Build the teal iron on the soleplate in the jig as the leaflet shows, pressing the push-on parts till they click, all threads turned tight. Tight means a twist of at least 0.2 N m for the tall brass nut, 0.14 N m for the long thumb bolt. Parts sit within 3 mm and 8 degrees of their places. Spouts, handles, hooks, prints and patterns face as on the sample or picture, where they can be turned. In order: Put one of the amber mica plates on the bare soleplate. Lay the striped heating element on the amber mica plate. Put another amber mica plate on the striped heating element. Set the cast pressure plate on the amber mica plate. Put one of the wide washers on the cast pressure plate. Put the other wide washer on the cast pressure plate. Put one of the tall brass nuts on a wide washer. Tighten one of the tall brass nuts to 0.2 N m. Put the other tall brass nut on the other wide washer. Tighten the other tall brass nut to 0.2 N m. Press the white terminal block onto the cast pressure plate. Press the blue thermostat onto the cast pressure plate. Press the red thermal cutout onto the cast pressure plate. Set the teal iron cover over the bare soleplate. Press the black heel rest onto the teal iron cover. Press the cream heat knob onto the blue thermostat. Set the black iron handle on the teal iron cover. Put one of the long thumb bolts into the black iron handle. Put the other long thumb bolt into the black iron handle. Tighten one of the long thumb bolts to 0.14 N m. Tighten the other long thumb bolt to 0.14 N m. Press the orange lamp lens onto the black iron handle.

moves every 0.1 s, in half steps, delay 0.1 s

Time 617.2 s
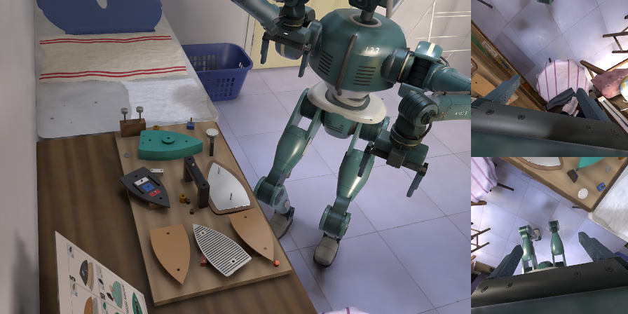C539 R555650537501600500413501549110e505609591 L613674445501600500587499451110e681628478

hold
B502501496
B509503487
B518505474
B528507461
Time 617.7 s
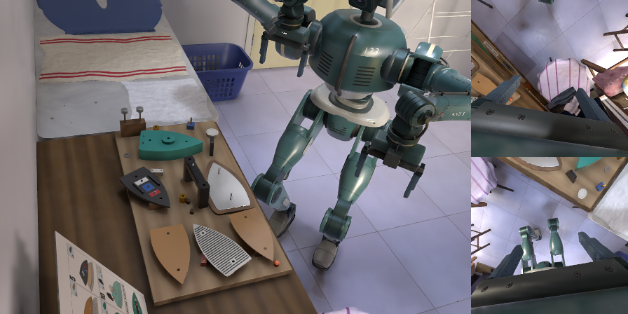C539 R554650536501600500414501551110e504609591 L610673443500600500586499449110e679628476

B536509449
B543511439
B548512431
B552512426
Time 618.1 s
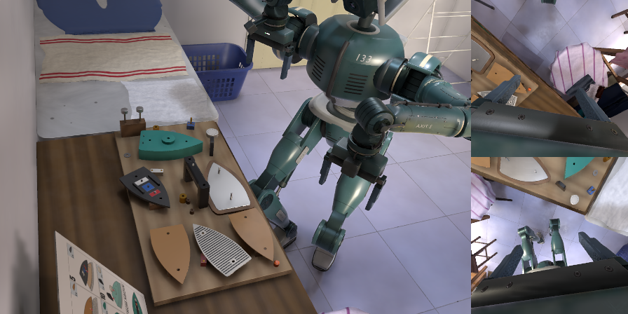C539 R541650532501600500423501564110e502609594 L582673432501600500577500436110e658628455

B554512423
B554512423
B553512425
B550511429
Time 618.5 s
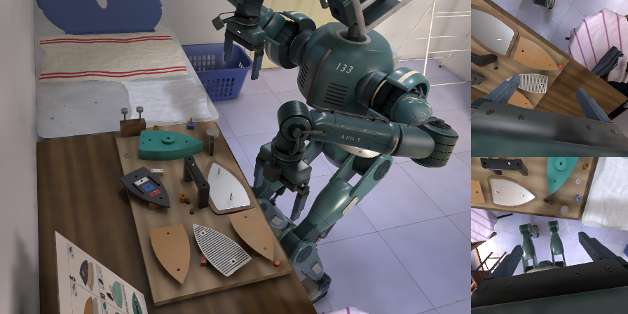C539 R523650530501600500439501579110e498609600 L540674423501600500561499421110e620628429

B545511435
B538509444
B531508455
B523506467
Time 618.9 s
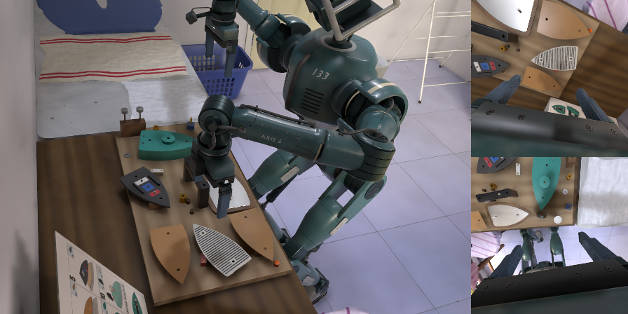C539 R508650532501600500454501589110e496609605 L505674424501600500545499411110e582628414

B513504480
hold
hold
hold
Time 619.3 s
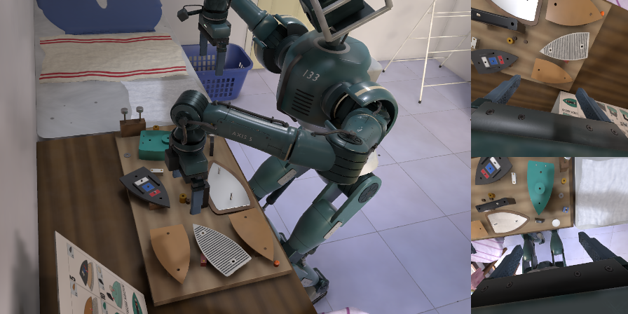C539 R504650533501600499459501591110e496609607 L496674425501600500541499409110e569628411

hold
hold
hold
R500496500 L497504500500490500485
R496496502500502500500 L494512500500474500500
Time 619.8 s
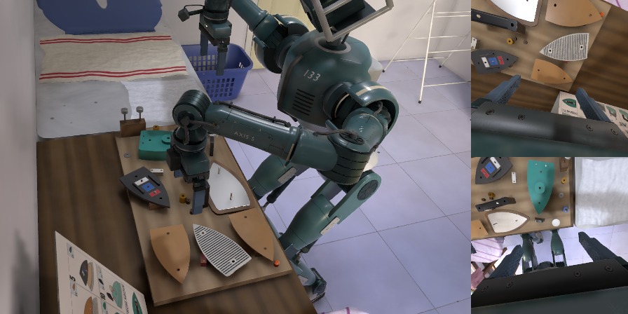C539 R504650533501600499459501591110e496609607 L496674425500600500541499409110e570628411

R488508508500506500500 L489530501500452500500
R477524517500510500500 L486548501500430500500
R463544526500516500500 L482566500500416500500e485518502
R454562531500520500500 L479576500500410500500e483520504
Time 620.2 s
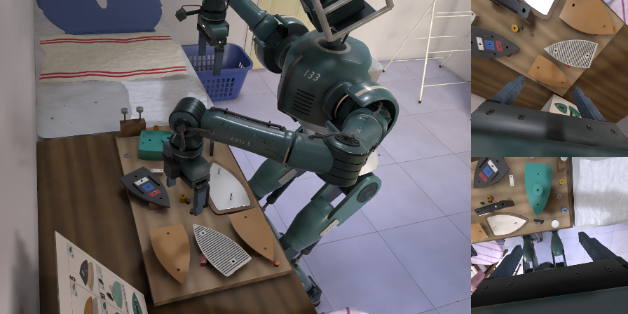C539 R502652535500600499463501593110e496610609 L494679425500600500568500427095e568630411

R447572536500524500500 L479584500500406500500e479524506
R444576539500526500500 L480584501500406500500
R444576539500526500500 L482578500500410500500
R446576537500524500500 L484570500500420500500
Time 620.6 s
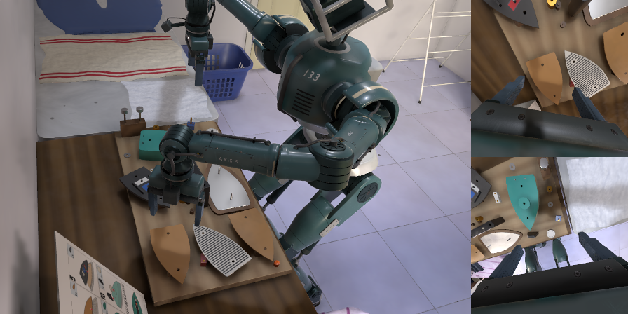C539 R491666542501600499479501598110e495619617 L490696425501600500599499485095e564635412

R450570536502522501500e505532528 L487552499499440502500
R457562531502520501500 L492532501499462502500
R469544523500514500500 L497514500500482500500
R480528514500508500500
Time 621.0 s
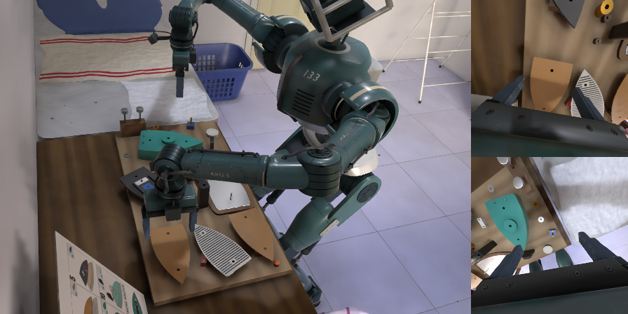C539 R481681549501600500495500600110e495627623 L487708425501600499596500530095e561640413

L500500500
R499502502
R500500500
R500500500500502500500
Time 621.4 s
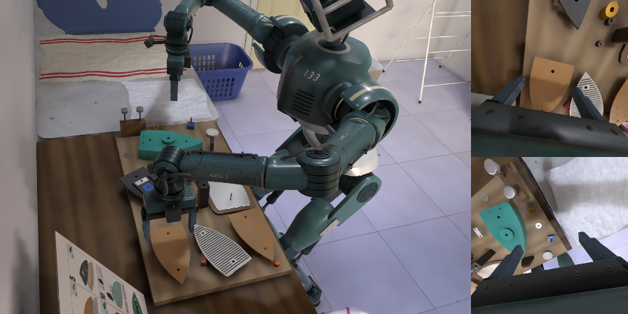C539 R478685551501600500499500600110e495629624 L487708425501600500595499532095e560641414

hold
hold
L502506501
L502516501
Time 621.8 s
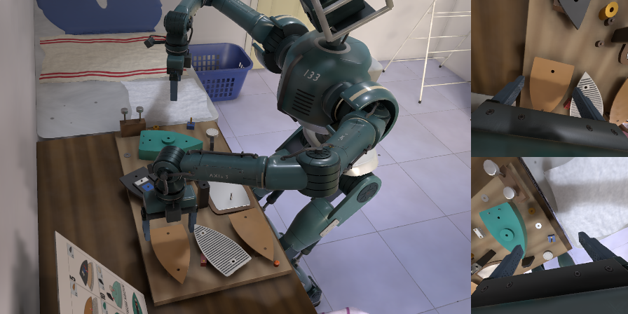C539 R478685551501600500500500600110e495629624 L487708425501600500595499532095e560640414

L503528500
L501532498
L500526500
L500516500e499500502
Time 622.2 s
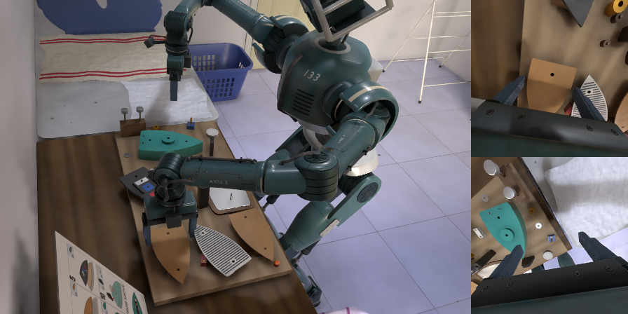C539 R478685551501600500500500600110e495629624 L488714425501600500595499532095e560643413

hold
hold
hold
L499500502500500500497
hold
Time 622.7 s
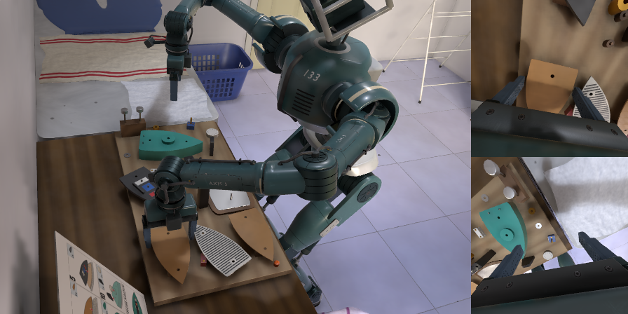C539 R478685551501600500500500600110e495629624 L488715425501600500595499532095e560643414

L500500500500500500497
hold
L500500500500500500497
L500500500
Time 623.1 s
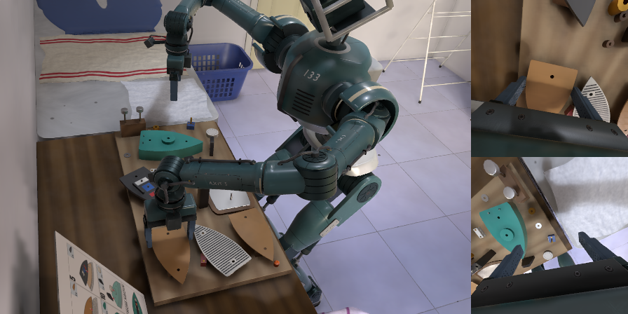C539 R478685551501600500500500600110e495629624 L487715426501600500595499532088e560643414

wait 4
L502486501500502500500
L503466503500506500500
L506436511500520500500
L514416520500538500500
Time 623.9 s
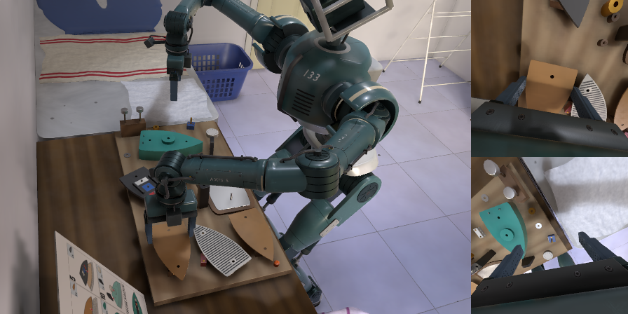C539 R478685551501600500500500600110e495629624 L488710426501600500596499528088e560642413

L525414532500560500500
L532428542500578500500e525464493
L536456547500590500500e524476491
L536480550500594500500e518490492
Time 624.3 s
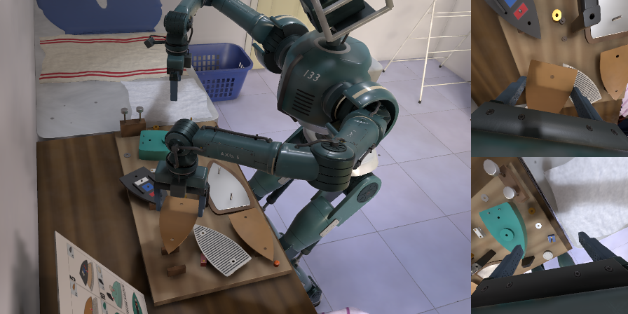C539 R478685551501600500500500600110e495629624 L493694433500600499598500482088e565634412

L536496550501594498500e515500492
L537500549501594498500e511502494
L537500549500594500500e511502494
L537500549500594500500e505502497
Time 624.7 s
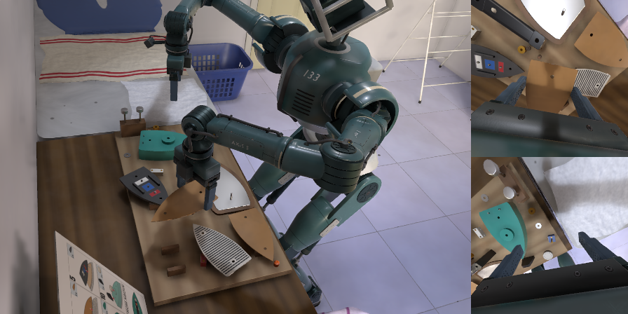C539 R478685551501600500500500600110e495629624 L501693444500600500564500423088e568633410

L536502550500594500500e505502497
L536500550501594498500e501504498
L537500551501594498500e500502500
L539500550500594500500
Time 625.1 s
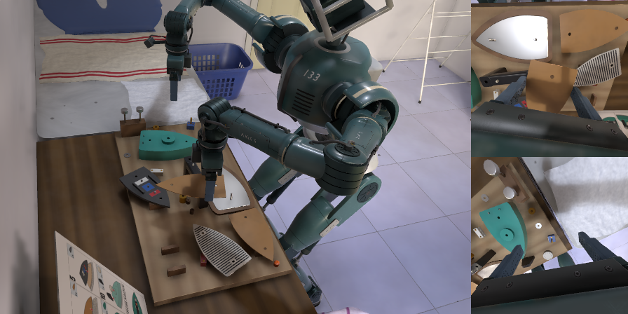C539 R478685551501600500500500600110e495629624 L509693454500600500500500400088e570634409

L536500550500594500500
L536502550500594500500
L536506550498594499500e488502505
L536514547498590499500e486500507
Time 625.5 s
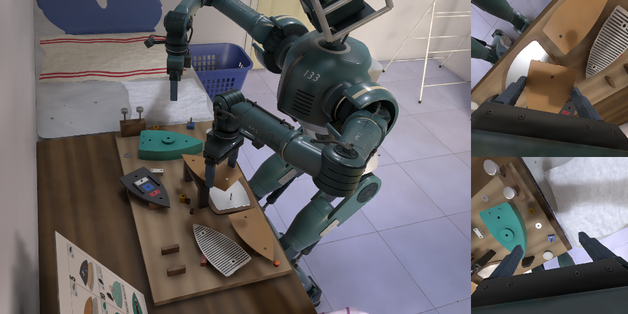C539 R478685551501600500500500600110e495629624 L517693465500600500437500423088e569635410

L529532539500576500500
L522552530501558498500
L514564518501536498500
L506564508500516500500
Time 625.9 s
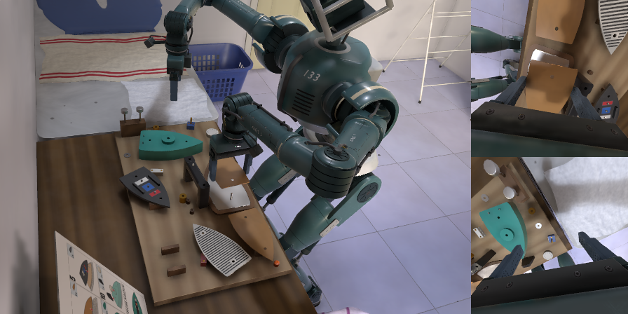C539 R478685551501600500500500600110e495629624 L523701472501600500407501464088e566637411

L502548501
L500532500
hold
L500504500
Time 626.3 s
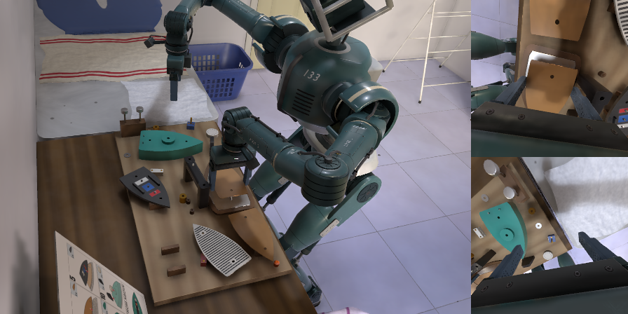C539 R478685551501600500500500600110e495629624 L523710473500600500406500467088e564643411

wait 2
L500500500
L500502500
L503506500500502500500
L503508500
L503510500
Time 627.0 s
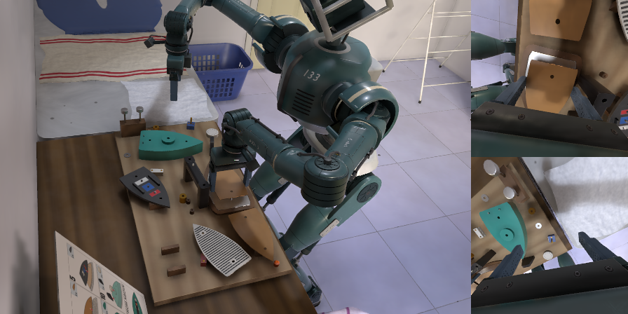C539 R478685551501600500500500600110e495629624 L524711473500600500405500468088e564644411

L500510500
L500510500
L500510500
L500512500
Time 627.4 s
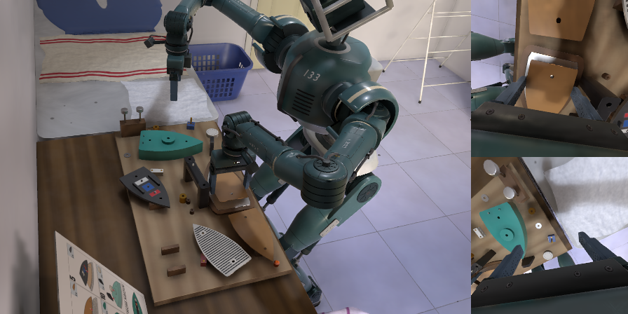C539 R478685551501600500500500600110e495629624 L524713473500600500405500468088e564645411

L500512500
L500510500
L500510500
L500510500
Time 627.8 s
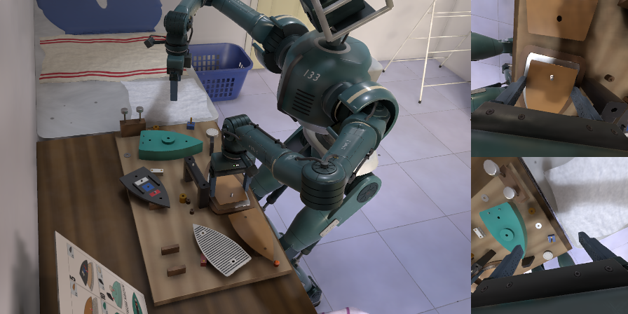C539 R478685551501600500500500600110e495629624 L524716473500600500405500468088e564646411

L500512500
L500510500
L500506500
L499502502
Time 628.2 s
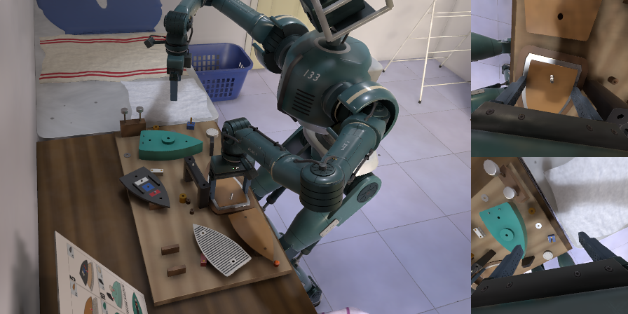C539 R478685551501600500500500600110e495629624 L524718473500600500405500468088e564647411

hold
L500502500
L500502500
hold
L500502500500500500507
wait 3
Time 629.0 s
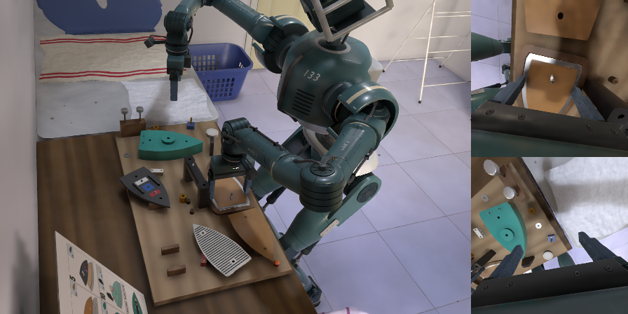C539 R478685551501600500500500600110e495629624 L524718473501600500405501468095e564647411

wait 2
L500488500
L500470500e500478503
L500442500e506462500
L500422497500500500504
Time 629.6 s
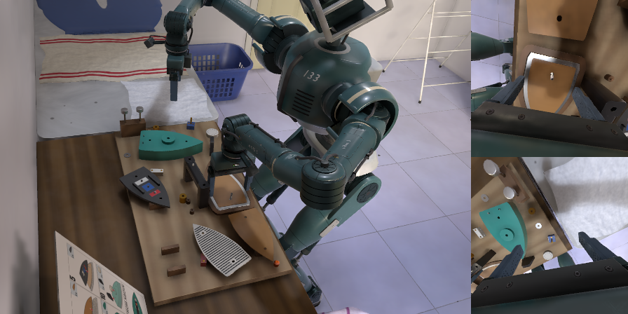C539 R478685551501600500500500600110e495629624 L524714473501600500405501468095e564646411

L500412482500496500500
L502420462500492500500
L498444432500486500500
L498470405501480498500
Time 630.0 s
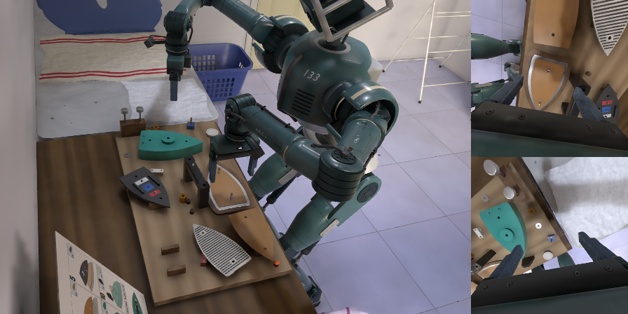C539 R478685551501600500500500600110e495629624 L524697468500600500407500464099e569637409

L498490387501474498500
L499504377498472499500e576510474
L499522374497472500500e568516480
L498536375499474502500e557518486
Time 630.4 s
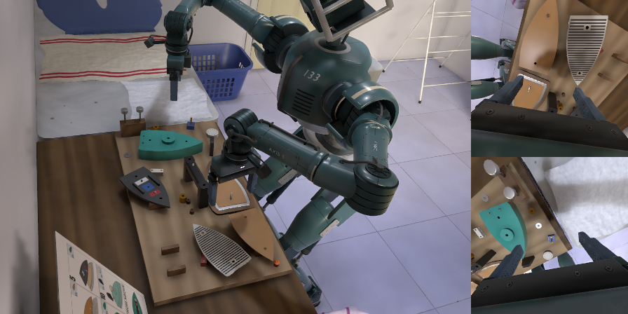C539 R478685551501600500500500600110e495629624 L523695443501600500415501447099e584639403

L500550385500476500500
L500556397498478499500
L499546425498484499500
L498528453499490502500
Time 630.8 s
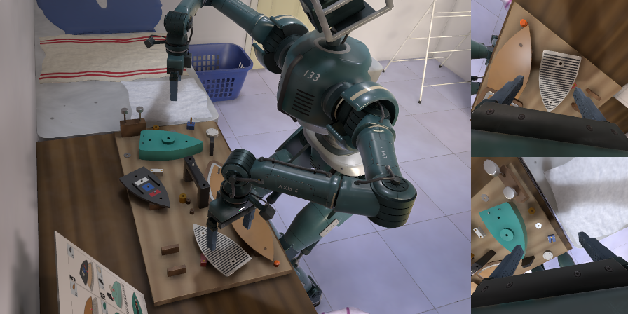C539 R478685551501600500500500600110e495629624 L523706420501600500425501434099e594643400

L499512480
L500504494
hold
hold
hold
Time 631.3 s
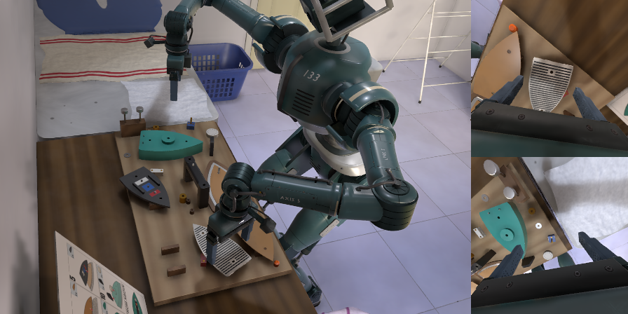C539 R478685551501600500500500600110e495629624 L523708416500600500427500432099e596645400

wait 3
L499506502
L499514502
L500526500
L500532500
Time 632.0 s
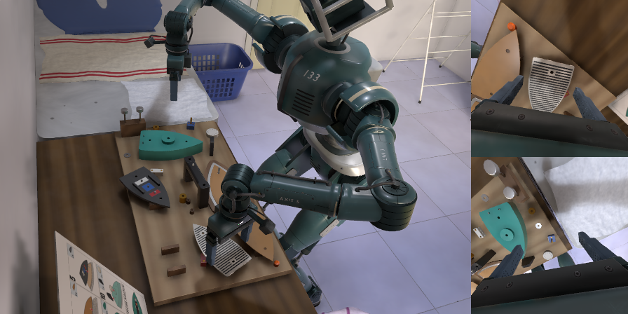C539 R478685551501600500500500600110e495629624 L522710417500600500427500432099e596645400

L500526500
L500516500
hold
hold
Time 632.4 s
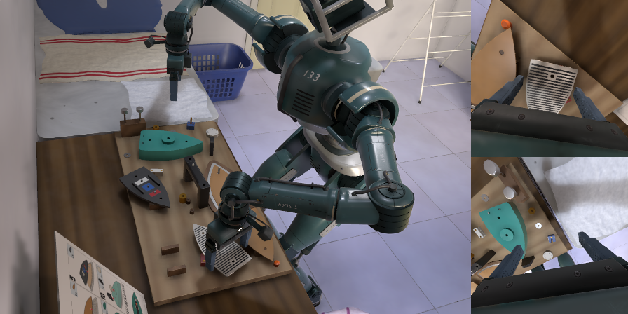C539 R478685551501600500500500600110e495629624 L523715417500600500427500432099e595647400

L500500500500500500497
hold
L500500500500500500497
L500500500500500500497
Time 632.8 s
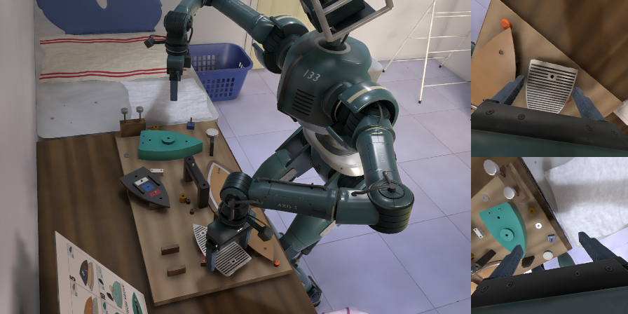C539 R478685551501600500500500600110e495629624 L523715417500600500427500432094e595647400

L500500500500500500497
L500500500500500500497
L500500500500500500497
L500500500500500500497
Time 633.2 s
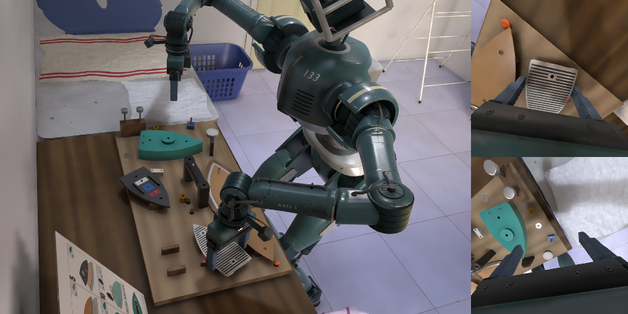C539 R478685551501600500500500600110e495629624 L523715417500600500427500432089e595647400

L500500500500500500497
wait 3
L500484503
L501464508
L500434527500506500500
L501416554500512500500e492466503
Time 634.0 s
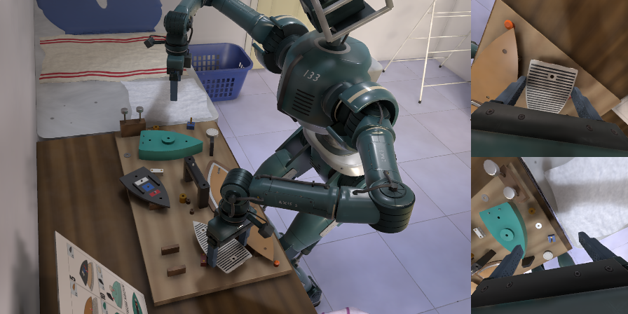C539 R478685551501600500500500600110e495629624 L523711417500600500427500432088e595646400

L500414588500520500500
L502430613500524500500
L502458627501526498500
L501482632501528498500
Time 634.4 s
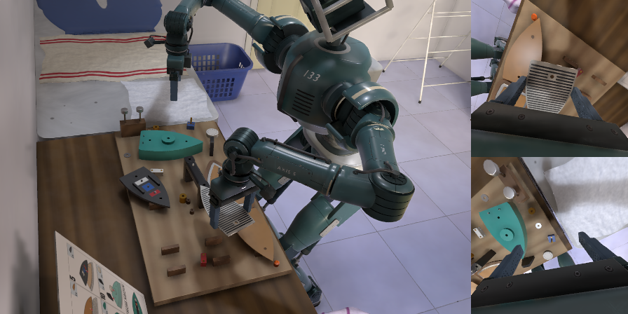C539 R478685551501600500500500600110e495629624 L523695434500600500419500442088e591640401

L501502632500528500500e422482525
L500514628500526500500e417482531
L500532609503522500500
L500552585503518500500
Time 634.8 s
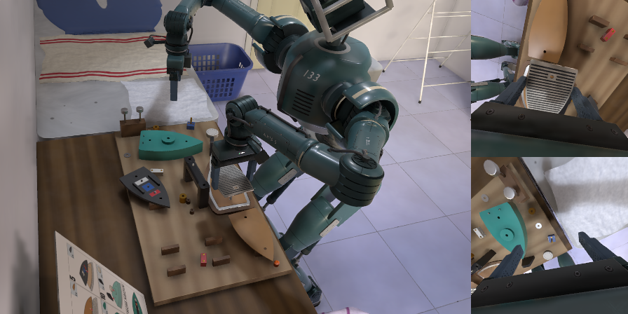C539 R478685551501600500500500600110e495629624 L524694461500600499409500459088e575636407

L500564548502510501500
L500566521500506500500
L500550506
L499532502
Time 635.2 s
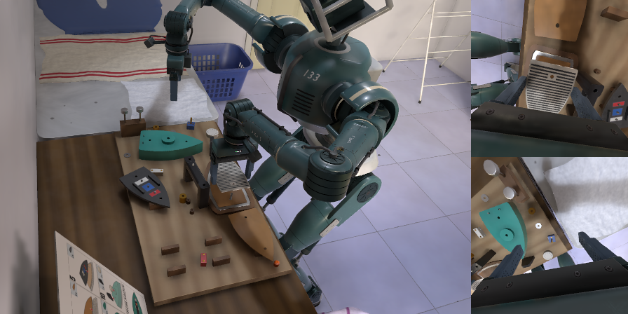C539 R478685551501600500499500600110e495629624 L524706473501600499405500467088e565641411

L500514500
hold
hold
hold
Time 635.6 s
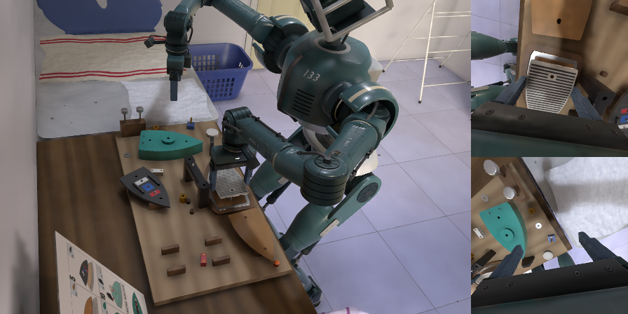C539 R478685551501600500500500600110e495629624 L524710474501600500405501468088e564643411

L500500500
L498502499
L500506497
L500510497
L501512498
L500512500
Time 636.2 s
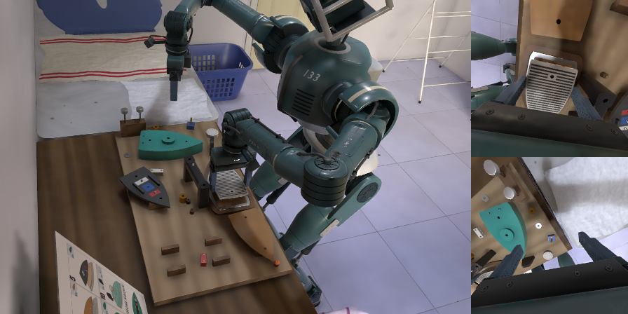C539 R478685551501600500500500600110e495629624 L524711473501600500405501468088e564644411

L500510500
L500510500
L500512500
L500512500
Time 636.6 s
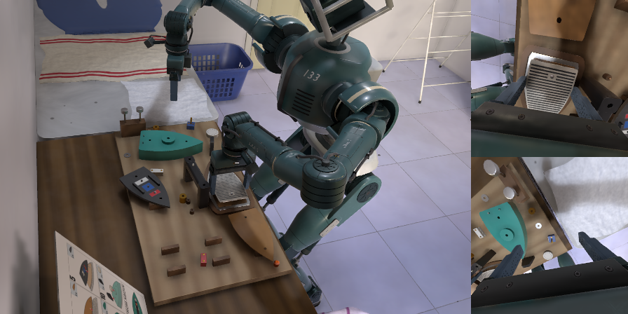C539 R478685551501600500500500600110e495629624 L524714473501600500405501468088e564645411

L500512500
L500512500
L500510500
L500506500
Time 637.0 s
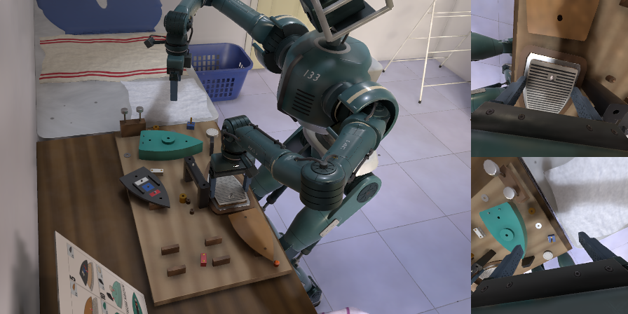C539 R478685551501600500500500600110e495629624 L524716473501600500405501468088e564647411

L500504500
hold
hold
L500502500500500500507
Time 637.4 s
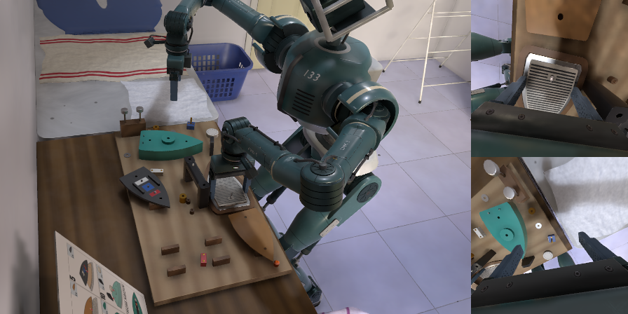C539 R478685551501600500500500600110e495629624 L524717473501600500405500468088e564647411

hold
hold
hold
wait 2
L500484500e500484500
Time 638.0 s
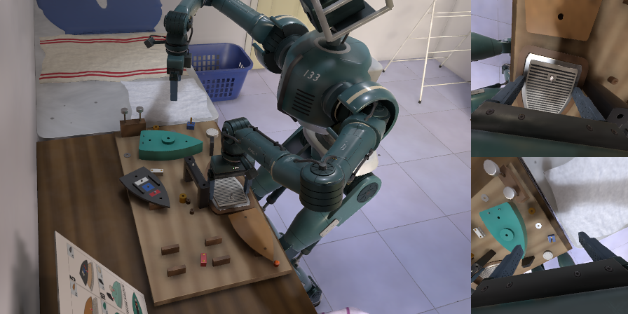C539 R478685551501600500500500600110e495629624 L524718473501600500405500468095e564647411

L500464500500496500504
L502438494500482500500
L506420490501464498500
L509412481500442500500
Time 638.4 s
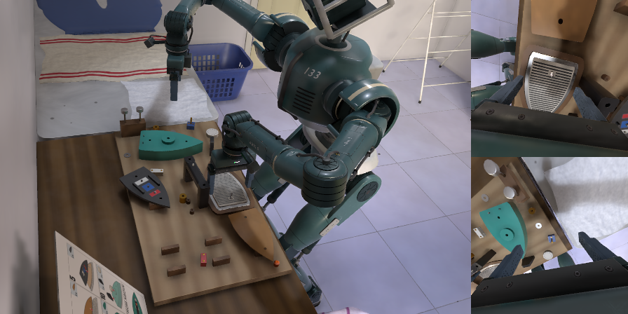C539 R478685551501600500500500600110e495628624 L524711473501600500407501463099e565643410

L513422477500424500500e536460489
L514450472500412500500e538466491
L514474472500408500500
L514490472500406500500
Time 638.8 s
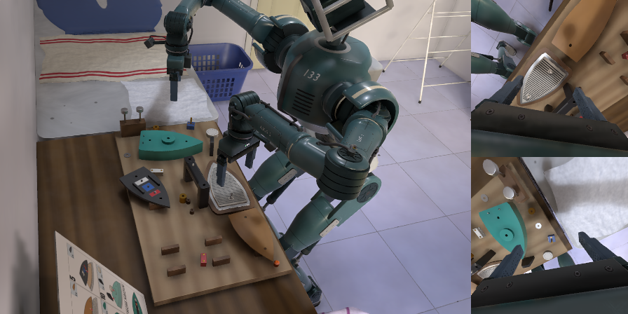C539 R478685551501600500500500600110e495629624 L526695468500600500438500422099e572635408

L512498471500406500500
L512502471500406500500
L512502471500406500500e529498491
L514500472500406500500e532494491
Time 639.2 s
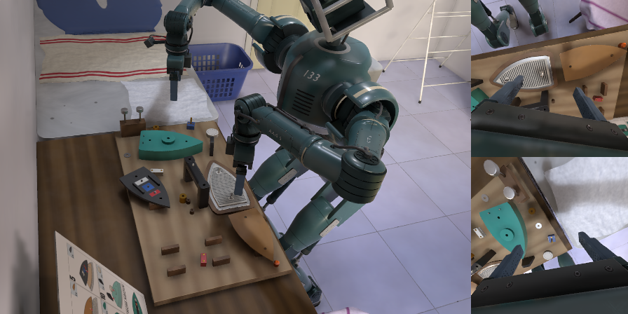C539 R478685551501600500500500600110e495629624 L529694462500600500501500400099e579635405

L514500472500406500500e532496491
L514500472500406500500e531500492
L512500471500408500500e535500491
L514502469500408500500
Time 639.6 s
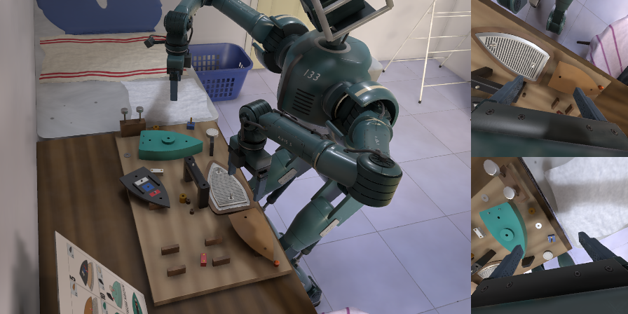C539 R478685551501600500500500600110e495629624 L532694456500600500564500423099e585634403

L514506469500406500500
L512518471500406500500
L512534474500408500500
L512550474500414500500e524518494
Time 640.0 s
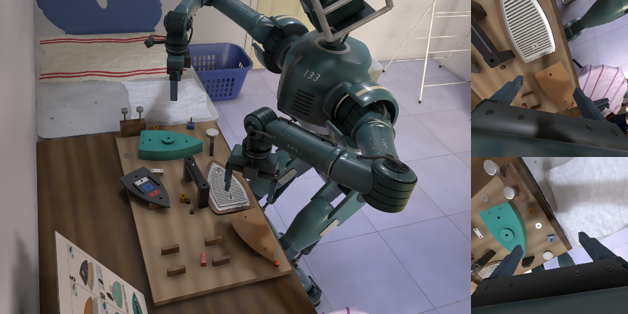C539 R478685551501600500500500600110e495629624 L534696450500600500598500481099e592636402

L511556475500424500500e520516496
L507546483500442500500
L505530488500464500500
L502514494499484502500
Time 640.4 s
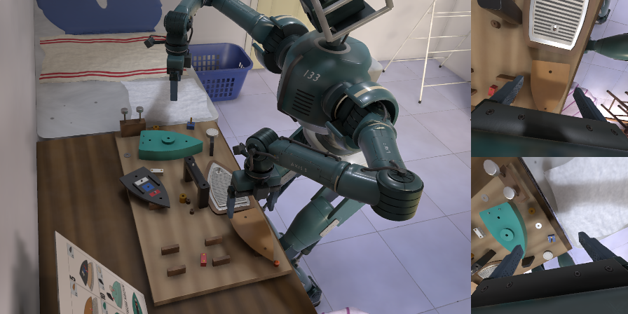C539 R478685551501600500500500600110e495629624 L537706445501600500594499535099e597639401

hold
L500500503500500500500
hold
L500502500
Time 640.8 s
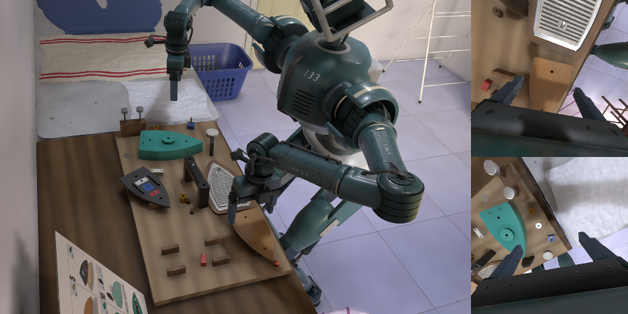C539 R478685551501600500500500600110e495629624 L537708444500600500591500542099e597640400

L500508500
L500516500
L500526500
L501532498
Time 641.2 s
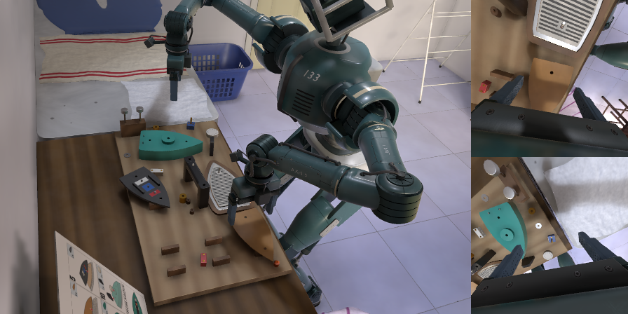C539 R478685551501600500500500600110e495629624 L537709444500600500591500542099e597641400

L500526500
L498514499
L500506500
L500502500
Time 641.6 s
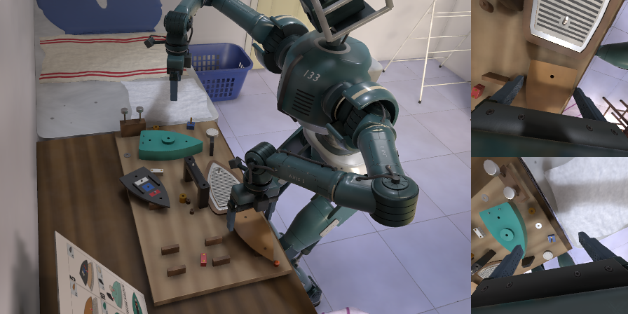C539 R478685551501600500500500600110e495629624 L537715444500600500591500542099e596643400

hold
L500500500500500500497
hold
L500500500500500500497
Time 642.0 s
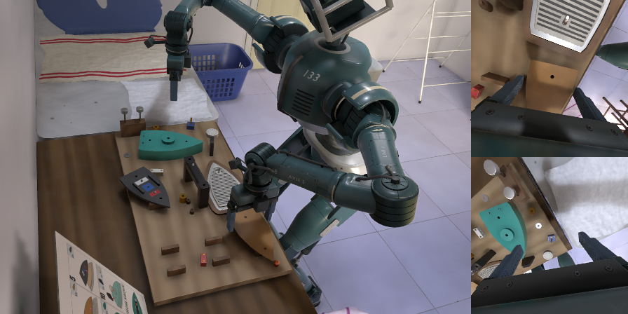C539 R478685551501600500500500600110e495629624 L537715444500600500591500542098e596643400

hold
L500500500500500500497
hold
L500500500500500500497
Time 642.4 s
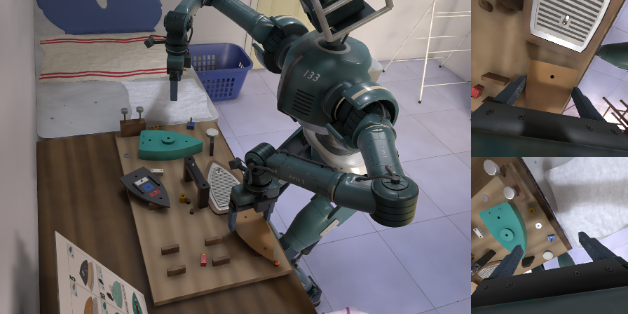C539 R478685551501600500500500600110e495629624 L537715444500600500591500542092e596643400

hold
L500500500500500500497
hold
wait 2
L500484500
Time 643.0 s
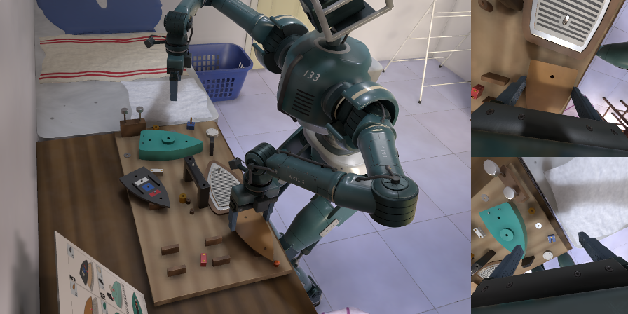C539 R478685551501600500500500600110e495629624 L537715444500600500591500542088e596643400

L499466502500506500500
L496440507500520500500
L494422513500538500500
L493426520500562500500e485466508
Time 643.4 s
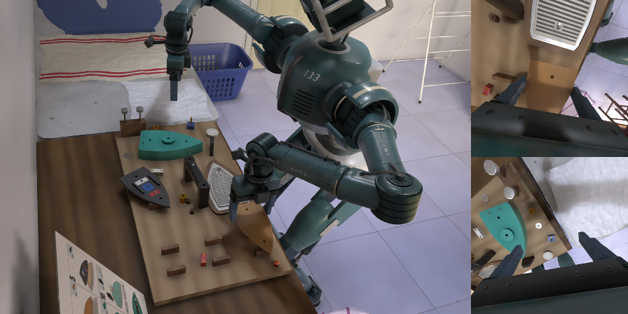C539 R478685551501600500500500600110e495629624 L536706445500600500594500533088e597641400

L490448526498580499500
L488472526498588499500
L486490528501592498500
L486500528501592498500
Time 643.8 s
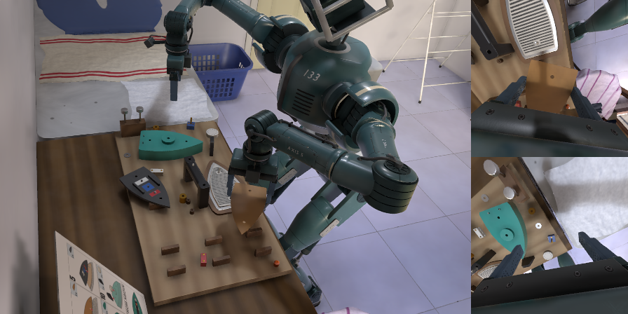C539 R478685551501600500500500600110e495629624 L534696450500600499597499476088e592635402

L486502528500592500500e465496509
L486500528500592500500e468492509
L488500529500592500500e468494509
L486500531500592500500e469496508
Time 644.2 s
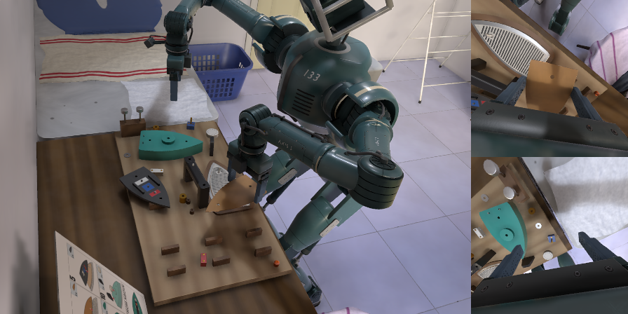C539 R478685551501600500500500600110e495629624 L531696456501600500561499420088e586635403

L486500528500592500500
L486500528501592498500
L486500528501592498500
L486502528500592500500
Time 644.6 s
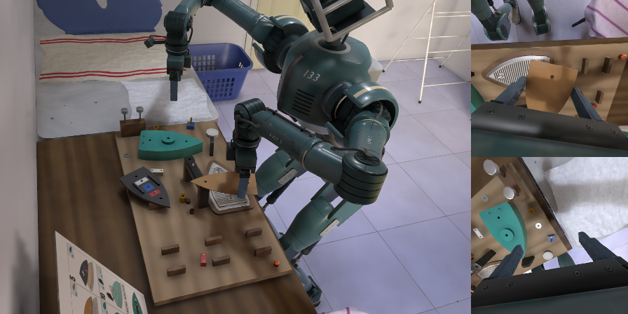C539 R478685551501600500500500600110e495629624 L529696462501600500498500400088e579635405

L486504528500594500500e468500512
L488518529500594500500e467504513
L488534529500592500500e465518512
L488550526502586501500e467526513
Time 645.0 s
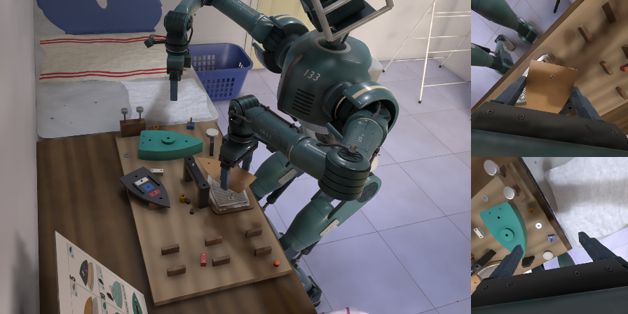C539 R478685551501600500500500600110e495629624 L526699468501600500435500424088e571636408

L487556523502576501500
L491546516500556500500
L495530509500534500500
L498514506500516500500
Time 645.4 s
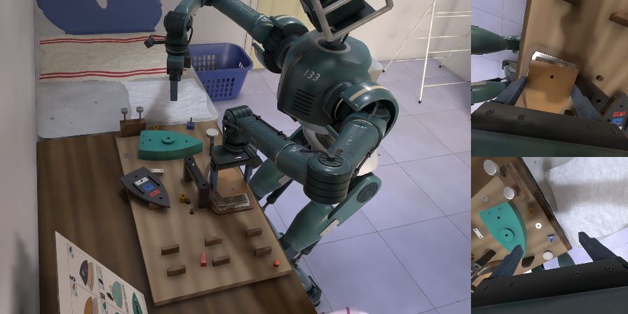C539 R478685551501600500500500600110e495629624 L524709473501600500407501463088e565641410

hold
hold
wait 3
L500500500
L501504498
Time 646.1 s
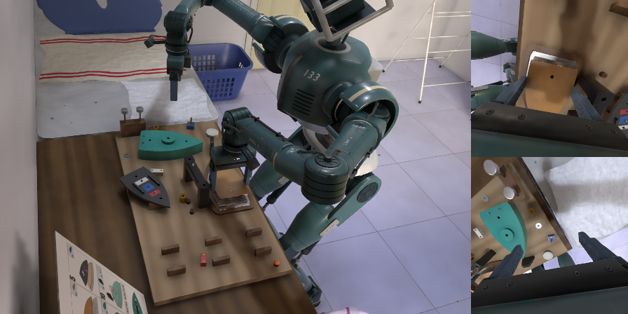C539 R478685551501600500500500600110e495629624 L524710473501600500406501467088e564642411

L501508498
L501510498
L500510500
L500510500
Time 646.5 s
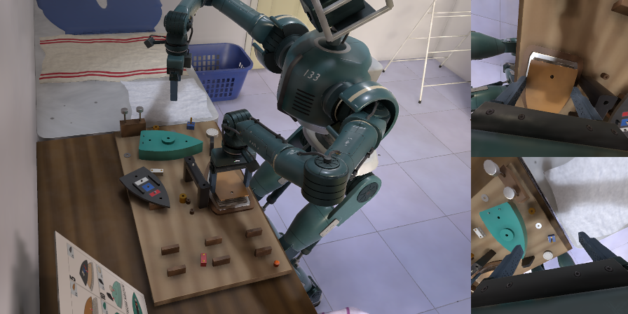C539 R478685551501600500500500600110e495629624 L524712473501600500406501467088e564643411

L500510500
L500510500
L500510500
L500512500
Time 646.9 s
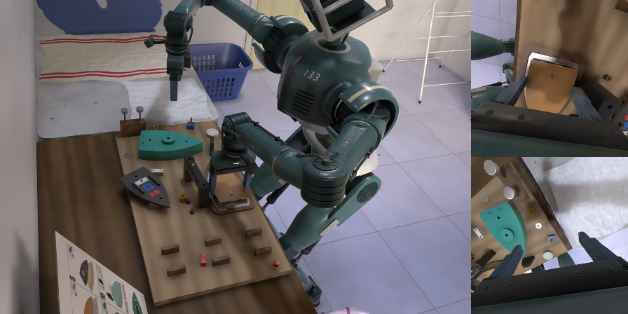C539 R478685551501600500500500600110e495629624 L524714473501600500406501467088e564644411

L500512500
L500510500
L500506500
L500504500
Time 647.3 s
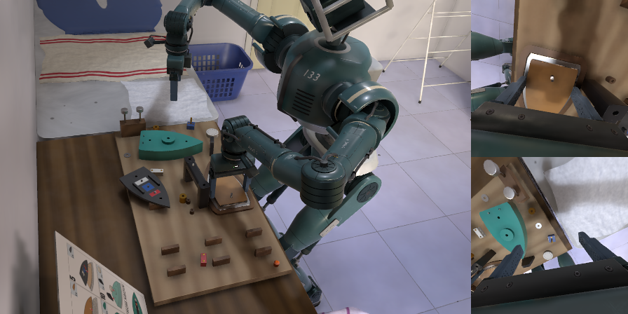C539 R478685551501600500500500600110e495629624 L524716473501600500406501467088e564645411

L500504500
hold
hold
L500502500500500500507
hold
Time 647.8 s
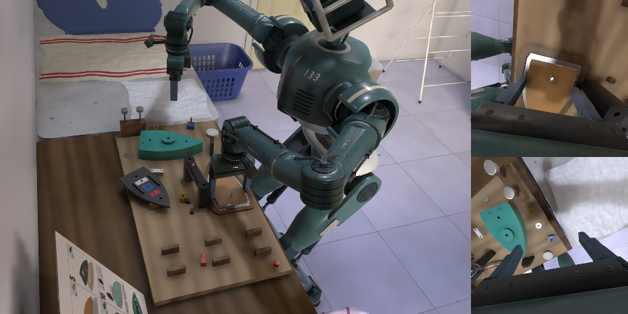C539 R478685551501600500500500600110e495629624 L524717473501600500406501467088e564646411

hold
hold
hold
hold
R499500492500510500460 L500488500
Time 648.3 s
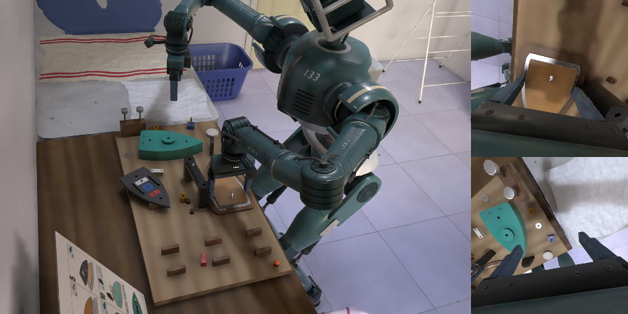C539 R478685551501600500500500600110e495629624 L524717473501600500406501467095e564646411

R496500480500526500460 L501472498
R495500463500548500460 L504446490
R493500451502570501500 L507426474e533458487
R492500440502586501500e478472440 L517414448
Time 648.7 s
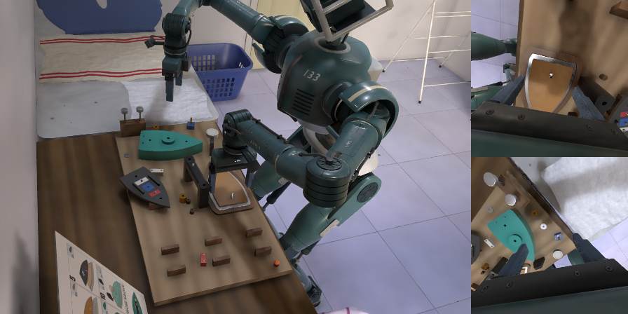C539 R477685546501600500525500597084e493628621 L524709471501600500406501467095e565643410

R490500433499592502500e480470435 L524410425
R491498431499594502500e482474433 L531412405
R490498433499596502500e484478433 L534420394
R490500433500596500500e489478431 L535440390
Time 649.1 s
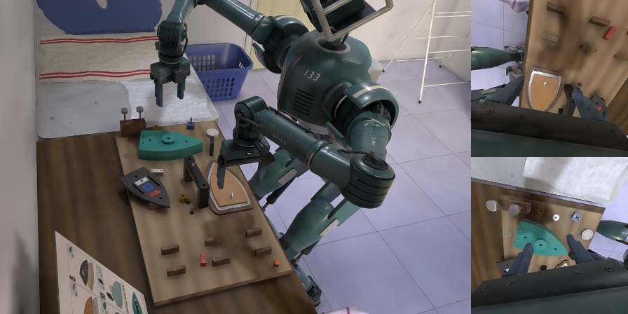C539 R475685532501600500579500561066e489622607 L529690455500600500406500467095e582635404

R490500430500598500500e491478428 L535462387
R490500430499596502500e495480429 L535484387
R490500433500596503500 L535496387
R490498433499596502500 L535502387
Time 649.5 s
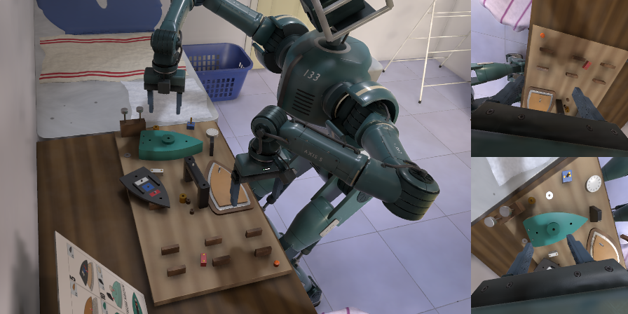C539 R473685517501600500600499495066e487618592 L537683431501600500406501467095e602638401

R490498433499596502500 L535502390500500500500
R490500433499596502500 L532502400
R491500431500596500500e512488423 L528502413
R491500431500596500500 L519506436
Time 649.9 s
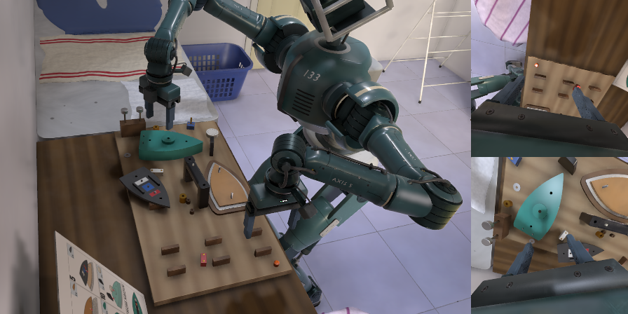C539 R471685503501600500573499432066e487615577 L543684409500600501406501467095e616643401

R490500433499596502500 L510510461
R490510433499596502500 L505508483
R490524433499596502500
R490544430500596500500
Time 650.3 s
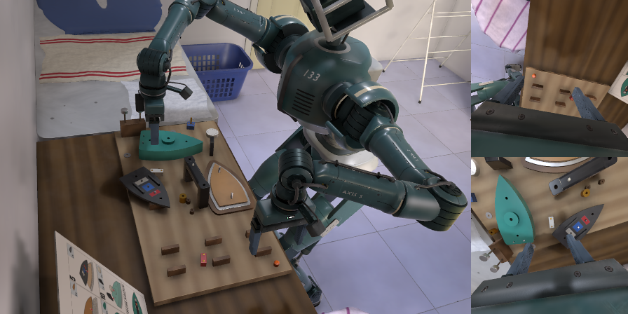C539 R469686488501600500512500401066e491615561 L545685402500600500406500467095e619644401

R491560431499594502500
R490570435499588502500
R491568444499580502500e511566435
R494552458499560502500e506560457
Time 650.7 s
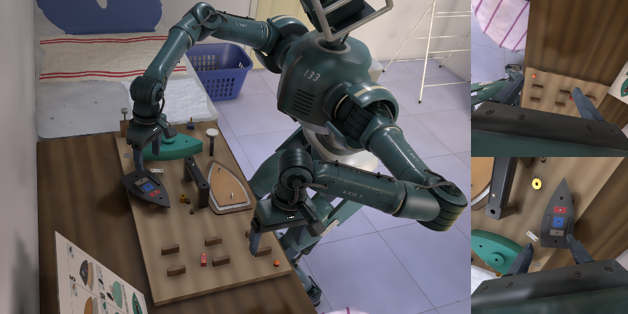C539 R467699474501600500448500414066e494624544 L545685402500600500406500467095e619644401

R497532473500538500500e506544476
R498514487500518500500e503524487
hold
hold
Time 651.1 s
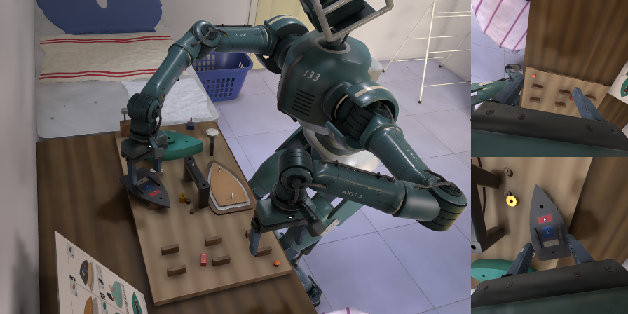C539 R467705469501600500429501430066e495634537 L545685402500600500406500467095e619644401

hold
hold
R500506500
R503516500
R503528500
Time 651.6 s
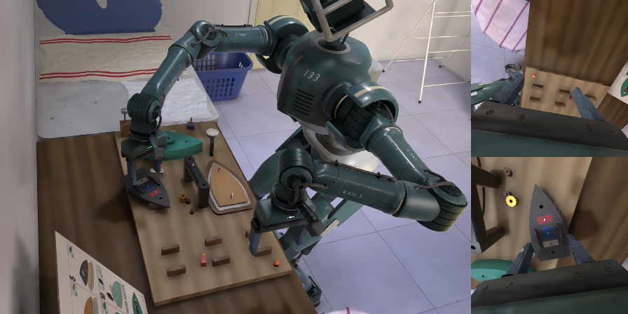C539 R467705469501600500429500430066e495634537 L545685402500600500406500467095e619644401

R501534498
R500528500
R500516500
R500506500
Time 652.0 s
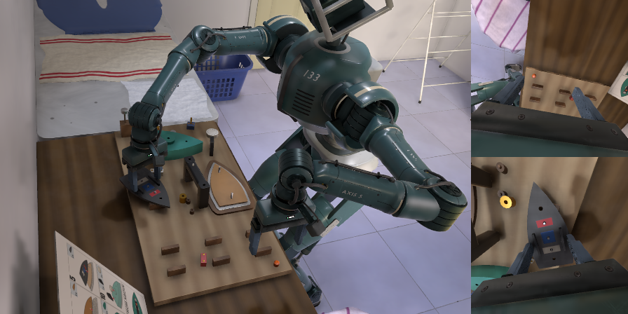C539 R467711469501600500429501429066e495637537 L545685402500600500406500467095e619644401

hold
hold
R502500501500500500494
hold
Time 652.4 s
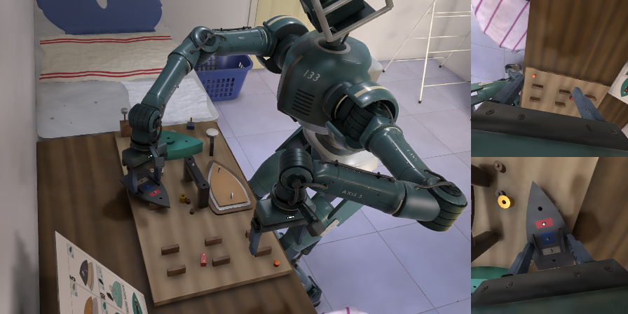C539 R467712469501600500429500429066e495638536 L545685402500600500406500467095e619644401

R500500500
R498500499500500500494
hold
R500500500500500500494
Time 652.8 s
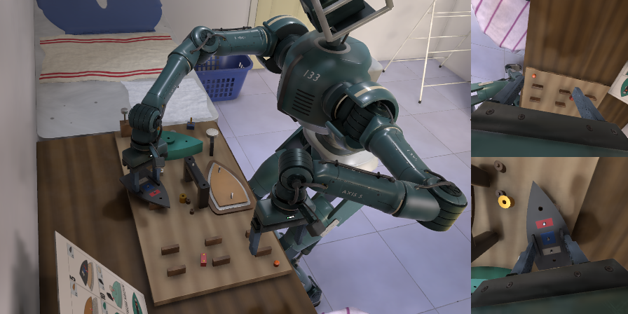C539 R467712469501600500429500430056e495638537 L545685402500600500406500467095e619644401

hold
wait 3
R503486500
R504468501500494500500
R513436501500480500500
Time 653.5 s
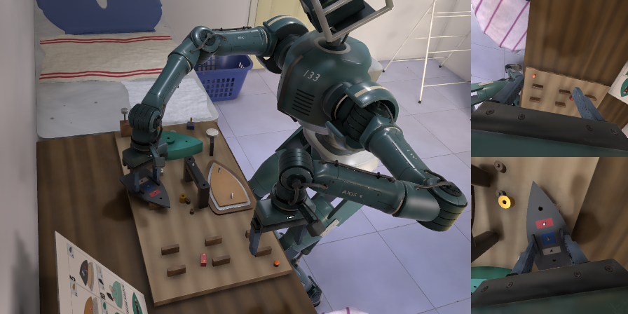C539 R468712469501600500429501429056e495637537 L545685402500600500406500467095e619644401

R524414503500464500500
R540420506500442500500
R553440509500424500500
R563468510500416500500
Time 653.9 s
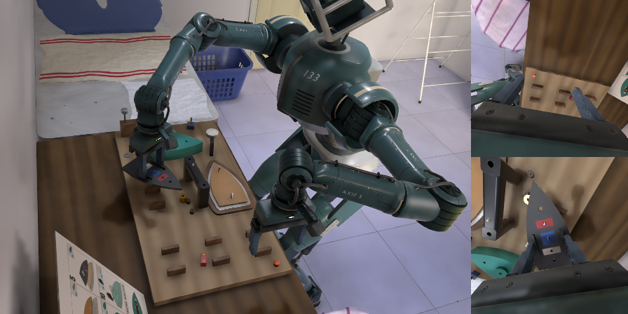C539 R472697470501600500450500413056e495628540 L545685402500600500406500467095e619644401

R564486509498412499500
R564496509501410498500
R563498510500410500500
R564498509500410500500
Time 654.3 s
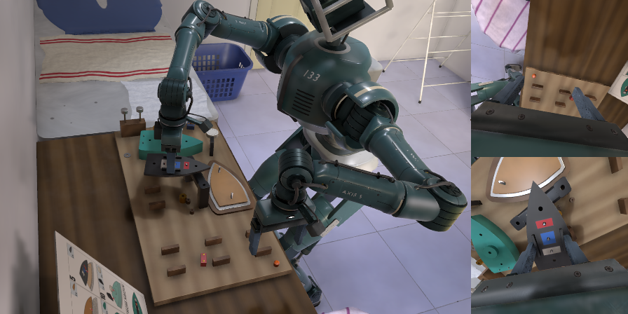C539 R486694472501600500512500401056e494623545 L545685402500600500406501467095e619644401

R563498510500410500500
R563498510501410498500
R564498509501410498500
R564498509501410498500e501498498
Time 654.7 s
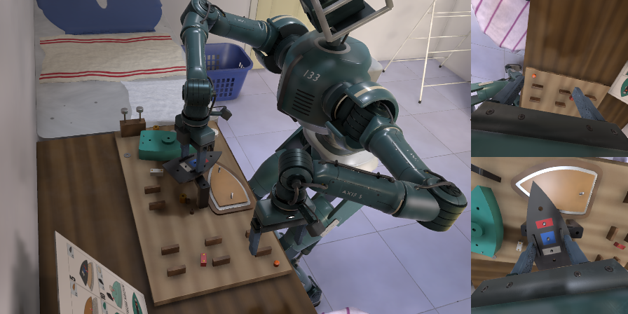C539 R499694474500600500570500429056e493622548 L545685402500600500406500467095e619644401

R564498509500410500500e503496497
R564498509500412500500
R561504509501414498500
R552518508501426498500
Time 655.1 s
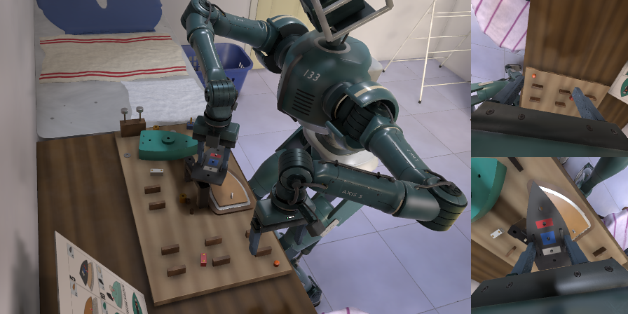C539 R513694476500600500599500487056e493622547 L545685402500600500406500467095e619644401

R542532507500442500500
R527546505500464500500
R511552502500482500500 L500500500
R504542501
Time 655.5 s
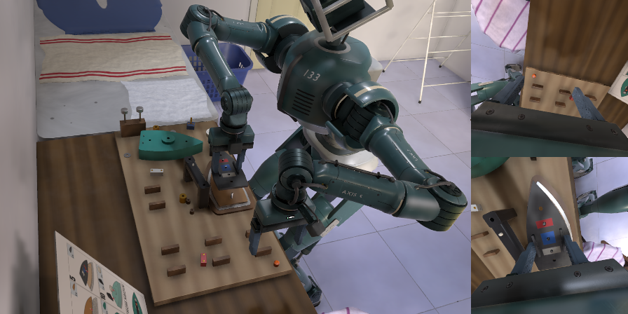C539 R522700478500600500595500531056e493627545 L545685402500600500406500467095e619644401

R502524501500498500500
R500510500
hold
hold
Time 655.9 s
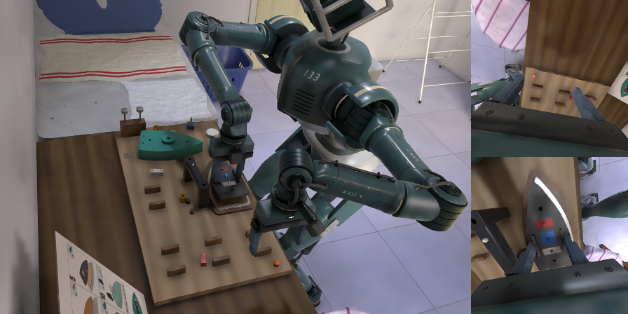C539 R522707478501600500594500534056e492630543 L545685402500600500406500467095e619644401

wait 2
R502498501
R503502503
R503504503
R502506501
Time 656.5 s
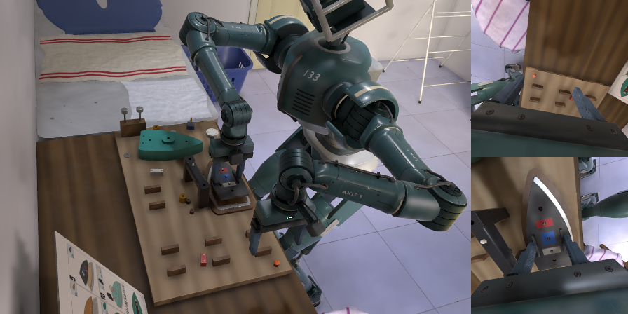C539 R523708478501600500594500534056e492631543 L545685402500600500406500467095e619644401

R500506500
R500508500
R500508500
R502508501
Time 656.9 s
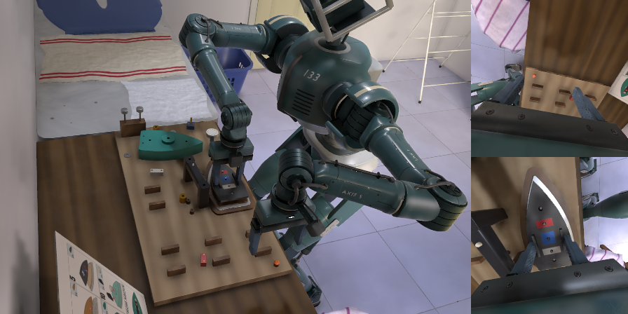C539 R523710478500600500594500534056e492632543 L545685402500600500406500467095e619644401

R500506500
R500506500
R500506500
R500506500
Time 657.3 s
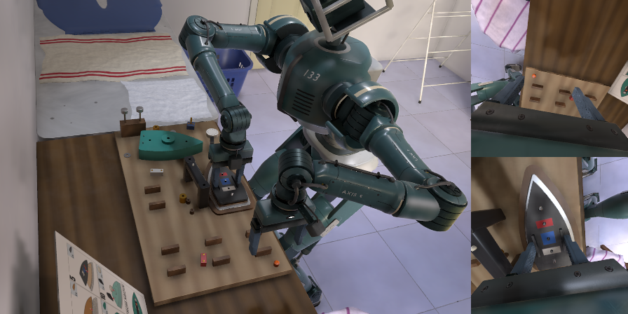C539 R523712478501600500594500534056e492633543 L545685402500600500406500467095e619644401

R500504500
hold
R500500500500500500500
hold
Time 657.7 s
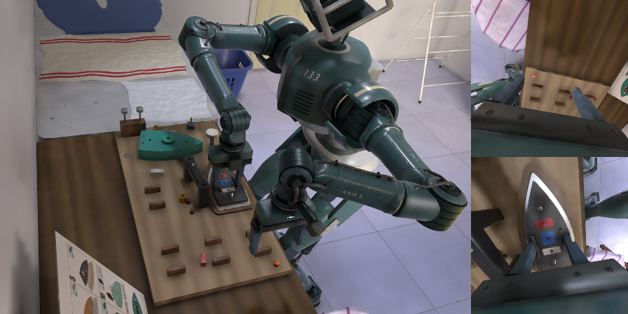C539 R523713478501600499594499534056e492634543 L545685402500600500406500467095e619644401

hold
R500496500500500500500
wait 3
R500500500500500500510
R500500500500500500506
hold
hold
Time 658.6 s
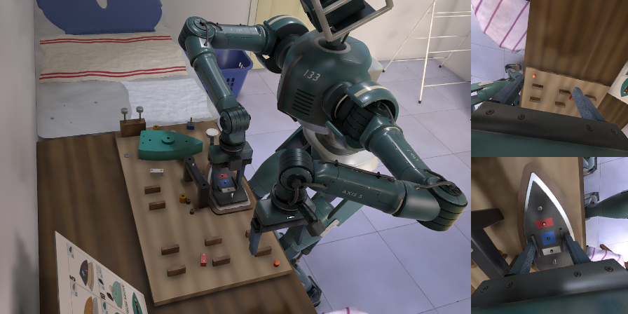C539 R523713478501600499594499534065e492634543 L545685402500600500406500467095e619644401

hold
hold
hold
hold
hold
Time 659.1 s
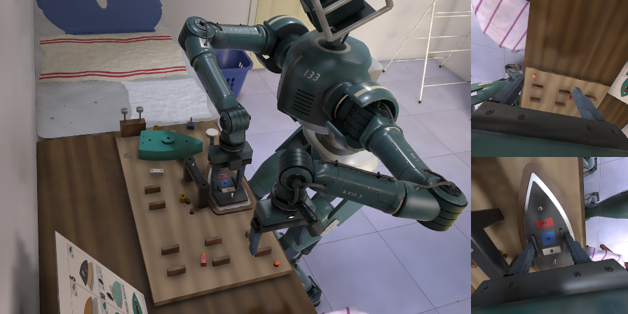C539 R523713478501600499594499534062e492634543 L545685402500600500406500467095e619644401

R500488503
R498472506502500501494
R488454519
R475446537500500500494
R456460562
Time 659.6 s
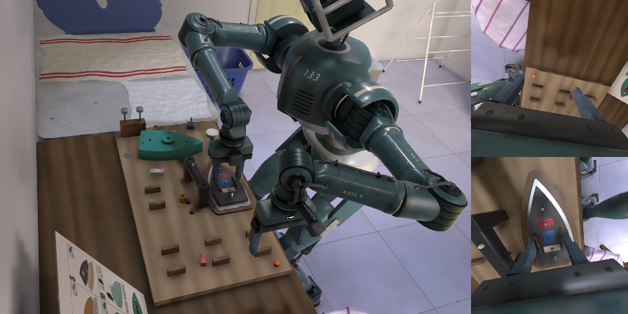C539 R522708480501600500594500534056e491631545 L545685402500600500406500467095e619644401

R442480585500500500494
R433496598
R429500602500500500494
R427500604e485498617
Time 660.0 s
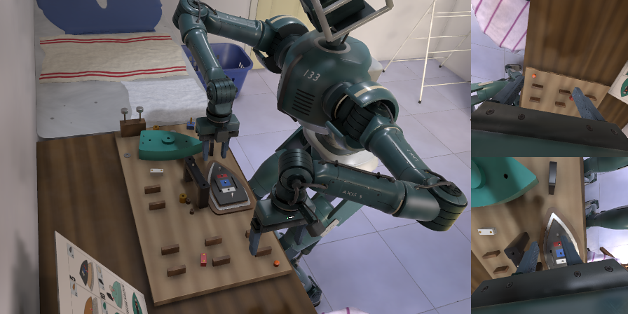C539 R510702496500600499594500534044e485627564 L545685402500600500406500467095e619644401

R429500605501500498494
R430500604
R429502602
R430508601
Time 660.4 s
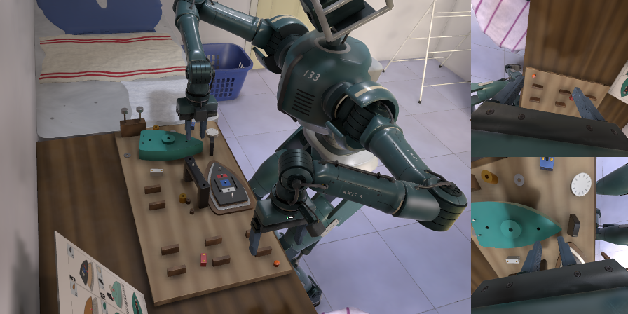C539 R495703518501600499594500534032e483628590 L545685402500600500406500467095e619644401

R433518598e523516598
R446534580
R460544558
R477540533503502500500
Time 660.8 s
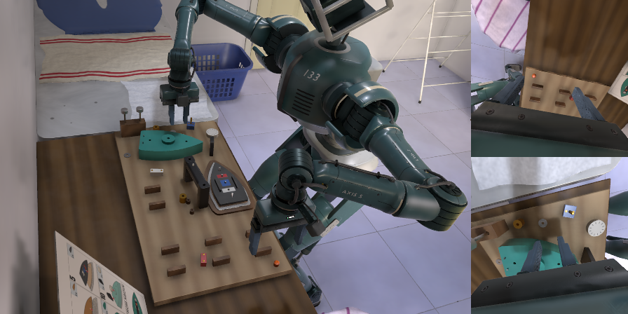C539 R481706537501600499594500534032e487632611 L545685402500600500406500467095e619644401

R490528515
R497514503
hold
hold
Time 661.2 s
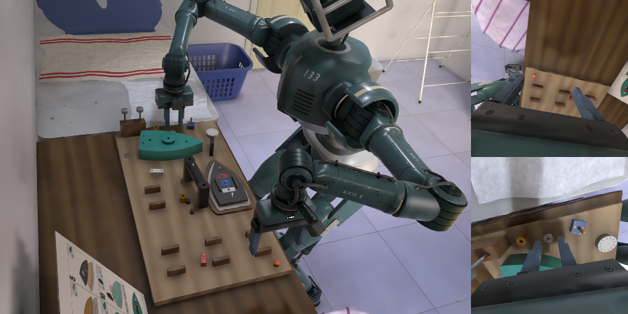C539 R478713542501600500594499533032e487636613 L545685402500600500406500467095e619644401

hold
R500506497
R498514499
R498526499
R498532499
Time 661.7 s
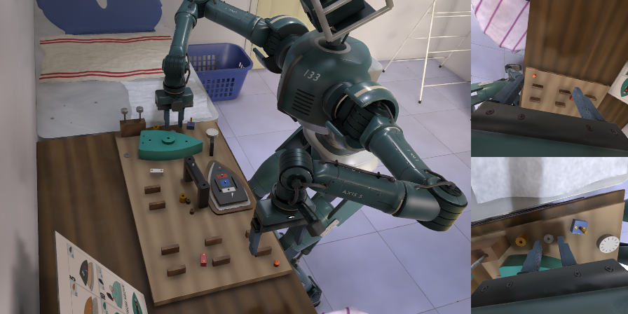C539 R478714542501600500594499533032e487636613 L545685402500600500406500467095e619644401

R498526499
R498514499499500502500
R500506500
hold
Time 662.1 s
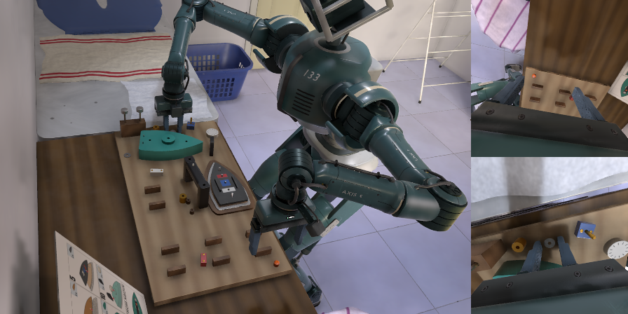C539 R478719541501600500594500533032e486638612 L545685402500600500406500467095e619644401

hold
R502502501500500500497
hold
R500502500500500500497
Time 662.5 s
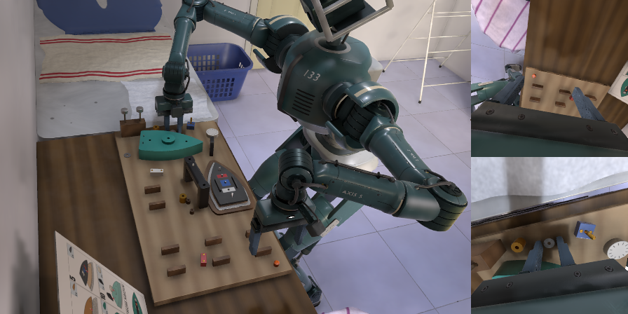C539 R478719541500600499594500533029e486639612 L545685402500600500406500467095e619644401

hold
R497502500500500500497
hold
R500502500500500500497
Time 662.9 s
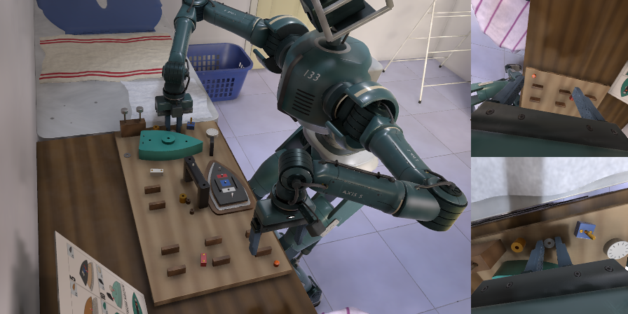C539 R478719541501600499594500533023e486639612 L545685402500600500406500467095e619644401

hold
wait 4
R501488498
R505470494
R518442476
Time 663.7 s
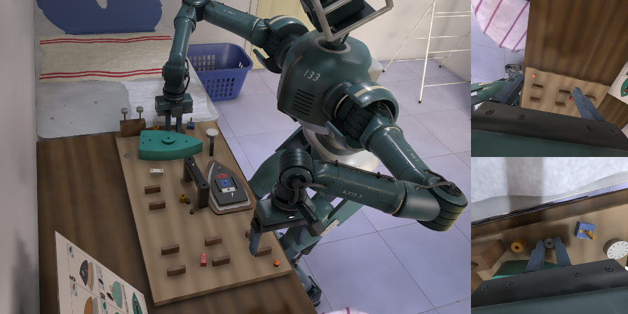C539 R478718541501600499594500533021e486638612 L545685402500600500406500467095e619644401

R534424455e497456470
R554430433
R570450415
R579476404
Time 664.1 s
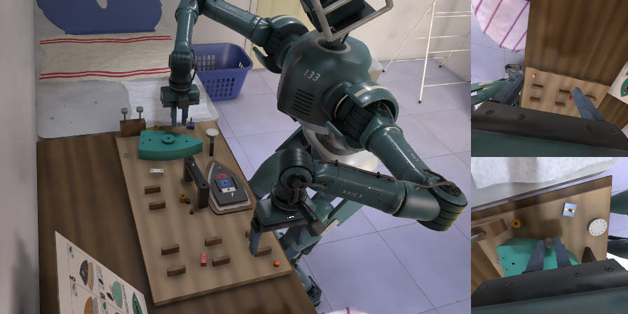C539 R485705533500600499594500533021e486631606 L545685402500600500406500467095e619644401

R580492400
R580502400500500500500e494486380
R580508403e504490378
R573522407e510502383
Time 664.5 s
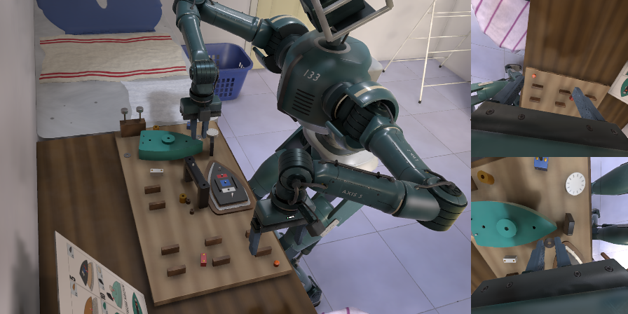C539 R502702512501600500594500533021e483627582 L545685402500600500406500467095e619644401

R567536418e514514393
R549534439
R530526463497500500497
R512514484497500500509
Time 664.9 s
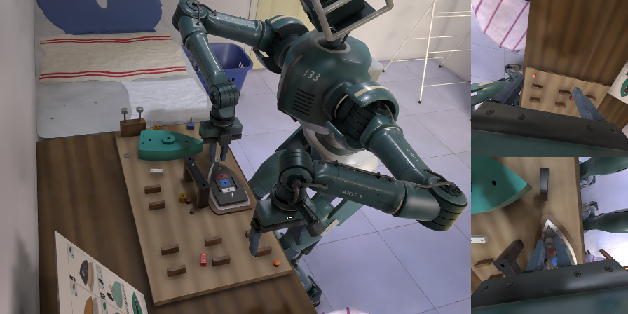C539 R516708495501600500594499533021e485629560 L545685402501600500406501467095e619644401

hold
R500500500
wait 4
R497502500
R497506500
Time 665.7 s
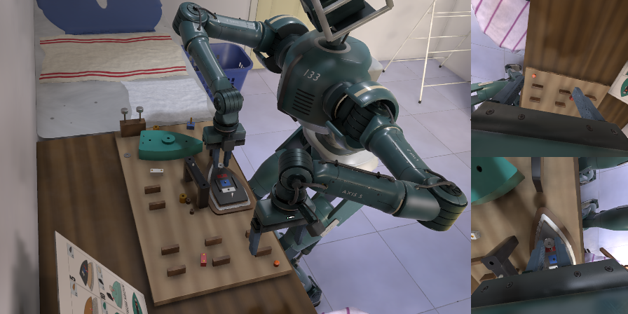C539 R518709493501600499594500533021e486630558 L545685402500600500406500467095e619644401

R499510502
R500510500
R500510500
R500510500
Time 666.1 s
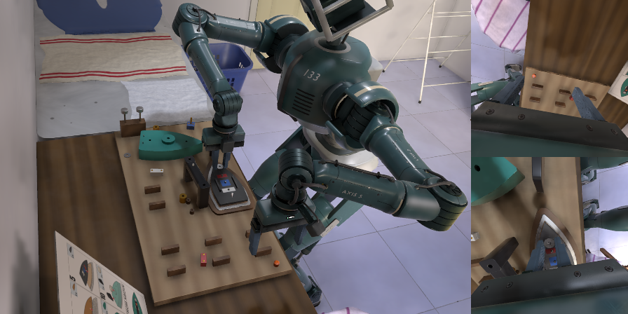C539 R517711493501600499594500533021e486631557 L545685402500600500406500467095e619644401

R500512500
R500510500
R500508500
hold
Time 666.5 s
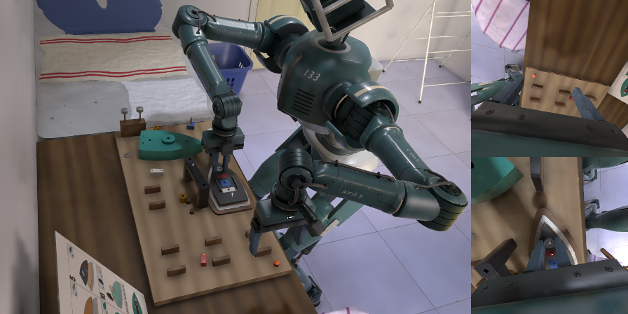C539 R517713493501600499594500533021e485632557 L545685402500600500406500467095e619644401

R500502500
hold
hold
R500500500500500500510
R500500500500500500506
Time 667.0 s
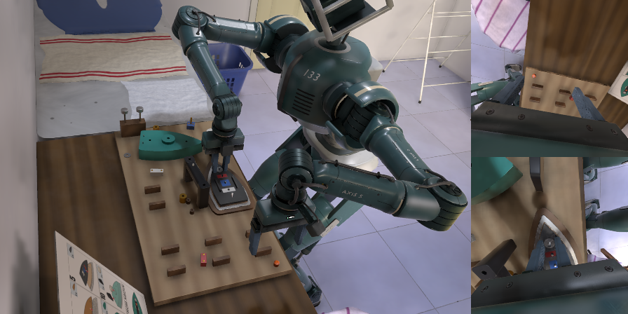C539 R517714493501600499594500533021e485632557 L545685402500600500406500467095e619644401

hold
hold
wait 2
R500486500
R494470500500500500505
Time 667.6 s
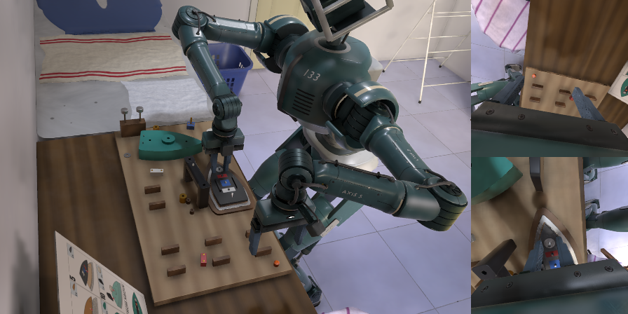C539 R517714493501600499594500533027e485632557 L545685402500600500406500467095e619644401

R475444504500502500500
R454426510500506500500
R425424516500508500500
R402440520501510498500
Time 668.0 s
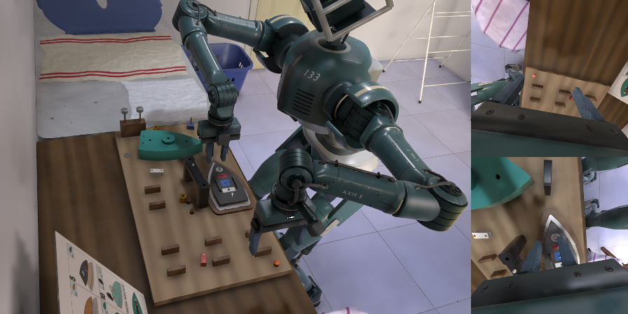C539 R512703494500600499595500531032e485627562 L545685402500600500406500467095e619644401

R385466524501512498500
R380486525500514500500
R378500526502514501500
R380508525502512501500
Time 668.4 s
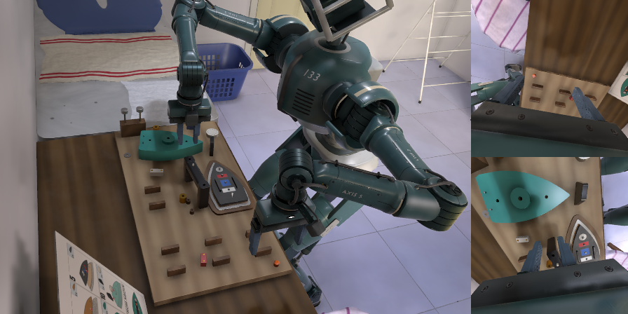C539 R489695499501600499597499523032e483627573 L545685402500600500406500467095e619644401

R380524525500512500500e494520510
R380538525500512500500e493528502
R389548523500512500500
R403554519500510503500
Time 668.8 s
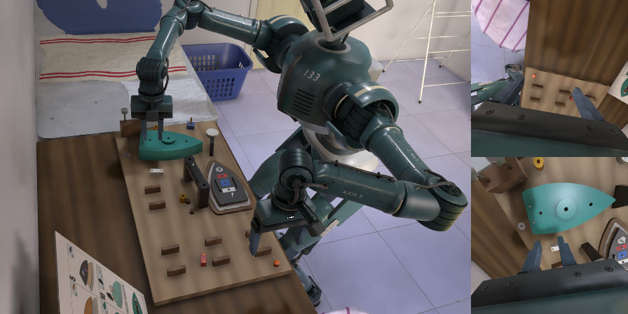C539 R464699504501600499599499514032e482632576 L545685402500600500406500467095e619644401

R430544513500508503500
R458528508
R482514503
hold
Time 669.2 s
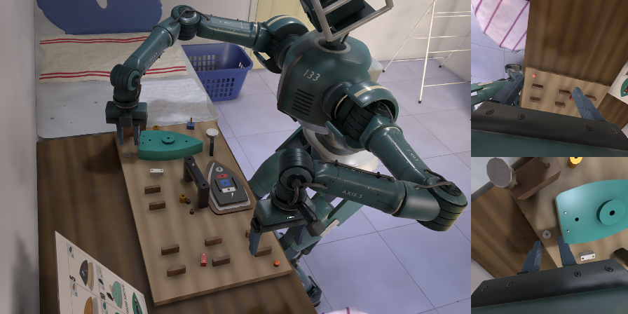C539 R448708507501600500600499508032e480639574 L545685402500600500406500467095e619644401

hold
hold
R500498500500502500500
R500500500
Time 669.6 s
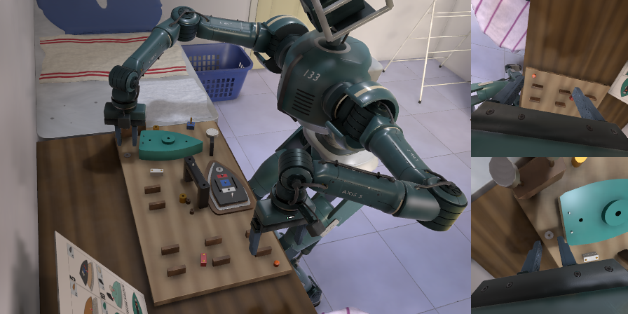C539 R447709507501600500600499508032e480639574 L545685402500600500406500467095e619644401

R498506499
R498514499
R498528499
R498538499
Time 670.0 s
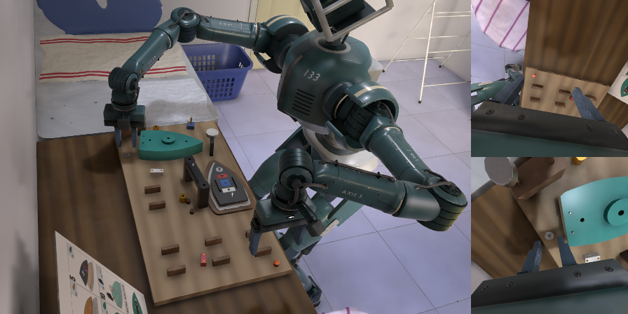C539 R447711507501600500600499508032e480640573 L545685402500600500406500467095e619644401

R498542499
R500538500
R500526500
R500514500
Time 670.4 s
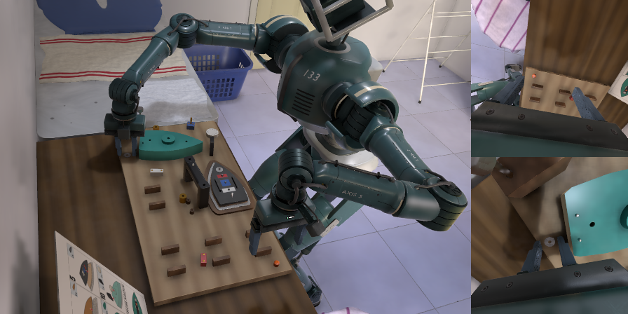C539 R447719507501600500600499508032e480644572 L545685402500600500406500467095e619644401

hold
R500504500500500500497
hold
R500504500500500500497
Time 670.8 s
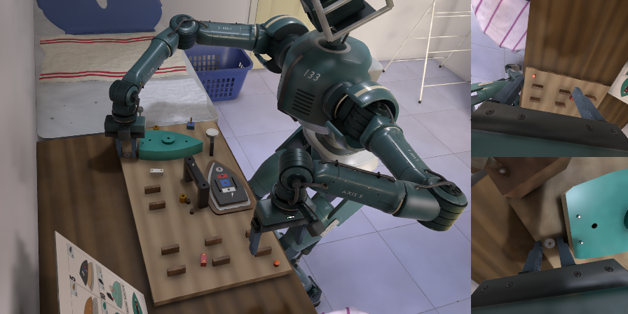C539 R447719507501600500600499508029e480645572 L545685402500600500406500467095e619644401

hold
R500504500500500500497
hold
R500504500500500500497
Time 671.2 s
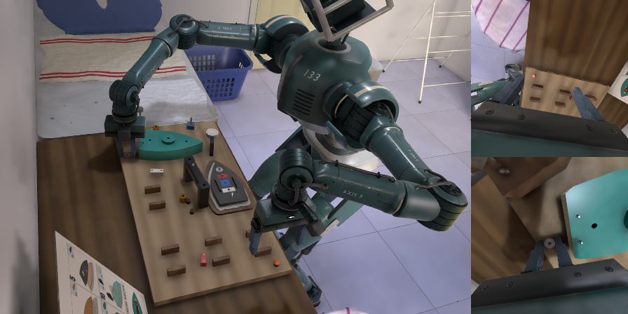C539 R447719507501600499600499508024e480645572 L545685402500600500406500467095e619644401

hold
R500504500500500500497
hold
hold
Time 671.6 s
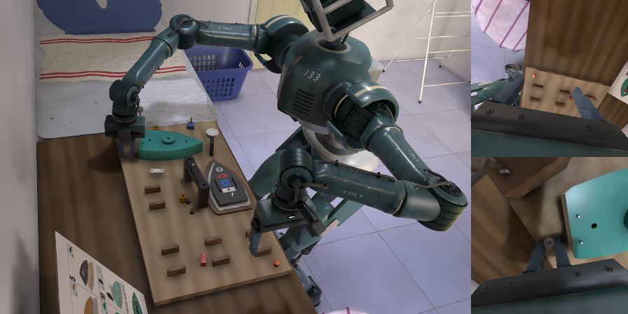C539 R447719507501600499600499508019e480645572 L545685402500600500406500467095e619644401

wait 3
R500490500
R504472498
R521440489
R540420479
R566412465
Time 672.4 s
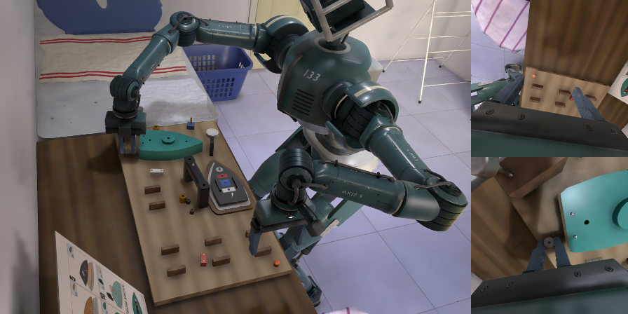C539 R449714506501600499600499508019e480642573 L545685402500600500406500467095e619644401

R589420453e512446486
R606442446e514452475
R611468443
R611488443
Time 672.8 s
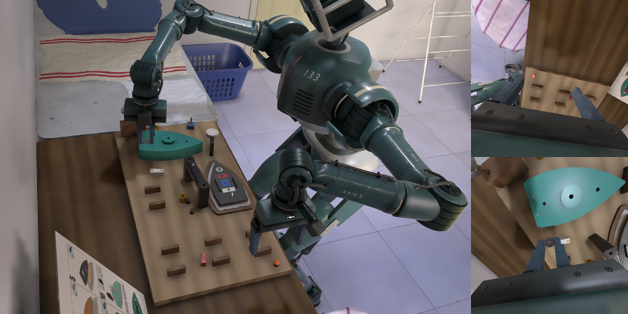C539 R466697497500600499600500508019e482631570 L545685402500600500406500467095e619644401

R612498442
R612500442
R610500442
R610502442
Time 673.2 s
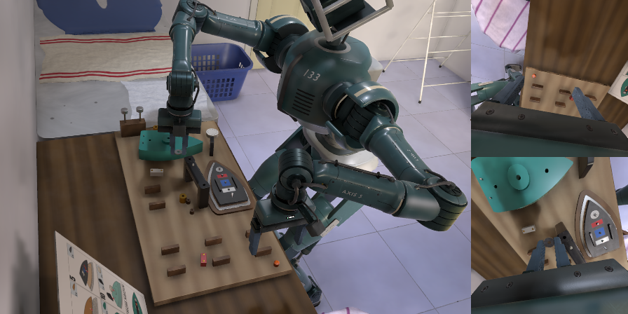C539 R490696485501600500600499508019e486628559 L545685402500600500406500467095e619644401

R611508443e537490428
R608522443
R600536447499500502500
R580550458
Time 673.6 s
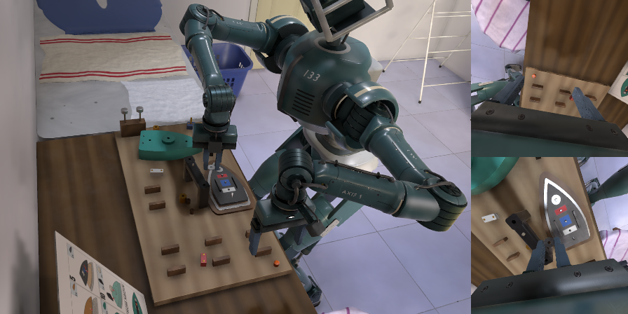C539 R513698473501600500600499508019e493626544 L545685402500600500406500467095e619645401

R556554472
R529544485
R511528494
R501514498
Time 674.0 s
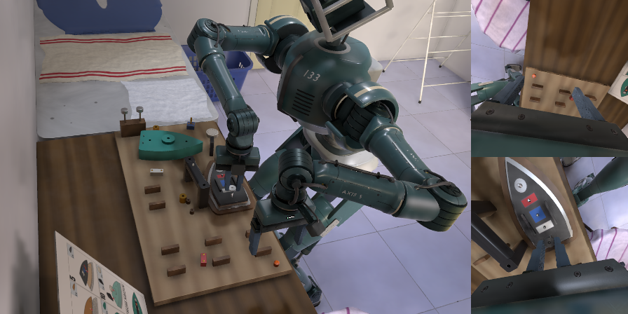C539 R526708467500600500600500508019e499631534 L545685402500600500406500467095e619644401

R500504500
hold
hold
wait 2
R500502500
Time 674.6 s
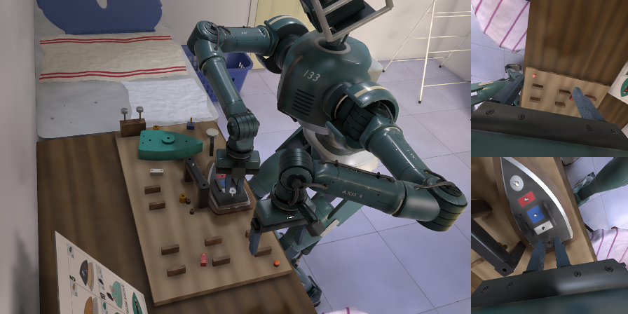C539 R527709467500600500600500508019e499632533 L545685402500600500406500467095e619644401

R500504500
R499508502
R499510502
R500512500
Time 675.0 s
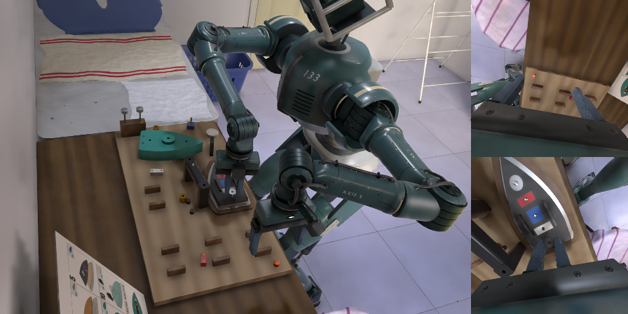C539 R526710467500600500600500508019e499633533 L545685402500600500406500467095e619644401

R500512500
R500510500
R500510500
R500508500
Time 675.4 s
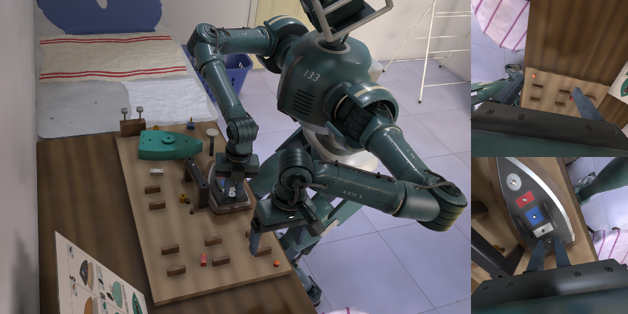C539 R526713467501600500600500508019e499634533 L545685402500600500406500467095e619644401

R500506500
hold
hold
hold
R500500500500500500508
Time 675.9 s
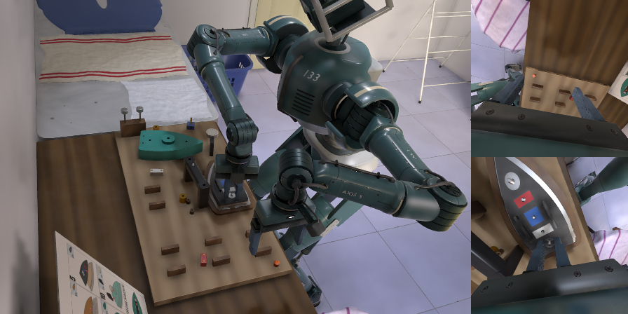C539 R526714467500600500600500508019e499635533 L545685402500600500406500467095e619644401

hold
hold
hold
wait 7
R498484499500498500500
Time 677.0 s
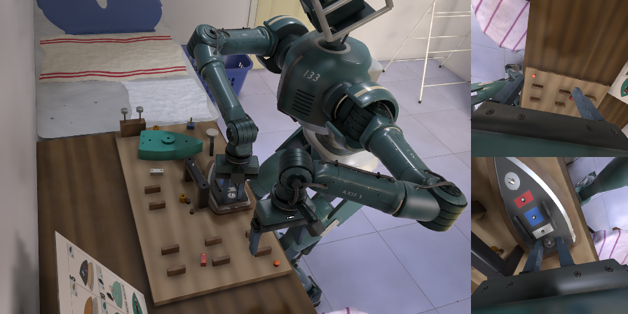C539 R526714467500600500600500508027e499635533 L545685402500600500406500467095e619644401

R494464500501492498503
R477438499500476500500
R460422497500456500500
R440432495500434500500
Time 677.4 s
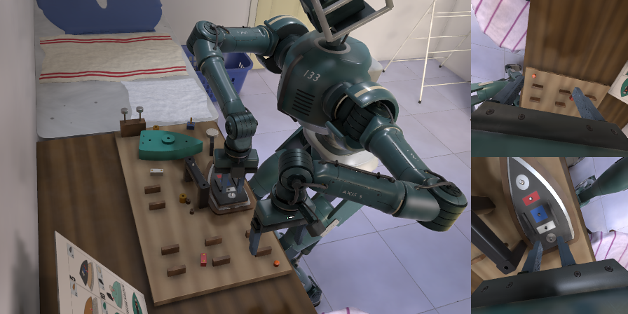C539 R524707467501600500599499516030e498632535 L545685402500600500406500467095e619644401

R426456493501416498500
R417482494501406498500
R417496494500404500500
R422504495500408500500
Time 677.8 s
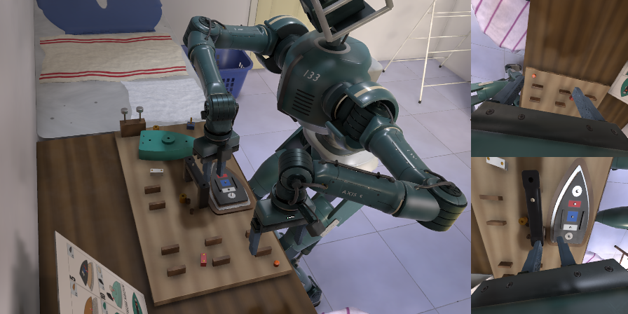C539 R510696465501600500575499566030e495632539 L545685402500600500406500467095e619644401

R427506495502416501500
R447512496502438501500
R467518498500460500500
R486514498499480502500
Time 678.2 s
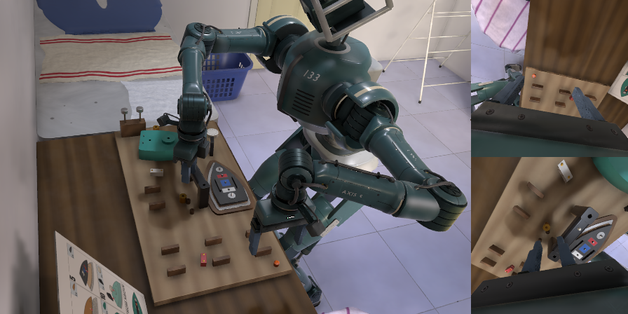C539 R495698464501600500527500596030e493637539 L545685402500600500406500467095e619644401

hold
hold
hold
R500506500
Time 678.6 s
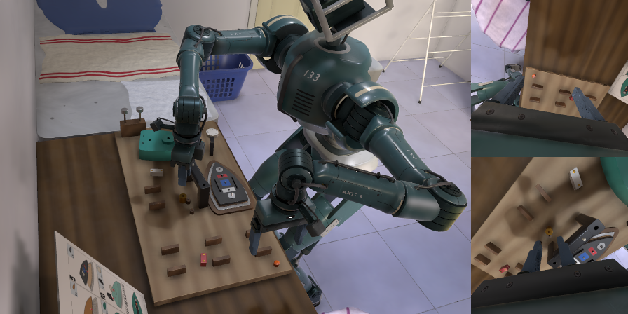C539 R493700464500600499518500598030e493638539 L545685402500600500406500467095e619644401

R498516499
R498532499
R498544499
R500550500
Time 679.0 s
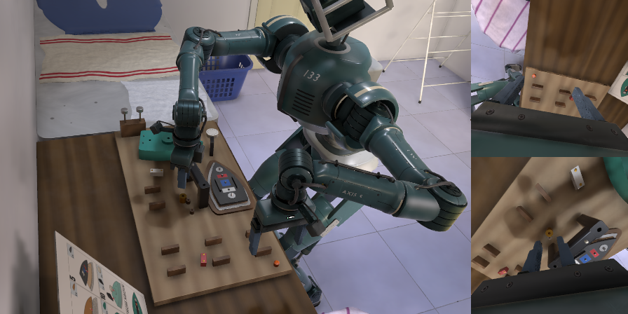C539 R493703464500600500518500598030e493640539 L545685402500600500406500467095e619644401

R500552500
R500548500
R499542502
R500528500
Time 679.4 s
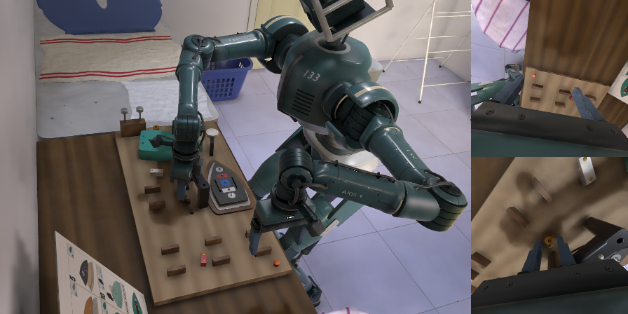C539 R493714464500600500518500598030e493646538 L545685402500600500406500467095e619644401

R500514500
R500504500
hold
R500500500500500500493
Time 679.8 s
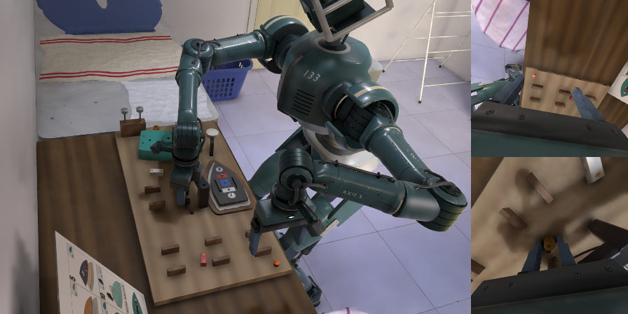C539 R493718464500600500519500598030e493648538 L545685402500600500406500467095e619644401

hold
hold
R500500500500500500493
hold
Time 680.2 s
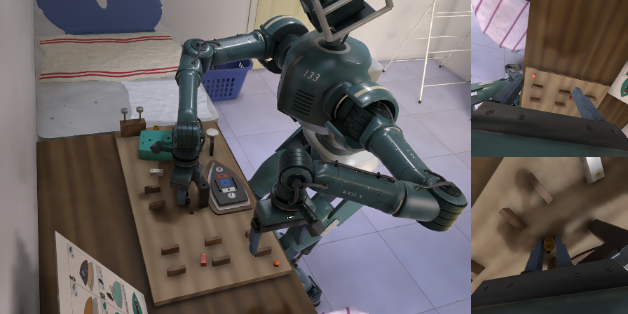C539 R493718464500600500519500598023e493648538 L545685402500600500406500467095e619644401

R500500500500500500493
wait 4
R500488500
R500472500
R500446500
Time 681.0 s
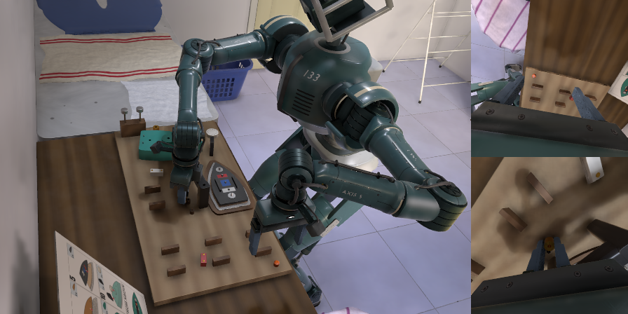C539 R493717464500600500519500598019e493647538 L545685402500600500406500467095e619644401

R503426500500498500500
R510416501500490500500e503450503
R524420503501478498500e506450502
R547440504501460498500
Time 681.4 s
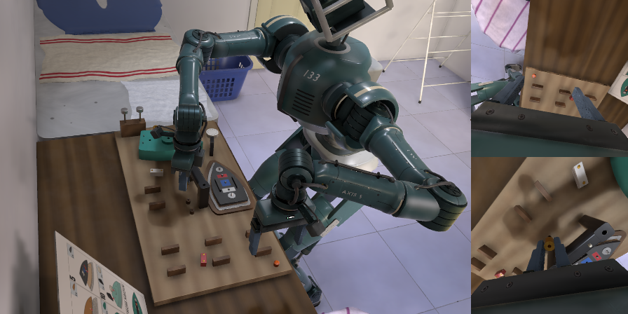C539 R494703464500600499516501599019e493639539 L545685402500600500406500467095e619644401

R565466504500442500500
R580490506500428500500
R587506507500420500500
R588524509500420500500
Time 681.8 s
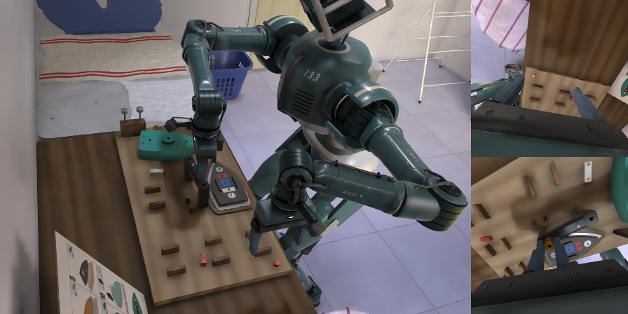C539 R506694465500600499477501597019e494634540 L545685402500600500406500467095e619644401

R583538506501426498500
R564550506501442498500
R544554504500460500500
R523542501500478500500
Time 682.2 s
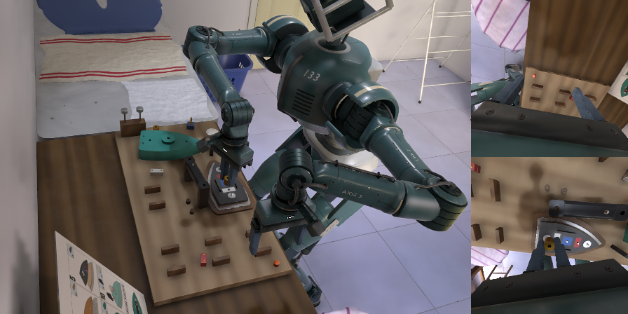C539 R523701467501600500431501572019e495638536 L545685402500600500406500467095e619644401

R508526499500492500500
hold
hold
R499500502
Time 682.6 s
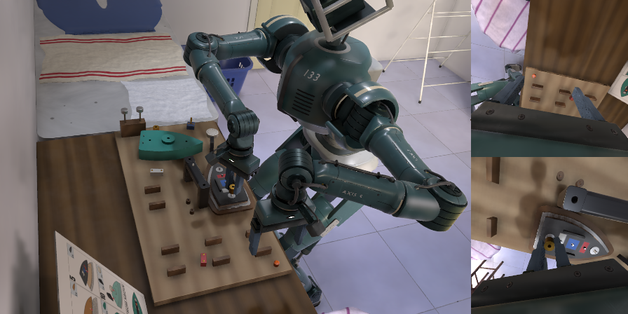C539 R526708467500600499424501565019e495641535 L545685402500600500406500467095e619644401

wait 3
R500500500
R500502500
R502506501
R502510501
R500510500
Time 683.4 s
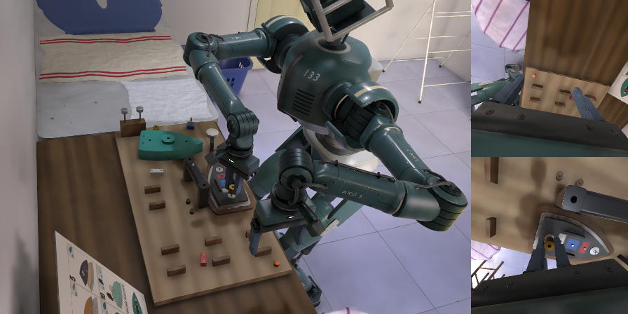C539 R526708467500600499424501565019e495641535 L545685402500600500406500467095e619644401

R500510500
R500510500
R500508500
hold
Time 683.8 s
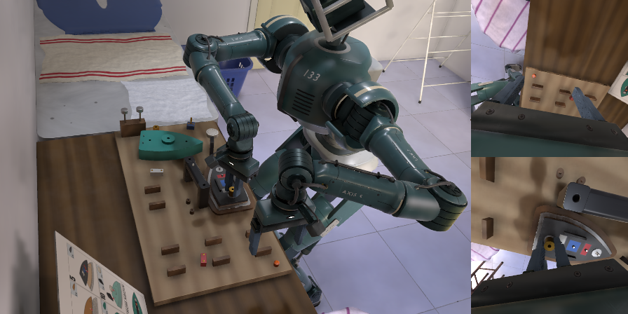C539 R526711467500600499424501565019e495643535 L545685402500600500406500467095e619644401

hold
R500502500500546500500
R500502500500592500500
R500502500500612500500
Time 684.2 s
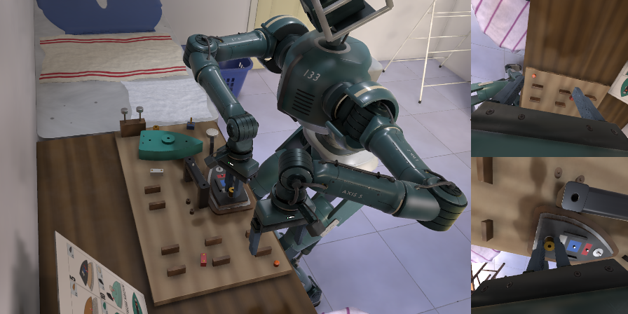C539 R526711467500600499432501574019e495643535 L545685402500600500406500467095e619644401

R500502500498614499500
R500502500497614500500e502484501
R500502500497614500500
R500502497497614500500
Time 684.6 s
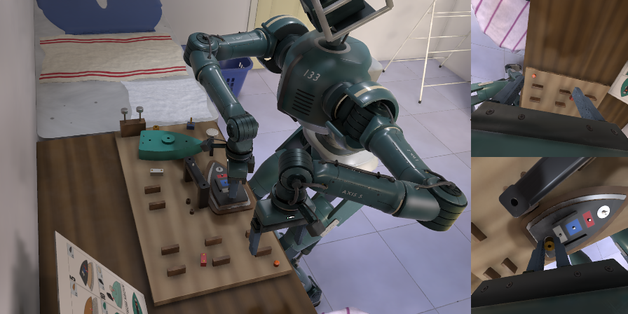C539 R526711467500600500507500600019e496641535 L545685402500600500406500467095e619644401

R498502499497616500500
R498502499497614500500
R498502499497614500500
R498502499497614500500
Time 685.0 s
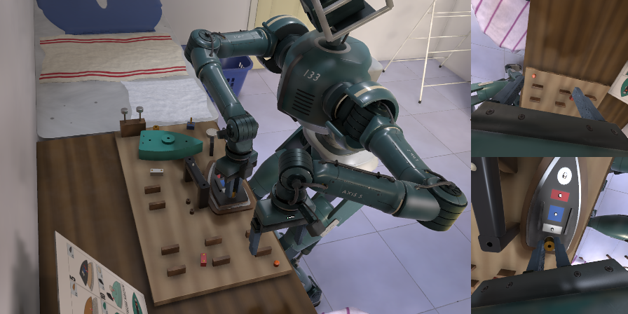C539 R526711467501600500579499562019e497638534 L545685402500600500406500467095e619644401

R498502499496614502500
R498502499496614502500
R498502499497614500500e507476498
R498502499499614502500
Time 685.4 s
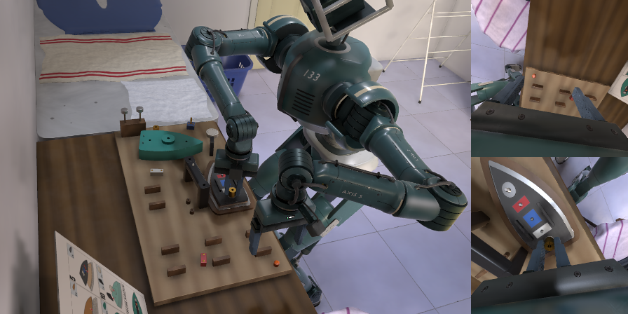C539 R526711467501600499599499484019e497636534 L545685402500600500406500467095e619644401

R498502499499614502500
R498502499499614502500
R498502499499616502500
R498502499499616502500
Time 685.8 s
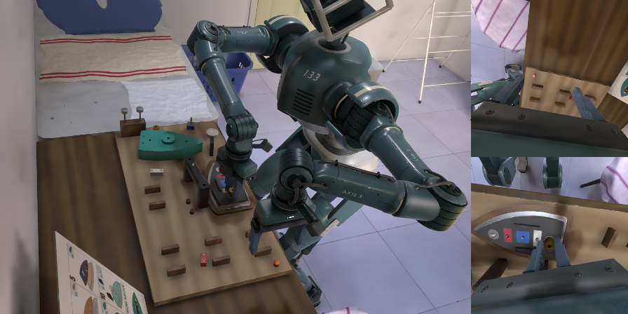C539 R526711467501600500555499417019e499632533 L545685402500600500406500467095e619644401

R498502499499614502500
R498502499499614502500
R498502499499606502510
R498502499499568502506
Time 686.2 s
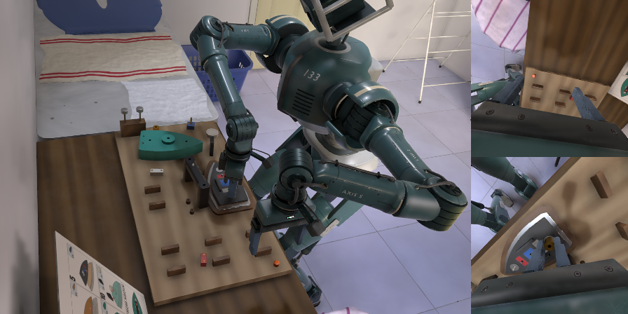C539 R526711467501600500476500403019e501628533 L545685402500600500406500467095e619644401

R500500500499518502500
R502500501499456502500
R500500500500408500500
R500500500502384501500
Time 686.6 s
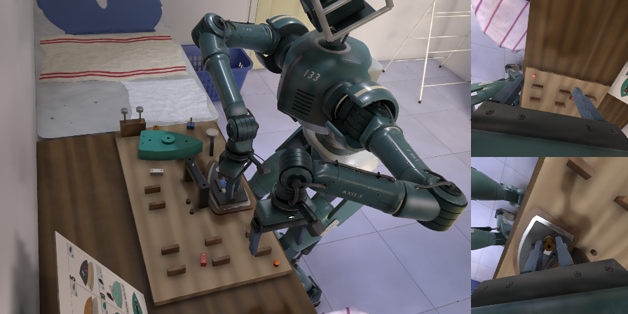C539 R526711467500600499460499409025e501627532 L545685402500600500406500467095e619644401

R500500500502380501500
R500500500500380500500
R500500500500380500500
R500500500502380501500
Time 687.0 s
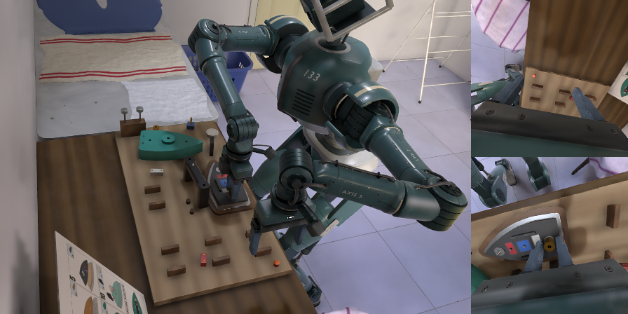C539 R526711467501600499542499409025e499632533 L545685402500600500406500467095e619644401

R500500500502380501500
R500500500502380501500
R500500500500380500500
R500500500500380500500
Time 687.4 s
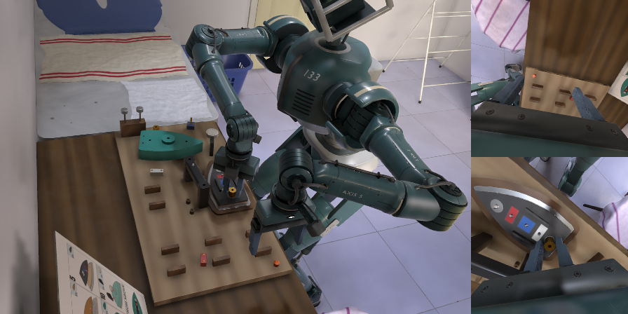C539 R526711467500600499597499474025e497635534 L545685402500600500406500467095e619644401

R500500500502380501500
R500502500502380501500
R500500500502380501500
R500500500502380501500
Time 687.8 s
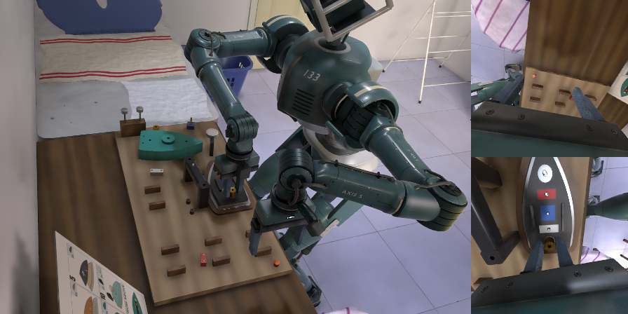C539 R526711467500600499582500558025e496639534 L545685402500600500406500467095e619644401

R500500500503378500500
R500500500503380500500
R500500500500380500500
R500500500500380500500
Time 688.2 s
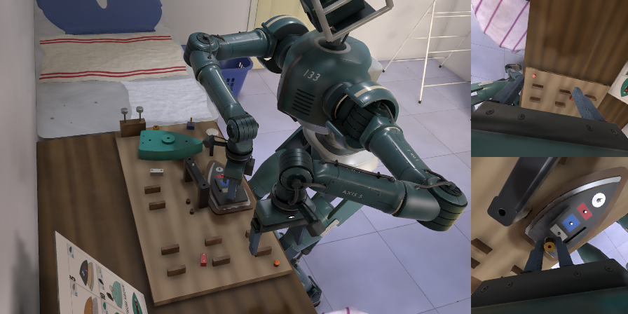C539 R526711467500600500509500600025e496641535 L545685402500600500406500467095e619644401

R500502500502380501500
R500502500502380501500e500502500
R503500500503380500500
R500498500503380500500
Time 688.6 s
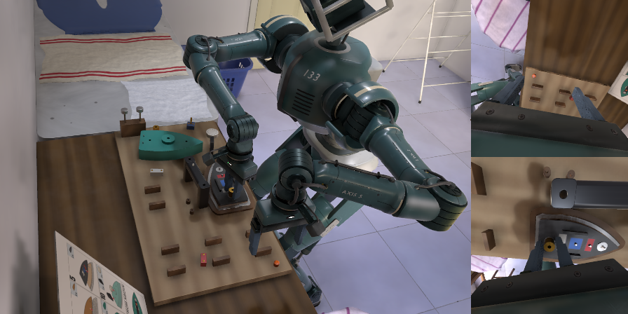C539 R526712467500600499429501571025e495643535 L545685402500600500406500467095e619644401

R500500500500388500495
R500500500500428500500
R500500500500472500495
hold
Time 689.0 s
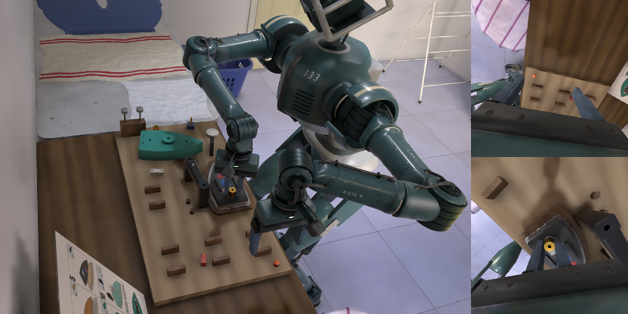C539 R526711467500600499400501505020e495644535 L545685402500600500406500467095e619644401

R500500500500500500495
R500500500500500500504
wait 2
R500500500500548500500
R500500500500598500500
R500500500500618500500
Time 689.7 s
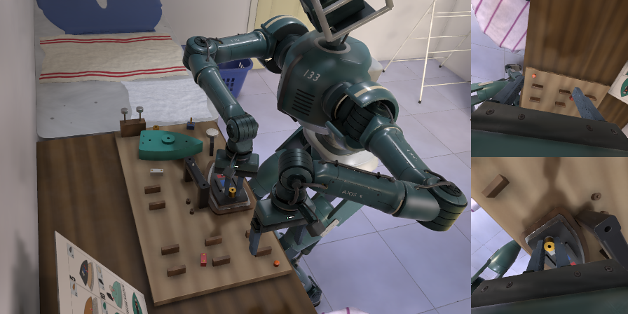C539 R526711467500600499401501515019e495644535 L545685402500600500406500467095e619644401

R500500500498620499500
R500500500497620500500
R500500500497620500500e502484501
R500500500497620500500
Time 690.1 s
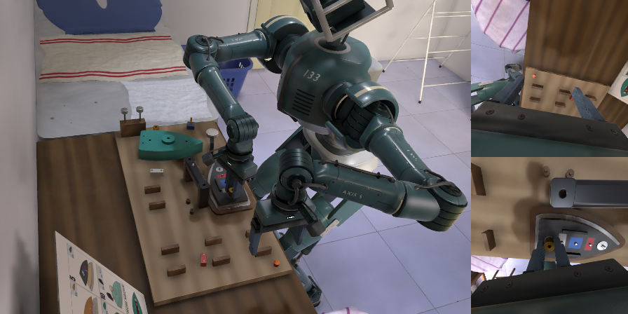C539 R526711467500600500447501585019e495643535 L545685402500600500406500467095e619644401

R500500500497620500500
R500500500497620500500
R500500500497620500500
R500500500497622500500
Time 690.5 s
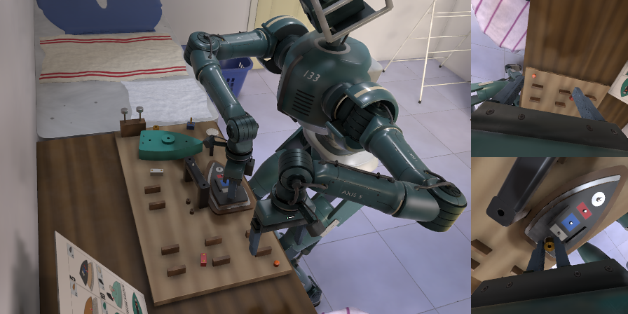C539 R526711467501600500531500595019e496640534 L545685402500600500406500467095e619645401

R500500500497622500500
R500500500497620500500
R500500500497620500500
R500500500499620502500
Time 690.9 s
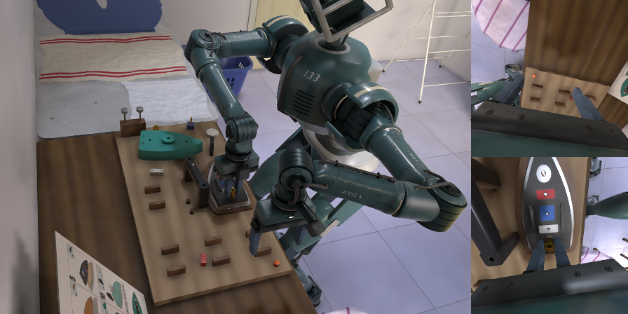C539 R526711467501600500593499537019e497638534 L545685402500600500406500467095e619645401

R500500500499620502500e507480495
R500500500499620502500
R500500500499620502500
R498500499499620502500
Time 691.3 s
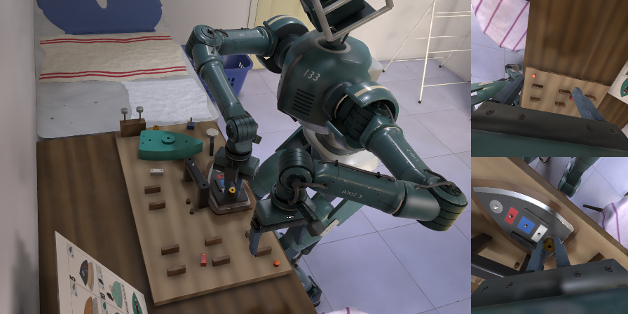C539 R526712467501600500588499453019e497635534 L545685402500600500406500467095e619644401

R498500499499622502500
R498500499499620502500
R498500499499620502500e513470498
R498500499499620502500
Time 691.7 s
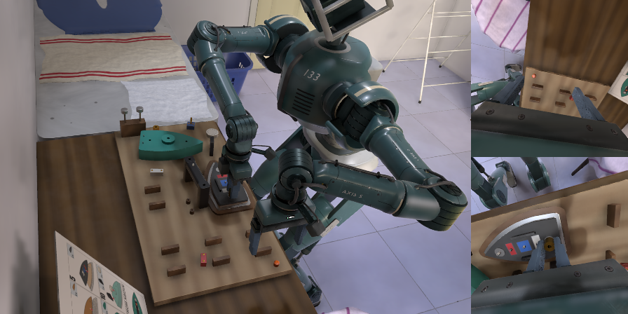C539 R526712467501600500521499402019e499632533 L545685402500600500406500467095e619644401

R498500499499612502510
R498500499499572502506
R500500500499528502500
hold
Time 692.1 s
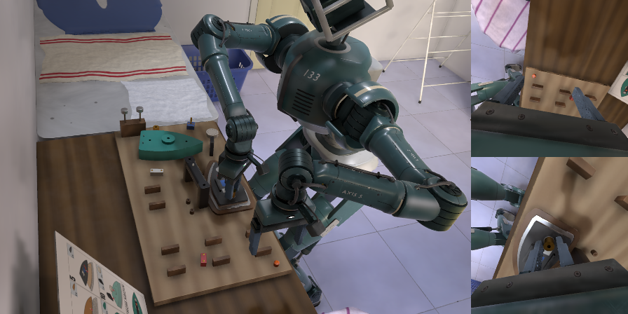C539 R526712467501600499450500414025e501627532 L545685402500600500406500467095e619644401

R500500500500492500500
R500500500500452500500
R500500500502408501500
R500500500502384501500
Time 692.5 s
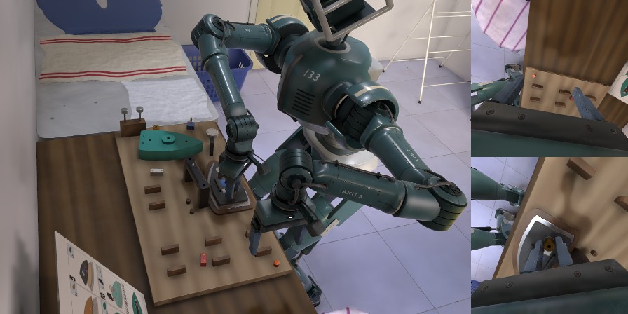C539 R526712467501600499460499408025e501627533 L545685402500600500406500467095e619644401

R500500500502380501500
R500500500500380500500
R502502501500378500500
R500500500502380501500
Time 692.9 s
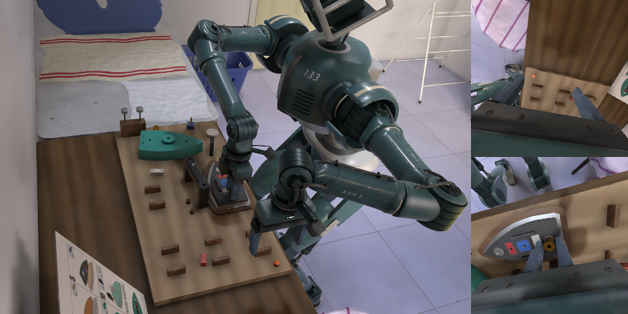C539 R526712467500600499542499409025e499632533 L545685402500600500406500467095e619644401

R500500500502380501500
R500500500502380501500
R500500500500380500500
R500500500501380498500
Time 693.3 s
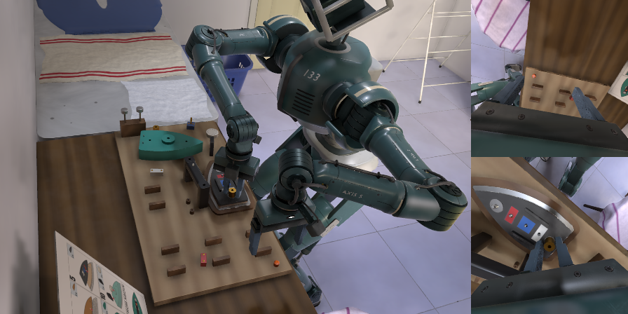C539 R526712467500600499597500474025e497636534 L545685402500600500406500467095e619644401

R500500500502380501500
R500500500502380501500
R500500500502380501500
R500502500500380500500
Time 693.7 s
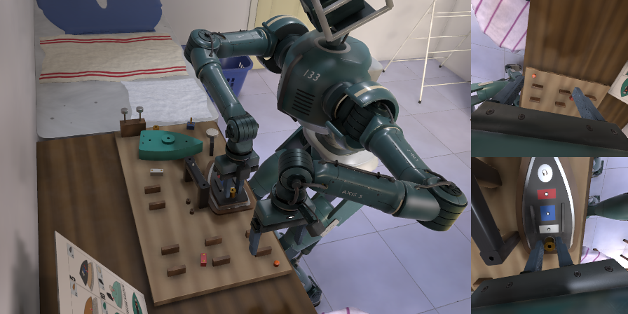C539 R526712467500600499582500558025e496639534 L545685402500600500406500467095e619644401

R500502500500380500500
R500500500502378501500
R500498500502378501500
R500500500503380500500
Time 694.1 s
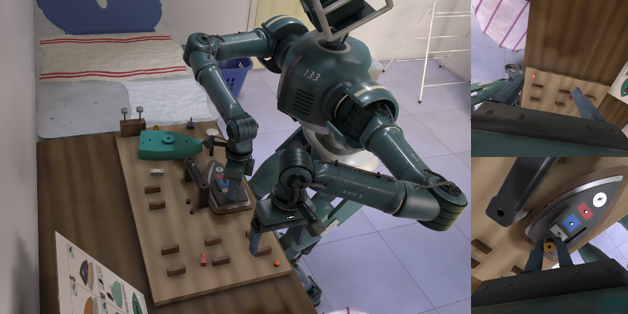C539 R526712467500600499508501600025e495642535 L545685402500600500406500467095e619644401

R500502500503380500500
R500500500502380501500
R500500500500380500500
R500500500500380500500
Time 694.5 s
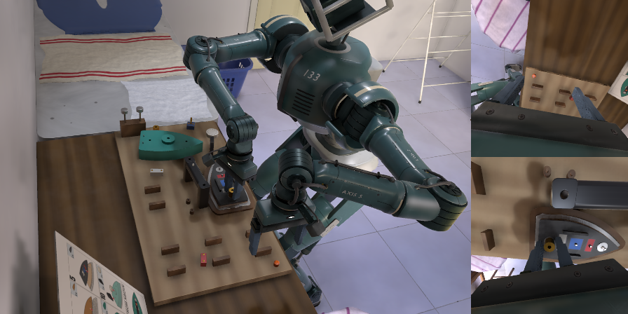C539 R526712467500600499429501571025e495644535 L545685402500600500406500467095e619644401

R500500500502388501495
R500500500502428501500
R501500498500472500495
R500500500500494500495
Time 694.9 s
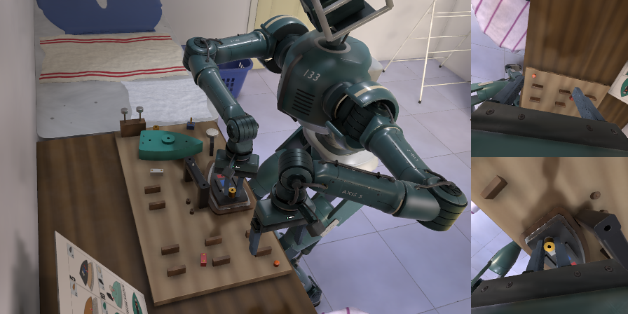C539 R526712467500600499400500505020e495645535 L545685402500600500406500467095e619644401

R500500500500500500500
hold
R500500500500500500495
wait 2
R500500500500550500504e503492497
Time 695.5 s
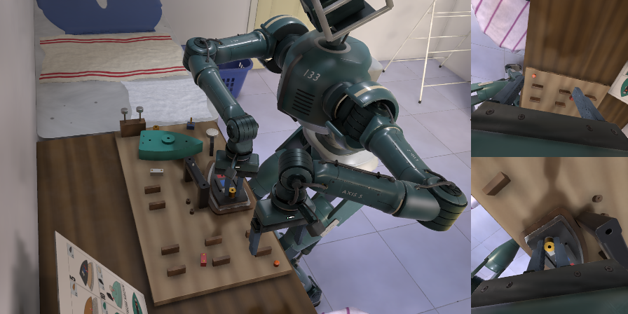C539 R526712467500600499400500502018e495645535 L545685402500600500406500467095e619644401

R500500500498598499500
R500500500498618499500
R500500500498620499500
R500500500497620500500
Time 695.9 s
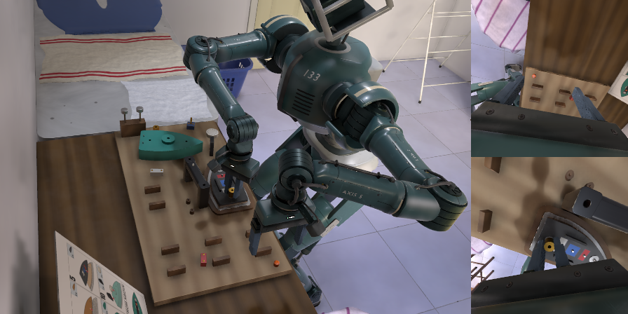C539 R526712467500600500422500563018e495644535 L545685402500600500406500467095e619644401

R500500500497620500500
R500500500497620500500e500486503
R500500500497620500500
R500500500497622500500
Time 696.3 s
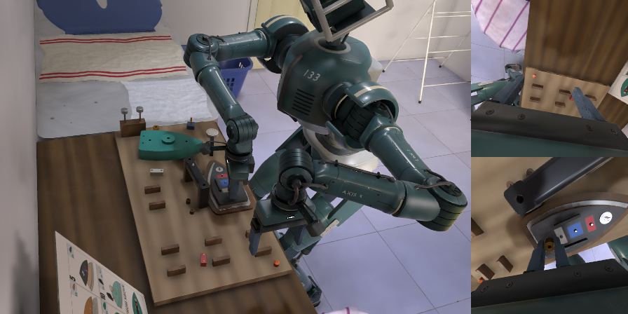C539 R526712467501600500498500600018e496642534 L545685402500600500406500467095e619644401

R500500500497622500500
R500500500496620502500
R500500500496620502500
R500500500496620502500
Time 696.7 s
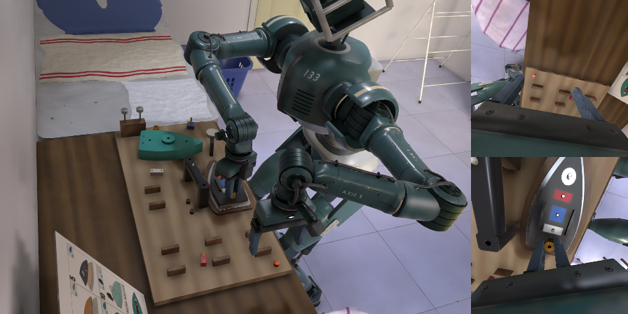C539 R526712467501600500576499565018e496640534 L545685402500600500406500467095e619644401

R500500500497620500500
R500500500497620500500e504482498
R498500499497620503500
R498500499497620503500
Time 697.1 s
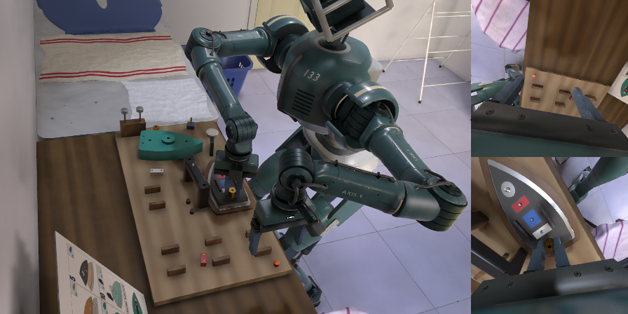C539 R526712467501600500599499484018e497638534 L545685402500600500406500467095e619644401

R498500499497622503500
R498500499497620503500
R498500499497620503500
R498500499499622502500e511474496
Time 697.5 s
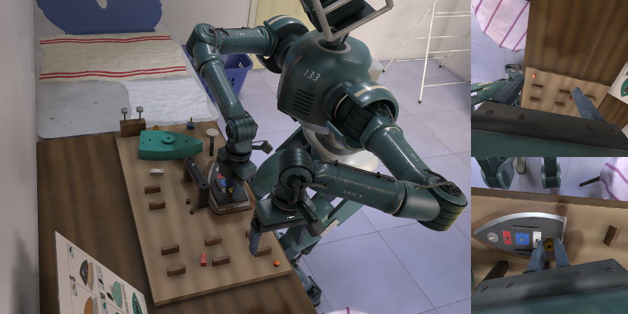C539 R526712467501600499551499414018e498634534 L545685402500600500406500467095e619644401

R498500499499622502500
R498500499499620502500
R498500499499612502510
R498500499499572502507
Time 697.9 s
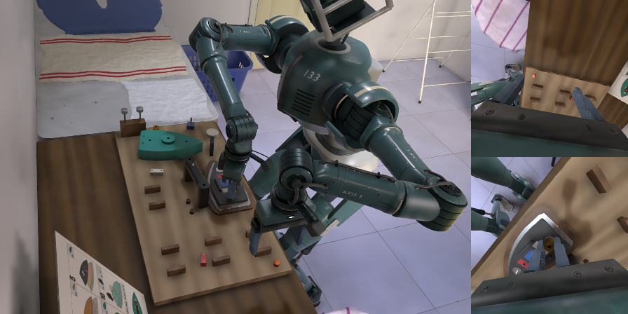C539 R526712467501600499468500405019e500630533 L545685402500600500406500467095e619644401

R500500500499528502500
hold
R500500500500492500500
R500500500502452501500
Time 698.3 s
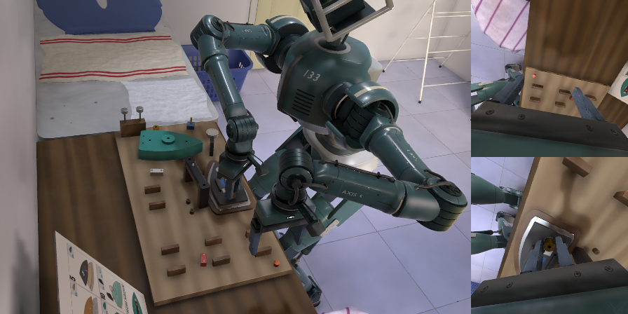C539 R526712467501600499448499414025e501628533 L545685402500600500406500467095e619644401

R500500500502408501500
R500500500502384501500
R500500500500380500500
R500500500500380500500
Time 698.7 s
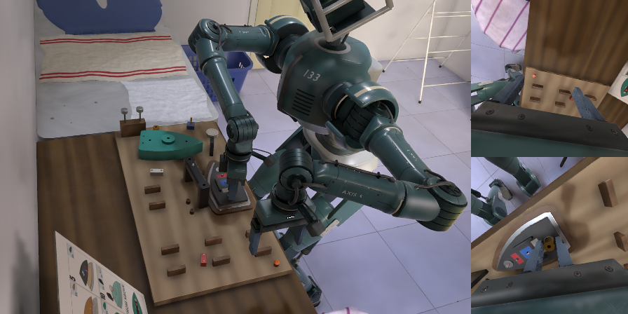C539 R526712467500600499511499401025e500631533 L545685402500600500406500467095e619644401

R500500500502380501500
R500500500502378501500
R500500500502380501500
R500502500502380501500
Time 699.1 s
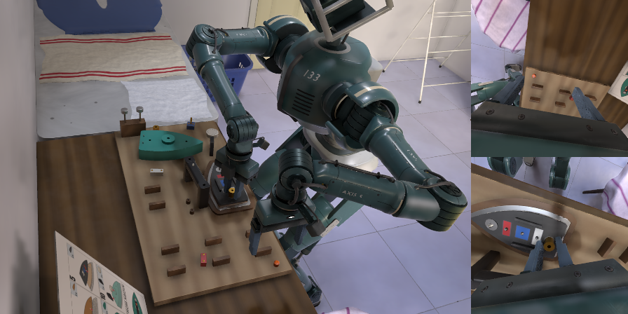C539 R526712467500600499583499445025e498635534 L545685402500600500406500467095e619644401

R502502501502380501500
R500500500501380498500
R500500500501380498500
R500500500502380501500
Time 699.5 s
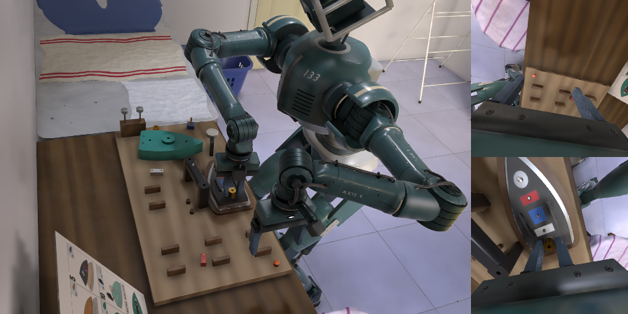C539 R526712467501600499596499528025e496638534 L545685402500600500406500467095e619644401

R500500500502380501500
R500500500500380500500
R500500500500380500500
R500500500502380501500
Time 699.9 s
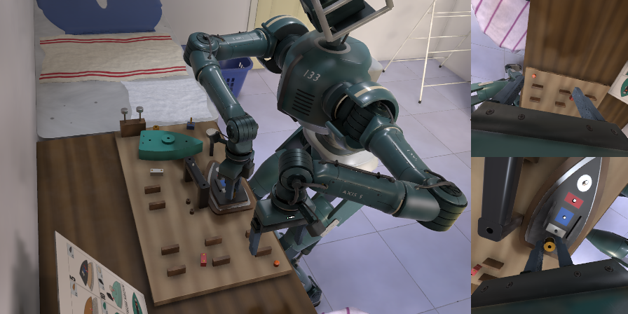C539 R526712467501600499540501592025e496641535 L545685402500600500406500467095e619644401

R500500500502380501500
R500500500502380501500e500502500
R500500500502378501500
R500500500503378500500
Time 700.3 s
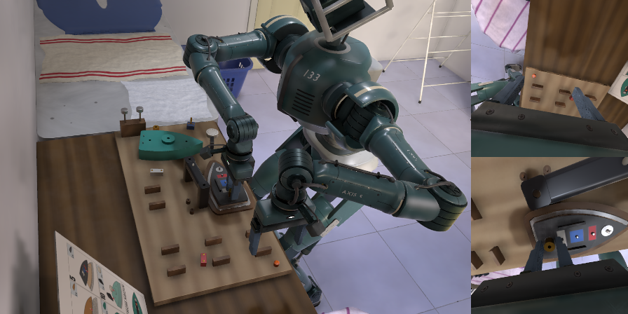C539 R526712467500600499456501590025e495643535 L545685402500600500406500467095e619644401

R500500500503380500500
R500500500500382500500
R500500500500388500495
R500500500500428500500
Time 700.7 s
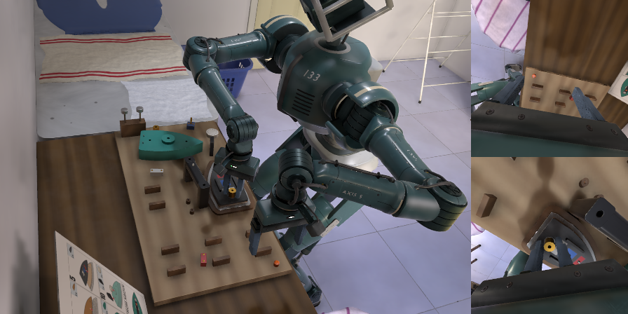C539 R526712467501600499403501524025e495644535 L545685402500600500406500467095e619644401

R500500500502472501495
R500500500500496500495
hold
R500500500500500500495
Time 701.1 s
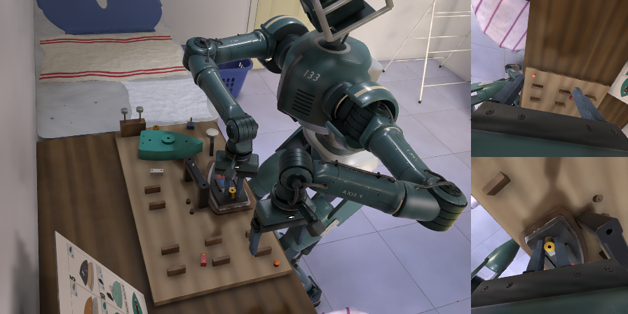C539 R526712467501600499400501502019e495645535 L545685402500600500406500467095e619644401

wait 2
R500500500500550500504
R500500500500598500500
R500500500500618500500
R500500500500620500500
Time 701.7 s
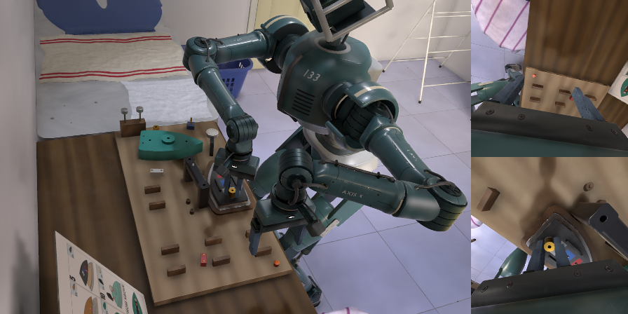C539 R526712467500600499406501535019e495645535 L545685402500600500406500467095e619644401

R500500500498620499500e503488497
R500500500498620499500
R500500500497620500500
R500500500497620500500
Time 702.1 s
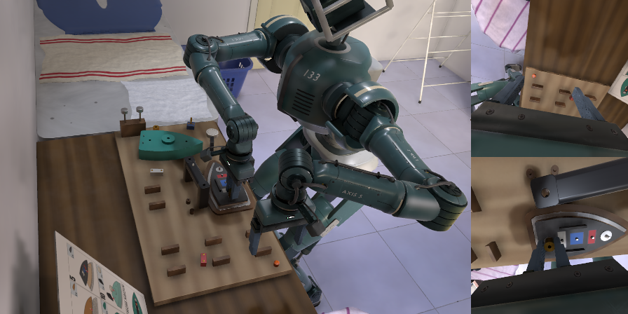C539 R526712467501600500466500594019e496642535 L545685402500600500406500467095e619644401

R500500500497620500500
R500500500497622500500
R500500500497622500500
R500500500497620500500e503482500
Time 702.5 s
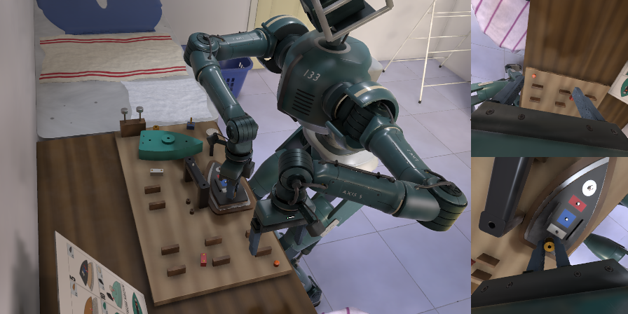C539 R526712467501600500551500586019e496641534 L545685402500600500406500467095e619644401

R500500500497620500500
R500500500497620500500
R500500500497620500500
R500500500497620500500
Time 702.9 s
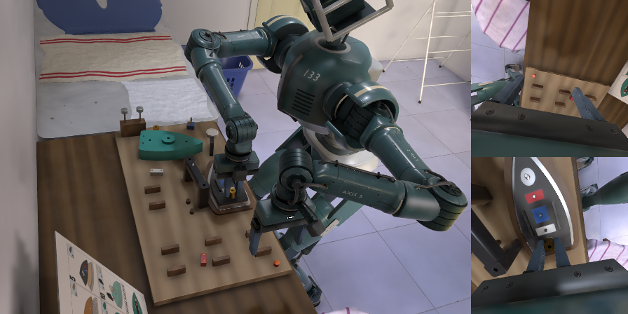C539 R526712467501600500599499517019e497638534 L545685402500600500406500467095e619644401

R500500500499620502500
R498500499499622502500
R498498499499622502500
R498498499499620502500
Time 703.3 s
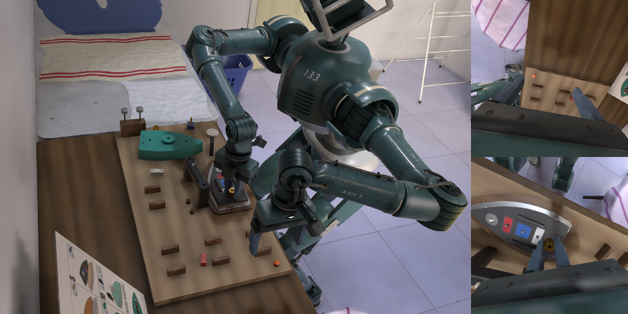C539 R526712467501600499576498435019e497635534 L545685402500600500406500467095e619644401

R498498499499620502500
R500498500499620502500
R500498500499622502500e512474495
R500500500500500500510
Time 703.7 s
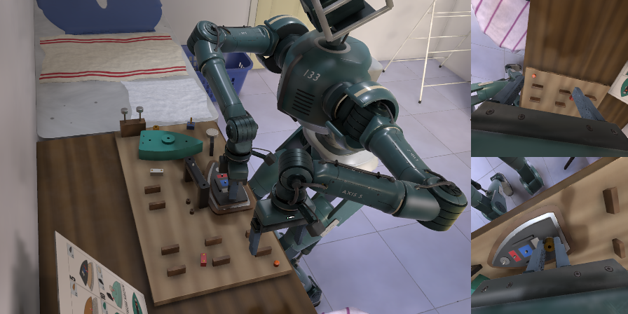C539 R526712467501600499500499400019e499632533 L545685402500600500406500467095e619644401

R497500500500450500507
hold
R500500500500500500500
hold
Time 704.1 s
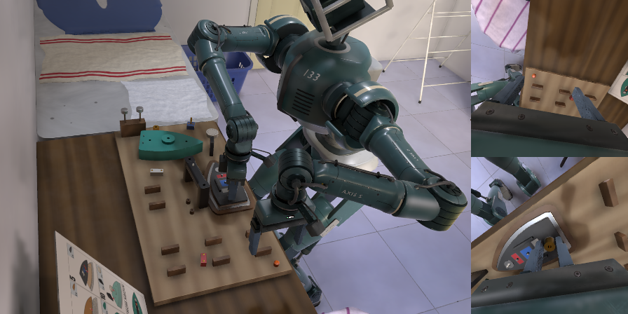C539 R526712467500600499500499400025e499631533 L545685402500600500406500467095e619644401

R500500500500500500492
R500500500500510500500
R500500500500526500492
R500500500500536500500
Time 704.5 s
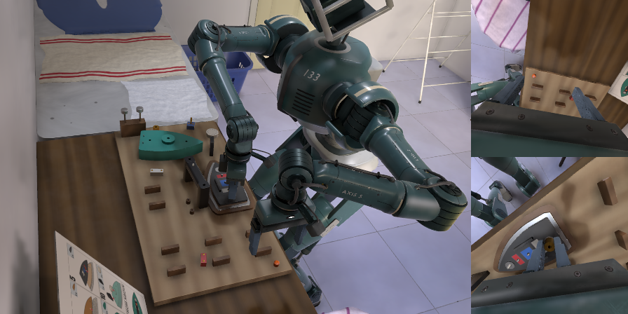C539 R526712467500600499495499400019e499631533 L545685402500600500406500467095e619644401

R500500500500538500492
R500500500500530500500
hold
hold
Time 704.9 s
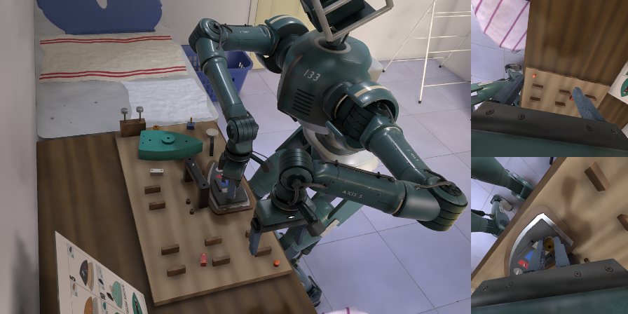C539 R526712467500600499474499404018e500630533 L545685402500600500406500467095e619644401

R500500500498504499510
R500500500498502499508
hold
hold
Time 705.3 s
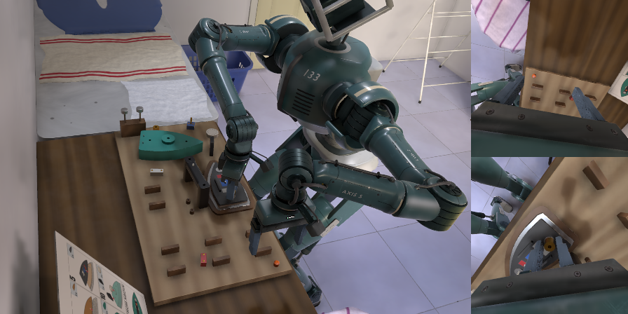C539 R526712467501600499473499404026e500630533 L545685402500600500406500467095e619644401

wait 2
R499486502
R495470506500498500504
R483458522500492500500
R467456540502482501500
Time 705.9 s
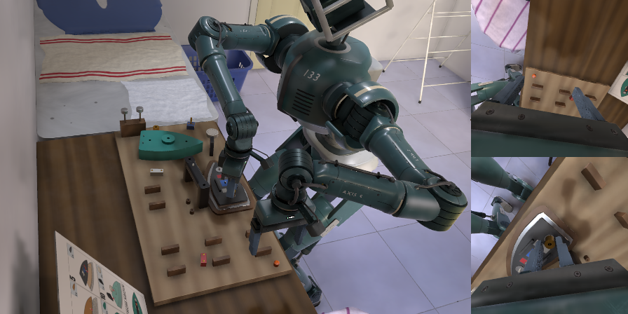C539 R526709468501600499473499404026e499629534 L545685402500600500406500467095e619644401

R446470564500472500500
R429488584501464498500
R420500594501458498500
R420500597503456500500
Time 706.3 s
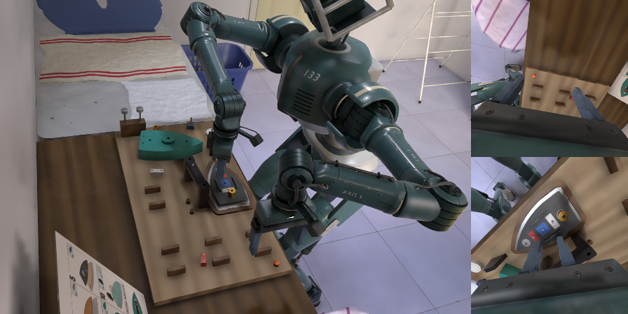C539 R515703480501600499491499400030e491624548 L545685402500600500406500467095e619644401

R418500599502456501500
R418500599502456501500
R417502600501456498500
R418500599501456498500
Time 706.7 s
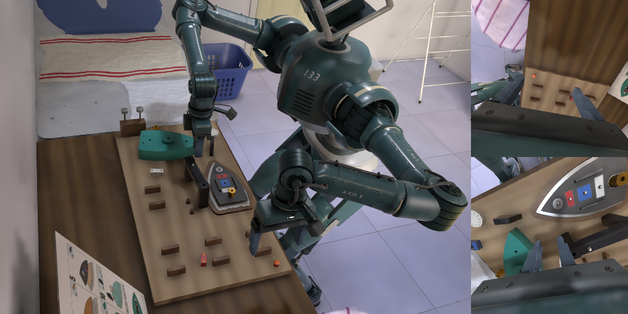C539 R498703501500600499524499403030e484626572 L545685402500600500406500467095e619644401

R416500599500456500500
R417500597502456501500
R420504597503456500500e513514588
R421508593503458500500e516514578
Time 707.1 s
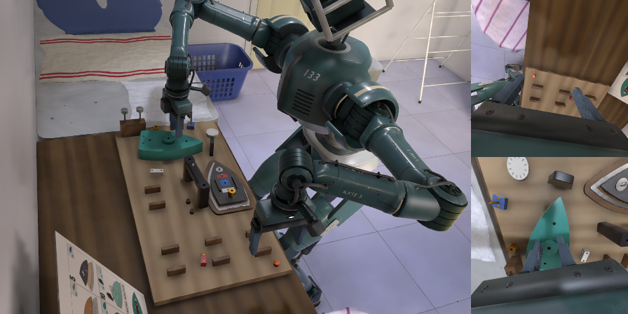C539 R480703522501600499553498415030e483630595 L545685402500600500406500467095e619644401

R433520579500464500500e514520563
R450532560500472500500
R470534535500482500500
R487526515
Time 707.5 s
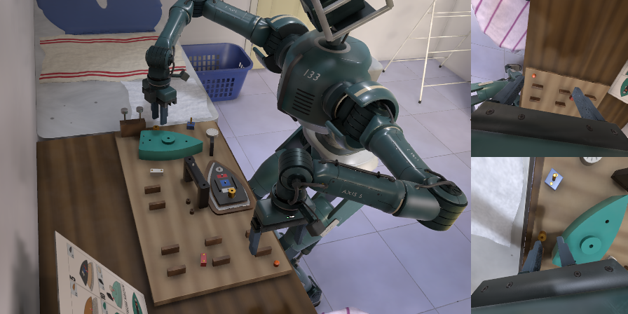C539 R466707538501600499573499431030e486634609 L545685402500600500406500467095e619644401

R496512505502498501500
R499504502
hold
hold
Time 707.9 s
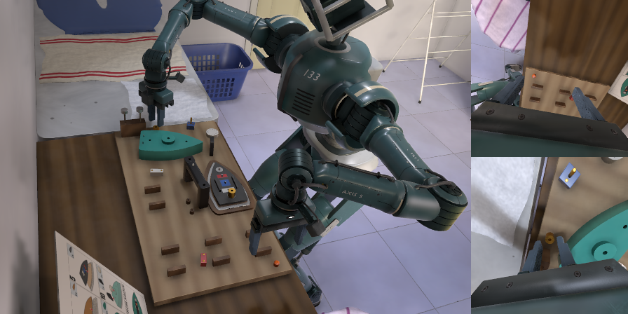C539 R464711541501600500575499434030e486636610 L545685402500600500406500467095e619644401

R501508498
R500516497
R500528497
R498532499
R500526500
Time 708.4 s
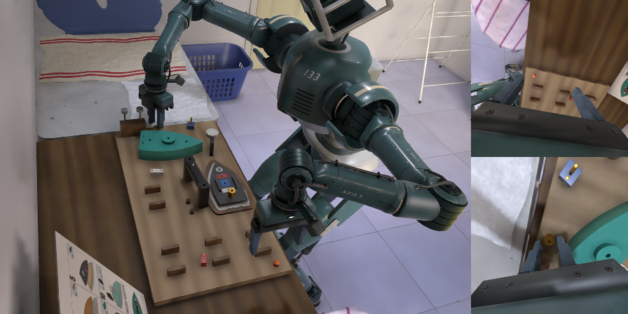C539 R464714540501600500575499434030e485637609 L545685402500600500406500467095e619644401

R500516500
hold
hold
R500500500500500500493
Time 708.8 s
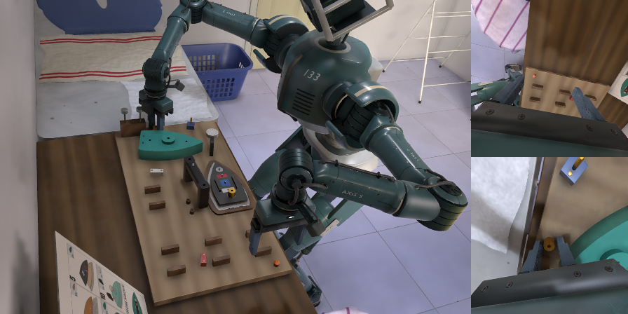C539 R464718540501600500575499434030e485639608 L545685402500600500406500467095e619644401

hold
R500500500500500500493
hold
R500500500500500500493
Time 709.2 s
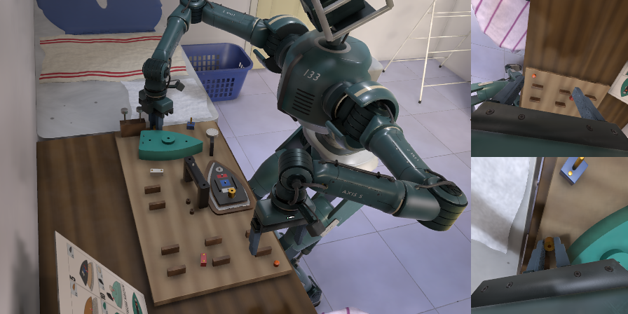C539 R464718540501600500575499434019e485639608 L545685402500600500406500467095e619644401

hold
hold
hold
R507486495500490500500
R512468489500476500500
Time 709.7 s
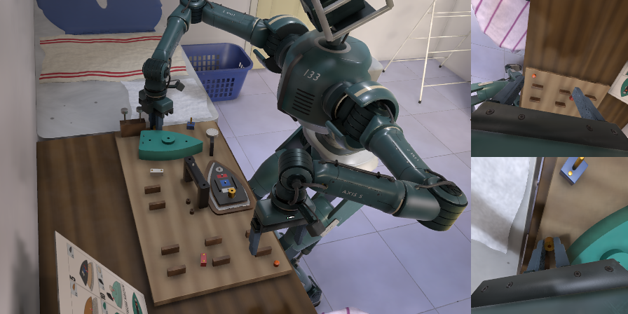C539 R464718540501600500575499434018e485639608 L545685402500600500406500467095e619644401

R524444479499456502500
R535432467498436499500
R543444460500420500500e499472477
R548466457500412500500e495478469
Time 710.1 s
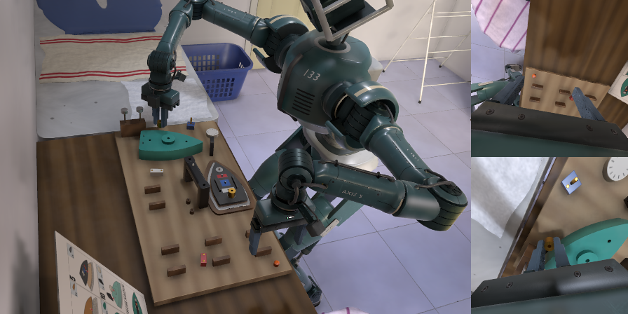C539 R469707536500600499592499460018e485635608 L545685402500600500406500467095e619644401

R550484456500410500500e492490466
R548494457500410500500e491496462
R548500457500410500500
R550500456498408499500
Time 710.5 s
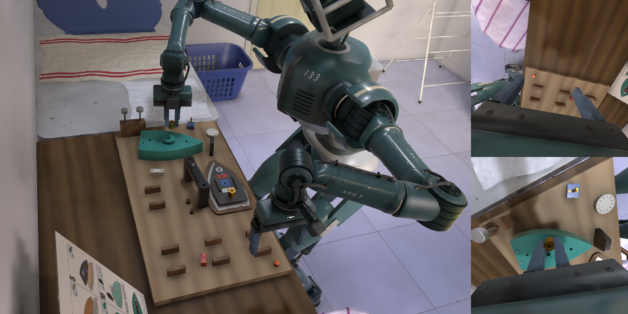C539 R479703527500600499597500523018e484632601 L545685402500600500406500467095e619644401

R548502457501408498500
R550500456500408500500
R550500456500410500500e494498452
R550500456498410499500e497496449
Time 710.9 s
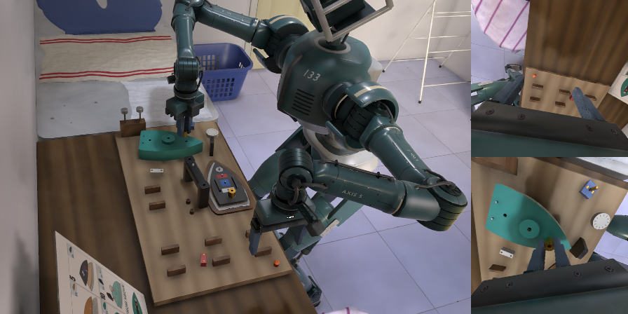C539 R490703518500600500562500579018e482633591 L545685402500600500406500467095e619644401

R547500456500410500500
R550500456500408500500
R550500456500408500500
R548500457500408500500
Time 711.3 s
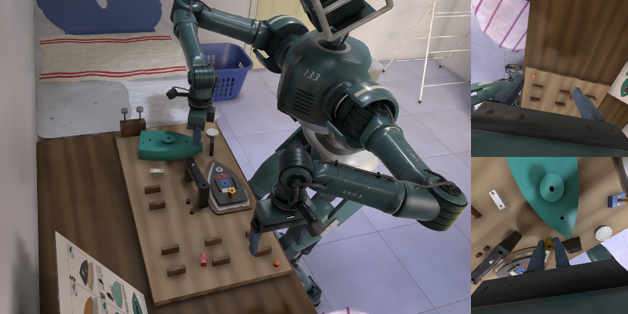C539 R500703508500600499500501600018e481633580 L545685402500600500406500467095e619644401

R547500456500408500500
R548502457500410500500e508504443
R546510460500416500500e508506448
R540518463498426499500e510512450
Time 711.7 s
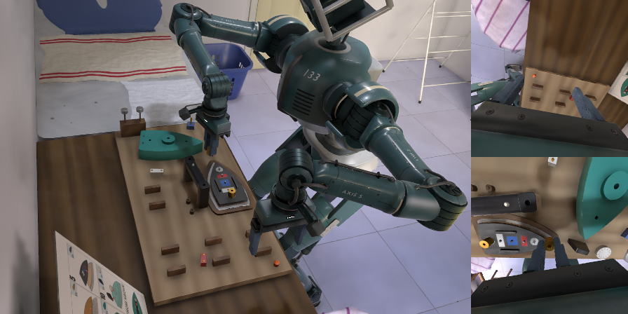C539 R510703499501600499438501579018e482635568 L545685402500600500406500467095e619644401

R528524474498446499500
R517522483500466500500
R508514494499484502500
hold
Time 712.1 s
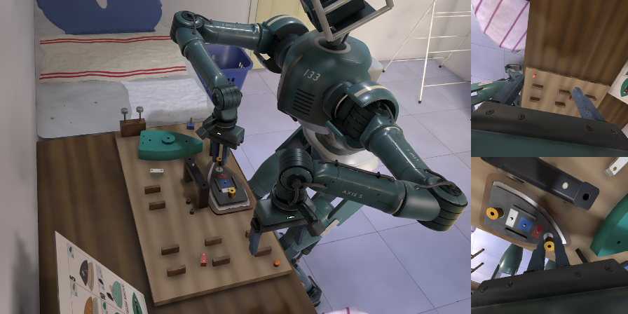C539 R517707494501600499412501547018e483637560 L545685402500600500406500467095e619644401

R500500500500500500500
hold
hold
hold
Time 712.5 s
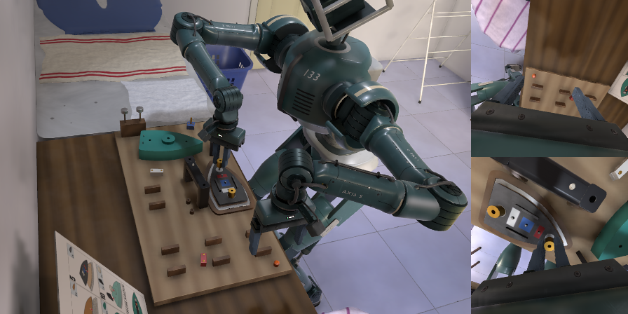C539 R517708493501600499411501545018e483638560 L545685402500600500406500467095e619644401

R500502500
R500504500
R500508500
R500510500
R499512502
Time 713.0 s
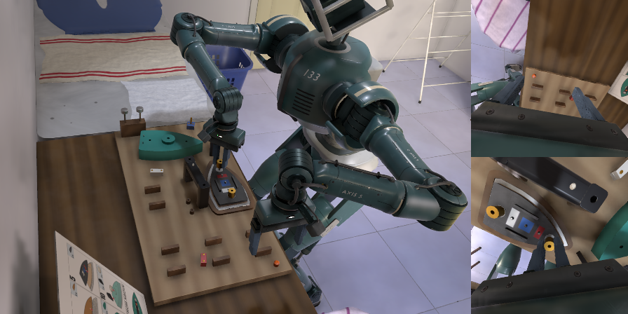C539 R517709493501600499411501545018e483638559 L545685402500600500406500467095e619644401

R499510502
R500508500
R500506500
hold
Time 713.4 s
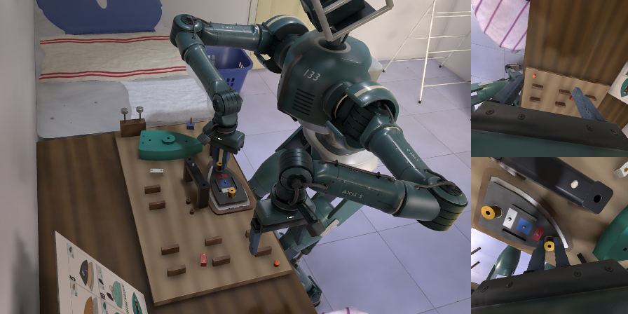C539 R517711493501600499411501545018e483639559 L545685402500600500406500467095e619644401

hold
R500502500500548500500
R500502500500596500500
R500502500500618500500
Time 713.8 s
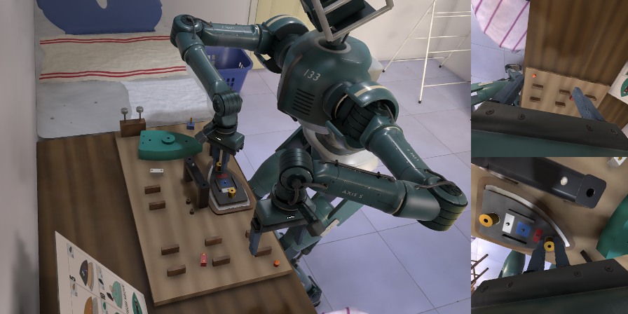C539 R517711493501600499423501564018e483639559 L545685402500600500406500467095e619644401

R500502500498620499500
R500502500498620499500e504490495
R500502500498620499500
R500502500498620499500
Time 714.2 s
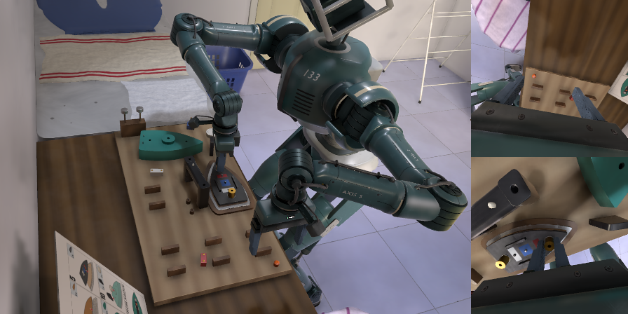C539 R517711493501600499498501600018e484638559 L545685402500600500406500467095e619644401

R498502499498620499500
R498502499497620500500
R498502499497620500500e502488501
R498502499497620500500
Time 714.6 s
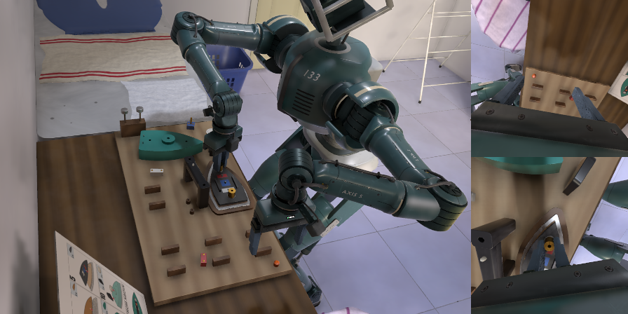C539 R517711493501600500575500566018e484637558 L545685402500600500406500467095e619644401

R498502499497620500500
R498502499497618500500
R498502499497620500500
R498502499497620500500e503486500
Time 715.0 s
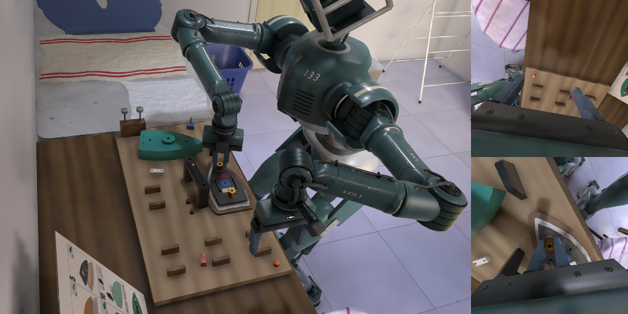C539 R517711493501600500599499486018e484635558 L545685402500600500406500467095e619644401

R498502499497620500500
R498502499499618502500
R498502499499620502500
R498502499499620502500
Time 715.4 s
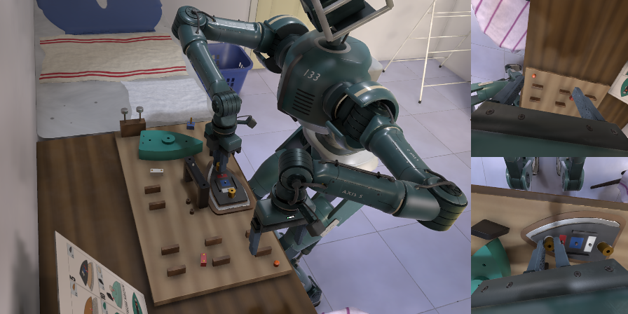C539 R517711493501600500554499416018e485633558 L545685402500600500406500467095e619644401

R498502499499620502500e507480495
R498502499499618502500
R498502499499610502510
R498502499499572502507
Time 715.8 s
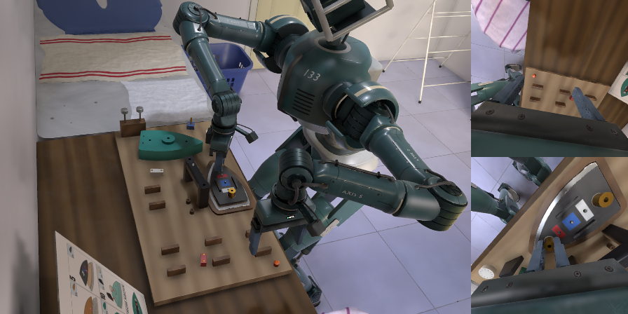C539 R517711493502600499471500404019e486629557 L545685402500600500406500467095e619644401

R500502500
hold
R500500500500492500500
R500500500500452500500
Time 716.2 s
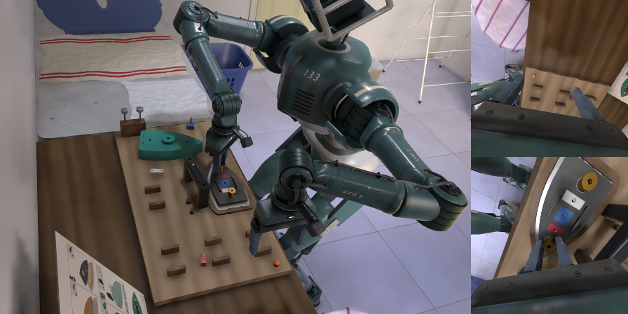C539 R517712493501600499452499412025e487628557 L545685402500600500406500467095e619644401

R500500500500408500500
R500500500502384501500
R500500500500380503500
R500500500500380500500
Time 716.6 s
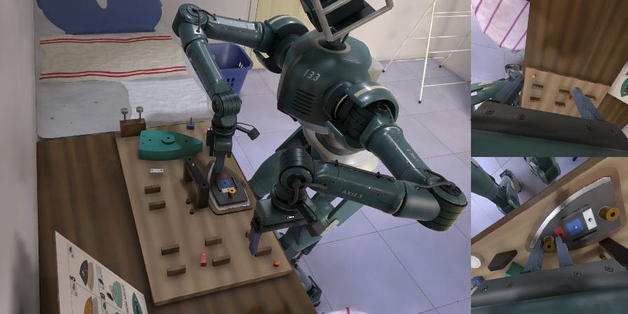C539 R517712493501600499515499401025e486631557 L545685402500600500406500467095e619644401

R502500501500380500500e497508503
R500500500500380500500
R500500500502378501500
R500500500502380501500
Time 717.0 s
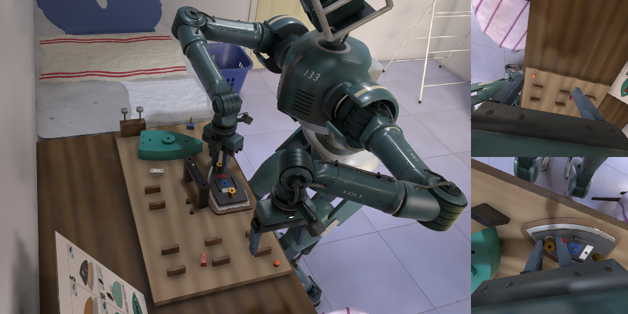C539 R517712493501600499585499448025e485633558 L545685402500600500406500467095e619644401

R500500500500380500500
R500500500500380500500
R500500500500380500500e499506502
R500500500500380500500
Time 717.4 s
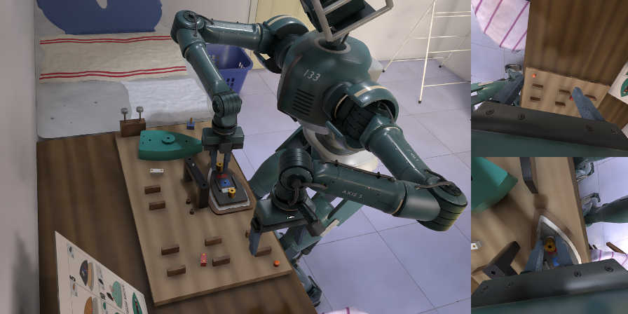C539 R517712493501600499595500532025e484636558 L545685402500600500406500467095e619644401

R500500500500380500500
R500500500502380501500
R500500500502380501500
R500500500500380500500e499504502
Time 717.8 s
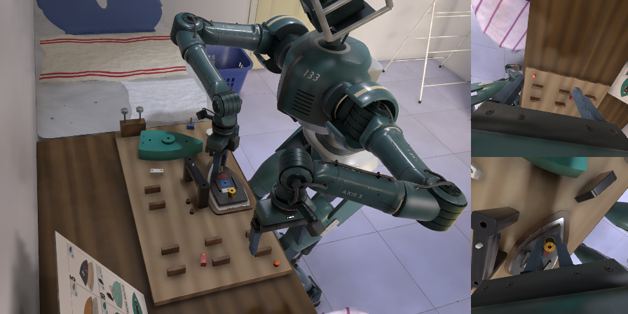C539 R517711493500600499536501593025e484638559 L545685402500600500406500467095e619644401

R500500500500380500500
R500500500500380500500
R500502500502380501500
R500500500502380501500
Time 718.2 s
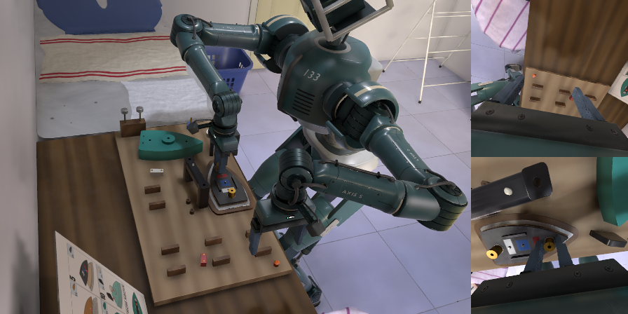C539 R517712493501600499452502588025e483639559 L545685402500600500406500467095e619644401

R500500500500380500500
R500500500500380500500e500502500
R500500500500386500495
R500500500502428501500
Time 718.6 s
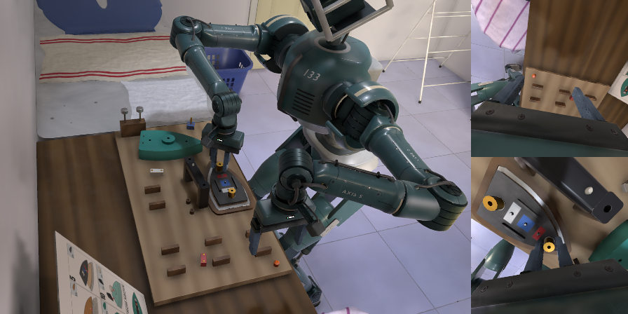C539 R517712493501600499402501520025e483641560 L545685402500600500406500467095e619644401

R500502500500472500495
hold
R499500502500500500495
R499500502502502501495
R499500502500502500504
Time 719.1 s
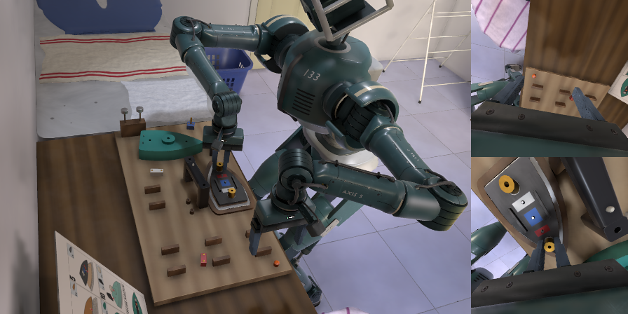C539 R517711493501600499400501498019e483641559 L545685402500600500406500467095e619644401

hold
hold
R500502500500548500500
R500502500500596500500
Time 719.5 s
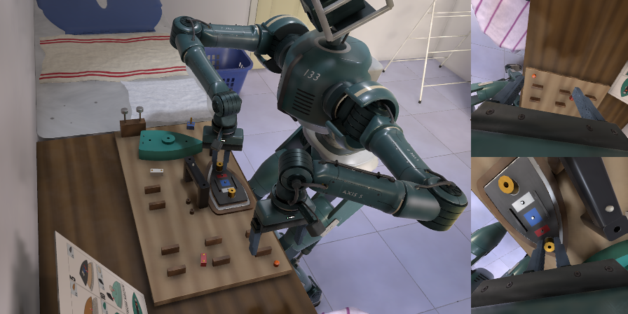C539 R517711493501600499400501501019e483641560 L545685402500600500406500467095e619644401

R500502500500618500500e501492498
R500502500500620500500
R500502500500622500500
R500502500498622499500
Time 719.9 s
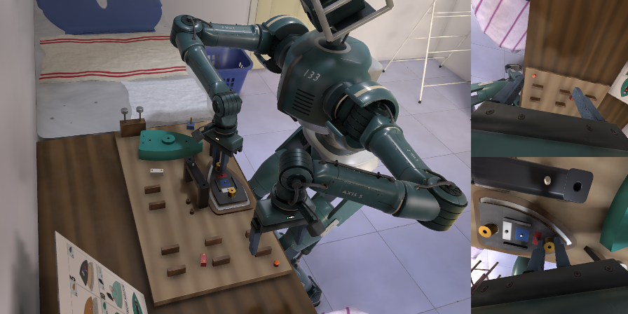C539 R517712493500600499435501576019e483640559 L545685402500600500406500467095e619644401

R500502500498620499500e503492497
R500502500498620499500
R500502500498620499500
R500502500498620499500
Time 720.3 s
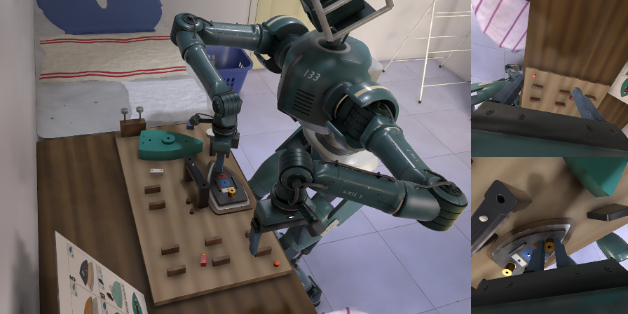C539 R517712493500600499517500599019e484638559 L545685402500600500406500467095e619644401

R501502498497620500500e503490497
R501502498497622500500
R501502498497622500500
R498502499497620500500
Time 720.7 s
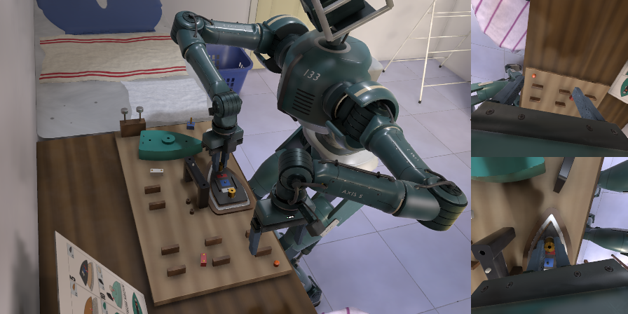C539 R517712493501600500586499550019e484637558 L545685402500600500406500467095e619644401

R498502499497620500500e503488500
R498502499497620500500
R498502499497620500500
R498502499497620500500
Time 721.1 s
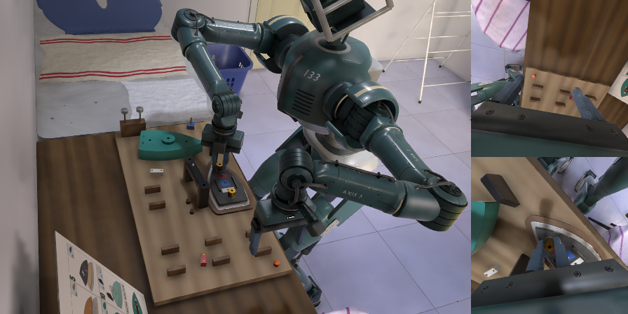C539 R517712493501600500594499467019e485635558 L546685402500600500406500467095e619644401

R498502499499622502500
R498502499499622502500e504482498
R498502499499620502500
R498502499499620502500
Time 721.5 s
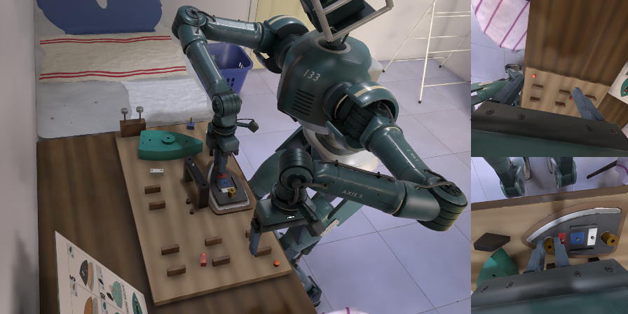C539 R517712493501600499535499406019e485632558 L545685402500600500406500467095e619644401

R498502499499620502500
R498502499499612502510
R498502499499572502506
hold
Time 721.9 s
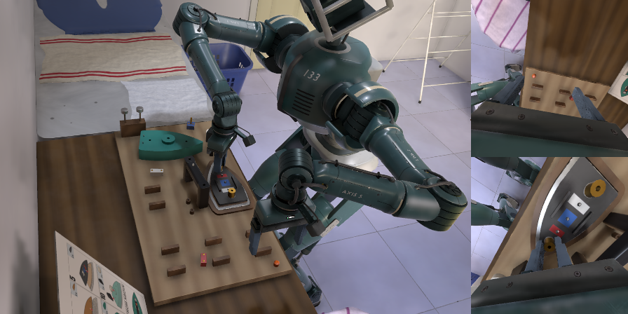C539 R517712493501600499456500410027e486630557 L545685402500600500406500467095e619644401

R500498500500504500500
R500498500500492500500
R500500500500452500500
R500500500500408500500e497506503
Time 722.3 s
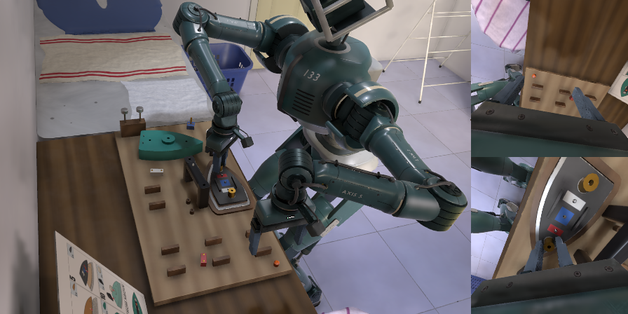C539 R517712493501600499456499410025e486629557 L545685402500600500406500467095e619644401

R500500500500384500500
R500500500500380500500
R500502500502380501500
R500500500502380501500
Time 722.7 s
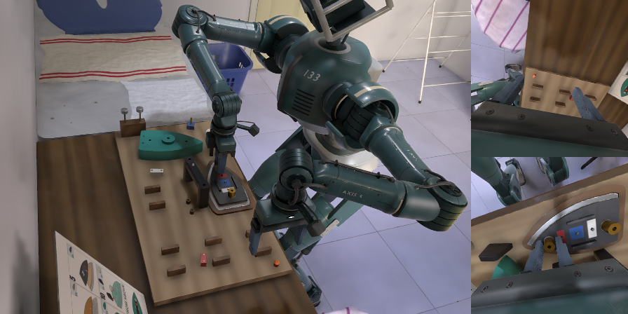C539 R517712493501600499536499407025e485632558 L545685402500600500406500467095e619644401

R500500500500378500500
R500500500500380500500e496508505
R500500500500380500500
R500500500500380500500
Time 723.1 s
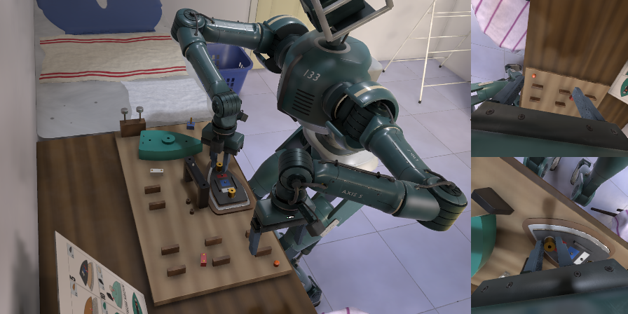C539 R517712493501600499595499468025e484635558 L545685402500600500406500467095e619644401

R500500500500380500500
R500500500500380500500
R500500500502380501500e499502502
R500500500499380502500
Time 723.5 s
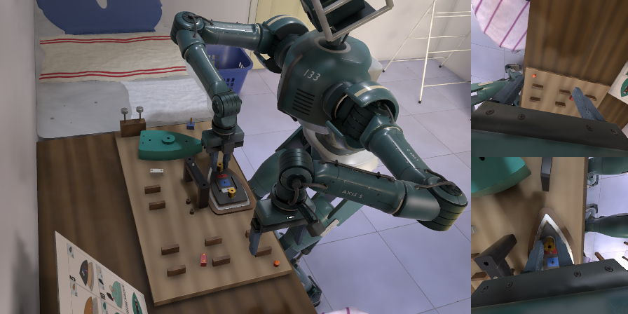C539 R517712493501600499586500551025e484637559 L545685402500600500406500467095e619644401

R500500500500380500500
R500500500500380500500
R500502500502380501500
R500502500502378501500
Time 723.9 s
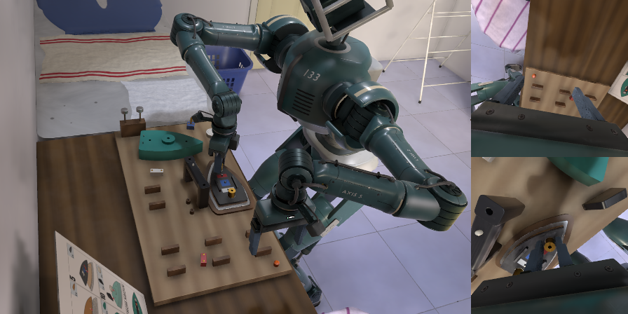C539 R517712493501600499516501599025e484638559 L545685402500600500406500467095e619644401

R500500500502378501500e499502502
R500498500500380500500
R500500500500380500500
R500500500500380500500
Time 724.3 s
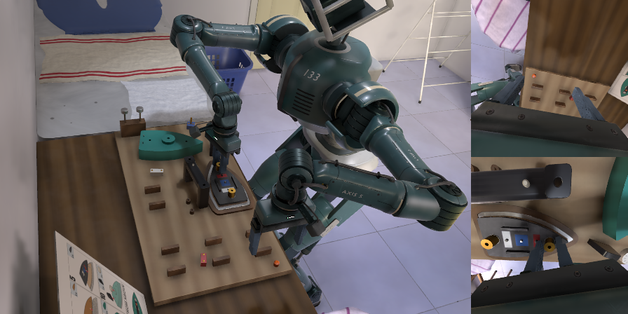C539 R517712493501600499434501575025e483640559 L545685402500600500406500467095e619644401

R500500500502380501500
R500500500502386501495e500498500
R500500500500428500500
R500500500500472500495
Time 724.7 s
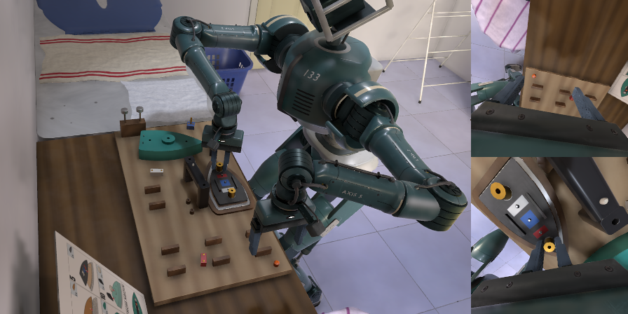C539 R517712493501600499400501504020e483641559 L545685402500600500406500467095e619644401

R500500500500496500495
hold
R500500500500500500495
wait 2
R500500500500550500500
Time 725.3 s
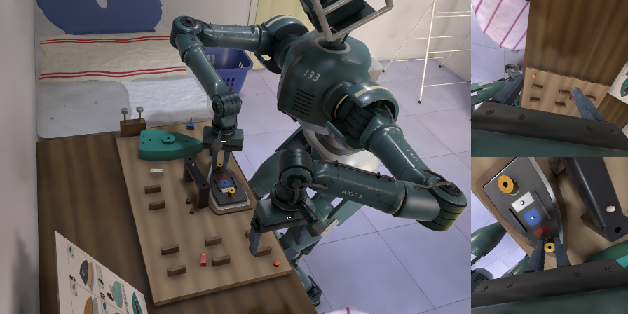C539 R517712493501600499400501498019e483641559 L545685402500600500406500467095e619644401

R500500500500598500500
R500500500500618500500
R500500500500620500500
R500500500498620499500e503490497
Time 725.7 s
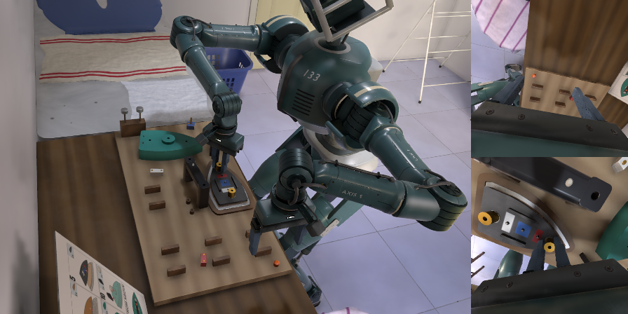C539 R517712493500600499420501560019e483640559 L545685402500600500406500467095e619644401

R500500500498620499500
R500500500498620499500
R500500500498620499500
R500500500498620499500
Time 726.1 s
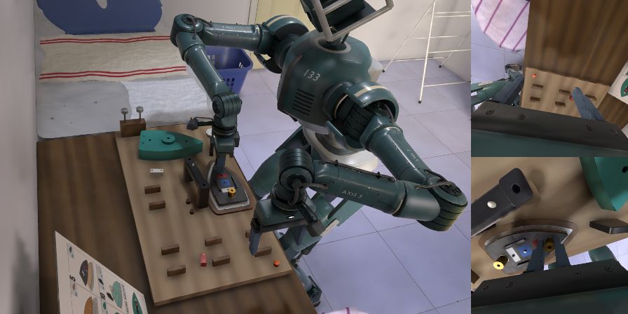C539 R517712493500600499494501600019e484639559 L545685402500600500406500467095e619644401

R501500498497622500500e500490503
R501500498497620500500
R501500498497620500500
R501500498497620500500
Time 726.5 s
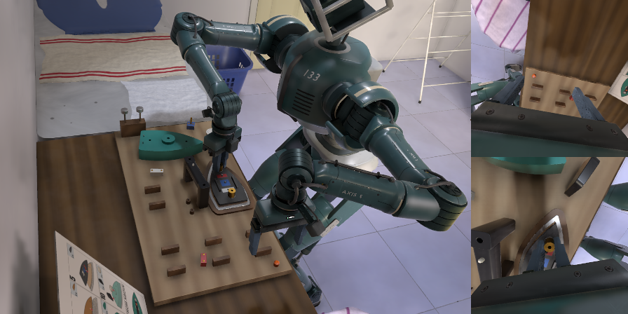C539 R517712493501600500573500568019e484637558 L545685402500600500406500467095e619644401

R500500497497620500500e502486501
R498500499497620500500
R498500499497620500500
R498498499497620500500
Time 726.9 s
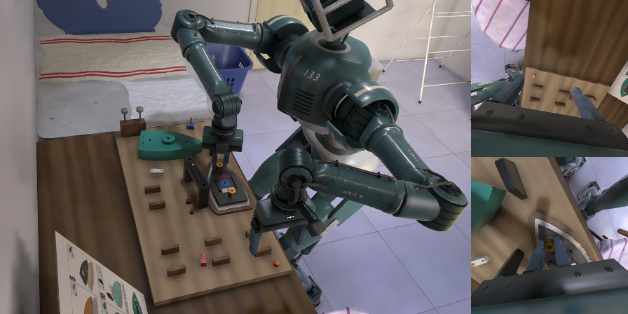C539 R517712493501600500599499488019e484635558 L545685402500600500406500467095e619644401

R498498499497620500500
R498498499497620500500e505482497
R498498499499622502500
R498498499499622502500
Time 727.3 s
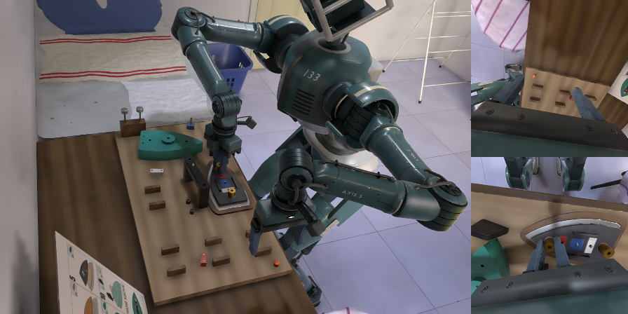C539 R517712493501600499554499416019e485633558 L545685402500600500406500467095e619644401

R498498499499620502500
R497498500499620502500
R497498500499612502510
R497498500499572502506
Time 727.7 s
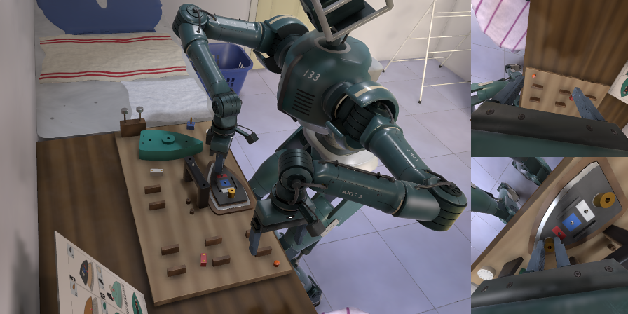C539 R517712493501600499471500404019e486631557 L545685402500600500406500467095e619644401

R497498500499528502500
hold
R502500501500492500500
R502500501500450500500
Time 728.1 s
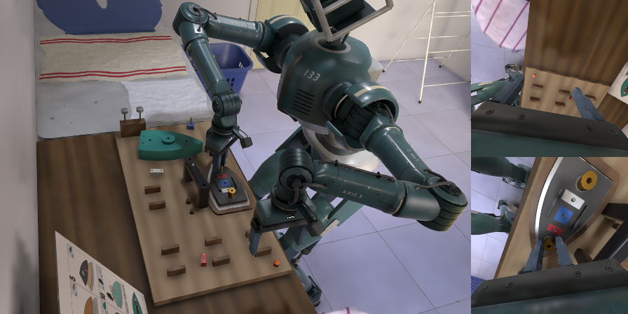C539 R517712493500600499451499413025e486630557 L545685402500600500406500467095e619644401

R500500500500406500500e497506503
R500502500500384500500
R500500500502380501500
R500500500502380501500
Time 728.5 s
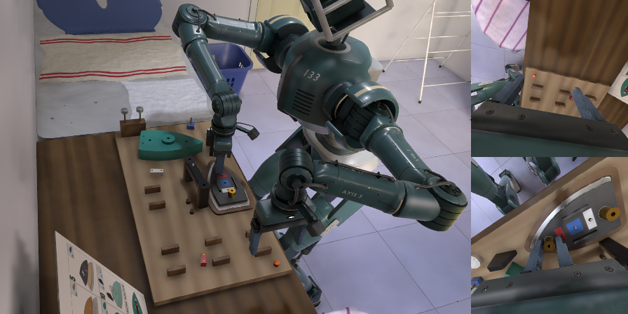C539 R517712493501600499515498401025e485631558 L545685402500600500406500467095e619644401

R501500498500380500500
R500502500500380500500
R500500500500380500500
R500500500502380501500e497504503
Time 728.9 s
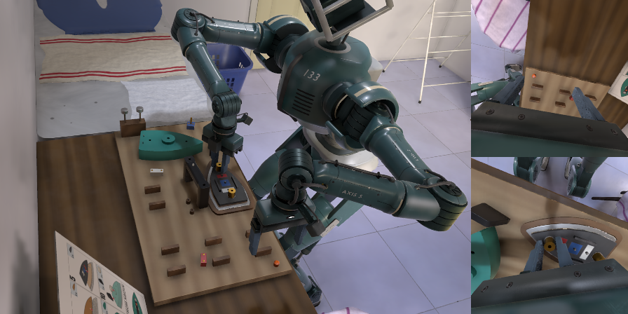C539 R517712493501600499585499448025e484634558 L545685402500600500406500467095e619644401

R500500500500380503500
R500500500500380500500
R500500500500380500500
R500500500500380500500
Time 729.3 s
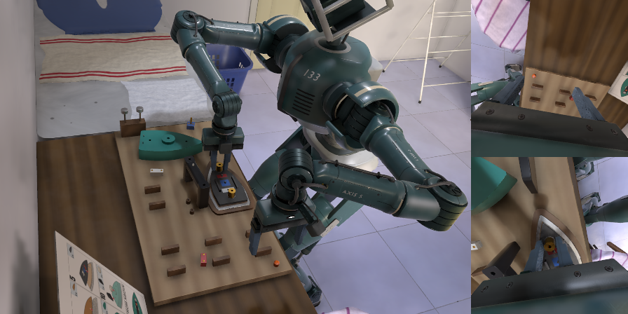C539 R517712493501600499595500531025e484636558 L545685402500600500406500467095e619644401

R502500501502380501500
R500500500502378501500e499502502
R500500500500378500500
R500500500500380500500
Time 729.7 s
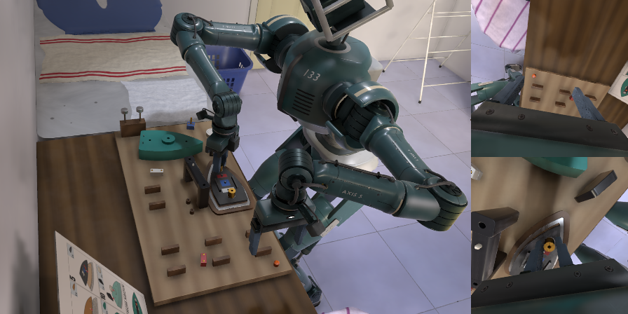C539 R517712493501600499537501593025e484638559 L545685402500600500406500467095e619644401

R500502500502380501500
R500500500502380501500
R501500498500380500500
R500500500500380500500e500502500
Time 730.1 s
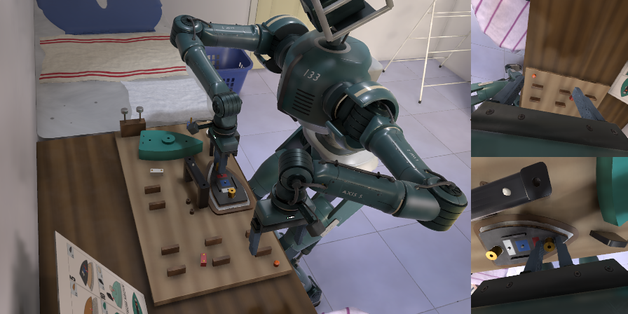C539 R517712493501600499453501588025e483640559 L545685402500600500406500467095e619644401

R500500500502378501500
R500500500502378501500
R500500500500388500495
R500500500500428500500
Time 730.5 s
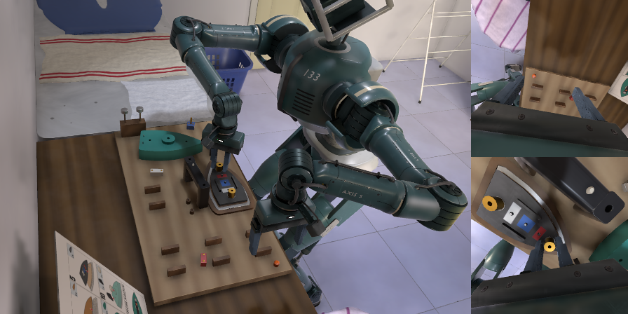C539 R517712493501600499402501520025e483641559 L545685402500600500406500467095e619644401

R500500500500472500500
R500500500500496500495
hold
hold
hold
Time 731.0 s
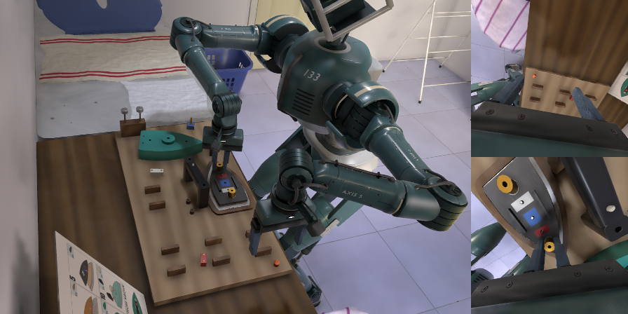C539 R517712493501600499400501499019e483641559 L545685402500600500406500467095e619644401

R500500500500500500495
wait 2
R500500500500544500500
R500500500500588500500e501490498
R500500500500608500500
R500500500500610500500
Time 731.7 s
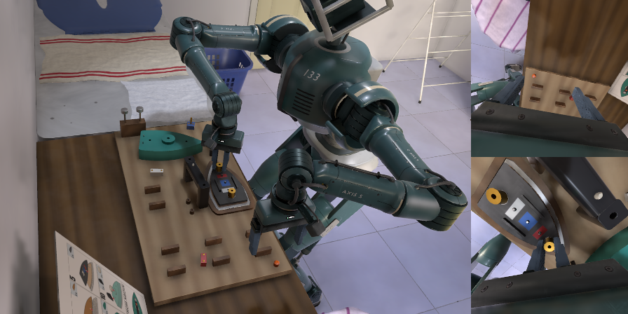C539 R517712493501600499404501529018e483641559 L545685402500600500406500467095e619644401

R500500500498612499500
R500500500498612499500
R500500500498612499500e503492497
R500500500498610499500
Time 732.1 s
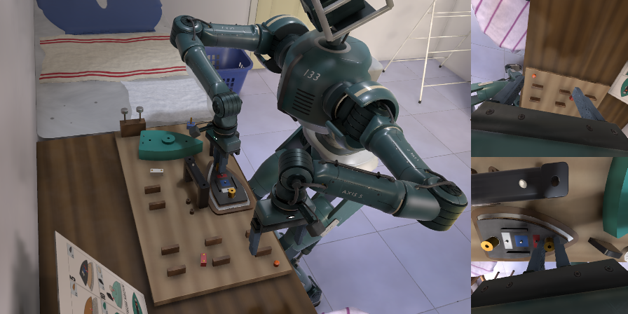C539 R517712493501600499455501589018e483640559 L545685402500600500406500467095e619644401

R500500500498610499500
R500500500498610499500
R500500500498610499500
R500498500497610500500e502488501
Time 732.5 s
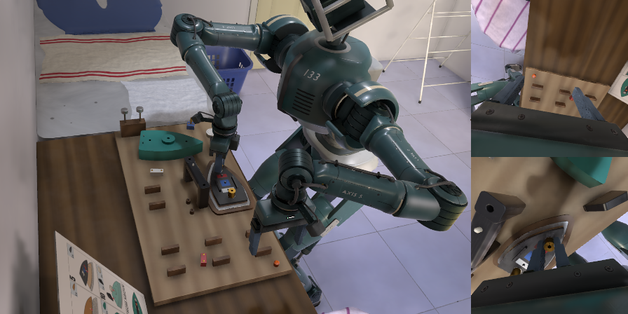C539 R517712493501600499532500595018e484638559 L545685402500600500406500467095e619644401

R500498500497610500500
R500498500497612500500
R500498500497612500500
R500498500498610499500e503488500
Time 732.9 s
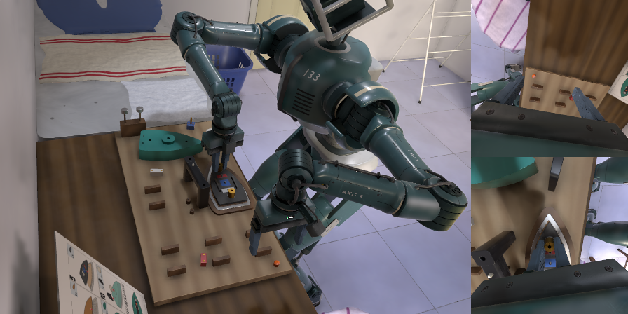C539 R517712493501600499591500542018e484637558 L545685402500600500406500467095e619644401

R500498500498610499504
R500498500500606500500
R500498500500584500500
R500498500500560500500
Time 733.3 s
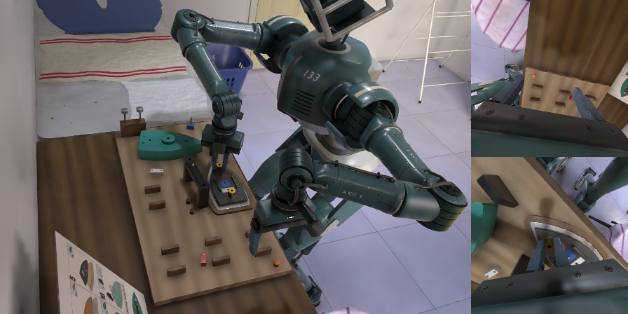C539 R517712493501600499594499466018e484635558 L545685402500600500406500467095e619644401

R500498500500548500500
R500498500500546500500
R500498500500544500500
R500498500499544502500
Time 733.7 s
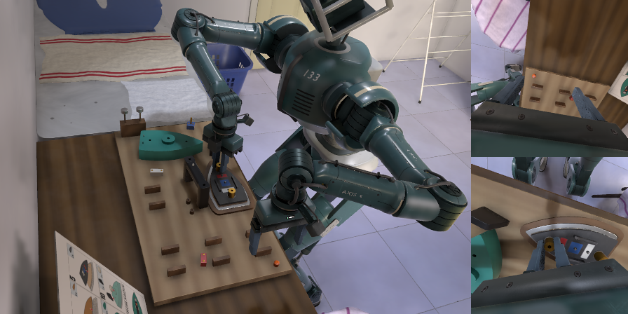C539 R517712493501600499573499432018e485634558 L545685402500600500406500467095e619644401

R500498500499544502500
R500498500500542500500
R498498499500534500500
R500498500498524499500
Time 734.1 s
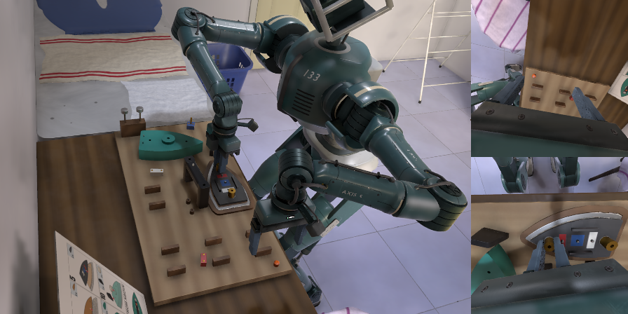C539 R517712493500600499549499413018e485633558 L545685402500600500406500467095e619644401

R500500500500494500500
hold
hold
hold
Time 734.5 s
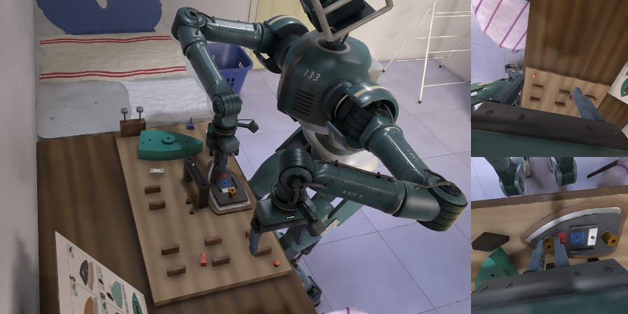C539 R517712493500600499546499411018e485633558 L545685402500600500406500467095e619644401

hold
R500500500500518500492
R500500500500534500500
R500500500500528500500
hold
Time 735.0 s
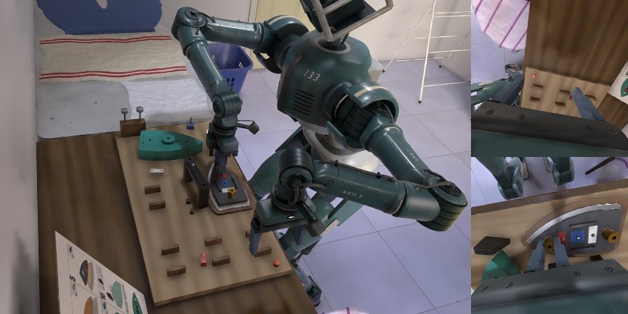C539 R517712493500600499536499407018e485633558 L545685402500600500406500467095e619644401

hold
R500500500500504500500
hold
hold
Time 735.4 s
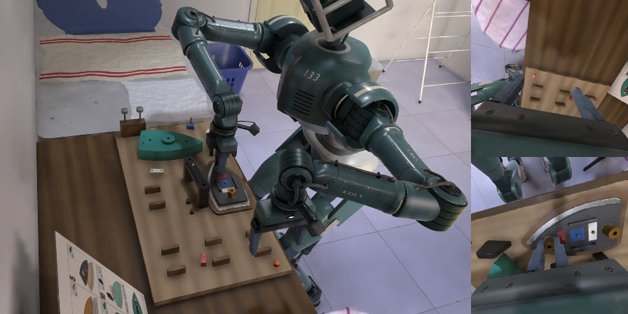C539 R517712493500600499532499405018e485633558 L545685402500600500406500467095e619644401

R500500500500502500510
R500500500500502500508
hold
hold
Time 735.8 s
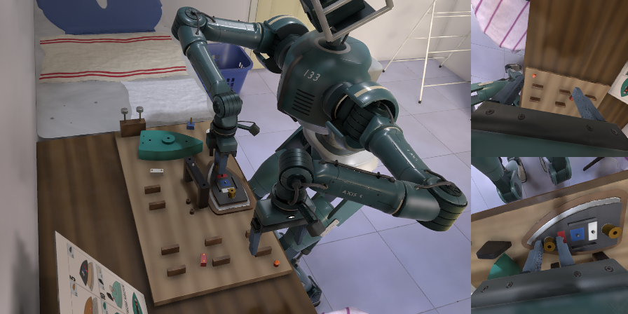C539 R517712493500600499531499405026e485633558 L545685402500600500406500467095e619644401

hold
hold
R499484502
R494464500500494500521
R476436497500478500500
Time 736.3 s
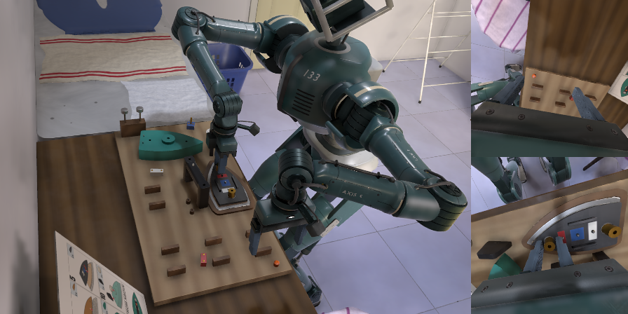C539 R517711493500600499531499405026e485633558 L545685402500600500406500467095e619644401

R451416495501458498500
R424422492501436498500
R406444492501418498500
R396476491502408501500
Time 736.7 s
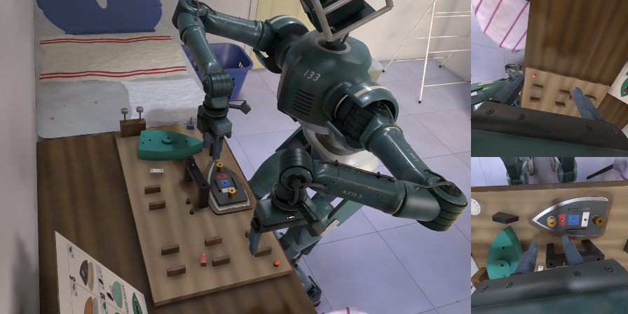C539 R507696492501600499557499418047e485628563 L545685402500600500406500467095e619644401

R392502490502404501500
R394530490500404500500
R400550492500410500500
R419566495500428500500
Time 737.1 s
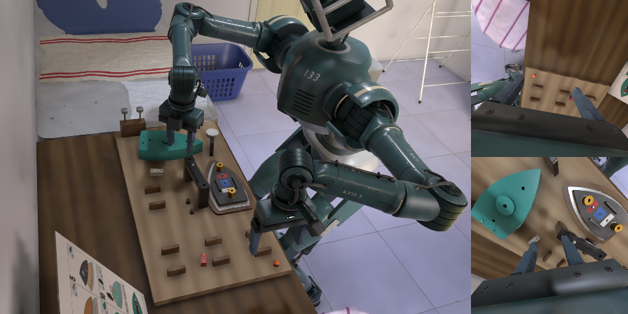C539 R485695490501600499596499471047e483634565 L545685402500600500406500467095e619644401

R443568495500448503500
R469554496500470503500
R489534498
R498516499
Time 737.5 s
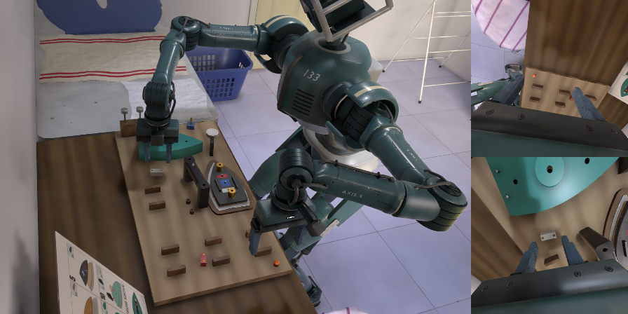C539 R472708489501600500599499510047e482643563 L545685402500600500406500467095e619644401

hold
hold
R500500500
hold
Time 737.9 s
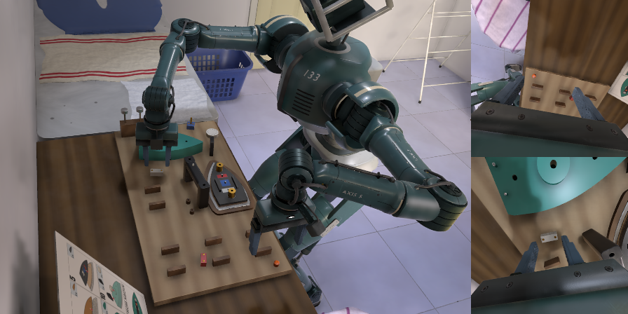C539 R472710489500600500599500511047e482644563 L545685402500600500406500467095e619644401

R500508500
R500516500
R500526500
R498532499
R500528500
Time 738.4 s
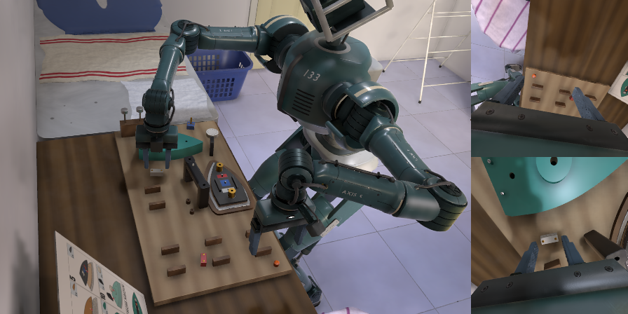C539 R472713489500600500599500511047e482645563 L545685402500600500406500467095e619644401

R500516500
hold
hold
R500500500500500500460
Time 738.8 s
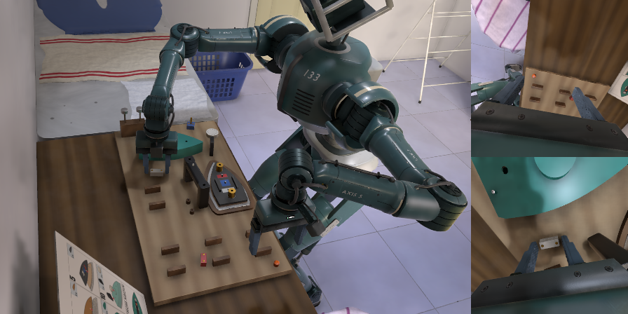C539 R472717489500600499599500511047e482648562 L545685402500600500406500467095e619644401

R500500500500500500460
R500500500500500500460
R500500500500500500463
hold
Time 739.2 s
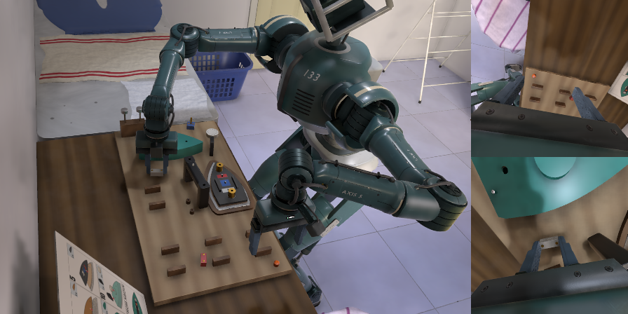C539 R472717489500600499599500511035e482648562 L545685402500600500406500467095e619644401

hold
R500488500
R503470500
R518442495500498500500e503460500
R537420488500496500500e505450497
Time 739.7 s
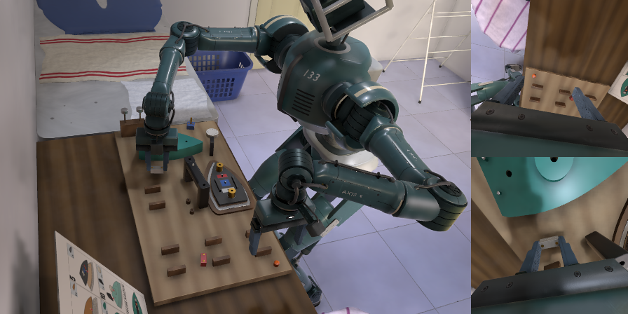C539 R472713489500600499599500511035e482646563 L545685402500600500406500467095e619644401

R563410480500492500500
R585414473500490500500
R601434469500488500500
R608460468501486498500
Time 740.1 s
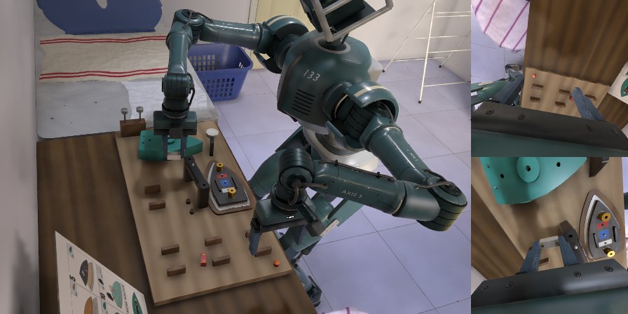C539 R487695484500600499599500517035e484636561 L545685402500600500406500467095e619644401

R610490466501486498500
R608514468500486500500
R603536468500488500500
R595554471498488499500
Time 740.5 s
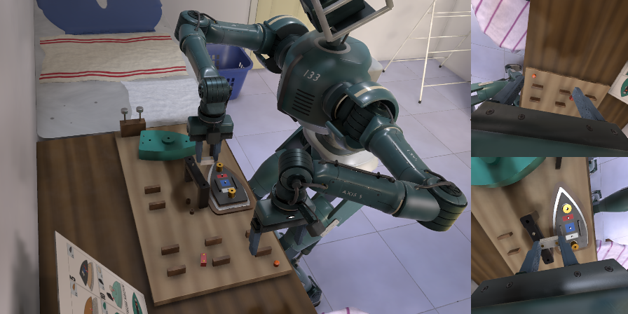C539 R510694478500600500596500527035e488632551 L545685402500600500406500467095e619644401

R574562477498490499500
R550560485500494500500
R525546493500498500500
R508528497
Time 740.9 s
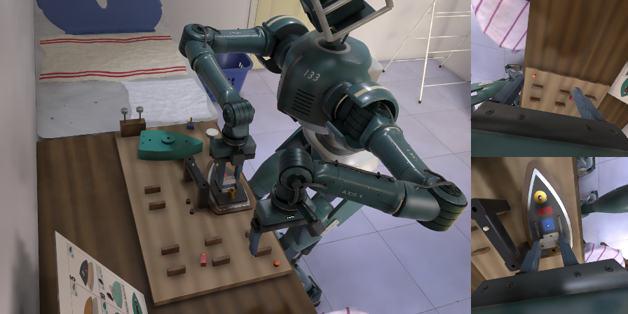C539 R524706473500600500595500532035e492638541 L545685402500600500406500467095e619644401

R500512500
hold
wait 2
R498502499
R498504499
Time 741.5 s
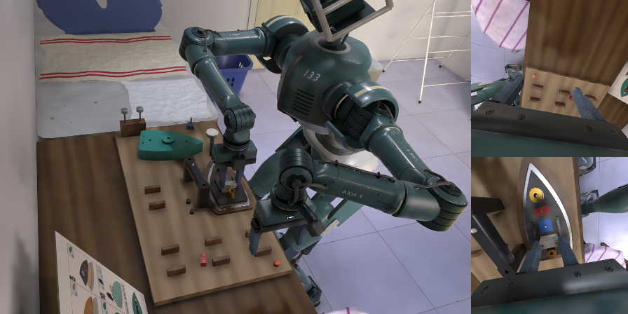C539 R524708473500600500595500532035e492640540 L545685402500600500406500467095e619644401

R499508502
R499510502
R500512500
R498512499
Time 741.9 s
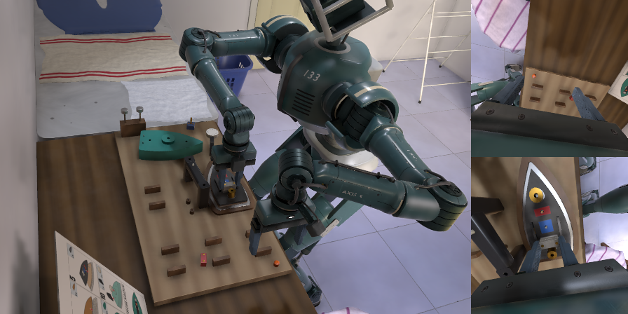C539 R524710473500600499595500532035e492641540 L545685402500600500406500467095e619644401

R500514500
R500516500
R499520502
R499522502
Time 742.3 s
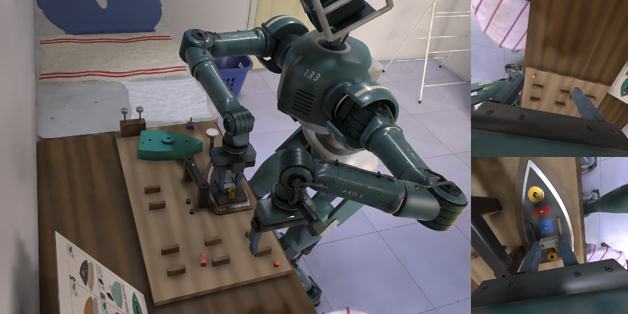C539 R524711473500600499595500532035e492641540 L545685402500600500406500467095e619644401

R499522502
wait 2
R500516500
R500510500500500500510
R500506500500498500507
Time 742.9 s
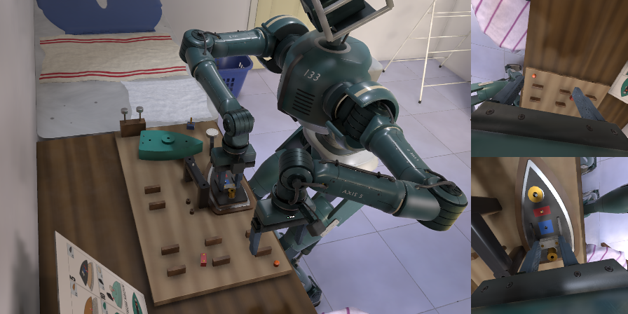C539 R524711473501600500595500532037e492642540 L546685402500600500406500467095e619644401

R502500501
R502498501
hold
hold
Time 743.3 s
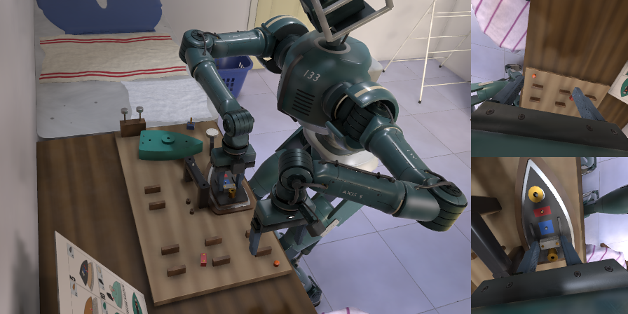C539 R524711473501600500594499533042e492642540 L545685402500600500406500467095e619644401

hold
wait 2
R499486502
R498472506500502500493
R490462523500504500500
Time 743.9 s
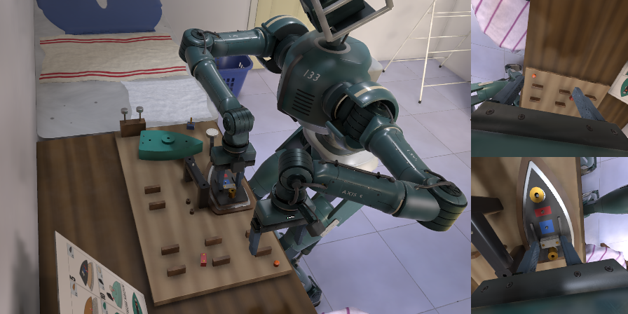C539 R524709473500600499594500533042e492641540 L545685402500600500406500467095e619644401

R483462544500506500500e480468544
R470474570500510500500
R462490595500512500500
R456500608501514498500
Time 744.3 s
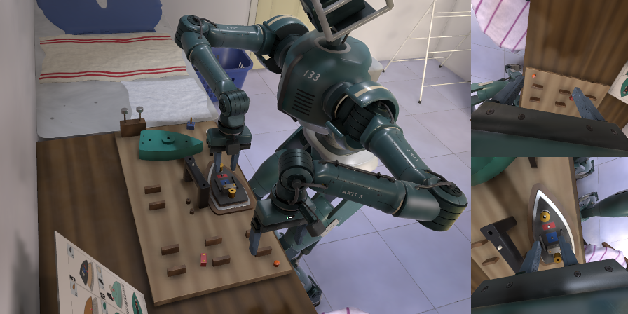C539 R519703485500600499596500527035e488635549 L545685402500600500406500467095e619644401

R455500612501516498500
R453500614501516498500
R452502615500516500500
R452502615500516500500
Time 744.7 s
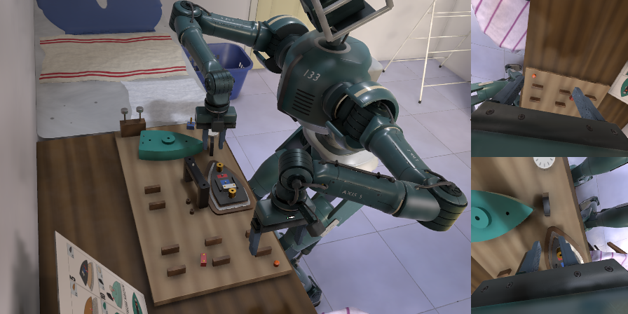C539 R509703508501600499599499517035e481635574 L545685402500600500406500467095e619644401

R453500614503514500500e511502630
R453500614503514500500e524502630
R455502612501516498500e537506628
R457504603501514498500
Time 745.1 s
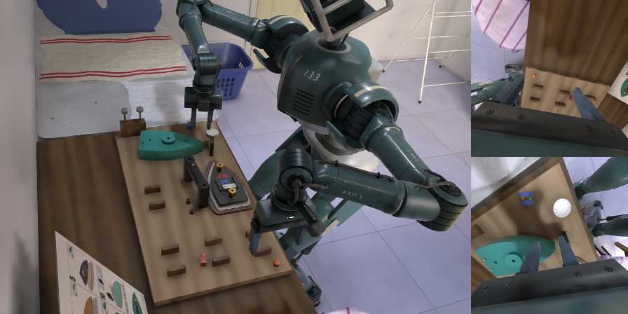C539 R499703532500600499600500506035e483635602 L545685402500600500406500467095e619644401

R463508590501512498500
R473514567502508501500
R483518541502506501500
R491512519
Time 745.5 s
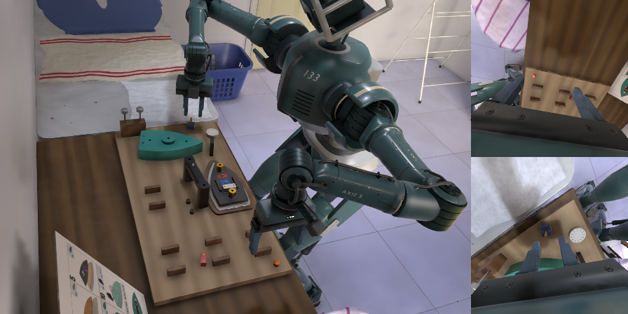C539 R493705549501600499600499498035e492639623 L545685402500600500406500467095e619645401

hold
hold
hold
R498506499
R498512499
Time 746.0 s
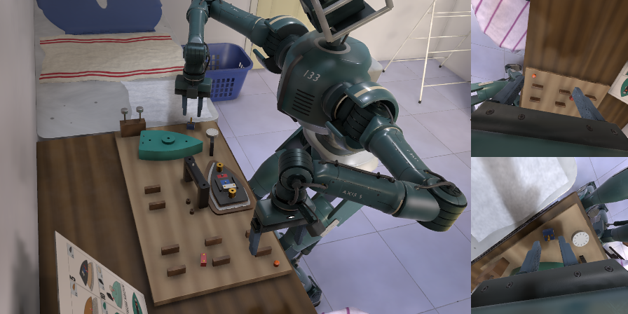C539 R492706550501600499600499497035e493640625 L545685402500600500406500467095e619645401

R498526499
R500538500
R499540502
R500534500
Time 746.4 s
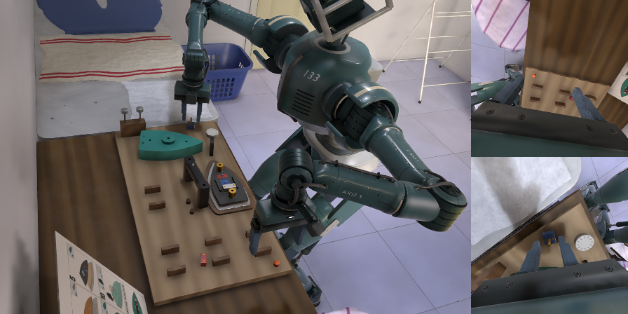C539 R492712550501600499600499497035e493642625 L545685402500600500406500467095e619645401

R500524500
R500514500
hold
hold
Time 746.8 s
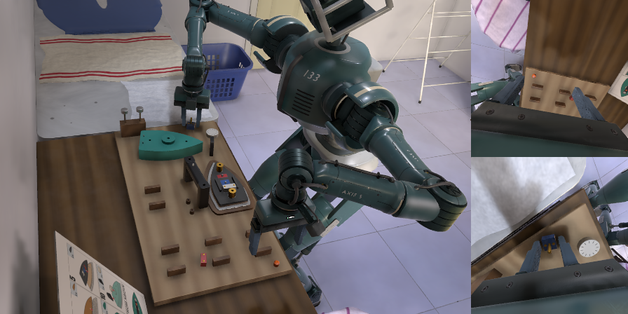C539 R492717550501600499600499497035e492644624 L545685402500600500406500467095e619645401

R500500500500500500465
hold
hold
hold
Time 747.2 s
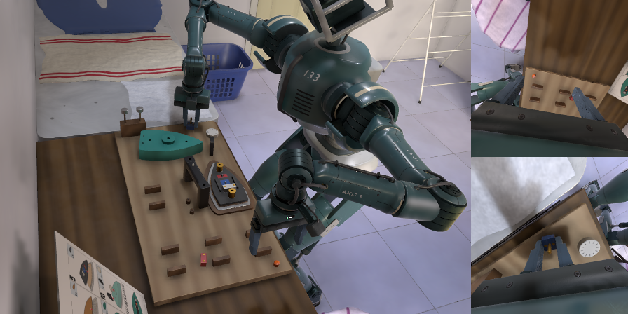C539 R492717550501600499600499497024e492644624 L545685402500600500406500467095e619645401

hold
hold
R506486487500498500500
R514468469500496500500
R524442439500492500500e471464442
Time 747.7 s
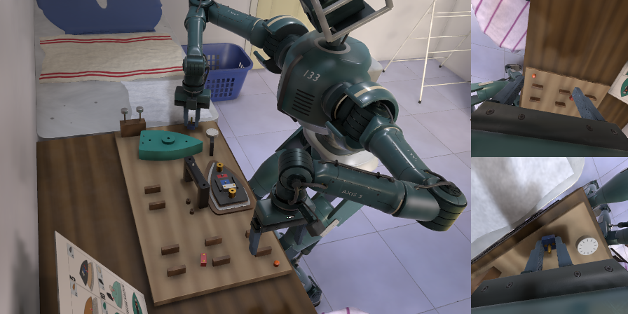C539 R492715549501600499600499498024e492644623 L545685402500600500406500467095e619645401

R536428414500488500500e463452414
R543438397500484500500e462456389
R548462388500482500500e466468375
R549482383500482500500e474478366
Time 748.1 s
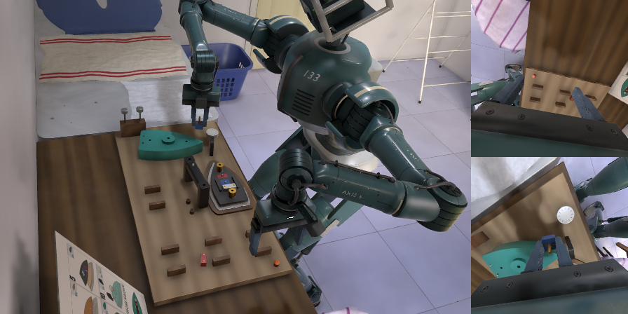C539 R500702530501600500600499507024e485636606 L545685402500600500406500467095e619645401

R551494382500482500500
R551500382498482499500
R552502380497482500500
R549504383497482500500
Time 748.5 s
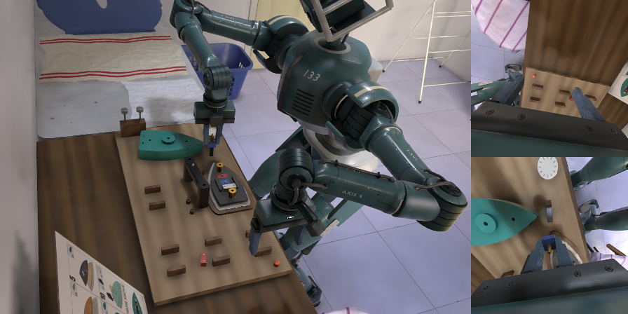C539 R511701506501600500598499520024e481633577 L545685402500600500406500467095e619644401

R548508388497484500500
R539522407500486500500
R528534429499488502500e527516427
R516534458
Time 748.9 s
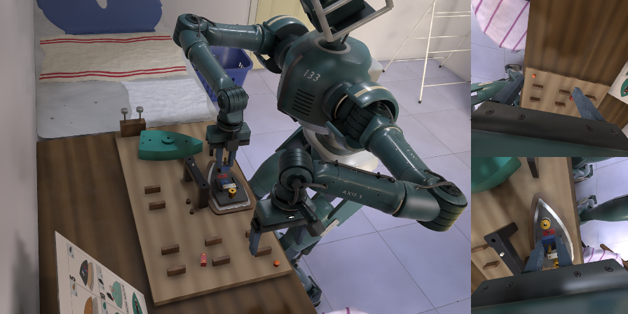C539 R521704484501600500595499531024e486636552 L545685402500600500406500467095e619644401

R506526481
R500514494
hold
hold
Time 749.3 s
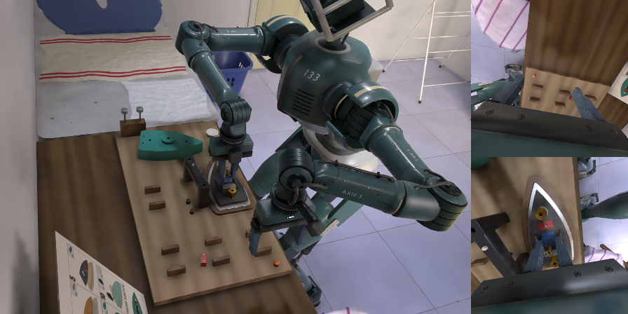C539 R522708480500600499595500533024e489638546 L545685402500600500406500467095e619644401

hold
R499502502
R499506502
R500508500501498498500
R500510500
R500512500
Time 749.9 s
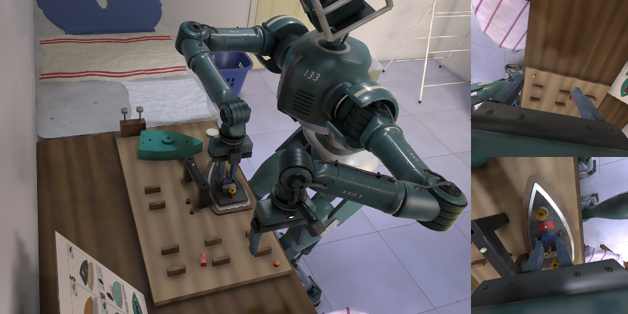C539 R522709480501600500594499533024e489639546 L545685402500600500406500467095e619644401

R500512500
R500514500
R500516500
R500520500
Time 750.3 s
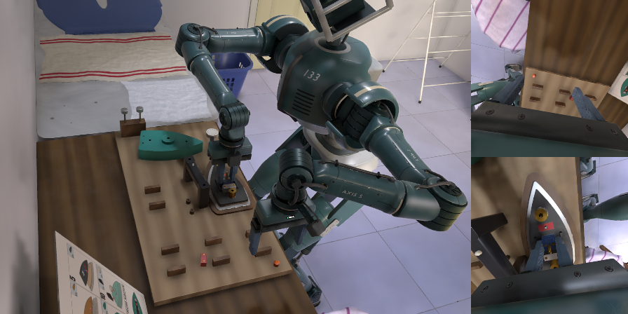C539 R522711480501600500594499533024e489640546 L545685402500600500406500467095e619644401

R500522500500500500500
R500522500
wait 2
R500516500
R500510500499500502510
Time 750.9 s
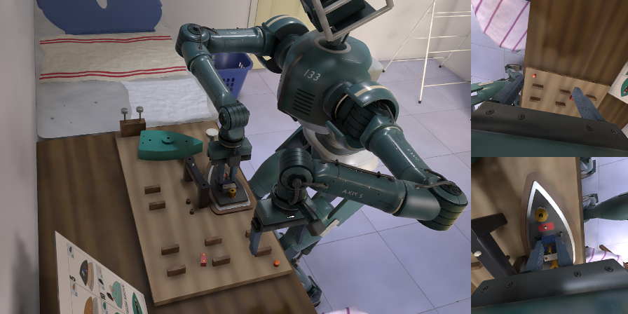C539 R522712480502600500594499533024e489640546 L546685402500600500406500467095e619644401

R500506500499500502508
R500502500
hold
hold
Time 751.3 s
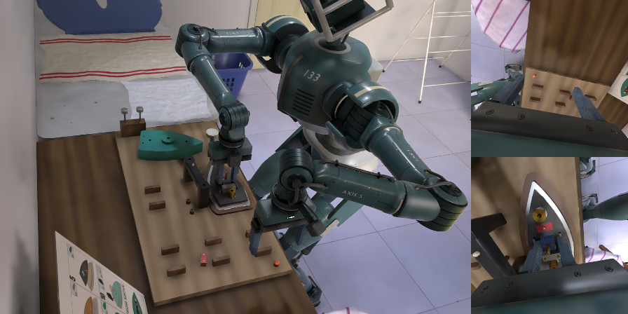C539 R522712480502600499594498533031e489640546 L545685402500600500406500467095e619644401

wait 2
R497486500 L492500503500490500497
R495468503 L479502508500478500500
R488440516 L457510516500460500497
R481422534 L440524522500442500500
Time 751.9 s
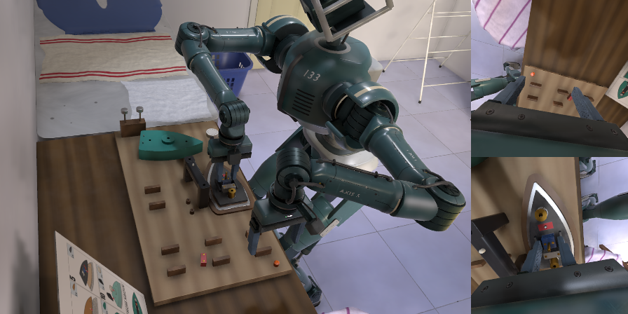C539 R522709480501600499594499533032e488639547 L543685403500600500408500460092e618644401

R464410559 L427542526500426500497
R450410581501500498500 L418558529500418500500
R441428597 L414568531500414500497e416500501
R437452605 L416572532500414500500e418502505
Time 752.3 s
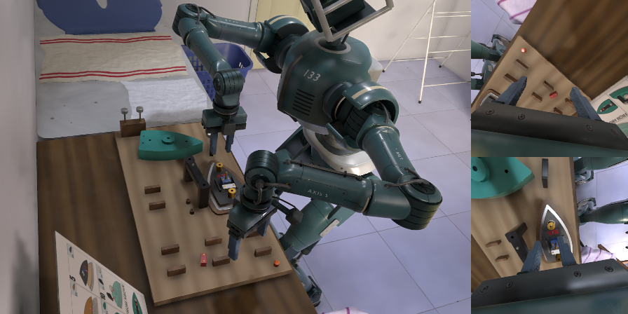C539 R514691492501600499594500533032e485630561 L529693408501600500439501421086e604643400

R436476609 L422568528499420502497
R436492609 L431562524499430502500
R435500608 L450544517499450502497
R435502608e517516617 L471526512500468500500
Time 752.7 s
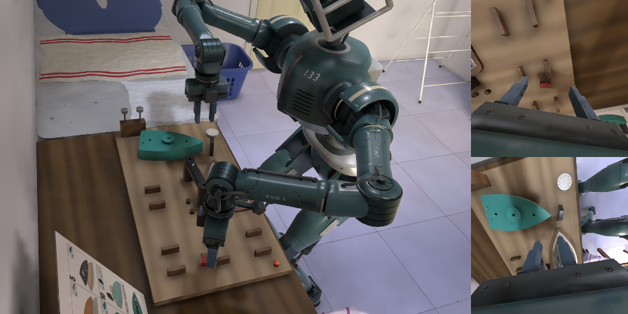C539 R501684514501600499594500533032e482629588 L513708414501600500492500400080e587645402

R436502606e526516613 L488512505500484500497
R437500605e532520606
R441502597e536522593 L500500497500500503497
R447502587
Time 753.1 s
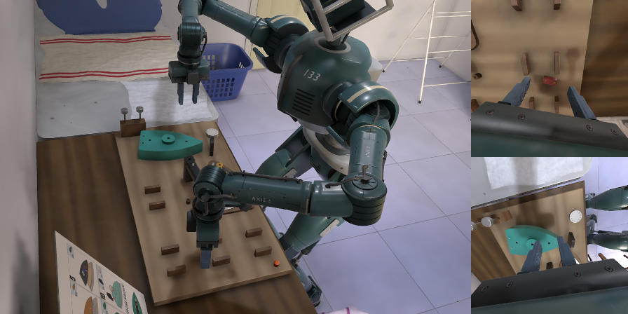C539 R487684536501600499594500533032e487633612 L509711416501600500507500400074e582646403

R461500562 L500498500500502500497
R477500538
R490500518 L500500500500500500497
hold
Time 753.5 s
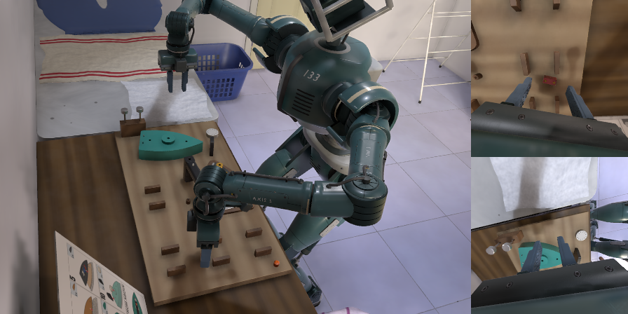C539 R479684550501600499594500533032e493637624 L509711416501600500506500400068e582646403

L500500500500500500497
hold
L500500500500500500497
hold
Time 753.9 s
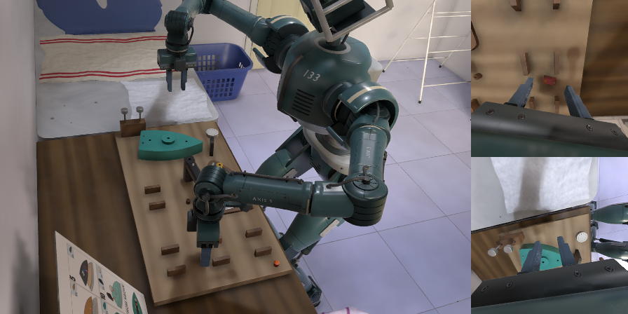C539 R478684551500600499594500533032e493637625 L509711416500600500506500400062e582646403

L501500498500500500497
L500502497
L500502497500500500497
hold
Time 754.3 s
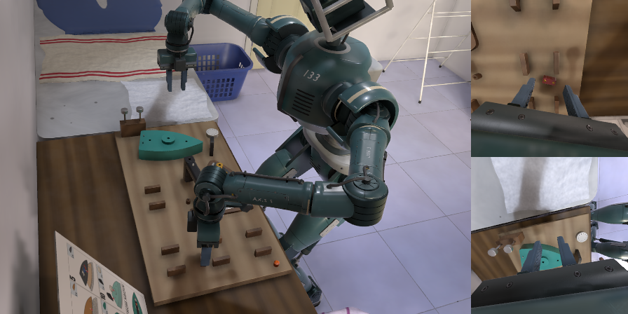C539 R478684551500600499594500533032e493637625 L509711415500600500506500400056e583646403

L500500500500500500497
hold
L500500500500500500497
L500500500500500500489
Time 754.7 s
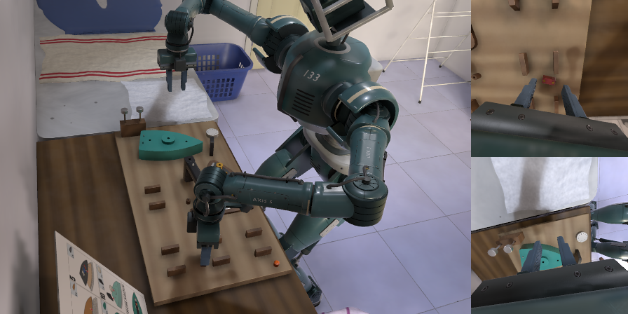C539 R478684551500600499594500533032e493637625 L509711415500600500506500400050e583646403

L499506502
L499514502
L499528502
L500534500500502500500
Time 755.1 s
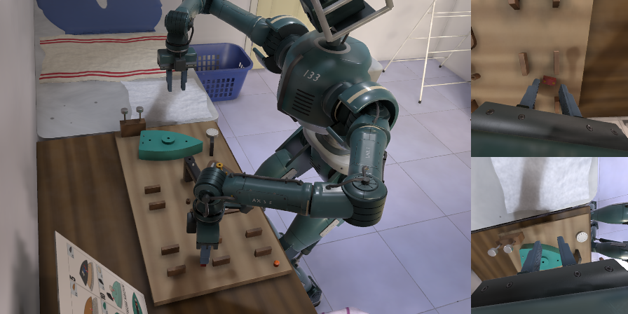C539 R478684551500600499594500533032e493637625 L509713415500600500506500400039e582647403

L500528500
L500514500
L500506500
hold
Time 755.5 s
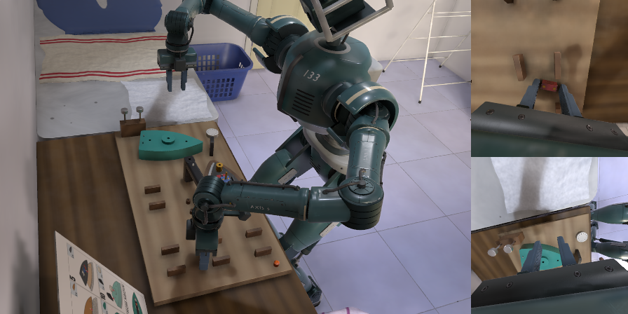C539 R478684551500600499594500533032e493637625 L509718415500600500505500400039e582649403

L500500500
L500500500500500500461
hold
L500500500
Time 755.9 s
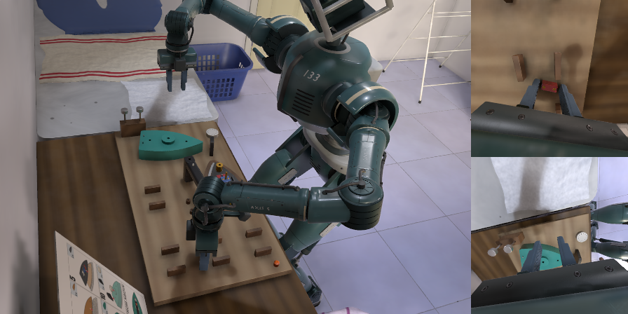C539 R478684551500600499594500533032e493637625 L509718415500600500505500400037e582649403

hold
hold
hold
L500484503
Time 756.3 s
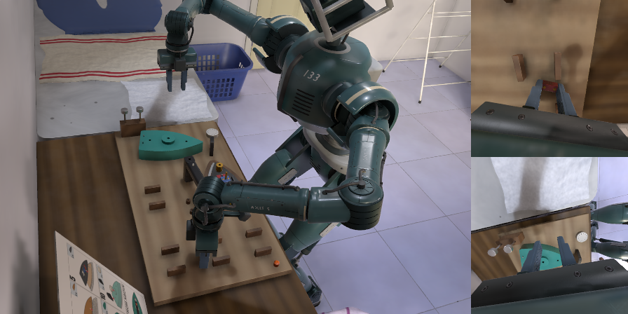C539 R478684551500600499594500533032e493637625 L509718415500600500505500400028e582649403

L501464508500504500500
L505436528500514500500e506470500
L508418552500526500500e502464501
L511416587500544500500e493464505
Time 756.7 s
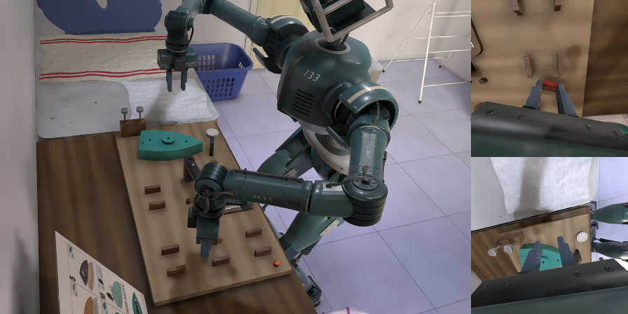C539 R478684551501600499594500533032e493637625 L509709419500600500498500400028e582646403

L514430611501558498500e482470508
L517458626501564498500e467478513
L517482632501566498500e454486519
L517496632500568500500e445490523
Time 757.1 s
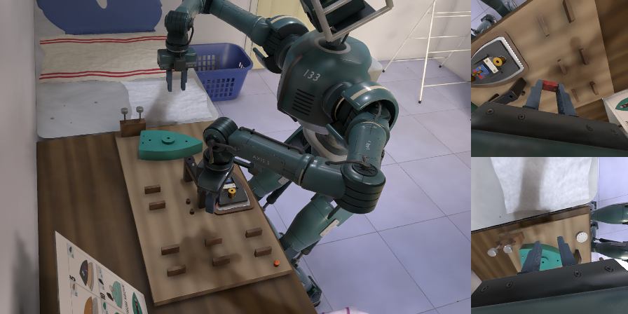C539 R478684551501600499594500533032e493637625 L512697443500600500458500409028e579640404

L517500632500568500500e437492530
L517502632501566498500e426496539
L515506628501564498500e423498545
L514518614502558501500e429502547
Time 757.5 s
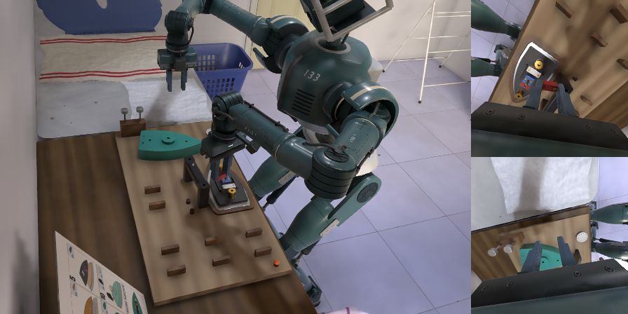C539 R478684551500600499594500533032e493637625 L516696471501600500420500440028e566638411

L511534590502546501500
L508550558501530498500
L503558530501516498500
L501548511
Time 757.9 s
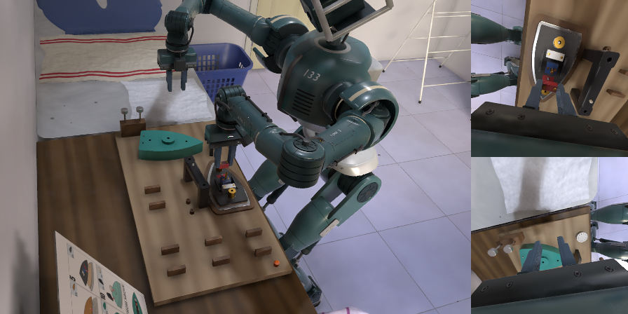C539 R478684551500600499594500533032e493637625 L519704487501600500406501466028e553640420

L500530503
L500514500
L498504499
hold
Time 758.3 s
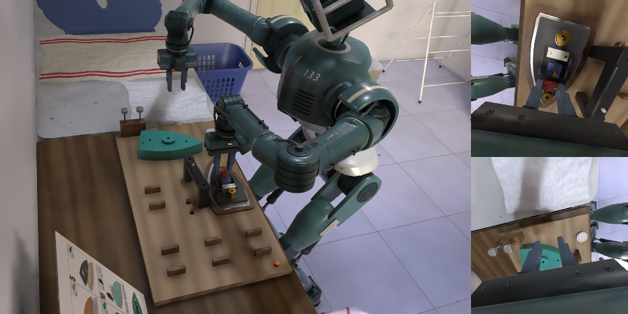C539 R478684551500600499594500533032e493637625 L519710488501600500406501467028e551644420

hold
L500502500
L500504500
L500508500
L500510500
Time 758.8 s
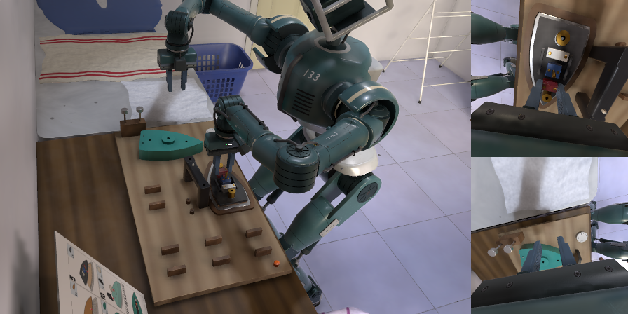C539 R478684551500600499594500533032e493637625 L519711488501600500406501467028e551645420

L500512500
L500512500
L500514500
L500518500
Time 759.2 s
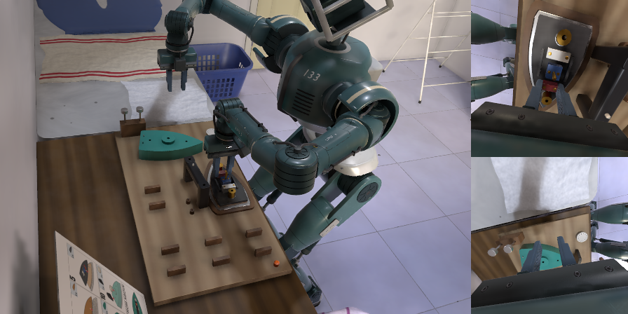C539 R478684551500600499594500533032e493637625 L519713488501600500406501467028e551646421

L500522500
L500522500500500500500
L500524500
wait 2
L500516500
L500510500500500500510
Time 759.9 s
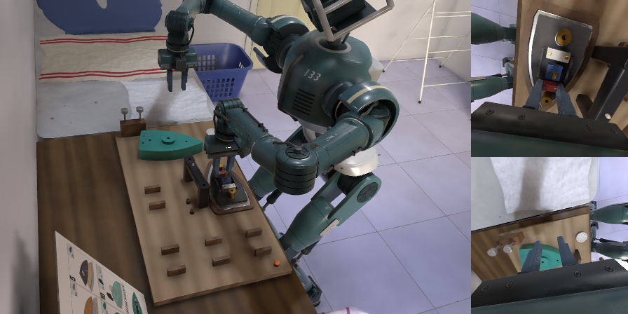C539 R479684551500600499594500533032e493637625 L519713488500600500406500467028e551646421

L500506500500500500507
L502502501
hold
hold
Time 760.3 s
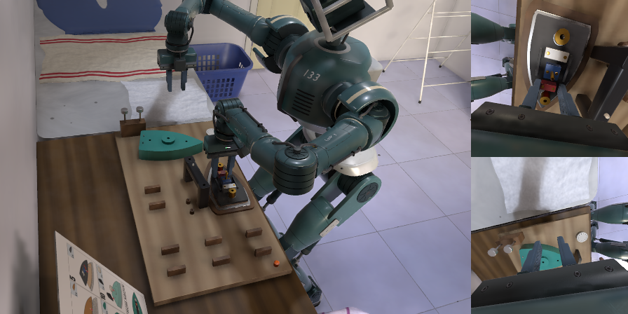C539 R478684551501600499594500533032e493637625 L519713488500600500406500467035e551646421

L501500498
hold
hold
hold
R499504489500500500519 L500486500
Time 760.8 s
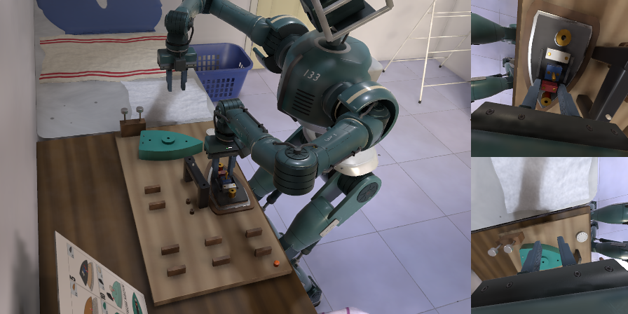C539 R478684551500600499594500533032e493637625 L519713488500600500406500467035e551646420

R498508475 L500470497e504478498
R497518452 L505446486e518464486
R496530432500498500500 L512428468e534460477
R496546411 L520414441e561460458
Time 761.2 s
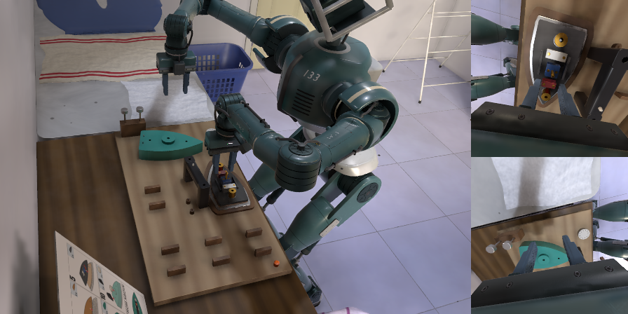C539 R478686546501600499594500533051e491636620 L519707487500600500406500467035e552642419

R495558400 L526412416e583466448
R495556403 L533424399e597478447
R495550418 L537444391e605492451
R496536444499498502500 L537468389e609506455
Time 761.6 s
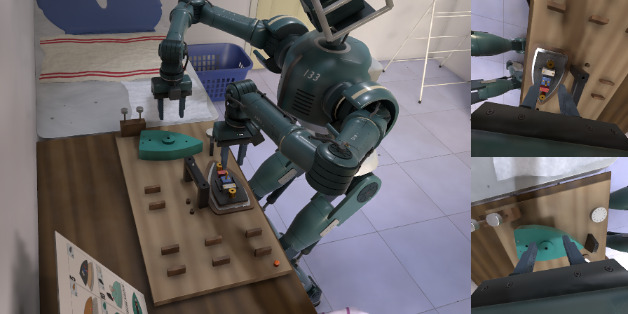C539 R477697526501600500594499534051e483638601 L524689470500600500406500467035e569635409

R498522466 L535488387e605516465
R499510483 L537498386e603520474
L537500386
L537500386
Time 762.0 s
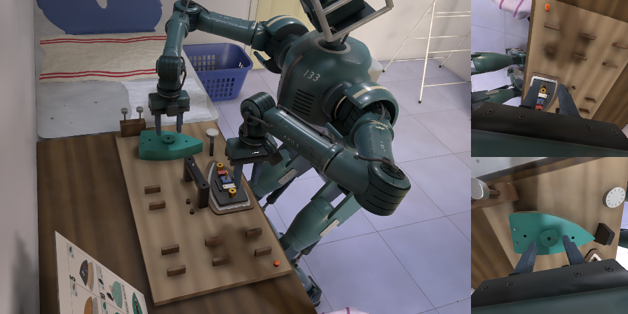C539 R477702518501600500594499535051e481640593 L532685447500600501406500467035e592638401

L537502386
L537502386
L537500389
L532500397
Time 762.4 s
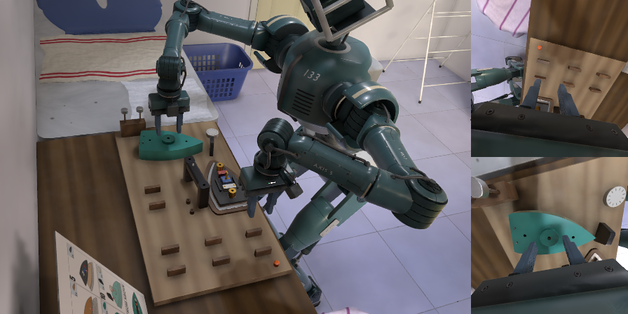C539 R477702518501600499594500535051e481640593 L539685423500600501406500467035e610643400

L527500412
L519500436
L513500461
L506500481
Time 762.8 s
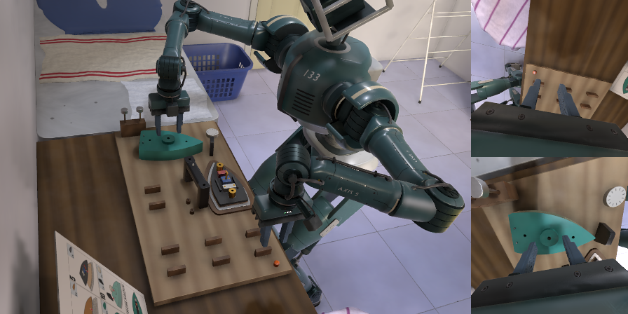C539 R477702518501600499594500535051e481640593 L545685404500600500406500467035e619645401

hold
hold
hold
hold
hold
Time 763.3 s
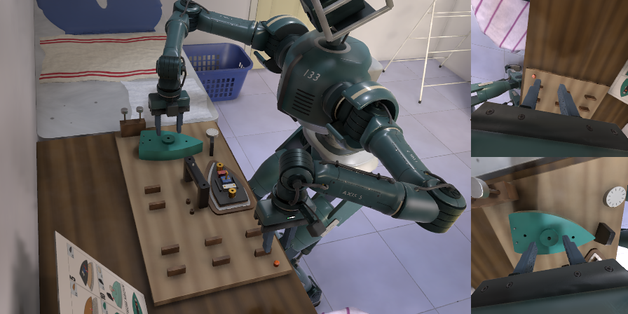C539 R477702518501600499594500535051e481640593 L546685402500600500406500467035e619646401

L499500502
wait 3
R500508500
R499516502
R499528502
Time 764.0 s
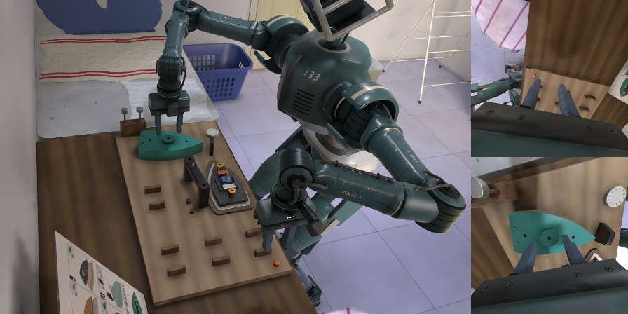C539 R477703518501600499594500535051e481641593 L545685402500600500406500467035e619646401

R500532500
R500526500
R500514500
R500506500
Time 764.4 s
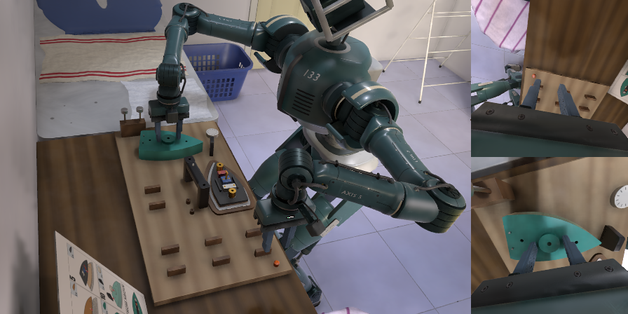C539 R477708518501600499594500535051e480643592 L545685402500600500406500467035e619646401

hold
hold
R500500500500500500495
hold
R500500500500500500495
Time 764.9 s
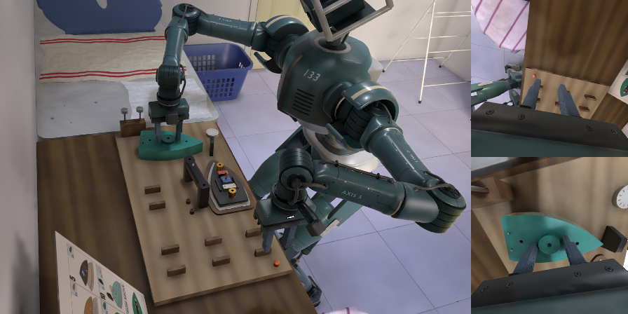C539 R477709518501600499594500535050e480644592 L545685402500600500406500467035e619646401

R500500500500500500495
hold
R500500500500500500495
hold
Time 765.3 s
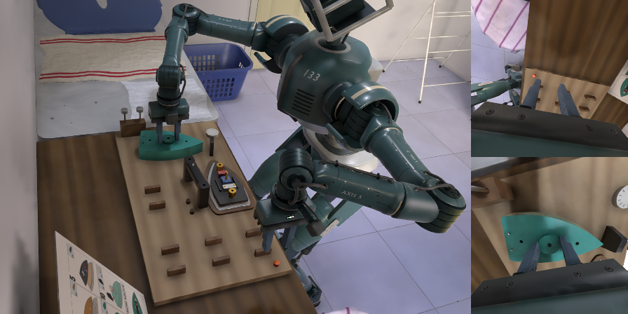C539 R477709518501600499594500535041e480644592 L545685402500600500406500467035e619646401

R500500500500500500495
hold
R500500500500500500495
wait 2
R500486500
R501468498500498500500
R511440491500488500500
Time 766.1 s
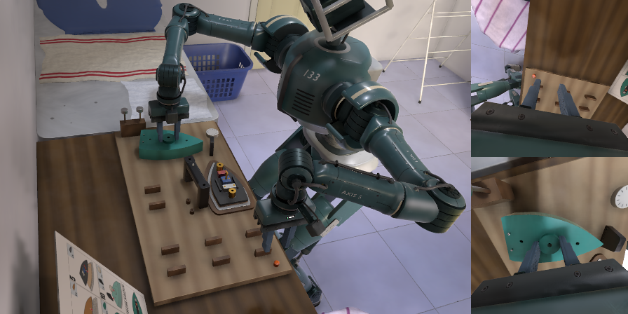C539 R477708518501600499594500535038e480643593 L545685402500600500406500467035e619646401

R524418479500474500500
R543404463500452500500
R559402451500432500500e505450449
R570416442500418500500e507454437
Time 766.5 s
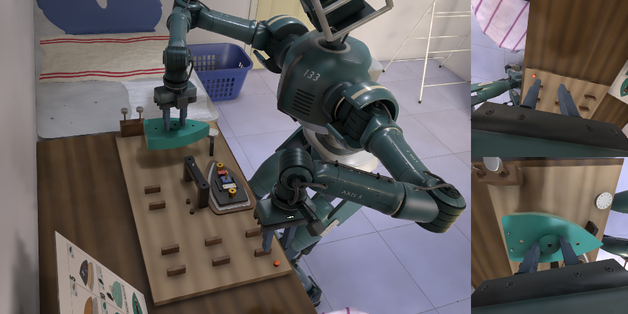C539 R483690512501600499582500558038e481637589 L545685402500600500406500467035e619646401

R575434436500412500500
R577462434500412500500
R577484434500410500500
R577498437500410500500
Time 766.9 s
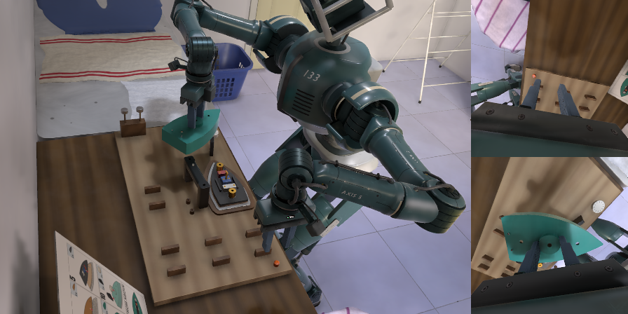C539 R499678499500600499531500595038e482629574 L545685402500600500406500467035e619646401

R575504436500410500500
R574518437500414500500
R570536442500420500500
R554554454498438499500e517526441
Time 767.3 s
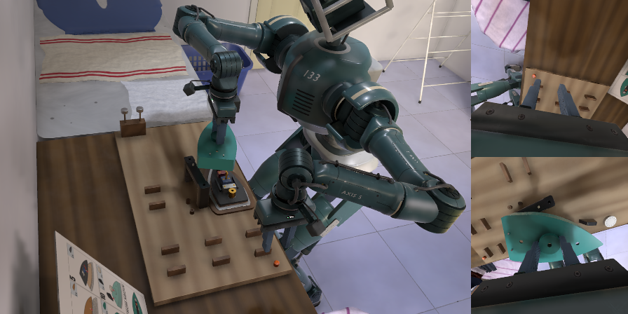C539 R515681486500600500468500595038e486631557 L545685402500600500406500467035e619646401

R536568468498456499500
R516570485500478500500
R505564497500492500500
R502548501
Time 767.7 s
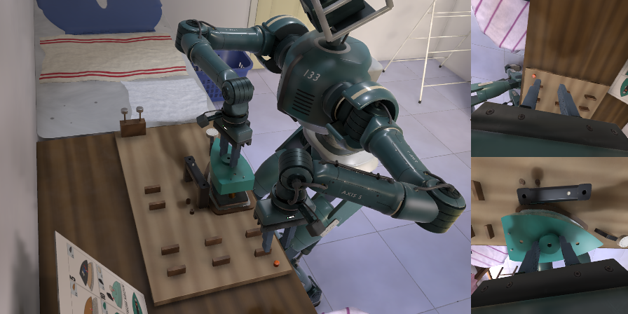C539 R522694480501600500443501582038e488638548 L545685402500600500406500467035e619646401

R500530500
hold
R500502500
hold
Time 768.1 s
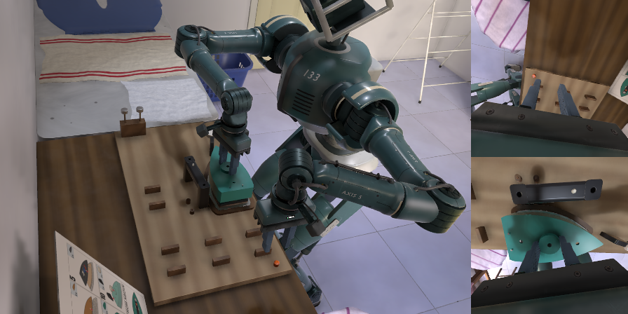C539 R522700480501600499443501582038e488642547 L545685402500600500406500467035e619646401

hold
R500500500
R500504500
R499506502
R499510502
R500510500
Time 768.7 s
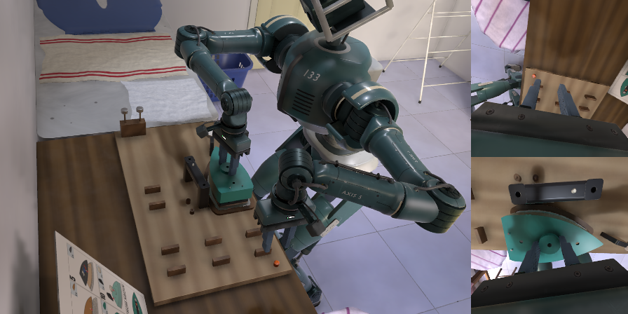C539 R521701480501600499443501582038e488642547 L545685402500600500406500467035e619646401

R500512500
R500510500
R500512500
R500512500
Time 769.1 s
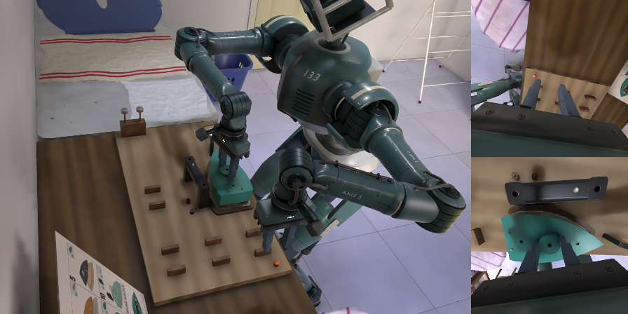C539 R522703480501600499443501582038e488643548 L545685402500600500406500467035e619646401

R500512500
R500510500
R500510500
R500510500
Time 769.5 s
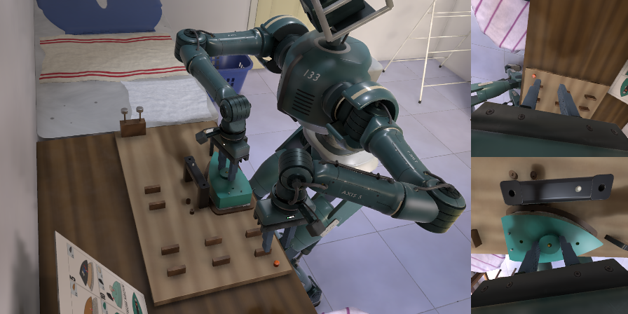C539 R522706480501600499443501582038e487645547 L545685402500600500406500467035e619646401

R500508500
R500504500
hold
hold
R500502500500500500510
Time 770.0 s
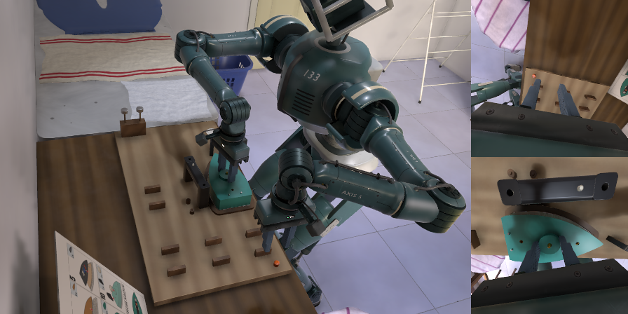C539 R522707480501600499443501582038e487645547 L545685402500600500406500467035e619646401

R500502500500500500508
hold
hold
hold
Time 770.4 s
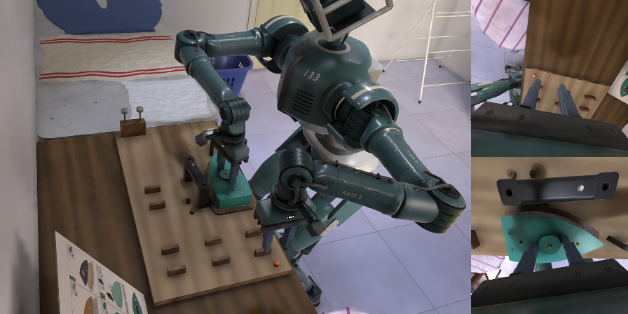C539 R522707480501600499443501582048e487646547 L545685402500600500406500467035e619646401

hold
hold
hold
R500486500
R499474502500502500495
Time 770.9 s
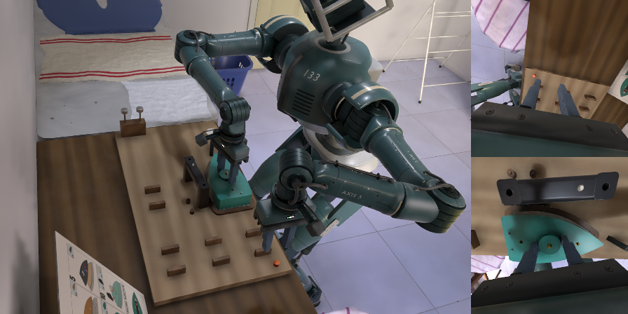C539 R522707480501600499443501582046e487646547 L545685402500600500406500467035e619646401

R496468510500516500500
R494474522500532500495
R491484537500554500500
R486494549500572500495
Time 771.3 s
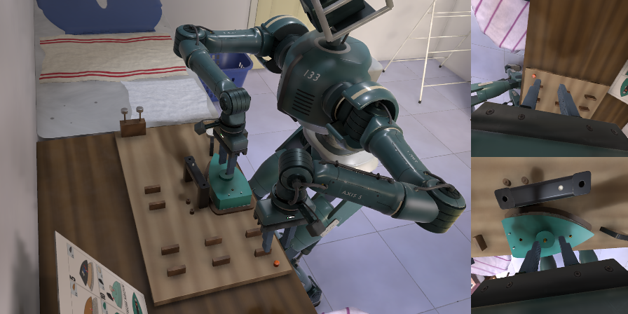C539 R521701483501600499457501590036e487642550 L545685402500600500406500467035e619646401

R484500558500584500500
R483500559500588500495
R484500561500590500500
R483500562500592500495e487486563
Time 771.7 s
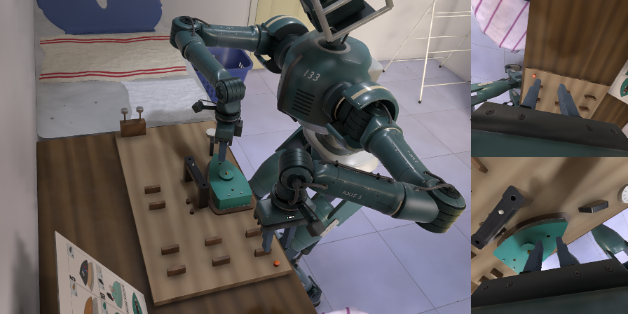C539 R517701495500600499517501599026e483641561 L545685402500600500406500467035e619646401

R483500562501592498500
R484500561501590498500
R484500561500590500500
R484502561500590500500
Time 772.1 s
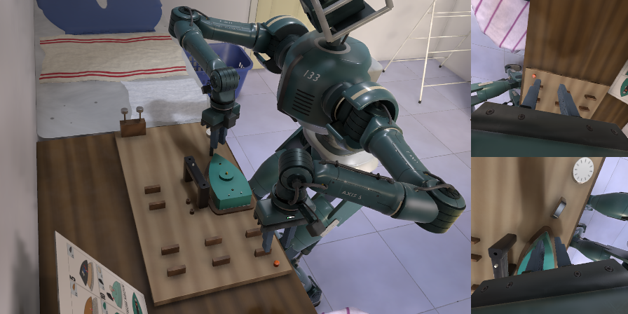C539 R514701508501600499574500568021e480639574 L545685402500600500406500467035e619646401

R485504556500584500500
R486508549501574498500
R490512536501554498500e503498540
R494516522500534500500
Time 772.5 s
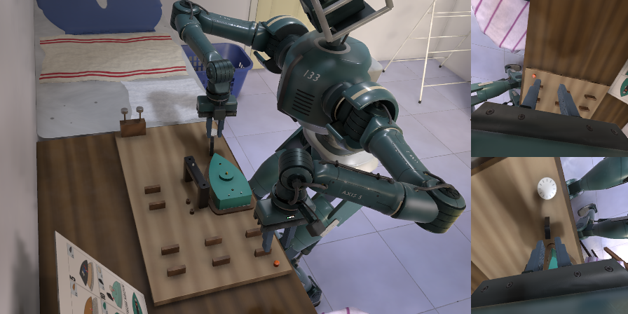C539 R511702519501600499599499516021e480639587 L545685402500600500406500467035e619646401

R498512509502516501500
hold
R500500500
hold
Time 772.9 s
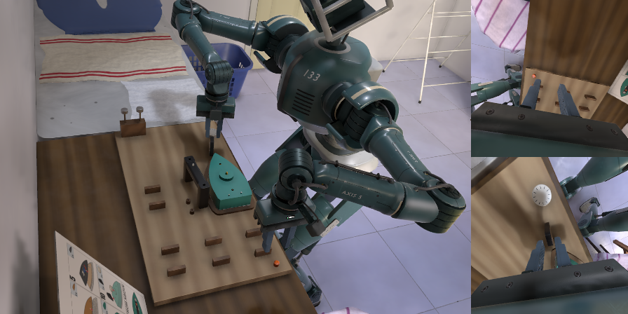C539 R510704521501600500600499506021e480639590 L545685402500600500406500467035e619646401

R500500500
R499506502
R499512502
R499524502
R498536499
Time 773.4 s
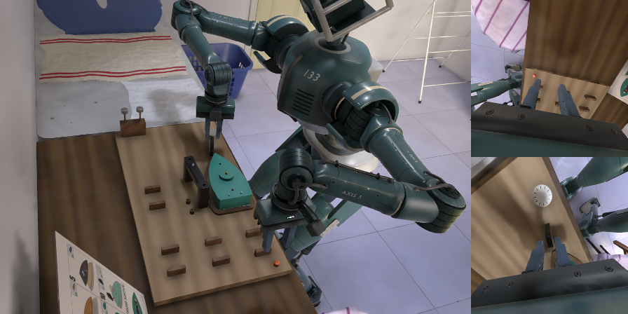C539 R510706522501600500600499506021e480640590 L545685402500600500406500467035e619646401

R498538499
R500534500
R500522500
R500514500
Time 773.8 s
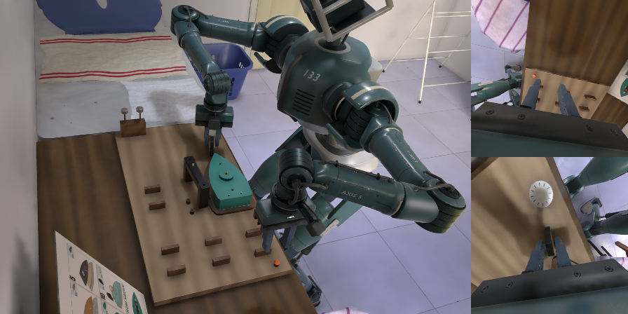C539 R510713521501600500600499506021e480644589 L545685402500600500406500467035e619646401

hold
hold
hold
R500500500500502500479
hold
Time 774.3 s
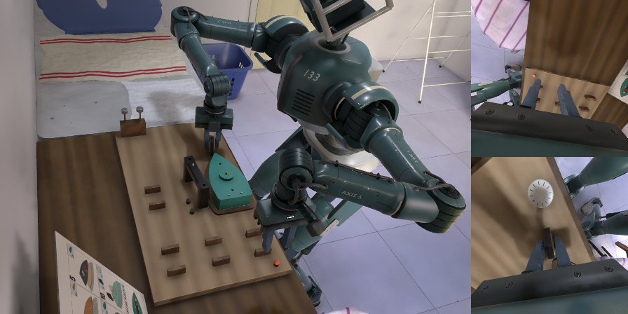C539 R510714521501600500600499506021e480645589 L545685402500600500406500467035e619646401

hold
hold
hold
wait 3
R501484498
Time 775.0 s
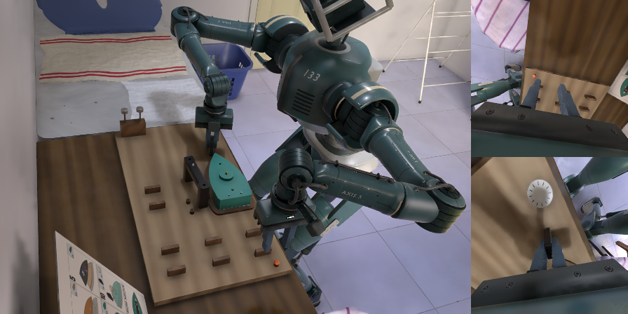C539 R510714521501600500600499505010e480645589 L545685402500600500406500467035e619646401

R502466494500504500500
R508438475500516500500
R514418451500530500500
R523416419500548500500e506446420
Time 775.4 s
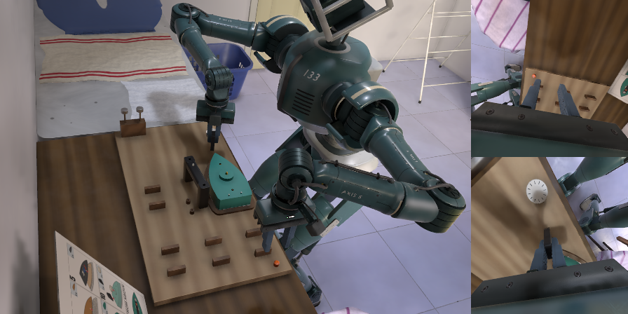C539 R511705518501600500600499497010e480642588 L545685402500600500406500467035e619646401

R533432396500564500500e514448393
R538458381500574500500e523462379
R537482376499578502500
R536498377497578500500
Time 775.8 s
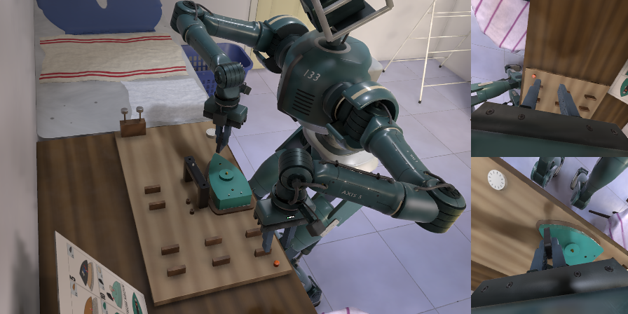C539 R518693496501600500588499452010e483632566 L545685402500600500406500467035e619646401

R536506377497576500500
R534522386497572500500
R530536399499564502500
R521536425499548502500
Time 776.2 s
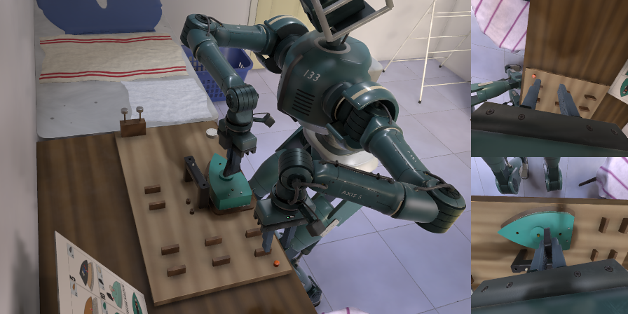C539 R526695471501600500551499414010e493631542 L545685402500600500406500467035e619646401

R513528452497530500500
R503516479498514499500
hold
hold
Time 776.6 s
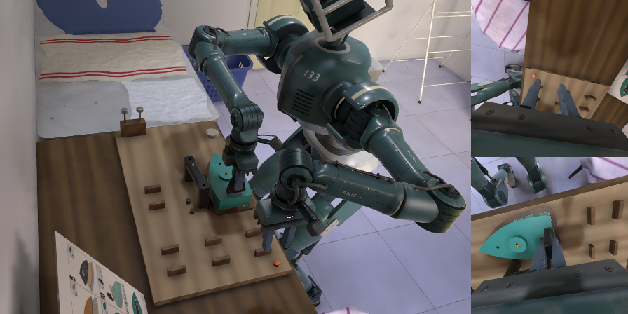C539 R528700463502600499533499406010e499635532 L545685402500600500406500467035e619646401

R500500500499500502500
hold
hold
R499502502
R499504502
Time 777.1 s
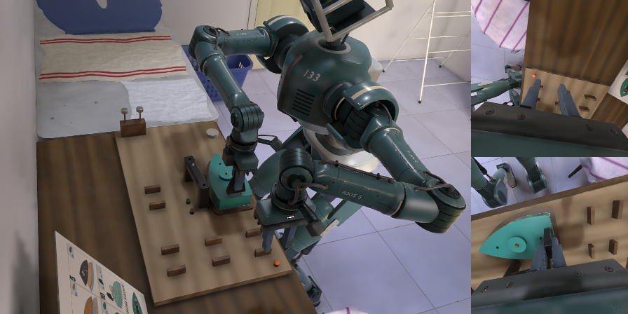C539 R528700463501600499533499406010e499634532 L545685402500600500406500467035e619646401

R500508500
R500510500
R500512500
R500514500
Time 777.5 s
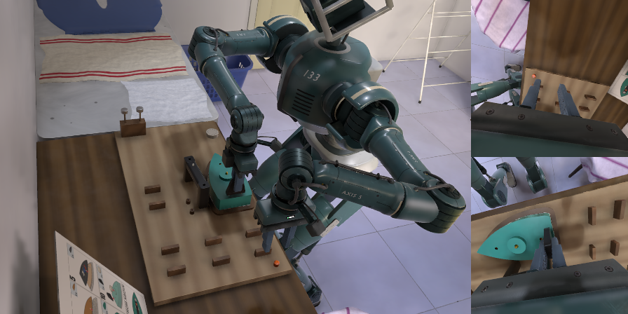C539 R528702463501600499533499406010e499635532 L545685402500600500406500467035e619646401

R500516500
R500516500
R500520500
R500522500
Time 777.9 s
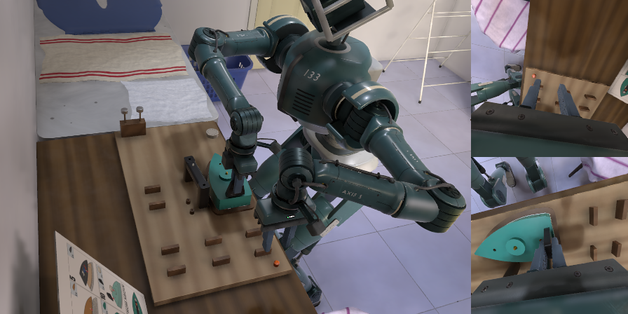C539 R528703463501600499533498406010e499636532 L545685402500600500406500467035e619646401

R500524500
hold
hold
hold
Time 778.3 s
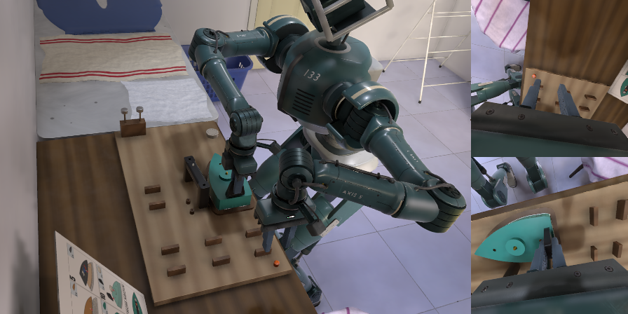C539 R528703463502600500533499406010e499636531 L545685402500600500406500467035e619646401

R500516500
R500510500500500500510
R500506500500502500507
R500500500
R500494500499500502500
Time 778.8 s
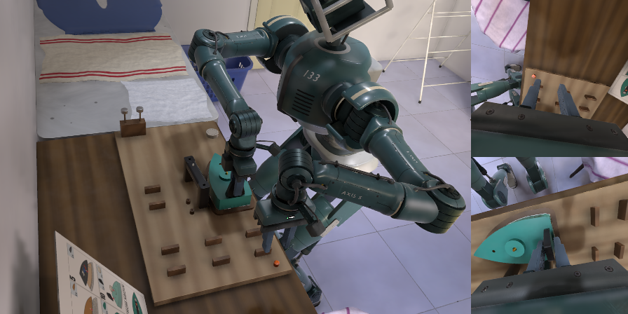C539 R528704463502600500532500405017e499637531 L545685402500600500406500467035e619646401

hold
hold
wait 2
R500486500
R500472500
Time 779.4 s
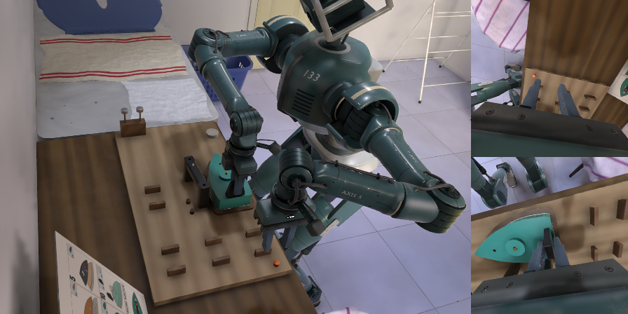C539 R528703463501600500533499405017e499636532 L545685402500600500406500467035e619646401

R500456503
R498450509500500500533
R495460527
R488480550500502500500
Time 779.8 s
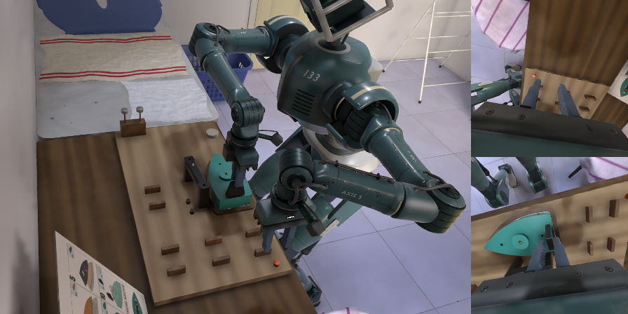C539 R528695463501600499533499405020e499632533 L545685402500600500406500467035e619646401

R482494578500504500500
R478498598500504500500
R474500611500504500500
R473502615501504498500
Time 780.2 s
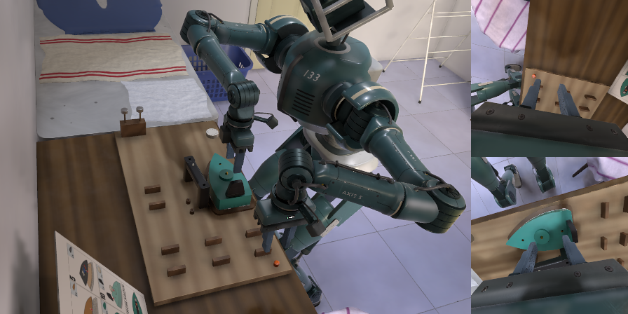C539 R524692478501600499531499405050e491628546 L545685402500600500406500467035e619646401

R475502616501504498500
R475504616
R475514616503504500500
R474530618503504500500
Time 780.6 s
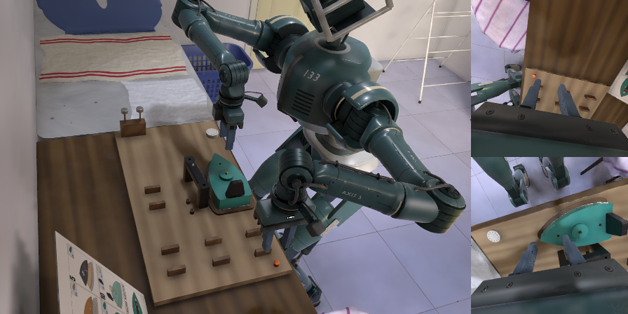C539 R519693503501600498528498404050e484627569 L545685402500600500406500467035e619646401

R474548618503504500500e494524622
R475560616500504500500e506532620
R478564606
R482558593501502498500
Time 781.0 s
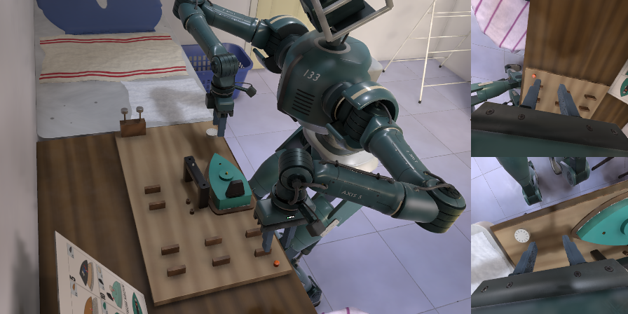C539 R513702527501600499525498403050e482632595 L545685402500600500406500467035e619646401

R484542566503502500500
R490526542
R495512517
hold
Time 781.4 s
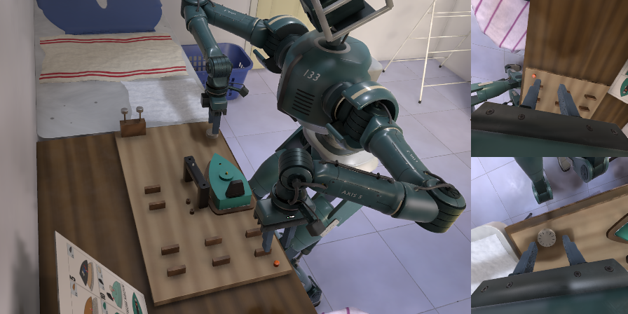C539 R510711542501600499524499403050e486639612 L545685402500600500406500467035e619646401

R500500500
R500500500
R500502500
R500508500
R499516502
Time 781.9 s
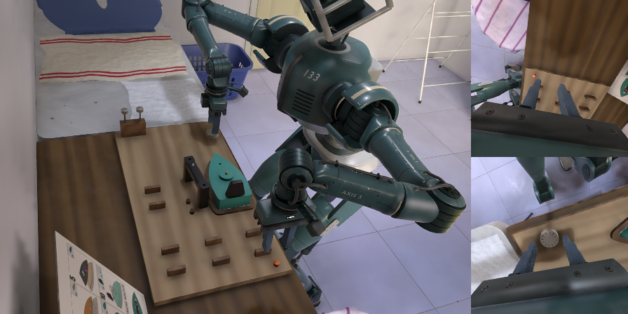C539 R510712543501600499524499403050e486640612 L545685402500600500406500467035e619646401

R497526500
R498532499
R500526500
R500514500
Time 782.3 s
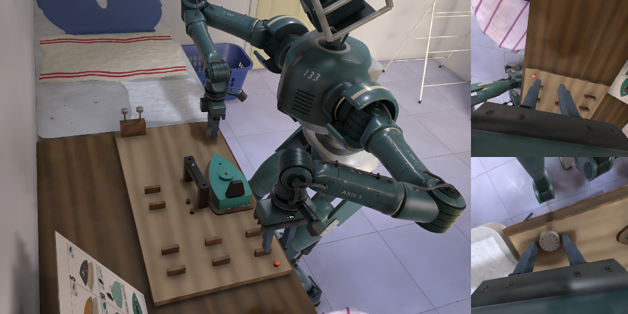C539 R510717543501600499524499403050e486642612 L545685402500600500406500467035e619646401

R500506500
hold
hold
R500500500500500500460
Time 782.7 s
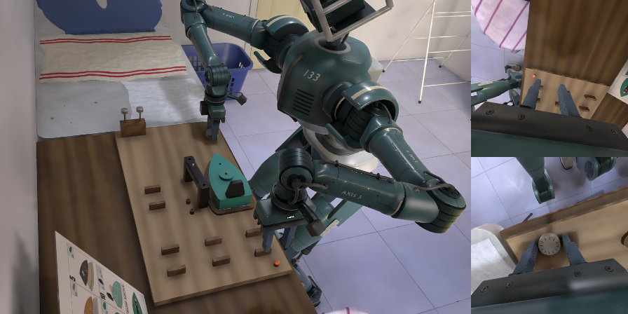C539 R510719543501600499524499403050e485644611 L545685402500600500406500467035e619646401

R500500500500500500460
R500500500500500500460
R500500500500500500490
R500500500500500500490
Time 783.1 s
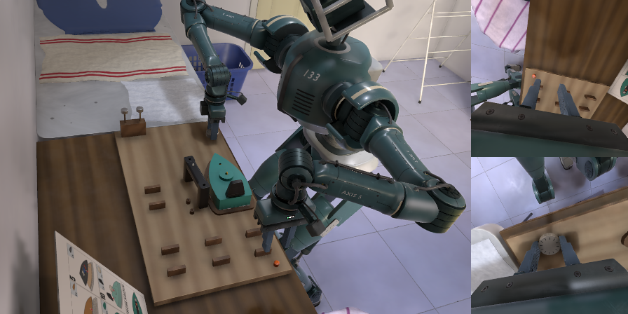C539 R510719543501600499524499403039e485644611 L545685402500600500406500467035e619646401

R500500500500500500490
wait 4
R502486489500502500500
R507470471e490476469
R509446444500504500500e483462440
R515430420500506500500e482454415
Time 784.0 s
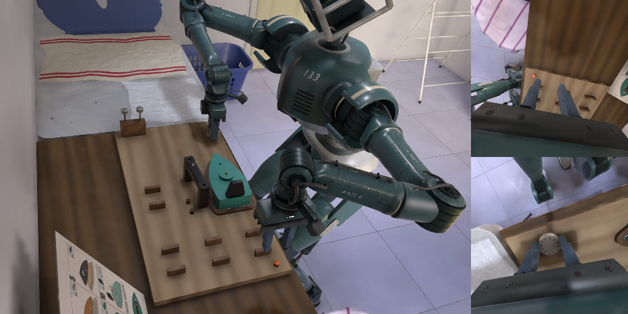C539 R511716540501600499523499403039e484641608 L545685402500600500406500467035e619646401

R519428400500508500500e485454393
R521442388500508500500e492462379
R524464382500508500500
R524484382497508500500
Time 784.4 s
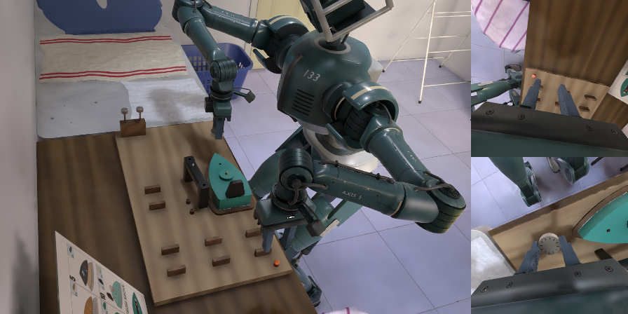C539 R514702520501600500518500402039e481632587 L545685402500600500406500467035e619646401

R522496384497508500500
R521502385497508500500
R520502392500508500500
R517504408500508500500
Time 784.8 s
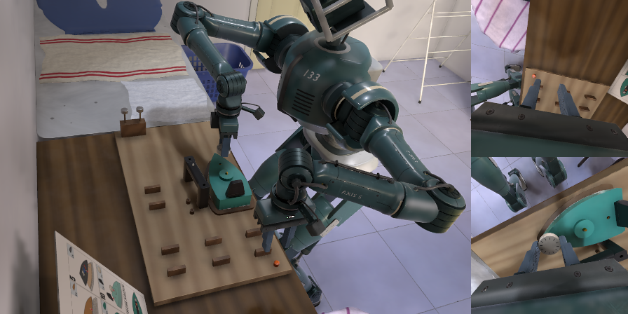C539 R519700496501600500512499401039e484632562 L545685402500600500406500467035e619646401

R510508434
R504512459497502500500
R500508482
hold
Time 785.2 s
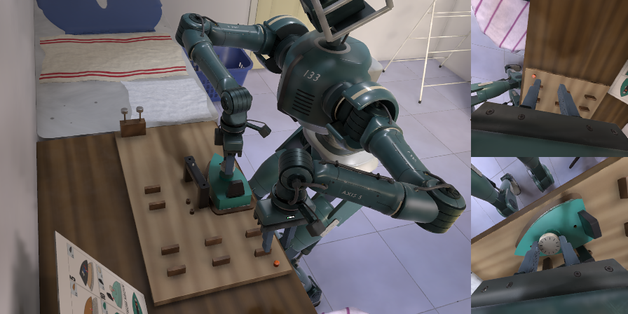C539 R522701481501600500508500400039e489634548 L545685402500600500406500467035e619646401

R500500500
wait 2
R499502502
R499506502
R500510500
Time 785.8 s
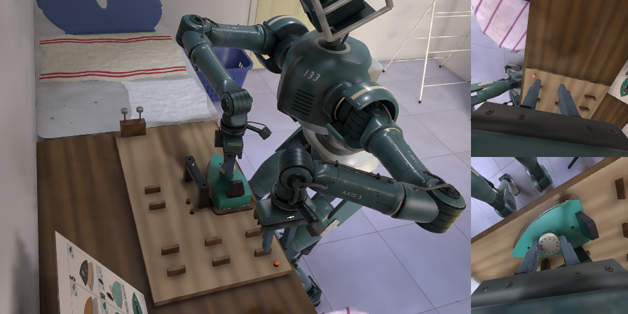C539 R522701480501600499508499400039e489634547 L545685402500600500406500467035e619646401

R500510500
R498510499
R497512500
R500516500
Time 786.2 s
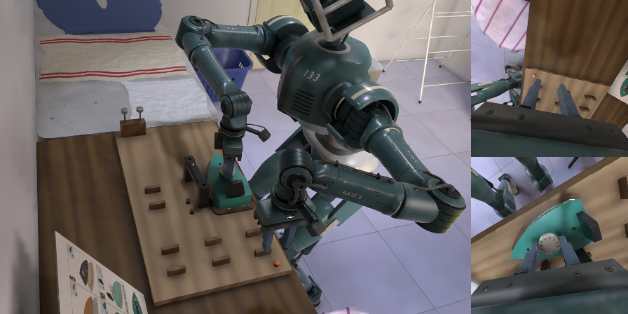C539 R522703480501600499508499400039e489635547 L545685402500600500406500467035e619646401

R502518501
R502520501
R502522501
R502522501
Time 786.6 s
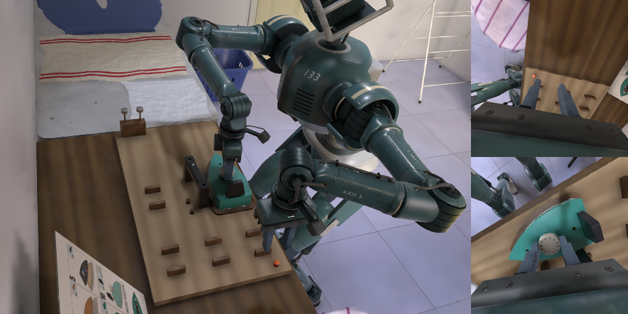C539 R522705480501600499508499400039e489636547 L545685402500600500406500467035e619646401

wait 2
R502516501
R502510501500500500510
R502504501500500500508
R502502501
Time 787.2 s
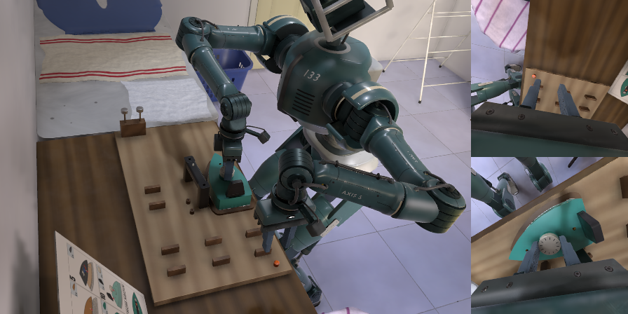C539 R522705480501600499508499400044e489636547 L545685402500600500406500467035e619646401

R500494500
hold
hold
hold
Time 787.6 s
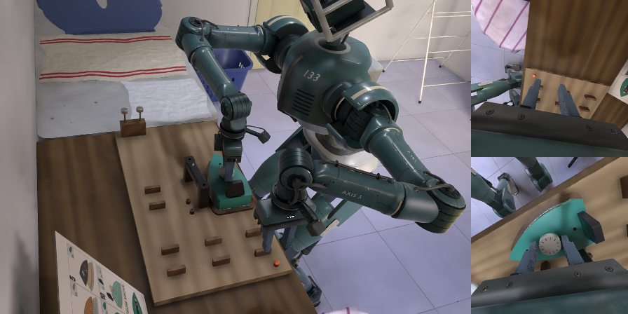C539 R522704480501600499508499400047e489636547 L545685402500600500406500467035e619646401

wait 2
R500486500
R498470499500496500490
R491460498500480500500
R484462497500460500500
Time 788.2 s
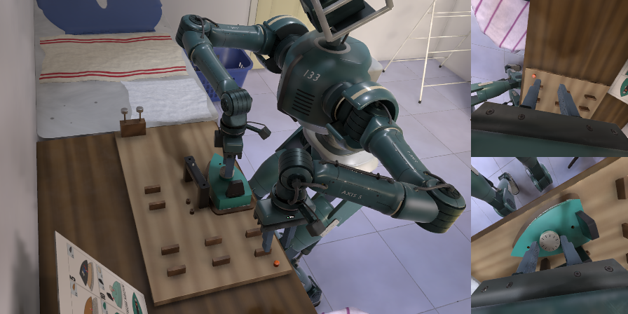C539 R522700480501600499511499401039e489634547 L545685402500600500406500467035e619646401

R477474493500436500500
R471490491500420500500
R465500491502410501500
R464502490502406501500
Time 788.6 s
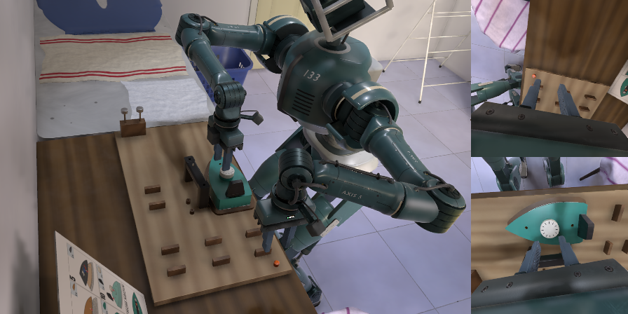C539 R516696479501600499556498417037e488634549 L545685402500600500406500467035e619646401

R464500490500406500500
R465500491500406500500
R465500491500406500500
R465500491500406500500
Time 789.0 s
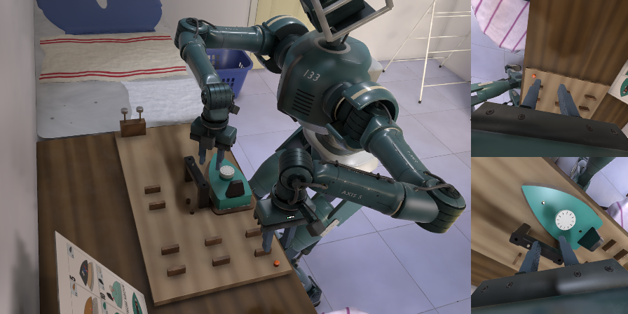C539 R509696477501600499596499471037e488637549 L545685402500600500406500467035e619646401

R467502489500412500500
R470500492500420500500
R478500494500442500500
R487500497500464500500
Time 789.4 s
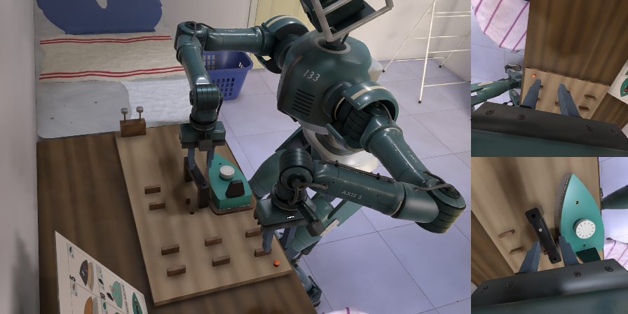C539 R502696475501600500595499531037e487640549 L545685402500600500406500467035e619646401

R494500498499482502500
hold
hold
R500504500
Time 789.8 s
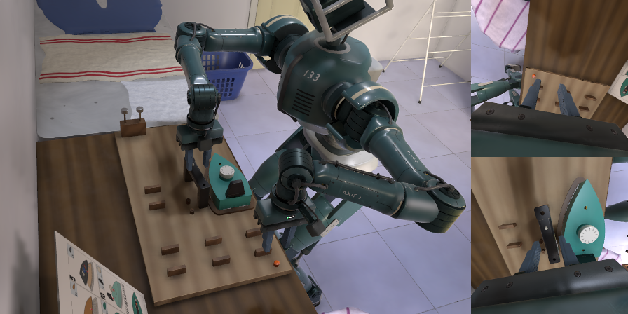C539 R501696474501600499591500542037e487640549 L545685402500600500406500467035e619646401

R500512500
R500522500
R500530500500498500500
R500532500
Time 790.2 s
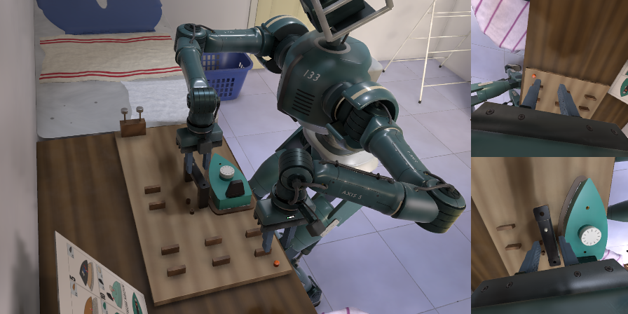C539 R501699474501600499591500542037e487641549 L545685402500600500406500467035e619646401

R500530500
R500520500
R500510500
hold
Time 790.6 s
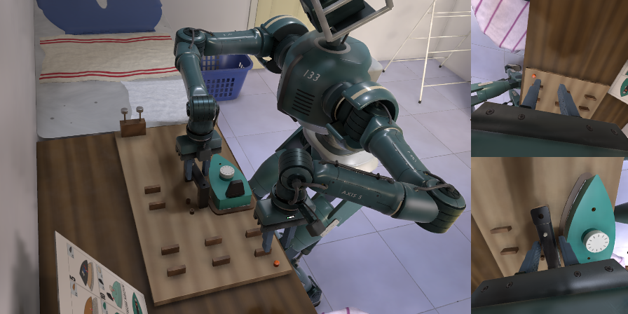C539 R501704474501600499591500542037e487644548 L545685402500600500406500467035e619646401

hold
R500500500500500500495
hold
R500500500500500500495
R500500500500500500495
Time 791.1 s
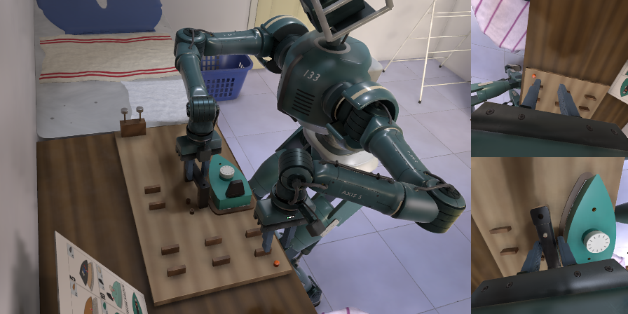C539 R501705474501600499591500542032e487644548 L545685402500600500406500467035e619646401

hold
R500500500500500500495
hold
R500500500500500500495
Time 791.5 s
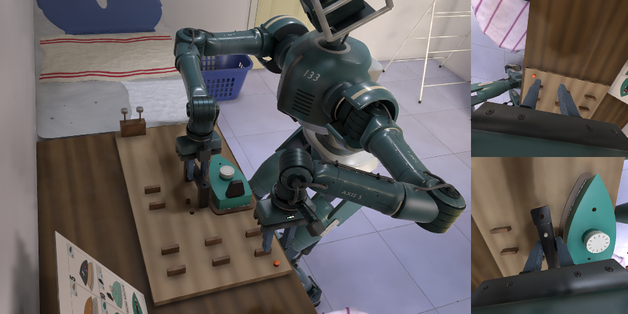C539 R501705474501600499591500542026e487644548 L545685402500600500406500467035e619646401

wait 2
R500484500
R500464500
R509432502500502500500
R519408506500504500500
R542400513500506500500
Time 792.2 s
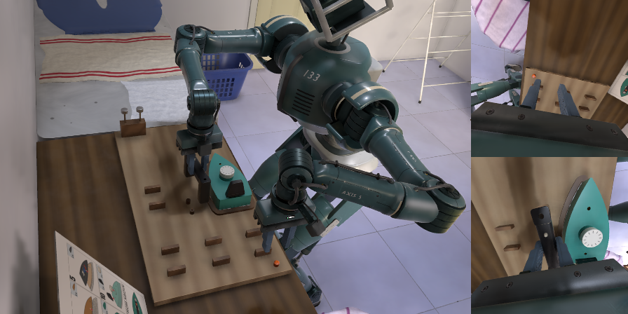C539 R501698474501600499591500542026e487641549 L545685402500600500406500467035e619646401

R559410520500508500500e509442508
R572438524500510500500
R572468524501510498500
R558502519501508498500
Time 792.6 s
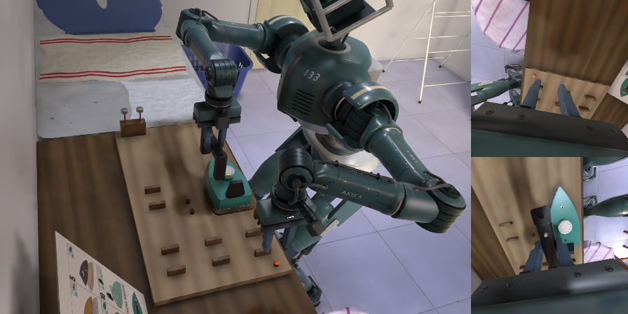C539 R513679478500600499593500537026e489630550 L545685402500600500406500467035e619646401

R535526512
R516548506500502500500
R506558502
R500550500
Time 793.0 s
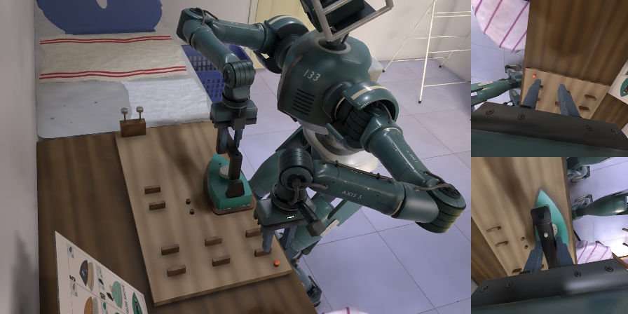C539 R521684481501600499594500533026e489631549 L545685402500600500406500467035e619646401

R500532500
R500514500
hold
hold
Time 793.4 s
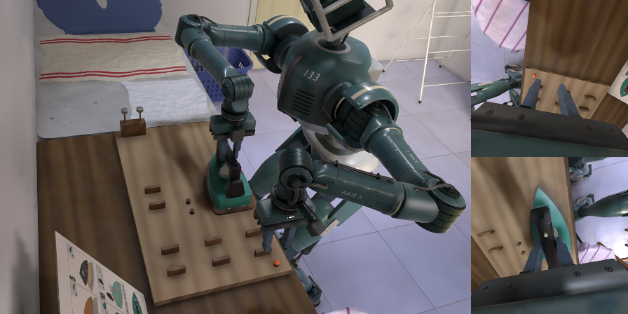C539 R521692481501600499594499533026e488635549 L545685402500600500406500467035e619646401

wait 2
R500500497
R500504497
R501508496
R501508496
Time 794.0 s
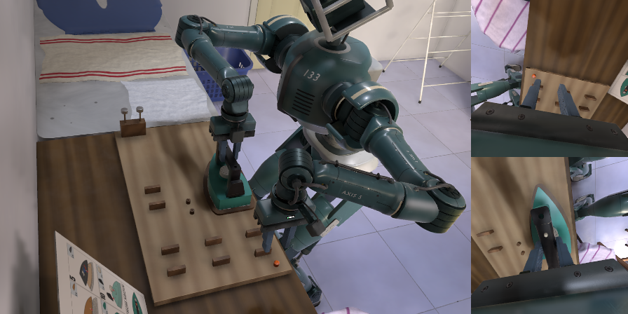C539 R521692481501600499594499533026e488635549 L545685402500600500406500467035e619646401

R500504497500498500500
R501502498
hold
hold
R500502500500500500510
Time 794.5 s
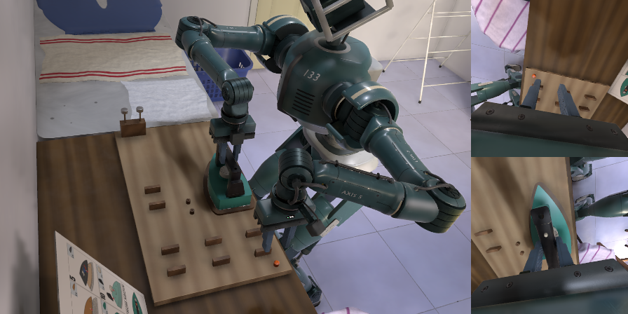C539 R522693480501600499594499534026e488636548 L545685402500600500406500467035e619646401

R500502500500500500507
hold
hold
hold
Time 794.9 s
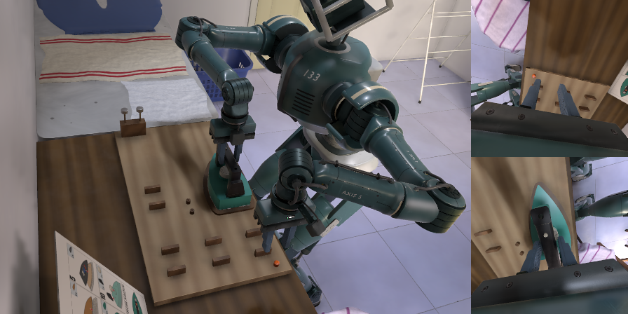C539 R522693480501600499594499534033e488636548 L545685402500600500406500467035e619646401

hold
R500484500
R497466503
R487448512500492500500
R470444525500480500500
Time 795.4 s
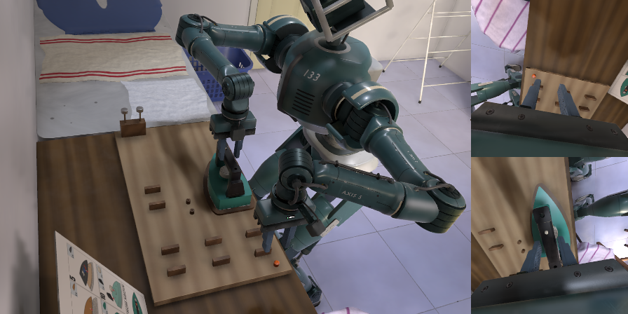C539 R521689481501600499594499534033e488634548 L545685402500600500406500467035e619646401

R445460545500464500500
R422484565501450498500
R404496578501440498500
R399500584500434500500
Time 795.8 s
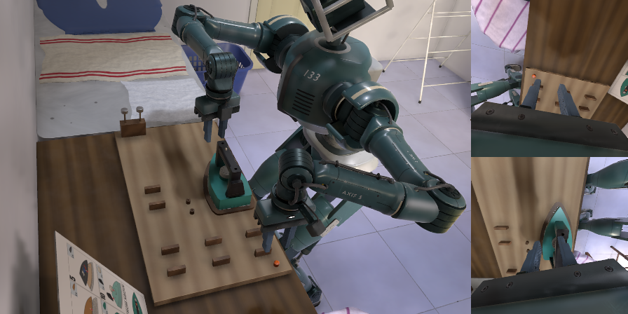C539 R508682491501600499580500560033e484632560 L545685402500600500406500467035e619646401

R398500586502432501500
R398500586502432501500
R398500583500432500500
R396500585500430500500
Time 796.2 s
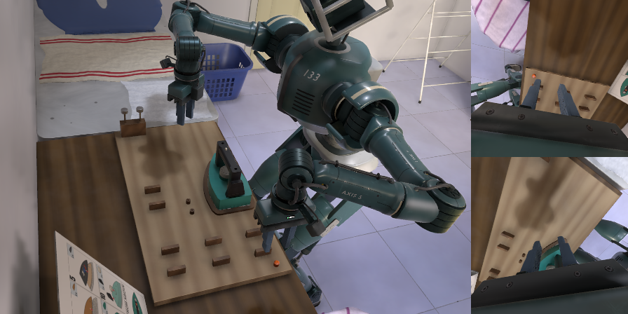C539 R486682509501600499543501590033e480637581 L545685402500600500406500467035e619646401

R396502585502430501500
R399506584502432501500e510508565
R403522580500436500500
R413534572500442500500
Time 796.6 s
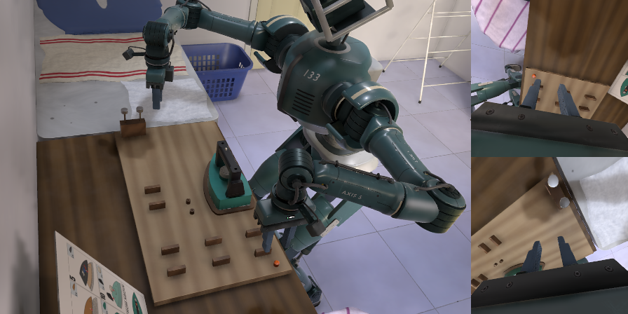C539 R465683527501600499495501600033e481641598 L545685402500600500406500467035e619646401

R435536552502456501500
R461526532502472501500
R482514514500486500500
hold
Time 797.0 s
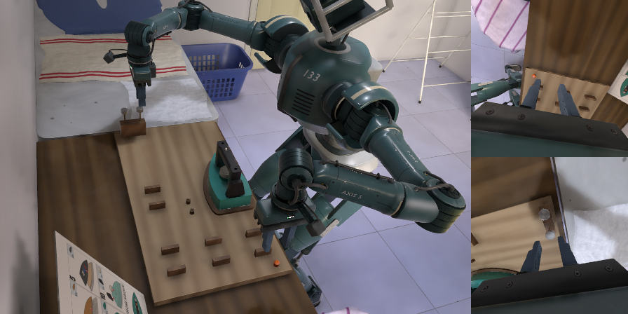C539 R453690537501600499468501595033e483644605 L545685402500600500406500467035e619646401

hold
hold
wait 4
R498506499
R498516499
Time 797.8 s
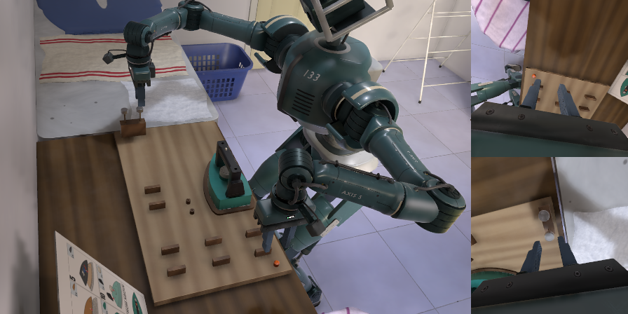C539 R452690537501600499467501594033e483645605 L545685402500600500406500467035e619646401

R498528499
R498532499502500501500
R499526502
R500516500
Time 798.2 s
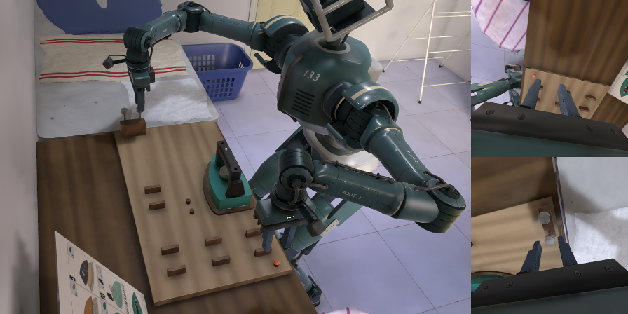C539 R452695537500600499467501594033e483647605 L545685402500600500406500467035e619646401

hold
hold
R500500500500500500467
hold
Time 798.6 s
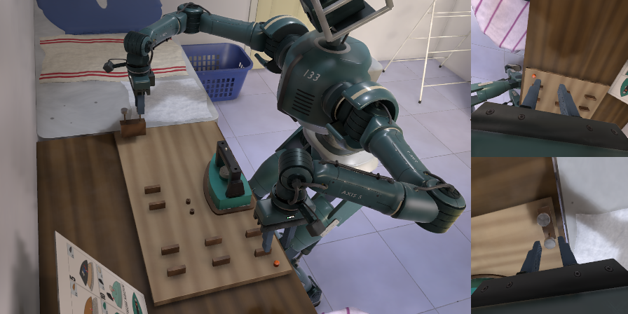C539 R452697537500600500467500594033e483647605 L545685402500600500406500467035e619646401

hold
hold
hold
hold
hold
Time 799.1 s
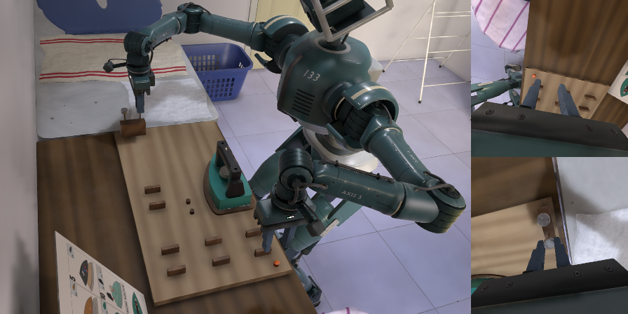C539 R452697537500600500467500594019e483647605 L545685402500600500406500467035e619646401

hold
R499500502
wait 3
R500488500
R500470500
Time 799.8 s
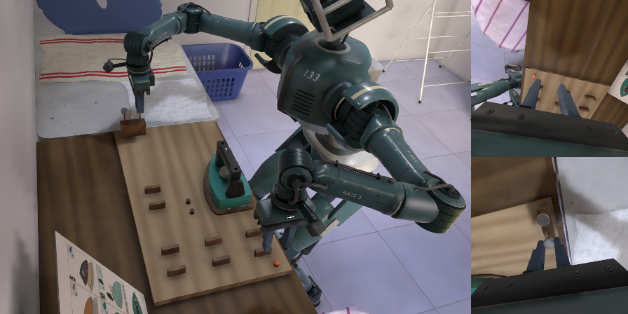C539 R452697537500600500467500594019e483647605 L545685402500600500406500467035e619646401

R500442500
R504420498
R515406489500496500500
R530404478500490500500
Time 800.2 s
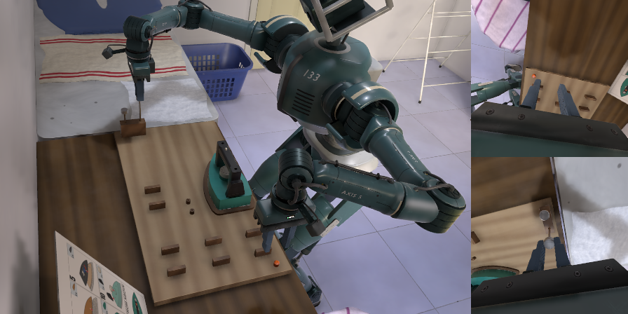C539 R452683537500600499467501594019e483643604 L545685402500600500406500467035e619646401

R554410463500480500500e504438477
R576422450500472500500e508424473
R591444439500468500500e508436464
R599470433500466500500e501464456
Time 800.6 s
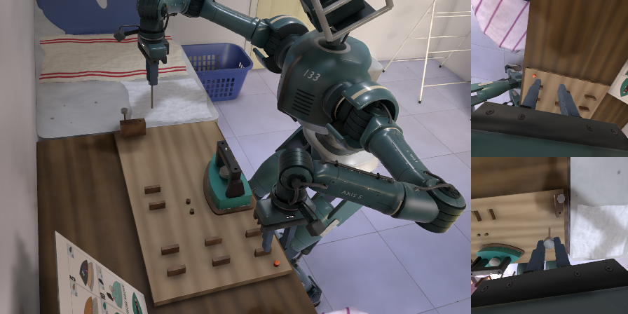C539 R465665528500600500452500588019e484631599 L545685402500600500406500467035e619646401

R602490430498466499500e498478448
R602498430498466499500e498484442
R603500431500464500500e500484433
R603500431500464500500e504484426
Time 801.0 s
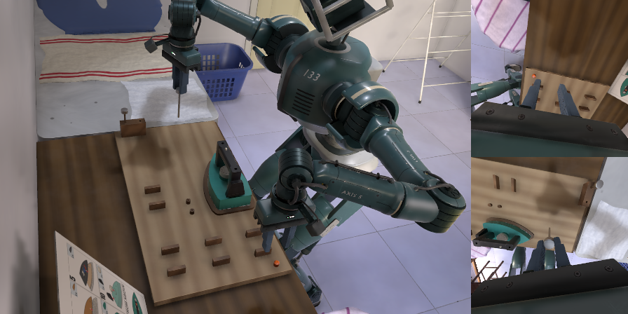C539 R487663513500600499432500573019e484625589 L545685402500600500406500467035e619646401

R602500430498464499500e508486422
R599500433500466497500
R588500439500470500500
R572502451500474500500
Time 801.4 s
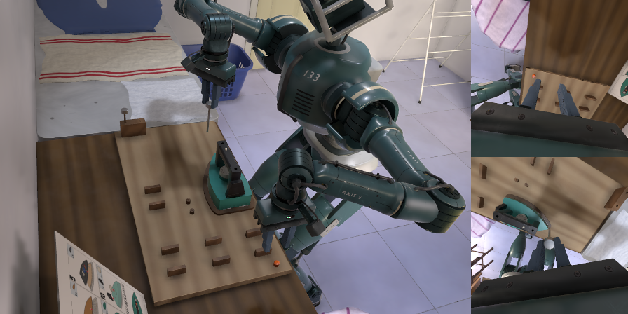C539 R508663499500600500415501553019e485621572 L545685402500600500406500467035e619646401

R546506469500482500500
R526510483498490499500
R509508492
hold
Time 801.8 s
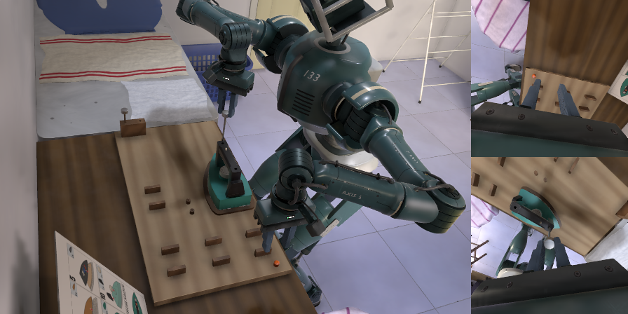C539 R517664493500600499410501543019e488621562 L545685402500600500406500467035e619646401

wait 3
R499502502
R499504502
R499508502
R499508502
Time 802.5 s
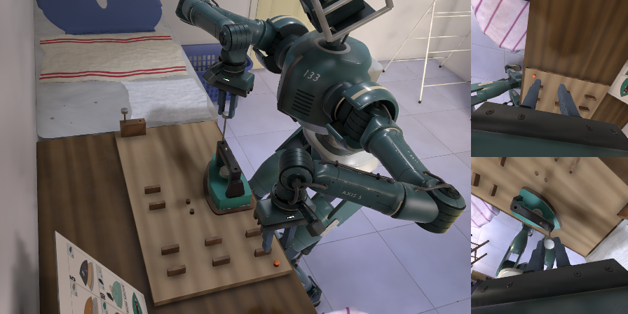C539 R517665493500600499410501543019e487621562 L545685402500600500406500467035e619646401

R500508500
R500508500
R500508500
hold
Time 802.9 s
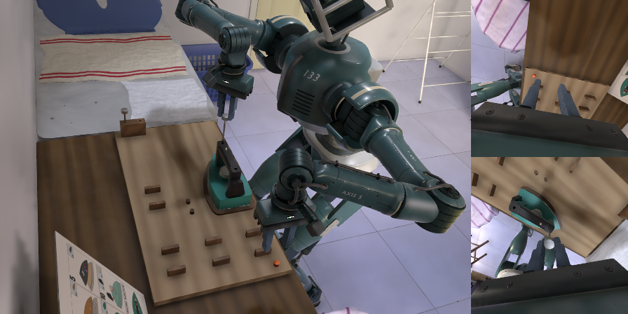C539 R517667493500600499410501543019e487622562 L545685402500600500406500467035e619646401

hold
hold
R500510500
R500520500
R500534500
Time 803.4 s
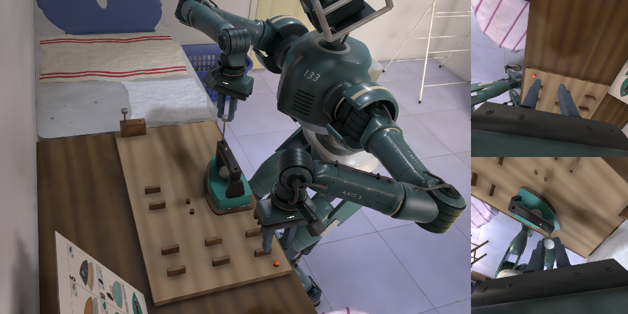C539 R517668493500600499410501543019e487623562 L545685402500600500406500467035e619646401

R500542500
R500546500e494516500
R500546500
R500542500
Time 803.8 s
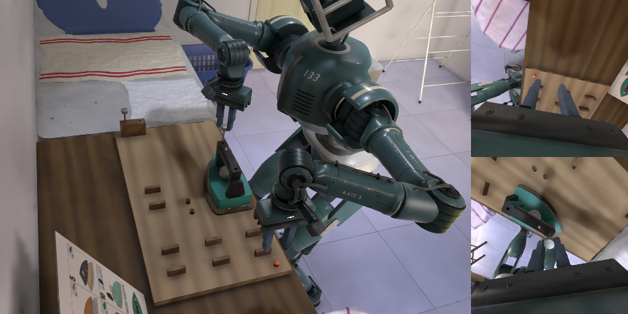C539 R517676493501600499410501544019e485627562 L545685402500600500406500467035e619646401

R499538502
R500526500
R500518500
R500514500
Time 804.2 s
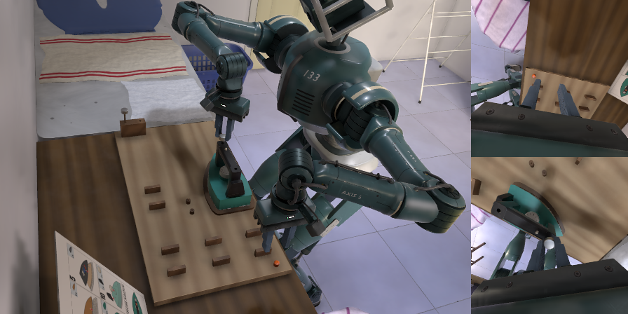C539 R517684493501600499410501544019e484630562 L545685402500600500406500467035e619646401

R500510500
R500508500
R500506500
hold
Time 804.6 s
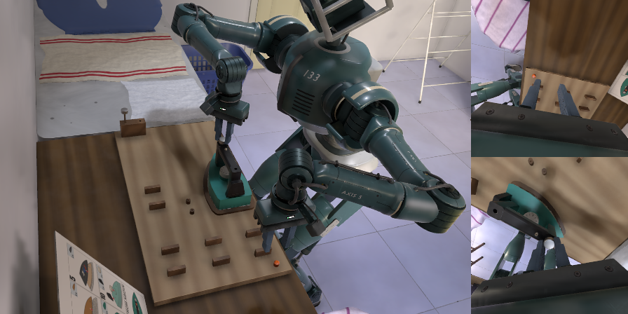C539 R517687493501600499410501544019e484632562 L545685402500600500406500467035e619646401

hold
R500502500502548501500
R500502500500596500500
R500502500500620500500e507474501
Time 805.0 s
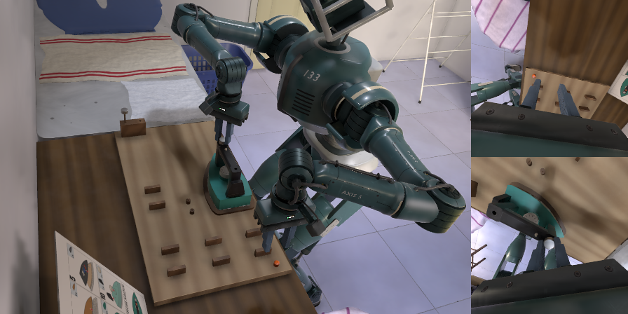C539 R517687493501600499416501554019e484631562 L545685402500600500406500467035e619646401

R500502500500620500500
R500502500500620500500
R500502500500620500500
R500502500500620500500e508474499
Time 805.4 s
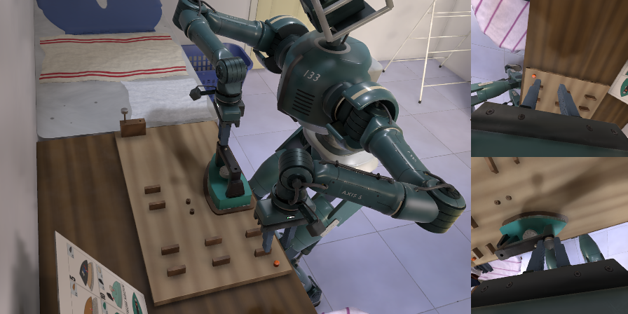C539 R517687493501600499487501599019e485627562 L545685402500600500406500467035e619646401

R500500500500620500500
R500500500500622500500
R500500500500620500500e511472502
R499500502500620500500
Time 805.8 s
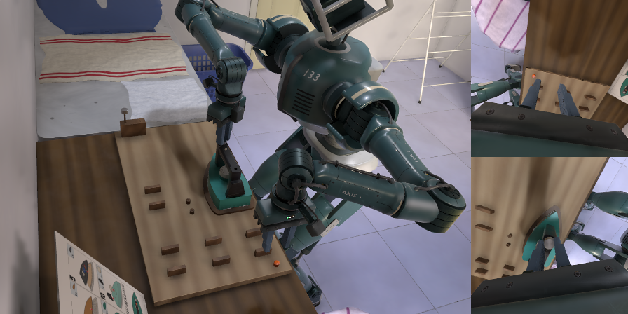C539 R517687493501600499567500574019e487621562 L545685402500600500406500467035e619646401

R499500502500620500500
R500500500500620500500e516468500
R500500500498622499500
R500500500497622500500
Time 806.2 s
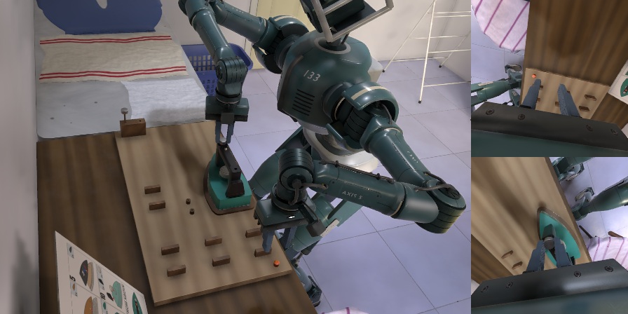C539 R517687493501600500600499496019e490615562 L545685402500600500406500467035e619646401

R499498502500620500500e521464500
R499498502498618499500
R500498500498620499500
R500498500498620499500
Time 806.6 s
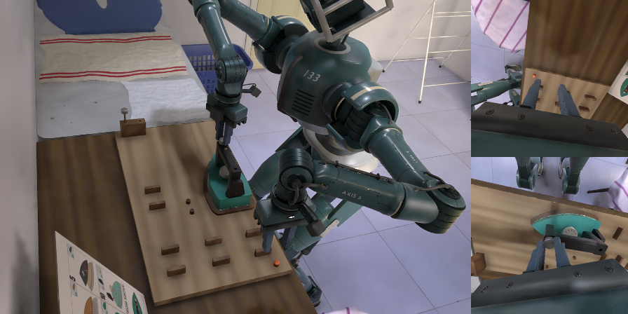C539 R517687493501600499561499421019e495608561 L545685402500600500406500467035e619646401

R498498499497620500500e532460494
R498498499497620500500
R498496499497612500500
R498496499497572500500
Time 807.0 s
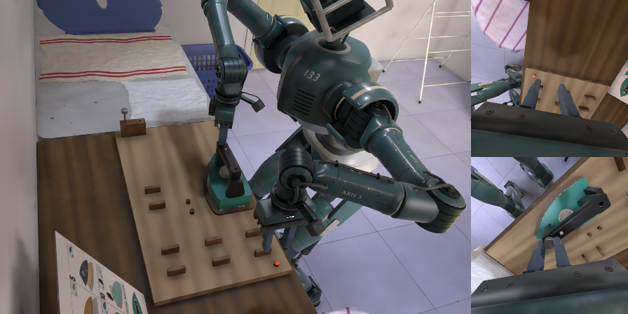C539 R517687493501600500478500402019e501600560 L545685402500600500406500467035e619646401

hold
R498496499499504502500
hold
hold
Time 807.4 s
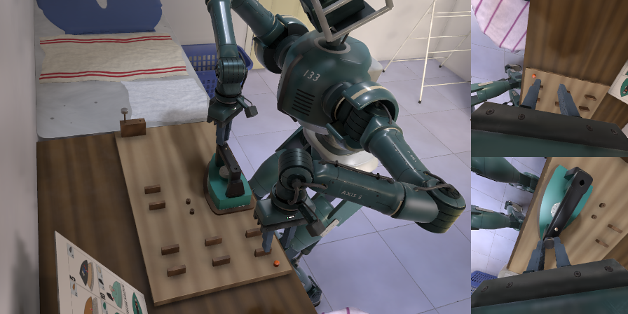C539 R517687493501600500449500414019e504598559 L545685402500600500406500467035e619646401

R500500500500500500500
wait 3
R500500500500500500510
R500500500500500500509
hold
hold
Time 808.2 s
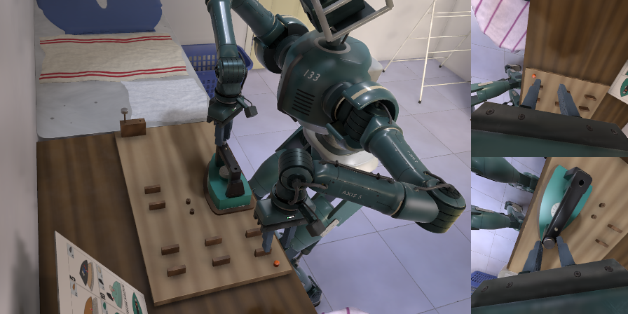C539 R517687493501600500448500414028e504598559 L545685402500600500406500467035e619646401

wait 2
R495488503499494502500
R485476508499488502504
R464476519500470500500
R442488529500452500500
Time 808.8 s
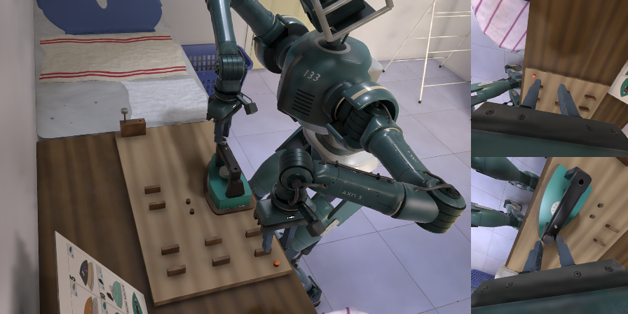C539 R515685494500600499452500412031e503597561 L545685402500600500406500467035e619646401

R419496543500434500500
R404498551500420500500
R397500556500412500500
R394502556500412500500
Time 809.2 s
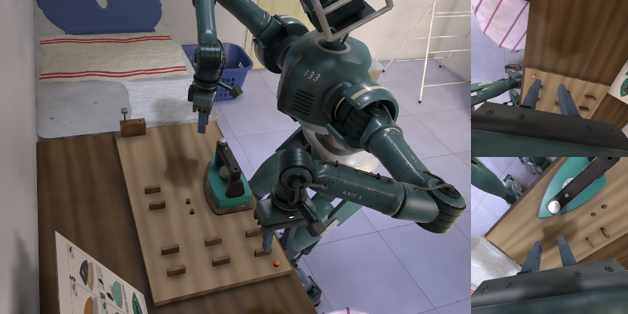C539 R500683502501600499495499400032e495604574 L545685402500600500406500467035e619646401

R396502555502412501500
R396500555502410501500
R397500556500410500500e486536546
R397500556500412500500
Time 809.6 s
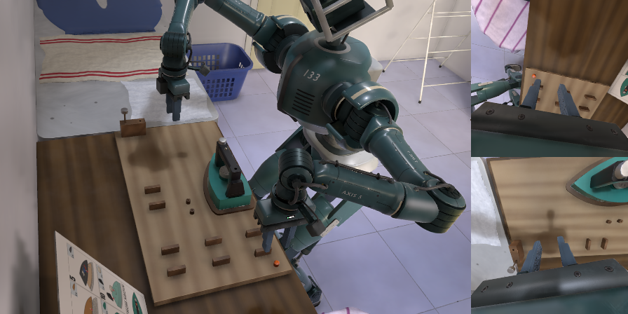C539 R477683514501600499556499417032e488615588 L545685402500600500406500467035e619646401

R394502556502410501500
R396506555500412500500
R405518550500418500500
R418528545499428502500
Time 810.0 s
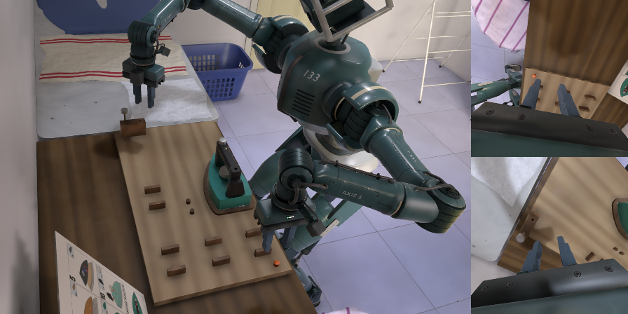C539 R455684526502600499594498466032e485622594 L545685402500600500406500467035e619646401

R440528532500446503500
R463522518500466503500
R483512507500484500500
hold
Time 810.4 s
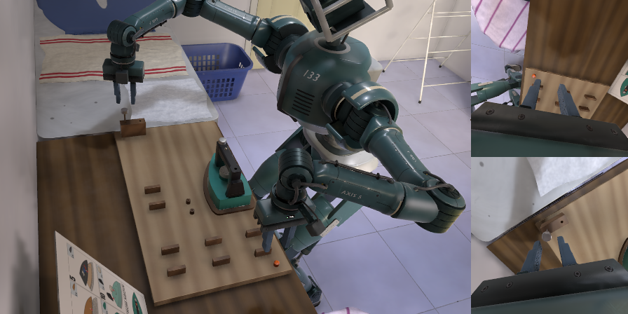C539 R442689533501600499600499506032e483629595 L545685402500600500406500467035e619646401

hold
hold
hold
R500508500
R498516499
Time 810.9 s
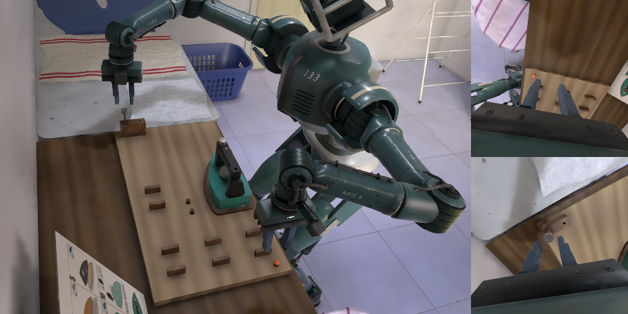C539 R441690533501600499600499508032e483629595 L545685402500600500406500467035e619646401

R498528499
R498534499
R500528500e498504499
R500516500
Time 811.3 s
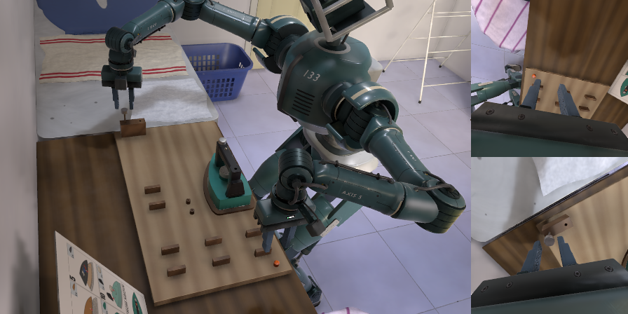C539 R441695533501600499600499508032e483631595 L545685402500600500406500467035e619646401

hold
R501502498
R500500500499500502468
R500500500
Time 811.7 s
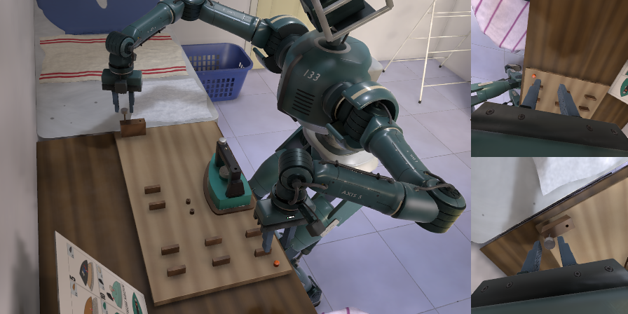C539 R441697533501600499600499508032e483631595 L545685402500600500406500467035e619646401

hold
hold
hold
hold
R500486500
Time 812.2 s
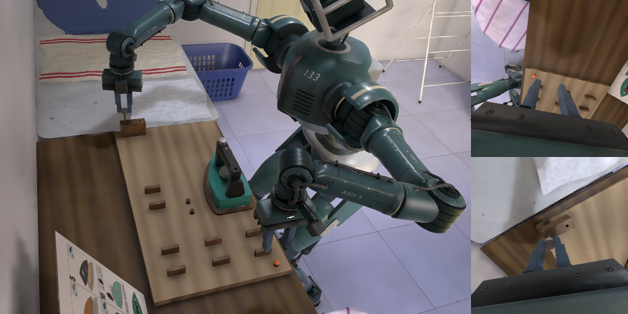C539 R441697533501600499600500508020e483631595 L545685402500600500406500467035e619646401

R500470500
R500442500
R503420497501498498500
R512406489501490498500
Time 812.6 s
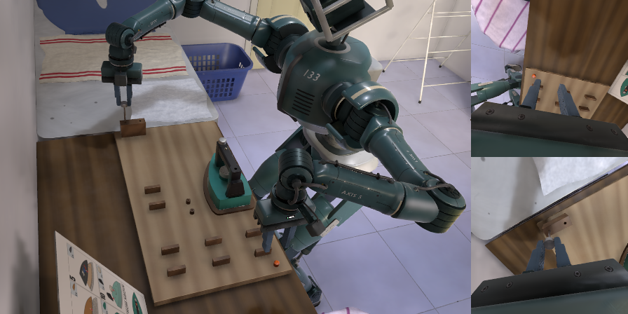C539 R441689533501600499600499508020e483629595 L545685402500600500406500467035e619646401

R527402478500480500500
R550406461502462501500
R572416446500444500500
R586440432500430500500e512464468
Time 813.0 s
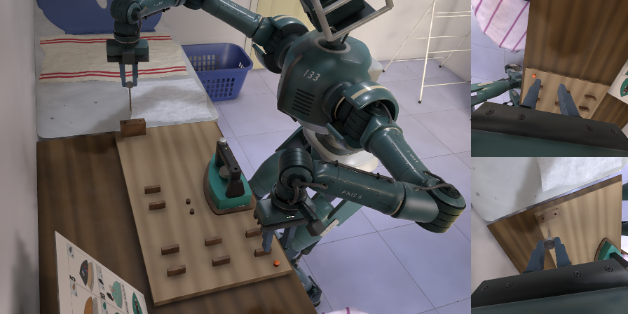C539 R449669527501600499596500528020e486621593 L545685402500600500406500467035e619646401

R593464427500424500500
R599484424500422500500
R599494424498422499500
R597500423500422497500
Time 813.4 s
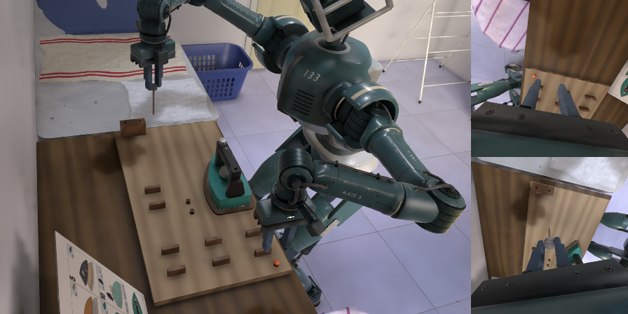C539 R469662512500600500567500575020e487615585 L545685402500600500406500467035e619646401

R597500423501422498500e506494436
R597502423500424500500e510492431
R600500423497422500500e514494427
R599500424498422499500
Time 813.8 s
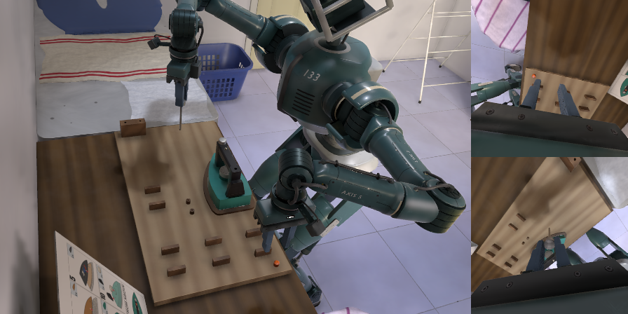C539 R489662495500600500516500599020e488614572 L545685402500600500406500467035e619646401

R597500423500422500500
R597500423500422500500
R596500424500422500500
R590504430500428500500
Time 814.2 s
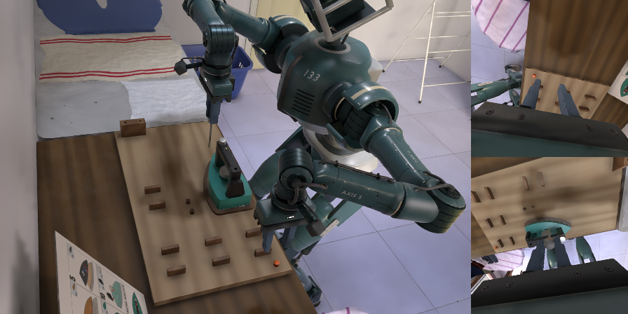C539 R510662479501600500459500591020e493615555 L545685402500600500406500467035e619646401

R580508440498438499500
R557514457498454499500
R535516472498472499500e519504469
R515510486500486500500
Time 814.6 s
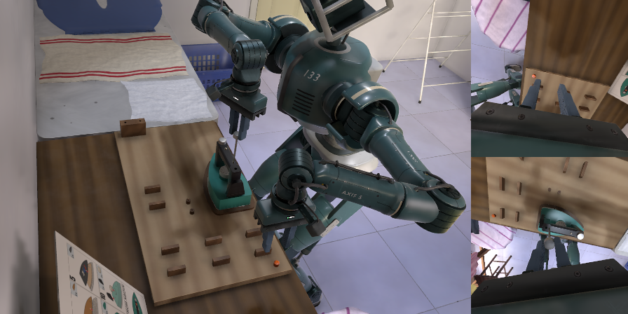C539 R525664468501600500426501568020e500617540 L545685402500600500406500467035e619646401

hold
R500500500
hold
R500500500
R499502502
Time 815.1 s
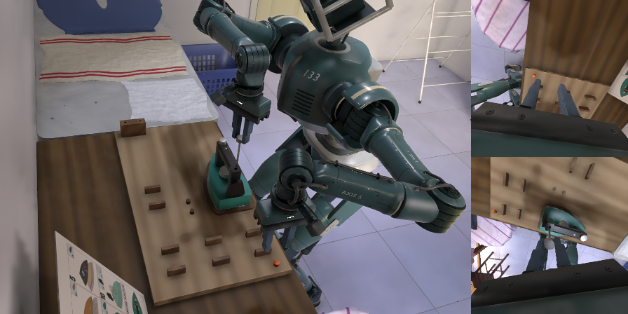C539 R526664467501600500424501565020e502617538 L545685402500600500406500467035e619646401

R499504502
R497506500
R497508500
R500510500
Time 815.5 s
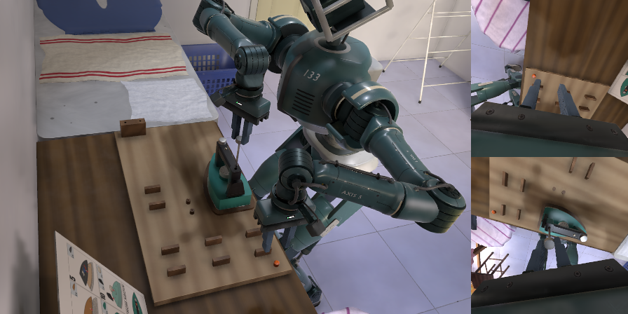C539 R526665467501600500424501565020e501617538 L545685402500600500406500467035e619646401

R500510500
R500506500
R500504500
hold
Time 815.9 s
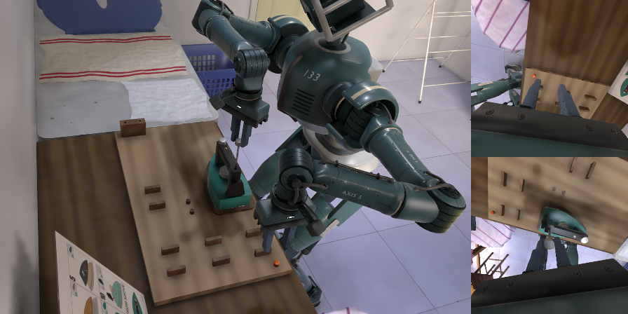C539 R526667467501600500424501565020e501618538 L545685402500600500406500467035e619646401

hold
hold
R500510500
R500520500
R499534502
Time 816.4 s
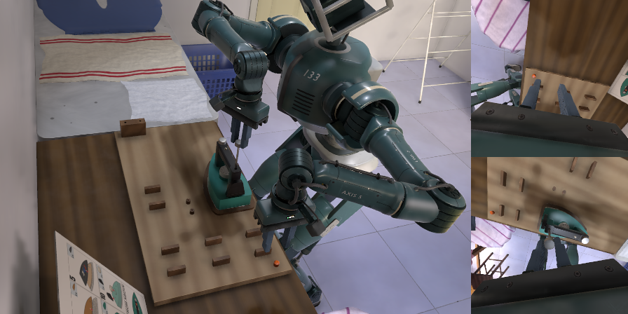C539 R526669467501600500424501565020e501619538 L545685402500600500406500467035e619646401

R499542502
R500548500
R500546500
R500542500
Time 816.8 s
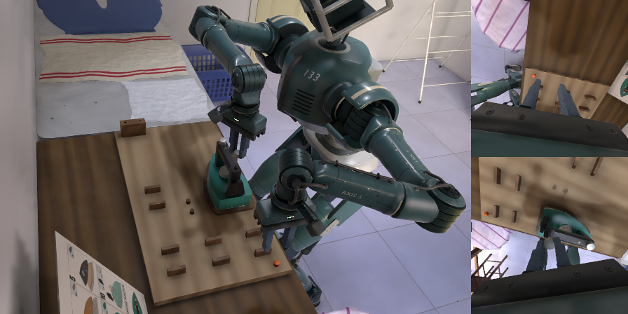C539 R526678467501600500424501565020e499623538 L545685402500600500406500467035e619646401

R500538500
R500528500
R500518500
R500512500
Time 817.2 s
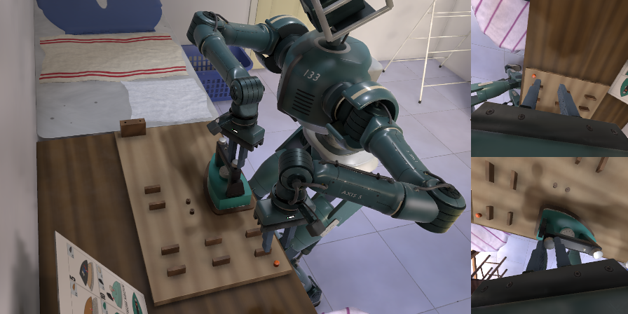C539 R526685467501600500424501565020e498627537 L545685402500600500406500467035e619646401

R500510500
R500508500
R500506500
hold
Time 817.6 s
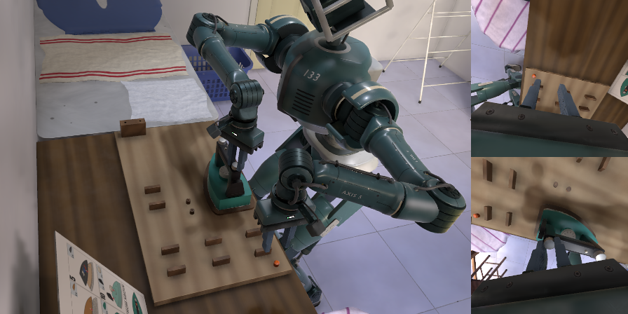C539 R526687467501600500424501565020e497628537 L545685402500600500406500467035e619646401

hold
R500502500500546500500
R500502500500592500500
R500502500500614500500e509476502
R500502500500616500500
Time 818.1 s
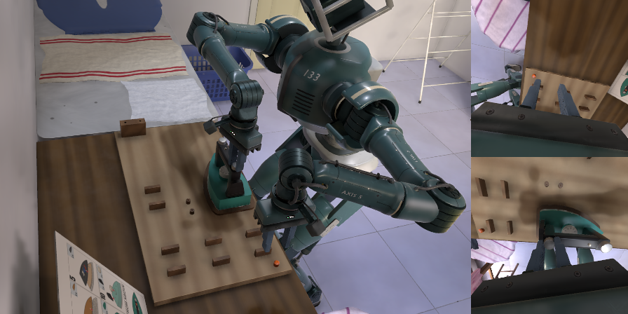C539 R526687467501600500448501585020e498627537 L545685402500600500406500467035e619646401

R500502500500616500500
R500502500500614500500
R500502500502614501500
R500502500502616501500e517470499
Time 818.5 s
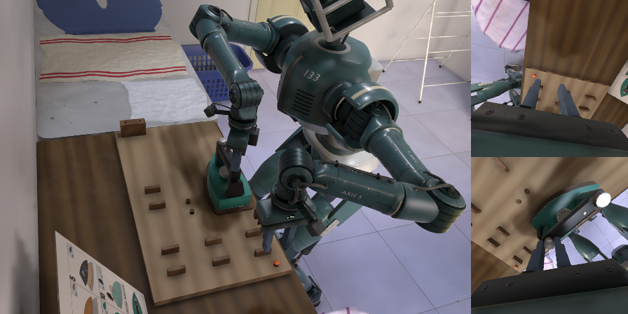C539 R526687467502600500529500596020e500622537 L545685402500600500406500467035e619646401

R500502500502616501500
R500500500502614501500
R500500500502614501500
R500500500502616501500
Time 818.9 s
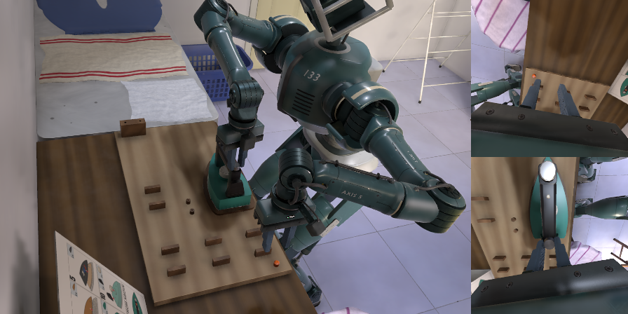C539 R526687467502600500590499543020e503616537 L545685402500600500406500467035e619646401

R500500500502616501500e525468498
R500500500502616501500
R500500500502614501500
R500500500502614501500
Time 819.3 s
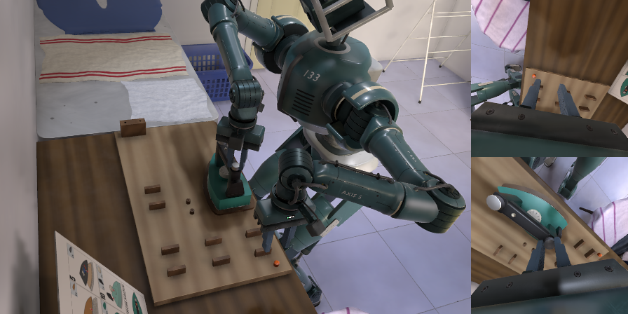C539 R526687467502600500592498461020e508610537 L545685402500600500406500467035e619646401

R500500500502614501500e535468494
R498500499502616501500
R498500499502616501500e525482496
R498500499502616501500e510494498
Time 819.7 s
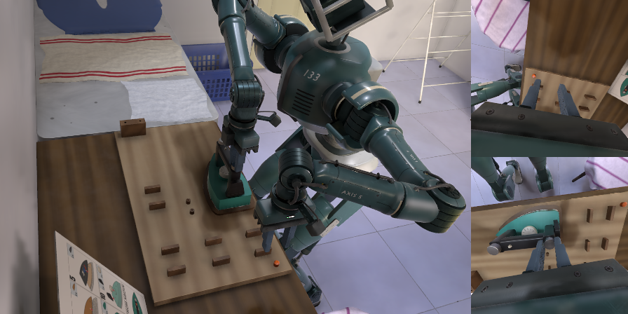C539 R526687467502600500533499406020e514604536 L545685402500600500406500467035e619646401

R498500499502616501500e498502499
R498500499502608501510e501500498
R498500499500568500507
R500500500500526500500
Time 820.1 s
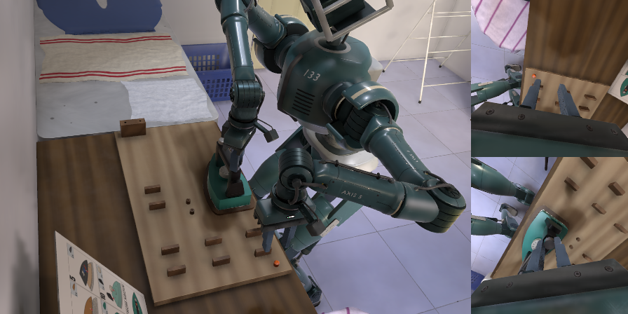C539 R526687467501600499454500411021e515603536 L545685402500600500406500467035e619646401

hold
R500500500503492500500
R500500500503450500500
R500500500500406500500
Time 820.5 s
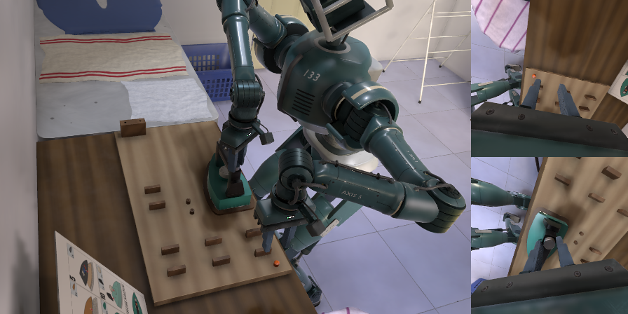C539 R526687467501600500445500416027e515603536 L545685402500600500406500467035e619646401

R499500502500386500500
R499502502500382500500
R500502500500380500500
R500500500500380500500
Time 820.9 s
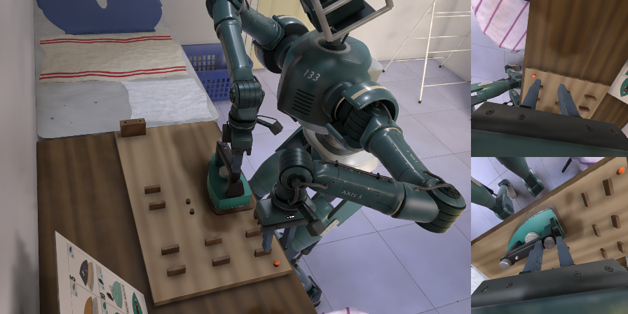C539 R526687467501600500517500402027e509608537 L545685402500600500406500467035e619646401

R500500500500380500500
R500500500500380500500
R500502500500380500500
R500500500501380498500
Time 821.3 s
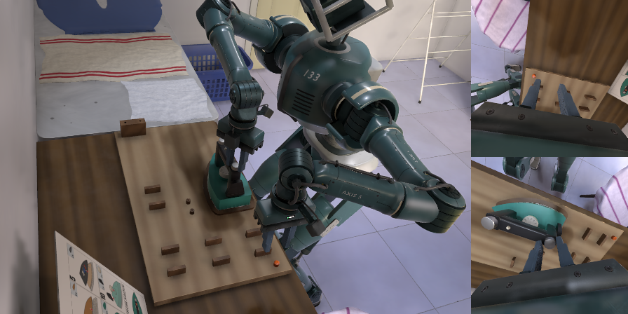C539 R526687467501600500586499450027e503615537 L545685402500600500406500467035e619646401

R500500500501380498500e487524499
R500500500500380500500
R502502501500380500500
R503502500501380498500
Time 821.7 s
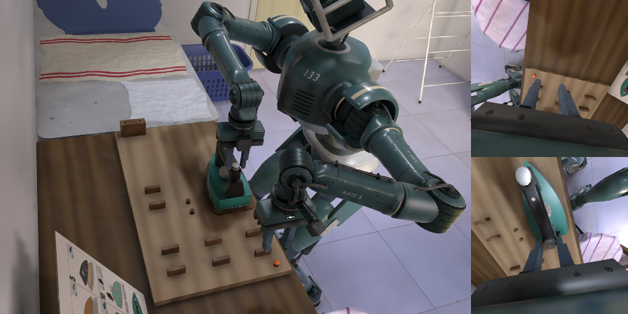C539 R526687467501600500594499534027e500621537 L545685402500600500406500467035e619646401

R500500500501380498500
R500500500498380499500
R500500500498380499500
R500500500500380500500
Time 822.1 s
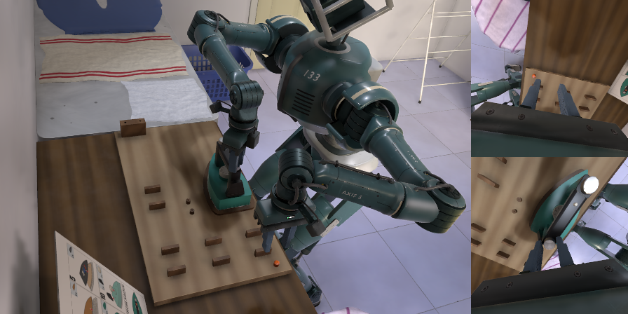C539 R526687467501600500534500594027e498626537 L545685402500600500406500467035e619646401

R501500498500380500500e497514497
R500502500500380500500
R500500500500380500500
R500500500500380500500
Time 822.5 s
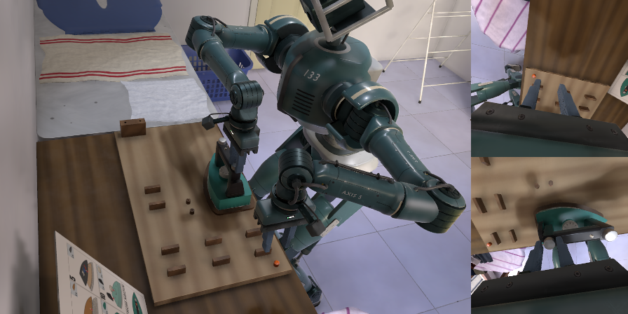C539 R526687467501600499450501587027e497630537 L545685402500600500406500467035e619646401

R500500500501380498500
R500500500500386500493
R500500500500428500500
R500500500500472500493
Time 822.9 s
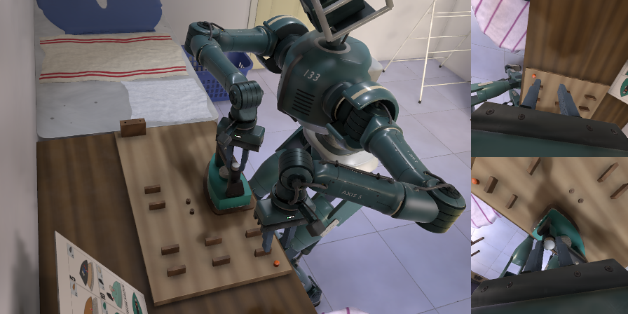C539 R526687467501600500402501520021e496634536 L545685402500600500406500467035e619646401

hold
R500500500500500500493
hold
hold
R500500500500548500500
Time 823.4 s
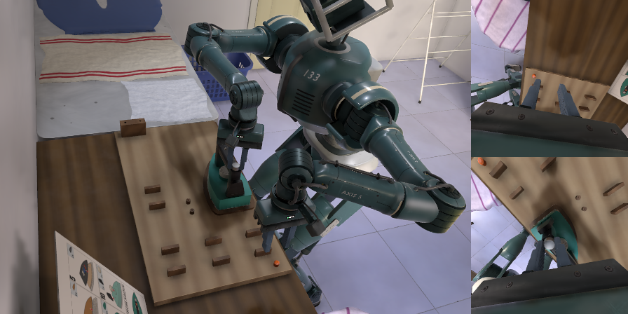C539 R526687467501600500400501507020e496635537 L545685402500600500406500467035e619646401

R500500500500596500500
R500500500502618501500e507478498
R500500500502620501500
R500500500502620501500
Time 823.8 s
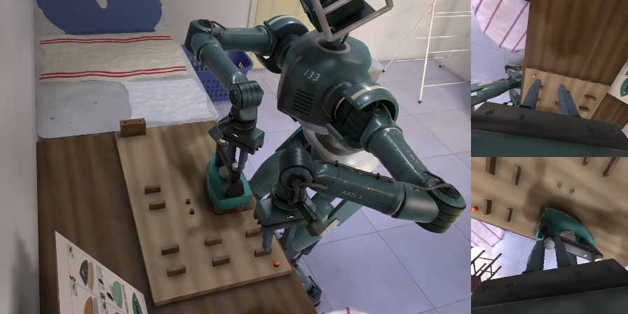C539 R526688467501600500425501566020e496632537 L545685402500600500406500467035e619646401

R500500500502620501500
R500500500502620501500
R500500500502620501500
R500500500502620501500e511474499
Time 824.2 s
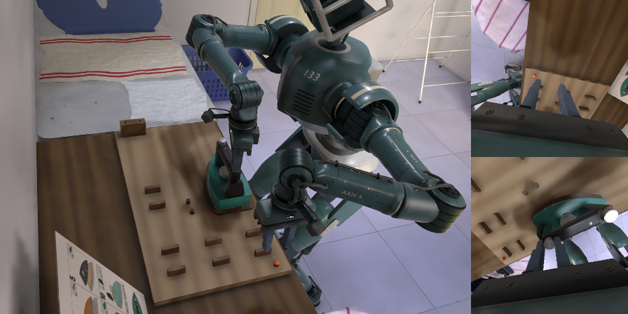C539 R526688467502600499503501600020e497629537 L545685402500600500406500467035e619646401

R500500500502620501500
R500500500502620501500
R500500500502620501500
R500500500502620501500
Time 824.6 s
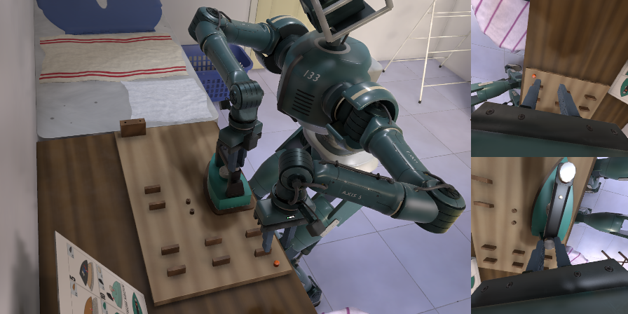C539 R526688467501600499578499562020e499624537 L545685402500600500406500467035e619646401

R500500500500620500500
R500500500500620500500e516468500
R500500500500620500500
R500500500500620500500
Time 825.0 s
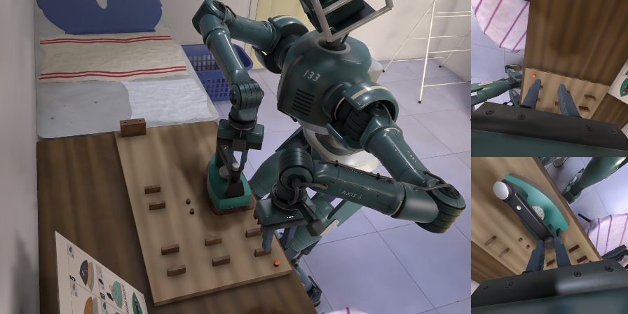C539 R526688467501600500598499480020e501619537 L545685402500600500406500467035e619646401

R500498500500618500500
R500498500500620500500
R500498500500620500500
R500498500500620500500e530466497
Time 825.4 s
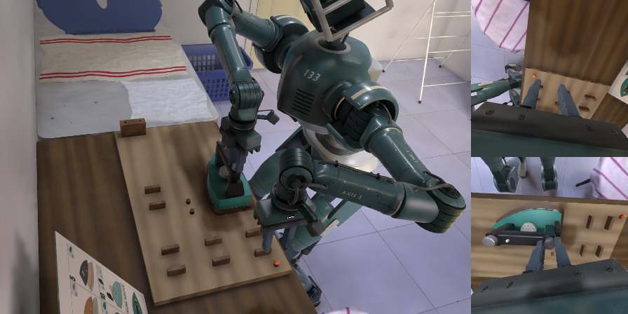C539 R526688467501600500548499412020e505613537 L545685402500600500406500467035e619646401

R500498500500620500500
R500498500500618500500
R500498500500612500510
R500498500500572500507
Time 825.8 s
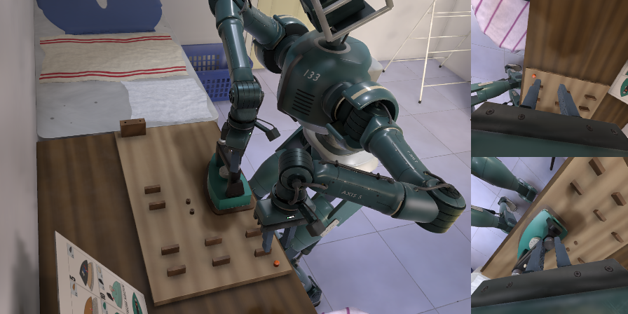C539 R526688467502600500465500406020e511606536 L545685402500600500406500467035e619646401

hold
hold
R500500500502492501500
R500500500502452501500
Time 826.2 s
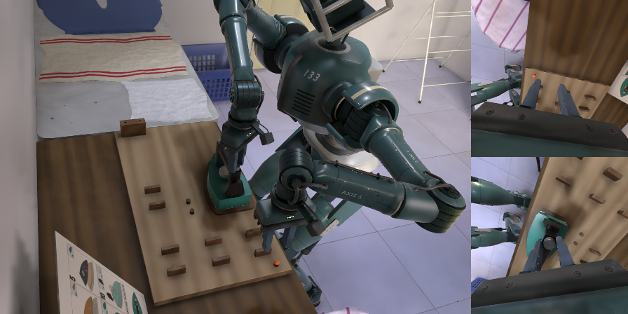C539 R526688467502600499446500416027e514604536 L545685402500600500406500467035e619646401

R500502500500406500500
R500502500498384499500
R500500500500380500500
R500500500500380500500
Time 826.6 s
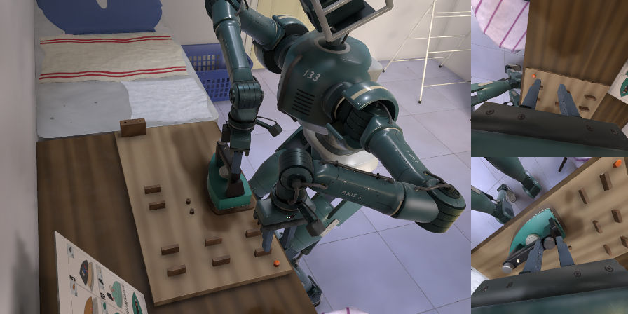C539 R526688467502600499509499400027e509608537 L545685402500600500406500467035e619646401

R500500500500380500500
R500500500500380500500
R500500500500380500500e484524500
R500502500500380500500
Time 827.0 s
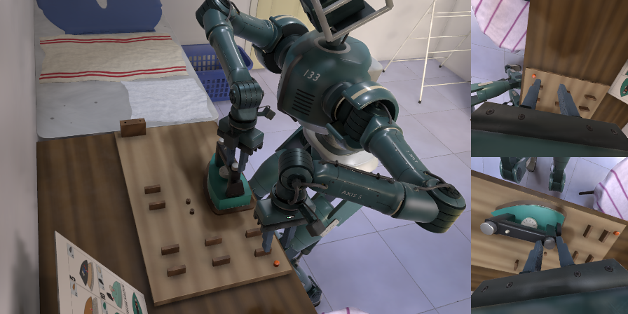C539 R526688467501600500582499443027e504615537 L545685402500600500406500467035e619646401

R500502500500380500500
R500500500500380500500
R500500500500380500500
R502500501501380498500
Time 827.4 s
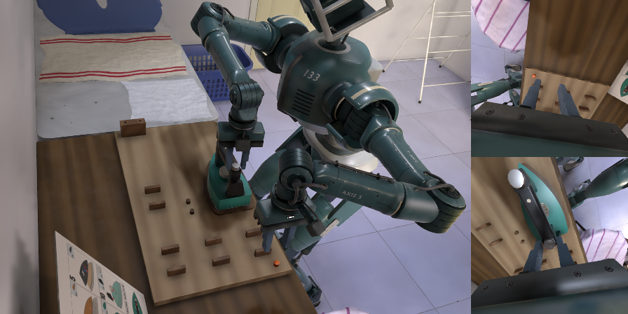C539 R526688467501600500597499526027e501620537 L545685402500600500406500467035e619646401

R500500500501380498500
R500500500500380500500
R500502500500380500500
R500500500500380500500e496514499
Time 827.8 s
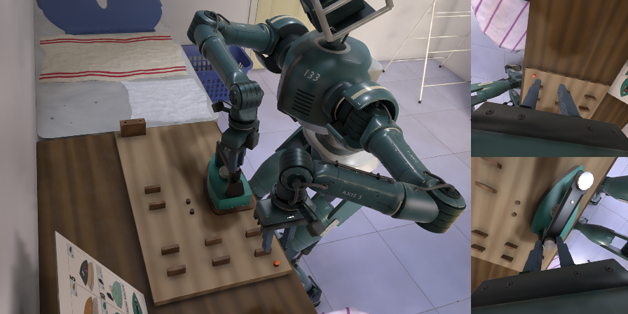C539 R526688467501600500542500591027e498626537 L545685402500600500406500467035e619646401

R500500500500380500500
R500500500500380500500
R500502500501380498500
R500500500501380498500
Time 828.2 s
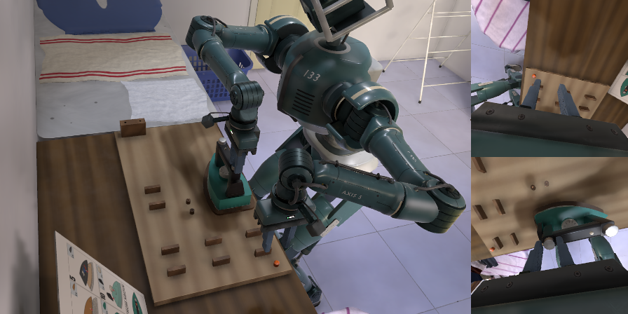C539 R526688467501600500458501591027e497630537 L545685402500600500406500467035e619646401

R502500501500380500500
R501500498500378500500
R500500500500388500493
R500500500500428500500
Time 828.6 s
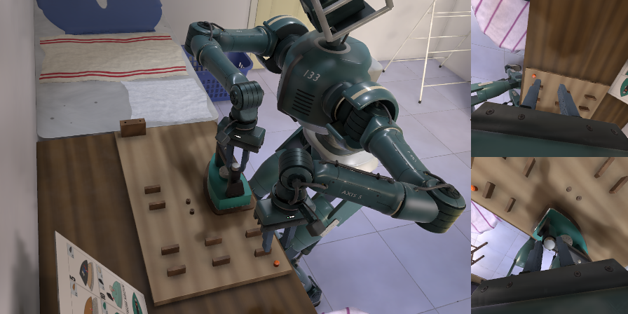C539 R526688467501600500404501526027e496634536 L545685402500600500406500467035e619646401

R500500500500472500493
R500500500501496498493
hold
R500500500500500500493
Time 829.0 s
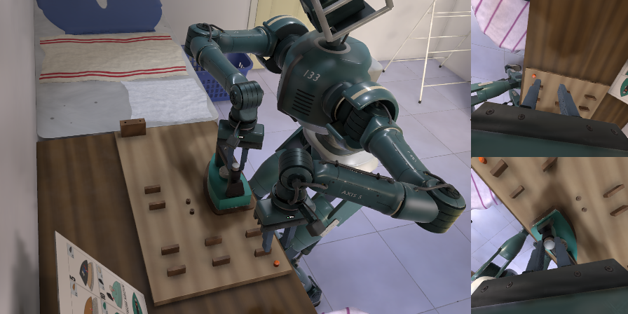C539 R526688467501600500400501505020e496635536 L545685402500600500406500467035e619646401

hold
hold
R500500500500550500500
R500500500500598500500e503482503
R500500500500618500500
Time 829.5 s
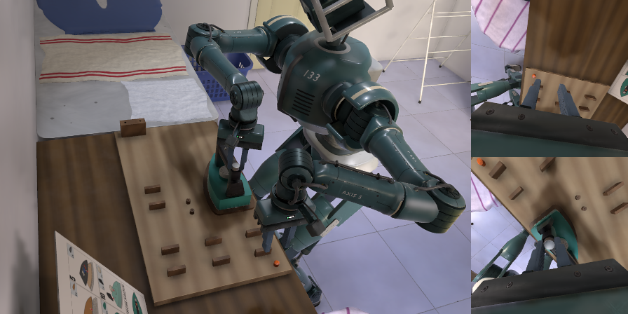C539 R526688467501600500402501517020e496635536 L545685402500600500406500467035e619646401

R500500500500620500500
R500500500500620500500
R500500500500620500500
R500500500500620500500
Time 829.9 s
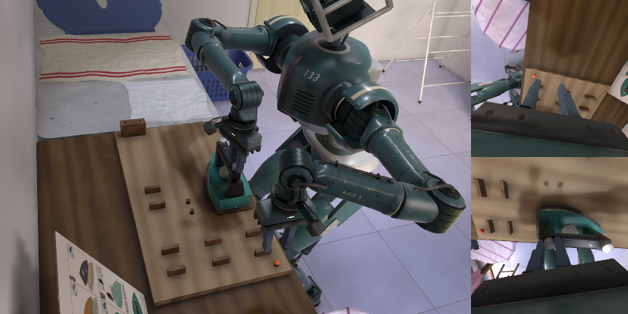C539 R526688467501600500449501586020e497631537 L545685402500600500406500467035e619646401

R500500500502620501500
R500500500502620501500e510472501
R500500500502620501500
R500500500502622501500
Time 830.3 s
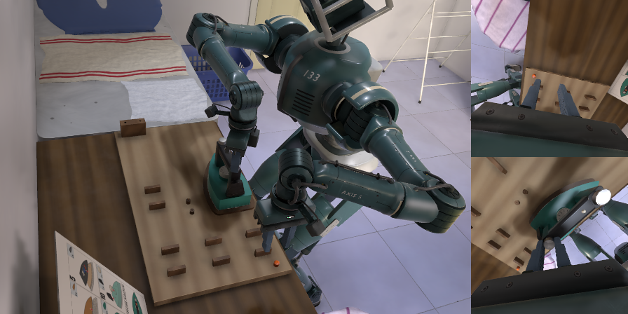C539 R526688467502600500533500594020e498627537 L545685402500600500406500467035e619646401

R500500500502620501500
R500500500502620501500
R500500500502620501500
R500498500500622500500
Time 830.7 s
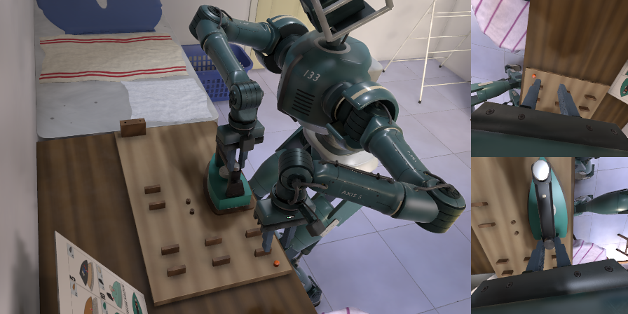C539 R526688467501600500594499535020e500622537 L545685402500600500406500467035e619646401

R500498500500620500500
R500498500502620501500e520468499
R500498500502620501500
R500498500502622501500
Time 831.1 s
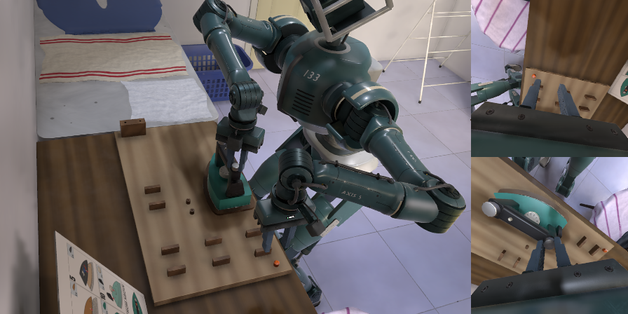C539 R526688467502600500587498451020e503616537 L545685402500600500406500467035e619646401

R500498500502620501500
R500498500502620501500
R500498500502620501500e532464497
R500496500502620501500
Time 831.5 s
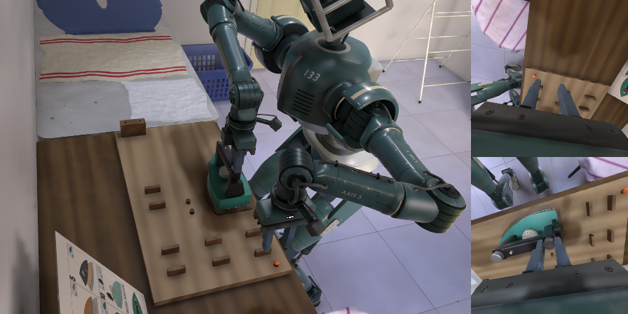C539 R526688467502600499518499402020e507610537 L545685402500600500406500467035e619646401

R500496500502612501510
R500496500502570501507
R499500502502528501500
hold
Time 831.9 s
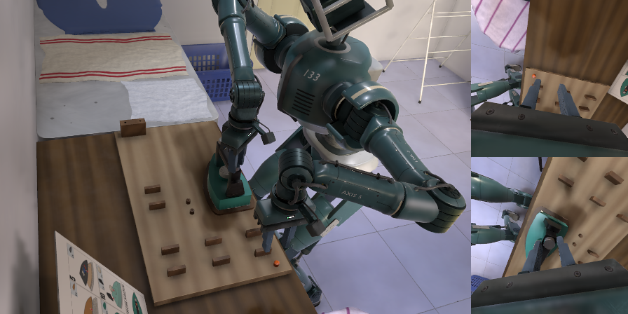C539 R526688467501600500447500415030e513604536 L545685402500600500406500467035e619646401

R500500500500492500500
R500500500500450500500
R500500500501406498500
R500502500501384498500
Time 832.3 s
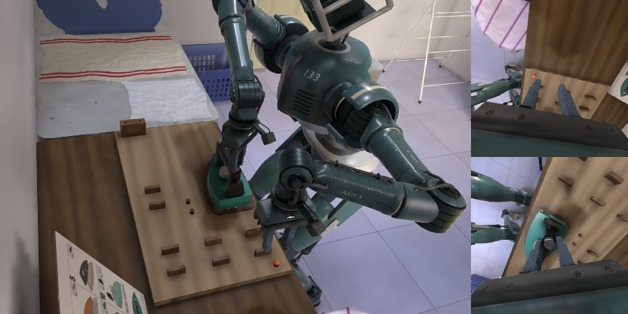C539 R526688467501600500457500410027e512605536 L545685402500600500406500467035e619646401

R500500500500382500500
R500500500500380500500
R500500500500380500500
R500502500500380500500
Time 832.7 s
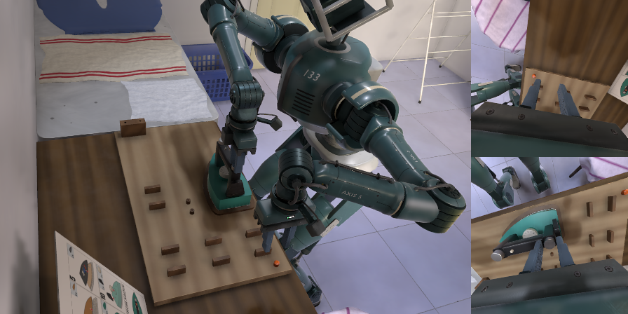C539 R526688467501600500540500409027e506612537 L545685402500600500406500467035e619646401

R500502500500380500500
R500500500500380500500
R500500500500380500500e487522502
R500500500501380498500
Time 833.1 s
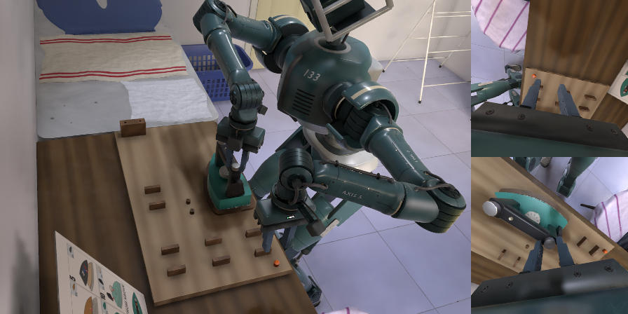C539 R526688467501600500596499472027e502618537 L545685402500600500406500467035e619646401

R500500500501380498500
R500500500501380498500
R502502501500380500500
R500500500498380499500
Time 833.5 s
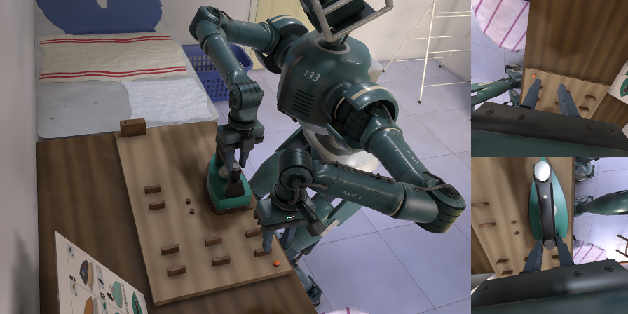C539 R526688467501600500583499555027e499624537 L545685402500600500406500467035e619646401

R500500500498380499500
R500500500500380500500e494514500
R501500498500380500500
R500500500500380500500
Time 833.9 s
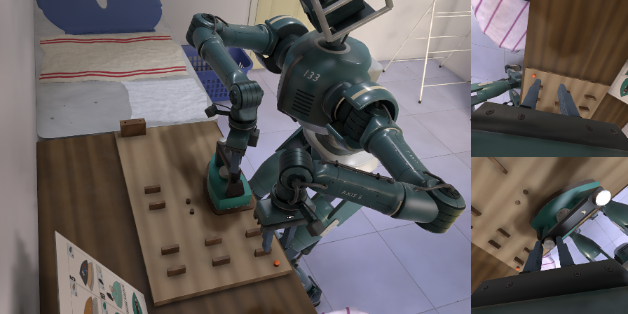C539 R526688467501600499511500599027e497628537 L545685402500600500406500467035e619646401

R500502500501380498500
R500500500500378500500
R502500501500380500500
R500500500500380500500
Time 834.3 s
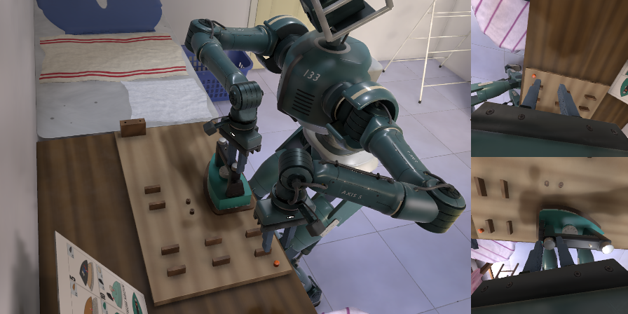C539 R526688467501600500431501572027e496632537 L545685402500600500406500467035e619646401

R500502500500388500493
R500500500500428500500
R500500500500472500493
hold
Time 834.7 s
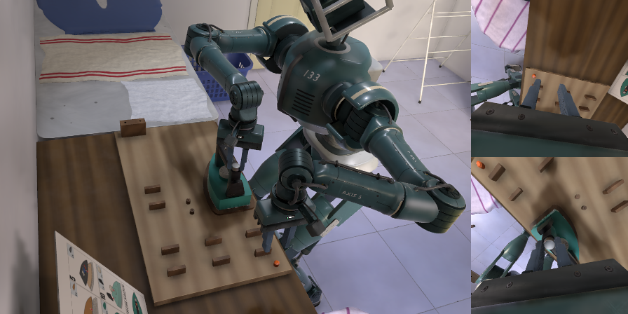C539 R526688467501600499400501508021e495635536 L545685402500600500406500467035e619646401

hold
R500500500500500500493
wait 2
R500500500500548500500
R500500500502594501500
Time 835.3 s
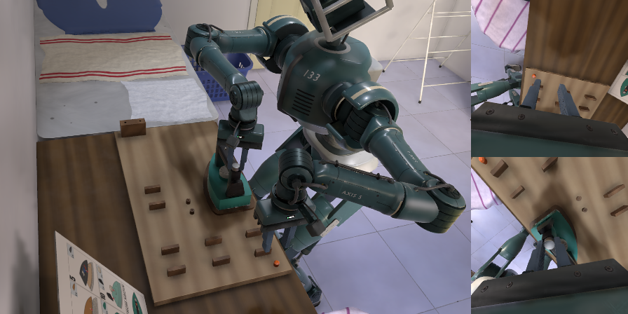C539 R526688467501600499400501508020e495635536 L545685402500600500406500467035e619646401

R500500500502614501500e506480500
R500500500500616500500
R500500500500616500500
R500500500502616501500
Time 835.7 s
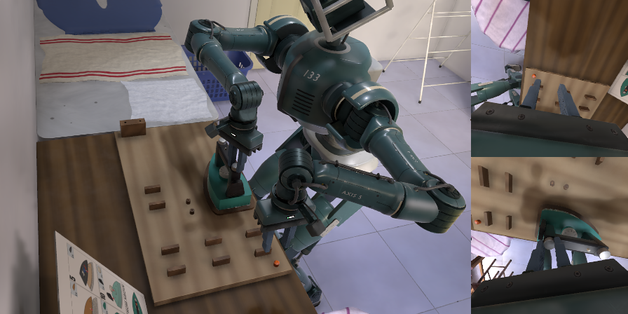C539 R526688467502600500438501579020e496632537 L545685402500600500406500467035e619646401

R500500500502616501500
R500500500502618501500
R500498500502616501500e508476499
R500498500502616501500
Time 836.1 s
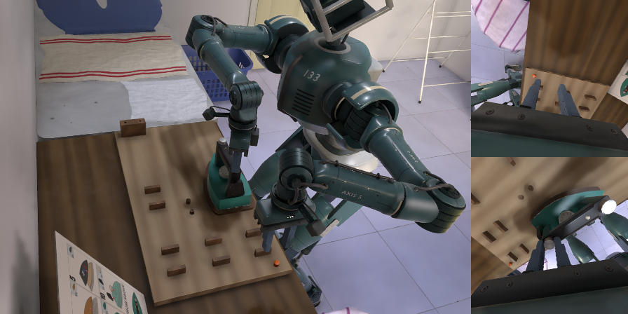C539 R526688467502600499518500598020e497629537 L545685402500600500406500467035e619646401

R500498500502616501500
R500498500500618500500
R500498500500618500500e511472502
R500498500500616500500
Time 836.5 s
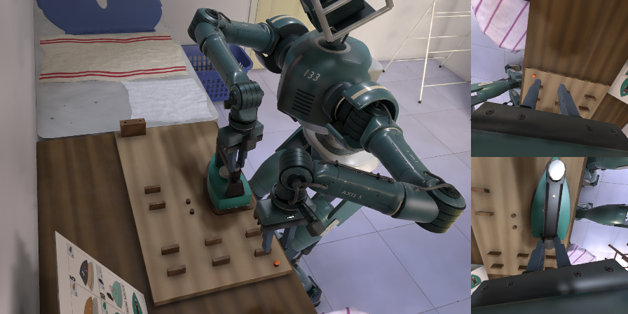C539 R526688467501600500585499552020e498625537 L545685402500600500406500467035e619646401

R500498500500616500500
R500498500500616500500
R500498500500616500500
R500498500500612500500
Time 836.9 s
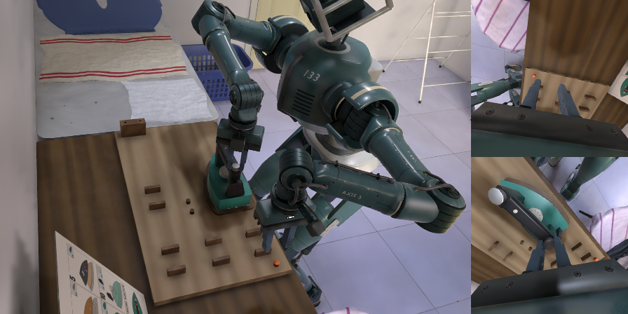C539 R526688467501600500596499471020e501619537 L545685402500600500406500467035e619646401

R500498500500588500500e517474499
R500498500500560500500
R500498500500546500500
R500498500500544500500
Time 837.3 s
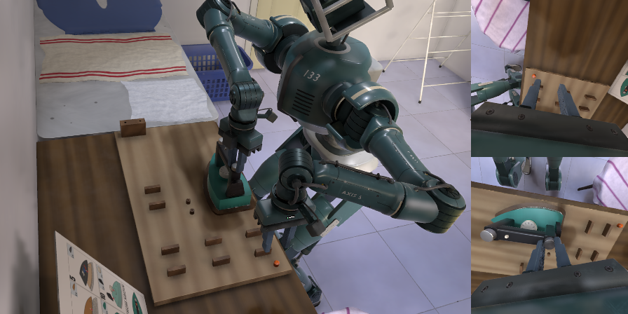C539 R526688467501600500564499423020e504614537 L545685402500600500406500467035e619646401

R500496500500544500500
R500496500500544500500
R500496500500542500500
R500496500500540500500
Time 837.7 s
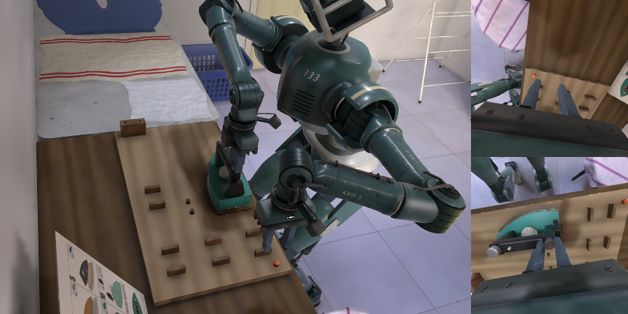C539 R526688467501600500537499407020e506612537 L545685402500600500406500467035e619646401

R500496500500532500500
R500496500500522500500
R500500500500494500500
hold
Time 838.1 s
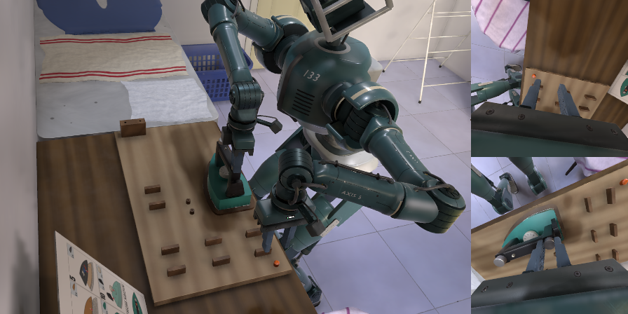C539 R526688467501600500518499402020e507611537 L545685402500600500406500467035e619646401

hold
hold
hold
R500500500500516500490
R500500500500530500500
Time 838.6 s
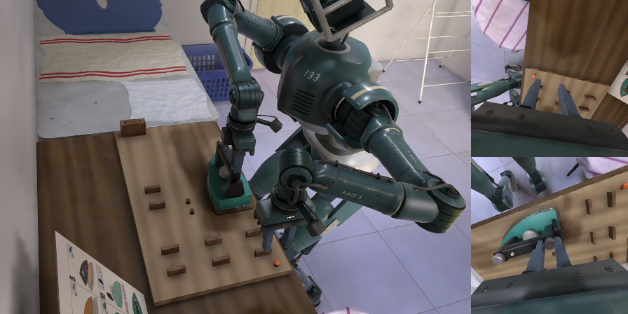C539 R526688467501600500523499403020e507611537 L545685402500600500406500467035e619646401

R500500500500524500500
hold
hold
hold
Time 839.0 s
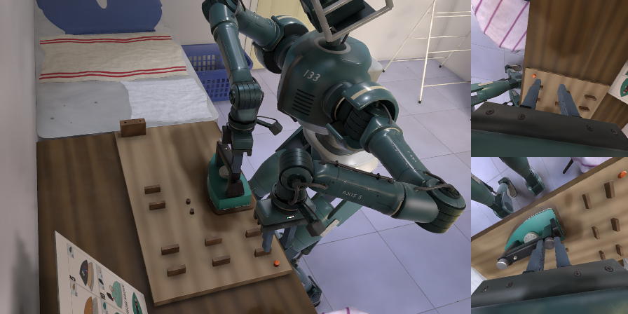C539 R526688467501600500510500401019e507610537 L545685402500600500406500467035e619646401

hold
R500500500500502500510
R500500500500502500508
hold
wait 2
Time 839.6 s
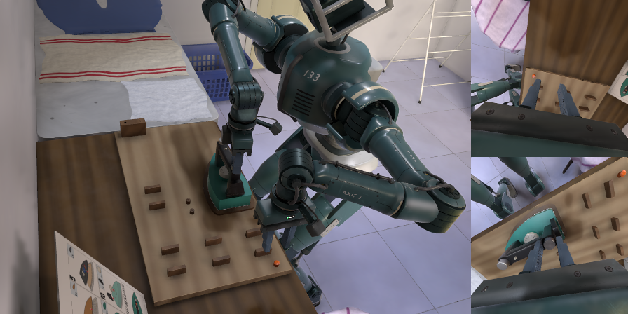C539 R526688467501600500510500400027e508610537 L545685402500600500406500467035e619646401

hold
R500486503500490500500
R499472504500476500500
R496466510500454500503
R497470513500436500500
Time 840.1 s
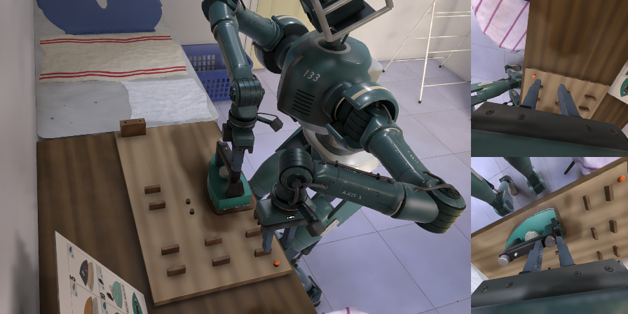C539 R526685468501600500517499402027e507609538 L545685402500600500406500467035e619646401

R494484516500420500500
R494496519500412500500
R494502519500408500500
R494500519500408500500
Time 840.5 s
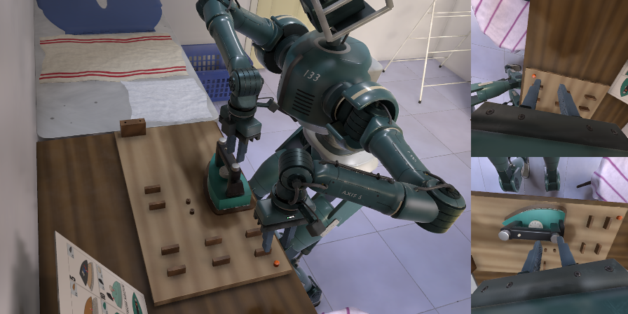C539 R525681471501600500566499425030e503611542 L545685402500600500406500467035e619646401

R493500517500408500500
R494500519500408500500
R494500519500408500500
R494500519500408500500
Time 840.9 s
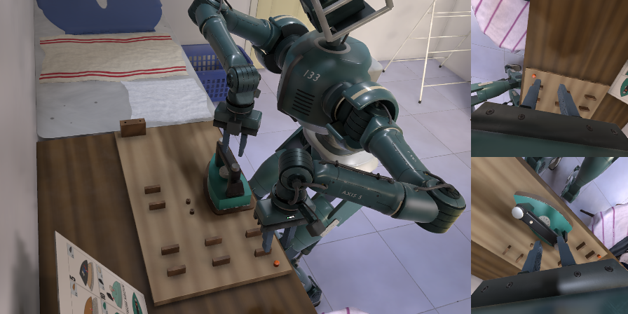C539 R523681475501600499598499482030e497616545 L545685402500600500406500467035e619646401

R494500519500408500500e483514517
R494502519500408500500
R494500519500408500500
R494502519500408500500
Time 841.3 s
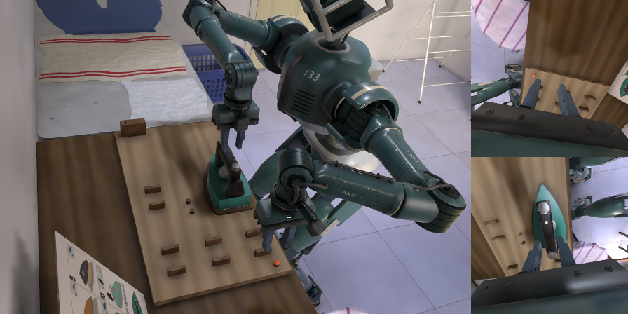C539 R522681479501600499588499547030e493620549 L545685402500600500406500467035e619646401

R493500517500408500500
R494500519500408500500
R494500519500408500500
R494500519500408500500
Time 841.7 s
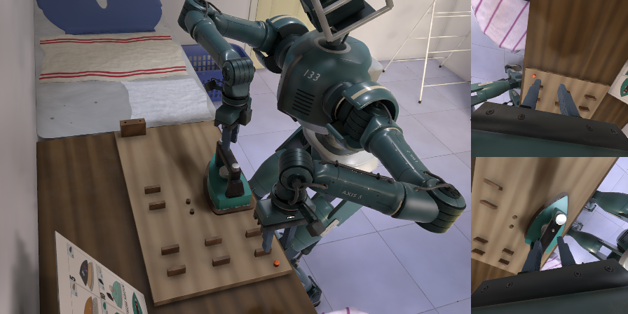C539 R521681483501600499540500592030e490624552 L545685402500600500406500467035e619646401

R493500517502408501500
R494500519502408501500e490512518
R494500519500408500500e491512516
R494500519500408500500e490514518
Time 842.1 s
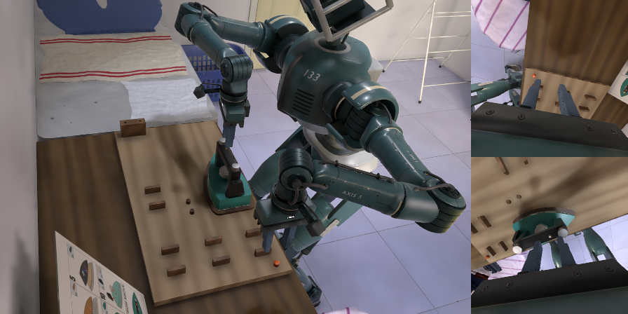C539 R519681487501600499474501597030e487628555 L545685402500600500406500467035e619646401

R494500519500408500500
R494500519500410500500
R493502517502414501500
R494502516502424501500
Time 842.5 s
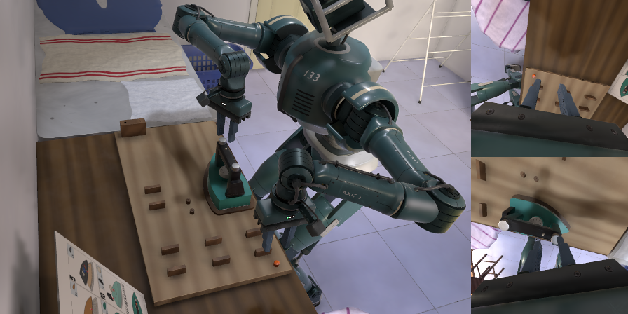C539 R518681491501600499420502560030e485632559 L545685402500600500406500467035e619646401

R496506510500444500500
R498510506500464500500
hold
hold
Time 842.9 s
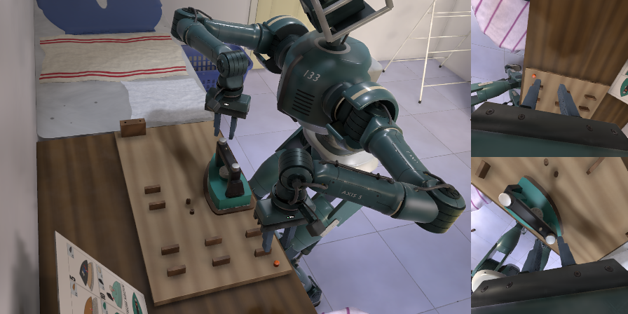C539 R517683493501600499402501522030e484635561 L545685402500600500406500467035e619646401

R500500500500500500500
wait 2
R500504500
R499508502
R499514502
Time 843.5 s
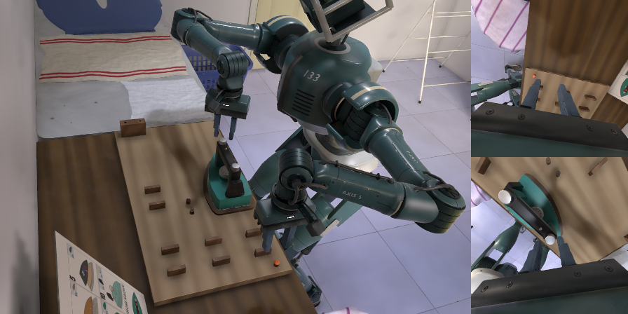C539 R517683493501600499402501520030e484635561 L545685402500600500406500467035e619646401

R497518500
R498516499
R500510500
hold
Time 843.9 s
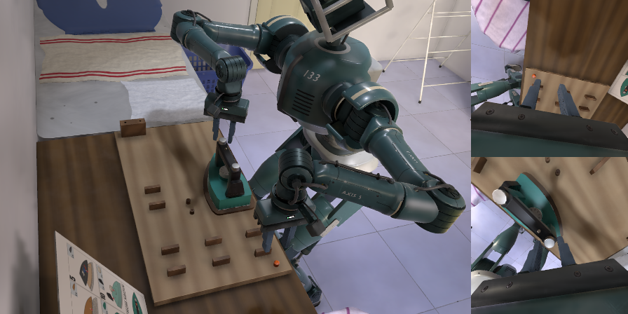C539 R517686493501600499402501520030e483637561 L545685402500600500406500467035e619646401

R500502500
R500500500500500500470
R500500500
hold
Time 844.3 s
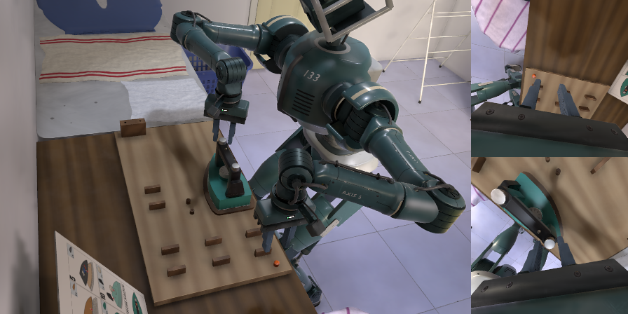C539 R517687493501600499402501520028e483637561 L545685402500600500406500467035e619646401

R500500500
hold
hold
R500500500500546500493
R500500500500592500500e502482504
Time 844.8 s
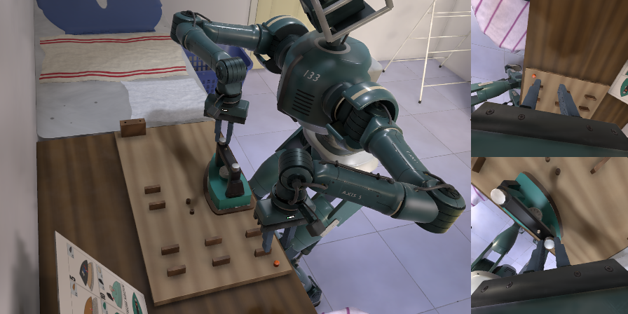C539 R517687493501600499402501520019e483637561 L545685402500600500406500467035e619646401

R500500500500614500500
R498500499498616499500
R498500499498616499500
R498500499498616499500e505478504
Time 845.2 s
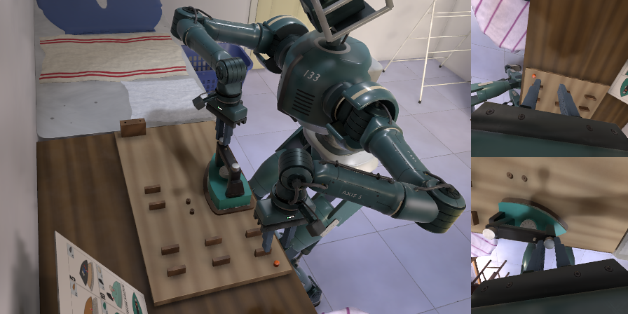C539 R517687493501600499441501580019e484634561 L545685402500600500406500467035e619646401

R498500499498616499500
R498500499500616500500
R498500499500616500500
R498500499499616502500
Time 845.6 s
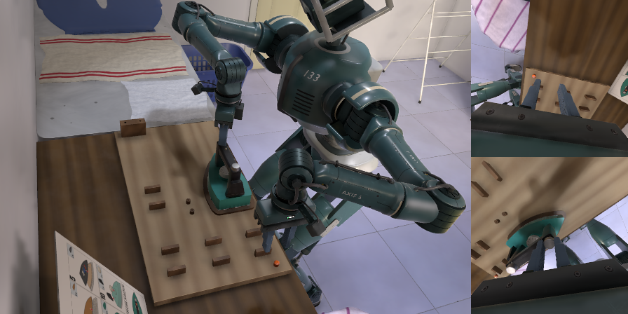C539 R517687493501600500521500598019e485630562 L545685402500600500406500467035e619646401

R497498500499616502500
R497498500500616500500e509472502
R497498500500616500500
R497498500500616500500
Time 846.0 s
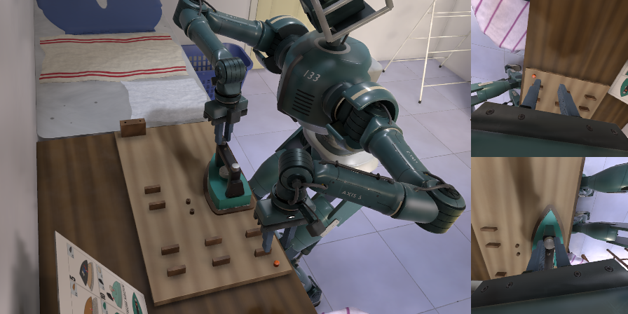C539 R517687493501600499587499550019e486625562 L545685402500600500406500467035e619646401

R497498500500616500500
R499498502500616500500
R499498502500616500500e514468499
R499498502500614500500
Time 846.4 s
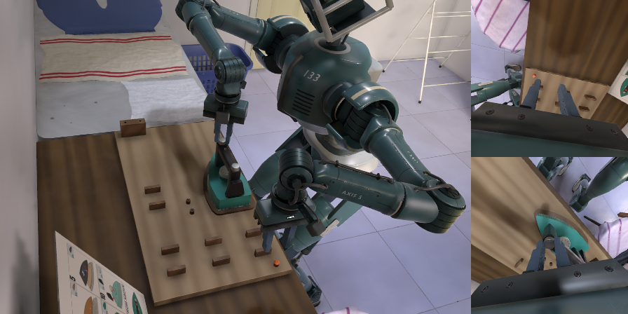C539 R517687493501600499595498469019e488620562 L545685402500600500406500467035e619646401

R499498502500616500500
R499498502500616500500
R499498502500616500500
R499498502500616500500e524462497
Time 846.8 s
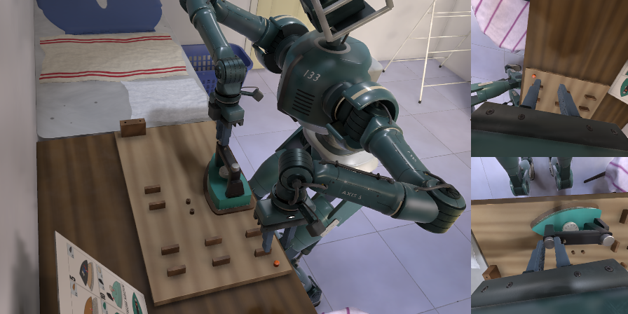C539 R517687493501600499541499409019e491614562 L545685402500600500406500467035e619646401

R499498502500616500500
R499496502500608500510
R499496502500568500508
R499496502500526500500
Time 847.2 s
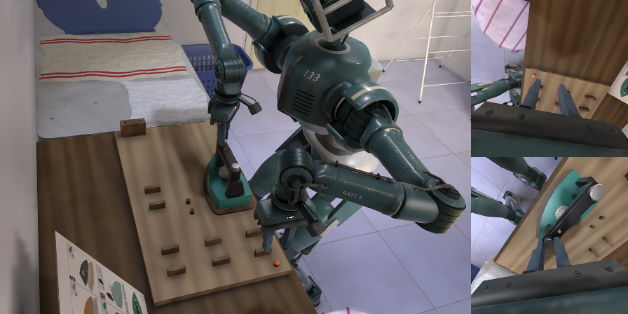C539 R517687493501600499461500408020e495607562 L545685402500600500406500467035e619646401

R500500500
R500502500500492500500
R500502500500452500500
R502500501502408501500
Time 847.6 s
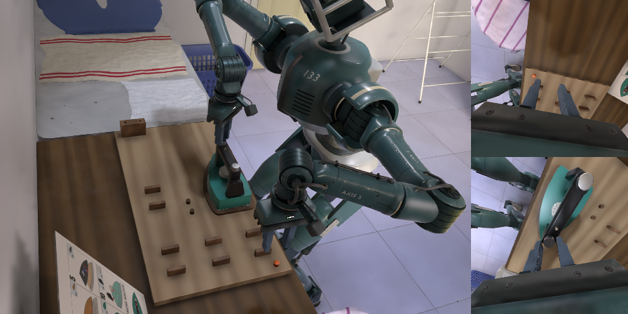C539 R516687493501600499452500412027e496606562 L545685402500600500406500467035e619646401

R500500500502384501500
R501500498500380500500
R500500500500380500500
R500500500500380500500
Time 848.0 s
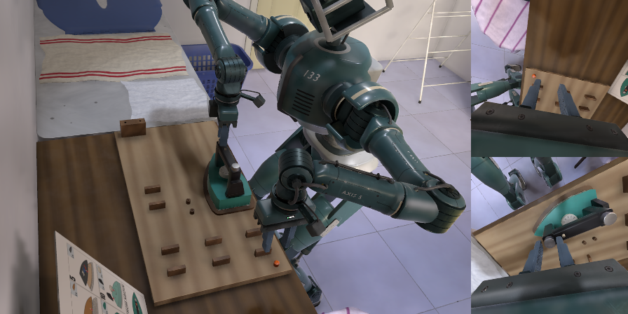C539 R517687493501600500525499403027e492613562 L545685402500600500406500467035e619646401

R500502500500378500500e486526501
R500502500500378500500
R500500500500380500500
R500500500500380500500
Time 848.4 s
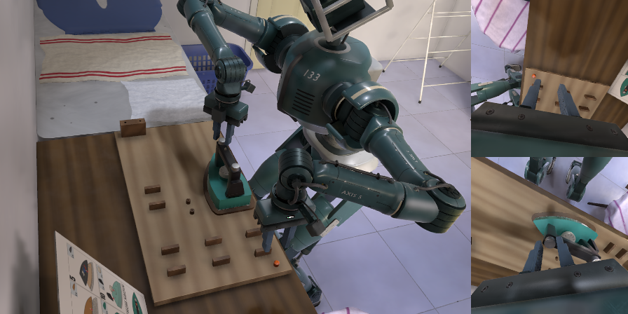C539 R517687493501600499590499457027e488619562 L545685402500600500406500467035e619646401

R500500500500380500500
R502500501500380500500
R500500500500380500500e493520502
R500500500500380500500
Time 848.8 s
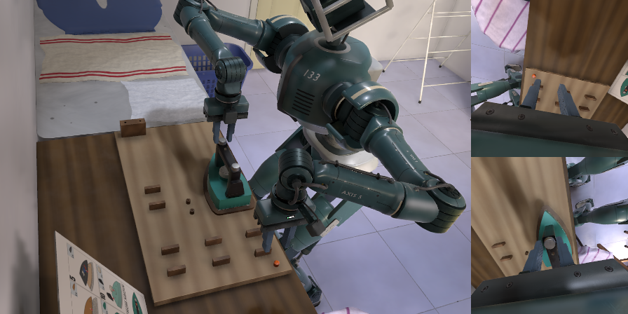C539 R517687493501600499591499542027e486625562 L545685402500600500406500467035e619646401

R501500498500382500500
R501500498500382500500
R500502500500380500500
R500500500500380500500
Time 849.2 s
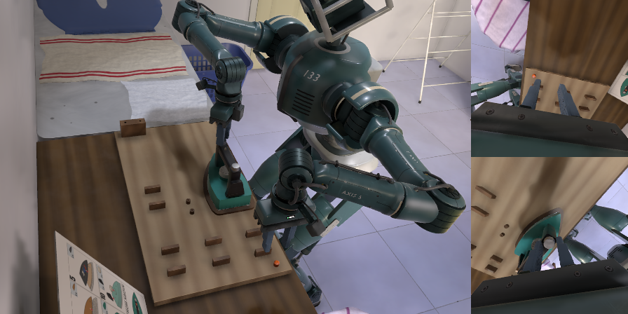C539 R517687493501600499527501596027e485630562 L545685402500600500406500467035e619646401

R500500500500378500500e497516497
R500500500500380500500
R502502501500380500500
R500500500500380500500
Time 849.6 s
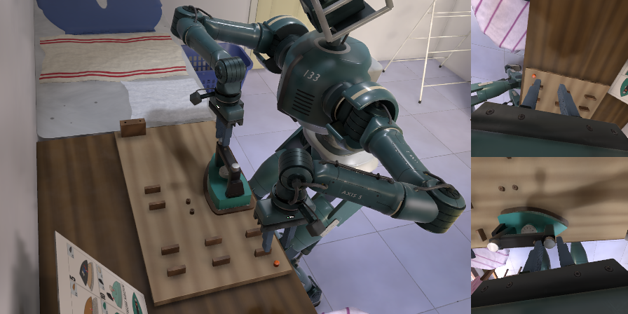C539 R517687493501600499444501583027e484634562 L545685402500600500406500467035e619646401

R500500500500380500500
R500500500500388500493e500508497
R500500500500428500500
R500500500500472500493
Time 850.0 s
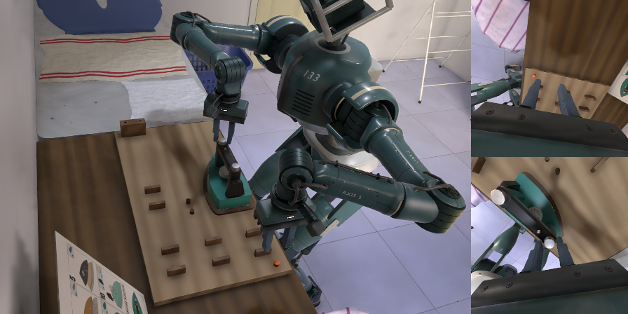C539 R517687493502600499401502512023e483638561 L545685402500600500406500467035e619646401

hold
R500500500500500500493
hold
hold
R500500500500550500500
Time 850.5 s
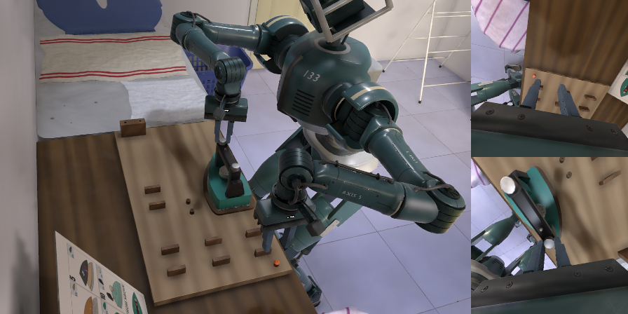C539 R517687493502600499400502499020e483638561 L545685402500600500406500467035e619646401

R500500500500598500500
R500500500502618501500
R500500500502620501500
R500500500500620500500
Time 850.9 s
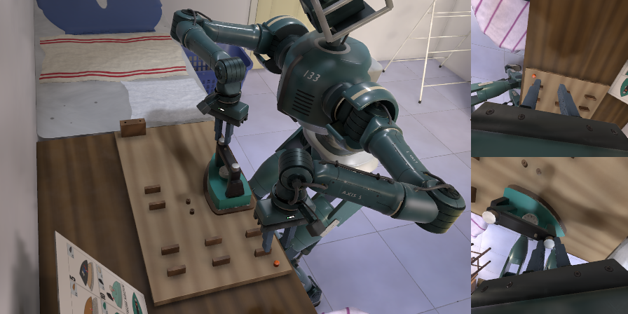C539 R517687493502600499421502561020e483636561 L545685402500600500406500467035e619646401

R500500500500622500500e504478501
R500500500502620501500
R499498502502620501500
R499498502500620500500e506476502
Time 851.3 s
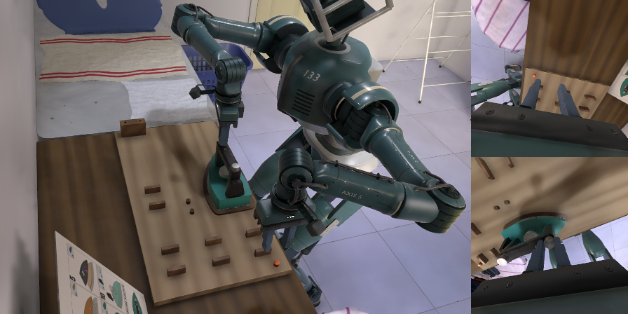C539 R517687493501600499496501600020e484632562 L545685402500600500406500467035e619646401

R499498502500620500500
R499498502501622498500
R499498502501622498500
R499498502501620498500e510470501
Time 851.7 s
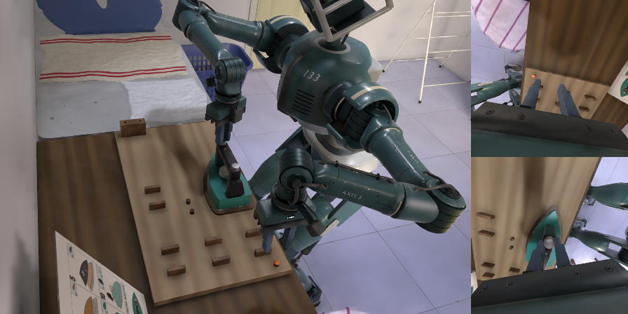C539 R517687493501600498574500567020e485628562 L545685402500600500406500467035e619646401

R499498502503620500500
R499498502501622498500
R499498502501622498500
R500498503501620498500
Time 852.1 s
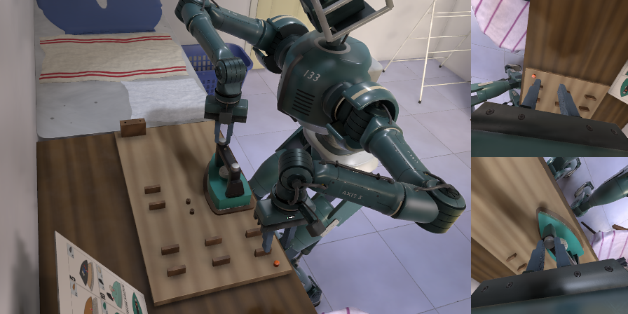C539 R517687493501600499599499486020e487622562 L545685402500600500406500467035e619646401

R500498503501620498500
R500498503501622498500e517466499
R500498503498622499500
R500498503498620499500
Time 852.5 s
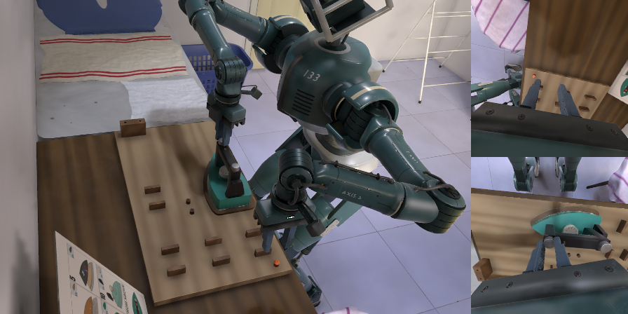C539 R517687493501600499552499415020e490616562 L545685402500600500406500467035e619646401

R500496500498620499500
R500496500498620499500
R500496500500612500510e525462498
R500496500500572500507
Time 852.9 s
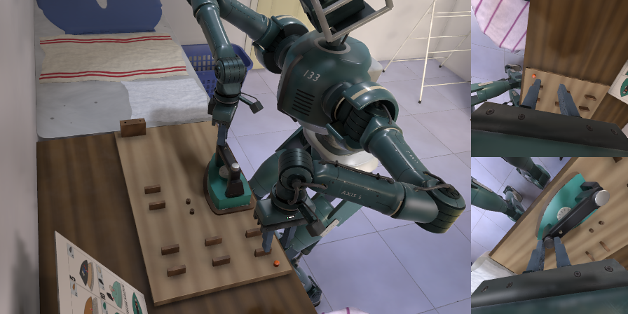C539 R517687493501600499469500405020e494609562 L545685402500600500406500467035e619646401

hold
R500500500500504500500
R500502500500492500500
R500500500500452500500
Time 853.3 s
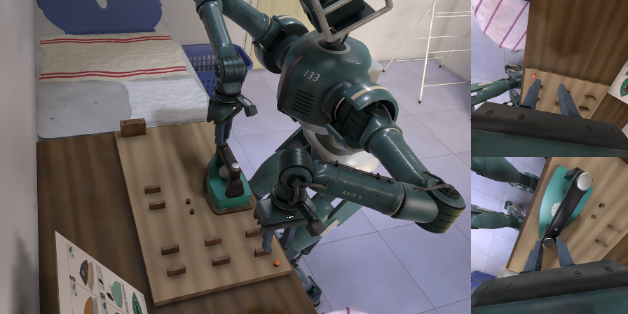C539 R517687493501600500450500414027e496606561 L545685402500600500406500467035e619646401

R500500500500408500500
R500500500500384500500
R500502500500380500500
R500500500500380500500
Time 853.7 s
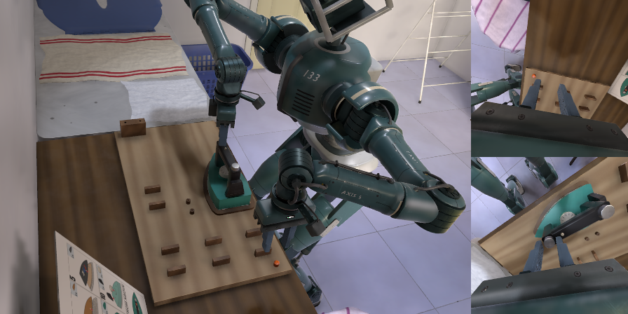C539 R517687493501600500513499401027e493611562 L545685402500600500406500467035e619646401

R500500500499380502500
R500500500499380502500e486526501
R500502500500378500500
R500502500500380500500
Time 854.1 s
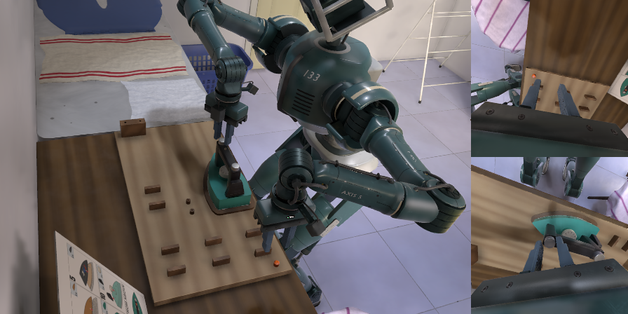C539 R517687493501600499584499446027e489618562 L545685402500600500406500467035e619646401

R500500500500380500500
R500500500500380500500
R500500500500380500500e493522499
R500500500500380500500
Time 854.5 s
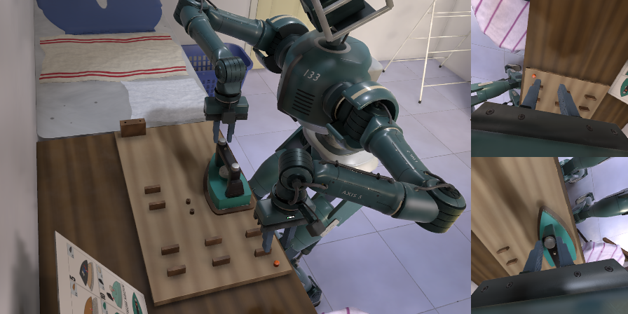C539 R517687493501600499595499530027e486624562 L545685402500600500406500467035e619646401

R501500498500380500500
R500500500500380500500
R500500500500380500500
R500500500500380500500e497516497
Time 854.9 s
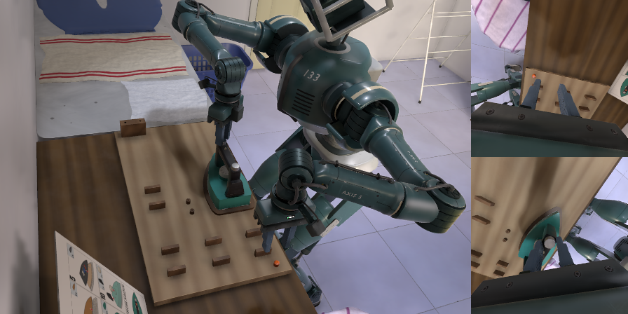C539 R516687493501600499539500592027e485629562 L545685402500600500406500467035e619646401

R503500500500378500500
R502500501500380500500
R500500500500380500500
R500502500500380500500
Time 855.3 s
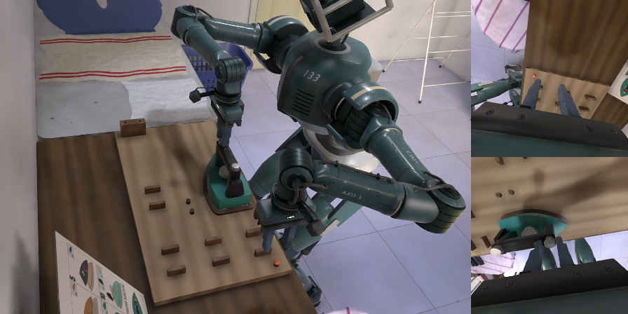C539 R517687493501600499454501589027e484633562 L545685402500600500406500467035e619646401

R500500500500378500500
R500500500500378500500e498510499
R500500500500388500493
R500500500500428500500
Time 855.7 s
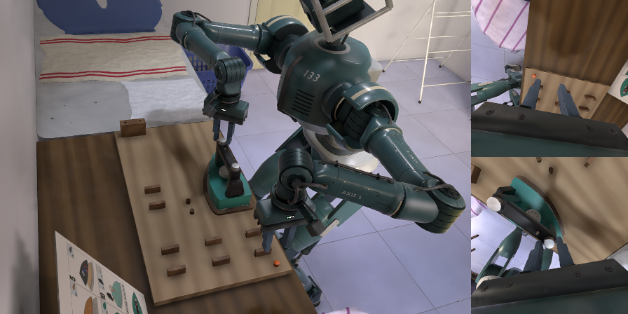C539 R517687493501600499402502522026e483637561 L545685402500600500406500467035e619646401

R500500500500472500493
hold
hold
R500500500500502500493
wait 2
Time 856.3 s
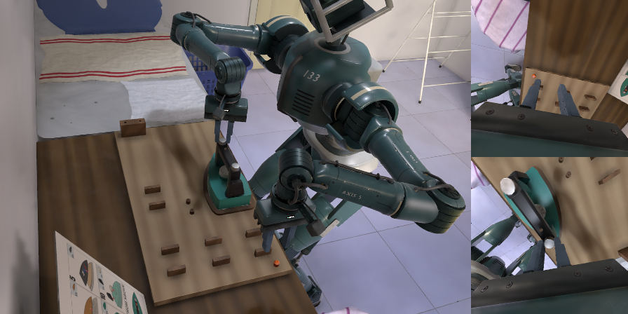C539 R517687493501600500400501501020e483638561 L545685402500600500406500467035e619646401

R500500500500546500500
R500500500500594500500
R500500500500614500500
R500500500500616500500
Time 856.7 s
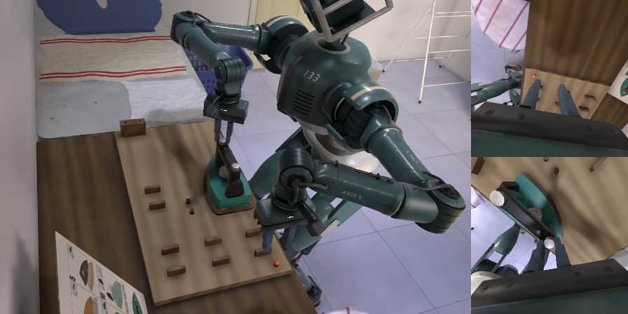C539 R517687493501600499405502533019e483637561 L545685402500600500406500467035e619646401

R500500500500616500500e503478503
R500500500500616500500
R500500500500616500500
R500500500500616500500
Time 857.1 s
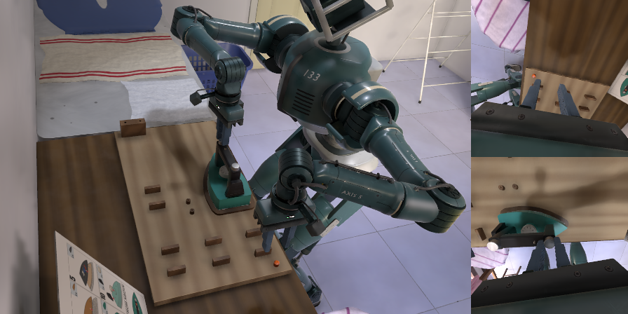C539 R517687493501600499461501592019e484633562 L545685402500600500406500467035e619645401

R500500500500616500500
R500500500500616500500e507474501
R500500500500616500500
R500500500501616498500
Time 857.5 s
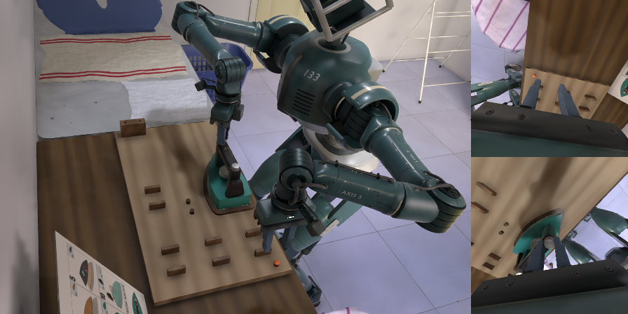C539 R517687493501600499543501590019e485629562 L545685402500600500406500467035e619646401

R500500500501616498500
R500500500501618498500
R500500500501618498500e511472499
R500500500501616498500
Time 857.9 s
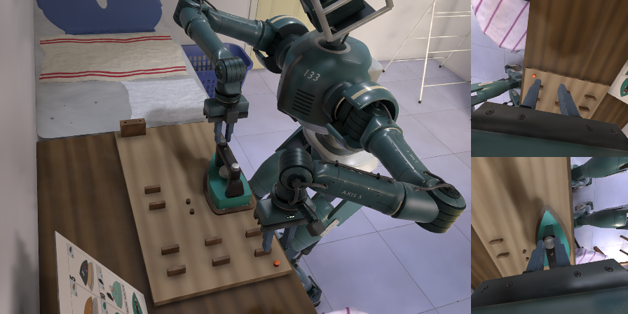C539 R517687493501600499596500528019e486625562 L545685402500600500406500467035e619646401

R500498500501616498500
R500498500500612500500
R500498500498588499500
R498498499498562499500
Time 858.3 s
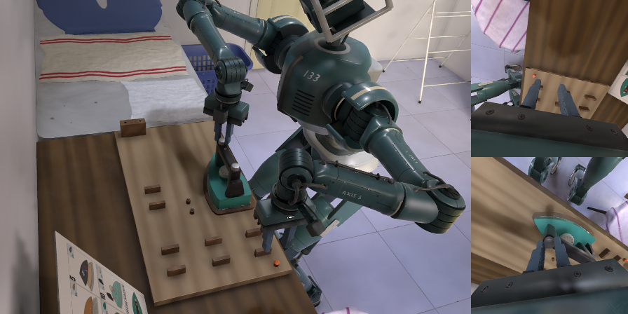C539 R517687493501600500586499448019e488619562 L545685402500600500406500467035e619646401

R498498499498546499500
R500498500498544499500
R500498500500544500500
R500498500498542499500e507484501
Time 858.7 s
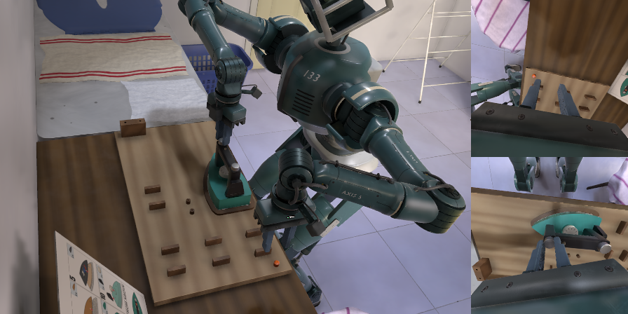C539 R517687493501600500559499419019e489617562 L545685402500600500406500467035e619646401

R498498499498532499500
R500500500500486500500
hold
hold
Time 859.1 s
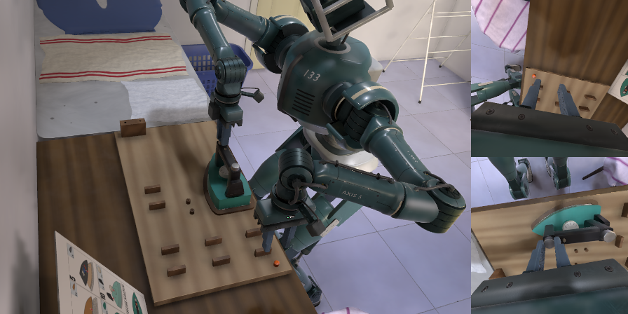C539 R517687493501600500546499411019e490615562 L545685402500600500406500467035e619646401

hold
hold
R500500500500516500490
R500500500500530500500
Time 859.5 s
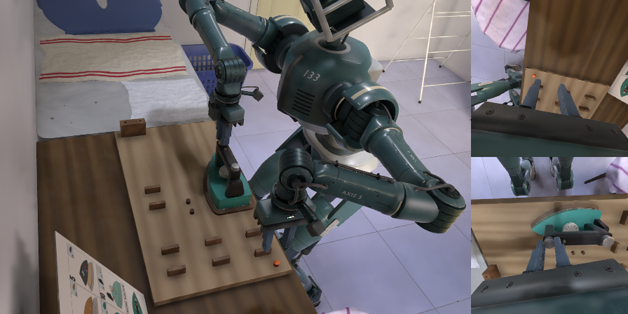C539 R517687493501600500550499414019e490615562 L545685402500600500406500467035e619646401

R500500500500524500500
hold
R500500500500504500500
hold
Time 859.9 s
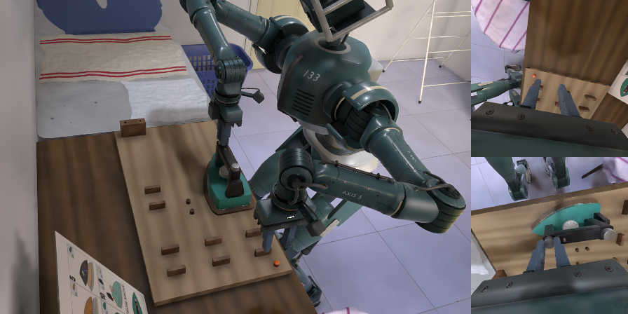C539 R517687493501600500539499408019e490615562 L545685402500600500406500467035e619646401

hold
hold
R500500500500502500510
hold
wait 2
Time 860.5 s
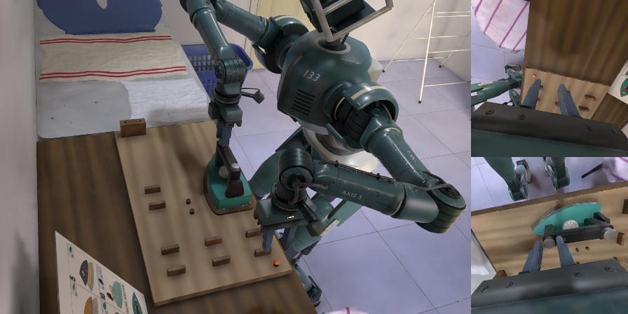C539 R517687493501600500538499408029e491614562 L545685402500600500406500467035e619646401

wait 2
R499488502 L503508505500500500489
R496474507 L506520511
R486470522 L513540522
R473476543 L515558532
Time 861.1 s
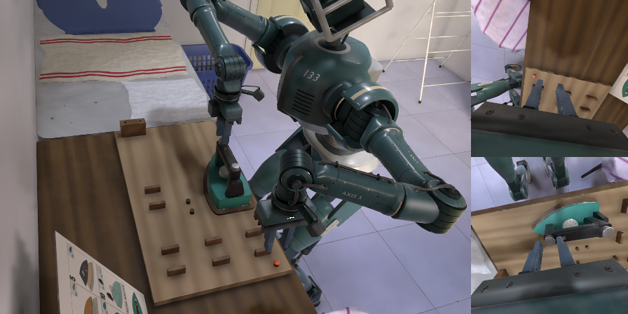C539 R516685494501600500538499407029e491613563 L546687403500600500406500467024e620646401

R456486565 L519572538
R444494584 L521578543
R437500596 L522574541
R434500599 L519564536
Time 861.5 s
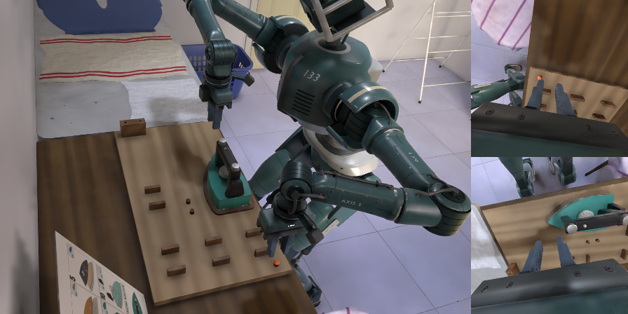C539 R508681507501600499538499407029e488614579 L550701410500600500406500467024e625649403

R434500599 L513548525
R436500600 L507530517
R436502600 L503514508
R435502598
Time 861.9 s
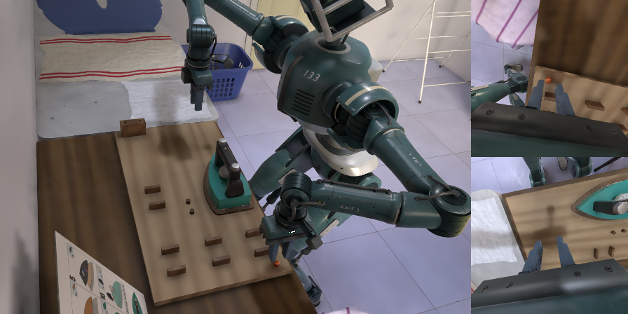C539 R494681528501600499538499408029e489619603 L553712416500600500406500467024e627650403

R442504590
R450508578e528526568
R464514556e521518545
R475516534
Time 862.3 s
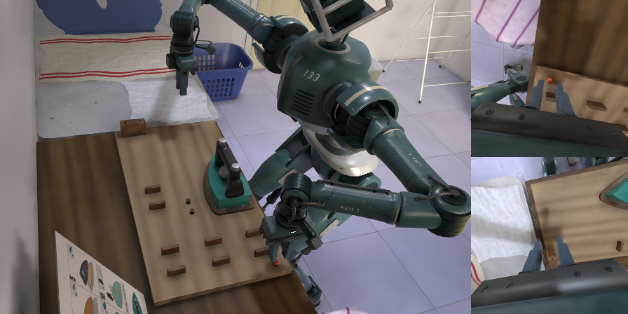C539 R482682547501600499538499408029e494627621 L553712417500600500406500467024e627650403

R487510515
R496504505
hold
hold
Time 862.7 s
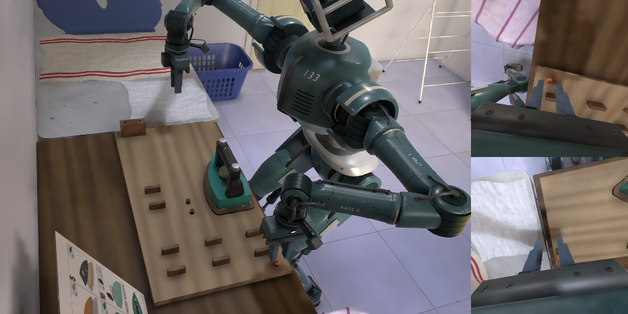C539 R478684551500600499538499407029e496629625 L553712417500600500406500467024e627650403

L500506500
L498516499
L498526499
L499532502
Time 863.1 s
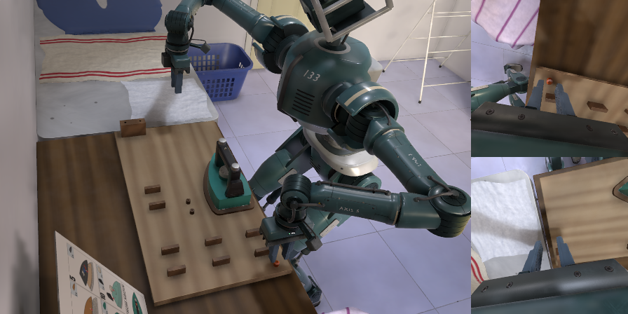C539 R479684551500600499538499407029e496629625 L553714417500600500406500467024e627650403

L500526500
L498514499
L500506500
L500502500
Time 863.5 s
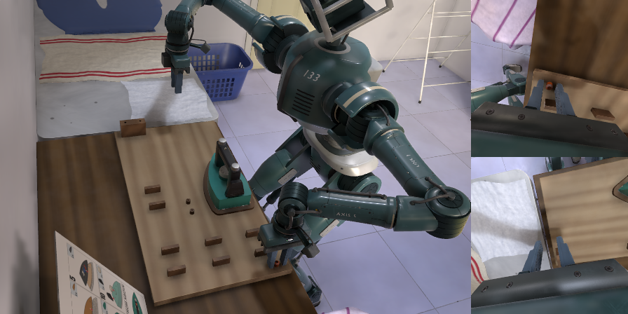C539 R479684551500600499538499407029e496628625 L553719417500600500406500467024e626651403

hold
L500500500500500500492
hold
hold
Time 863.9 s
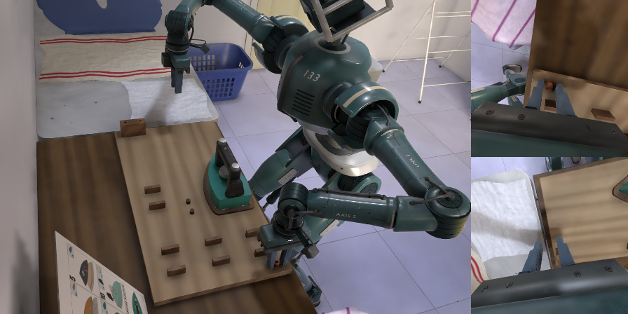C539 R479684551500600499538499407029e496628625 L553719417500600500406500467021e626651403

L500500500500500500493
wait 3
L500500500500500500495
hold
hold
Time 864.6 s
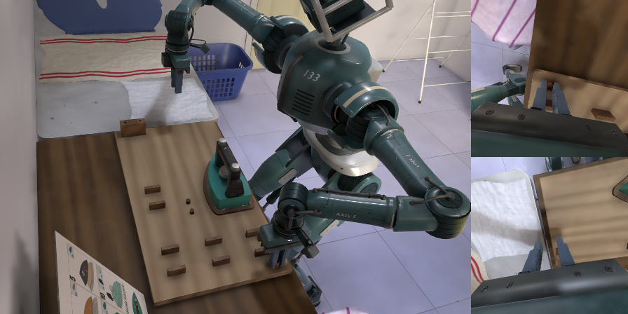C539 R479684551500600499538499407029e496628625 L553719417500600500406500467012e626651403

L500488500
L499476502
L496454507
L493434517
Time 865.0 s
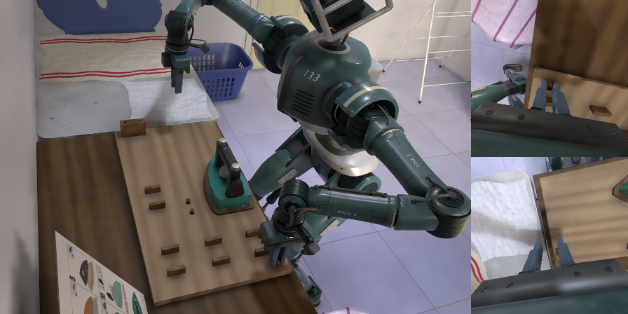C539 R479684551500600499538499407029e496628625 L553716417500600500406500467012e626651403

L483420538
L471416557
L461414578e427476486
L455416591e407464488
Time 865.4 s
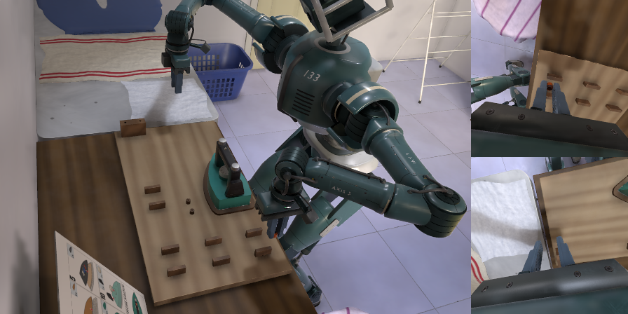C539 R479684551500600499538499407029e496628625 L548699426500600500406500467012e621649402

L454426598
L453440599
L451460598
L451480598
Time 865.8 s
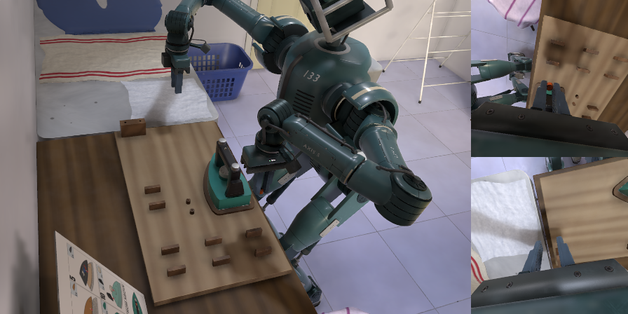C539 R479684551500600500538499407029e496629625 L539684446501600499406500467012e600641400

L450494600e390472528
L450500600e393472537
L451500598
L452502597
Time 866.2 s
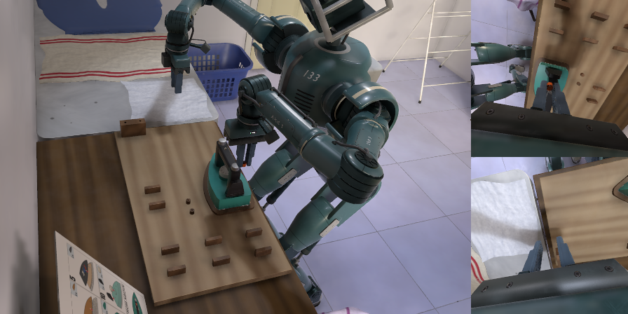C539 R479684551500600499538499407029e496628625 L528683467501600499406501467012e576635406

L457506588
L464510575
L474514551
L484514531
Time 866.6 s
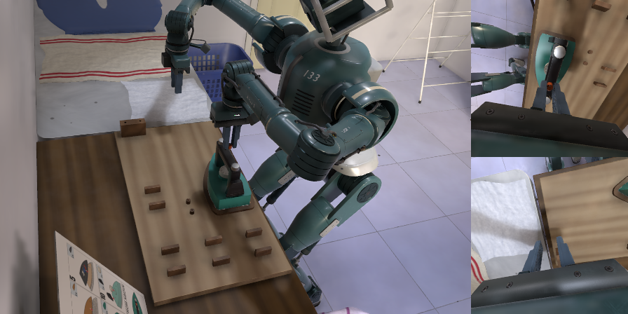C539 R479684551500600499538499407029e496629625 L520684485501600500406501467012e557633418

L494510513
hold
L500500500
hold
hold
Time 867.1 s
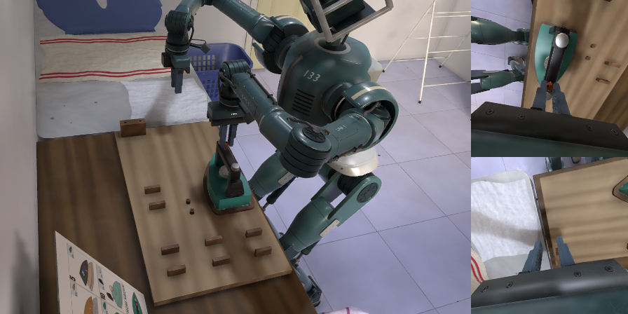C539 R479684551500600499538499407029e496629625 L519686487500600500406500467012e553634420

L500502500
L498504499
L498508499
L498510499
L500512500
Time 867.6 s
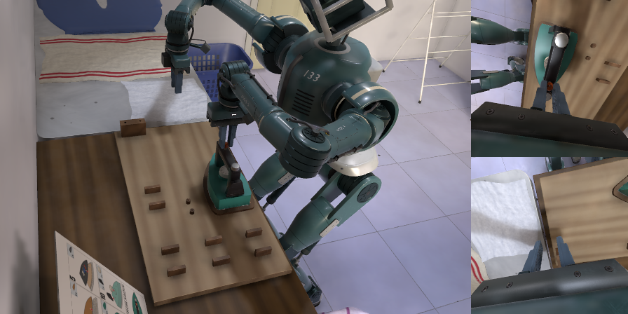C539 R479684551500600499538499407029e496629625 L519686487500600500406500467012e553634420

L500514500
L500516500e500500500
L500516500
L500520500
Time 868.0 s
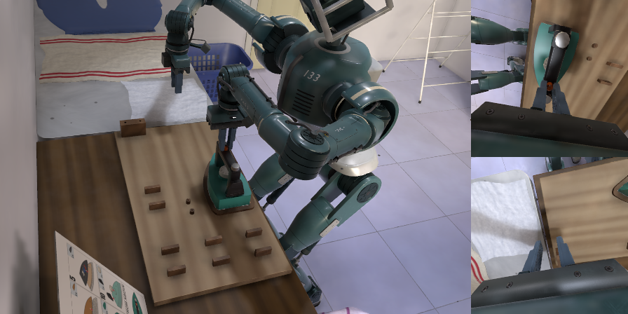C539 R479684551500600499538499407029e496628625 L519688487500600500406500467012e553635420

L500524500
hold
hold
L500516500
L500510500501500498510
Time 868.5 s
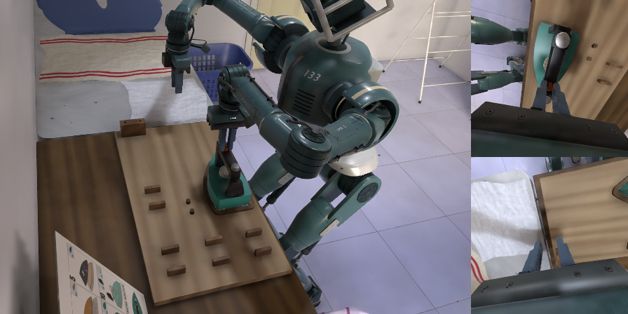C539 R479684551500600499538499407029e496628625 L519689487500600500406500467012e553634420

L499506502501500498507
L497496500
hold
L500496500
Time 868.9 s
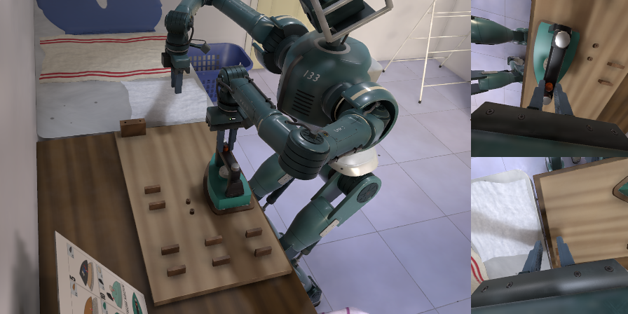C539 R479684551500600499538499407029e496629625 L518689487501600500406501467019e553635420

hold
hold
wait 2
L501484498
L502470494500500500540
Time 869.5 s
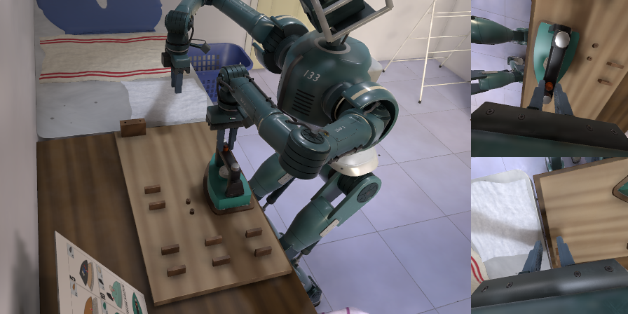C539 R479684551500600499538499407029e496628625 L519689487501600500406501467019e553635420

L507466477500500500540
L514474454500500500540
L525484423500500500540
L533494396500500500540
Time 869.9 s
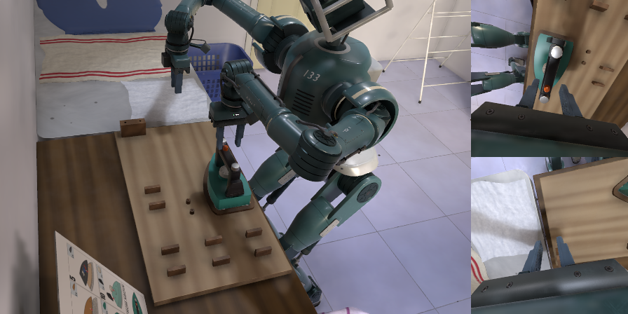C539 R479684551500600499538499407029e496628625 L521682480500600500406501467045e558633417

L538500381500500500540e609516439
L540502376498500499540e616516447
L542500377498500499540
L540500376498500499533
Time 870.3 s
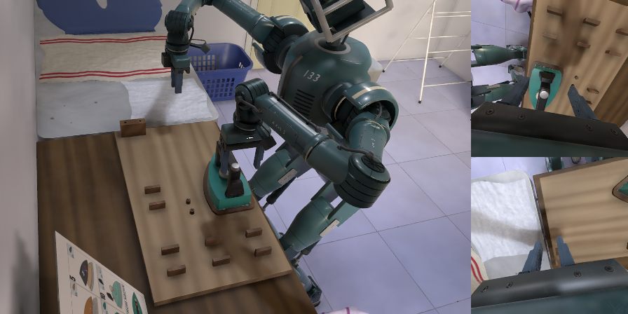C539 R479684551500600499538499407029e496629625 L528682456501600501406501467081e579636405

L540500376
L540500376
L542502374
L540502376
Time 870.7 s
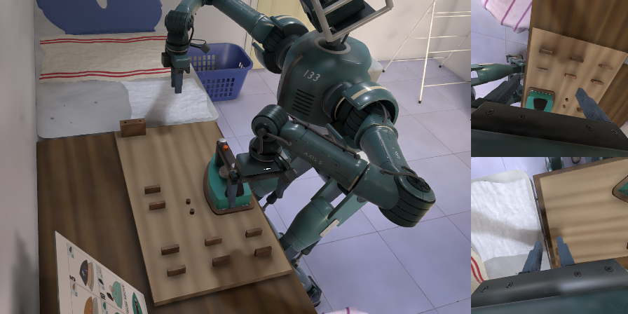C539 R479684551500600499538499407029e496628625 L537682429501600501406501467110e602642400

L538502384
L532506397
L524514425
L514516451
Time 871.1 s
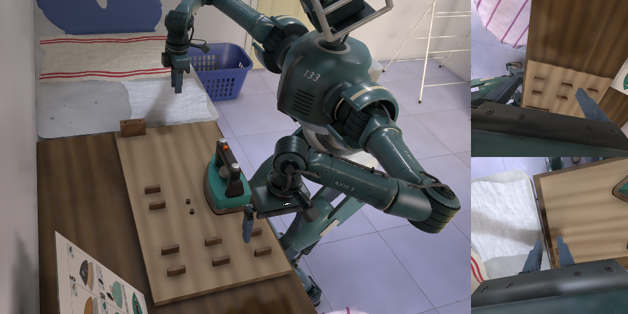C539 R479684551500600499538499407029e496628625 L544683406501600501406501467110e616645401

L506512478
hold
hold
hold
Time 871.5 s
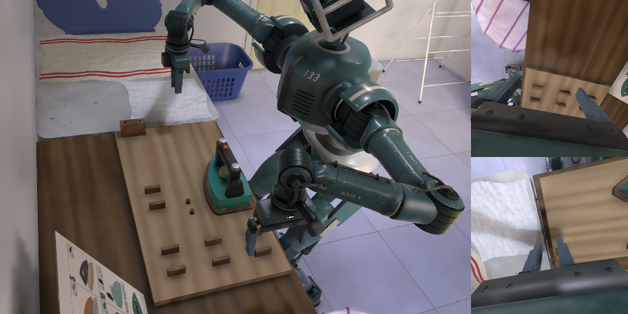C539 R479684551500600499538499407029e496628625 L545685402501600500406501467110e619646401

L500500500
hold
hold
hold
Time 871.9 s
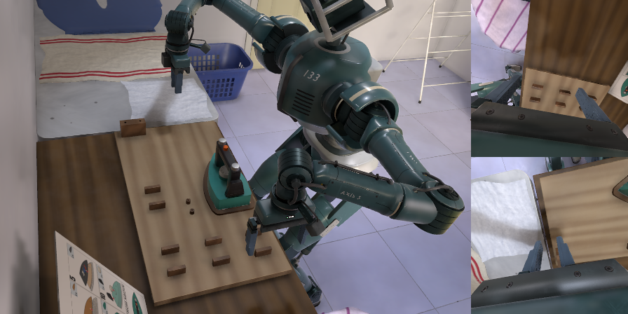C539 R479684551500600499538499407029e496628625 L545685402501600500406501467110e619646401

hold
hold
hold
hold
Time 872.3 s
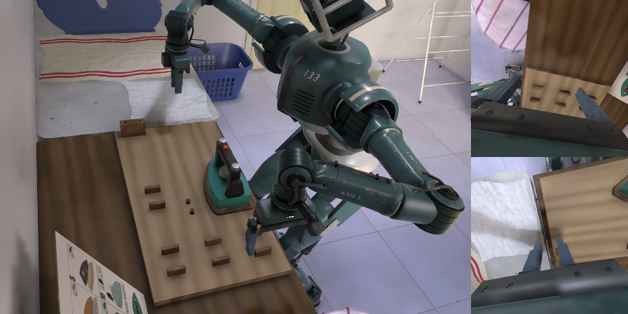C539 R479684551500600499538499407029e496628625 L545685402501600500406501467110e619646401

done
